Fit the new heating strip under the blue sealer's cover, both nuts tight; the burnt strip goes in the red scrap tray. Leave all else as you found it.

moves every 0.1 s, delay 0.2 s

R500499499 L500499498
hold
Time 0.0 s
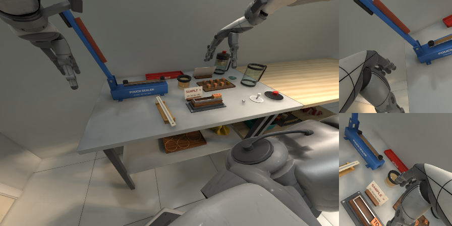C541 R554537371500600500442500582104t509490633i525612635m507613635r489613631e616491279 L430537334500600500558500418104t509510633i525388635m506387635r489387631e382504255 E464541

Lr499511501
Lr499545493
Li501500500r500563468
Lr501554444
Lr502525450
hold
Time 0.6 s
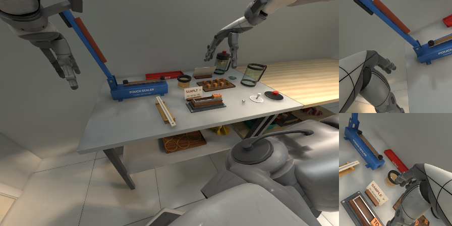C541 R554537371500600500442500582104t509490633i525612635m507613635r489613631e616492280 L430537334500600500558500418104t509510633i525388635m506387635r487444612e382504255 E464541

hold
Lr500500497
hold
Rr500489501
Rr499455493
Ri501500500r499437468
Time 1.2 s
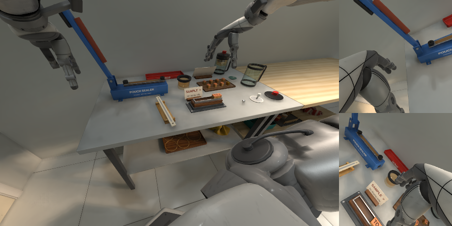C541 R554537371500600500442500582104t509490633i525612635m507613635r489613631e616492280 L430537334500600500558500418104t509510633i526388635m506387635r489457572e382504255 E464541

Rr500446443
Rr501475449
Rr501495472
hold
hold
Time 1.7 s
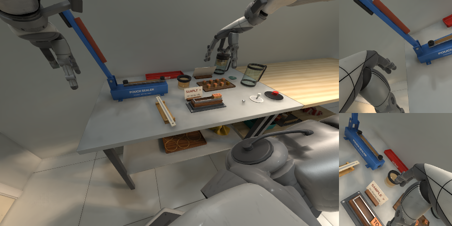C541 R554537371500600500442500582104t509490633i526612635m507613635r488543575e616492280 L430537334500600500558500418104t509510633i526388635m506387635r489457571e382504255 E464541

B501497498
B503489494
B506477489
B509464483
L503500502 B511454478
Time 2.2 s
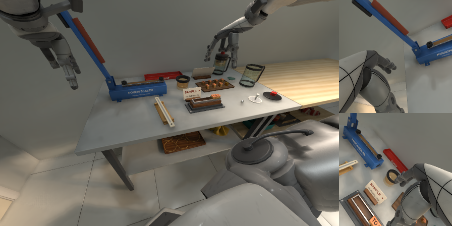C541 R554537371500600500442500582104t509490633i526612635m507613635r489543572e616492280 L430537334500600500558500418104t509510633i526388635m506387635r489457571e382504254 E464541

B513445474
B514439471
B516435468
B516433467
B516432467
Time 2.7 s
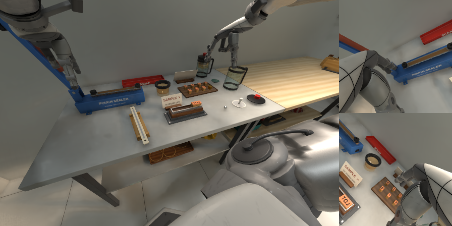C541 R554537371500600500442500582104t509490633i526612635m507613635r489543572e614492278 L430537334500600500558500418104t509510633i526388635m506387635r489457571e379504251 E464541

B515435468
R500498497 B514440470
B512447474
B510456479
B508466483
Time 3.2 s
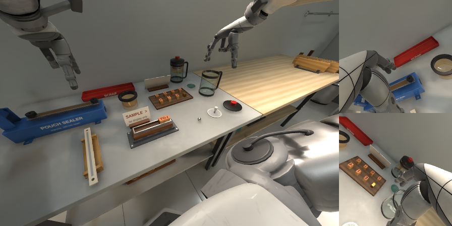C541 R554537371500600500442500582104t509490633i526612635m507613635r489543572e613491278 L430537333500600499558500418104t509510633i526388635m506387635r489457571e379504251 E464541

B506477489
B503490495
hold
hold
hold
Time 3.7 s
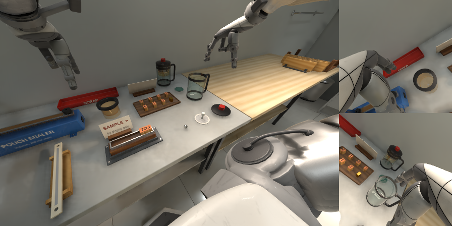C541 R553537371500600500442500582104t509490633i526612635m507613635r489543572e615491278 L429537333500600499558500418104t509510633i526388635m506387635r489457571e381504253 E464541

hold
hold
hold
hold
E501500
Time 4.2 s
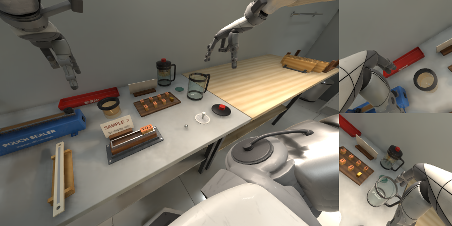C541 R554537371500600500442500582104t509490633i526612635m507613635r489543572e616492279 L430537334500600500558500418104t509510633i526388635m506387635r489457571e381504255 E464541

E515496
E543490
E579481
E610473
E629469
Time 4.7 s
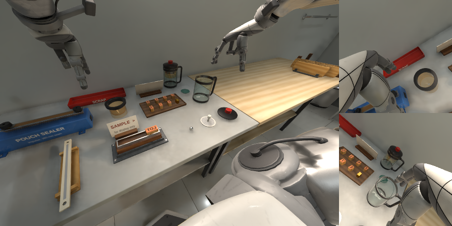C540 R566538366500600500450500586104t509490633i526612635m507613635r489543572e620492269 L439538339500600500551500414104t509510633i526388635m506387635r489457571e384504265 E469540

E632468
E618472
E589478
hold
R499499499
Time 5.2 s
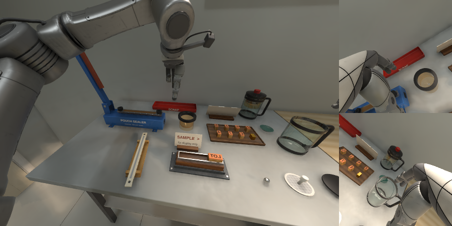C531 R634541302500600500509500600104t509490633i526612635m507613635r489543572e622495191 L515541354500600500491500400104t509510633i526388635m506387635r489457571e427508325 E505531

hold
hold
hold
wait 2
Rt501505501i500497501m500497500 L491499503t501495501i500503501m500503500
R499499499500501500500t501508501i500493501m500494500 L482499508t501492501i500507501m500506500
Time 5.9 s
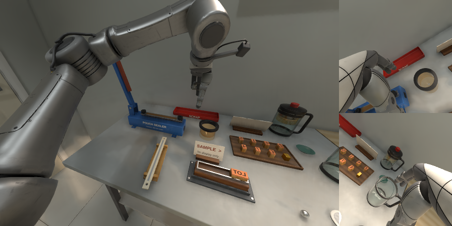C529 R642542284500600500522500598104t509490633i526612635m507613635r489543572e616496176 L531542350500600500478500402104t509510633i526388635m506387635r489457571e441508333 E512529

Rt502510500i500490500m500491500 L471499513t502490500i500510500m500509500
R498498499500500500500t502510500i500490499m500490500 L465499515t502490500i500510500m500510500
Rt502510500i500491499m500489500 L458500519t502490500i500509499m500511500
Rt502510500i500491500m500489500 L454500521t502490500i500509500m500511500
Rt502510500i500490500m500489500 L450501524t502490500i500510500m500511500
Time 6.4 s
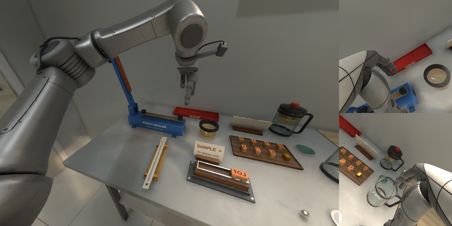C529 R642542284500600500522500597082t511503634i526600635m506602635r489543572e616496176 L520542356500600500478500402082t511497634i526400636m506398635r489457571e431510333 E512529

Rt502511500i500490500m500489500 L449502524t502489500i500511500m500511500
Rt502510500i500489500m500489500 L450503523t502490500i500511500m500511500
Rt501504500i500498500m500493500 L452504522t500501500i500502500m500503500
Rt500511499i499493500m500494499r500501498 L457504520t501488498i499506499m500506498r500500499
Rt500498500i500499500m500499500r500500499 L462503517t500501500i500502500m500501500r501500500
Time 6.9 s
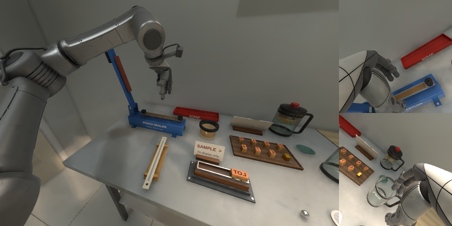C529 R643542284499600500522500597050t513518634i526584635m506584635r489543572e617496176 L495543369500600500478500402050t513482634i526416636m506416635r489457571e409517329 E512529

Rt500501500i500495500m500497500 L468503514t500497500i500505500m500504500
Rt500505500i500497500m500497500 L474502511t500497500i500502500m500501500
Rt502526494i499487498m500488497r500501498 L481502509t502474494i499512498m500511497r500499498
Rt500501500i500499500m500499500r500500501 L486501506t500501500i500501500m501500500r499500500
Lt499500500i500501500m500501500
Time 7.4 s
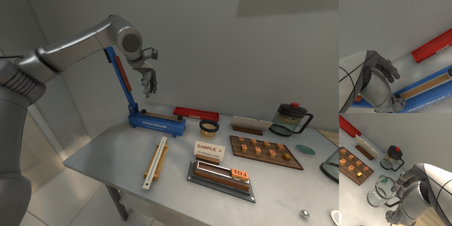C529 R643542284500600500522500597039t514524634i525579635m506579635r489543571e617496176 L479545377500600500478500402041t514477633i525420635m506419635r490457571e396521324 E512529

L497499500t498513503i501495501m500496502
hold
hold
hold
hold
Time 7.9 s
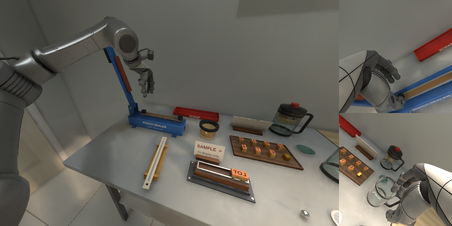C529 R643542284500600500522500597040t514523634i525579635m506579635r489543572e617496176 L476545378500600500478500402040t514478634i526421635m507420635r489457571e394522323 E512529

hold
R499498498 L499498498
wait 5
L501500498499499499500
L503501496498498497500
L505502494497496495500e500498499
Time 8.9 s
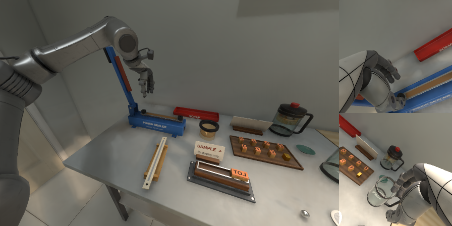C529 R643541283500600500522500597040t514523634i525579635m506579635r489543572e616496176 L476545378500600500478500402041t514478634i526421635m507420635r489457571e394522322 E512529

L507503491495495492500e500496498
R499499499 L509503489493493490500e499497498
L511503487491491488500e500498499
L513503486489489487500e500498499
L515503484487486485500e500498499
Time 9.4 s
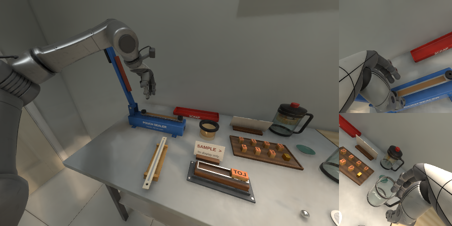C529 R643541284500600500522500597040t514523634i525579635m506579635r489543572e616496176 L480546375510599493485494401041t514478634i526421635m507420635r489457571e393521322 E512529

L516503482485484483500e499498498
L517502481482481482500e498497497
L517501480479479482500e498497497
L517499480477476481500e498497497
L517498481474474481500e498497497
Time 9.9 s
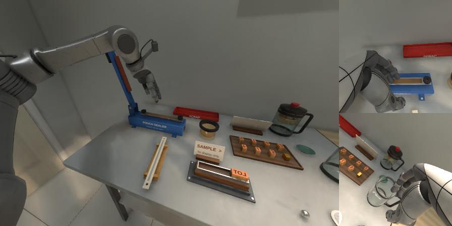C529 R643541284500600500522500597040t514523634i525579635m506579635r489543572e616496176 L489548366540588476507471404041t514478634i526421635m507420635r489457571e393520321 E512529

L516497482471471482500e498497497
L515496483468469483500e498497497
L513494485465466484500e497497496
L511493488462464485500e497497496
L509493491459462486500e496497495
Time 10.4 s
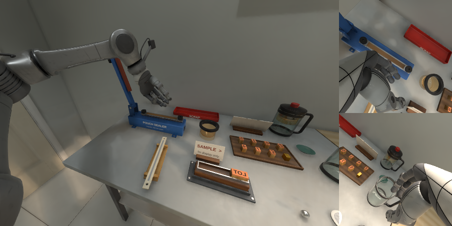C529 R643541284500600500522500597040t514523634i525579635m506579635r489543572e616496176 L500546356578556471530427439041t514478634i526421635m507420635r489457571e392518319 E512529

L507493493456461488500e496496495
L506492496452459489500e496497495
L505488499449458489500e496496494
L506482504444456487500e495496493
R499499499 L508470512442457482500e495495493
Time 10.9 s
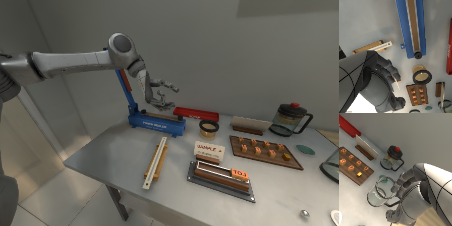C529 R643541284500600500522500597040t514523634i525579635m506579635r489543572e617496176 L506541353597525505523407527041t514478634i526421635m507420635r489457571e390515316 E512529

L509458523446459477500e495495493
L506448535456462473500e495495492
L499443546466464471500e495496492
L490445554474465471500e495496492
L479453559479464475500e495496492
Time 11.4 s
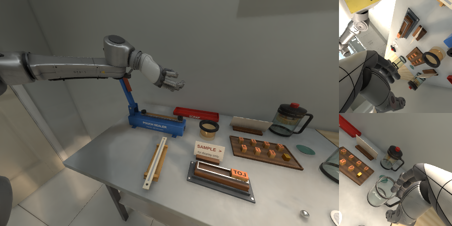C529 R642542284500600500522500597040t514523634i525579635m506579635r489543572e617496176 L510524364582523552455472585041t514478634i526421635m507420635r489457571e388512312 E512529

L470466559481464480500e495496492
L463481554480465485500e495497493
L459497546479467490500
L457511537477469494500e496500495
L457522527475472497500e496500495
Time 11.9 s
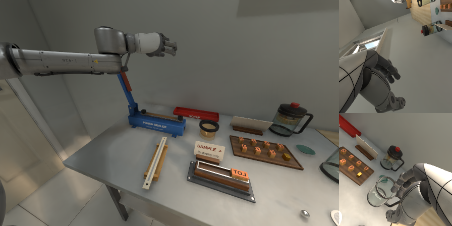C529 R642541284500600500522500597040t514523634i525579635m506579635r489543572e616496176 L498505395548526583413528541041t514478634i526421635m507420635r489457571e386508308 E512529

L461532515473476500500e497499496
L464537505473479503500e498497496
L469540495472483504500e500496496
L474542487472486504500
L480541482472488504500
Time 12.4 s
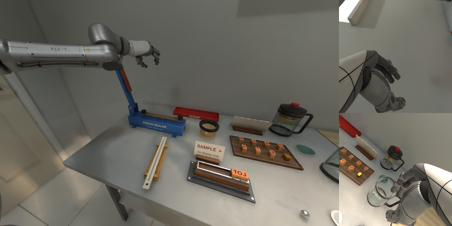C529 R643541284500600500522500597040t514523634i525579635m506579635r489543572e617496176 L476519407512563577409538484041t514478634i526421635m507420635r489457571e384507305 E512529

L485539480473490503500
L490537481474491502500
L494535483475491500500e509495507
L497531485477491499500e511494508
L499526487479491498500e511496508
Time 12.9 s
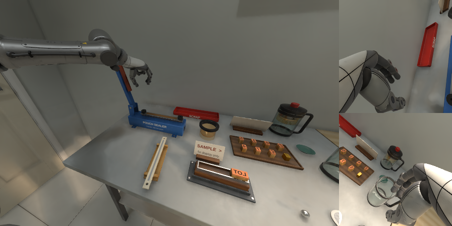C529 R643541284500600500522500597040t514523634i525579635m506579635r489543572e617496176 L466541398496592540414517452041t514478634i526421635m507420635r489457571e385506304 E512529

L500522490483491498500e510499509
L500517493487493499500e508499507
L500511495491495499500
L500505496
L500501498499499500500
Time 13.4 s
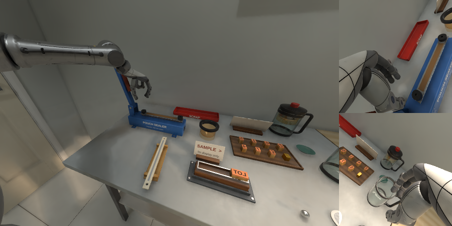C529 R642541284500600500522500597040t514523634i525579635m506579635r489543572e617496176 L465555391495600506423500437041t514478634i526421635m507420635r489457571e389504307 E512529

hold
hold
hold
hold
R498499502501499501500
R496499506504498502500
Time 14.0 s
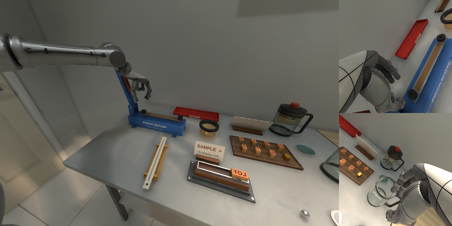C529 R642541284500600500522500597040t514523634i525579635m506579635r489543572e616496176 L466557390495600502424497435041t514478634i526421635m507420635r489457571e390504308 E512529

R494498512507497504500
R492496518510496507500
R489494525512494509500
R486492531515494511500
R483489536518493513500 L499499499
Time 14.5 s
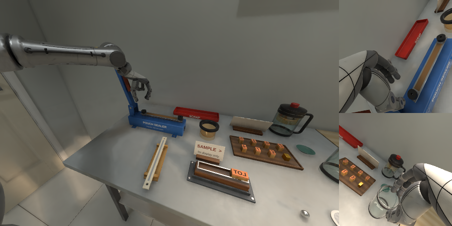C529 R640540290492599511518491598040t514523634i525579635m506579635r489543572e621500176 L466557390495600502424498435041t514478634i526421635m507420635r489457571e390504308 E512529

R479485541520493515500
R476480545521493517500
R473476549521493519500
R469472551521493521500
R465468554520493522500
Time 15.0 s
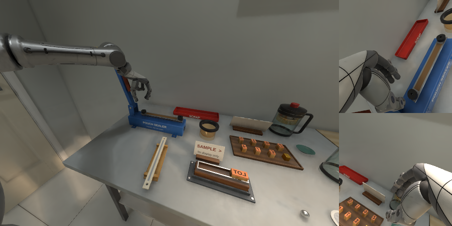C529 R629532312465586538512464592040t514523634i525579635m506579635r489543572e636513184 L466557390495600502424498435041t514478634i526421635m507420635r489457571e389504308 E512529

R460466556518494522500
R454466558515495522500e523524564
R447466559512496522500e516518570
R438468559508496521500e507509577
R428472558503496518500
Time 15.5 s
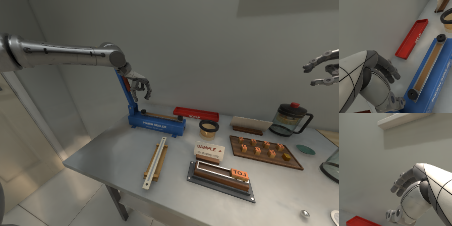C529 R609516341434552553520444580040t514523634i525579635m506579635r489543572e650527208 L466557390495600502424497435041t514478634i526421635m507420635r489457571e389504308 E512529

R418478555498497515500
R410483550494498511500e478485582
R408487545490502508500e468477577
R414493538485507505500e461471568
R421503528481511500500e456467558
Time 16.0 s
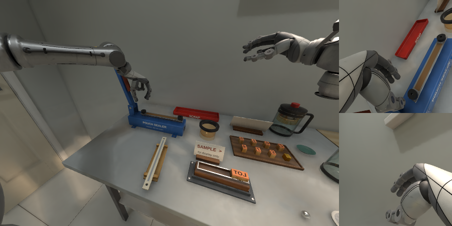C529 R570503369419533548529452583040t514523634i525579635m506579635r489543572e648525247 L466557389495600502424497435041t514478634i526421635m507420635r489457571e389504307 E512529

R425518515476512493500e452464549
R429534504473512487500e446462543
R442543504472513482500e440463540
R461545512474516480500
R475542515476517480500
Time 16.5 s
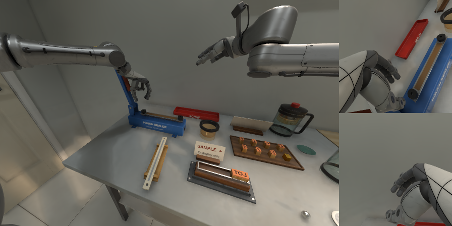C529 R532513380431558544542483589040t514523634i525579635m506579635r489543572e626508275 L466557389495600502424498435041t514478634i526421635m507420635r489457571e389504307 E512529

R482538510478516480500
R484532500479515480500
R485527492481513481500
R486522487483512482500
R488518484485510484500e448491509
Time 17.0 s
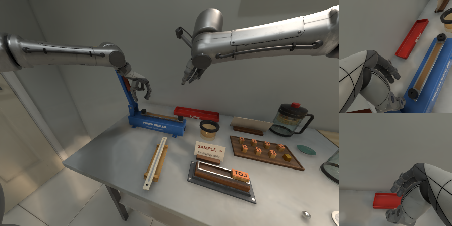C529 R522534384466590527562500578040t514523634i525579635m506579635r489543572e595495290 L466557389495600502424498435041t514478634i526421635m507420635r489457571e390504307 E512529

R489513483487508485500e453493506
R491510483488507487500e460496504
R493507484490506490500e467499504
R494505487493504492500e474500503
R496502490495503494500e481501502
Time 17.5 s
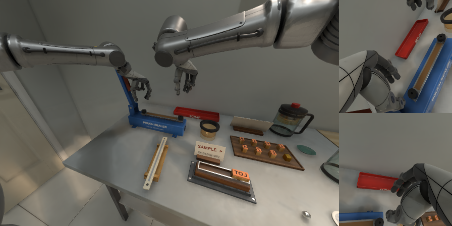C529 R517543375493600506574501568040t514523634i525579635m506579635r489543572e571490295 L466557389495600502424498435041t514478634i526421635m507420635r489457571e390504307 E512529

R498501493e488501502
hold
hold
hold
hold
hold
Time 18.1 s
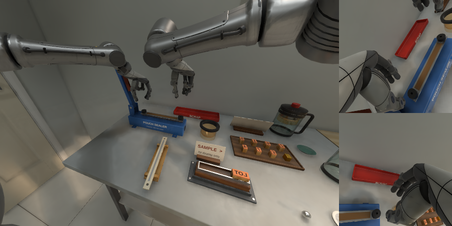C529 R515544372500600500576500565040t514523634i525579635m506579635r489543572e564489295 L466557389495600502424498435041t514478634i526421635m507420635r489457571e390504307 E512529

R502499498
R503499498
hold
R501499499
hold
R500501499
R501508499499500500500 L501502499
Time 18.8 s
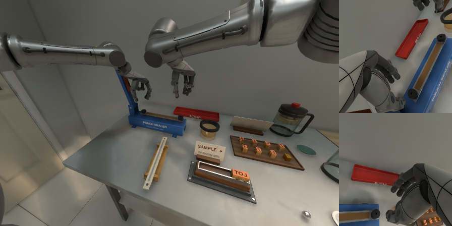C529 R516544372500600500576500565040t514523634i525579635m506579635r489543572e564489295 L466557389495600502424498435041t514478634i526421635m507420635r489457571e390504307 E512529

R501516498 L501506499
R501525499 L501508499
R501529499 L501508498
R501529498 L501507498
R501525498500500499500 L500507499
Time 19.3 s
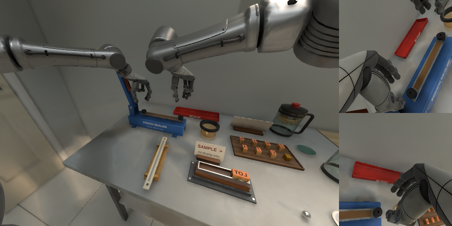C529 R516550372500600499576501565040t514523634i525579635m506579635r489543572e565492296 L466559389495600502424498435041t514478634i526421635m507420635r489457571e390504307 E512529

R500518498 L500505499
R500513499e497505504 L500504499
hold
R501501498 L501500498
hold
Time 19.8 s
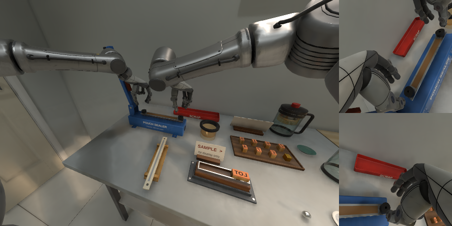C529 R516562372501600499576500565040t514523634i525579635m506579635r489543572e565496300 L466563389495600502424498435041t514478634i526421635m507420635r489457571e389506308 E512529

hold
hold
hold
L501498499
L502498499
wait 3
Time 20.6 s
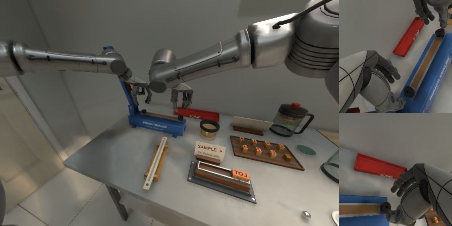C529 R516563372501600499576500565040t514523634i525579635m506579635r489543572e565496300 L466563389495600502424498435041t514478634i526421635m507420635r489457571e389506308 E512529

R502506498 L501506497t500498500
R502513496501500501500t500508499i500496499m500496499r500500499 L502513495t501492499i499503500m500503500r500500499
R503517496t500501500i500499500m500499500 L502517496t500498500i500501500m500501500r501500500
R502517497t500505500i500498500m500498500 L502516497t500495499i500502499m500502499
R502515498t501514497i499493499m500493498r500501497 L501514497t500502500i501500500m500501500r500500501
R501512498t500498500i500500501m501500500r500500501 L501512498t500502500e502501503
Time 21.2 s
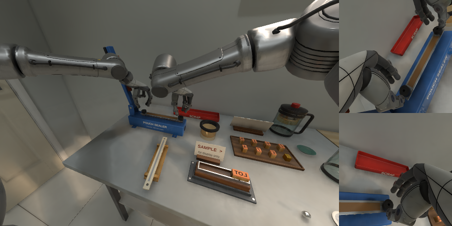C529 R516567371500600500576500565034t515527633i525577635m506576635r489543571e567497300 L466567388495600502424497435034t515473634i525423635m507422635r489457571e389507308 E512529

R501508499t499495501i500502501 L501509499i500500501
R501506499t498490502i501504501 L501506499
Rm500502501
hold
R500499498 L501498498
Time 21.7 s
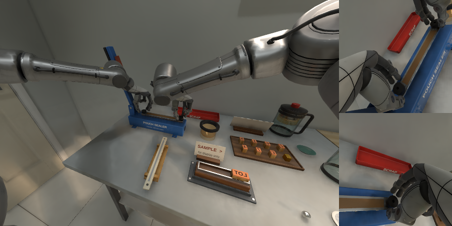C529 R516574371500600500576500565035t514525634i525577636m507576635r489543572e567500302 L467574388495600502424498435036t514475634i526423636m506423635r489457572e389508309 E512529

hold
Rt500501500
hold
R501499499500499500500t501505500i500495500m500496500 Lt500497500i500505499m500503500
Rt501506500i500494500m500495500 Lt501496500i500506499m500505500
R501499499500499500500i500493500m500495500 L501499499500499500500i500506500
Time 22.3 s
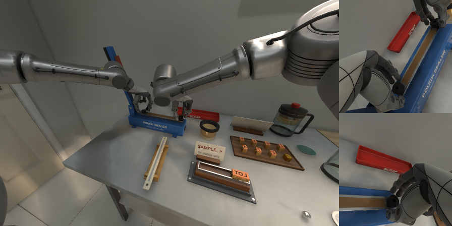C529 R516574371500600500576500565036t514525634i526577636m507577635r489543572e567500302 L467574388495600502424498435036t514475634i526423636m506423635r489457572e388508309 E512529

R501499499500499500500t501505500i500493500m500495500 L501499499500498500500t501497500i500504500m500505500
R501499499500498500500t501504500i500493500m500495500 Lt500497500i500504500m500505500
Rt500499500i500498500m500495500 L501499498500499500500i500501500m500505500
R501499499500498501500i499499499m500494500 L500499498500498500500t500497500m501500500
Rt501512497i498492498m499496498r500500498 Lt500496499i499503499m500503499r500500499
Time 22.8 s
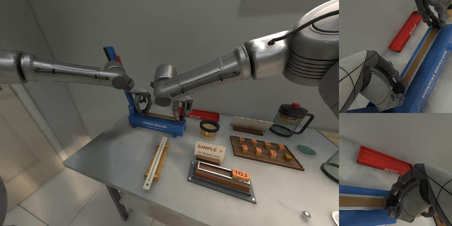C529 R516574371500600500574500567023t515530635i526568636m507569636r489543572e568500302 L467574388495600502425498433024t515470634i526430635m506430636r489457572e389508309 E512529

R500499498501497500500t503524493i498487496m499492496r500500497 L500499498500497500500t501485496i498508498m500508497r500500497
R500499498501495500500t503529490i498485495m499490494 L501499499501495500500t502476492i498514496m499514494
R500499498500492500500t502522493i498488496m500492496r500500497 L501499499501492500500t502475491i498514496m499515494r500500497
R501499499500489500500t502521494i498488496r500500497e509500499 L501499499501489500500t502474491i498515495m499515494r500500497
R501499499500485500500t502520494r500500497 L500499498501486500500t502474490r500500497
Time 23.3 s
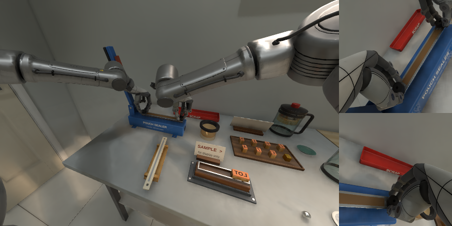C529 R516574371500600500570500571019t515532634i526567636m506567635r489543569e570500302 L467574388495600502430498429020t516468634i526432635m507432635r489457569e388508308 E512529

R501499499500484500500t502520494r500501497 L500499498501484500500t502474490r500500497
R501499499500485500500t501520494r500501497 L500499499501484500500t502474491r500499497
R501499498500488500500t502523492i497486495m500491496r500501497 L500499499501487500500t502475491r500499497
R501499499500492501500t502525492m499490496r500501497 L500499499500492500500t501478493i498512496m500512495r500499497e505496501
R501499499500496501500t502525492r500501497 Lt501483495i498510497m500510496r500499497
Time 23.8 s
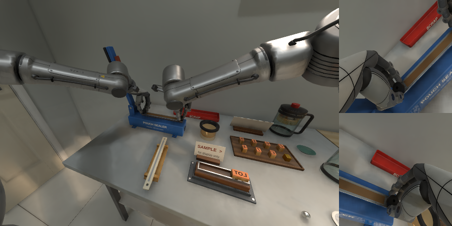C529 R516574371500600500550500586019t515532634i526567636m507568635r489544564e576500301 L467574388495600502450499414019t516467634i526432635m506432635r489456564e389506308 E512529

Rt502526491i497485495m499489496r500501498 Lt501480493i498511496m500511495
Rt502526491r500501499 Lt501477492i498513496m500512495r500499499
Rt502527490i497484494m500489495r500501499 Lt502474490i497514495m500514494r500498499
R501499499500495500500t502526490 L500499498501495500500t502475491m500513494
R501499499500486500500t502526491i498485495 L500499498501485500500t501476491
R501499498500472500500t501526491m500490496e527506496 L501499498501472500500t501476492i498514496
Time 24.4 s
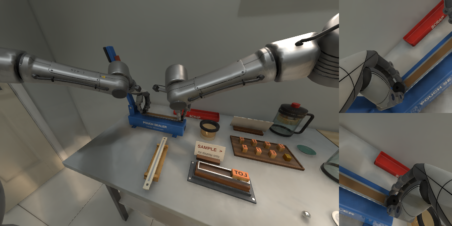C529 R516574371500600500545500589019t515532634i526567636m506567635r489546561e579500300 L466574388495600502454499411019t516467634i526432635m507432635r489454561e390505308 E512529

R501499498501458500500t501527491 L501499499502458500500t501477492
R501499498501449501500t501526491 L501499499503449500500t501477492e536485518
R501499499500446501500t501526491m500489495 L501499499503446500500t501477492i497513495
R501499499500446501500t501525491 L501499499503447500500t501477492e552483520
R501498499500448501500t501525491 L500499499502448500500t501477492
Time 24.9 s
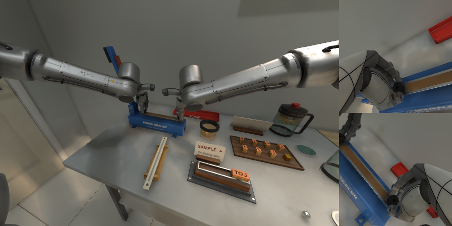C529 R516574371500600500493500600019t516532634i527567636m506568635r489546560e593504298 L466574388496600502507502400019t516467634i527433636m507432635r489453560e398501312 E512529

R500498499501449501500t501525491e518540511 L500499498502449500500t501477492
R500499500501448501500t501525491e512560521 L500499499502448500500t501477492
R501499500500446501500t501525491 L500499499503446500500t501479493i498511496m499511495
R501499500499444500500t501525491 L499499498503444501500t501477492i498512496m499512495
R500499499500448500500t501524491i496484494 L499499498502449501500t501477492e545510516
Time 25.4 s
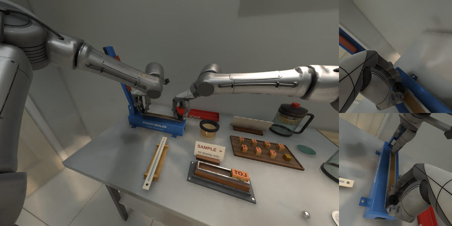C529 R516574371501600501416500554019t516532634i527567636m507568635r489546560e605521301 L466574388496600502584504446019t516468634i526433635m507432635r489453560e422495321 E512529

R500499499500461501500t501524491 L500500498501463500500t501476492
R500499498500476500500t501524491 L500499498501478500500t501476492
R500499498499489500500t500524492 L499499498501490500500t501477492i497512496
Rt500524491 Lt501476492
Rt500524491 Lt502476492
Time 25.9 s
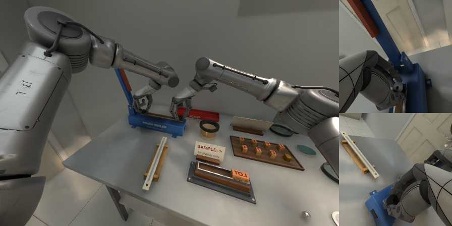C529 R516574370499600501402499482019t516533634i526567636m507568635r489546560e594536310 L466574388496600502598504518019t516468634i527433635m507433635r489453560e440498326 E512529

Rt500524491 Lt502476492
Rt500524491 L500499498500500500500t502476492
Rt500524491 Lt502476492
Rt500524491 Lt502476492
Rt500524492 Lt502476492
Rt500517495i498489497m500492497 Lt501483495i498509497m499508497
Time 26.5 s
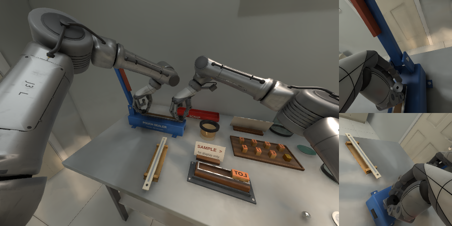C529 R516574370499600500402499479019t516532634i526567636m507568635r489546560e593537311 L466574388496600502598504522019t516468634i527433635m507433635r489453560e440499326 E512529

R501499499501501500500t500505499i499497499m500498499 L500499498500502501500t500495499i499502499m500502499
R501498499501502499500t500499500i500501500m500501500 L500499498500504502500t500501500i500499500m500499500
R501496499500506499500 L501496498500508504500
R500494499500513500500t500499500 L502495498501514505500i500499500m500499500
R500494499500528500500i500500499m500500499 L502495499499528504500t500500499i500499500m500499500
R501496499500542500500t500497500i500503500m500503500e529479481 L501496499497542503500t500502500i500497500m500496500
R501497498501550501500t499496500i499506499m500505500r500499504e527468478 L500498498496550502500i500497500
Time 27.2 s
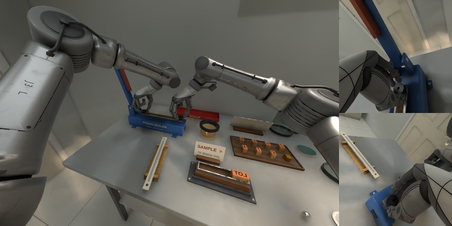C529 R516573370500600500401500489023t515530634i527570636m507570635r489546560e595535310 L467573388491600503599508511023t515470634i527431635m507431635r489453560e440498326 E512529

R500498498501552501500t499497500i499506499r500497506 L500500498495552501500i500496500m500496500r500502504
R499499498500552501500t500499500i499503499m500502500r501497507 L500499499495553501500i499498500r500503507e452500486
R499500498500553501500i499500500r500499506 L499500500495554501500r500502508
R499500498501555500500i500498500r500500505 L500499499495555501500r500501506
R499500499501557500500 L500500499495557501500r500501504e445515482
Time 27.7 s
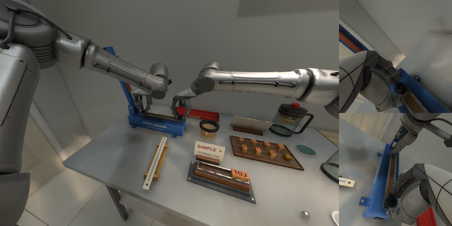C529 R516572371500600499425501566032t515527634i526576635m507575635r489543566e605520300 L467572388489599503575510434030t515472634i526426635m507426635r489455564e422495320 E512529

R499499500501558500500r500500502 L500499499494558501500r500501503
R500499500500559500500 L500499499494559501500
R500499499500556499500e446484510 L500499499495556500500e467516485
R500499499500553498500 L500498500495552500500
R501500499500545498500 L500498500496545499500
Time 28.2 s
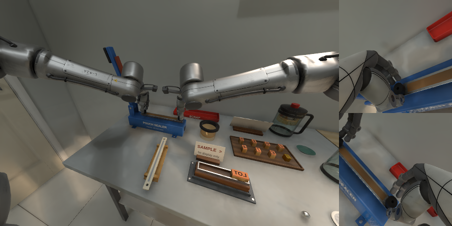C529 R516573371498600500515501599031t515527634i526574635m507574635r489543571e591508301 L467573388488599502485501401030t515472634i526426635m507426635r489457571e396502311 E512529

R501503499500533499500 L499501500497533495500
R501505499500520499500 L499504500497520494500
R500502498500510499500 L500501500498509496500
hold
R501499498
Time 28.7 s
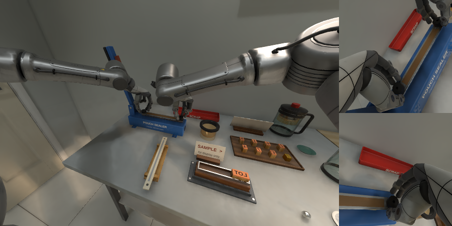C529 R516574371499600500574501567031t515527634i526574635m507574635r489543571e572505305 L467574388494600502426497433030t515472634i526426635m507426635r489457571e389507309 E512529

hold
Rt500503500i500498500m500497500 L500500499t500498500i500503500m500503500
R501499499500499500500t501504500i500496500m500495500 Lt501496500i500505500m500505500
R501499499500498500500t501504500 L500499499500499500500i500505500m500505500
Rt500501500i500496500m500495500 L501498499501498500500t500497501i500505500m500505500
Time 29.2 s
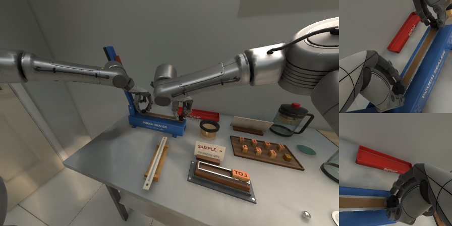C529 R516574371500600500576500565030t515527634i526574635m507574635r489543571e571505305 L467574388495600501424497435029t515472634i526427635m507426635r489457571e389508309 E512529

R501499499500499500500t500499500i500496500m500495500 Lt500501501i500501500m500501500
R501499499500498500500m500495500 L501499498500499501500t500495499i499503499m499503499r500500499
R500499499500495500500i500496500m500501500 L500499498500495500500t501487496i499505498m499506497r500500497
R500499498501488500500i500496500e509499498 L501499498501488500500t502483494i499508497m499508496e504493499
R500499498501478500500t500504499i499500500m500497499 L501499499501478500500t501484495r500500497
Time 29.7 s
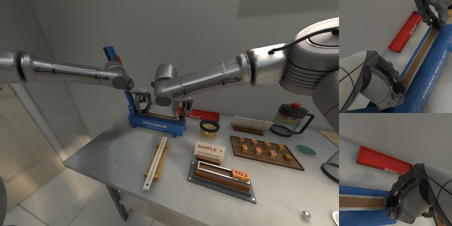C529 R517574371500600500574500567023t515528634i526568635m507567636r489543571e572505305 L467574388495600502426497433023t515470635i526431636m507430636r489457571e389507309 E512529

R501499498500466500500t501510498i499497499m500493498r500500498 L501498498502466500500t501484495i499509497m500509497r500500497e505497503
R501499499500456501500t501515497i499494498m500490497r500500497 L501498499502456499500t501484496i498509498r500500497
R501499498500450501500t501517495i499491497m500490496r500500497e549515493 L501499499503450499500t501485496r500500497
R502499498500447501500t501517495r500500497 L501499499503447500500t501485496r500499497
R501499498500446501500t501517495m499490496r500500497e542520492 L501499499503445500500t501484495m500508497r500499497
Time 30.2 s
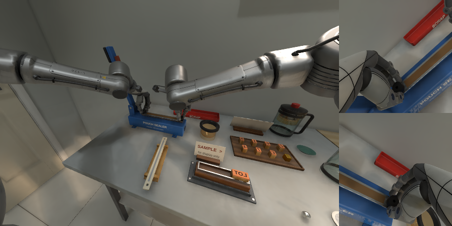C529 R516574371501600500537500593021t515530634i526567635m507567636r489543569e584506303 L467574388495600501463499407019t516467634i526432635m507432635r489457566e391505309 E512529

R501499499500445501500t501516496i498491497m499489496r500500497 L501499499503445500500t501484495r500499497
R501499499501446501500t501516496r500501497 L500499499503446500500t501484495r500499498e553487522
R502499499501448501500t501516496r500501497 L500499499503447500500t501484495
R502499500500449501500t501516495r500501497e508540513 L500499499502448500500t501484495r500498499
R502499500499448501500t501516495r500501497 L500500499502447500500t501484495e555497518
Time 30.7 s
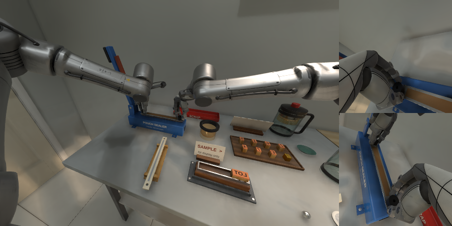C529 R516574371501600500445501584019t515531634i526567635m506567636r489544565e603515299 L466574388496600502554503416020t516468634i526432635m507432635r489456562e409499317 E512529

R502499500499446501500t501516495 L500499499502446500500t501483495e557499515
R501499499499446500500t501516495r500501499 L500499498502446500500t501483495
R501499499499456500500t500515496r500501499 L500499498501457500500t500483495
R500499499499471500500t500515496i498489497 L500499498500471500500t500483495
R501499499499486500500t500515496 L500499498500486501500t500483495
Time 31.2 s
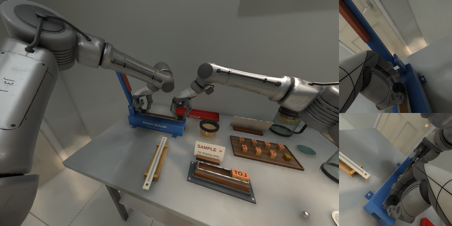C529 R516574371500600501400500507019t516532634i526568635m506567636r489545561e599533308 L466574388496600503600504493020t516468634i526433636m507432635r489454561e434497325 E512529

Rt500515496i499490497 Lt500483495
Rt500515496 Lt500483495
Rt500515496i498490497 L500499498500500500500t500483495
R501499499500500500500t500515496 Lt500483495
Rt500515496 Lt500484495
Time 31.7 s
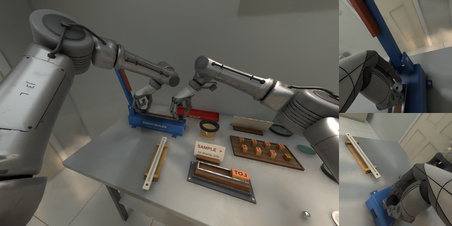C529 R516574371499600500402499480019t516532634i527568636m506567636r489546560e593537311 L466574388495600502598505520020t516468634i526433636m507432635r489454561e440499327 E512529

Rt500515496 Lt500483495
R500499499t500515496 Lt500483495
Rt500515496 Lt500483495
Rt500515495m500489495 Lt500483495
Rt500514496i499492498m500490496 Lt500485496i499507498m500506498
R501499499t500506498i499496499m500495498 Lt500493498i500503499m500503499
R502499499499501499500t500500501i500501500m499500500 L500499498500501500500t500501500i500499500m499500500
R502497499499505499500t500499500 L501497498500505502500m500499500
R501495499500510499500m500500499 L502495498501510505500
R501495499500522500500t500499500i500500499m500500499 L502495498500522505500t500500499i500499500m500499500
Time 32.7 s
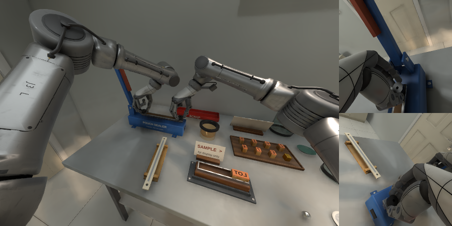C529 R516574371499600501402499480021t515531634i526569636m507568636r489546560e593537311 L466574388495600502598505520021t515469634i526432636m507432635r489454561e440499327 E512529

R501496498500537500500t500498500i500501500m500502500e527483484 L502496498498537504500t500501500i500498500m500498500
R501497498500547500500t499496500i499505500m500506500r500499502e529473479 L501497498496547502500t500503500i500496500m500496500
R500498498500552501500t500497500i499504500m500507500r500499505 L500498498495551501500r500501501
R499499498500553501500t500499500i499504499m501504499r500499506 L499499499495553501500i500497500m500497500r500502505e453499486
R499500498500553501500i500500499m500500499r500499506 L499500500495553501500t500500501r500503507
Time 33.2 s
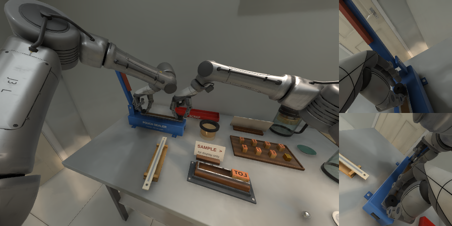C529 R516572371501600500404501527027t515528634i526572636m506571636r489546560e602529305 L467572388489599503596511473026t515472634i526429636m507429636r489454561e433496323 E512529

R499499498500554501500i500499500r500499505 L500500499495554501500r500502507
R499499498500556501500m500499500r500499505 L500500499495556501500r500501505e445514482
R499500499500558500500 L500499499494558501500r500500504
R500500499501559499500e454478509 L499498499494558501500
R500499500501558499500 L499498499495557500500
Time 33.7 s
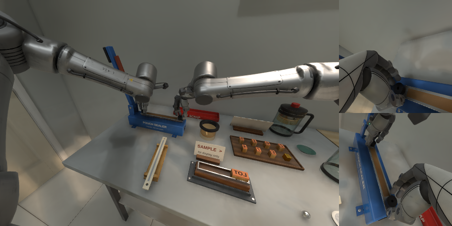C529 R516572371499600499465501594031t515527634i525574635m506574635r489544569e601513299 L467572388489599503534507406031t515473635i526426636m507426636r489457569e407498316 E512529

R500499500500555499500 L499499499495554500500e475512489
R501500499500551499500 L500499500495549499500
R502502499500539499500 L500500501496538497500
R501504498500526499500e469500506 L500503501497525494500
R501503498500514499500 L500502500498513495500
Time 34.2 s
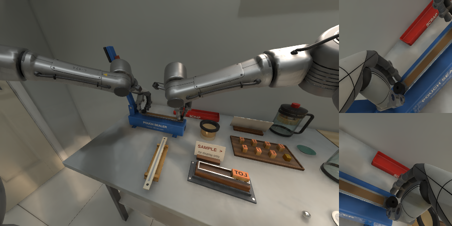C529 R516573371499600500558501582031t515527634i525574636m507574635r489544571e579505304 L467573388489599503442496419030t515473635i526426636m507426636r489457571e391504309 E512529

hold
R501499498
hold
Rt500502500i500498500m500498500 Lt501496500i500503500m500502500
Rt501505500i500494500m500495500 L500500499500499500500t501493500i500506500m500506500
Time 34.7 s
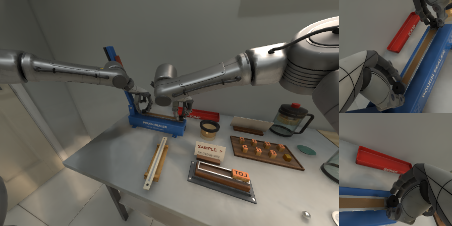C529 R517574371500600501576500565031t515527634i525574636m507574635r489544571e571505305 L467574388495600502424498435030t515473635i526426636m507426636r489457571e389508309 E512529

R500499499500499500500m500495500 Li500506500
R501499499500498500500t500502500i500494500m500495500 L500499499500498500500t500499500i500507500m500506500
Rt500499500i500494500m500495500 L501499499t501495499i499503499m500502499
R501499499500499500500i500499500m500495500 Lt501488497i499506498m500505498r500500498
R500499499500497500500t500503499i500498499m500499499 L500499498500497500500t502481494i498507497m500507496r500500497
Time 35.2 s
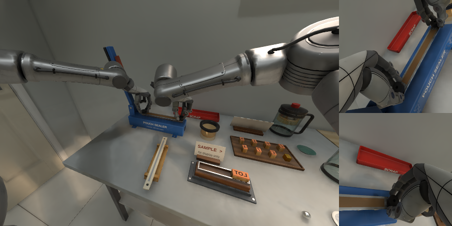C529 R517574371500600500575500566023t515530634i526569636m507569635r489544571e571505305 L467574388496600502425498434022t515469635i526431636m507430636r489457571e389508309 E512529

R500499498500491500500t501511498i499496498m500498498r500500499 L500499498501491500500t502480493i499508497m499508496r500500497
R500499498500483500500t502515496i499492497m500495497r500500497 L501498499501483500500t502481494i498510497m499509496r500500497
R501499499500470500500t501513497i499492498 L501498499502470500500t502482495r500500497e508490499
R501499499500459501500t501512497m500494498r500500497 L501498499502459500500t502482495r500500497
R502499499501452501500t501512497r500500497e548512492 L501498499503452500500t502481494m500508497r500499497
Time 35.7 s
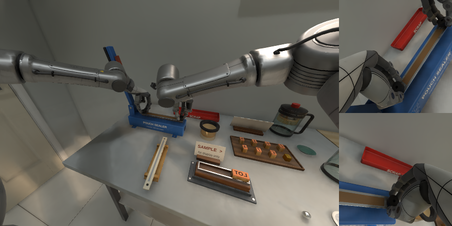C529 R516574371500600500566500575021t515531634i526568636m507568635r489544570e575505305 L466574388495600501434498425019t516467634i526431635m506431635r489457568e389507308 E512529

R501499499501448501500t501514496i498491497m499493497r500500497 L501499500503448499500t501482494r500499497
R501499498500446501500t501516495i498491497m499493497r500500497 L501499499503446499500t501482494r500499497e539484518
R501499499500446501500t501517495i498490497m500492497r500501497 L501499500503445499500t501482494r500499497
R502499499500446501500t501516495m500492497r500501497 L500498500503446500500t501481494
R502499499500447501500t501516496r500501497 L500498499503447500500t501481494r500499498e556487520
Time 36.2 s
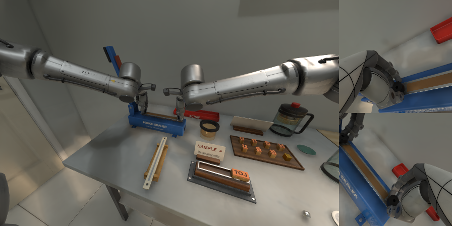C529 R516574371501600500489500599020t515531634i526567636m506567635r489544565e597511301 L466574388496600501510501401019t516467634i526432636m507431635r489456563e399500312 E512529

R501499499500448501500t501516496 L500499499502447500500t501481494r500498499
R501499500500448501500t501516496r500501498 L500499499502447500500t501481494
R501499500500447501500t501515495i498488496 L500499499502446500500t501481494
R501499499500445500500t501516495r500501499 L499499499502445500500t501481494e551508518
R501499499500452500500t501516495 L499499499501451500500t501480494
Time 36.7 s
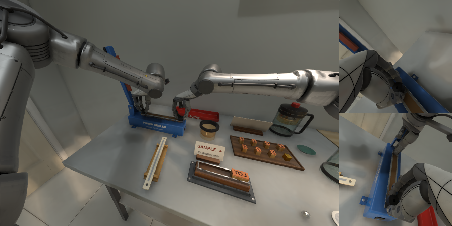C529 R516574371501600500413500550019t516532634i526568636m506568635r489545561e605524302 L466574388496600502586504449019t516468634i526432636m507432635r489453560e424495321 E512529

R500499499499465500500t501515496 L500499498501465500500t501480494i499508497
R500499499499480500500t501515496 L500499498500480500500t501480494
R500499499499491500500t501515496 L500499498500491500500t501480494
Rt501515495 Lt501480495
Rt501515495 Lt501480495
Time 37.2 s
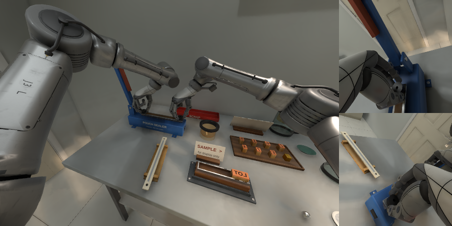C529 R516574371499600501402500482019t516532634i526568636m506568635r489546560e594536311 L466574388495600502598505518019t515468634i526433635m507432635r489453560e441498326 E512529

Rt501515495 Lt501481494
Rt500508498i499494498m500496498 Lt500490497i499504499m500503499
R501499499t500500501i500500501m500499500 L500499499499501499500t500500499i500500501m500501500
R501498499500504499500i500501500m500501500e500496499 L500498498499504501500i500499500m500499500
R501495499500508499500t500499500e504493497 L501495498500508504500t500501500
R501494498500519500500i500500499m500501499e515491492 L502494498500519505500i500499499m500499499
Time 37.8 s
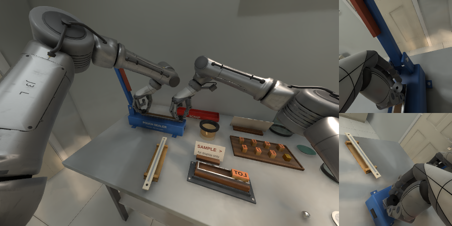C529 R516574371499600501402499480022t515531634i527569637m507569636r489546560e593536311 L466574388495600502598505519022t515470634i526432636m507432636r489453560e441498326 E512529

R501495498499534500500t500499499i500501499e525484485 L502496498498534504500i500498500m500498500
R501497498500546500500t499496500i499504500m500504500e528474479 L501498497496545502500t499503500i500495500m500495500
R500498498500552501500t500497500i499504500m500504500e521461476 L500499498495550501500r500502505
R499499498500552501500i499503500e508452476 L499500498495552501500t500502500m500497500e455497486
R499499498500552501500r500499504 L500500499495552501500r500501506
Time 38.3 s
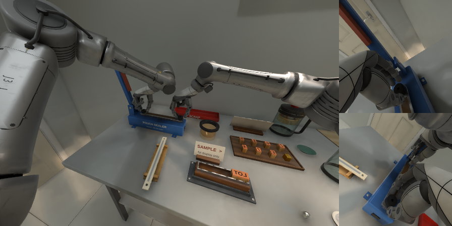C529 R516572371501600500405501532028t515528634i526573636m507572635r489546560e602528305 L466572388490599503594511468028t515472635i526428635m507428635r489453560e434494323 E512529

R499499498500552501500r500499506 L500499499495552501500r500501506
R499500498500554500500r500499506 L500500499494554501500r500501505
R499500499500557500500i500499500r500499506 L499500499494556501500r500502504e446516482
R500500499501559500500r500499505 L499499499494558500500r500501502
R500499499501558499500r500499504e448481508 L499499498494558500500e459517483
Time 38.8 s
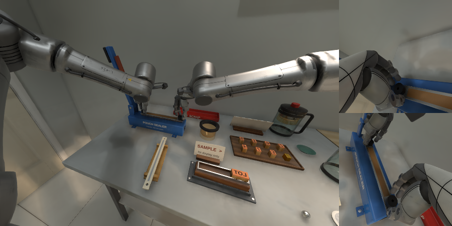C529 R516572371500600499469501595031t515527634i526575636m507574635r489545566e599507297 L467572388489599503529506405030t515473635i526426635m507426635r489456570e410496316 E512529

R500499500501555499500 L500499499495554500500
R500499500500551499500e444490508 L500498500496550500500
R502501499500542499500 L500500500496541498500
R501503498500531499500 L499502501496530495500
R501504498500518499500 L500503500497517495500
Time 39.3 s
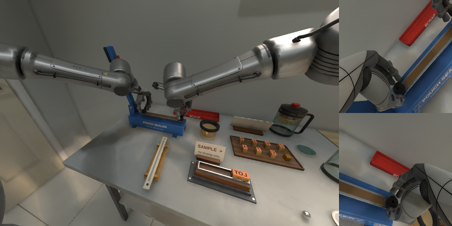C529 R516573371498600500559501580031t515527634i526574636m507574635r489544571e577499300 L467572388489599503440496420030t515473635i526426635m507426635r489457571e392503308 E512529

R501502499500508499500 L500501500499507497500
R501500499500502499500
R501499498 L501498498500500499500
hold
Ri500498500 Lt500498500
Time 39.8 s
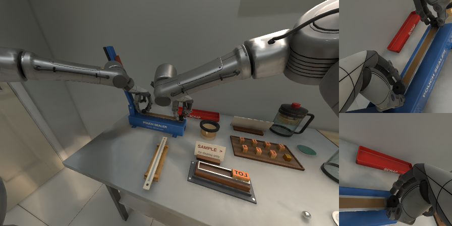C529 R516574371500600500576500565031t515527634i526574636m507574635r489544571e567499302 L467574388495600502424497435030t515473635i526426635m507426635r489457571e389507309 E512529

Rt500503500i500495500m500496500 Lt501495500i500504500m500503500
R501499499500499500500t501504500i500494499m500495500 L500499499500499501500t501494500i500505500m500505500
Ri500493499m500495500 L500499499500498501500t501495500
R501499499500498500500t500499500i500494500m500495500 L501499499500498500500t500499500i499505500m500505500
Ri499500500m500495500 Li499500500m500505500
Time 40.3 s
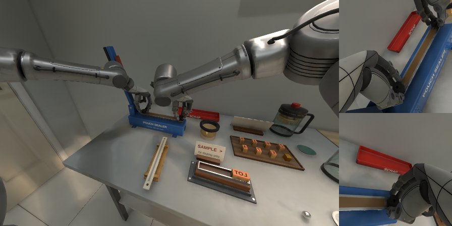C529 R516574371500600500575500566024t515530634i526569635m507570635r489544571e567499302 L466574388495600502424497435023t515469635i526430636m507429635r489457571e389507309 E512529

R501499499500498500500i499501500m500495500 L501499499500499500500t501493498i499502499m500501499
R500499498500494500500t501506499i499497499m500499499 L500499498500494500500t502486496i499505498m500503498r500499497
R500499498500487500500t501513497i499493498m500497497r500500497 L500499498501487500500t502482495i499507498m500505497r500500497
R501499498500476501500t501511498m500497498 L501499498502475500500t501486496i499506498m500505498r500500497
R501499499500463501500t501511498i499493498m500495498r500500497e537504495 L502499499502463500500t501487496r500500497e507495503
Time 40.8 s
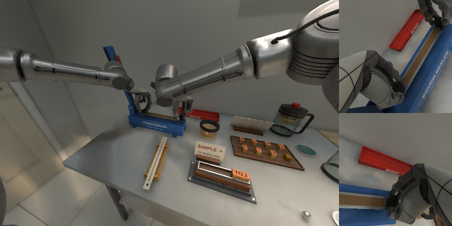C529 R517574371500600500570500571022t515529634i525568636m507568636r489544571e569499302 L466574388495600501429497429020t516467634i526430635m507431635r489456570e390506308 E512529

R501499499500454501500t501512497i499492498m500494498r500500497 L502499499502454499500t501486496i499507498r500500497
R501499499501449500500t501514496i499491497m500493497r500500497 L501499499503449499500t501484496i499508498m500506498r500500497
R501499498501447501500t501515496i499490497r500500497e549518494 L501499499503447499500t501483495i499509498m500507497r500499497
R501499498500445501500t501516495m500492497r500501497 L501499500503446500500t501483495r500499497
R501499499500446501500t501515496r500501497 L501499500503446500500t501483495r500499497e551484522
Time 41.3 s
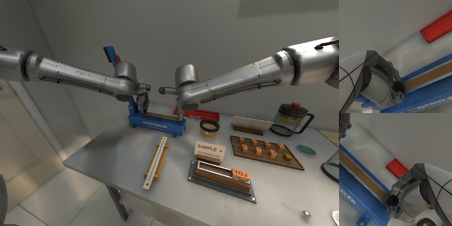C529 R516574371501600500506500600020t515531634i526567635m507568635r489544566e587502299 L466574388495600501494501400020t516467634i526431635m507431635r489456565e394503310 E512529

R501499499500448501500t501515496r500501497 L501499500503447500500t501482495r500499497
R501498499501449501500t501515496e520537509 L500499499503449500500t501482495i498507498
R501499500501450501500t501514496i498489497r500501498e515558519 L500499500502449501500t501482495r500499499
R501499500500449501500t501515496 L500499500502448500500t501482495r500499499
R501499500499446500500t501515496r500501499 L500500500502446500500t501481494m499505498e556501516
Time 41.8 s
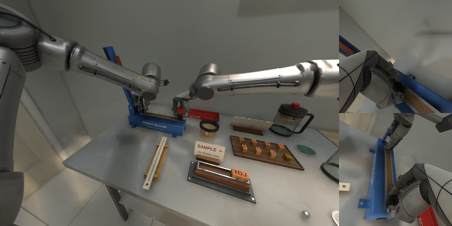C529 R516574371501600501424500565020t516532634i526568636m507568635r489545562e603513299 L466574388496600502575505435020t515468634i526432635m507432635r489454561e416496319 E512529

R500499499499446500500t501514496 L499500499502446500500t501481494
R501499499499458501500t501514496 L499500499501457500500t501481494e540508512
R500499499499473500500t501514496 L499500499500472500500t501481494
R500499498500487499500t501514496 L499499498500487500500t501482495
R501499498500495499500t501514496 Lt501482495
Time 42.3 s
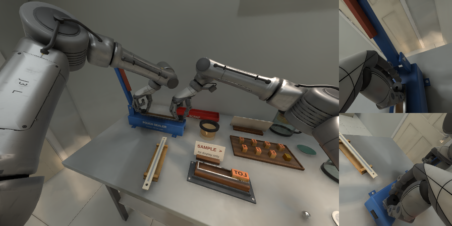C529 R516574371499600501401499487020t516532634i526568636m507568635r489546560e596535309 L466574388495600502599504512019t516468634i525432635m506432635r489454560e439497325 E512529

R501499498t501514496 Lt501482495
Rt501514496 Lt501482494
R500499499500500500500t501514496 L500499499500500500500t501481494
Rt501514496 Lt501482494
Rt501514496 Lt500482495
Rt501514496 Lt500482495
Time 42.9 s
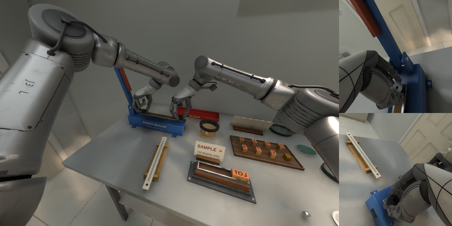C529 R516574371499600501402499479020t516532634i526568636m507568635r489546560e593536311 L466573388495600503598505519019t516468634i525432635m506432635r489454560e441497326 E512529

Rt501512497i498490497m499493497 Lt500484496i500506498m500505498
Rt500505499i499496499m500497499 Lt500493498i500503499m500502499
R501499499500502499500t500499500i500501500m500501500 L499499499499501500500t500500499i500499500m500499500
R501497499499505499500 L500498499499504502500t500501500
R501494499500510500500i500501500m500501500 L501495498500510505500i499499500m500499500
R501494499500523500500t500499500 L502495498499523505500t500499500i500498500m500499500
R501496498500538500500t500498500i500502500m500502500e528481483 L501496497497538503500t500501500i500497500m500497500
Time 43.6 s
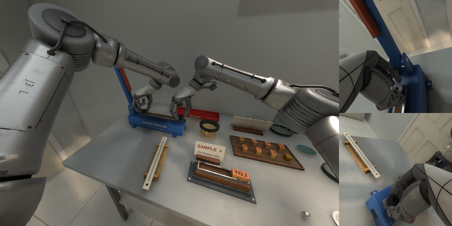C529 R516573371500600500401500484023t515530634i527570636m507570636r489546560e593536311 L466573388493600503599507516023t515471634i525431635m506431635r489454560e442497326 E512529

R500498498500548500500t499496500i500504500m500504500e528471478 L500498497495548502500t500502499i500496500m500496500
R500498498501552501500t500498500i499503499 L500499498495552501500t500503499m500497500
R499499498501552501500i499503499r500500501 L500500499495552501500t500502500m500499500r500501503e454499487
R499499498500551501500r500498505 L500500499495552501500r500502506
R499500498500552501500r500497507 L500500498495552501500m500499500r500503507
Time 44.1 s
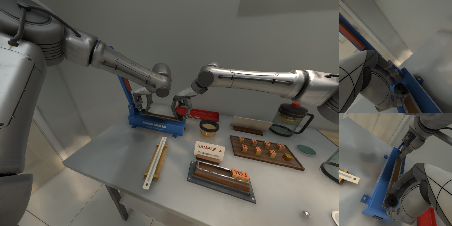C529 R516572371501600500416501554030t515527634i526574636m507574636r489546560e604524302 L466572388489599503583511446030t515473634i525426635m506427635r489454560e429493321 E512529

R499500499501555500500i500499500r500498507 L500500498494555501500t500499500r500502507e445515483
R499500499501558500500i500499500r500499506 L500499499494558501500r500501505
R499499499501559500500r500500504e455479509 L500499499494559501500m501500500r500500504e453519482
R500499500500557499500 L499499499494557501500
R501498500500553499500 L499499499495553500500
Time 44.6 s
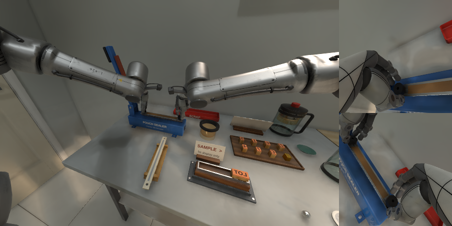C529 R516572371499600500496500600030t515528634i526574635m507574636r489543570e597509299 L467572388489599503503504400030t515473634i525426635m506426635r489457570e403497313 E512529

R501500499500549499500e448492509 L500499500495548499500
R501502498500539499500 L500501500496538497500
R500504498500527498500 L500502500497526495500
R501504499500514499500 L500502500498514495500
R501501499500505499500
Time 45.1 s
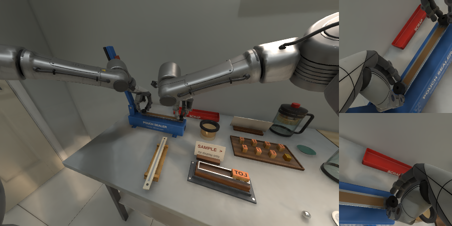C529 R517573371499600500570501571030t515528634i526574635m507574636r489543571e574503303 L466573388492600503429496429030t515473634i525426635m507426635r489457571e391504308 E512529

hold
hold
Ri500499500m500498499 L500499499500499500500t500499500i500501500
R500499499500499500500t501504500i500495500m500494499 Lt501495500i500505500m500504500
R500499499500498500500 L500499499500498500500
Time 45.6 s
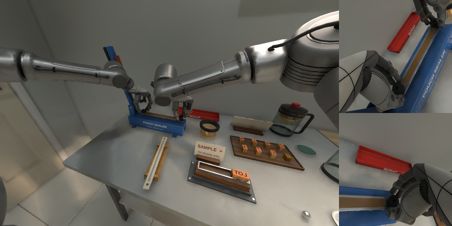C529 R517574371500600500576500565030t515528634i526574635m507574636r489543571e570503304 L467574388495600502424498435030t515473634i525426635m507426635r489457571e389507309 E512529

Ri500495500m500495500 Lt501496500i500505500m500504500
R501499499500499500500t500499500i500495500m500501500 L501499498500498500500t500501500i501500500m500504501
R501499499500497500500i500495500m500501500 L501499498500497501500m500504501e504496501
R501499499500491500500t500504499i500499499m500498499 L501499498500491501500t500499500i500502500m499500500e505493499
R501499498500483500500t501512497i499497498m500494498r500500498 L501499498501483500500t501492498i499505499m499502498r500500499
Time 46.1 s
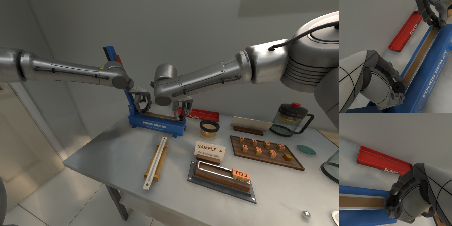C529 R516574371500600500574500567024t515529634i526568636m507570635r489543571e570503304 L466574388495600502426498433023t515470634i526429636m507431636r489457571e389507308 E512529

R501499498500471501500t501511498r500500497 L500499498502472499500t501487497i499507498m500504497r500500497
R501499498500461501500t501509498m500496499r500500497e540506494 L500499498502462499500t501485496i499508497m500507497e505500505
R502499499501453501500t501509498i499495499m499495499r500500497 L501499499503454500500t501485496i498510497m500507497r500500497
R501499499501449500500t501511497m499494498r500500497 L501499499503448499500t501485496m499508497r500500497
R502499499500446501500t501513497i499493499r500500497e546519492 L502499499503446499500t501485495r500500497e538485519
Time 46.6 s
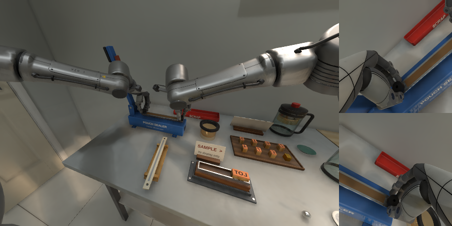C529 R516574371500600500536500593021t515531634i526569635m507569635r489543568e582504302 L466574388495600501463499407020t516467634i526431635m507431635r489457568e391504308 E512529

R501499499500445501500t501514496i499492498m500493497r500501497 L501499500503445499500t501485495r500500497
R501498499500446501500t501516495m500492497r500501497 L500498500503446500500t501484495r500499497
R501499499501447501500t501515496i499491497r500501497 L500499500503447500500t501484496m500506498r500499497e556487520
R501499499501447501500t501515496r500501497e515538510 L500499499502447500500t501483495r500499497
R501499500500447501500t501515496 L499499499502446500500t501483495m500505498r500499498
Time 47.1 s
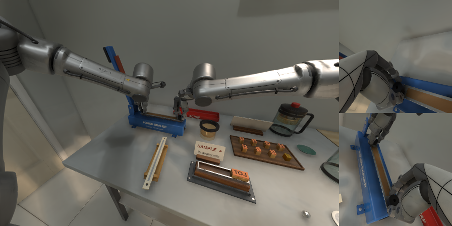C529 R516574371501600500446501584020t516532634i526568636m506568635r489544563e601512299 L466574388496600502553504415020t516468634i526432635m506433635r489456564e407498316 E512529

R501499500499445501500t501515496r500501499 L500499500502445500500t501483495r500499498
R500499499499444501500t501515496i498491497r500502499 L499499499502444500500t501483495r500498499e555505516
R500499499500451501500t500514496 L500499499502451499500t501483495i499507498
R500499499500464501500t500514496 L500499499502465499500t501482495
R500499499500479500500t500514496 L499499498501480500500t501483495
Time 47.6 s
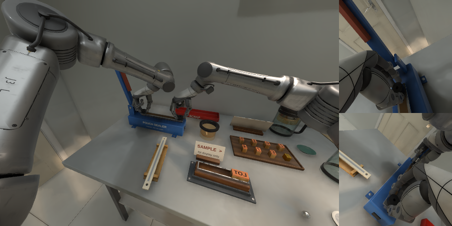C529 R516574371500600501400500505020t516532634i526568635m506568635r489547560e601531307 L466574388495600502600505494020t515469634i525432635m506433635r489454561e434496324 E512529

Rt500514496 L499499499500491500500t500483495
Rt500514496 Lt500483495
Rt500514496 Lt500483495
Rt500514496 Lt500483495m500505498
Rt500514496 L500499499500500500500t500482495
Rt500514496 Lt500482495
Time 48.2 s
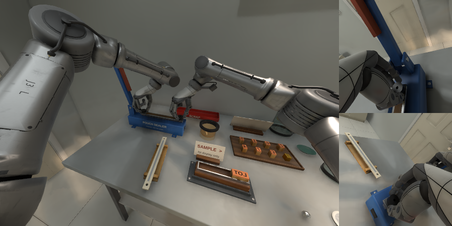C529 R516574371499600501402499480020t516532634i526568635m506568635r489547560e593536311 L466574388494600502598505520020t515468634i526432635m506433635r489453561e441498326 E512529

Rt500514496 Lt500483495
Rt500514496 Lt500483495
Rt500509498i499494499m500495498 Lt500489498i499505499m500503499
Rt500501500i500499500m500499500 Lt500498500i500501500m500501500
R500498499500503500500t500499500i500501500m500501500 L499498499499503500500t500501500i500499500m500499500
R500495499499507500500 L501496499500507503500
R500494499500516500500t500499500i500501500m500501500 L502495498500516504500i500498500m500499500
R500495499500531500500i500501500 L502496498499531504500t500500499i500498500m500498500
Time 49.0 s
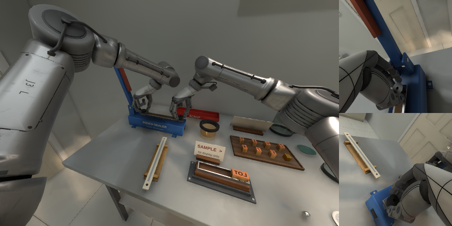C529 R516574371500600500402500482023t515531634i526570636m506570636r489547560e593536311 L466573388493600502598506517023t515471635i526432636m506432635r489453561e441498326 E512529

R501497498500543500500t500497500i500503500m500503500e529475480 L500497498496543502500t500503500i500496500m500496500
R500497497500550500500t500498500i500503500 L500498498495550501500
R500498498500553500500 L500499498495553501500i500497500m500497500r500501502e455497487
R499499498501553501500m500502500r500498505 L500500499495553501500r500502505
R499500498501553501500i499500500 L500500499495553501500m500499500r500503507
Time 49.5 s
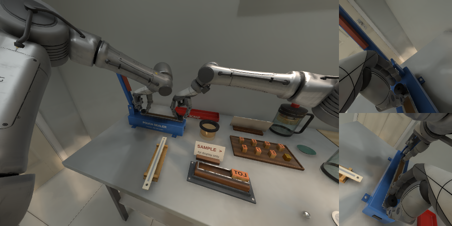C529 R516572371501600499411501546028t515528634i526573636m506572635r489547560e603526304 L466572388490599503588511454029t515473634i526427636m506427635r489453561e431494322 E512529

R499500498500555501500t500499500r500499506 L500500499494555501500r500502507e445512483
R499500499500556500500r500499506 L500500499494557501500t500499500r500501505
R500499500501558499500r500499505 L500499499494559501500r500500503e449518481
R500499500501558499500r500498504 L499499499494558500500r500500502
R500499500501556499500r500499502 L499498499495555500500
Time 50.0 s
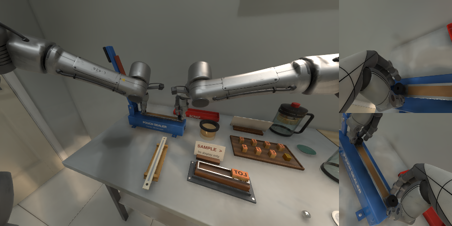C529 R516572370499600499487501599030t515528634i525574636m506574635r489545568e599510299 L467572388489599503512504401031t515473634i526426636m507426635r489457570e405497314 E512529

R501499499500552499500 L500498499495551500500e481511493
R501501499500543499500 L500500500496542498500
R501504498500531499500 L500502501497531495500
R501504499500519498500 L500503500498519494500
R501502499
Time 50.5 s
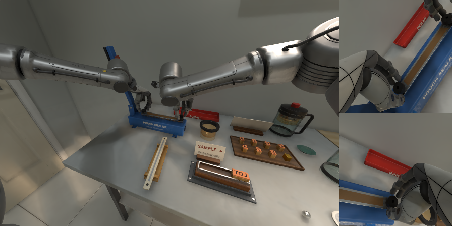C529 R516573371498600501568501574030t515527634i525574636m506574635r489543571e576504304 L466573388491600503432496427030t515472634i526426636m507426635r489457571e391504308 E512529

hold
R501499498500500500500
R501499498
L500499499499500500500
hold
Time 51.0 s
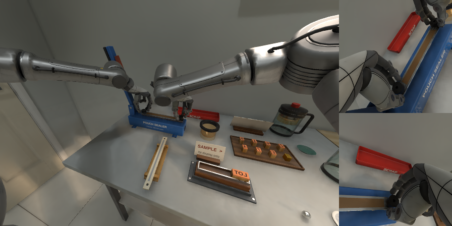C529 R516574371500600501576500565030t515527634i525574636m506574635r489543571e571505305 L466573388495600502424498435030t515472634i526426636m507426635r489457571e389507309 E512529

L501499499
hold
Rt500503500i500495500m500496500 Lt501496500i500504500m500503500
R501499499500499500500t501504500i500494500m500495500 L500499499500499500500t501495500i500506500m500505500
Rt501504500i500494500m500495500 Lt501495500i500506500
R501499499500499500500t500499500i500493500m500495500 L501499499501498500500t501496500m500505500
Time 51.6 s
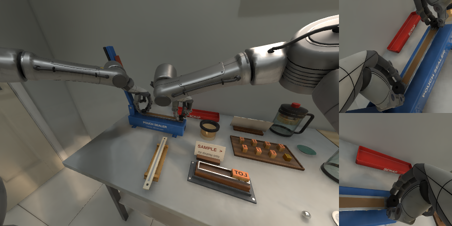C529 R516574371500600501576500565027t515529634i525571636m506572635r489543571e571505305 L466574388495600501424497435026t515471634i526428636m506428635r489457571e389507309 E512529

R500499499500498500500t500499500i500498499m500495500 Lt500499500m500501500
Ri500499499m500497500 L500499498500498500500t501492498i499505499m500503499r500500499
R500500498500495501500t501508498i499495498m500498498 L500499498500495500500t501485495i498508497m500505497r500500497
R500499498500488501500t501514497i499491498m500495497r500500497e511500498 L500499499500488500500t502482494i498509497m500507496e505493499
R500499498500476500500t502518495i498488497m500492496 L501499499501477500500t501484495i498510497m500507497r500500497
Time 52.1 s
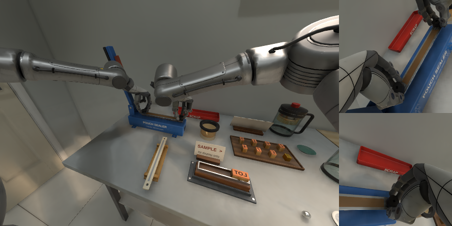C529 R516574371500600500574500568023t515528634i526568636m506567636r489543571e571505305 L466574388496600502426498432021t515468634i526431636m507431636r489457571e389507308 E512529

R501499499500464500500t501514496i498490497m500493497r500500497 L501499498502464500500t501484495r500500497e506496503
R501499499500455500500t501515496i498488496m500492497r500500497 L501499499503455500500t501486496i499509497m500506498r500500497
R501499499500449501500t501516496r500500497e549514492 L501499499503449499500t501485495m500507497r500500497
R501499498500446501500t501516496r500500497 L501499499503446499500t501485495i498510497r500499497
R501498498501445501500t501516496r500501497 L501499499503445499500t501484495r500499497
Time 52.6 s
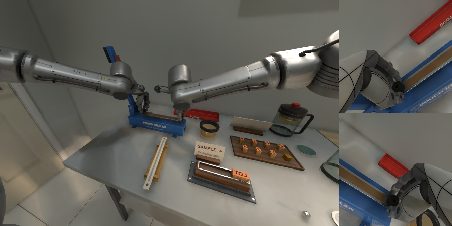C529 R516574371501600500527500596020t515531634i526567636m507567635r489543567e585506303 L466574388495600501473500404020t516467634i526431635m507432635r489457566e391504308 E512529

R501499498501446501500t501515496r500501497 L501499500503446500500t501484496r500499497e550484522
R501499498500447501500t501516496r500501497 L500499499503447500500t501484496i498509498m499506498r500499498
R501498499500447501500t501515496r500501498 L500499499502447500500t501483495i499508498r500499498
R501499499500447501500t501515496r500501498e508544514 L500499499502446500500t501483495r500498499e558495520
R501499499500446501500t501515495r500501499 L500499500502445500500t501483495
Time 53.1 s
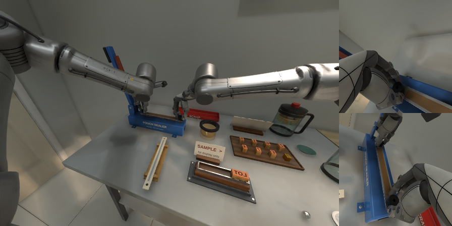C529 R516574371501600500437501578020t515532634i527567636m507568635r489545562e603515299 L466574388496600502562504422020t515468634i526432636m507433635r489455561e410497317 E512529

R501499499499445501500t501515496r500501499 L500499499502444500500t501483495e558501516
R500499499499446500500t501515496 L500500499502446500500t501483495
R500499498499459500500t501515496 L500500499501459500500t501482495
R500499498499474500500t501515496 L500500499500474499500t501482495
R501499498500487500500t501515496 L500499498500487499500t501482495
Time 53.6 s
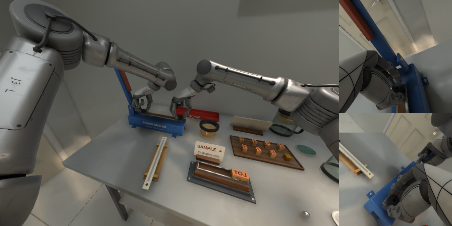C529 R516574371500600501400500496020t515532634i527567636m507567635r489546560e599534308 L466574388495600503600505504019t515468634i526433636m506433635r489453560e436496324 E512529

Rt501515496 Lt501483495
Rt501515496 Lt501482495
Rt501515496 Lt501482495
R500499499500500500500t501515496 Lt501482495
Rt501515496 Lt501483495
Rt501515496 Lt501483495
Rt501515495 Lt501483495
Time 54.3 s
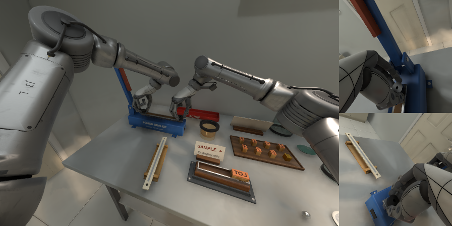C529 R516574371499600501402499479020t515531634i527567636m507567635r489546560e593537311 L466573388495600502598505520019t515468634i526433636m506433635r489453560e441498326 E512529

Rt500513496i498491497m500494497 Lt501486496i499506498m500504498
R501499499500501500500t500505499i499496499m500498499 L500500499t500495499i499502500m500502500
R502499499500502499500t500500501i500501500m500501500 L500499499499502500500t500501500i500499500m500499500
R502496499500506499500t500499500 L501497499500506502500
R501494499500511500500t500499500 L502495498500511505500i500499500m500499500
R501494499500525500500t500499500i500500499m500500499 L503495498499524505500t500500499i500498500m500499500
R501496498500539500500t500497500i500502500m500502500e528482483 L502497498497539503500t500501500i500497500m500497500
R500497498500548501500t499496500i499504500m500504500e528472479 L500499498496549501500t499503500i500496500m500496500
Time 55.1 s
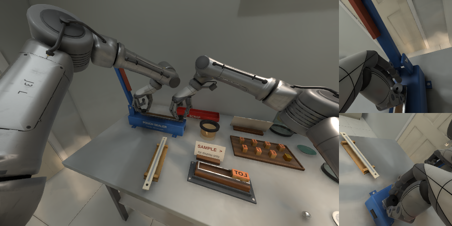C529 R516573371500600500401500487023t515530634i527569636m507569636r489546560e595536310 L466573388491600503599508512023t515471634i526432636m506431635r489453560e441497326 E512529

R500498498500552501500t500498500i499503500m500504500 L500499498495552501500
R499499498500553501500r500500501 L500499498495552501500t500501500i500497500r500502504e453499486
R499500498501553501500i500502500m500501500r500498505 L500500499495552501500r500501506
R499499498501554500500r500499506 L500500499494554501500m501499500r500501506
R499499498501556500500i499500500r500499506 L499500499494556501500r500501506e445515483
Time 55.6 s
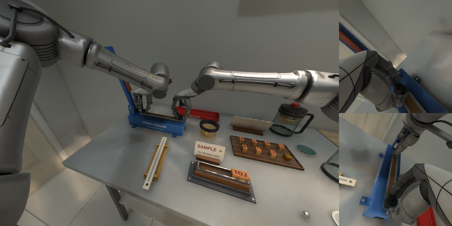C529 R516572371501600499423501563031t515527634i526574636m507574635r489546560e605521301 L467572388489599503577510437030t515473634i526427636m506427635r489454561e423494320 E512529

R499499499500558500500r500499506 L499499499494557501500
R499499500500559500500 L499499498494558500500r500501504e454518482
R499499500501557499500r500499503 L499499499494557500500r500501502
R500499499501553499500e446487510 L499499500495553500500
R501500498500547499500r500500501 L500499500496547499500
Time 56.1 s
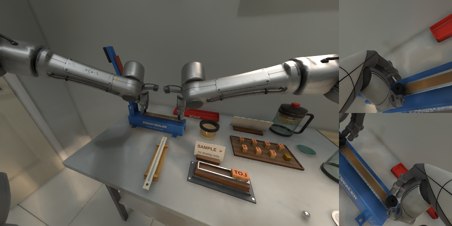C529 R516572371499600499511501599031t515527634i525574636m507574635r489544570e593509302 L467572388489599503489501401031t515473634i526426636m507426635r489456570e398500311 E512529

R501502499500536499500 L500501500496535496500
R501504499500523498500 L500502501497523494500
R500503499500511499500
R501501498 L500500499499503498500
hold
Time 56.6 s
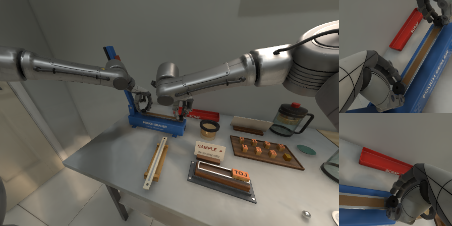C529 R517573371499600500573500568031t515527634i525574636m507574635r489544571e573506305 L467573388493600502426497433031t515473634i526426636m507426635r489457571e390506309 E512529

R501499498
Rt500503500i500496500m500497500 Lt500498500i499504500m500502500
Rt501505500i500493500m500495500 L500499500500499500500t501496500i499506500m500505500
R501499499500499500500t501505500i500493500m500495500 Lt501496500i500506500
Rt501505500i500493499m500495500 L501499499500498500500t501496500m500505500
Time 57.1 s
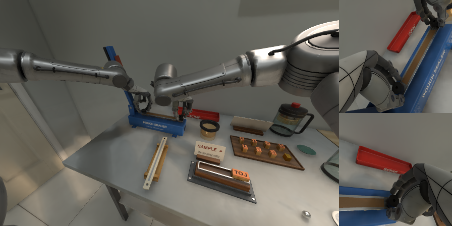C529 R516574371500600500576500566030t515527634i525573636m507574635r489544571e572506306 L467574388495600502424497435030t515472634i526427636m507426635r489457571e389507309 E512529

R501499499500498500500t500499500i500498499m500494500 L501499498t500501500i500501499m500505500
Rm500497499 Lm500502500
R500499498500496500500t501508498i499495498 L500499498501497500500t500494499i499505499m500502499e504496501
R500499498500490500500t502515496i499492498m500496497r500500497 L500499498501490500500t501487497i499509498m499505497r500500497
R500499498500480500500t502516496i499492498m500495498 L501499498501480500500t501484496i499510498m499507497
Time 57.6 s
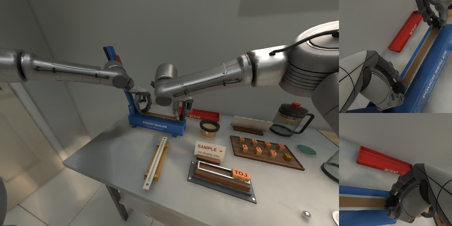C529 R517574371500600500574500567023t515528635i526568636m507568636r489544571e572506305 L467574388495600501425497433023t515471634i526430635m507432636r489457571e389507309 E512529

R501499499500468500500t501514497i499491498r500500497e531504495 L501499498501467500500t501485496i498510497m499508497r500500497e505497502
R501498499500458500500t501513497m499494498r500500497 L501499498502458500500t501484495i498510497m500508497r500500497
R501499498500451501500t501514496m499493497r500500497 L501499499503451500500t501485496r500500497
R501499498501447501500t501516495i498490497r500500497e549518492 L501499499503447500500t501485496r500500497
R502499499501446501500t501518495i498489497m500492497r500501497 L501499499504445499500t501485496r500499497
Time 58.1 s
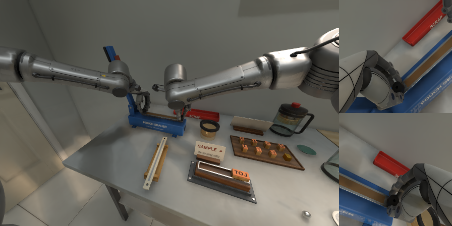C529 R516573371501600500540500592020t515531634i526567636m507568635r489544567e584507303 L466574388495600501460499409019t516468634i526432636m506432635r489457567e391504308 E512529

R501499499500445501500t501517495i498488496r500501497 L501499499504445500500t501485495r500499497
R501499499500446501500t501517495r500501497 L501499499503446500500t501485495r500499497
R501499499500447501500t501517495r500501497 L501499499502447500500t501484495m500507497e556489521
R501498499500449501500t501517495 L500499499502447500500t501484495r500499498
R501498499500449501500t501517495r500501499 L500499499502447501500t501484496m499506497
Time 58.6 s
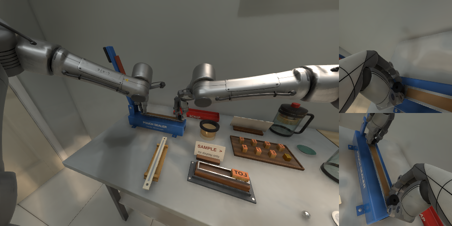C529 R516574371501600500449501586020t515532634i526567636m506568635r489545563e604517300 L466574388496600502550503413020t515469634i526433636m507433635r489455563e409498317 E512529

R501499500500447501500t501517495r500501499 L500499499502446501500t501484495r500498499e556501517
R501499499499445500500t501517495 L500499499502445500500t501483495
R500499499499453500500t501517495 L501499499502454500500t501483495m500505498e543508513
R500499499499467500500t501516495m500491496 L500499499501468500500t501484496
R500499498499482500500t501516495 L500498498501482501500t500484496m500506498
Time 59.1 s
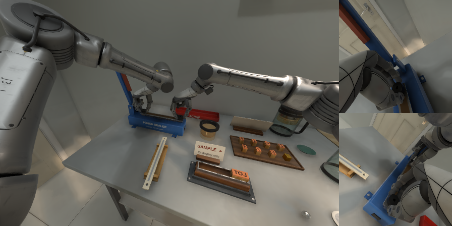C529 R516574371500600501401500511019t516533634i527568636m507568636r489546560e600532307 L466574388496600502599505489020t515469634i526433635m507433635r489453560e434496324 E512529

Rt501516495 L500499499t500484496
Rt501516495 Lt500483495
Rt501517495 Lt500483495
R501499498500500500500t501515496i498489497m500493497 Lt500485496i499508497m500505498
Rt500507499i499495499m500497499 Lt500493498i499504499m500502499
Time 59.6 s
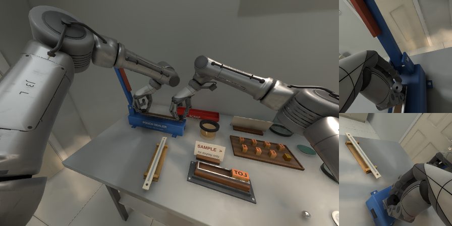C529 R516574371500600500402500479019t516532634i527567636m507568635r489546560e593536311 L466574388495600502598505520020t515469634i526433635m507433635r489453560e441498326 E512529

R501498499500501500500t500499500i500501500m499500500 L500499499500501500500t500501500i500499500m500499500
R501497499500505500500m500501500 L501497499500505502500
R501494499500510500500i500501500e506494497 L502494499500509504500i500499500m500499500
R501494498500522500500t500499500m500501500e517486490 L503494498500522505500t500500499i500499500m500499500
R501495498500537500500t500498500i500501500m500501500 L502496498498537503500t500501500i500498500m500498500
R500498498500547500500t499496500i499505499m500504500r500499502 L500498497496547502500t499503500i500496500m500497500
R500498498500551501500t500497500i499506499m500504499r500499505 L500499498495551502500m500497499e460494488
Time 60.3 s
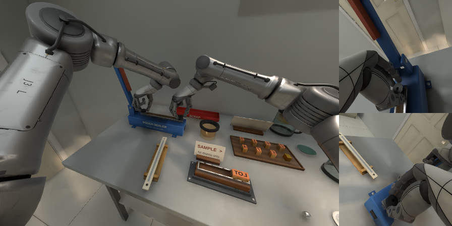C529 R516572371500600500400500495023t515530634i527570636m507570636r489546560e596533309 L466572388491600503599509505024t515471634i526431636m507430635r489453560e440496325 E512529

R499499498500553501500i499504499r500497507 L500500499495552502500t500501500i500497500m500497500r500501503
R499499498501552501500i499501500m500501500r500498507 L500499499495551501500i500498500r500502506
R499500498501552500500i500499500r500499506 L499499499495551501500r500503507e448509485
R499500499500554500500r500500504 L499500499495554501500r500502507
R499500499500557500500i500499500 L500500499494557501500e447517482
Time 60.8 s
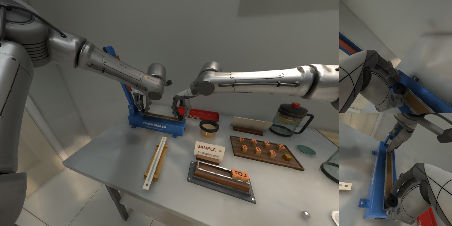C529 R516572371500600499432501573032t515527634i526576635m507575635r489543567e604516299 L467572388489599503567510427030t515473634i526427636m507427635r489454563e419494319 E512529

R499500499501559500500r500500501 L499499499494558500500r500500503
R500499499501558499500e448481509 L499499500494557500500e461517484
R500499500500554499500 L499499500495553500500r500500501
R501499499500549499500 L500498500496548500500
R501502499500539499500e456497508 L500500500496538498500
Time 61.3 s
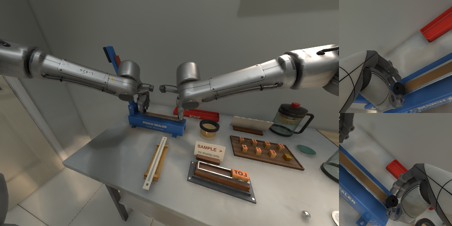C529 R516572371499600500524501597031t515527634i526574635m507574635r489543571e588504301 L467572388489599503475500403030t515473634i526426636m507426635r489456571e395501310 E512529

R501504499500528499500 L499503501496527495500
R501503498500516499500 L499503500497515495500
hold
hold
hold
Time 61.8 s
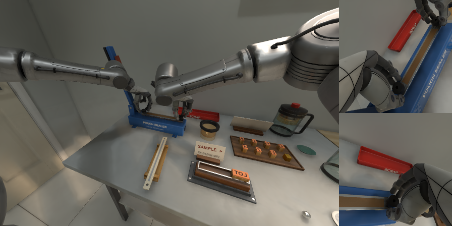C529 R517574371499600500575501566031t515527634i526574635m507574635r489543571e570502303 L467574388494600502424497435030t515473634i526426636m507426635r489456571e390507309 E512529

R500500499t500501500i500499500m500499500 L501499499500499500500i500502500m500501500
R500500500500499500500t501505500i500496500m500495500 Lt500497501i500506500m500504500
R501500499500498500500i500495500m500495500 L500499499500498500500t501496501m500505500
Rt501505500i500495500m500495500 Lt501496500i500506500m500505500
R501499498500498500500t500499500i500495500m500495500 L501499498500498500500t501495500i499501500m500505500
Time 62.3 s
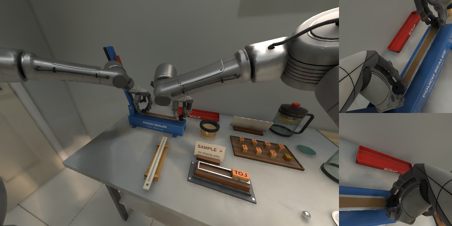C529 R516574371500600500575500566028t515528634i526573635m507573635r489543571e570502304 L467574388495600502424497435028t515472634i526428636m507428635r489456571e389507309 E512529

R501499499500497500500i500497500m500495500 L501499499500497500500t500497500m500501500
R501499499500491500500t500505499m500498499 L500499499501491500500t501493498i499506498m500503498e504495499
R500499499501483500500t501513497i499496498m500497498r500500498 L500499498501483500500t501488496i499509497m500505497r500500497
R500499498501470500500t502516496i499495498m500496497r500500497 L501499498502471500500t501487496e505495500
R500499499500460500500t501514497r500500497 L501499498502460500500t501487497m500506498r500500497e506499506
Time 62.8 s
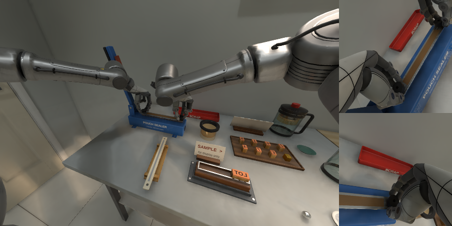C529 R517574371500600500571500571023t515529634i526568636m507567636r489543571e572502303 L466574388495600502429498429022t515469635i526431636m507431636r489456571e390506308 E512529

R501498499500452501500t501514496i499493498m500494497r500500497 L501499498503452499500t501485496i498510498m499507498r500500497
R501498499500448501500t501516496i499492498m500493498r500500497e549516493 L501499499503448499500t501484495i498511497m499508497r500500497
R501499499501445501500t501517495i499491498m500492497r500500497 L502499499503446499500t501484495r500500497
R501498499501445501500t501517495r500501497 L501499499503445500500t501484495r500499497e548483521
R501499499500447501500t501517495i498491497m499491497r500501497 L501499499503446500500t501484495r500499497
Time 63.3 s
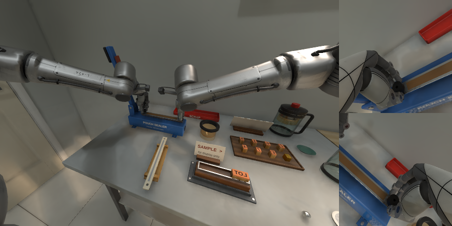C529 R516574371501600499508500600020t515532634i526569635m507568635r489544566e591506300 L466574388496600501491501400020t516468634i526431636m506432635r489456566e394503311 E512529

R501498499500449501500t501517495r500501497 L501499499503448501500t501483495r500499497
R500498500500450501500t501516495r500501497e513537510 L500499499502449500500t501483495e556492520
R500499500500448501500t501517495 L500499500502447500500t501483495r500499498
R500499500499446501500t501517495r500501499 L500499500502445500500t501483495i498509497m500506498e558499517
R500499499499444501500t501517495i499490497r500501499 L500499499502444500500t501483495r500498499
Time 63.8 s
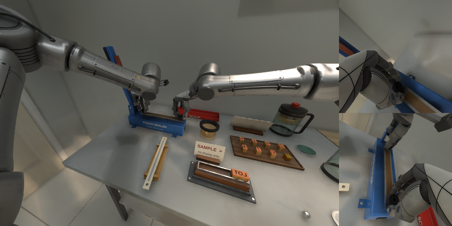C529 R516574371501600501425501566020t516532634i526569635m506568635r489545562e605518300 L466574388496600502575504434019t515468634i526432636m506433635r489455562e418496320 E512529

R500499498499451501500t501516495 L501499499502451500500t501482495e546508515
R499499498499464500500t501516495 L500500499501465500500t501482495
R499499498499480500500t501516495 L500499498500480501500t500482495
R499499498499491500500t500513497i498491498m500493497 Lt500482495m500506497
Rt500511497i498493498m501495497 Lt500483495
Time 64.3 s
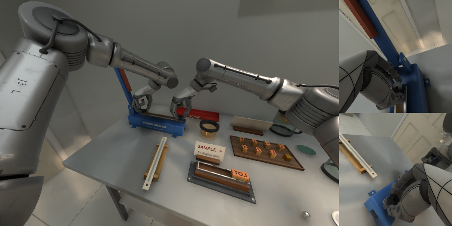C529 R516574371499600501401499487020t516533634i526569635m506568636r489546560e595535310 L466574388496600502599504512019t515468634i525432636m506433635r489453560e439497325 E512529

Rt500511497 L500499499500500500500t500483495
Rt500512497i499493498 Lt500485496i499508498m500505498
Rt500506498i500496499m500497499 Lt500492498i500504499m500502499
R501499498500501499500t500501500i501500500m499500500 Lt500499500i499500500m500501500
R501497498500504499500t500499500i500501500 L501498499500503501500t500501500i500499500m500499500
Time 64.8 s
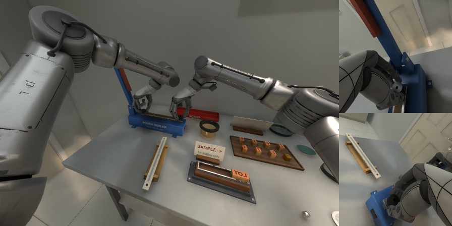C529 R516574371499600500402499479021t515532634i525569635m507568635r489546560e593536311 L466574388495600502598505520020t515468634i526432636m506433635r489453560e441498326 E512529

R501494498500508500500m500501500 L502495499501508504500
R501494499500519500500t500499500i499501500 L502494498500519505500t500501500i500499500m500499500
R501495499501534500500t500499500i500502500m500501500 L502496498498534504500i500499500m500499500
R500497498501546500500t499496500i500505500m500504500e529474479 L500498498496546503500t499503500i500496500m500497500e471492489
R500499498501551501500t500497500 L500498498496551502500m500496500
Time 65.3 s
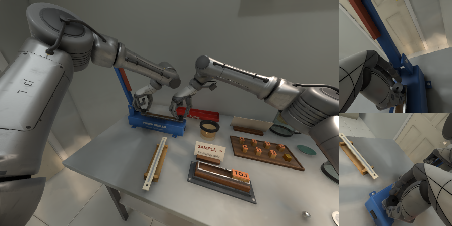C529 R516573370500600500400500493024t515530634i526570636m507570635r489546560e596534309 L466573388491600503599509507023t515470634i526431636m506431635r489453560e441496325 E512529

R500499498500552501500m500503500r500499501 L500499498495551501500r500501501
R499499498500551501500i499500500r500498505 L500500499495551501500i500498500r500502505e452502487
R499500498501551501500i500499500r500498508 L499500500495551501500r500503507
R499500499501554500500r500499508 L499499499495554501500r500503507
R500500499500557500500r500499506e468477503 L499499498494556501500t500499500r500501506e445517482
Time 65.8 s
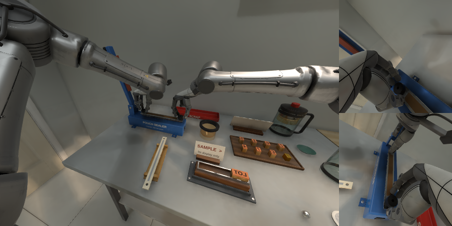C529 R516572371501600499430501571031t515527634i526575636m506574636r489545562e604517300 L467572388489599503570510429030t515473634i526426636m506427635r489454562e421494319 E512529

R499499500501558500500 L499499499494557501500
R500498499501558499500r500500502 L499499499494557500500e460517484
R500499499501555499500 L500499500495554500500r500500501
R500499499500551499500e446490509 L500498500495550500500
R501501499500541499500 L500500500496540498500
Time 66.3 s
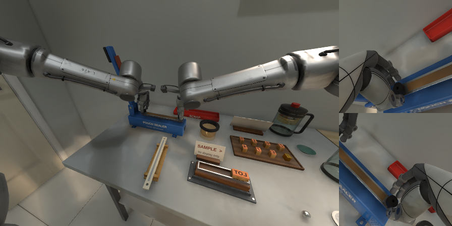C529 R516572371499600500520501598031t515527634i526574636m506574636r489543571e589505301 L467572388488599503479500402030t515472634i526426636m506426635r489456571e396501310 E512529

R501503499500530499500 L499502501496529495500
R501504499500518499500 L499503500497517494500
R500502499
hold
L501498499500500500500
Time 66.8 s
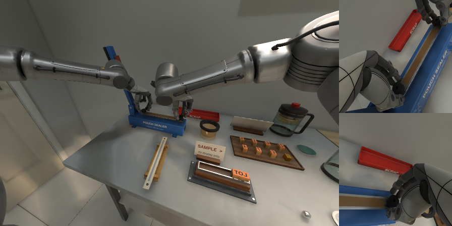C529 R516573371499600500575501567031t515527634i526574636m506574636r489544571e571503304 L467573388494600502425497434030t515472634i526426636m506426635r489456571e390506309 E512529

hold
hold
hold
hold
Rt500502500i500497500m500497500 L501499498500499500500t500498500i500504500m501502500
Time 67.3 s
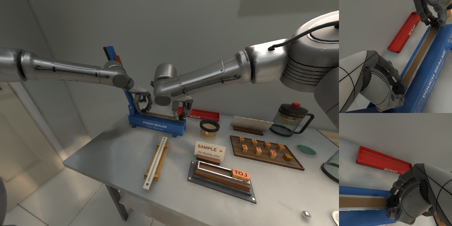C529 R516574371500600500575500566031t515527634i526574636m506574636r489544571e570503304 L467573388495600502424498435030t515472634i526426636m506426635r489456571e389507309 E512529

R501499499500499500500t501505500i500494500m500495500 Lt501495500i500507500m501505500
Rt501505500i500494500m500495500 L500499499500499500500t501495500i500507499m500505500
R501499499500499500500t501505500i500494500m500494500 L500499499500498500500t501495500i500507499m500505500
R501499499500499500500t500499500m500494500 Lt500501500i500502500m500502500
R501499498500497500500t501506498i499496498m500497498 L501499499500497501500t501493498i499505499m500503499
R500500498500491500500t501514496i499494498m500496497r500500497 L500499499501491501500t501486496i498507497m499505497r500500497e504494500
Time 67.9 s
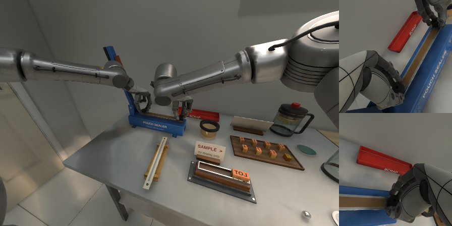C529 R516573371500600500575500567023t515530635i526569636m506569636r489544571e570503304 L467573388495600502425498434022t515469635i526431636m507431636r489456571e389507309 E512529

R500499498500483500500t502520494i498492497m500494496 L501499498501483500500t502481494i498510496m499508496
R501499499501470500500t502518495m500493497r500500497e529502496 L501499498502471499500t502482495r500500497
R502499499501459501500t501516495i498490497m500492497r500500497 L501499498502460499500t501483495i498510497r500500497e507499505
R502498499500452501500t501516495r500500497 L501499498503452500500t501483495r500500497
R501499499500448500500t501516495r500500497 L501499499503448499500t501484495i498511497r500500497
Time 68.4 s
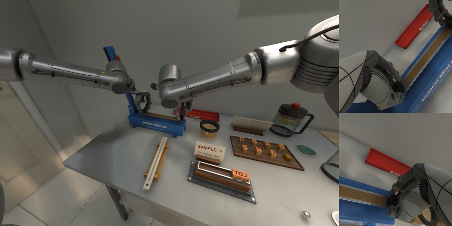C529 R516574371501600500556500583020t516532634i526568635m506568635r489544568e577504303 L467574388495600501443498418019t516468634i526432635m506432635r489456568e391504308 E512529

R502498499500446501500t501516495r500501497e546519492 L501499499503446499500t501484495r500499497
R502498499500445501500t501517495r500501497 L501499499503445499500t501484495r500499497e548483521
R501498499500446501500t501516495r500501497 L501499499503446500500t501483495i498510497r500499497
R501498499501448501500t501516496r500501497 L500499499503448501500t501483495m500507498
R501498499501450501500t501516496e514539510 L500499499502449500500t501483495r500499498e555492520
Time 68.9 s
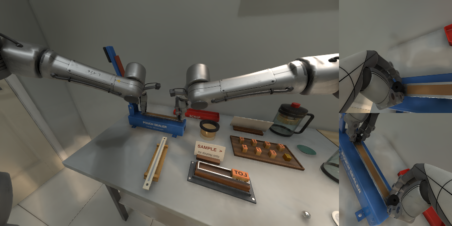C529 R516574371501600499470501595020t516532634i526568636m507568635r489545563e599510299 L466574388496600501529502404019t516468634i526432636m506432635r489456563e403499314 E512529

R501499500500448501500t501516496r500501499 L500499499502447500500t501483495
R501499500499446501500t501516495r500501499 L500499499502445500500t501483495r500498499e558500517
R501499500499444501500t501516495 L500499499502444500500t501483495e557505516
R500499499500451501500t501516495 L500499499502451500500t501482495m500506497
R500499499499464501500t500515496 L500500499501465500500t501482495
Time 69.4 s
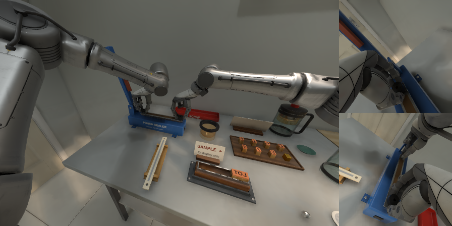C529 R516574371501600501406501534020t516532634i526568636m507568635r489546560e604528304 L466574388496600502594505466019t515469634i526433635m506433635r489454560e428495322 E512529

R500499498499479500500t500515496 L500499498500480500500t501482495
Rt500515496 L500499498499491500500t501482495
Rt500515496 Lt501482495
Rt500515496 Lt500482495
Rt500515496 Lt500482495
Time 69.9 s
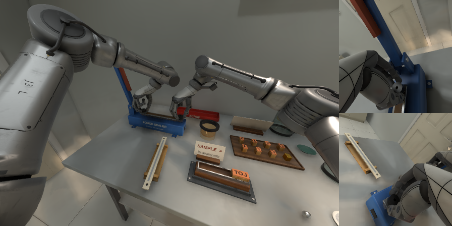C529 R516573370499600500402499480020t516532634i526568636m507569635r489546560e593536311 L466573388495600502598505520019t515469634i526433635m507433635r489453560e441498326 E512529

Rt500508498i499495499m500496499 Lt500491498i499504499m500503499
Rt500501500i500501500m500499500 L500500499500501499500t500499500i500499500m500500501
R500497499500503500500t500499500m500501500 L501498499500504501500t500501500m500499500
R500495499500508500500 L502495498500508504500
R501494499500519500500t500499500i500501500m500501500 L503495498500519505500t500500499i500499500m500499499
R501495499500534500500m500501500e526483485 L502496498498534503500t500501500i500499500m500499500e485490492
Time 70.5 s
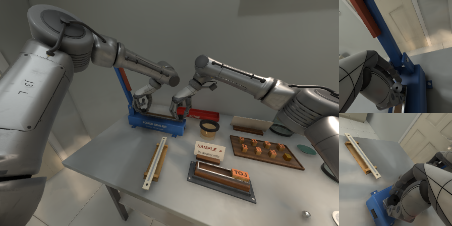C529 R516573371499600500402499481023t515531634i526570636m507570636r489546560e593536311 L466573388494600502598505518022t515470634i526432636m507432636r489453560e441497326 E512529

R501497498501546500500t500497500i500504500m500504500 L500498497496545502500t499503500i500496500m500496500e471490489
R500498497501551500500 L500498498495551502500
R499499498500553501500 L500500499495553501500i500496500m500497500r500501503
R499499499500553501500r500498505 L500500499495552501500t500500499r500501505e450502486
R499500498500553501500 L499500499495553501500t500499500m500499500r500501506
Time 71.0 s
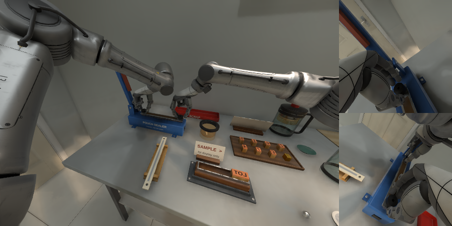C529 R516572371501600500409501541029t515528634i526574636m507573636r489546560e604525303 L466572388489599503590511459029t515473634i526428636m507428635r489453560e430493321 E512529

R499499498501555500500r500499507 L500499498494555501500r500501506
R499500499501557500500r500499506 L499500499494557501500r500501505e445517482
R499499500501559500500r500499506 L499500499494558501500r500502504
R500499500500558499500 L499499499494557500500
R501499499500554499500e446485510 L499499500495553500500e472514489
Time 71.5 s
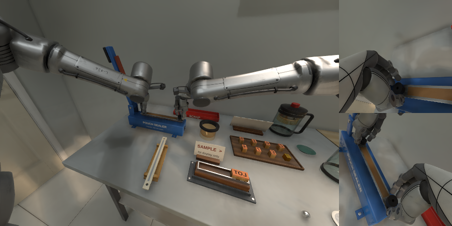C529 R516572371499600499481501598031t515527634i526574636m507574636r489544567e598509299 L467572388489599503517505402030t515472634i526426636m507426635r489455569e404497313 E512529

R501499499500550499500 L499498500495549500500r500500501
R501501499500540499500 L500500500496539498500
R501504499500529498500 L500502500496528494500
R501504499500517498500 L499503500497516494500
R501502498 L500501500
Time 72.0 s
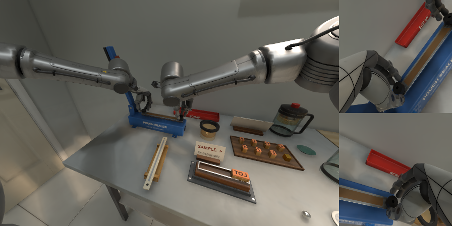C529 R516572371498600500565501576031t515527634i526574636m507574636r489543571e575503303 L467573388490599503434496425030t515472634i526426636m507426635r489456571e391504308 E512529

hold
hold
R501499499500499500500t500501500i500497500m500498500 Li499502500m500501500
Rt501504500i500494500m500495500 L500499499500499500500t501496500i499505500m500504500
R500499499500499500500t501505500i500493500m500494500 L500499499500498500500t501495500i500506500m500505500
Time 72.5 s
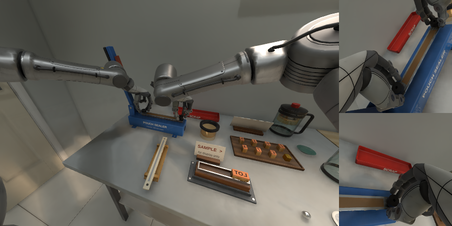C529 R517574371500600500576500565031t515527634i526574636m507574636r489543571e570504304 L467574388495600502424498435030t515472634i526426636m507426635r489456571e389507309 E512529

R500499499500498500500t501505500i500493499m500494499 Li500506500m500505500
R501499499t500499500m500494500 L501499498500498501500t500501500i500501500m500505500
R501499499500497500500t500504499i499496499m500498499 L501499498500497501500t500499500i500503499m500501500
R501499498500491500500t501511497i499494498m500496498r500500498 L500499498501491500500t501492498i499505498m500503498r500500499
R500499498500483500500t502518495i498492498m500495497r500500497e515500497 L500499498501483499500t501485496i499508498m500505497r500500497e504493498
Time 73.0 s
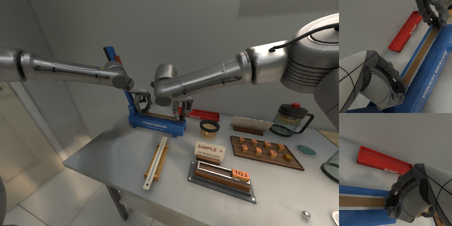C529 R517574371500600500574500567022t515529635i526568636m507568636r489543571e571504304 L466574388495600501426497433023t515470634i526430636m507431636r489456571e389506309 E512529

R500499499500470501500t501514497i499493498m500495498r500500497 L500499498502471500500t502483495i498509498m500507497e506494500
R501498499500460501500t501512497r500500497 L501499498502460500500t501484495i498510497m500508497r500500497e508498505
R501498499501452501500t501512497i499492498r500500497 L502499499503452499500t501485496i498511497r500500497
R501499499501448501500t501514496i498491497m500494497r500500497e549517493 L501499499503448499500t501485496r500500497
R501498498500446501500t501516495i498490497m500493497r500501497 L501499499503446500500t501485495r500500497
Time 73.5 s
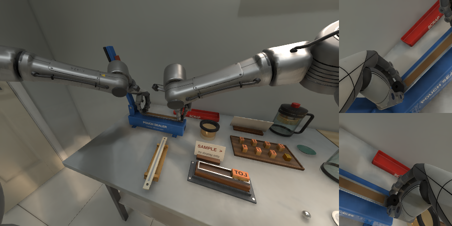C529 R516573371500600499543500591021t515531634i526568636m507568635r489544568e582504302 L466573388495600501457499410020t516467634i526431636m507431635r489456568e391504308 E512529

R501498498500446501500t501517495r500501497 L501499499503445500500t501484495r500499497
R501498499500446501500t501516495r500501497 L501499499503446500500t501484495r500499497e554485522
R501498499501447501500t501516495i498489496m499492497r500501497 L501499499503447500500t501483495r500499497
R500498499501447501500t501516495e512538511 L500499499502447501500t501483495i499509497r500499497
R500498499500447501500t501516496r500501499 L500499499502446501500t501483495
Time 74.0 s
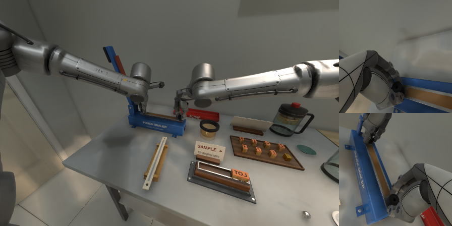C529 R516574371501600500452501588020t516532634i526568636m507568635r489545563e602513299 L466574388496600501547503412020t516468634i526432636m507432635r489455563e408498316 E512529

R501498500499446501500t501516496r500501499 L500499499502445500500t501483495r500499499e558501518
R500498499499444500500t501515496i498488497 L500499499502443500500t501483495e557504515
R499499498499452501500t501515495 L500499499502452500500t501483496m499506498
R499500498499466500500t501515495i498487496 L500500499501467500500t501483495
R500499498499481500500t501515495 L500499498500482500500t501482495
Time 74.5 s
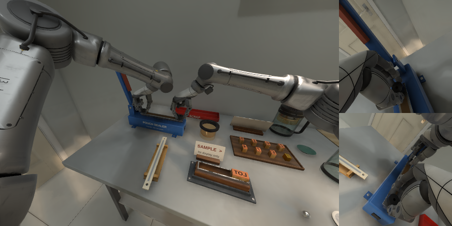C529 R516573371500600501401500512020t516533634i526569636m506568635r489546560e601532307 L466573388496600502599504488019t515469634i526433635m507433635r489454560e434495324 E512529

Rt501515495 L500499498500492500500t502482495i498507498
R500499498t501516495 Lt501482495
Rt500516495 Lt501482495
Rt500516496i498489497 Lt501483495
R500498499t500516496 L500499499t501483495
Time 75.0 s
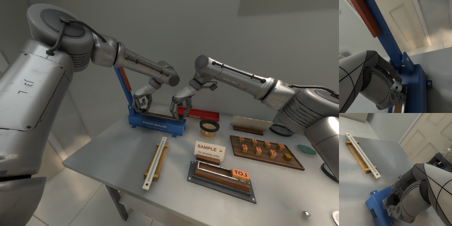C529 R516573371499600501402499479019t516532634i526568636m506568635r489546560e593536311 L466573388495600503598504520019t515468634i526432636m506433635r489454560e441497326 E512529

R501496499t500516495 L500497499t501483495
R501494498t500516495 L500495499t501483495
R500494498t500516495 L500494498t501483495
R499494499t500517495 L500494498t501486496m501505498
R500494499t500517495 L500494499t500488497i499506498m501503498
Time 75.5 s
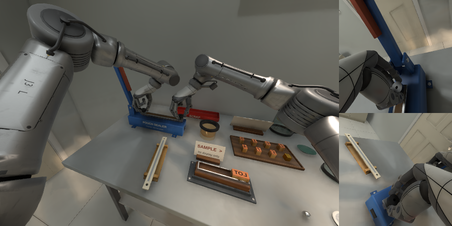C529 R516572371499600500402499480020t515532634i527568636m506567635r489546560e593536311 L466572388495600502598504520019t516468634i526432636m506433635r489454560e441497326 E512529

R501495499t500517495 L500495499t500488497
Rt500517495 L501497499t500488497m500504498
Rt500517495 Lt500489497
Rt500517495 Lt500489497
R500499499t500517495 Lt500489497
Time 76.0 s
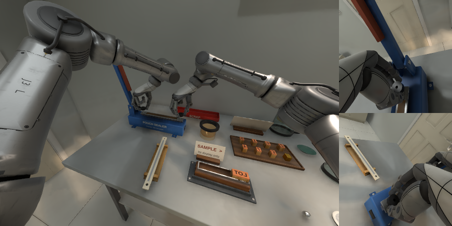C529 R516570371499600500402499480020t515532634i527568636m506567635r489546560e592535311 L466570388495600502598504520020t516468634i526431636m507432635r489454560e441496325 E512529

Rt500517495 Lt500489497
Rt500517495 Lt500489497
Rt500517495m500494497 L499499498t500489497
Rt500517495 Lt500489497
Rt500517495 Lt500489497
Rt500517495m500494498 Lt500489497
Rt500516495 Lt500489497
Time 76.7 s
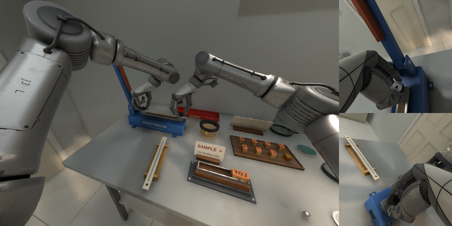C529 R516570371499600500402499480020t515532634i527568636m506567635r489546560e592535311 L466570388495600502598504520020t516468634i526431636m507432635r489454560e441496325 E512529

R501498500500501500500t500516495 L502498500500501500500t500489497
R505495505500505500500t500516495i497489496 L505495506499505501500t500489497
R510493513500509500500t500516495 L510492513499509501500t500489497
R516494522500514500500t500516495 L516493521499514500500t500489497e519508507
R520497528500518500500t500517495 L521497527500518500500t500488497i499507498
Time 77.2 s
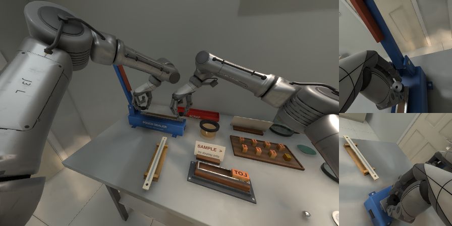C529 R517570372499600500402500482020t515532634i526568636m506567635r489546560e592534311 L467570389495600502598505517020t516468634i526431636m507432635r489454560e442497325 E512529

R522500530500520500500t500517495 L523500530500520500500t501486496i498508498m499506498
R521504530501520500500t500517495e500499500 L522504530500521500500t501484495i498509497
R518513526501520500500t500517495 L518513526500520500500t501484495m500507498
R514522520501519500500t500517495 L514523520500519500500t501484495i499510497
R508531511501516500500t499517495 L509531511500516500500t501484495
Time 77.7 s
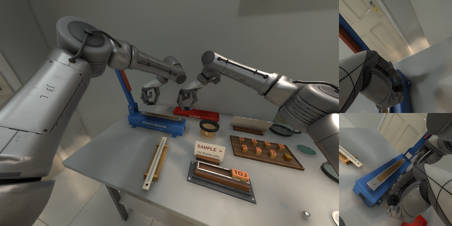C529 R526569386499600499401499512020t515531634i525567636m506567635r489546560e593533310 L476569403495600501599505487020t516467634i526431636m506432635r489454560e450502329 E512529

R503534504501512500500t499517495 L504534504501512500500t501484495
R500532499t499517495 L501533500t501484495
R500528499t499517495e502514501 L500529498501502499500t501484495e502514507
R500523499t499517495 L500523498t500490497i498507498m500505498e504511505
R501519499t499517495 L500518499t500490497
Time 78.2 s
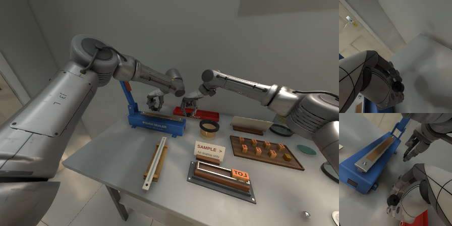C529 R530584392500600500407500536020t515531634i525567636m506567635r489546560e598539309 L481584409494600502593506464019t516467634i527432635m507432635r489454560e450510333 E512529

R500513498t499517495 L500513499500500500500t500489497
R499508498t499517495 L500508499t500489497
Rt499517495 L499503499t500489497
R500500499t499517495 Lt500489497
Rt499517495 Lt500488497
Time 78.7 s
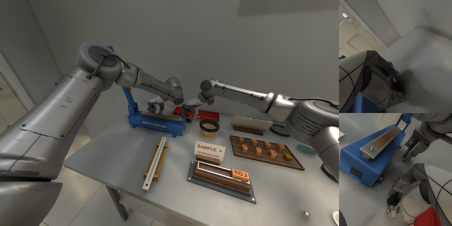C529 R530593392499600500407499536020t515531634i525567636m506567635r489546560e599543309 L481593409495600502593505464020t516468634i526432635m507432635r489454560e451513335 E512529

Rt499517495 Lt500489497
Rt498517495 Lt500489497
Rt498517495 Lt500489497
Rt498517495 Lt500489497
R499499499t498517495 Lt500489497
Rt498517495 Lt500488497
Rt498517495 Lt500488497
Rt498517495 Lt500489497
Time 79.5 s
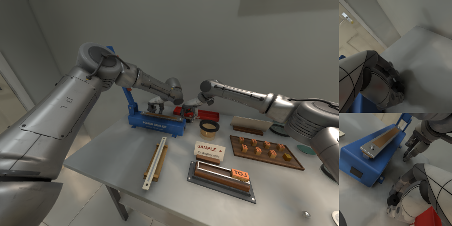C529 R530593392499600500407499536020t515531634i525567636m506567635r489546560e599543310 L481593409495600502593505464020t516468634i526432635m507432635r489454560e450513335 E512529

Rt498517495 Lt500489497
Rt498517495 Lt500489497e500507503
Rt498517495 Lt500488497e495512505
Rt498517495m501495498 Lt500489497e492516507
Rt499509498i499495499m500497499 Lt500494499i499503499m500502499e494515507
Rt500501500i500499500m499500500 L500500499500499500500t500501500i500501500m500501500
Rt500499500i500501500m499500500 Li500499500m500499500
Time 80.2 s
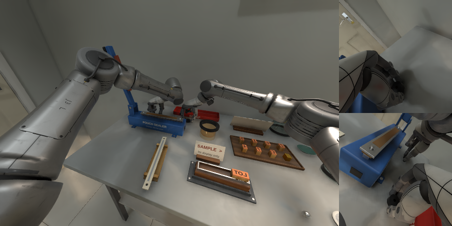C529 R530593392499600500407499536020t515531634i526567636m507567635r489546560e599543310 L481593409495600502593505464020t516468634i526432635m507432635r489454560e448516336 E512529

R500499498500501500500m500501500 L501500498500501500500
Rt500499500i500501500 L500500498500502500500t500501500i500499500m500499500
Ri500501500m500502500 L500499499500501500500t500502500i500499500m500499500
R500494499t499496500i500505500m500506500r500500501 L500495499t499506500i500495500m500495500
R501486499500499500500t499492500i500510500m500510500r500498505 L500486499t498511500i499490499m500490499r500502505
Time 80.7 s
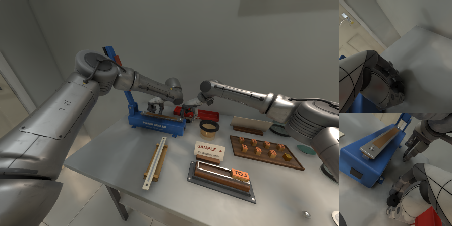C529 R530593392499600500407499537024t515529634i526569636m506569635r489546560e599543310 L481593409495600502593505463023t515469634i526430636m507430635r489454560e446517337 E512529

R501477499t499493500r500499506 L500477499t499508500i499492500m500492500r500503507
R500470498t499497500m501505500r500499506 L500472498t499503500r500502508
R499469498500503500500i500501499r500499506 L500473498500501500500r500501506
R499472499500508500500 L500478499500504500500i500501500
R498476498500514500500r500499503e501480496 L500483500500509500500r500500502
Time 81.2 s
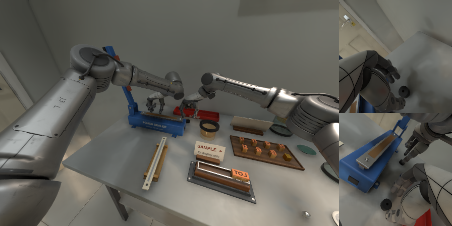C529 R530584391499600500407499536041t514522634i526579636m507579635r489545567e599540309 L481585408495600502593505463042t514478634i526420636m507421635r489457568e446514335 E512529

R496478497500517500500e502477494 L500485500500514500500
R493478496500519500500r500500501 L501485499500518500500
R490479496500519500500 L501485499499519500500
R488481495500519500500 L502486500499519499500e485493495
R486484494500519500500 L502487501499519499500e485494495
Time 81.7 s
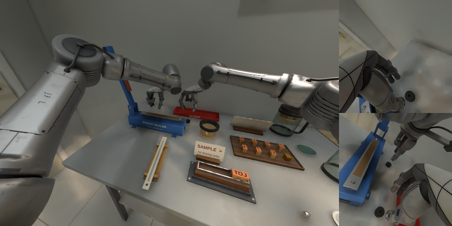C529 R528572391500600500420500560041t514522634i526579635m507579635r489544571e600529306 L481576409495600502582505444041t514478634i526421636m507421635r489457571e441509333 E512529

R483487493500519500500 L502486501500519499500e485495495
R480490492500519500500 L503486501500519499500
R479492492501519500500 L504487502500519499500
R479494492501519500500 L505488503500519500500
R480496492500519500500 L506488503499519500500
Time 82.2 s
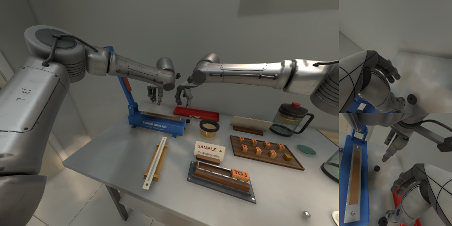C529 R520566388500600500444500583041t514522634i526579635m507579635r489544571e597517303 L483570410497600502559503419041t514478634i526421636m507421635r489457571e432505330 E512529

R480497492500519501500e477486502 L506488503499519499500
R479498492500519500500 L506488503500519499500
R479498492500519500500 L507489503500519499500
R479500492500519500500 L508489504500519499500e494502500
R480500492500519500500 L508490505500519499500e496502500
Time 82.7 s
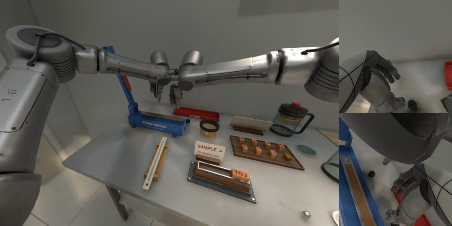C529 R509564385500600500475500597041t514522634i526579635m507579635r489544571e587509303 L486564412498600502529502404041t514478634i526421636m507421635r489457571e425505328 E512529

R480500492500519500500 L509490505500519499500
R479499492500519500500 L509491504499519499500
R479501492500519500500 L509491505499519499500
R479502492500518500500e463495501 L510492505500519500500
R483503493500517500500e466497501 L510493505500518500500e500514508
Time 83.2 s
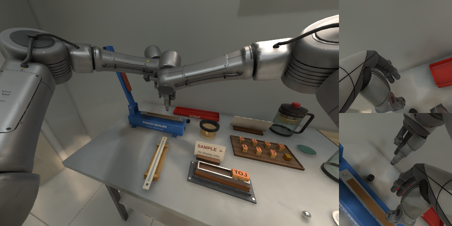C529 R498564382500600500509500600041t514522634i526579635m507579635r489544571e572504304 L490560415499600500495500400041t514478634i526421636m507421635r489457571e422506328 E512529

R487503494500514500500 L510493504500517499500e501517510
R492503496500509500500 L507495503500513499500
L504497501500507500500
R500499498
R501499498500500500500
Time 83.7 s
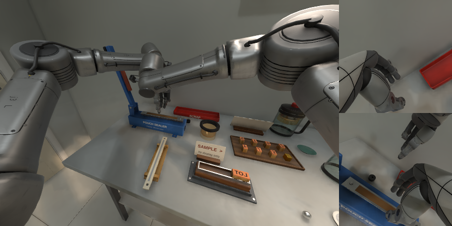C529 R491567379499600500533500595041t514522634i526579635m507579635r489544571e558503304 L494557418500600500467500406041t514478634i526421636m507421635r489457571e422511330 E512529

hold
R501502499t500502500i500498500m500498500
R502507498t500506499i500499500
R503512498500501500500t500502500m500499500
R503513498500501499500i500499500
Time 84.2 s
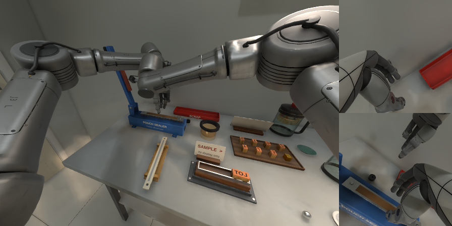C529 R491567379500600500533500594039t514523634i526578635m507578635r489544571e557503304 L494557418500600500467500406041t514478634i526421636m507421635r489457571e422511330 E512529

R502513498
R501511498
R501510499
R501508499
R501506499
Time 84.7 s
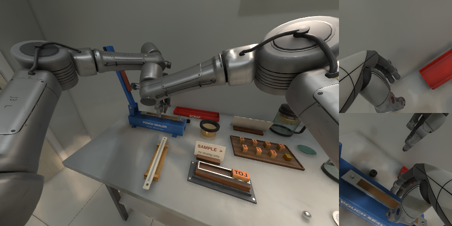C529 R492574379501600500534500594036t514525634i526577635m507578635r489544571e558506306 L494557418500600500467500406041t514478634i526421636m507421635r489457571e422511330 E512529

R500504499
R500503499
hold
hold
hold
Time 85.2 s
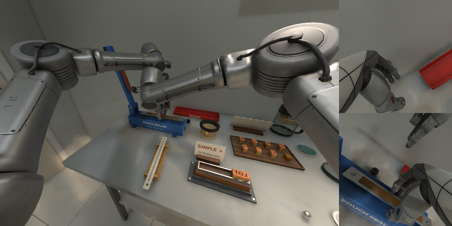C529 R492577379501600500534500594036t514525634i526577635m507578635r489544571e558507307 L494557418500600500467500406041t514478634i526421636m507421635r489457571e422511330 E512529

hold
hold
R502498499
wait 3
R501499498500501500500t501504500i500498500m500497500 Li500501500
Rt501505500i500496500m500495500 Lt500495499i500504499m500503499
Rt501505500m500495500 Lt500499500i500502500m500501500
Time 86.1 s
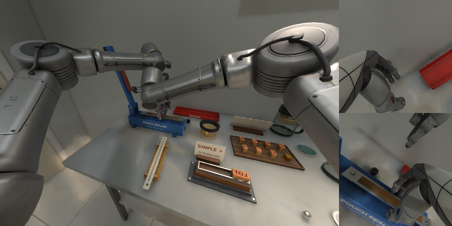C529 R492577379501600500534500594036t514525634i526577635m507578635r489544571e558507307 L494557418500600500467500406041t514478634i526421636m507421635r489457571e422511330 E512529

Rt501505500i500496500m500495500 Lt500497500i500502500m500502500
Rt501504500i500496500m500495500 Lt500490498i499505499m500505499r500499498
Rt500499500m500499500 Lt500499500i500501500m500501500r500500501
Rt500504499i500499500m500498499 Lt500503500i500498500r500500501
R500498499t501513497i499496499m499494498r500500498 Lt499506502
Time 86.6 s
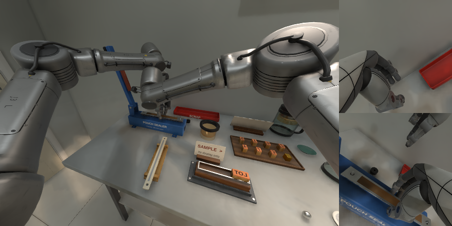C529 R492577379501600500534500594025t515530635i526572635m507572636r489544571e558507307 L494557418500600500467500406029t515471633i525426635m507425634r489456570e422511330 E512529

R500495499501499500500t502521494i499493498m499491497r500500497
R501491499t502522493i498491497m499490496r500500497
R501486499t502521493i499489497m500488495r500500497
R503482498t502521493r500500497e499492496
R509481497t502521493m500488496r500500497
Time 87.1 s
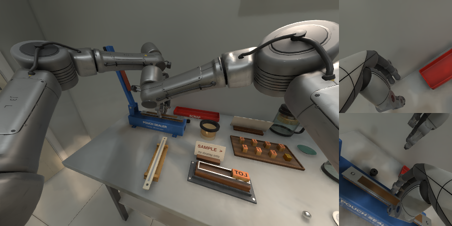C529 R492575379501600500534499594023t516532634i525571635m506571635r489544568e558507307 L494557418500600500467500406036t514476635i525423635m507423635r489457572e422511330 E512529

R518482495t502521493i498490497r500501497
R528487493t502521493r500501497
R536491491t502521493r500501497
R542494490t501521493r500501497
R546496489t501521493e541494489
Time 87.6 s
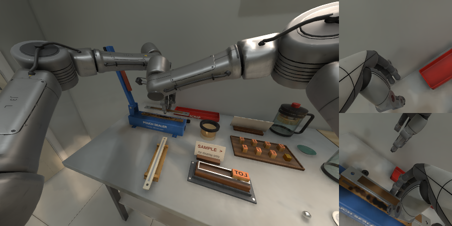C529 R500568377501600501534499594023t516532634i525571635m507571636r489545563e564502303 L494557418500600500467500406036t514476635i525423635m507423635r489457572e422511330 E512529

R551497488t501521493r500501498e544494486
R554497487499500500500t501521493r500501499e546496484
R556497487t501521493e547499482
R556498487t501521493e546502480 L501499499
R556498487t501521493e545503477
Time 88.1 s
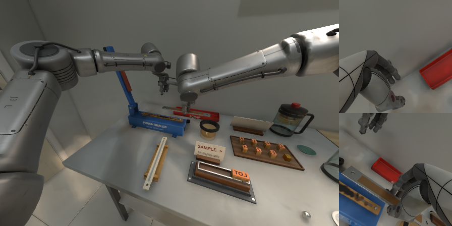C529 R525566372500600501533499594023t516532634i525571635m507571636r489546560e586498296 L494557418500600500467500406036t514476635i525423635m507423635r489457572e422511330 E512529

R555498487500500500500t501521493e544504475 L500499497
R554497487t501521493e541505474 L500500489
R553497487t501521493e539506474 L499502480
R548497488t501521493e534507475 L498504470
R542498490t501521493e528507478 L497506462
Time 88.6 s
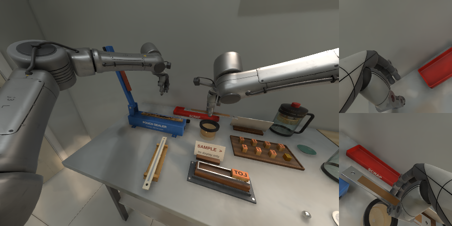C529 R553565365500600501533499594023t516532634i525571635m507571636r489546560e610498283 L494557415500600500467500406036t514476635i525423635m507423635r489457572e420511330 E512529

R535498492t501521493e522507481 L496508454
R529498493t501521493e517505485 L495509450
R521498494t501521493 L495510451
R514499496t501521493 L496510456
R507499498t501521493 L497510465
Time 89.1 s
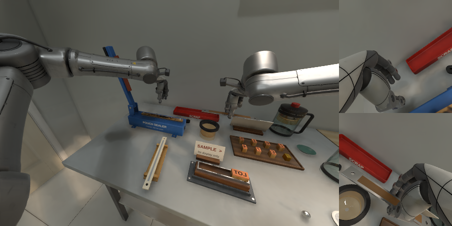C529 R572565361500600501533500594023t516532634i525571635m507571636r489546560e624502271 L492562395500600501467501406036t514476635i525423635m507423635r489457572e408508323 E512529

Rt500521493 L498510473
R500499499t500520493 L499510481
Rt500520493 L499509488
Rt500521493 L499505493
Rt500521493
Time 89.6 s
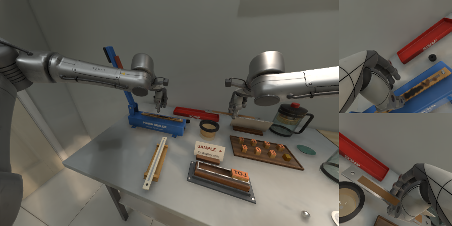C529 R575565361500600500533500594023t516532634i525571635m507571636r489546560e626502269 L491567380500600501467500406036t514476635i525423635m507423635r489457572e400509319 E512529

Rt500521493
Rt500521493
Rt500521493
Rt500521493
Rt500521493
R499499499t500521493
Rt500521493
Rt500521493
Rt500521493
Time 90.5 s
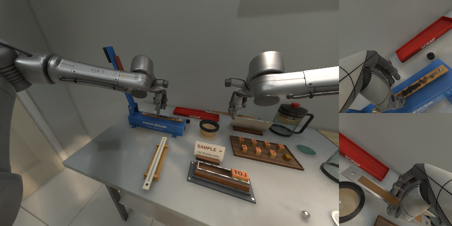C529 R574565361500600500533500594023t516532634i525571635m507571636r489546560e626502269 L491568379500600500467500406036t514476635i525423635m507423635r489457572e400509319 E512529

Rt500521493
Rt500521493 L500502499t500497499i500499500
Rt500521493 L501507500i500502500m500502500
Rt500521493 L501512500
Rt499521493 L500514500e502505504
Rt499520493 L500514499e501505503
Rt499520493m499488495 L500511499e501504503
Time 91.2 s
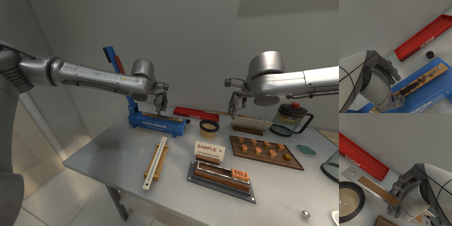C529 R574565361500600500533500594023t516532634i525571635m507571636r489546560e626502269 L491572379500600500467500406032t515473634i525425635m507425635r489457572e400511320 E512529

Rt499520493 L500510499
Rt499521494i499491498 L500508499
Rt499521494 L500506499
Rt499521494 L499504499
Rt499521493 L499503499
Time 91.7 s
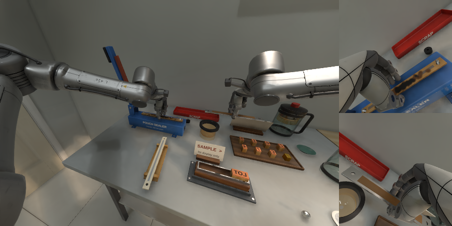C529 R574565361500600500533500594023t515532634i525571635m507570635r489546560e626502269 L491577380500600500467500406032t515473634i525425635m507425635r489457572e400512321 E512529

Rt499521493
Rt499521493
Rt499521493
Rt499521493
Rt499521493 Lt500498500i500503500m500503500
Rt499521493 L500498499t500497500i500504500m500504500
Rt499521493 Li500504500m500505500
Rt499521493 Lt500497500i500504500m500505500
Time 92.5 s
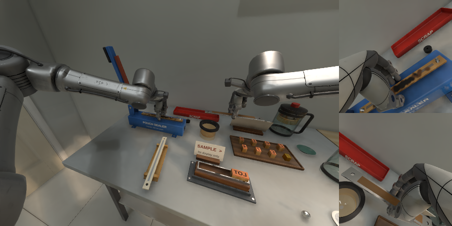C529 R574565361500600500533500594023t515532634i525571635m507570635r489546560e626502269 L491579380500600500467500406031t515473634i525426635m507426635r489457572e400513322 E512529

Rt498521493 Lt500497500i500504500m500505500
Rt498521493 Lt500497500i500504500m500505500
Rt498521493 Lt500497500i500504500m500505500
Rt498521494m500489496 Lt500497500i500504500m500499500
Rt498521494 L500497498t500499500i501500500
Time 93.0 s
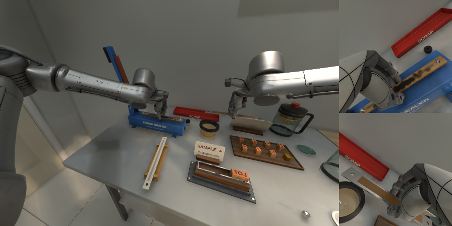C529 R574565361500600500533500594023t515532634i525571635m507570635r489546560e626502269 L491578380500600500467500406019t515468634i525432635m507433635r489457572e400513322 E512529

Rt498521493 L500494498t500494498i500503499m499505498r500500499
Rt498521493 L500489499t501486496i499507498m499510497r500500497
Rt498521493 L500484499t502480493i498511496m499512495
Rt498520493 L503480501t501481494r500500497
Rt498520493 L510479505t502480494i498510497m500511496r500500497
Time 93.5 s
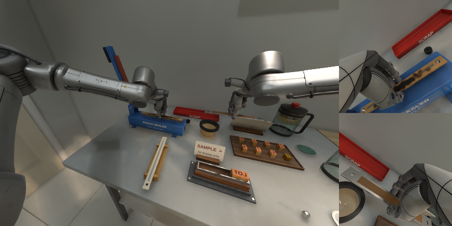C529 R574565360500600500533500594023t515532634i525571635m507571635r489546560e626502269 L491576380500600500467500406016t516466634i526434635m507434635r489456570e400512321 E512529

Rt498520493 L518482511t501480493r500500497
Rt498520493 L526488516t501480493r500500497
Rt498520493 L533492520t501480493m499511495r500500497e536497517
Rt498520494 L538495523t501481494r500499497e542499519
Rt498520494 L542496526501500499500t501481494r500499497e546502519
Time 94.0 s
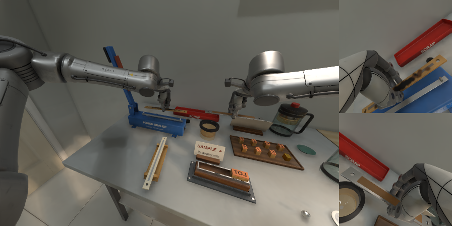C529 R574565361500600500533500594023t515532634i525571635m507571635r489546560e626502269 L497568384500600500467500406015t516465634i525435635m507435636r489456566e407509323 E512529

Rt498520494 L545498528t501481494e550506519
Rt498520494 L546499530t501480493r500499498e554508518
Rt498520494 L547499530t501480493
Rt498520494 L547501530t501480493r500499499
Rt498520494 L546504529t501480493r499499499
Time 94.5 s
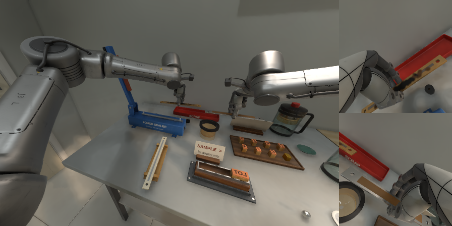C529 R574565360500600500533500594023t515532634i525571635m507571635r489546560e626502269 L519567398500600499467499406015t516466634i525435635m507435636r489455562e430509332 E512529

Rt498520494 L541511527t501480493
Rt498520494 L533518522t501480493
Rt498520494 L523523516t501480493
Rt498520494i500491497 L514524509t501480494e521519504
Rt497520494 L506522505t501481494e512514503
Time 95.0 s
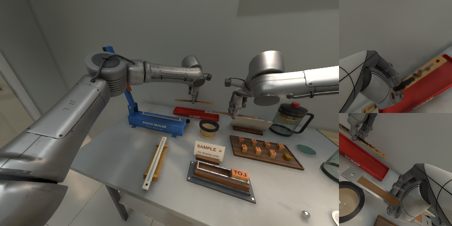C529 R574565360500600500533500594023t515532634i525571635m507571635r489546560e626502269 L541571412500600499467499406014t516466634i525435635m507435636r488454560e457519337 E512529

Rt497520493 L501518502t500480493i499509497
Rt498521494 L500511500t500480493
Rt498521494i498492498 Lt500480493
Rt498521494 L499500499t500480493
Rt498521494 Lt500480493
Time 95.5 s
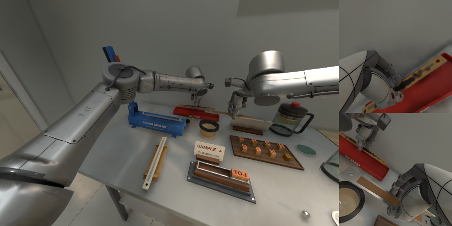C529 R574565360500600500533500594023t515531634i527570635m508570635r489546560e626502269 L545581415500600500467500406015t516466634i526435635m507435636r488454560e463525338 E512529

Rt498521493 Lt500480493
Rt498521493 Lt500480493
Rt498520493 Lt500480493
Rt498520493 L498499499t500481493
Rt498520493i499491497 L497499499t500481493
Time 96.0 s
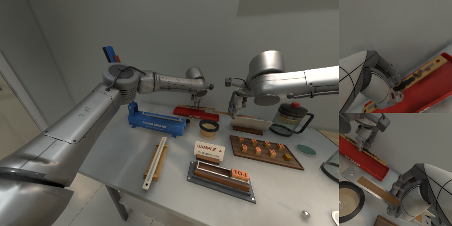C529 R574565360500600500533500594023t515532634i526571635m508571635r489546560e626502269 L545581415500600500467500406015t516466634i526435635m507435636r488454560e463525338 E512529

Rt498520493 Lt500481494
Rt498520494 Lt500481494
Rt498520494 Lt500481494
Rt498521494 L499500498t500480493
Rt498521494 L499505494t500480493
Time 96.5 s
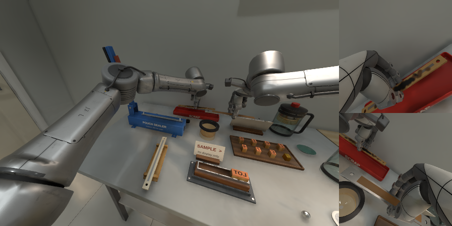C529 R574565360500600500533500594023t515531634i526570635m508570635r489546560e626502269 L545581415500600500467500406015t516466634i526435635m507435636r488454560e462525338 E512529

Rt498521494 L499510490t500480493
Rt498521494 L499515491t500480494
Rt498521494 L499516494t500481494
Rt498521493 L499516497t500481494
Rt498521493 L499513499t500480493
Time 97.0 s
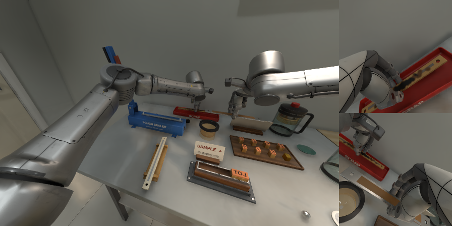C529 R574565360500600500533500594023t515531634i526570635m508570635r489546560e626502269 L545587412500600500467500406015t516466634i526435635m507435636r488454560e461526339 E512529

Rt498521493 L499510499t500480493
Rt498521493 L499506499t500480493
Rt498521494 L499502499t500481494
Rt498521494 L499500499t500481494
Rt498521493 Lt500481494
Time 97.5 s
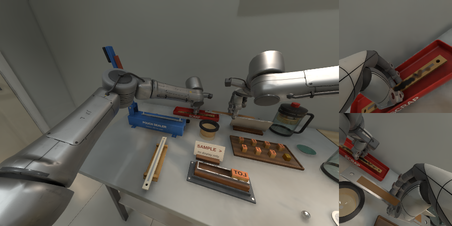C529 R574565360500600500533500594023t515532634i526570635m508571635r489546560e626502269 L545592412500600500467500406015t516466634i526435635m507435636r488454560e460529340 E512529

Rt498521493 Lt500481493
Rt498521493 Lt499485495i499506498m499509496
Rt498521493 Lt500495499i500502500m500503499
Rt498521493 Lt500501500i500499500m500499500
Rt498521493
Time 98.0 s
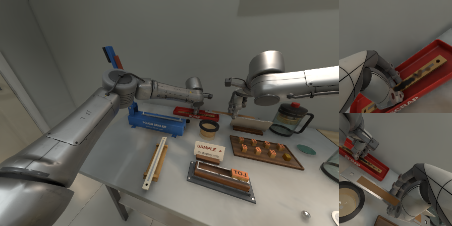C529 R574565360500600500533500594023t515532634i526570635m508571635r489546560e626502269 L545593412500600500467500406015t516466634i526435635m507435636r488454560e460529340 E512529

Rt498521493 L499499499500501500500i500499500m500499500
Rt498521493 Lt500501500i500499500
Rt498521493 L499497499500500500500t500502500i500497500m500497500
Rt498521493 L499490499t499504500i500496500m500495500
Rt498521493 L499480498501499500500t500503500i500496500m500495500r500501503e503491497
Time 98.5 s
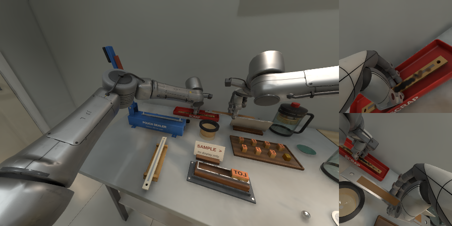C529 R574565360500600500533500594023t515532634i526570635m508571635r489546560e626502269 L545593412500600500466500406019t515468634i526433636m507433636r488454560e460529340 E512529

Rt498521493 L498469498501497500500t500501500r501502506e505484495
Rt498521493 L498461497500494500500m500499499r501502508e507482493
Rt498521493 L496457493500488500500r501502507e508479491
Rt499521493 L492457488500484500500r500501505e506476490
Rt499521493 L486463479500481500500e499473489
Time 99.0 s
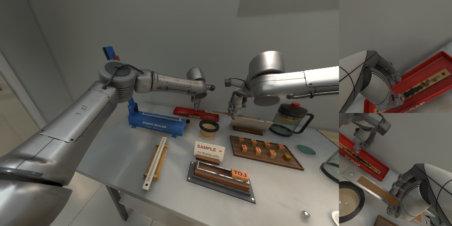C529 R574565360500600500533500594023t515532634i526570635m508571635r489546560e626502269 L545580411500600501472501404027t515471634i526428636m507428635r489456567e461523338 E512529

Rt499521493 L481471471500480500500e492472489
Rt499521493 L477482465499480500500r500500501e487475489
Rt499521493 L475490462499481500500e486478490
Rt499521493 L474497460499481501500e486481491
Rt499521493m499488495 L474499459499480501500e488482491
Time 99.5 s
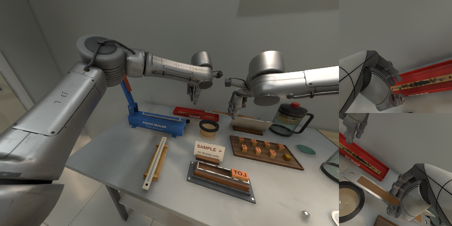C529 R574565360500600500533500594023t515532634i526570635m508571635r489546560e626502269 L537565399501600501505501400027t515471634i526428636m507428635r489457571e457508332 E512529

Rt499521493 L474500459499480501500e490484490
Rt499521493 L474501459499480501500e491485490
Rt499521493 L473500460499480501500e492485490
Rt499521494 L474500460499480500500e493485490
Rt499521494 L474500460499480501500
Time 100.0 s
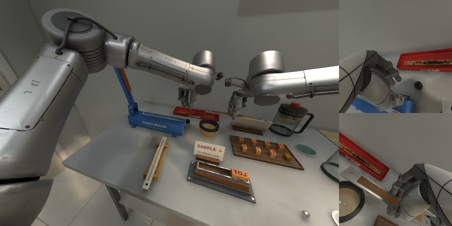C529 R574565360500600500533500594023t515532634i526570635m507570635r489546560e626502269 L524564379501600502539501408027t515471634i526428636m507428635r489457571e449498327 E512529

Rt499521493 L474500459499480501500
Rt499521493 L474500459499480501500
Rt499521493 L474500460498480500500
Rt499521493 L474500460498480500500e496486487
Rt499521493 L474500460499480501500e497484484
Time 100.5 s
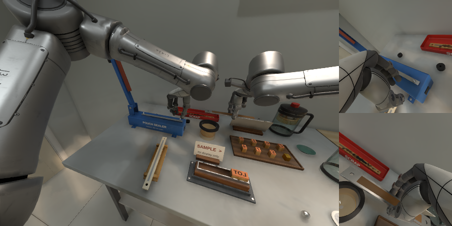C529 R574565361500600500533500594023t515531634i526570635m507570635r489546560e626502269 L511565359501600502568501427027t515471634i526428636m507428635r489457571e445490321 E512529

Rt499521493 L474500459499480501500e501477477
Rt499521493 L475501459499481501500e505472471
Rt499521493 L475503459499480501500e506472470
Rt499521493 L475507461498480501500e504481476
Rt499521493 L478515466498481500500e511484478
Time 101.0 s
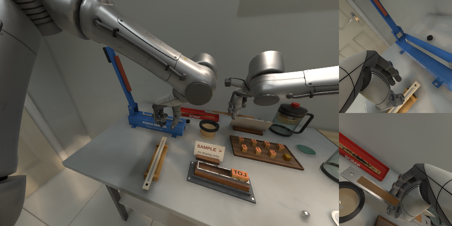C529 R574565361500600500533500594023t515531634i526570635m507570635r489546560e626502269 L499565339501600502589500454027t515471634i526428636m507428635r489457571e443479310 E512529

Rt499521493 L482523473498484500500e526480471
Rt499521494 L489526483499490501500e533484475
Rt499521494 L495525492e531493486
Rt499521493 L498521498500499500500e523499495
Rt499521493 L498515499e517500498
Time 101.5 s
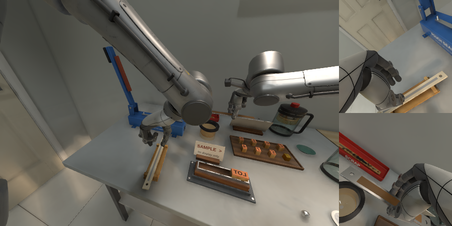C529 R574565361500600500533500594023t515531634i526570635m507570635r489546560e626502270 L490575326500600501598500478027t515471634i526428636m507428635r489457571e451469296 E512529

Rt499521493m499489496 L498507499e509500500
Rt499521493
Rt499521493
Rt499521493
Rt499521493
Rt499521493
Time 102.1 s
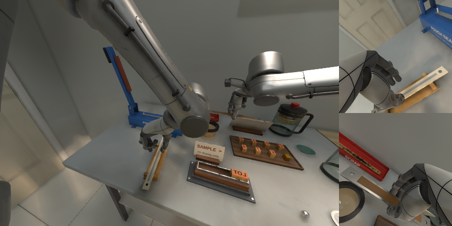C529 R574565361500600500533500594023t515532634i526570635m507570635r489546560e626502270 L490580325500600500598500478027t515471634i526428636m507428635r489457571e458468294 E512529

Rt499521493
Rt499521493 L500500499
Rt499521493
Rt499521493
Rt499521493
Rt499521493
Rt499521493 L499502499t500503500i499497500m500497500
Rt499521493 L498507498e509502500
Rt499521493 L498512498e515502498
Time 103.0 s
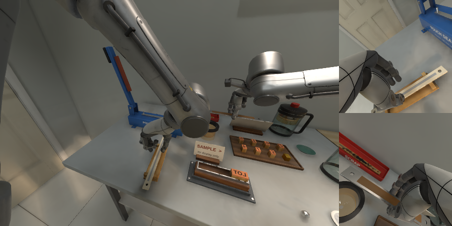C529 R574565361500600500533500594023t515532634i526570635m507570635r489546560e626502270 L490581325500600501598500478027t515471634i526428636m507428635r489457571e458468294 E512529

Rt499521493 L498514498499500500500i500499500e517503498
Rt499521493 L498513498e517503500
Rt499521493 L498512499e516503500
Rt499521493 L499510499e514503500
Rt499521493 L499509499e512504500
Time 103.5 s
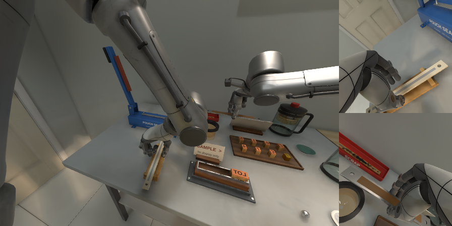C529 R574565361500600500533500594023t515532634i526570635m507570635r489546560e626502269 L490587325500600499598500478032t515474634i525425636m507425635r489457571e465469293 E512529

Rt499521493 L499506499e510503500
Rt499521493 L499505499e508503501
Rt499521493 L499503499
Rt499521493
Rt499521493
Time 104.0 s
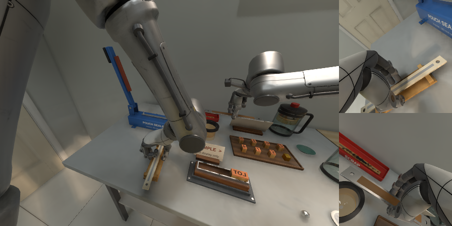C529 R574565361500600500533500594023t515532634i526570635m507570635r489546560e626502270 L490591325500600500598500478032t515474634i525425636m507425635r489457571e470470292 E512529

Rt499521493
Rt499521493
Rt499521493 Lt500497500i500504499m500503500
Rt499521493 Lt501496500i500506499m500504500
Rt499521493 Lt501496500i500505500m500504500
Rt499521493 Lt501496500i500503500m500505500
Rt499521493 Li500504500m500504500
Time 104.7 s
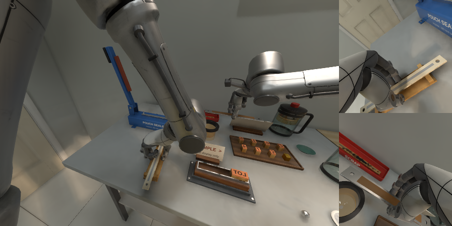C529 R574565361500600500533500594023t515532634i526570635m507570635r489546560e626502270 L490591325500600500598500478026t515471634i525430635m507428635r489457571e470470292 E512529

Rt499521493 Lt500497500i500504500m500505500
Rt499521493 Lt500497500i500504500m500505500
Rt499521493 Lt500501500i500504500m500505500
Rt500521493 L499497499t500497499i500501499m500501499
Rt500521493 L499492499t501488497i499504499m499504498r500499498
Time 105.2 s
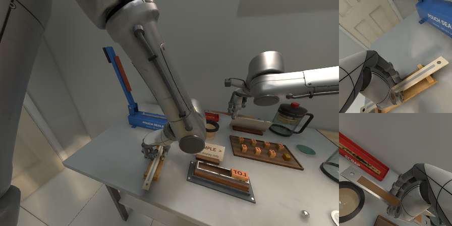C529 R574565361500600500533500594023t515532634i526570635m507570635r489546560e626502270 L490591325500600500598500478018t516468634i526434635m507434635r489457571e470470292 E512529

Rt500521493 L499485499t502479494i499507498m499506497r500500497
Rt500521493 L499477499t502479493i498509497m499509496r500500497
Rt500521493 L499470499t502480493i498511496m500510496r500500497
Rt500521493 L499466500t502480494i498512496m500511496r500500497
Rt500521493 L499466500500502500500t501481494r500500497
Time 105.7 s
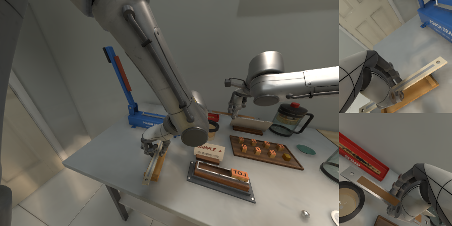C529 R574565361500600500533500594023t515532634i526570635m507570635r489546560e626502269 L490584325500600500598500478015t516465634i525434635m507434635r489457568e467468289 E512529

Rt500521493 L499471501500506500500t501480493r500500497
Rt500521493 L499476505500511500500t502479493r500499497
Rt500521493 L499480510500516501500t502479493i499510496r500499497e476500504
Rt500521493 L499484515500519500500t501479493r500499497e470504513
Rt500521493 L499489519501520500500t501480493r500499498e470507517
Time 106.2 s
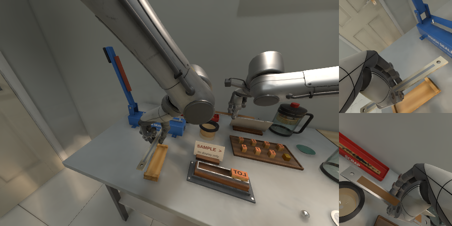C529 R574565361500600500533500594023t515532634i526570635m507570635r489546560e626502270 L490569326500600499595500468014t516466634i525435635m507435635r489456563e457463283 E512529

Rt500521493m499488495 L498493521501521500500t501479493i498510497e468511523
Rt500521493 L499495521501521500500t501479493r500498499e470513522
Rt500521493 L499497522500520499500t502479493
Rt500521493 L499498522500520499500t501480493
Rt500521494 L500499522501520500500t501480493
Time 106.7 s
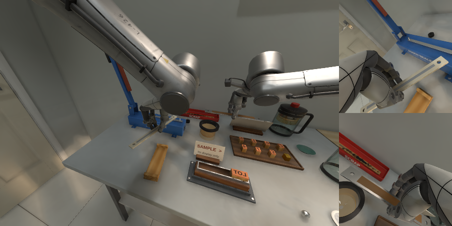C529 R574565361500600500533500594023t515532634i526570635m507570635r489546560e626502269 L490565337499600500577500436015t516466634i526435635m508435635r489454561e441466291 E512529

Rt500521494 L499500522501521500500t501480493
Rt500521493 L499500522501521499500t501480493
Rt500521493 L499500522500520499500t501480493
Rt500521493 L500499522500520499500t501480493
Rt500521493 L500499522501520500500t501480493e480513510
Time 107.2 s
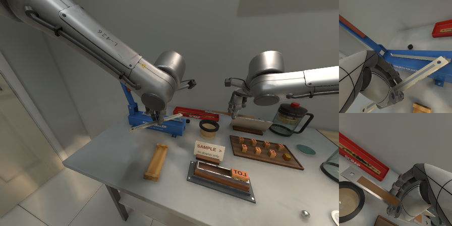C529 R574565361500600500533500594023t515531634i526570635m507570635r489546560e626502269 L490564349500600500549500413015t516466634i526435635m508435635r489453560e429472297 E512529

Rt500521494 L499500522501521499500t501480493m499510495e480513509
Rt500521494 L499500522501521499500t501480493
Rt500521494 L499500522500520499500t501480493
Rt500521493m500489496 L500500522500520499500t501480493
Rt500521493 L500500522500520499500t501480493
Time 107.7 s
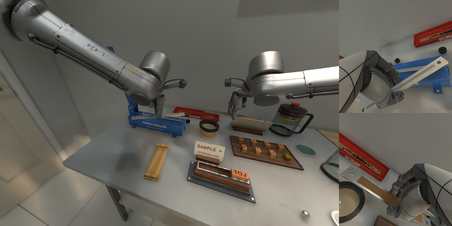C529 R574565361500600500533500594023t515531634i526570635m507570635r489546560e626502269 L490565360499600500515500401014t516466634i526435635m507435635r489453560e418478302 E512529

Rt500521493 L500499522501520499500t501480493
Rt500521493 L500500522501521499500t501480493
Rt500521493i498491498 L500502522500521499500t501480493e491514509
Rt500521493 L500506521500517499500t501480493
Rt500521493 L500510519500509499500t501480493
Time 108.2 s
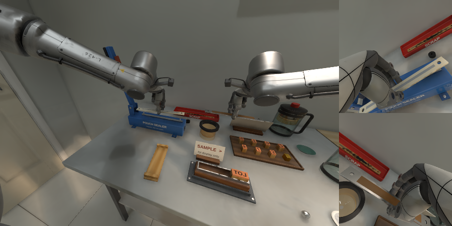C529 R574565361500600500533500594023t515532634i526570635m508570635r489546560e626502269 L490565372499600500479500402014t516466634i526435635m507435635r489453560e409487306 E512529

Rt500521493 L500513514501503500500t501480493
Rt500521493 L500513507501501500500t501480493
Rt500521493 L500510501t501480493e499511509
Rt500521493 Lt501480493
Rt500521493 L500501499t501480493
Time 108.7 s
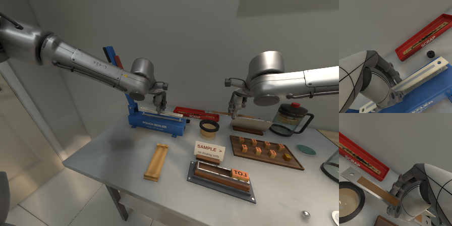C529 R574565361500600500533500594023t515532634i526571635m508571635r489546560e626502269 L490571380499600500467500406014t516466634i526435635m507435635r489453560e408491311 E512529

Rt500521493 Lt501480493
Rt500521493 Lt501480493
Rt499521493 Lt501480493
Rt499521493 Lt501480493
Rt499521493 L500500500500499499500t501480493
Rt499521493 L500501501t501480493
Rt499521493 L500503500500499499500t501480493
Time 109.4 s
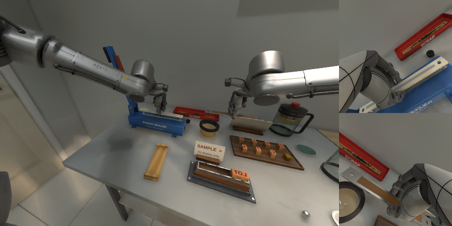C529 R574565361500600500533500594023t515532634i526571635m508571635r489546560e626502269 L491572380500600500467500406014t516466634i526435635m507435635r489453560e408493312 E512529

Rt499521493 L500506499t501480493
Rt499521493 L500507499t501480493
Rt499521493 L500507499t501480493
Rt499521493 L500506499t501480493
Rt499521493 L500507499t501480493
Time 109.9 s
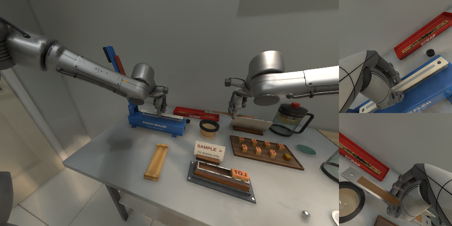C529 R574565361500600500533500594023t515532634i526571635m508571635r489546560e626502269 L491575380501600500468500405014t516466634i526435635m507435635r489453560e408495313 E512529

Rt499521493 L499507499t501480493
Rt499521493 L499506499t501480493
Rt499521493m499488495 L500503499t501480493
Rt499521493 Lt501480493
Rt499521493 Lt501480493
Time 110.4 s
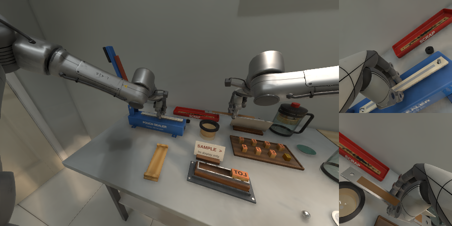C529 R574565361500600500533500594023t515532634i526571635m508571635r489546560e626502269 L491578380501600500468500405014t516466634i526435635m507435635r489453560e407496315 E512529

Rt499521493 Lt501480493
Rt499521493 Lt501485496i499508498m499508497
Rt499521493 Lt500495499i500503499m500503499
Rt499521493 L499499499500499500500t500501500i500499500m500499500
Rt499521493 L499499499500500500500
Rt499521493 L500500499500501500500i500499500m500499500
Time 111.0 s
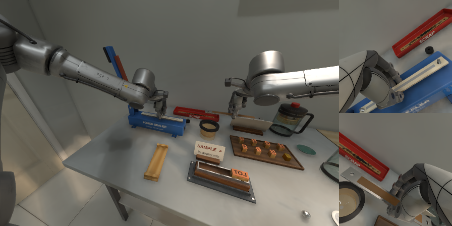C529 R574565361500600500533500594023t515532634i526571635m507570635r489546560e626502269 L491578380501600500468500405016t516467634i526435636m507435635r489453560e408497315 E512529

Rt499521493 Lt500500499i500499500m500499500
R498499500t499521493 L500498499t500502500i500497500m500497500
R491499501t499521493 L500491499t499506500i500492500m500492500r500501503
R481499503t499521493 L500482499t499506500m500494500r500503506
R470498505t499521493 L500474504t499503500i500496500r500503507e505488493
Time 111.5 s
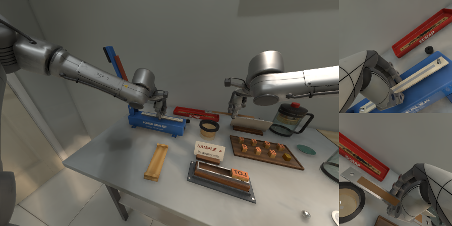C529 R574565361500600500533500594023t515532634i526570635m507570635r489546560e626502269 L491578380501600500468500405021t515469634i526432636m507431635r489453560e407497315 E512529

R461498507t499521493 L500469511m499499500r500502507
R453498509t499521493e466492528 L502469526
R447499511t499521493e461492530 L503473538r500500503
R444499512t499521493e457494531 L504480547r500500502
R443500511t499521493e456497530 L503485548501500501500
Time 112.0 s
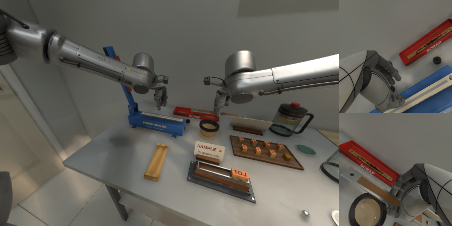C529 R556564365500600500533500594023t515532634i526570635m507570635r489546560e616500279 L491565388501600500468500405031t515473634i526426636m507426635r489457570e410492313 E512529

R444499510t499521493e455499527 L503489544
R444498510t499521493e453500525 L503490539
R444498511t499521493e452502523 L502492533501500500500
R444499511t499521493e451505522 L502494527
R445499511t499521493e450507519 L502496519
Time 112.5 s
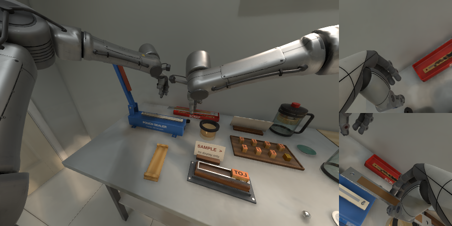C529 R527565371500600500534500594023t515532634i526570635m507570635r489546560e593497293 L493558410500600499468499405031t515473634i526426636m507426635r489457571e422495320 E512529

R447500510t499521493e451508516 L502496513
R452501508t499521493e455510514 L501498506
R458503507t499521493e461512512
R468508506t499521493e469513510
R477511505t499521493e477513508
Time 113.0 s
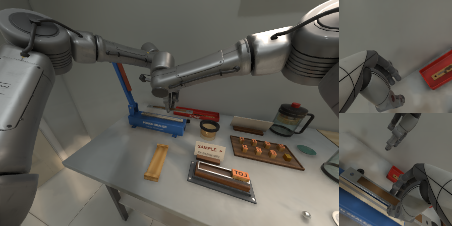C529 R500565377501600500534500594023t515532634i526570635m507570635r489546560e568500302 L494557418501600500467500405031t515473634i526426636m507426635r489457571e428499325 E512529

R488513502t499521493e487511506
R496511500t499521493
R500506498t499521493
R501501498t499521493
Rt499521493
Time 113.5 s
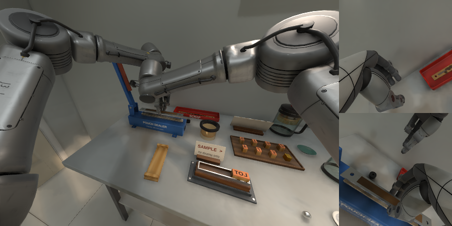C529 R491571379500600500534500594023t515532634i526570635m507570635r489546560e557504305 L494557418500600500468500405031t515473634i526426636m507426635r489457571e428499325 E512529

R501499499t499521493
Rt499521493
Rt499521493
Rt499521493 L501498498
R502498499t499521493
Rt499521493 L502498498
Rt499521493i499491497
Rt499521493
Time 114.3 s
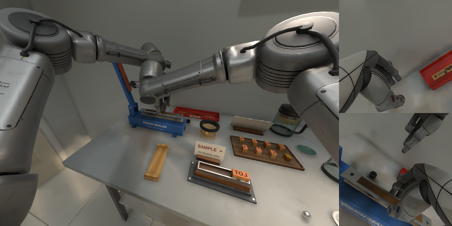C529 R491572379500600500533499594023t515532634i526570635m507570635r489546560e558504305 L494557418501600500468500405031t515473634i526426636m507426635r489457571e428499325 E512529

Rt499521493
R501500498t499521494m499489496
R502502498501501501500t499521494
R503504499t499521494
R502505499t499521494
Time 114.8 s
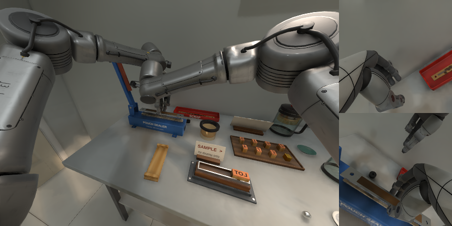C529 R492572379500600500533499594023t515531634i526570635m507570635r489546560e558504305 L494557418501600500468500405031t515473634i526426636m507426635r489457571e429499325 E512529

R501505499t499521493
R501505499t499521493
R501505499t499521493
R501505498t499521493
R500505498t499521493
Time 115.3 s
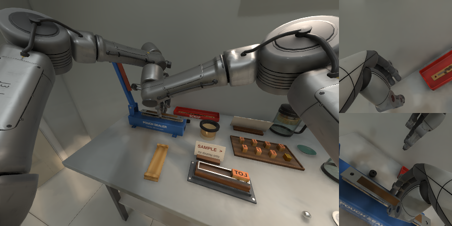C529 R492574379499600501534499594023t515531634i526570635m507570635r489546560e559506306 L494557418501600500468500405031t515473634i526426636m507426635r489457571e429499325 E512529

R500504499t499521493
R501503499t499521493
Rt499521494
Rt499521494
Rt499521494
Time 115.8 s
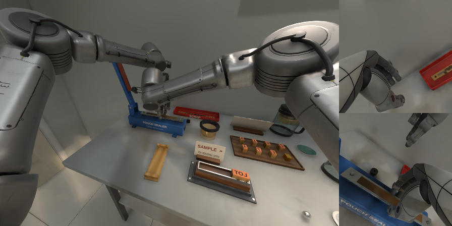C529 R492577379499600501534499594023t515532634i526570635m507570635r489546560e559507307 L494557418501600500468500405031t515473634i526426636m507426635r489457571e429499325 E512529

Rt499521493
Rt499511497i499496499m499494498 Lt499503500i500496500m500496500
R501500499500499500500t500501500i500500501m500499500 Lt499505500i500495500m500495500
Rt500499500i500501500m500501500 Lt499504500
R501500499500501501500
Rt500500499i500501500m500501500
Rt500499500i500501500m500501500
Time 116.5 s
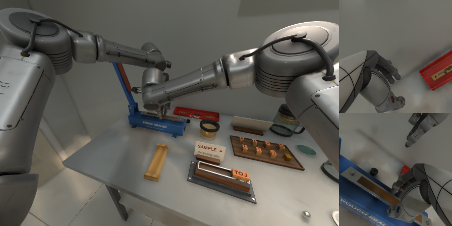C529 R492577379499600501533499594025t515530635i526572636m507571636r489546560e559507307 L494557418501600500468500405039t514477634i526422636m507421635r489457571e429499325 E512529

R500494499t499495500i500505500m500505500
R500485498500499500500t499491500i500508500m500508500r500498505
R502478499500496500500t499494500m500506500r500497507
R505477500500492500500i500503500r500498508e509492495
R510481502500487500500r500499506
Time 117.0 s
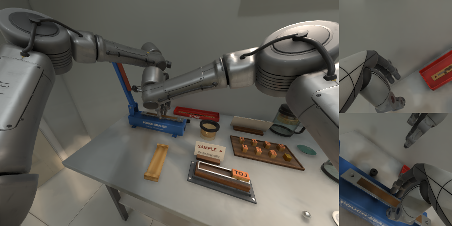C529 R492575379499600501534500594035t514525634i526577635m507577636r489546561e559506306 L494557418501600500468500405040t514477634i526421636m507421635r489457571e429499325 E512529

R515485503500483500500r500500504
R518490505500481500500 L499500498500496501500
R520493506500480500500r500500501 L496502496500489501500
R520495505501480500500r500500501 L493504493501483500500
R521497505501481500500 L492504492501481500500
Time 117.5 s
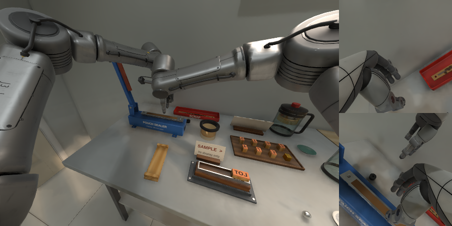C529 R497567381499600500511500599042t514522634i526580635m507579636r489543570e570504304 L494557418500600500469500405040t514477634i526421636m507421635r489457571e429499325 E512529

R521499505500481500500e528510499 L492504492501481501500e511490496
R521499506500480500500e526511499 L493505493501481501500e511494498
R522499506500480500500e525513500 L493505493501480501500e507500502
R521499506500481500500e523515500 L493505493500480501500e506504504
R521499507500480500500e520515501 L493505493500481501500e510502504
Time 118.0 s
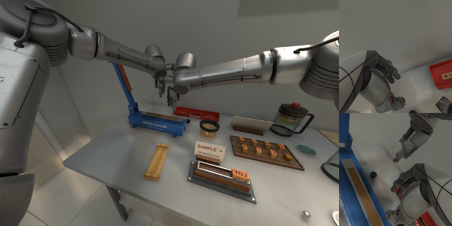C529 R507566384500600501476499597042t514522634i526580635m507579636r489543571e585508303 L490560415500600501501501400040t514477634i526421636m507421635r489457571e431494322 E512529

R521499506500480500500 L494506493501481501500e514500502
R521499506500481500500 L494507493501481501500e514502504
R521501505500481500500 L494507494501480501500e511507507
R520502506500480500500 L494508495500480500500e511510509
R520505506500480500500 L494509495500481500500
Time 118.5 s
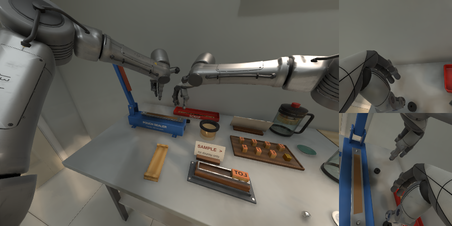C529 R518566388500600500444500583042t514522634i526580635m507579636r489543571e595515303 L486563412498600502535503406040t514477634i526421636m507421635r489457571e434493322 E512529

R518508505500480500500 L495509495500481501500
R516511504501480500500 L496508495501481501500
R513515503501480499500 L497509495501481501500
R509518502500480499500 L496510496500481501500
R505520501500483500500 L496510497500480501500
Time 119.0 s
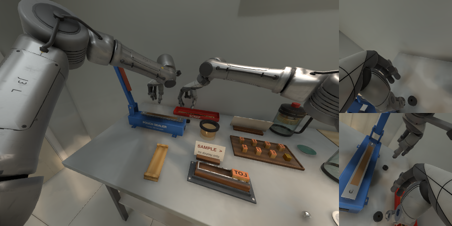C529 R527569391499600500419499558042t514522634i526580635m507579636r489543571e599526306 L483568410497600502565504424040t514477634i526421636m507421635r489457571e440496325 E512529

R503521500500489500500 L497510497500480501500
R502520499500495500500e496513505 L498510497500481501500e524513508
R500516499500498499500 L499510497501481500500e524513508
R500510499 L499512498501485500500
R500504499500500500500 L499515499500492501500
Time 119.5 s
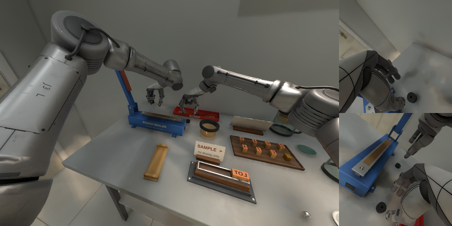C529 R530580392499600500407499537042t514522634i526580635m507579636r489543571e598536309 L481573409496600502587505451040t514477634i526421636m507421635r489457571e450500327 E512529

L499516499500497501500
L500514499
L500509498
L500504498
hold
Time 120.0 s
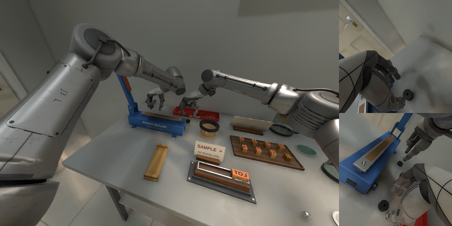C529 R530583392500600500407500536042t514522634i526580635m507579636r489543571e598537309 L481581409495600502593506464040t514477634i526421636m507421635r489457571e454505330 E512529

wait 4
R499499498
hold
hold
hold
R500506498t500503500i500497500m500498500 L500506499t500497500i499502500m500501500e499511506
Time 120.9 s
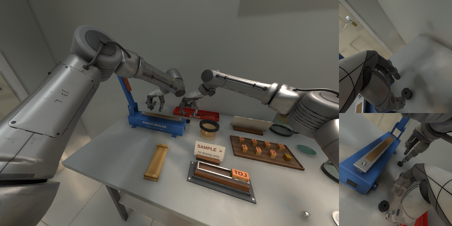C529 R530583392500600500407500536042t514522634i526580635m507579636r489543571e598537309 L481582409495600502593506464040t514477634i526421636m507421635r489457571e454505331 E512529

R500513497t501507499i499498500m500497499r500500499 L499514500t501492499i499504499m500504499r500500499e495517510
R500518498t500502500i500499500m500498500r500499500 L499519500t500498500i500502500m500501500r500499500e496518510
R501517499i500499500r500500501 L499517500t500501500m500501500r500500501
R500514498r500500501 L500514498i500499500r500500501
R500511498t500499500 L500511498
R500508498 L500508499
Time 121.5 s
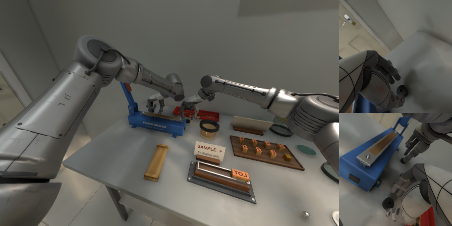C529 R530589391500600500407500536036t514525634i526578635m507577635r489543571e599540309 L481589409495600502593506464034t515474634i526424635m507423635r489456571e452510333 E512529

R500506499 L500506499
L500503499
hold
hold
hold
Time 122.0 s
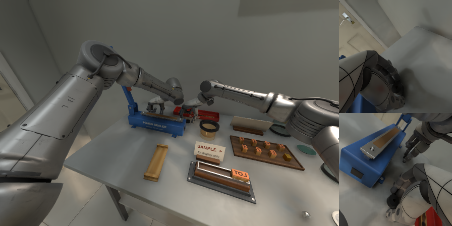C529 R530594391500600500407500536036t514524634i526577635m507577636r489543572e599542309 L481593409495600502593506464036t514475634i525423635m507423635r489457572e452512334 E512529

hold
Rt500502500i500499500m500498500 Lt500499500i500501500m500502500
R500499499500501500500t501505500i500496500m500494500 L500499499500501500500t501496500i500504500m500505500
Rt501505500i500496500
R500499499500500500500t501505500i500496500m500494500 L500499499500500500500t501496500i500504500m500505500
Rt501504500i500496500m500494500 Lt500497500i500504500m500505500
Rt501504500i500496500m500494500 L500499499500500500500t500497500i500504500m500505500
Rt500499500i500495500m500499499 Lt500497500i500504500m500505500
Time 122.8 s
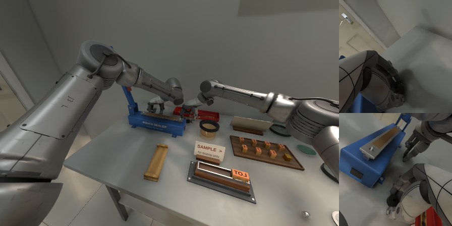C529 R530593391500600500407500537026t515529634i526573635m507571636r489543572e600542309 L481593409495600502593505463028t515472634i525427635m507428635r489457572e452512334 E512529

R500498498i500495500 L499498499t500501500i500504500m501500500
R500493498t501505499i500499500m500496499r500500499 L499493499500499500500i500504500m500499500
R500486499t501513497i499498499m499493498r500500497 L500486499t500496499i500501500m500503499r500500499
R500477499t501513497 L500476499t501488498i500502499m500506498r500500497
R500469498501499500500t501513497i499495499m500494498r500500497 L500469498t501488498m500506498
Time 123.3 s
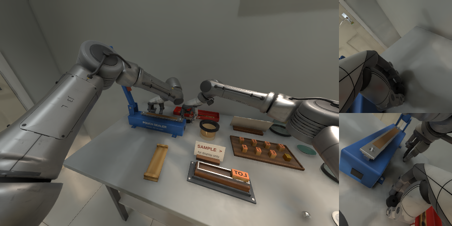C529 R530593391500600500407500537023t515529635i526568636m507568635r489543572e600542309 L481593409495600501593505464024t515472634i525432636m507431636r489457572e452512334 E512529

R499464498500496500500t501513497i499494498m500493497r500500497e489484502 L499464498500497500500t501488497i499504498r500500497e506490494
R498461497500493500500t501513497r500500497 L499461497501493500500t501489497i499505498m499506497r500500497e510490494
R495462493500488499500t501513497r500500497 L496463493501488500500t501488497i499506499m499508498r500500497e510491494
R492466487500484499500t501513496i499494498r500501497 L492467487501484500500t501487497i499506499r500500497
R486476479500482500500t501515496m500492497r500501497 L486476479500482500500t501486496i499507498m500508497r500500497
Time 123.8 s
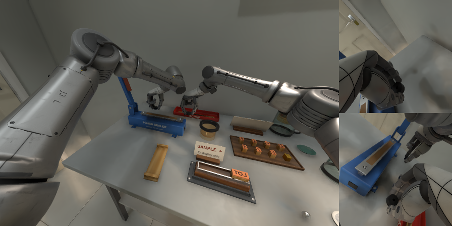C529 R530578391499600500405499532020t515532634i526569635m507567635r489543567e597535309 L481577409495600502595505468020t515469634i526432635m507433635r489456568e453506331 E512529

R482486473500481500500t501516495i499493498r500501497 L481486473500481500500t501484496i499508498m500509496r500499497
R480495469499481500500t501517495i499492498m500491497r500501497 L479494470501481500500t501483495r500499497
R480499469499482500500t501517495 L479498469501482500500t501483495r500499497
R482501472499484500500t501517495r500501498e494502503 L481500472500484500500t501483495r500499498
R485502477500487500500t501517495m499491496r500502499 L484502476500486500500t501483495
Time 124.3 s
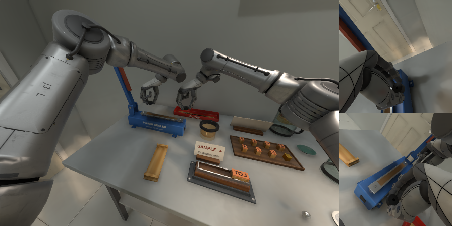C529 R523567381500600501400500501020t516532634i526569635m507567635r489545562e592532310 L473567398495600502600505498019t515469634i526433635m507434636r489456563e449498327 E512529

R489503483500490500500t501517495 L489504483499490500500t501483495r500498499
R494506490499494500500t501517495 L494506490499493500500t501483495
R498504495499497500500t501517495 L498505496t501483495
Rt501517495 Lt501483495
Rt501517495 Lt501483495
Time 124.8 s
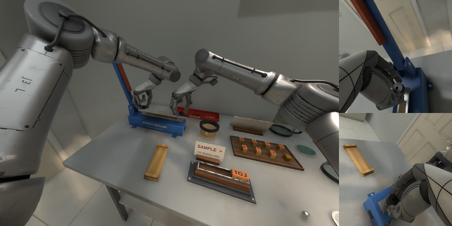C529 R516569371500600500402500480019t516532634i526569635m506566635r489547560e592533311 L467569389496600502598504520019t515469634i526433635m507433636r489453560e443495325 E512529

Rt501517495 Lt501483495
R500499499t501517495 Lt501483495
R500502500t500517495 L500502498t501483495e506502501
R501506500t500516495 L500505498t501483495i498507497
R501507500t500516495 L500506498t501483495
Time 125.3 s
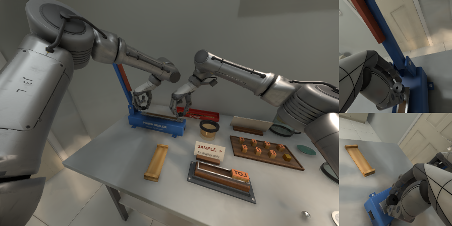C529 R516569371500600500402500479019t516532634i526569635m506566635r489547560e591533311 L466569388495600501598504521019t515469634i526433635m507433636r489453560e443496325 E512529

R501506500t500516495 L500505499t501483495
R500505499t500516495 L500505499t501483495
R500504498t500516495 L500504499t501483495
R500502498t500516495 L501502498t501483495
R500502499t500516495 L501501499t501483495
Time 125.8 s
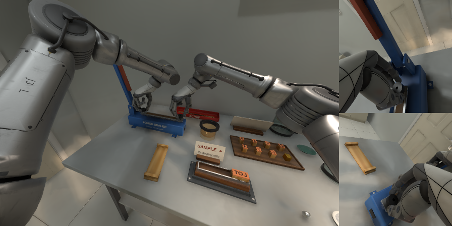C529 R516572371500600500402500479019t516532634i526569635m506566635r489547560e592535311 L466572388495600501598504521019t515469634i525433635m507433636r489453560e443496325 E512529

Rt500517495 Lt501483495
Rt500517495 Lt501483495
Rt500517495 Lt501483495
Rt500517495 Lt501483495
R501500499500502500500t500517495 L500500499501501500500t501483495
R501500499500508500500t500517495 L500500498500508500500t501483495i499508498
R501500499500517500500t500517495e515492492 L500500498500517501500t501483495
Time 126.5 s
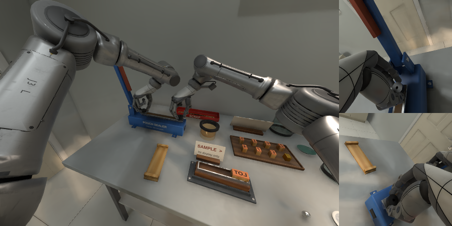C529 R516573371500600500402500480019t515532634i526568635m506566635r489547560e592536312 L466573388495600501598504520019t515469634i525432635m507433635r489453560e444496325 E512529

R501500499500533500500t500517495 L500500499499533501500t501483495
R501500498501547500500t500517495 L500500499498546501500t500483496
R500500498501552500500t499517495 L500500499497552501500t500484496e459493487
R500500498500552501500t499517495 L500500499497552500500t500484495
R499500498500550501500t499517495 L500500499498552500500t500484495
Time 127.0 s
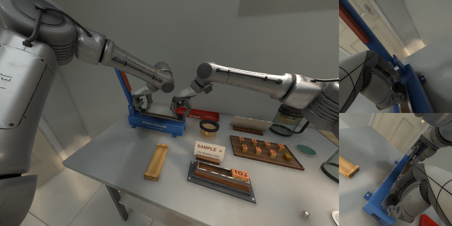C529 R516573371501600500405501531019t515532634i526569635m506566635r489547560e601529306 L466573388494600502595506470019t515468634i525432635m507433635r489453560e435493322 E512529

R499500498500550501500t499517495 L500500499498551500500t500484495e449507485
R498500498501552500500t499517495 L500500498498552500500t500484495
R498500498501554500500t499517495 L500500498497554500500t500484495
R498500498500555500500t499517495e461480507 L500500498497556500500t500484495m500510496e451519484
R498500499500556500500t499517495 L500500498497556500500t500484495
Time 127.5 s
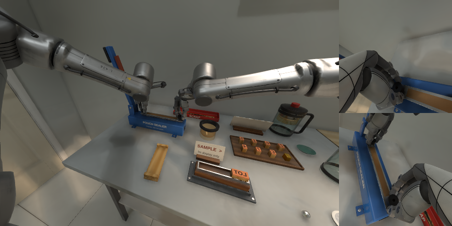C529 R516573371500600500466500594019t515531634i526568635m506565635r489547560e601512299 L466573388494600501535503406019t516468634i525432635m506433636r489453560e410494315 E512529

R499500499500554499500t499518495 L500500498498553500500t500484495
R499499499500551499500t499518495e446489509 L500500499498550499500t500484495
R499499499500545499500t499518495 L501499499498545499500t500484495
R499499499501535499500t499518495m500493497 L501499499498535500500t500484495e493515506
R499500499500523499500t499518495 L501500499498523500500t500484495
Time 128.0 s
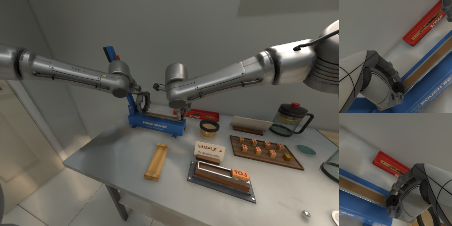C529 R516573371499600500555501584020t515531634i526567635m506566635r489547560e580503302 L466573389494600502446499416019t515468634i525432635m507433635r489453560e392503308 E512529

R499499499500511499500t499518495 L501499498499511500500t500483496m500509497
Rt499518495 Lt500483495
Rt499518495m500492497 L500499498t500483495i499507498
Rt499518495 Lt500483495
R500499499t499517495 L501499499500500500500t500483495
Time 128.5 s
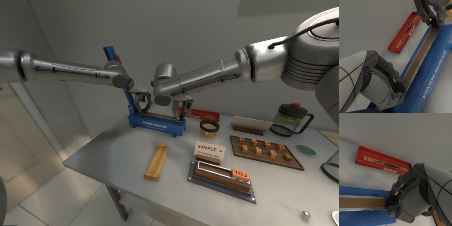C529 R516573371500600500576500565019t515531634i526568635m506566635r489547560e569502304 L467573389495600502424498435020t515469634i525433635m507433635r489453560e389507309 E512529

Rt498517495 Lt500483495
Rt498517495 Lt500483495
R500499499t498517495 Lt500483495
Rt499513497i499495499m500494498 Lt500487496i499505498m499507497
Rt499504499i500498499m500498499 L500499498t500496499i500502499m500502499
R499499500500499500500t500499500i500501500m500501500 L500499498500498501500t500501500i500499500m500499500
R499497500500494500500 L501497498501494503500
R499495499500488500500i500501500m500501500 L502494498502488505500t500501500i500499500m500499500
R500495499500473501500t500499500i500501500m500501500 L502495498503474504500i500499500
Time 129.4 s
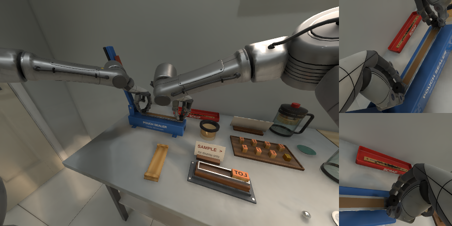C529 R516573371500600500575500566022t515530634i526569635m506567635r489547560e569502304 L467573388495600502425498433022t515470634i526432635m507432636r489453560e389507309 E512529

R500496499500459501500t500497500i500503500m500502500 L502497498504459501500t500503500i500497500m500498500
R501498498500449501500t499496500i500503500m500502499e551510493 L502499498506449499500t499504500i499496500m500496500
R502499498501445500500t500497500i500503500m500503499 L501499499506444498500t500503500m500497499e530485513
R501499498501442501500t500499500m500501500 L501499499506443498500t500501500r500500501
R501499499500442501500m500501500r500499502 L501499499506443499500t500499500i501500500m500498500r500502505e550483520
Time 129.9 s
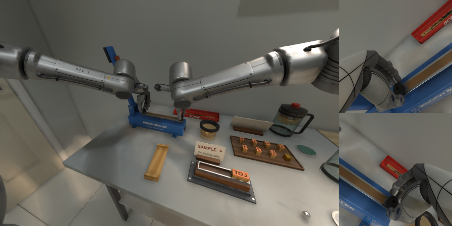C529 R516572371501600499522500598029t515527634i526572635m506571635r489547560e585504301 L467572388490599503478501402030t515474634i525427635m507428636r489453560e394502309 E512529

R502499500500444501500t500501500m500501500r500498505 L501499499506445499500i501500500r500501505
R502499500500447501500r500499506 L500499499505447500500m500499500r500501506e558489520
R500499500500448502500m501501500r500499506e514537510 L500499499505447500500r500501506
R500498500500448502500r500499505e505548518 L501499499505447500500
R501500499500447501500r500498504 L501500499504447499500r500502503
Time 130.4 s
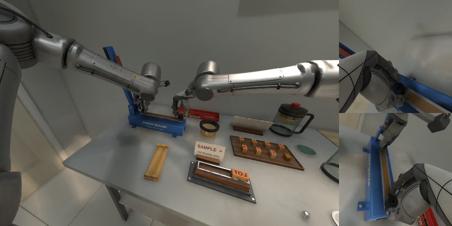C529 R516572371501600500431501572030t515527634i526573635m506573635r489545566e603514299 L466572388491600504568509428031t515473634i526427635m507426635r489455567e416494317 E512529

R500500499500445500500r500499503 L501500498504445498500r500501502
R499501498499452500500 L500501498503453497500
R498504497499466501500 L499504498500467496500
R499504497499481500500 L498504498498482496500e511509507
R499501498499492500500 L499502498499493497500
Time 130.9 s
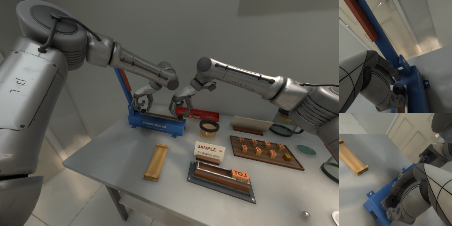C529 R516573371500600501400500493030t515527634i526573635m507573635r489544571e598534308 L466572388492600504599508507031t515473634i526426635m507426635r489457571e438496325 E512529

R500499498 L501499498500498499500
hold
hold
hold
L500499499
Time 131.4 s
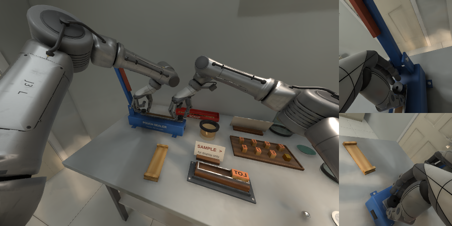C529 R516574370499600500402499482030t515527634i526573635m507573635r489544571e594537311 L466574388495600502598505518031t515473634i526426635m507426635r489457571e441498326 E512529

L499499499
hold
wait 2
Rt500503500i499498500m500499500 L500499499500501500500t500497500i500501500m500502500
R500499499500501500500t501506500i499495500m500496500 Lt501495500i500504500m500505500
R500499499500502500500 L500499499500501500500t501495500
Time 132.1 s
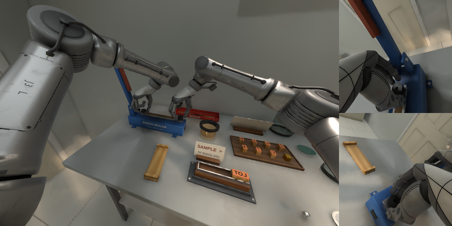C529 R516574370500600500402500483030t515527634i526573635m507573635r489544571e594537311 L466574388495600502598505518031t515473634i526426635m507426635r489457571e440498326 E512529

Rt500501500i500495500m500496500 L501499499500502500500t500500499i500504500m500505500
R500499499501502500500i500495500m500496500 Lt500501500i500505500m500505500
R500499499501503500500t500502499i500499500m499500500 L500499498500503500500m500505500
R501499499500509500500t501510498i500498499m499499499r500500499 L500499498500509500500i500505500m500499500
R501499499500517500500t502517496i499496498m500496498r500500497e513492493 L500499499499517500500t500495499i499501499m500502499
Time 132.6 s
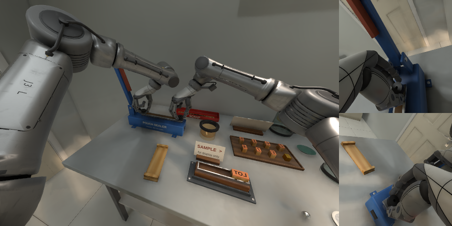C529 R516574370500600500401500485023t515529635i526568636m507569635r489544571e594537311 L466574388495600501599505515023t515471634i526432635m507432636r489457571e440498326 E512529

R501499499500532500500t502520494i499492497m500493497 L500499499499532501500t501488497i499504498m500505497r500500497
R500499498500545500500t501515496i499493498m500495498r500500497 L500499499498545501500t501484496i499506498m499508497
R500499498500551500500t501515496i498491498m500494498r500500497e520466479 L500498498498551500500t501485496i499507498r500500497e459496487
R499499498500552501500t501516495i498490497m500493497r500500497 L500499499498552500500t501484496i498509498m499508497r500500497
R499499498501551501500t501516495m500493498r500500497 L499499499498552500500t501485496i498509497r500500497
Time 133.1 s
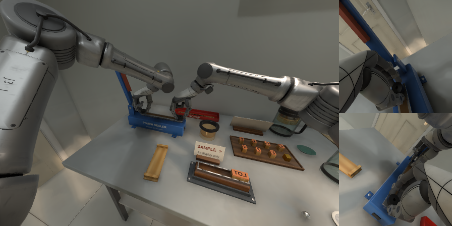C529 R516574371501600500404501527019t516533634i526569635m507569634r489544568e603530305 L466574388494600501596506473021t515470634i526433635m507433635r489457569e431495323 E512529

R499499498501551500500t502517495r500501497 L499499499498551500500t501484496i499510497m500509497r500500497e450509484
R499499498500552500500t502517495i498491497r500501497 L499499498497552500500t501484496i499510497r500500497
R499499499500553500500t502517495r500501497 L499498498497553500500t501484495r500499497
R499499499500554500500t502517495r500501498e461482509 L499499498497553500500t500484495m500509496r500499497e456519483
R500499499500554499500t502517495r500501498 L499499498498553500500t500484496
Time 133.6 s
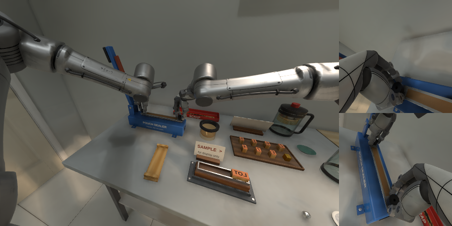C529 R516574370500600499462501593019t516533634i526568635m507568635r489545563e602513299 L466574388494600501537503407019t515469634i526433635m506433636r489456565e407497315 E512529

R500499499500552499500t502517495r500501499 L500499498498552500500t500485496r500499498
R500499499500550498500t502517495r500501499e447490510 L499499499497549500500t500485496m500510496e484510494
R500499499500544498500t502517495 L499499499497543500500t500485496r500499499
R500499499500533498500t502517495 L500499499498532499500t500485496r499498499
R500499499500520499500t502517495 L500499499499520499500t500485496
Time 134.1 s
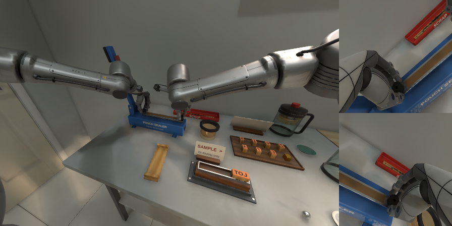C529 R516574371499600500550501586019t516532634i525568635m507568635r489546560e581506303 L466574388494600502449498414019t515469634i526433636m507433636r489455561e390505308 E512529

Rt502517495i499492498 L500499498499509500500t500485495
R501499499500503500500t502517495 Lt500484495
Rt502517495 Lt500484495
R500499499t502517495 Lt500484495
R500499499500500500500t502518495 L500499499500500500500t500485495
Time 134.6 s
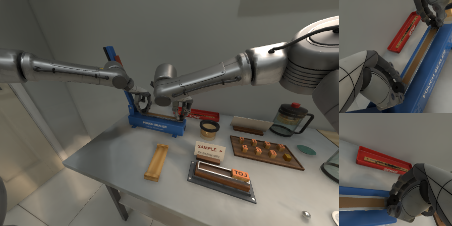C529 R516574371499600501576500565019t516532634i526568635m507568635r489547560e571505305 L467574388495600503424498435020t515469634i526433635m507433635r488453560e389507309 E512529

Rt502518495 Lt500485495
Rt502517495 Lt500484495
Rt502517495 Lt500484495
R501499499500500500500t502517495 L501499499500500500500t500484495m499509496
Rt502518495 Lt500484496
Rt502518495 Lt500483495
Rt502517495 Lt500483495m500508497
Rt501513496i499494498m500495498 Lt500487497i499506498m500506498
R500499499t500505499i500498499m500498499 L499498498499499501500t500496499i500502499m500502499
R500499499498498499500t500499500i500501500m500501500 L499498498499497501500t500501500i500499500m499500500
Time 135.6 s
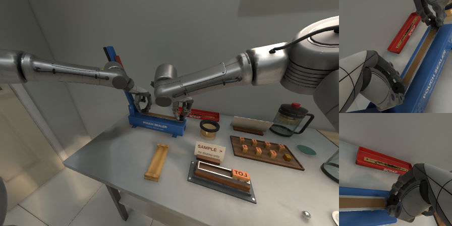C529 R516574371499600502576500565020t515532634i526568635m507568635r489547560e572505305 L467574389496600503423499436019t515470634i526434635m506434635r488453560e389508309 E512529

R500496499498494499500 L500496498500493503500m500500499
R500494499499488500500i500501500m500501500 L501494498502487505500t500501500i499500500m500500499
R501494499500474500500t500499500i500501500m500501500 L502494498503474504500t500501500i499500500m500500499
R501496498501459500500t500497500i500503500m500503500e540505494 L501496498504460501500t499503500i500498500m500498500
R501498498501449500500t499496500i500504500m500504500e550510492 L501498498505449499500t499504500i500497499m500496500
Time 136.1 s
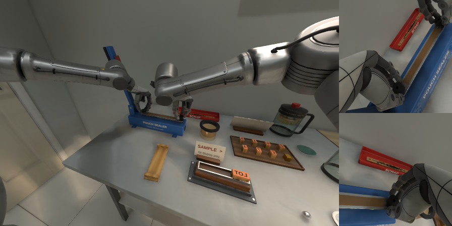C529 R516573371500600500570500571023t515530634i526569635m507570635r489547560e573505304 L467573388492600503430496428023t515471634i526431636m506432635r488453560e390506308 E512529

R501500498500444501500r500500501 L501499498506444498500t500502500i500497499
R502500499500442501500t500499500r500498505e550522492 L502499499507443498500m500498500e542484519
R502500500500442501500t500501500r500497507 L502500500506442499500i500499500m500501500
R502498499500444501500r500497507 L501499499506444499500t500499500i500499500m500499500r500502504
R501498499500446501500r500499506 L501499499505446499500r500501505e558489520
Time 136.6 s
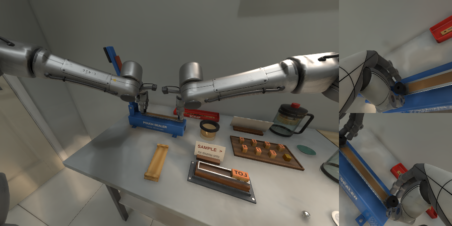C529 R516572371501600500491500600031t515526634i526573635m507574635r489546562e596510301 L467572388491600503509504400030t515474634i526427635m506428635r488453560e401499312 E512529

R500499500500447502500r500500504e512537510 L500500498505447499500m501498500r500501506
R500499500500447502500e502547518 L501499498504447499500r501501506
R501500500500446501500r500500501 L501500499504446499500
R500500499500444500500r500500501 L501500499504445499500r501502504
R499501498499452501500 L500502498502452498500
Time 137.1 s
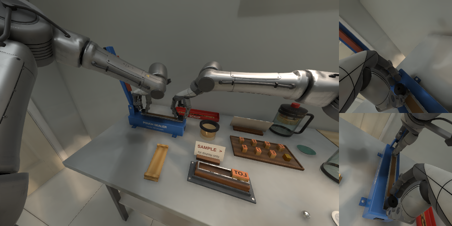C529 R516572371501600500414501550030t515527634i526574635m507574635r489543570e605525303 L466572389491600504586510450030t515473634i526427635m507426635r489455567e426494321 E512529

R498504498499466501500 L500505498500467495500r500501502
R499504497499481500500 L499505498499482495500
R499502497499492500500 L499502497499493497500
hold
hold
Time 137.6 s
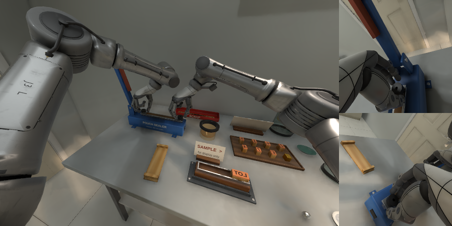C529 R516574371500600501402500483030t515527634i526574635m507574635r489543571e594538311 L466574388494600502598505518031t515473634i526427635m507426635r490457571e440498326 E512529

Rt500501500 L501499499i499499500
Rt501505500i499496500m500497500 Lt501496500i499502500m500504500
R500499499500501499500t501506500i499495500m500495500 L500499499500501500500t501495500i500503500m500505500
Rt501506500i500495500 L500499499m500505500
R500499499501502500500t500500499i500495500m500495500 L500499499500502500500t500501500i500503500m500505500
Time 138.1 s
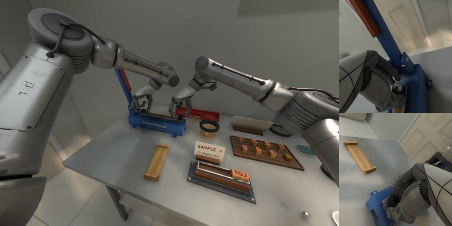C529 R516574370499600500402499481028t515529634i526573635m507574635r489543571e593538311 L466574388495600502598505519030t515473634i525426635m507427635r490457571e440499327 E512529

Ri500501500m500495500 Li500503501m500505500
R501499499500503500500t501508498i499497499m500498499r500500499 L500499499500503500500i500503501m499500500
R501499499500509500500t502516497i499495498m500496498r500500497e506496497 L501499499500508500500i500504500m500499499e500498499
R501499499500518500500t502518496i499492498m499495497 L501499499499517500500i500506500
R501499498500532500500t502516496r500500497 L500498499499532501500t500498500i500502500m500501500
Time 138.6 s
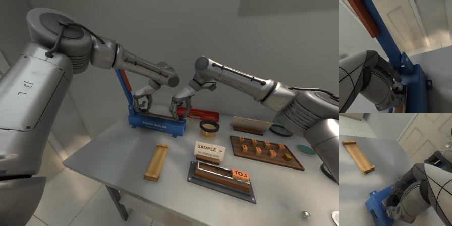C529 R516574371500600500401500484022t515530634i526569636m507568636r489543571e594538311 L466574388495600502599505516024t515472634i526431636m507433636r490457571e439499327 E512529

R500499498500545500500t501515495m499494497r500500497e527477481 L500499499498546501500t501492498i499505498m500504499r500500499
R500499498501553500500t501516495i498491497m500493497r500500497 L500499498498553501500t501486497i498507497m500507498r500500497e458495486
R499499499501554501500t501517495r500500497 L500499499497555500500t501483495i498510496m500508496
R499499499500554501500t501517495i498490497r500501497 L500499499497554500500t501484496r500500497
R499499499500554501500t501517495r500501497 L500499499498554500500t501484496m499508497r500500497e446510483
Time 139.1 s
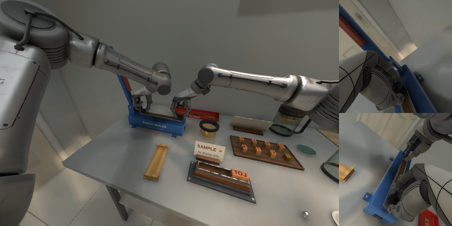C529 R516574371501600500410501544020t516533634i526569636m506569635r489544566e604527303 L466574388494600501590506457020t515470634i526433636m507433635r490457570e427495322 E512529

R499499499501555500500t501518495i499491498r500501497 L500499498498555500500t501484496r500500497
R500499499501555500500t501518495 L500499498497555500500t501484495m500508497r500500497
R499499500500555500500t501517495r500501498 L499499499497555500500t501485496i498510497r500499497e456518482
R500499500500554499500t501518494 L500499499497554499500t500485496r500499497
R500499500500552499500t501518494r500502499 L500498499498551499500t500485496r500499497
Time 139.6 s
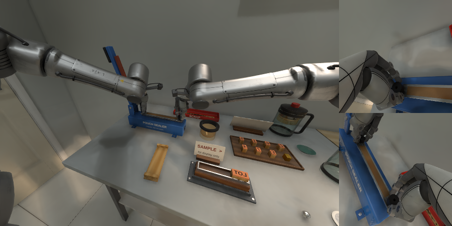C529 R516574371499600500484500599020t516533634i526569636m507568635r489545562e599513301 L466574388494600501516502401019t515468634i526433635m506433635r490457565e401500313 E512529

R500499500500549499500t501518495e448491511 L500499499498549499500t500485496
R501499499500541499500t501518495m500494498 L500499499498541500500t500485496r500499498
R501499499500530498500t501519494i499493497 L500498499498530500500t500485496
R501499499500518499500t501519494 L500499499499517500500t500485496r499498499
R501499499499508499500t501519495 Lt500485495
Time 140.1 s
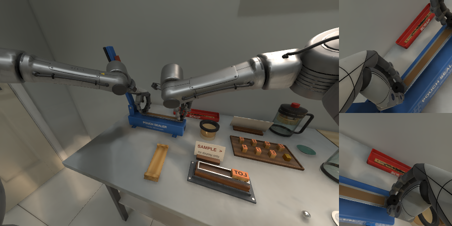C529 R516574371499600500564501576020t515532634i526568636m507568635r489547560e577508305 L467574389495600502435498424019t515469634i526433635m507433635r489455561e389506308 E512529

Rt501519495 Lt500485495
Rt501518495 Lt500485495
R501499499500500500500t501519494 Lt500485496
Rt501519494 Lt500485496
Rt501519494 Lt500485496
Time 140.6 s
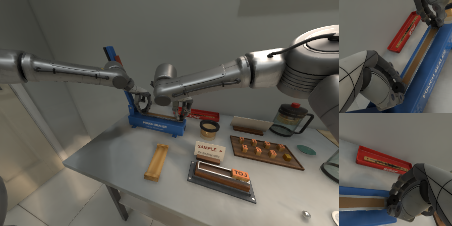C529 R516574371500600500576500565020t515532635i526568635m507568635r489547560e572508306 L467574389495600502424498435019t515469634i526433635m507433635r489453560e389508309 E512529

Rt501518494 Lt500485496
Rt501518494 Lt500485496
Rt501510497i499496499m500497499 Lt500491498i499505499m500505499
Rt500501500i500499500m500499500 Lt500499500i500501500m500501500
R500498500500497499500t500499500i500501500m500501500 L500497498500496501500t500501500i500499500m500499500
R500495499500492499500 L501495498501492504500
R500494499500482500500i500502500m500501500 L502494498502482505500t500501499i500499499m500499499
R501495499500468500500t500500499m500501500 L502495498504468503500
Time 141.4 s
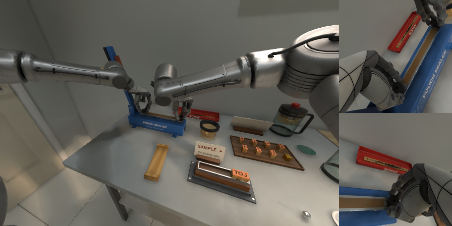C529 R516574371500600501575500566022t515530635i526568635m507568635r489547560e573508306 L467574388495600502425498434022t515470634i526432636m507432636r489453560e389507309 E512529

R502497498500455500500t499497500i500504500m500504500e544508493 L502497498505455500500t499504500i499497500m500497500
R502499498500446500500t499496500i500503500m500505499 L501499499506447498500t500503501i499497500m500497500
R501499498500442501500i500502500m500503500e552519491 L501499499506443498500t500501500e535485516
R502500499500442501500t500499500r500498505 L501500500506441498500i500498500m500498500r500502504
R501499499500443501500r500497507 L502499499506442499500t500499500r501503507e555483522
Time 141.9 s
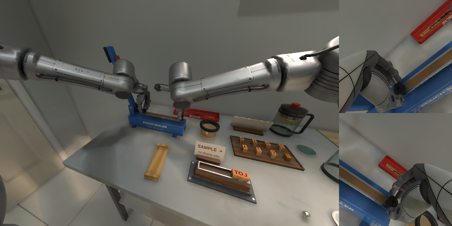C529 R516572371501600500523500597029t515527634i526572635m507573635r489547560e589510303 L467572388490599503476500403029t515473634i525428636m507428635r489453560e394502310 E512529

R501499500500444501500t500501500i499501500r500497507 L501499499506445499500r501503507
R501498500500446501500r500499506 L500499499505446500500r500501506e559490520
R501498500500447501500e506538512 L500500499504446500500r500500504
R500499500500447501500r500500503 L501500498504447499500r500500503
R500501500499445501500 L501500498505446499500
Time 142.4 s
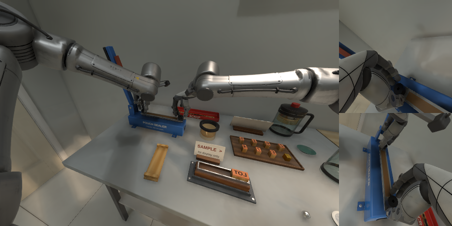C529 R516572371502600500431501572031t515527634i525573635m507574635r489543568e605520301 L466572389491600504568509428030t515473634i525426635m507426635r489457568e418495319 E512529

R499500499499446501500 L500500498504446499500
R499502497499457501500 L500502498501458497500e533513514
R499504497499472501500 L499505498499472495500
R499503497499486500500 L499504498499486495500
hold
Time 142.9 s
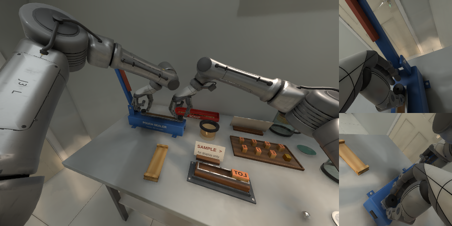C529 R516573371500600501400500492031t515527634i525574635m507574635r489543571e596537310 L466573388491600504599508508030t515472634i525426635m507426635r489457571e439497325 E512529

hold
hold
Rt500503500m500499500 Lt500499500i500502500m500502500
R500499499500501500500t501506500i500496500m500495500 L500499499500501500500t501495500i500505500m500505500
R500499499500502500500 L500499499500502500500i500505500
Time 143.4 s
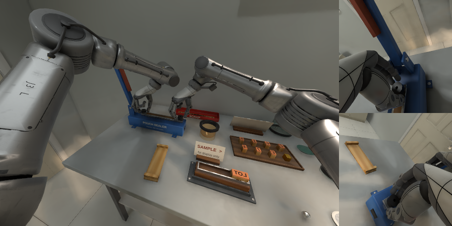C529 R516574371500600500402500480031t515527634i525574635m507574635r489543571e593539312 L466574388495600502598504520030t515472634i525426635m507426635r489457571e440499327 E512529

Rt501505500m500495500 Lt501496500i500505500m500505500
R500499499500501500500t500499500i500496500m500495500 L500499499500502500500t500501500i500505500m500505500
R500499499500503500500t500504499i500499500m500499500 L500499499500503500500t500499500i500501500m500501500
R500499498500509500500t501511497i500497499m500497498r500500498 L500499499500509501500t501492498i500503499m500503498r500500499
R501499499501518500500t502518495i499495498m500495497r500500497 L501499499499517501500t502484496i499505498m500505497r500500497
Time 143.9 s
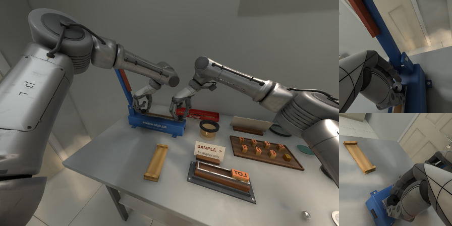C529 R516574371500600500402500482023t515531635i525570635m507569636r489543571e593539312 L466574388495600502598504518022t515470634i526432636m507431636r489457571e440499327 E512529

R501499499501532500500t502519494i499493498m499493497r500500497 L500499498498532501500t501486496m500505498
R500499499500546500500t502518495m499492497r500500497e530478481 L499498499498546500500t501487497i499506498m500506498r500500497e467493488
R500498498500553501500t501516495i499492498r500500497 L499498498498553500500t501487497r500500497
R500498498500554501500t501516495r500500497 L499499498498555500500t501485496i499507498m499507497r500500497
R499499498500554501500t501516495r500500497 L499499499498554500500t501483495i499508498m499508497r500500497
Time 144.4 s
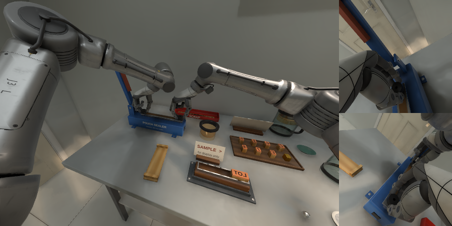C529 R516574371501600500403501525020t516533634i526570635m506569635r489544568e602534306 L466574388495600501597506476020t515468634i526432635m507432635r489457568e431496323 E512529

R499499498500554500500t501516495r500501497 L499498499497554500500t501483495r500499497e448509483
R499499499501555500500t501516495r500501497 L499498499497555501500t501483495r500499497
R499499499501555500500t501516495r500501497 L499498499498555500500t501483495i498508497
R499499500500555500500t501516495r500501498e460483511 L499499499498555500500t501483495r500499498e455518482
R499499500500554500500t501517495 L499499499497554500500t501483495
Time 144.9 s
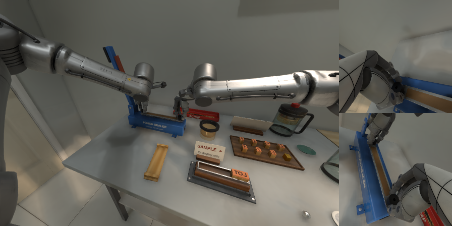C529 R516574370500600499464500593020t516533634i526570635m506568635r489544563e603518301 L466574388494600501535503406019t515468634i526433636m506432635r489456563e406498315 E512529

R500499500500552499500t501517495r500502499 L499498499497551500500t501483495r500499499
R500499500499550499500t501517495e448491511 L499498499497549499500t501484495r500498499
R500499499499542499500t501518495m500494498 L499498500498541499500t501484495
R500499499500531499500t501518495 L499498500499530499500t501484495
R501499499500518499500t501518494 L500498500499517500500t501484495e501503504
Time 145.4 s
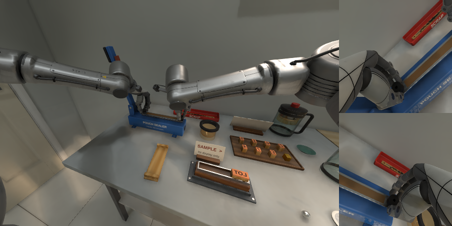C529 R516574371499600500553500585020t515532634i526568635m506567635r489547560e582511306 L466574388494600501446498416019t516468634i526432635m506432635r489454561e390506308 E512529

R501499499499508499500t501518494 L500498499499507500500t501484495
Rt501518494 Lt501484495
Rt501518495 Lt501484495
R501499499500500500500t501518495 Lt500484495
Rt501518495 Lt500484495
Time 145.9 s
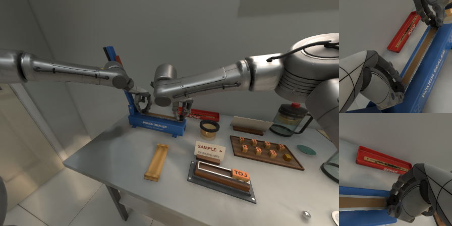C529 R516574371500600501576500565020t516532634i526568635m506568635r489547560e573510307 L467574388495600502424498435019t516468634i526432635m506432635r489453560e389508309 E512529

Rt501518494 Lt500484495
Rt501518494 Lt500484495
Rt501518494 Lt500484495
Rt500510498i499497499m500497499 Lt500491498i499505499m500505498
R500499499499500500500t500501500i500499500m500499500 L500498500500499500500t500499500i500501500m500501500
R500498500499497500500t500499500i500501500m500501500 L500497499500496501500t500501500i500499500m500499500
R500495499499493500500 L501494499502492504500
R501494499499483500500t500500499i500501500m500501500 L502494499503482505500t500500499i500499500m500499500
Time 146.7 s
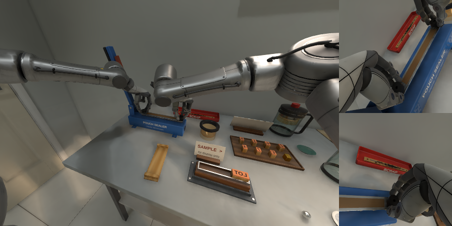C529 R516574371500600501575499566022t515530634i526569635m506568635r489547560e574510307 L467574388495600502424498435021t515469634i526431636m506431636r489453560e389508309 E512529

R501495498500468500500t500499500i500502500m500501500 L502495498504467503500t500501500i500499500m500499500
R501498498500454500500t500497500i500504500m500503500e544508492 L502498498504455500500t499503500i500497500m500496500
R501499498500446500500i500502500m500504499 L502499499505447498500i499497499
R501499499500442501500i500501500 L502499499506443498500e535485516
R502500499500442501500i500501500m500502500r500498505 L501499499507442498500i500499500m500499500r500502505
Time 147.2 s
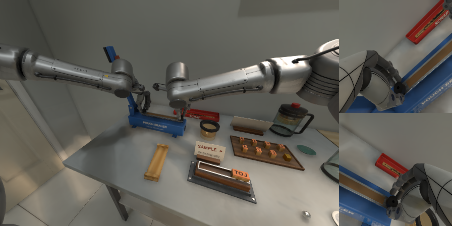C529 R516572371501600500533500594027t515528634i526572635m506571635r489547560e585511305 L467572388490599503467499406027t515471634i526428636m506428636r489453560e392503309 E512529

R502500499500442501500e537522492 L501499499507442499500e555482522
R502499499500443501500r500499506 L501499499505443499500r500501506
R501498500500444502500m501500500r500499506 L500499499505444499500r500501506
R500498500500446502500r500499505e504538512 L501500499505445499500r500501505e559497520
R500499500500446501500r500499504 L501500499504446499500m501500500r500501504
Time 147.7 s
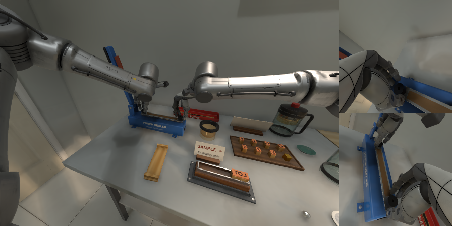C529 R516572371502600500437501578031t515527634i526573635m506574635r489545566e604520301 L466572388491600504562508422030t515473634i526426635m506426636r489455566e413495317 E512529

R500500499500445501500 L501500498504445499500r500501502
R499500498499447501500 L500501498503447498500e546513517
R498502498499459501500 L499503498501459497500
R498504497499473500500 L499505498499474495500
R499503497499487500500 L499503498499488496500
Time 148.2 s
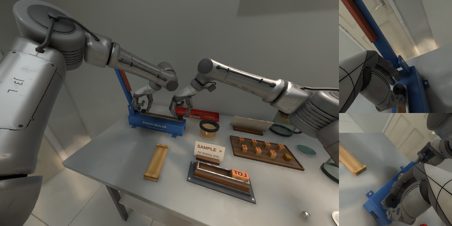C529 R516572371500600501400500497031t515527634i526573635m507574635r489544571e599536308 L466572388491600504600509504030t515473634i526426635m507426636r489457571e437496324 E512529

hold
L501499498
hold
hold
Ri500501500 Lm500501500
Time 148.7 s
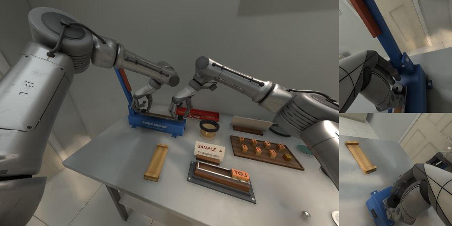C529 R516574370499600500402500480031t515527634i526573635m507574635r489544571e593540312 L466573388495600502598505520030t515473634i526426635m507426636r489457571e440498327 E512529

R500499499t501504500i500498500m500497500 Lt501496500i500504500m500504500
R500499499500501500500t501505500i500496500m500496500 L500499499500501500500t501495500i500505500m500506500
Rm500496500 Li500505500m500506500
R500499499500502500500t501504500i500496500m500496500 L500499499500501500500t500501500i500505500m500506500
Rt500499500i500496500m500496500 L500499499500502500500t500501500i500505500m500501499
R501499499500503500500t500500499i500501500m499500500 L500499499500503500500i500503500
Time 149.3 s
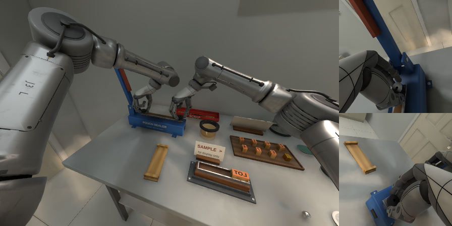C529 R516574371500600500402500481024t515531634i526570635m507570635r489544571e593539312 L466574388495600502598505519023t515470635i526431635m507431636r489457571e440498326 E512529

R501499499500509500500t501507498i499499499m499498499r500500499 L501499499500509500500t501491498i499502499m499504498r500500499
R501499499500517500500t501515497i499496499m500496498r500500497 L501499499499517500500t502485496i499504498m499507498r500500497
R501499498501532500500t501517496i499492498m500492497 L500499498498532501500t501486497m500508498
R500499498501546500500t501516496i499491498r500500497 L500499498498546501500t501488497i499506498r500500497e468492489
R500499498500553500500t501513496r500500497 L500499498498553501500t501487497r500500497
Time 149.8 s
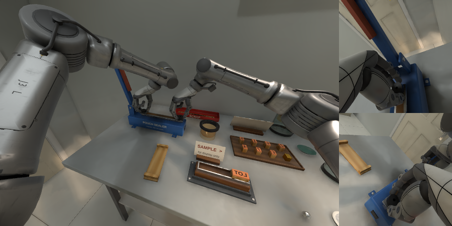C529 R516574371500600500400500499021t516532634i526570635m507569635r489544569e596539310 L466574388495600501600505501020t515469634i526433635m506432636r489457569e438498325 E512529

R499499498500554501500t501515495i498490497m500492497r500500497 L500499499498555500500t501485496i499507498m499509497r500500497
R499499498501554501500t501515495r500500497 L499499499497554500500t501484495m499509496r500500497e448505484
R499499498501554500500t501516495r500501497 L499499498497554500500t501483495i499508498m499510496r500499497
R499499498500555500500t501516496i499492498r500501497e479478503 L499499498498554500500t501483495r500499497
R499499499500555500500t501516496r500501497 L499499499498555500500t501484495r500499497
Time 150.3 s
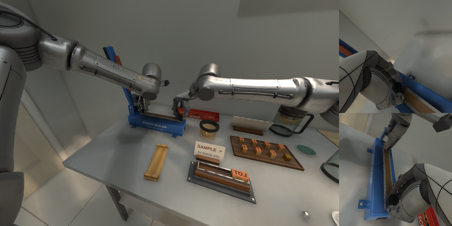C529 R516574371500600500440500580020t516532634i526569635m507568635r489544565e607526302 L466574388494600501560504420020t515469634i526433635m506433636r489457565e416496319 E512529

R499499499501555499500t501516496 L499499499497555500500t501484495i498508497e456517482
R499499499501554499500t501516495r500501498 L499499499497554500500t501484495r500499498
R499499499500552499500t501517495e450486512 L499499499497552500500t501484495
R499499500500550499500t501517495r500501499 L499499499498549499500t501484495r500498499
R499499499500541499500t501517495m499494498 L499499499498540499500t500484495
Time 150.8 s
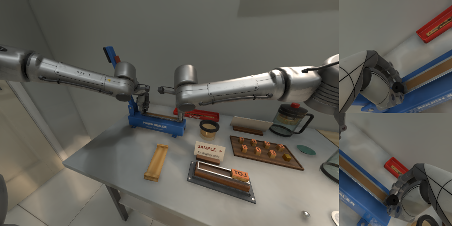C529 R516574371499600500530500595020t515532634i526568635m507568635r489546561e592517305 L466574388494600501470499405019t515468634i526433635m506433636r489455561e393503310 E512529

R500499499500530499500t501517495 L499499499498529499500t500484496
R500499499500518499500t501517495 L500499499498517500500t500484495e502503505
Rt501517495 L500499499499508500500t500484495
Rt501517495 Lt500484495
Rt501517495 Lt500484495
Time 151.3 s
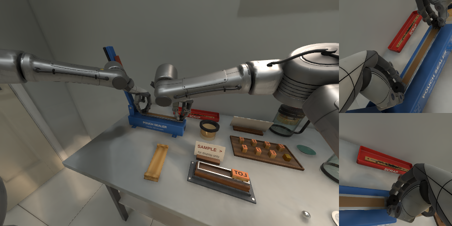C529 R516574371499600501576500565020t515532634i526568635m506568635r489546560e575514309 L467574388495600502424498434020t515469634i526433635m506433636r489453560e389508309 E512529

R500499499500500500500t501517495 Lt500484495
Rt500517495 Lt500484495
Rt500517495 Lt500484495
Rt500517495 Lt499484495
Rt500517495 Lt499484495
Rt500509498i499496499m500497499 Lt500491498i499505499m500505498
R500499500499499499500t500501500i500499500m500499500 L499499499500498500500t500499500i500501500m500501500
R500498500499497499500t500499500i500501500m500501500 L500497499500496502500t500501500i500499500m500499500
R500495500500493499500 L501495499501492504500
R500494499500482500500t500500499i500501500m500501500 L502494498502482505500t500501500i500499500m500500499
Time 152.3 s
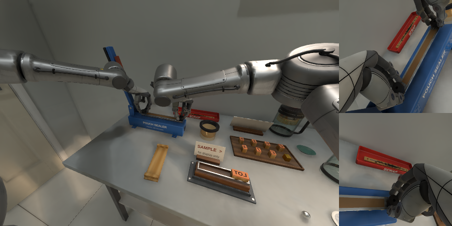C529 R516574371500600500575500566022t515530635i526569635m506568635r489546560e575514309 L466574388495600503425498434022t515470634i526432635m506432636r489453560e388508309 E512529

R501495499500467500500t500500499i500502500m500501500 L501495498504467502500t500501500m500499500
R502498498500454500500t500497500i500504500m500504500 L501498498505455500500t499503500i500497500m500496500
R501499498500446501500m500504499e550513490 L501499499505447499500i499497500m500496500e524487511
R501500499500443501500r500500501 L501499499506443498500t500501500i499497499
R502499499500442501500m500501500r500498505 L502499499507441498500i500499500m500497500r500502504e547483520
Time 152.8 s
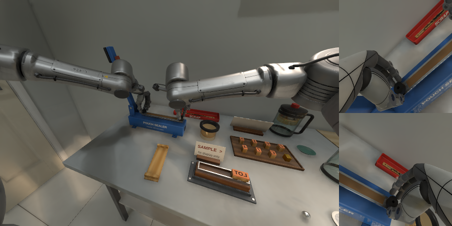C529 R516573371501600500533500594028t515528634i526572635m506572635r489546560e586515307 L467573388490599503467499406027t515472634i526428636m506429636r489453560e392503309 E512529

R502499499500442501500r500499506 L501500499506442499500m500499500r500501505
R502498499501443501500m501500501r500499506 L501499500505443499500r500501506e560486522
R501498500501444501500r500499506 L501499499505444499500m501500499r500501506
R500498500500444501500 L501499498505444499500r500501505
R499499500499444501500r500499503 L500500498505444499500r500501504e558503519
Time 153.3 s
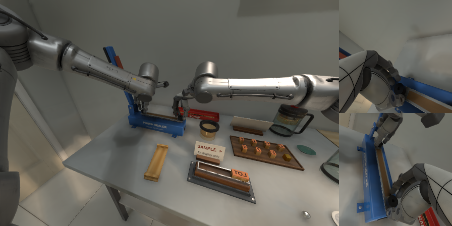C529 R516573371501600500438501578031t515527634i526574635m507574635r489545567e605524302 L466572389491600504562508422030t515472634i526427635m506426636r489455566e413496317 E512529

R499499500499444501500 L500501499504443499500i500499500r500501502
R499500499499447501500r500500501 L501501498503447498500
R499503498499460501500 L500504498501461496500
R498505497499474501500 L498504498500476495500
R498502497500488500500 L498502498499489496500
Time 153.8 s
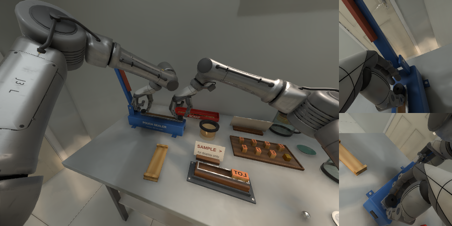C529 R516573371500600501400500495031t515527634i526574635m507574636r489543571e598537309 L466572388491600504599509506030t515472634i526426636m507426635r489456571e438496325 E512529

L500500498
R501499498
hold
Rt500503500i499498500m500497500 Lt500498500i500503500m500502500
R500499499t501505500i499495500m500494500 Lt501495500i500505500m500504500
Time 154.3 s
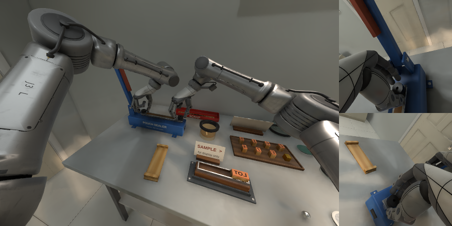C529 R516574371500600501402500480031t515527634i526574635m507574636r489544571e593540312 L466574388495600502598504520030t515472634i526426636m507426635r489457571e440499327 E512529

R500499499500501500500t501505500 L500499499500501500500i500505500m500504500
R500499499500502500500t501505500i500495500m500494500 Lt500501500i500506500m500504500
Rt500502499i500499499m500498499 L500499499500502500500t500501500i500506500m500504501
R501499499500502500500t501508498i500496499m500496498r500500499 Li500506500m500504501
R501499499500504500500t501515496i499494498m499493497r500500497e502497499 L500499499500504500500i500500499m500505500
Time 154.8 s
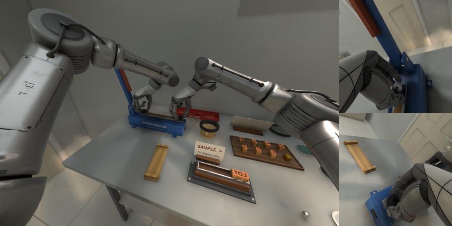C529 R516574371500600500402500481022t515530635i526570636m507569636r489544571e593540312 L466574388495600502598504519024t515471635i526432636m507430635r489457571e440499327 E512529

R501499499500510500500t502518495i499492498m499492497e508495496 L501499499500510501500t501494499i499503499m500502499
R500499498500520500500t501515496r500500497 L501499499499520501500t501487497i499506498m499504498r500500498
R500499498500535500500t501513496i499493498r500500497 L501499499498535501500t501485496i499508498m499505497r500500497e479493492
R500499499500548500500t501513496r500500497 L500499499498548500500t501486497i499509498m500506497r500500497
R500498498501554500500t501515496i498492498r500500497 L500499498498554500500t501486496m500507497r500500497
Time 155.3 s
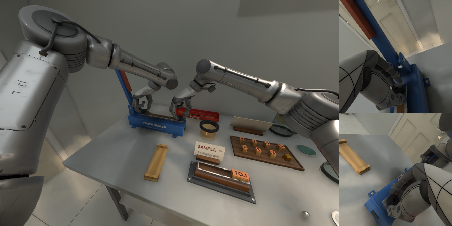C529 R516574371500600500400500502020t516532634i526569635m506568635r489544568e597538310 L466574388495600501600505498021t515470634i526434636m507433636r489457570e437498326 E512529

R500499498501554501500t501516496i498491498m500492497r500501497 L499499498498554500500t501485496i498510497m500508497r500500497e452500485
R500499498501554501500t501517495r500501497 L500499498498554500500t501483495i497511496r500500497
R500499498500555501500t501517495r500501497 L500499498497555501500t501482495r500500497
R499499498500555500500t501516495i499491497 L499499499497555500500t501483495m500508496r500499497e447516482
R499499499501555500500t501516495r500501498 L499499498497555500500t501483495r500499497
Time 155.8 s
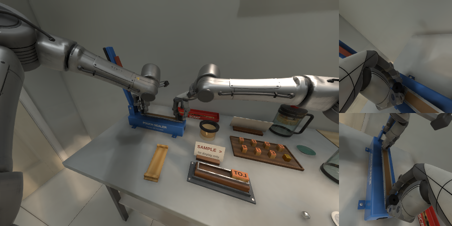C529 R516574371500600499442501582020t516532634i526569636m506568635r489545563e606524301 L466574388495600502557505418020t515469634i526434636m507433636r489456565e415496318 E512529

R499499499501555499500t501517495e458482511 L499499498497554500500t501483495
R499499499500554499500t501517495r500502499 L499499498498553500500t501483495r500499498
R500499499500552499500t501518495 L499499498498551499500t501484495e477511489
R500499499500548499500t501517495 L499499499497548500500t501484495r499498499
R500499499500539499500t501517495 L500498499498539500500t500484495
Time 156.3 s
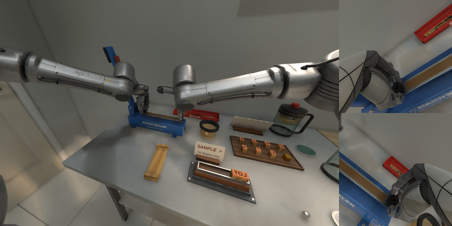C529 R516574371499600499533501594020t515532634i526568635m506567635r489546560e591515305 L466574388494600502466500406020t515469634i526433636m507432635r489455561e393504310 E512529

R500499499500528499500t501518495e467497505 L499499499498527500500t500484495
R500499499500516499500t501518495 L499499499498515500500t500484496
Rt501518495 Lt500484496
Rt501518495 Lt500484496
R500499499500500499500t501518495 Lt500484495
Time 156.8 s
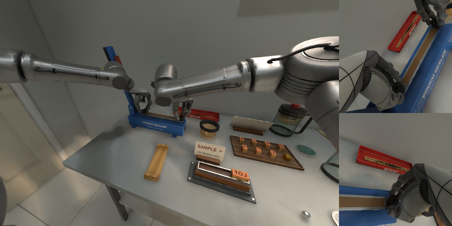C529 R516574371499600500576501565020t515531634i526568635m506567635r489547560e574511308 L467574388495600502424498435020t515469634i526433636m507433635r489453560e389507309 E512529

Rt501518494 L500499499500500500500t500484495
Rt501518494 Lt500484495
Rt501518495 Lt500483495
Rt501517495 Lt500483495
Rt501517495 L501499499500500500500t500483495
Rt501518495 Lt500483495
Rt501518495 Lt500483495
Rt501518495 Lt500483495
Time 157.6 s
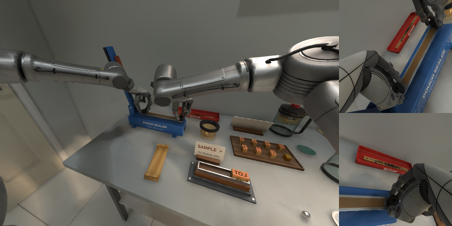C529 R516574371500600500576500565020t515532634i526568635m506567635r489547560e574511308 L467574389495600503423499436020t515470634i526434636m507433635r488453560e389508309 E512529

Rt501518495 Lt500483495
Rt500510498i499496499m500496499 L500499499t500490498i499506499m500504499
R500499499500499500500t500501500i500499500m500499500 L499499499499498501500t500499500i500501500m500501500
R500497499500497500500t500499500i500501500m500501500 L499497498500495502500t500501500i500499500m500499500
R500495499500493500500 L500495498501491504500
R500494499500482500500t500500499i500501500m500501500 L501494498503482504500i499499499m500499499
R501495499500467500500t500500499i500501500m500501500 L501495498504468502500t500501499
R502498498500455500500t499496500i500504500m500503499e544508492 L502498497505455500500t499504500i499497500m500496500
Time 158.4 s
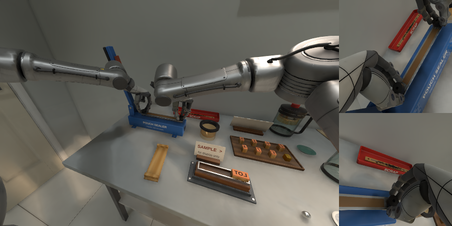C529 R516573371500600500573500569023t515529634i526569635m506569636r489547560e575511308 L467574388493600502428497431023t515471634i526432636m507431636r488453560e390506308 E512529

R501499498500446501500i500503500m500504499 L502499498505447499500t500503500i499495499m500495500r500502505e525486511
R501499499500442501500t500498500 L501499500506443498500t500501500i500495499m500495500r500501506
R502499499500442501500i500501500m500502500r500498505 L501499500506442498500i500497500m500498500r500501506e547483520
R502500499501442501500t500501500 L501499499506442499500r501501505
R501499499501443502500r500499506 L501498499506443499500i500501500r501502504
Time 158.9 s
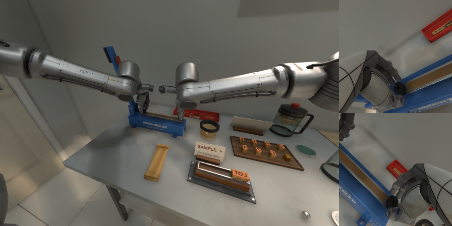C529 R516573371501600499503501600030t515526634i526573635m506573635r489547560e595515304 L467573388491600503496503400031t515474634i525426635m507426635r489455564e398500311 E512529

R501498500500444502500i500501500r500499506 L501499499505444499500i500501500r500501504e561491521
R500498500500446501500r500499505e502534511 L501500498505445499500
R500498500500446501500r500498504 L501500498505446499500r500500501
R500500500499445501500r500499502 L501500498504445499500
R499500499499447501500 L501501499503448498500
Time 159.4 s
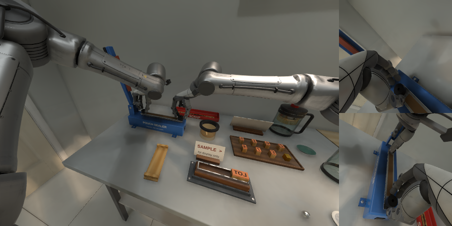C529 R516572371501600500418501557030t515527634i526574635m506574635r489544569e606527303 L466572389491600504582510443031t515473634i525426635m507426635r489456571e424494320 E512529

R498503498499458501500 L500504498501459496500
R498504497500473500500 L499505498499474495500e515512510
R499503497500487500500 L498503498499488496500e507507505
hold
hold
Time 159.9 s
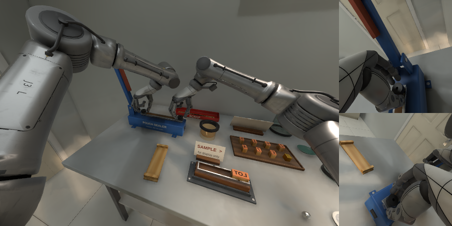C529 R516574371499600501401500483030t515527634i526574635m506574635r489543571e594540311 L466574388493600502598506517031t515473634i525426635m507426635r489456571e440498326 E512529

L501499499500500500500
Rt500502500i500498500m500499500 Lt500499500i500502500m500501500
R500499499500501499500t501505500i500495500m500496500 Lt501496500i500505500m500504500
R500499499500502499500 L500499499500501500500i500505500
Rt501504500i500495500m500496500 L500499499500502500500t501496500i500505500m500504500
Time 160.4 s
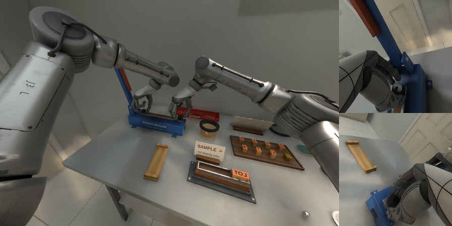C529 R516574371499600500402500480029t515528634i526573635m506573635r489543571e593540312 L466574388495600502598505520030t515473634i525427635m507426635r489456571e441498326 E512529

R500499499500501500500t500499500i499500500m500496500 Lt500502500i500505500m500504500
R500499499500502500500t500500499i499499500m501500500 L500499499500501500500i500505500m500504500
R501499499500504500500t501507498i499496499m500498499r500500499 L500499498500503500500i500501500m500505500
R501499498500509501500t501514497i499493498m500496498r500500497 L501499498499510500500t501494499i500503499m500501499
R501499498500518501500t501510498i500495499m500497499 L501499499499519500500t501487498i499505498m500503498r500500497
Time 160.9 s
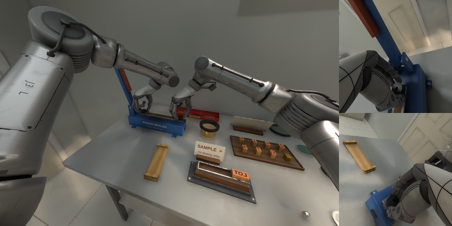C529 R516574371500600500401500483024t515530634i526570636m507569635r489543571e593540312 L466574388495600502598505518024t515473634i526433636m507432635r489456571e441498326 E512529

R501499499500534500500t501511498i499495499m500496499r500500497e526489487 L501498499499534501500t501484496i499508497m499505497
R500499499500547500500t501512497i499494498m500495498r500500497 L500498499498547501500t501489498i499507498m499505498r500500497
R500498498500553500500t501513497i498492498m499494498r500500497 L500498498498553501500t501488497i499508498m500507498r500500497
R500499498501554500500t501514496i498491497m499493497r500500497 L499499499497554500500t501487497i498510497r500500497e452500485
R499499498501555500500t501515495r500501497 L500498499497555500500t501485496i498510497m500507497r500500497
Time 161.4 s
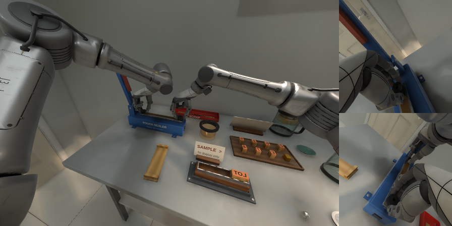C529 R516574371501600500407501536021t516533634i526570636m507569635r489543566e603535307 L466574388494600501593506464020t515469634i526433636m506433635r489456568e431496323 E512529

R499499498501554501500t501517495i499490497r500501497 L500498499498554500500t501484496i498510497r500499497
R499499498501554501500t501517495m500494498r500501497 L500499499498554500500t501484496r500499497e447515482
R499498498501555500500t501517495r500501498 L500498498497555500500t501484496r500499497
R499499499500555499500t501517495e459481512 L500498498497555500500t501484496
R499499500500554499500t501517495r500502499 L499499499497554499500t500485496m500508497r500499498
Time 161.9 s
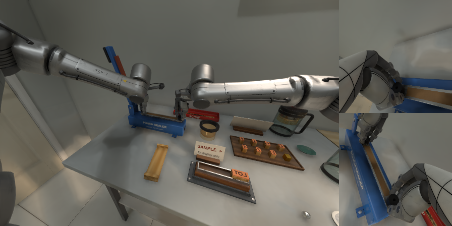C529 R516574371499600499476500597020t516533634i526569635m506568635r489545562e604523302 L466574388494600502524503403020t515469634i526433636m506433635r489455563e405498315 E512529

R499499499500552499500t501517495 L499498499497551499500t500485495i498511496
R500499499501549499500t501517495e450491511 L500499499497548500500t500485496r500498499e487509495
R500499499500540499500t501517495 L500498499498539500500t500485495
R500498499500529499500t501517495 L500498499499528499500t500485496
R500498500500517499500t501517495 L500498499499516499500t500485496
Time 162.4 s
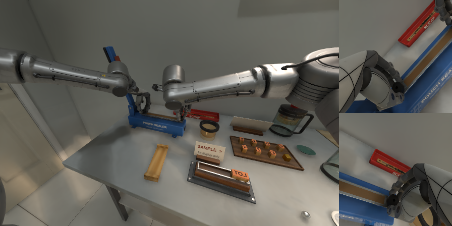C529 R516574370499600500561500579020t515532634i526568635m506567635r489547560e583515308 L467574388494600502439498421020t515469634i526433635m507433635r489454560e390506308 E512529

Rt501517495 L500498499499507500500t500484495
Rt501517495 Lt500484495m500507497
Rt501517495 Lt500484495
R500499499500500500500t501517495 Lt500484495
Rt500517495 Lt500484495
Rt500518495 Lt500484495
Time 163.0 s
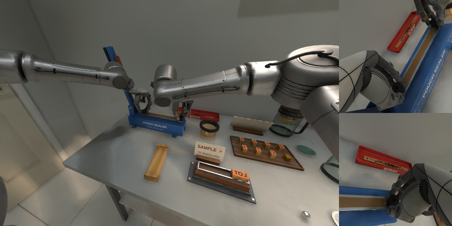C529 R516574370499600501576500565020t516532634i526568635m506567635r489547560e575514309 L467574388495600502424498435020t515469634i526433635m507433635r489453560e389508309 E512529

Rt500518495 Lt500484495
Rt500518495 Lt500484495
Rt500509498i499496499m500497499 Lt500492498i499505499m500504499
R500499500500499500500t500500499i500499500m500499500 L499498499500498500500t500500501i500501500m500501500
R500497500500496499500t500499500i500501500m500501500 L500497499500496501500t500501500i500499500m500499500
R500494500500492499500 L501494498502492504500
R499494499500481500500t500501500i500501500m500501500 L502494498503481505500t500501499i500499499m500499499
R500496498500466500500t500500499i500502500m500501500 L502495498503466502500
R502497498500453500500t500497500i500504500m500503500 L502498498504453500500t499504500i500497500m500496500
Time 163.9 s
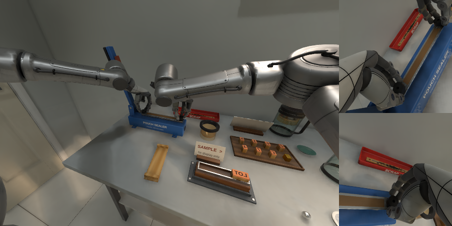C529 R516573371500600500571499571024t515529634i526570635m506569635r489547560e576514309 L467573388492600503430497429023t515471634i527431636m507431635r489453560e389507308 E512529

R502498499500446501500m500503499e550513489 L501500499506446499500t500502500i499497500e525487511
R501499499500443501500t500498500 L501500500507443498500i499497500
R501499499500441501500m500502500r500498504 L501499499507442498500i499497500r500502504e547483520
R501500499500442501500m501501501r500497507 L501499499506442498500i500498500m500499500r500501505
R502499500500443501500m501501501r500497507 L501499499505443499500i500499500r500501506e559486522
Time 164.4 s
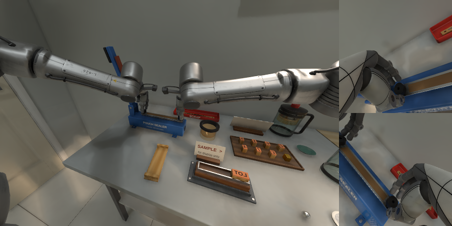C529 R516573371501600500491500600030t515527634i526573635m506573634r489547561e596518304 L467573388491600504509504400030t515473634i526427635m507427635r489453560e398500312 E512529

R501499500500444501500i499500500r500499506 L501500499505444499500r500501506
R501498500500445502500r500500504 L501500498505444499500
R500499499500445502500 L500500498504444499500r500502504e557504519
R500499499500444501500 L500500498504444499500
R498500498500448501500r500500501 L501501498503449498500
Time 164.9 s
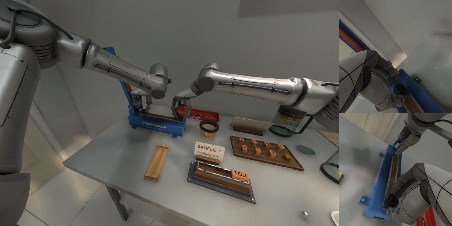C529 R516573371501600500411501546030t515527634i525574635m507574635r489544570e606529303 L466573389491599505588510454031t515473634i526426635m507426635r489456569e424495321 E512529

R498503498499461501500 L500504498501462496500
R498504498499476500500 L498505499499477495500
R499503497 L498502498499489496500
L500500498
hold
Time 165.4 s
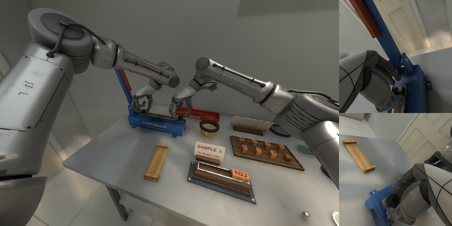C529 R516574371499600501402499480030t515527634i525574635m507574635r489544571e594540311 L466574388494600502598505520031t515473634i526426635m507426635r489457571e440499326 E512529

hold
Rt500502500i500498500m500497500 L500500499499501500500t500498500i500503500m500502500
R500499499500501500500t501504501i500495500m500495500 Lt501496500i500505500m500504500
Rm500495500 L500499498500502500500i500505500m500504500
R500499499500501500500t501504500i500495500m500495500 Lt500501500i500505500m500505500
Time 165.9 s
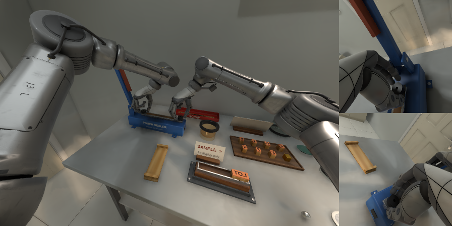C529 R516574370500600500402500480028t515528634i525573635m507572635r489544571e593540312 L466574388495600501598504520029t515472634i526427635m507427635r489457571e440499327 E512529

R500499499500502500500t500501500i500499500m500499500 L500498499500502500500i500505500m500505500
R500499499500503500500t501508498i500497499m500497498r500500499 L500499499500503500500i500505500m500505500
R501499499500509500500t501515496i499495498m500494497r500500497e507496497 L501499499500509500500t500499500i499501500m500501500e500498499
R501499499500517500500t502519494i499492497m500492496 L501499499500517501500t501493499i499503499m500502499r500500499
R501499498500532500500t502518495r500500497 L501499499499532501500t501487497i499505497m500505497r500500497
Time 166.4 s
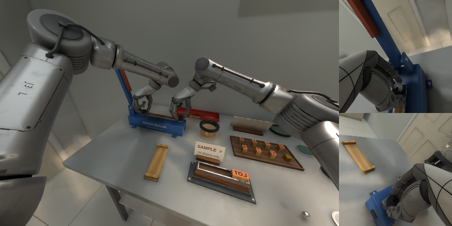C529 R516574371500600500401500484022t515530635i526569635m507569635r489544571e594540312 L466574388495600501599505516023t515473634i526433636m507433636r489457571e439499327 E512529

R500498498500546500500t501517495i499492498r500500497 L501499499498546501500t501482496i499509497m499508497
R500498498500553500500t501516495i498491498m499493498r500500497 L500498499497553500500t501484496m499508497r500500497e458495486
R500498498501554501500t501516495r500500497 L500499499497554500500t501485496r500500497
R499498498501555501500t501517495r500501497 L500499499497555500500t501485495i498509497r500500497
R499499498501555501500t501516495r500501497e491474495 L500499499498555500500t501485496r500500497e446510483
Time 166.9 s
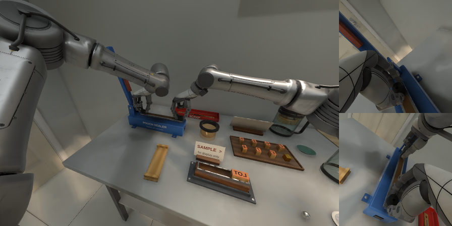C529 R516574371501600499414501551020t516532634i526569635m507568635r489544566e605532305 L466574388494600501586505449020t515469634i526433635m506433635r489457567e427495322 E512529

R499499498501555500500t501516495r500501497 L500499498498555500500t501485496i498510497r500499497
R499499499500555500500t501517495i499491497 L500499498497554500500t501485496r500499497
R499499499500555500500t501516495r500501498 L499499499497554500500t500485496e456518483
R499499499500554499500t501517495 L499499499497554499500t500485496r500499498
R499499499500552499500t501517495r499502499e449485512 L500499498497552499500t500485496
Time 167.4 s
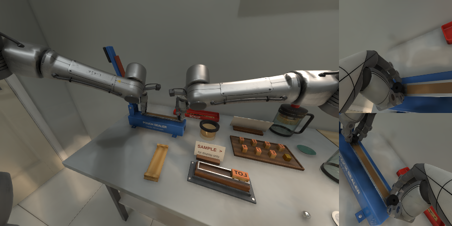C529 R516574371499600499493501600020t515532634i525568635m506567635r489545561e600519303 L467574388494600501507502400020t515469634i526433635m506433635r489456563e401500313 E512529

R499498500500549499500t501517495 L499499499497549500500t500485496r500499499
R500498499501541498500t501518495 L500499499498540500500t500485496r500498499
R500498499500530498500t501518495 L500499499499529499500t500485496
R500499499500518499500t501518495 L500499499499517499500t500485496e501503504
R500498499500508500500t501518495 L500499499499507500500t500485496
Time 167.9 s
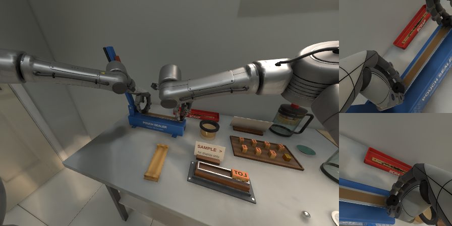C529 R516574371499600500568500573020t515531634i526568635m506567635r488547560e579513308 L467574388494600502432498427020t515469634i526433635m506433635r489454561e389507309 E512529

Rt501518495 Lt500485496
Rt501518495 L499499498499500500500t499485496
Rt501518495 Lt499485496
Rt501518495 Lt499485496
Rt501518495 L500499499500500500500t499485496
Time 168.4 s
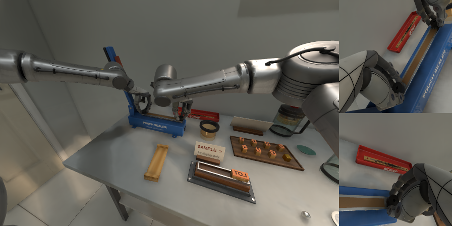C529 R516574370499600500576500565020t515531634i526568635m506567635r488547560e574513309 L467574388495600502424498435020t515469634i526433636m506433635r489453560e389507309 E512529

Rt501518495 Lt499485496
Rt500518495 Lt499485495m501508497
R500499500t500518495 Lt499485495
Rt500518495 Lt499485495
Rt500518495 L501499499500500500500t499485496
Rt500518495 Lt499485496
Rt500518495 Lt499484495
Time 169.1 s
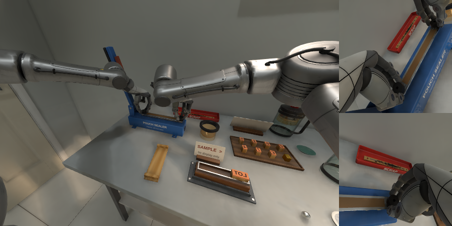C529 R516575371500600500576500565020t515531634i526568635m506567635r488547560e574513309 L467574389496600503424498435020t515469634i526433635m507433635r489453560e389508309 E512529

Rt500518495 Lt499484495i499509497
Rt500512497i499495499m500496499 L500499498t499489497i499506498m500505498
Rt500503500i500499500m500499500 L500499498499499501500t500498500i500501500m500501500
R500498499500498500500t500499500i500501500m500501500 L500498498500497502500t500501500i499499500m500499500
R500495499500493500500 L501495498501493504500
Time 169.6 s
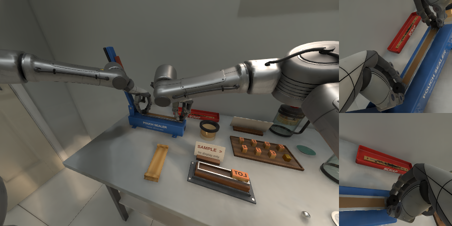C529 R516575371500600500576500565020t515531634i526568635m506567635r488547560e574513309 L467574389496600503424499435020t515470634i526434635m507433635r489453560e389508309 E512529

R500494499500485500500i500501500m500501500 L502494497502485505500t500501500i500499500
R501494499501470500500t500500499i500501500m500501500 L502494498503470503500t500501500m500500499
R501497499501457500500t500497500i500504500m500503500 L501497498505457501500t499504500i500497500m500497500
R502499498500448500500t499496500i500503500m500503499e549512490 L501498498506448499500t500503500i499497499m500497499e522488509
R501499499500443501500t500497500r500499501 L501499499506444498500t500501500i499497499m500497499
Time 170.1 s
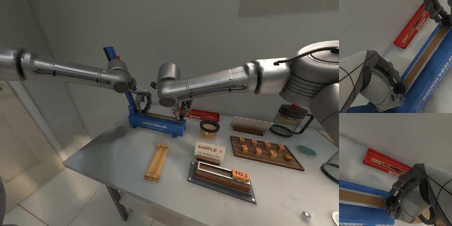C529 R516573371500600500560500580024t515529634i526570635m506570636r488547560e580513307 L467573388490599502441496419025t515471634i526431636m507430636r489453560e391504308 E512529

R501499499500441501500t500499500i500501500m500502500r500498505 L502499499506442498500i500499500m500499500e545483520
R502499499500442501500t500501500r501497507 L502499500506442499500i500498500m500498500r500502504
R502499499501443501500r501497507 L501499499506443499500r500503507e559485522
R501499500501443502500r500499506 L500500499506444499500i500499500r500503507
R501499500500444501500m501501500r500500504 L501499498505444499500r500501506
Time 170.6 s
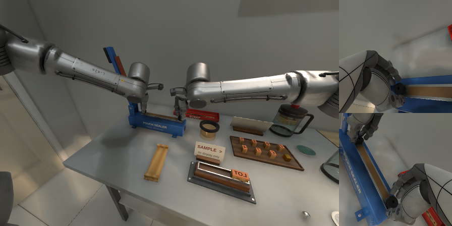C529 R516573371501600499467501594031t515526634i526573635m506573635r489545565e602521302 L467573388491600503533506406030t515473634i526427635m507427635r489454561e407497315 E512529

R500499500500445501500 L501500498504444499500m499500500r500500504e559502519
R499499499500444501500 L501500499504444499500r500500503
R500499499499445501500 L501500498504446499500
R499502498499457501500 L500503498502458497500
R498505497499472500500 L499505498500472495500
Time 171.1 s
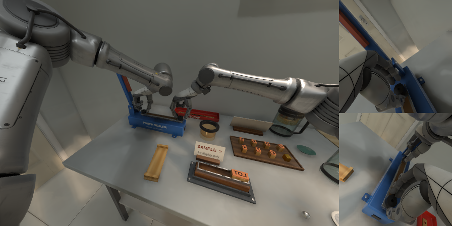C529 R516573371501600501403500525031t515527634i526574635m507574635r489544571e603533306 L466573389491600504597510476031t515473634i526426635m507426635r489456570e434495323 E512529

R499503497499486500500 L498504498499486496500
L500500498
hold
hold
Rt500502500i500499500m500498500 L500500499499501500500t500499500i500501500m500501500
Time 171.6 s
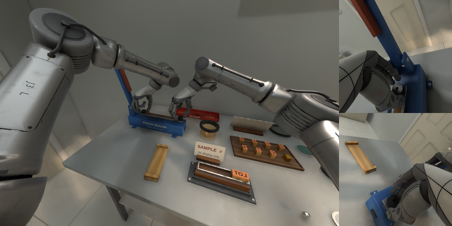C529 R516574370499600500402499480031t515527634i526574635m507574635r489544571e593540312 L466574388495600502598505521031t515473634i526426635m506426635r489457571e441499327 E512529

R500499499500501499500t501505500i500496500m500495500 Lt501495500i500505500m500504500
R500499499500502499500t501505500 L500499499500502500500
R500499499501502500500t501505500i500495500m500495500 Lt501496500i500505500m500504500
Rt500499500i500495500m500499500 L500499498500502500500t500501500i500505500m500504500
R500500499500503500500t500504499i500499500m500498499e501498499 L500499499500503500500i500505500m500504500
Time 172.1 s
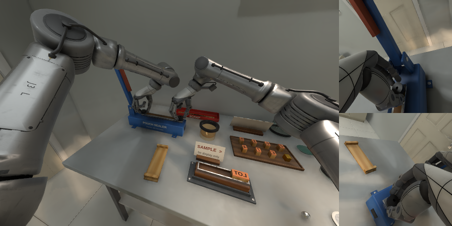C529 R516574371500600500402500481024t515530634i526571635m507571635r489544571e593539312 L466574388495600502598505519025t515471634i526430635m506429635r489457571e440499327 E512529

R500500499500509500500t501511497i499496499m499495498r500500498 L500499499500509500500i500499500m500504500
R501499499500518500500t502517496i499495498m499494498r500500497 L501499499499517500500t500495499i500502499m501500500
R501499498500532500500t501513496i499495498m500496498r500500497 L501499499498532500500t501489498i499505499m500502499r500500498e482493492
R500499499500546500500t501513496i499494498m500495498r500500497 L500499499498546500500t501489497i499507498m500503498r500500497
R500499498501553501500t501513496i498492498r500500497e525471480 L500498499498553501500t501489498i499507498m500505498r500500497
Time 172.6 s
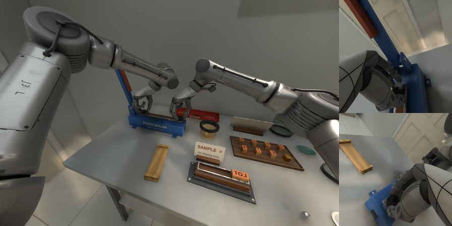C529 R516575371500600500400500494021t515532634i526569636m507568635r489544569e597538310 L466575388495600501600505506023t515472634i526432636m507433635r489457571e438498326 E512529

R499499498501554501500t501515496i498491498m500493498r500500497 L500499499498554501500t501488497i498509497m500505497r500500497
R499499498500554501500t501517496r500501497 L500499499498555500500t501487496i498509497m500506497r500500497
R499499498500554501500t501517495r500501497 L500499499497554499500t501485496i498510497m500507497r500500497e446509483
R499499499500555500500t501517495r500501497 L500499499497554500500t501485496r500500497
R499499499501555500500t501517494r500501497e469481508 L500498499497554500500t501485496i499511497r500499497
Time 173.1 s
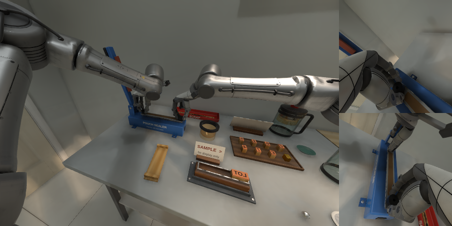C529 R516575371500600499432501574020t516532634i526569635m507568635r489544565e606524301 L466574388494600502567505426020t515469634i526432636m506433635r489456566e417496319 E512529

R499499499501555499500t501517495 L500499499497555500500t501485496m500508497r500499497
R499499499500554499500t501518495r500501499e452483512 L500499499497554499500t501485496e465516484
R500499500500552499500t501517495r500501499 L500499499497551499500t501485496r500499498
R500499500500550499500t501518495 L500498498498548499500t501485496
R500499500500542499500t501518495 L501499499498540499500t501485496r500499499
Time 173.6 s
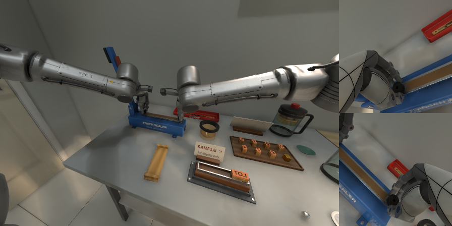C529 R516575371499600500521500598020t516532634i526568635m507568635r489546561e592514304 L466575388494600501478500402020t515468634i527432636m507432635r489455562e394503310 E512529

R500499499500530499500t501518495e466498506 L501499499498529500500t501485496r499499499
R501499499500518499500t501518495 L501499498498517500500t501485496
Rt501518495 L501498498499507500500t501485496
Rt501518495 L500499498499502500500t501484495
Rt501518495 Lt501484496
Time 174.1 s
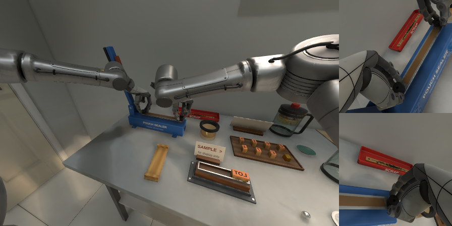C529 R516574371500600501575500566020t515532634i525568635m507568635r489546560e574511308 L467574389495600502425498434020t515469634i527433636m507433635r489454560e389507309 E512529

R500499499499500500500t501518495 Lt501485496
Rt501519495 Lt501485496
R501499499500500500500t501518495 L501499499500500500500t501485495
Rt501518495 Lt501485495
Rt501518494 Lt501484495
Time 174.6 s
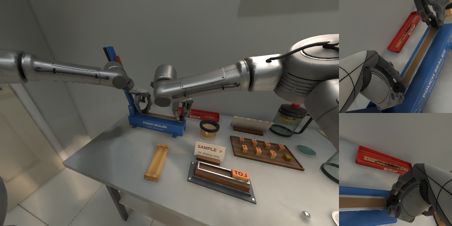C529 R516574371500600501576500565020t515532634i525568635m507568635r489546560e573511308 L467574388495600502424498435020t515469634i527433636m507433635r488454560e389508309 E512529

Rt501518494 Lt501484495m500507497
Rt501518494 Lt501484495
Rt500510498i499496499m500497499 L500499498t501491498i499505499m500504499
R500499499499499500500t500501500i500499500m500499500 L500498498500499501500t500499500i500501500m500501500
R500498500499497500500t500499500i500501500m500501500 L501497498500496502500t500501500i500499500m500499500
R500495499499493500500 L502495497501492504500
R500494499500483500500t500500499i500501500m500501500 L502494497503482504500t500501500i500499500m500499500
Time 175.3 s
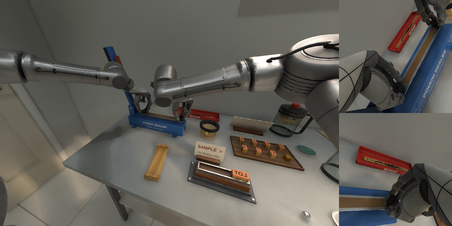C529 R516574371500600501575500566022t515530635i526568636m507568635r489546560e574511308 L467574389495600502424498435022t515470634i527432636m507432635r488454560e389508309 E512529

R501495498500467500500i500502500m500501500 L502495498504467503500
R501498498500454500500t499496500i500504500m500504500e544508492 L502497498504455500500t499504499i500496499m500497499
R502499499500446500500i500504500m500504499 L502499498505447499500t500503500m500496499
R501500499500443501500t500497501r500499501 L501500499506443498500t500501500e535485516
R501499499500442501500m500501500r500498505 L501500500507442499500i499497500r500502504
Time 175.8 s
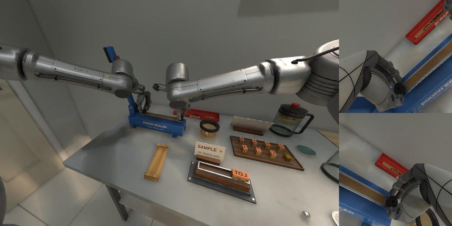C529 R516573371501600500533500594028t515528634i526572636m507572635r489546560e585511306 L467572388490600502467499406028t515473634i527429635m507429635r488454560e392503309 E512529

R502499499500442501500t500501500r500499507e537521492 L501499500507442499500i499499500r501503507e554483522
R502499499500444501500r500500507 L501499499506444499500r501503507
R501498500500446502500r500499506 L500499499505446500500m500499501r501501506e559490520
R500499500500447502500t500501500e505536510 L500499498504447500500r500500505
R500499500500447501500r500499503e493545518 L501499499505446499500
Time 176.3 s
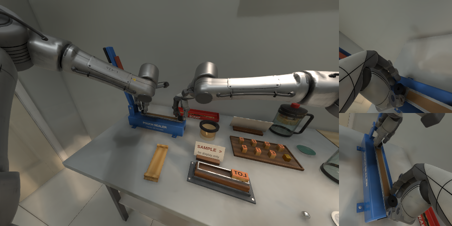C529 R516573371502600500438501579031t515526635i526574636m507574635r489545567e604521301 L466573388492600504561508421031t515473634i526426635m507426635r489457567e413496317 E512529

R500500499500445501500 L501500499505445499500
R499500499499446501500 L501501498504447499500
R498502498499457501500 L500503498501458497500
R498504497499472500500 L499504498499472495500
R499503497499486500500 L498503498499487496500
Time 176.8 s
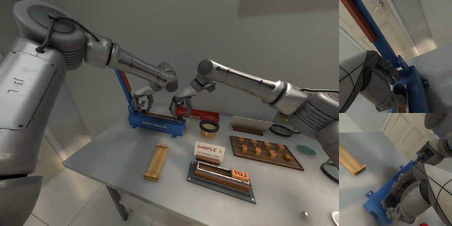C529 R516573371500600501400500498030t515527635i526574636m507574635r489544571e599537309 L466573388491599504600509503031t515473634i526426635m507426636r489457571e437496325 E512529

L500501498500496498500
hold
hold
Rt501503500i500497500m500499500 L500499499t500498500i500501500m500502500
R500500499500501500500t501506500i500494500m500495500 L500499499499501500500t501495500i500504500m500506500
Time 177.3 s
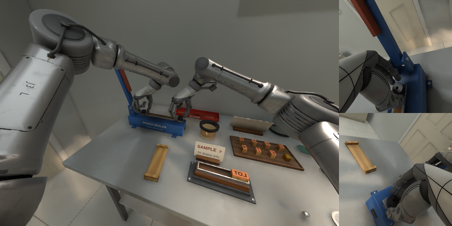C529 R516574371499600500402499480030t515527635i526574636m507574635r489544571e593541312 L466574388495600502598504520031t515473634i526426635m507426636r489457571e440499327 E512529

R500499499500502500500t501506500i500494500 L500499499500502500500
Rt500501500i500494500m500495500 Lt501496500i500504500m500506499
R500499498501502500500i500499499m500495500 L500499499500501500500t500501500i500504500m500501500
R501500499501503500500t501504499i500497499m500499500 L500499499500503500500i500504501
R501500499500509500500t501512498i499495499m500498499r500500499e507496497 L500499499500509500500i500505500e500498499
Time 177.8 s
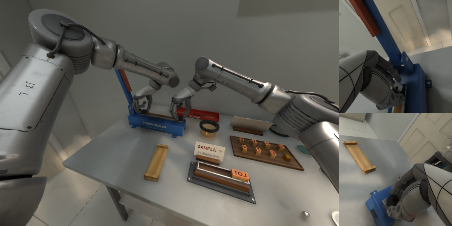C529 R516574371500600500402499482023t515530635i526569636m507569636r489544571e593541312 L466574388495600502598504519023t515470634i526430635m507431636r489457571e440499327 E512529

R501499499500517500500t502517496i499493499m499496498r500500497 L500499498499518500500t501492498i499501499m500504498
R501498498500532500500t502515496i499493498 L500499498498532501500t501487497i499503498m499506498r500500497
R501499499500546500500t502515496i498491498m500494498r500500497 L500498499498546501500t501488497i499503498
R500499498500553500500t501515496i498490497r500500497 L500498499498553501500t501489497i499506498m500505498r500500497
R499499498500554500500t501516495i498488496m500492497r500500497 L499499499498554500500t501488497i499507498m500507497r500500497e453499485
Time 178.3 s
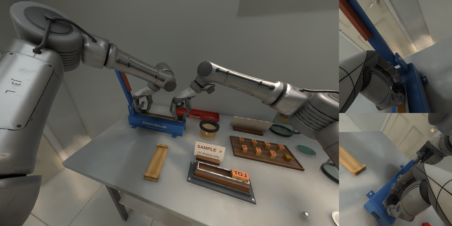C529 R516574371500600500401500516020t516533635i527569636m506568635r489544569e599538309 L466574388495600501599505484020t515469634i526432635m506432635r489457570e435497325 E512529

R499499498501554501500t502518494i498488496r500500497 L499498499498554500500t501486496r500500497
R499499498501554500500t502519494r500501497 L499498498498555500500t501484496i499507498m500508497r500500497
R499499498501554500500t502519494r500501497e480479503 L499499499497555500500t501484496m500507497r500499497e446515483
R499499499500555500500t502519495r500501497 L499498499497555500500t500484496r500499497
R499499499500555500500t502519495 L499498499498555500500t500484496r500499497e457517482
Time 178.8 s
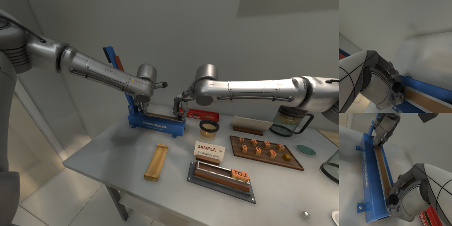C529 R516574371500600499456501590019t516533634i527568636m507568635r489544564e606524302 L466574388494600502544504410019t516468634i526432635m507432635r489457565e411497317 E512529

R499499500500555499500t502519495r500501498 L499498499498555500500t500485496
R500499499500552498500t502520494e450485512 L499498499498552500500t500485495r500499498
R500499499500549498500t502520494r500501499 L500498499497549500500t500485496
R500499499500541499500t502520494 L500498499498540500500t500485496r500498499
R500499499500530499500t502520494 L500498500499530499500t499486496
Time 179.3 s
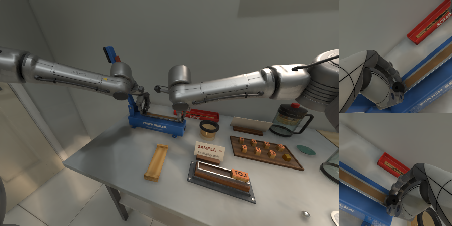C529 R516575371499600500546501589019t515532635i526567636m507567635r489546561e588516306 L466575388494600502454499411019t516468634i526432635m506432635r489455561e391505309 E512529

R500499499500518499500t502520494 L500498499499517499500t499485496
Rt502520494 L500498499499507500500t499485495
R500499499500502499500t502520494 Lt499485495
Rt502520494 Lt499485495
Rt502519494i498490497 L500498499500500500500t499486496
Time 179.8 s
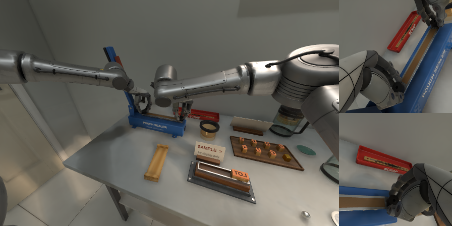C529 R516575371499600501576500565019t515532635i526567636m507567635r489546560e575514309 L466575388495600502424498435019t516468634i526432635m506432635r489453560e389508309 E512529

Rt501509498i499495499m500497499 Lt499493498i499504499m500504498
Rt500499500i500501500m500499500 L500498499500499500500t500501500i499500500m500500501
R500497500499496500500m500501500 L501496499501496502500i500499500m500499500
R500495499499491500500 L502494498502491504500
R501494499500479500500t500500499i500501500m500501500e517499496 L502494498503480504500t500501500i500499500m500499499
R501496499501465500500t500499500i500502500m500501500e532502493 L502495498504465502500t500501500i500499500m500499500e513486500
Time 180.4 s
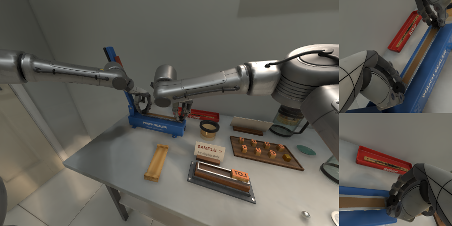C529 R516574371500600500575500566022t515530635i527569636m507568636r489546560e575514309 L466574388494600502426497433022t515469634i526430635m506431636r489453560e389507309 E512529

R501497498501452500500t499495499i500505499m500505499r500500501e545508491 L501498498505452500500t499504500i500496500m500496500e518486505
R502498498500445500500i499505500m500506499r500498505 L502499499506446499500m500497500
R502499499500442500500t500498500r500497507 L502500500506443498500t500502500i500498500m500497500r500501501e537486518
R501500500500442501500m500501500r500497507 L502499500506442498500r500502505
R501499499500442501500r500499506 L501499499506442499500r500501506e556484521
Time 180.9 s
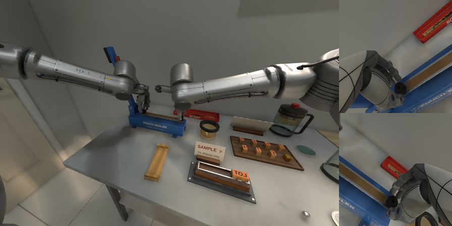C529 R516573371501600500519500598031t515526634i526573635m507574635r489546562e592516305 L467573388490599503481501402029t515472634i526427635m506427635r489453560e396501310 E512529

R502498499500443501500t500501500 L500499498506443499500r500501506
R502498500500444501500 L500499498505444499500r500501506e562491520
R501499500500444502500i500499500 L501500499505444499500
R499499500500444501500r500500501 L501500499504444499500r500501503
R499499500500444501500 L501501498504444499500
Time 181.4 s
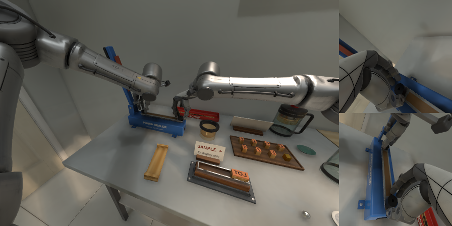C529 R516573371502600500428501569032t515526635i526575636m507575635r489543571e606526302 L466572389492600504572509431030t515473634i526426635m506426636r489456568e420494319 E512529

R498500499499449501500 L500501498503450498500e542513517
R499503498499462501500 L499504498500464496500
R499504497499477500500 L499504498499478495500
R499502497 L499503498499490497500
hold
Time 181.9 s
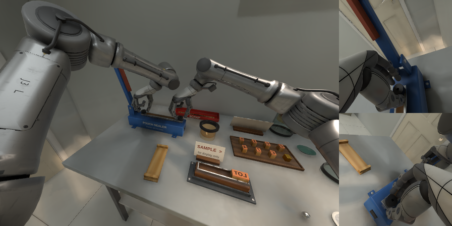C529 R516574371500600501401500488031t515527635i526574636m507575635r489543571e595539310 L466573388492600503599507512030t515473634i526426635m506426636r489457571e440497325 E512529

R501499498500500500500
hold
Rt501504500i500495500m500498501 Lt500497500i499503500m500504500
R500499499500501500500t501506500i500494500m500496501 L500499499500501500500t501495500i499505500m500505500
Rt501506500i500493500m500495500 L500499498500502500500m500505500
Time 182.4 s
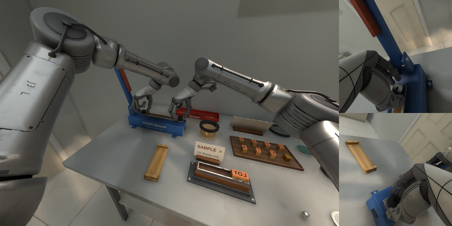C529 R516575370500600500402500480031t515527635i526574636m507575635r489543571e593540312 L466574388495600502598505521030t515473634i526426635m506426636r489457571e441498327 E512529

R500499499500501500500t501505500i500493500m500494500 Lt500501500i500505500m500505500
R500499499500501500500t500500499i500498499m500494499 L500499499500501500500t500501500i500505500m500505500
R500499499500502500500m500494500 L500499499500501500500i500503500m500506500
R501499499500505500500t501510498i499493498m500498499r500500499 L501499499500505500500t501491498i500502499m500502498
R501499499500510500500t502518496i498490498m500496498r500500497 L501499499499512500500t502483496i499504498m500505497r500500497
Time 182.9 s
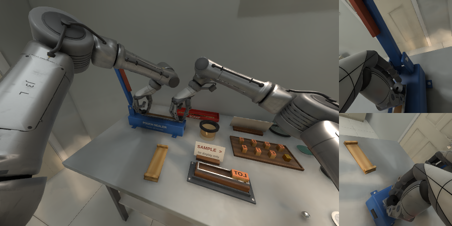C529 R516575371500600500402500481022t515530635i526568637m507569636r489543571e593540312 L466574388495600502598505519023t515472634i525432636m506433636r489457571e441498326 E512529

R501499499500520500500t502520495i498489497m500495496e517493491 L501499499499524501500t502480494i499506497m500506496
R501499499500533500500t502517495m500494497r500500497 L500499499499538501500t501485496i499506498m500506497r500500497
R501499499501543500500t502517495m500493497r500500497 L500498499498549500500t501486496i499507498m500507497r500500497e464492487
R500499499501547500500t502518495i498487496m499492497r500500497 L499498499497554500500t501484496i499508498m500508497r500500497
R500498499501548501500t502520494i497486496m499491497r500500497 L499498499497555501500t501482495i499509497m500509496r500500497
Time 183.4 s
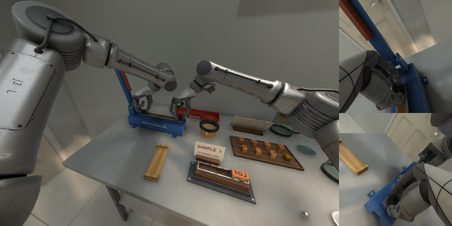C529 R516574371500600500400500510019t516533634i526568636m507569635r489543568e600536308 L466574388494600502599506486020t515468634i525432635m506433635r489457568e434496324 E512529

R500499499500548501500t502521493m499491496r500501497 L499499499498555501500t501481494m500510496r500499497e447507484
R500499498500548501500t502522493r500501497 L500499499498554500500t501481494r500499497
R500499498500548500500t502522493r500501497 L500498499497555500500t501481494r500499497
R500499499500548500500t502522493 L500498499497555500500t501481494r500499498e451518482
R500499499500548500500t502522493r500501498 L500498498497555500500t501481494r500499498
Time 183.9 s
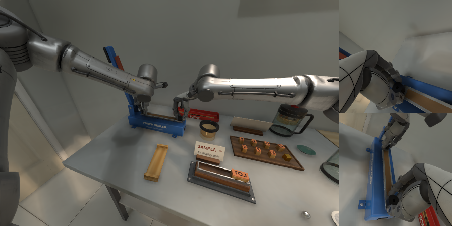C529 R516574371500600499440501580019t516532634i526567636m506568635r489544563e606523301 L466574388494600501546504411019t515468634i526433635m507433635r489456563e410497316 E512529

R500499499500547500500t502522493e464483509 L500498498498553499500t501481494r500499499
R500499499500545499500t502522493r500502499 L500498499498550499500t501482494i498510497r500498499
R500499499500542499500t502522493m500492497 L500498499498547499500t501482495e490508497
R501499499500533499500t502523493 L502499499498537500500t501483495i498512497
R503499498500523499500t502523492i498490496m500490496 L503498498498526500500t501484495i498514496m500507497
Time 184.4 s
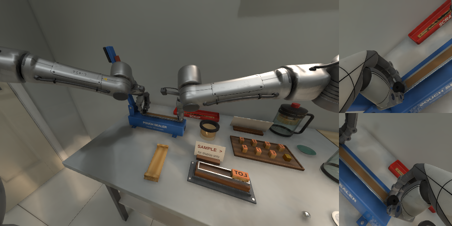C529 R516574371499600500517500598020t515531635i526566636m506568635r489546561e593514304 L466574388494600502456499410019t516467634i526431635m507433635r489454560e390505308 E512529

R503499497500512499500t502523493 L503498497499514500500t501483495
Rt502522493 Lt501483495
Rt502522493 Lt501483495m500504498
Rt502523493 Lt501484495
R501499498500500500500t502523493 L501498498500500500500t501484495
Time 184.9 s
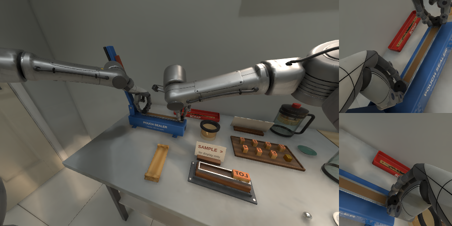C529 R516574370500600500550500587019t515532635i527565636m507569635r489547560e584512306 L466574389495600503424498435017t516467634i525430636m506437634r489453560e389507308 E512529

Rt502523493 Lt500484495
Rt502522493 Lt500484495i498515496
Rt502522493 Lt500484495
R501499498500500500500t502522493 L501499498500500500500t500484495i498515495
Rt502522493 Lt500484495
Rt502522493 Lt500484495
Rt502522493 Lt500484495
R501499498500500500500t502522493 L501499498500500500500t500484495
Rt502522493 Lt500484495m500503498
Rt502522493 Lt500484495
Rt502522493 Lt500484495
Rt502522493 Lt500484495
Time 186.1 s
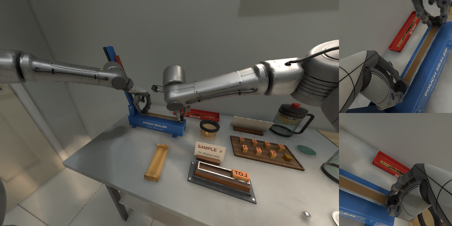C529 R516574371500600501549499587019t516532635i527565636m507569635r489547560e583512306 L466574389495600504424499435017t516467634i526430636m506437634r489453560e389507308 E512529

Rt501512497i498494499m500494498 Lt500491498i499508498m500501500
R502499499t500501500i500499500m500499500 Lt500499500i500501500m500501500
R503497499499499500500t500499500i500501500m500501500 Lt500501500i500499500m500499500
R502495499499495500500
R501494498500488500500t500500499i500501500m500501500 Lt500501500i500500499m500499500
R501495498500477500500m500502500 Lt500501500i500499500m500499500
R501497498500471501500t499496500i500504500m500505500 Lt499504500i500496500m500496500
R501498499500473501500t499496500i499508499m500505500r500498505 Lm500495499
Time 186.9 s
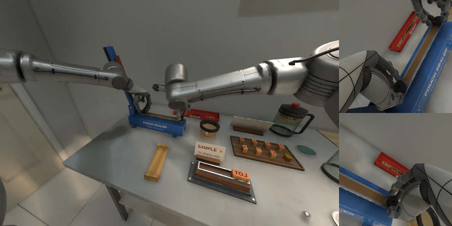C529 R516573371500600500542500591023t515530635i527568636m507570635r489547560e585512306 L466574389495600504424499435021t515469634i526428636m506435635r489453560e389507308 E512529

R501501499501479501500i499508498m500503500e518507496 Lt500502500i500498500
R500503499501485500500t500499500i499503499m500500499r500499506 Li500501500m500495500r500502504
R500504499500491500500t500501500m500499500r500499506 Lm501496501r500503507
R501502499500496500500r500499505 Lt500501500r500503507
Rr500499504 Lm501498501r500501506
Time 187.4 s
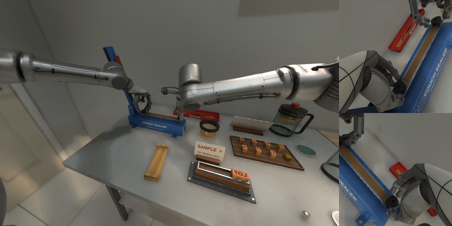C529 R516573371500600500503499600033t515526634i526576635m507575635r489545565e596515303 L466574389495600504424499435028t515472634i526425636m506430634r489453561e388507308 E512529

Lr500501504
Lr500500503
Lr500500502
hold
L501498499499500500500
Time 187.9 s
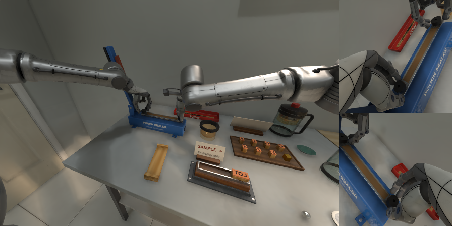C529 R516574371501600500499500600031t515527634i526575635m507574635r489543571e597516303 L466574389495600504424499435030t515473634i526426636m507426635r489456571e388507308 E512529

L502498499498500500500
hold
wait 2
Rt501504500i500498501m500497500
R500499499500501501500t501506500i500496501m500495500
Ri500495500m500495500
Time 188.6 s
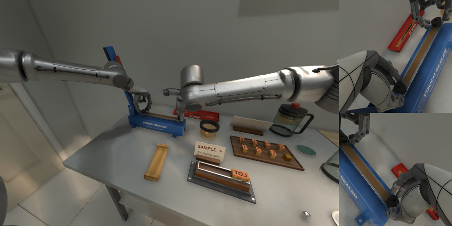C529 R516574371501600500499500600031t515527634i526575635m507574635r489543571e597516303 L466574389495600502424497435030t515473634i526426636m507426635r489456571e389507309 E512529

R501500499500502500500t500500499i500493500m500495500
Ri500493500m500495500 L502499497
R501499499500503500500i500494500m500499500 L503499496
R501499498500509500500t501509498i499498498m500497498r500500499
R501499498500517500500t502517496i498495497m500494497r500500497
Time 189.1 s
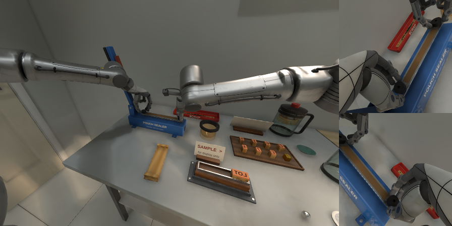C529 R516574371500600500501500600023t515529634i526568636m507569636r489543571e596516303 L466574389495600502424497435030t515473634i526426636m507426635r489456571e389507309 E512529

R500499499500528500500t502522494i498492496m499490495 L501498497
R500499499500538500500t502519495m499491496r500500497
R501499499500544500500t502520494i498491497m499490496r500500497e456491509
R501499499500543499500t502519494r500500497
R501498499500532499500t502519494i498492498r500500497
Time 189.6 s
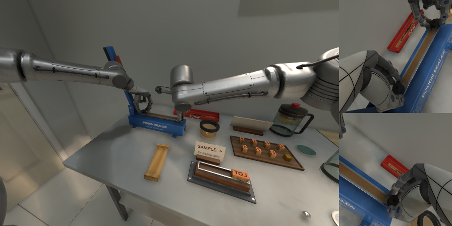C529 R516574371499600500538500593019t516532634i526567635m507568635r489544568e587514306 L467574388495600502424497435030t515473634i526426636m507426635r489456571e389507309 E512529

R502499498500518499500t502519494m500489495r500501497
R503499497500508499500t501518494i498494498m499487495r500501497
Rt501519494r500501497
Rt501518494
Rt501518494r500501498
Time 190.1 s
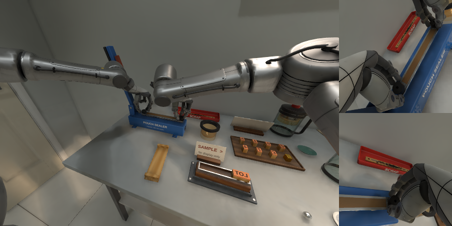C529 R516574371500600500576500565019t516533634i526565635m507570635r489544563e574512308 L467574388495600502424497435030t515473634i526426636m507426635r489456571e389507308 E512529

Rt501518495
Rt501518495m500487495r500502499
Rt501518495
Rt501518494 L502498497
Rt501518494
Rt501518494
Rt501518494
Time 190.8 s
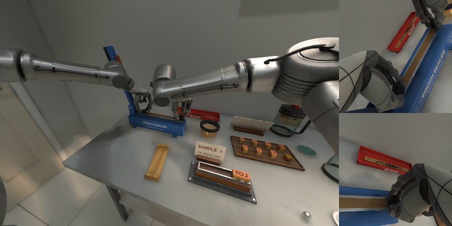C529 R516574371500600500576499565019t516533634i526565635m507570636r489547560e573512308 L467574388495600502424497435030t515473634i526426636m507426635r489456571e389507308 E512529

Rt501518494
R501499498500500500500t501518494
Rt501518494
Rt501518494
Rt501518494m499486494
R502499498t500511497i499497499m499491497 Lt499503500i500497500m500497500
R503499497t500502500i500499500m500498500 L501499499500499500500t499507500i500494500m500493500
R504499497t500499500i500501500m500501500 Lt498509500i500491500m500490500
L501499498500500500500t498511500i500489500m500489500
R503499498500501501500t500500499i499501499m500501499 L501498498500501500500t498511500i500489500m500489500
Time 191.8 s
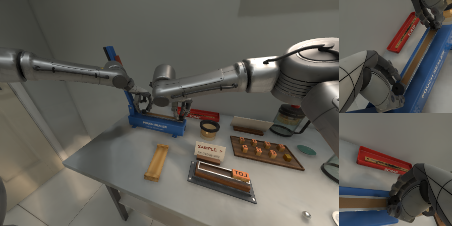C529 R516574371501600501576499565020t516532634i526566635m507571636r489547560e573512308 L467574388495600502424497435036t514475634i526423636m507423635r489456571e389507308 E512529

Rt500500499m500502500 Lt498510500i500490500m500490500
R501497499499499500500t500497500i500503500m500504500 L501496499
R501489498t499493500i500509500m500507500r500498504 L501489499
R502480497500497500500t498488500i499514501m500509500r500499505 L501480498501497500500
R504472494501492500500t498488500i499513501m500510500r500499506 L502473495501492500500
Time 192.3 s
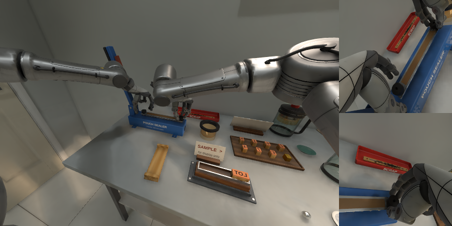C529 R516574371500600500576500565026t515529634i526569634m507573636r489547560e574512308 L467573388495600501424497435067t512491634i526407636m507407635r489456571e389507309 E512529

R507468490500486500500t498489500i500512501m500510500r500499506 L505470491500487499500
R512467485500482500500t498490500i500510500m500511500r500499505 L508470487500483498500e504484490
R516470481500481500500t499492500i500509500m500509500r500498504 L509471484500482498500
R517472479500481500500 L510473481500482499500
R516475479500482500500e534490481 L510475481500482499500
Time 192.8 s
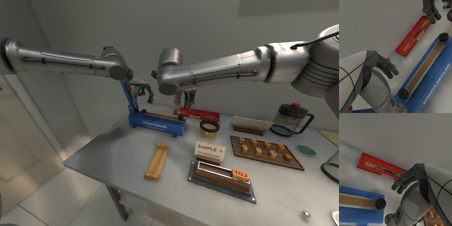C529 R519561367501600500564500577059t512513634i526588636m507588636r489545569e581506303 L469561385497600501436499423069t512492634i526407636m507406635r489456571e389502305 E512529

R515479481500484501500 L510478483500484499500
R513483484500487501500 L509481485500486499500
R511488488499491500500 L507486488500490499500
R507492492499494500500 L505491492499493499500
R503495495 L502495495
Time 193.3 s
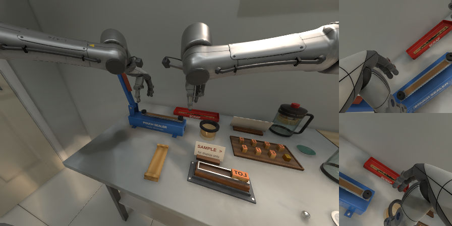C529 R526549358500600501538499592069t512508634i526593636m507594636r489543571e598501294 L473549377499600501461500408069t512492634i526407636m507406635r489456571e391495300 E512529

R501498498500499500500 L501498498500499500500
hold
hold
hold
hold
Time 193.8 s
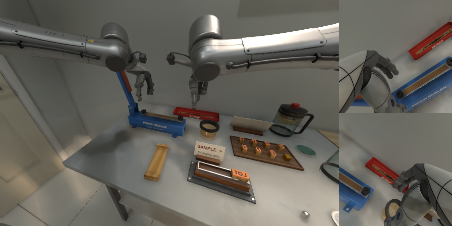C529 R528547356500600500533500594069t512508634i526593636m507594636r489543571e601501292 L474547375500600500467500406069t512492634i526407636m507406635r489456571e392493299 E512529

hold
hold
hold
hold
hold
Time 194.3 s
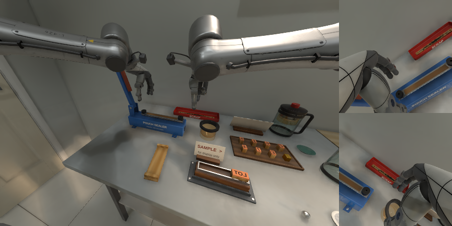C529 R528547356500600500533500594069t512508634i526593636m507594636r489543571e601501292 L474547375500600500467500406069t512492634i526407636m507406635r489456571e392493299 E512529

hold
hold
hold
hold
hold
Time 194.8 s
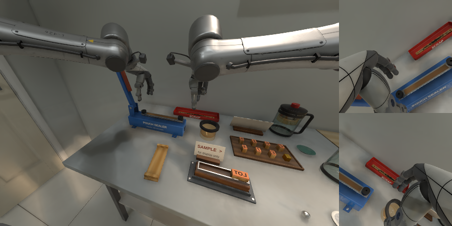C529 R528547356500600500533500594069t512508634i526593636m507594636r489543571e601501292 L474547375500600500467500406069t512492634i526407636m507406635r489456571e392493299 E512529

done
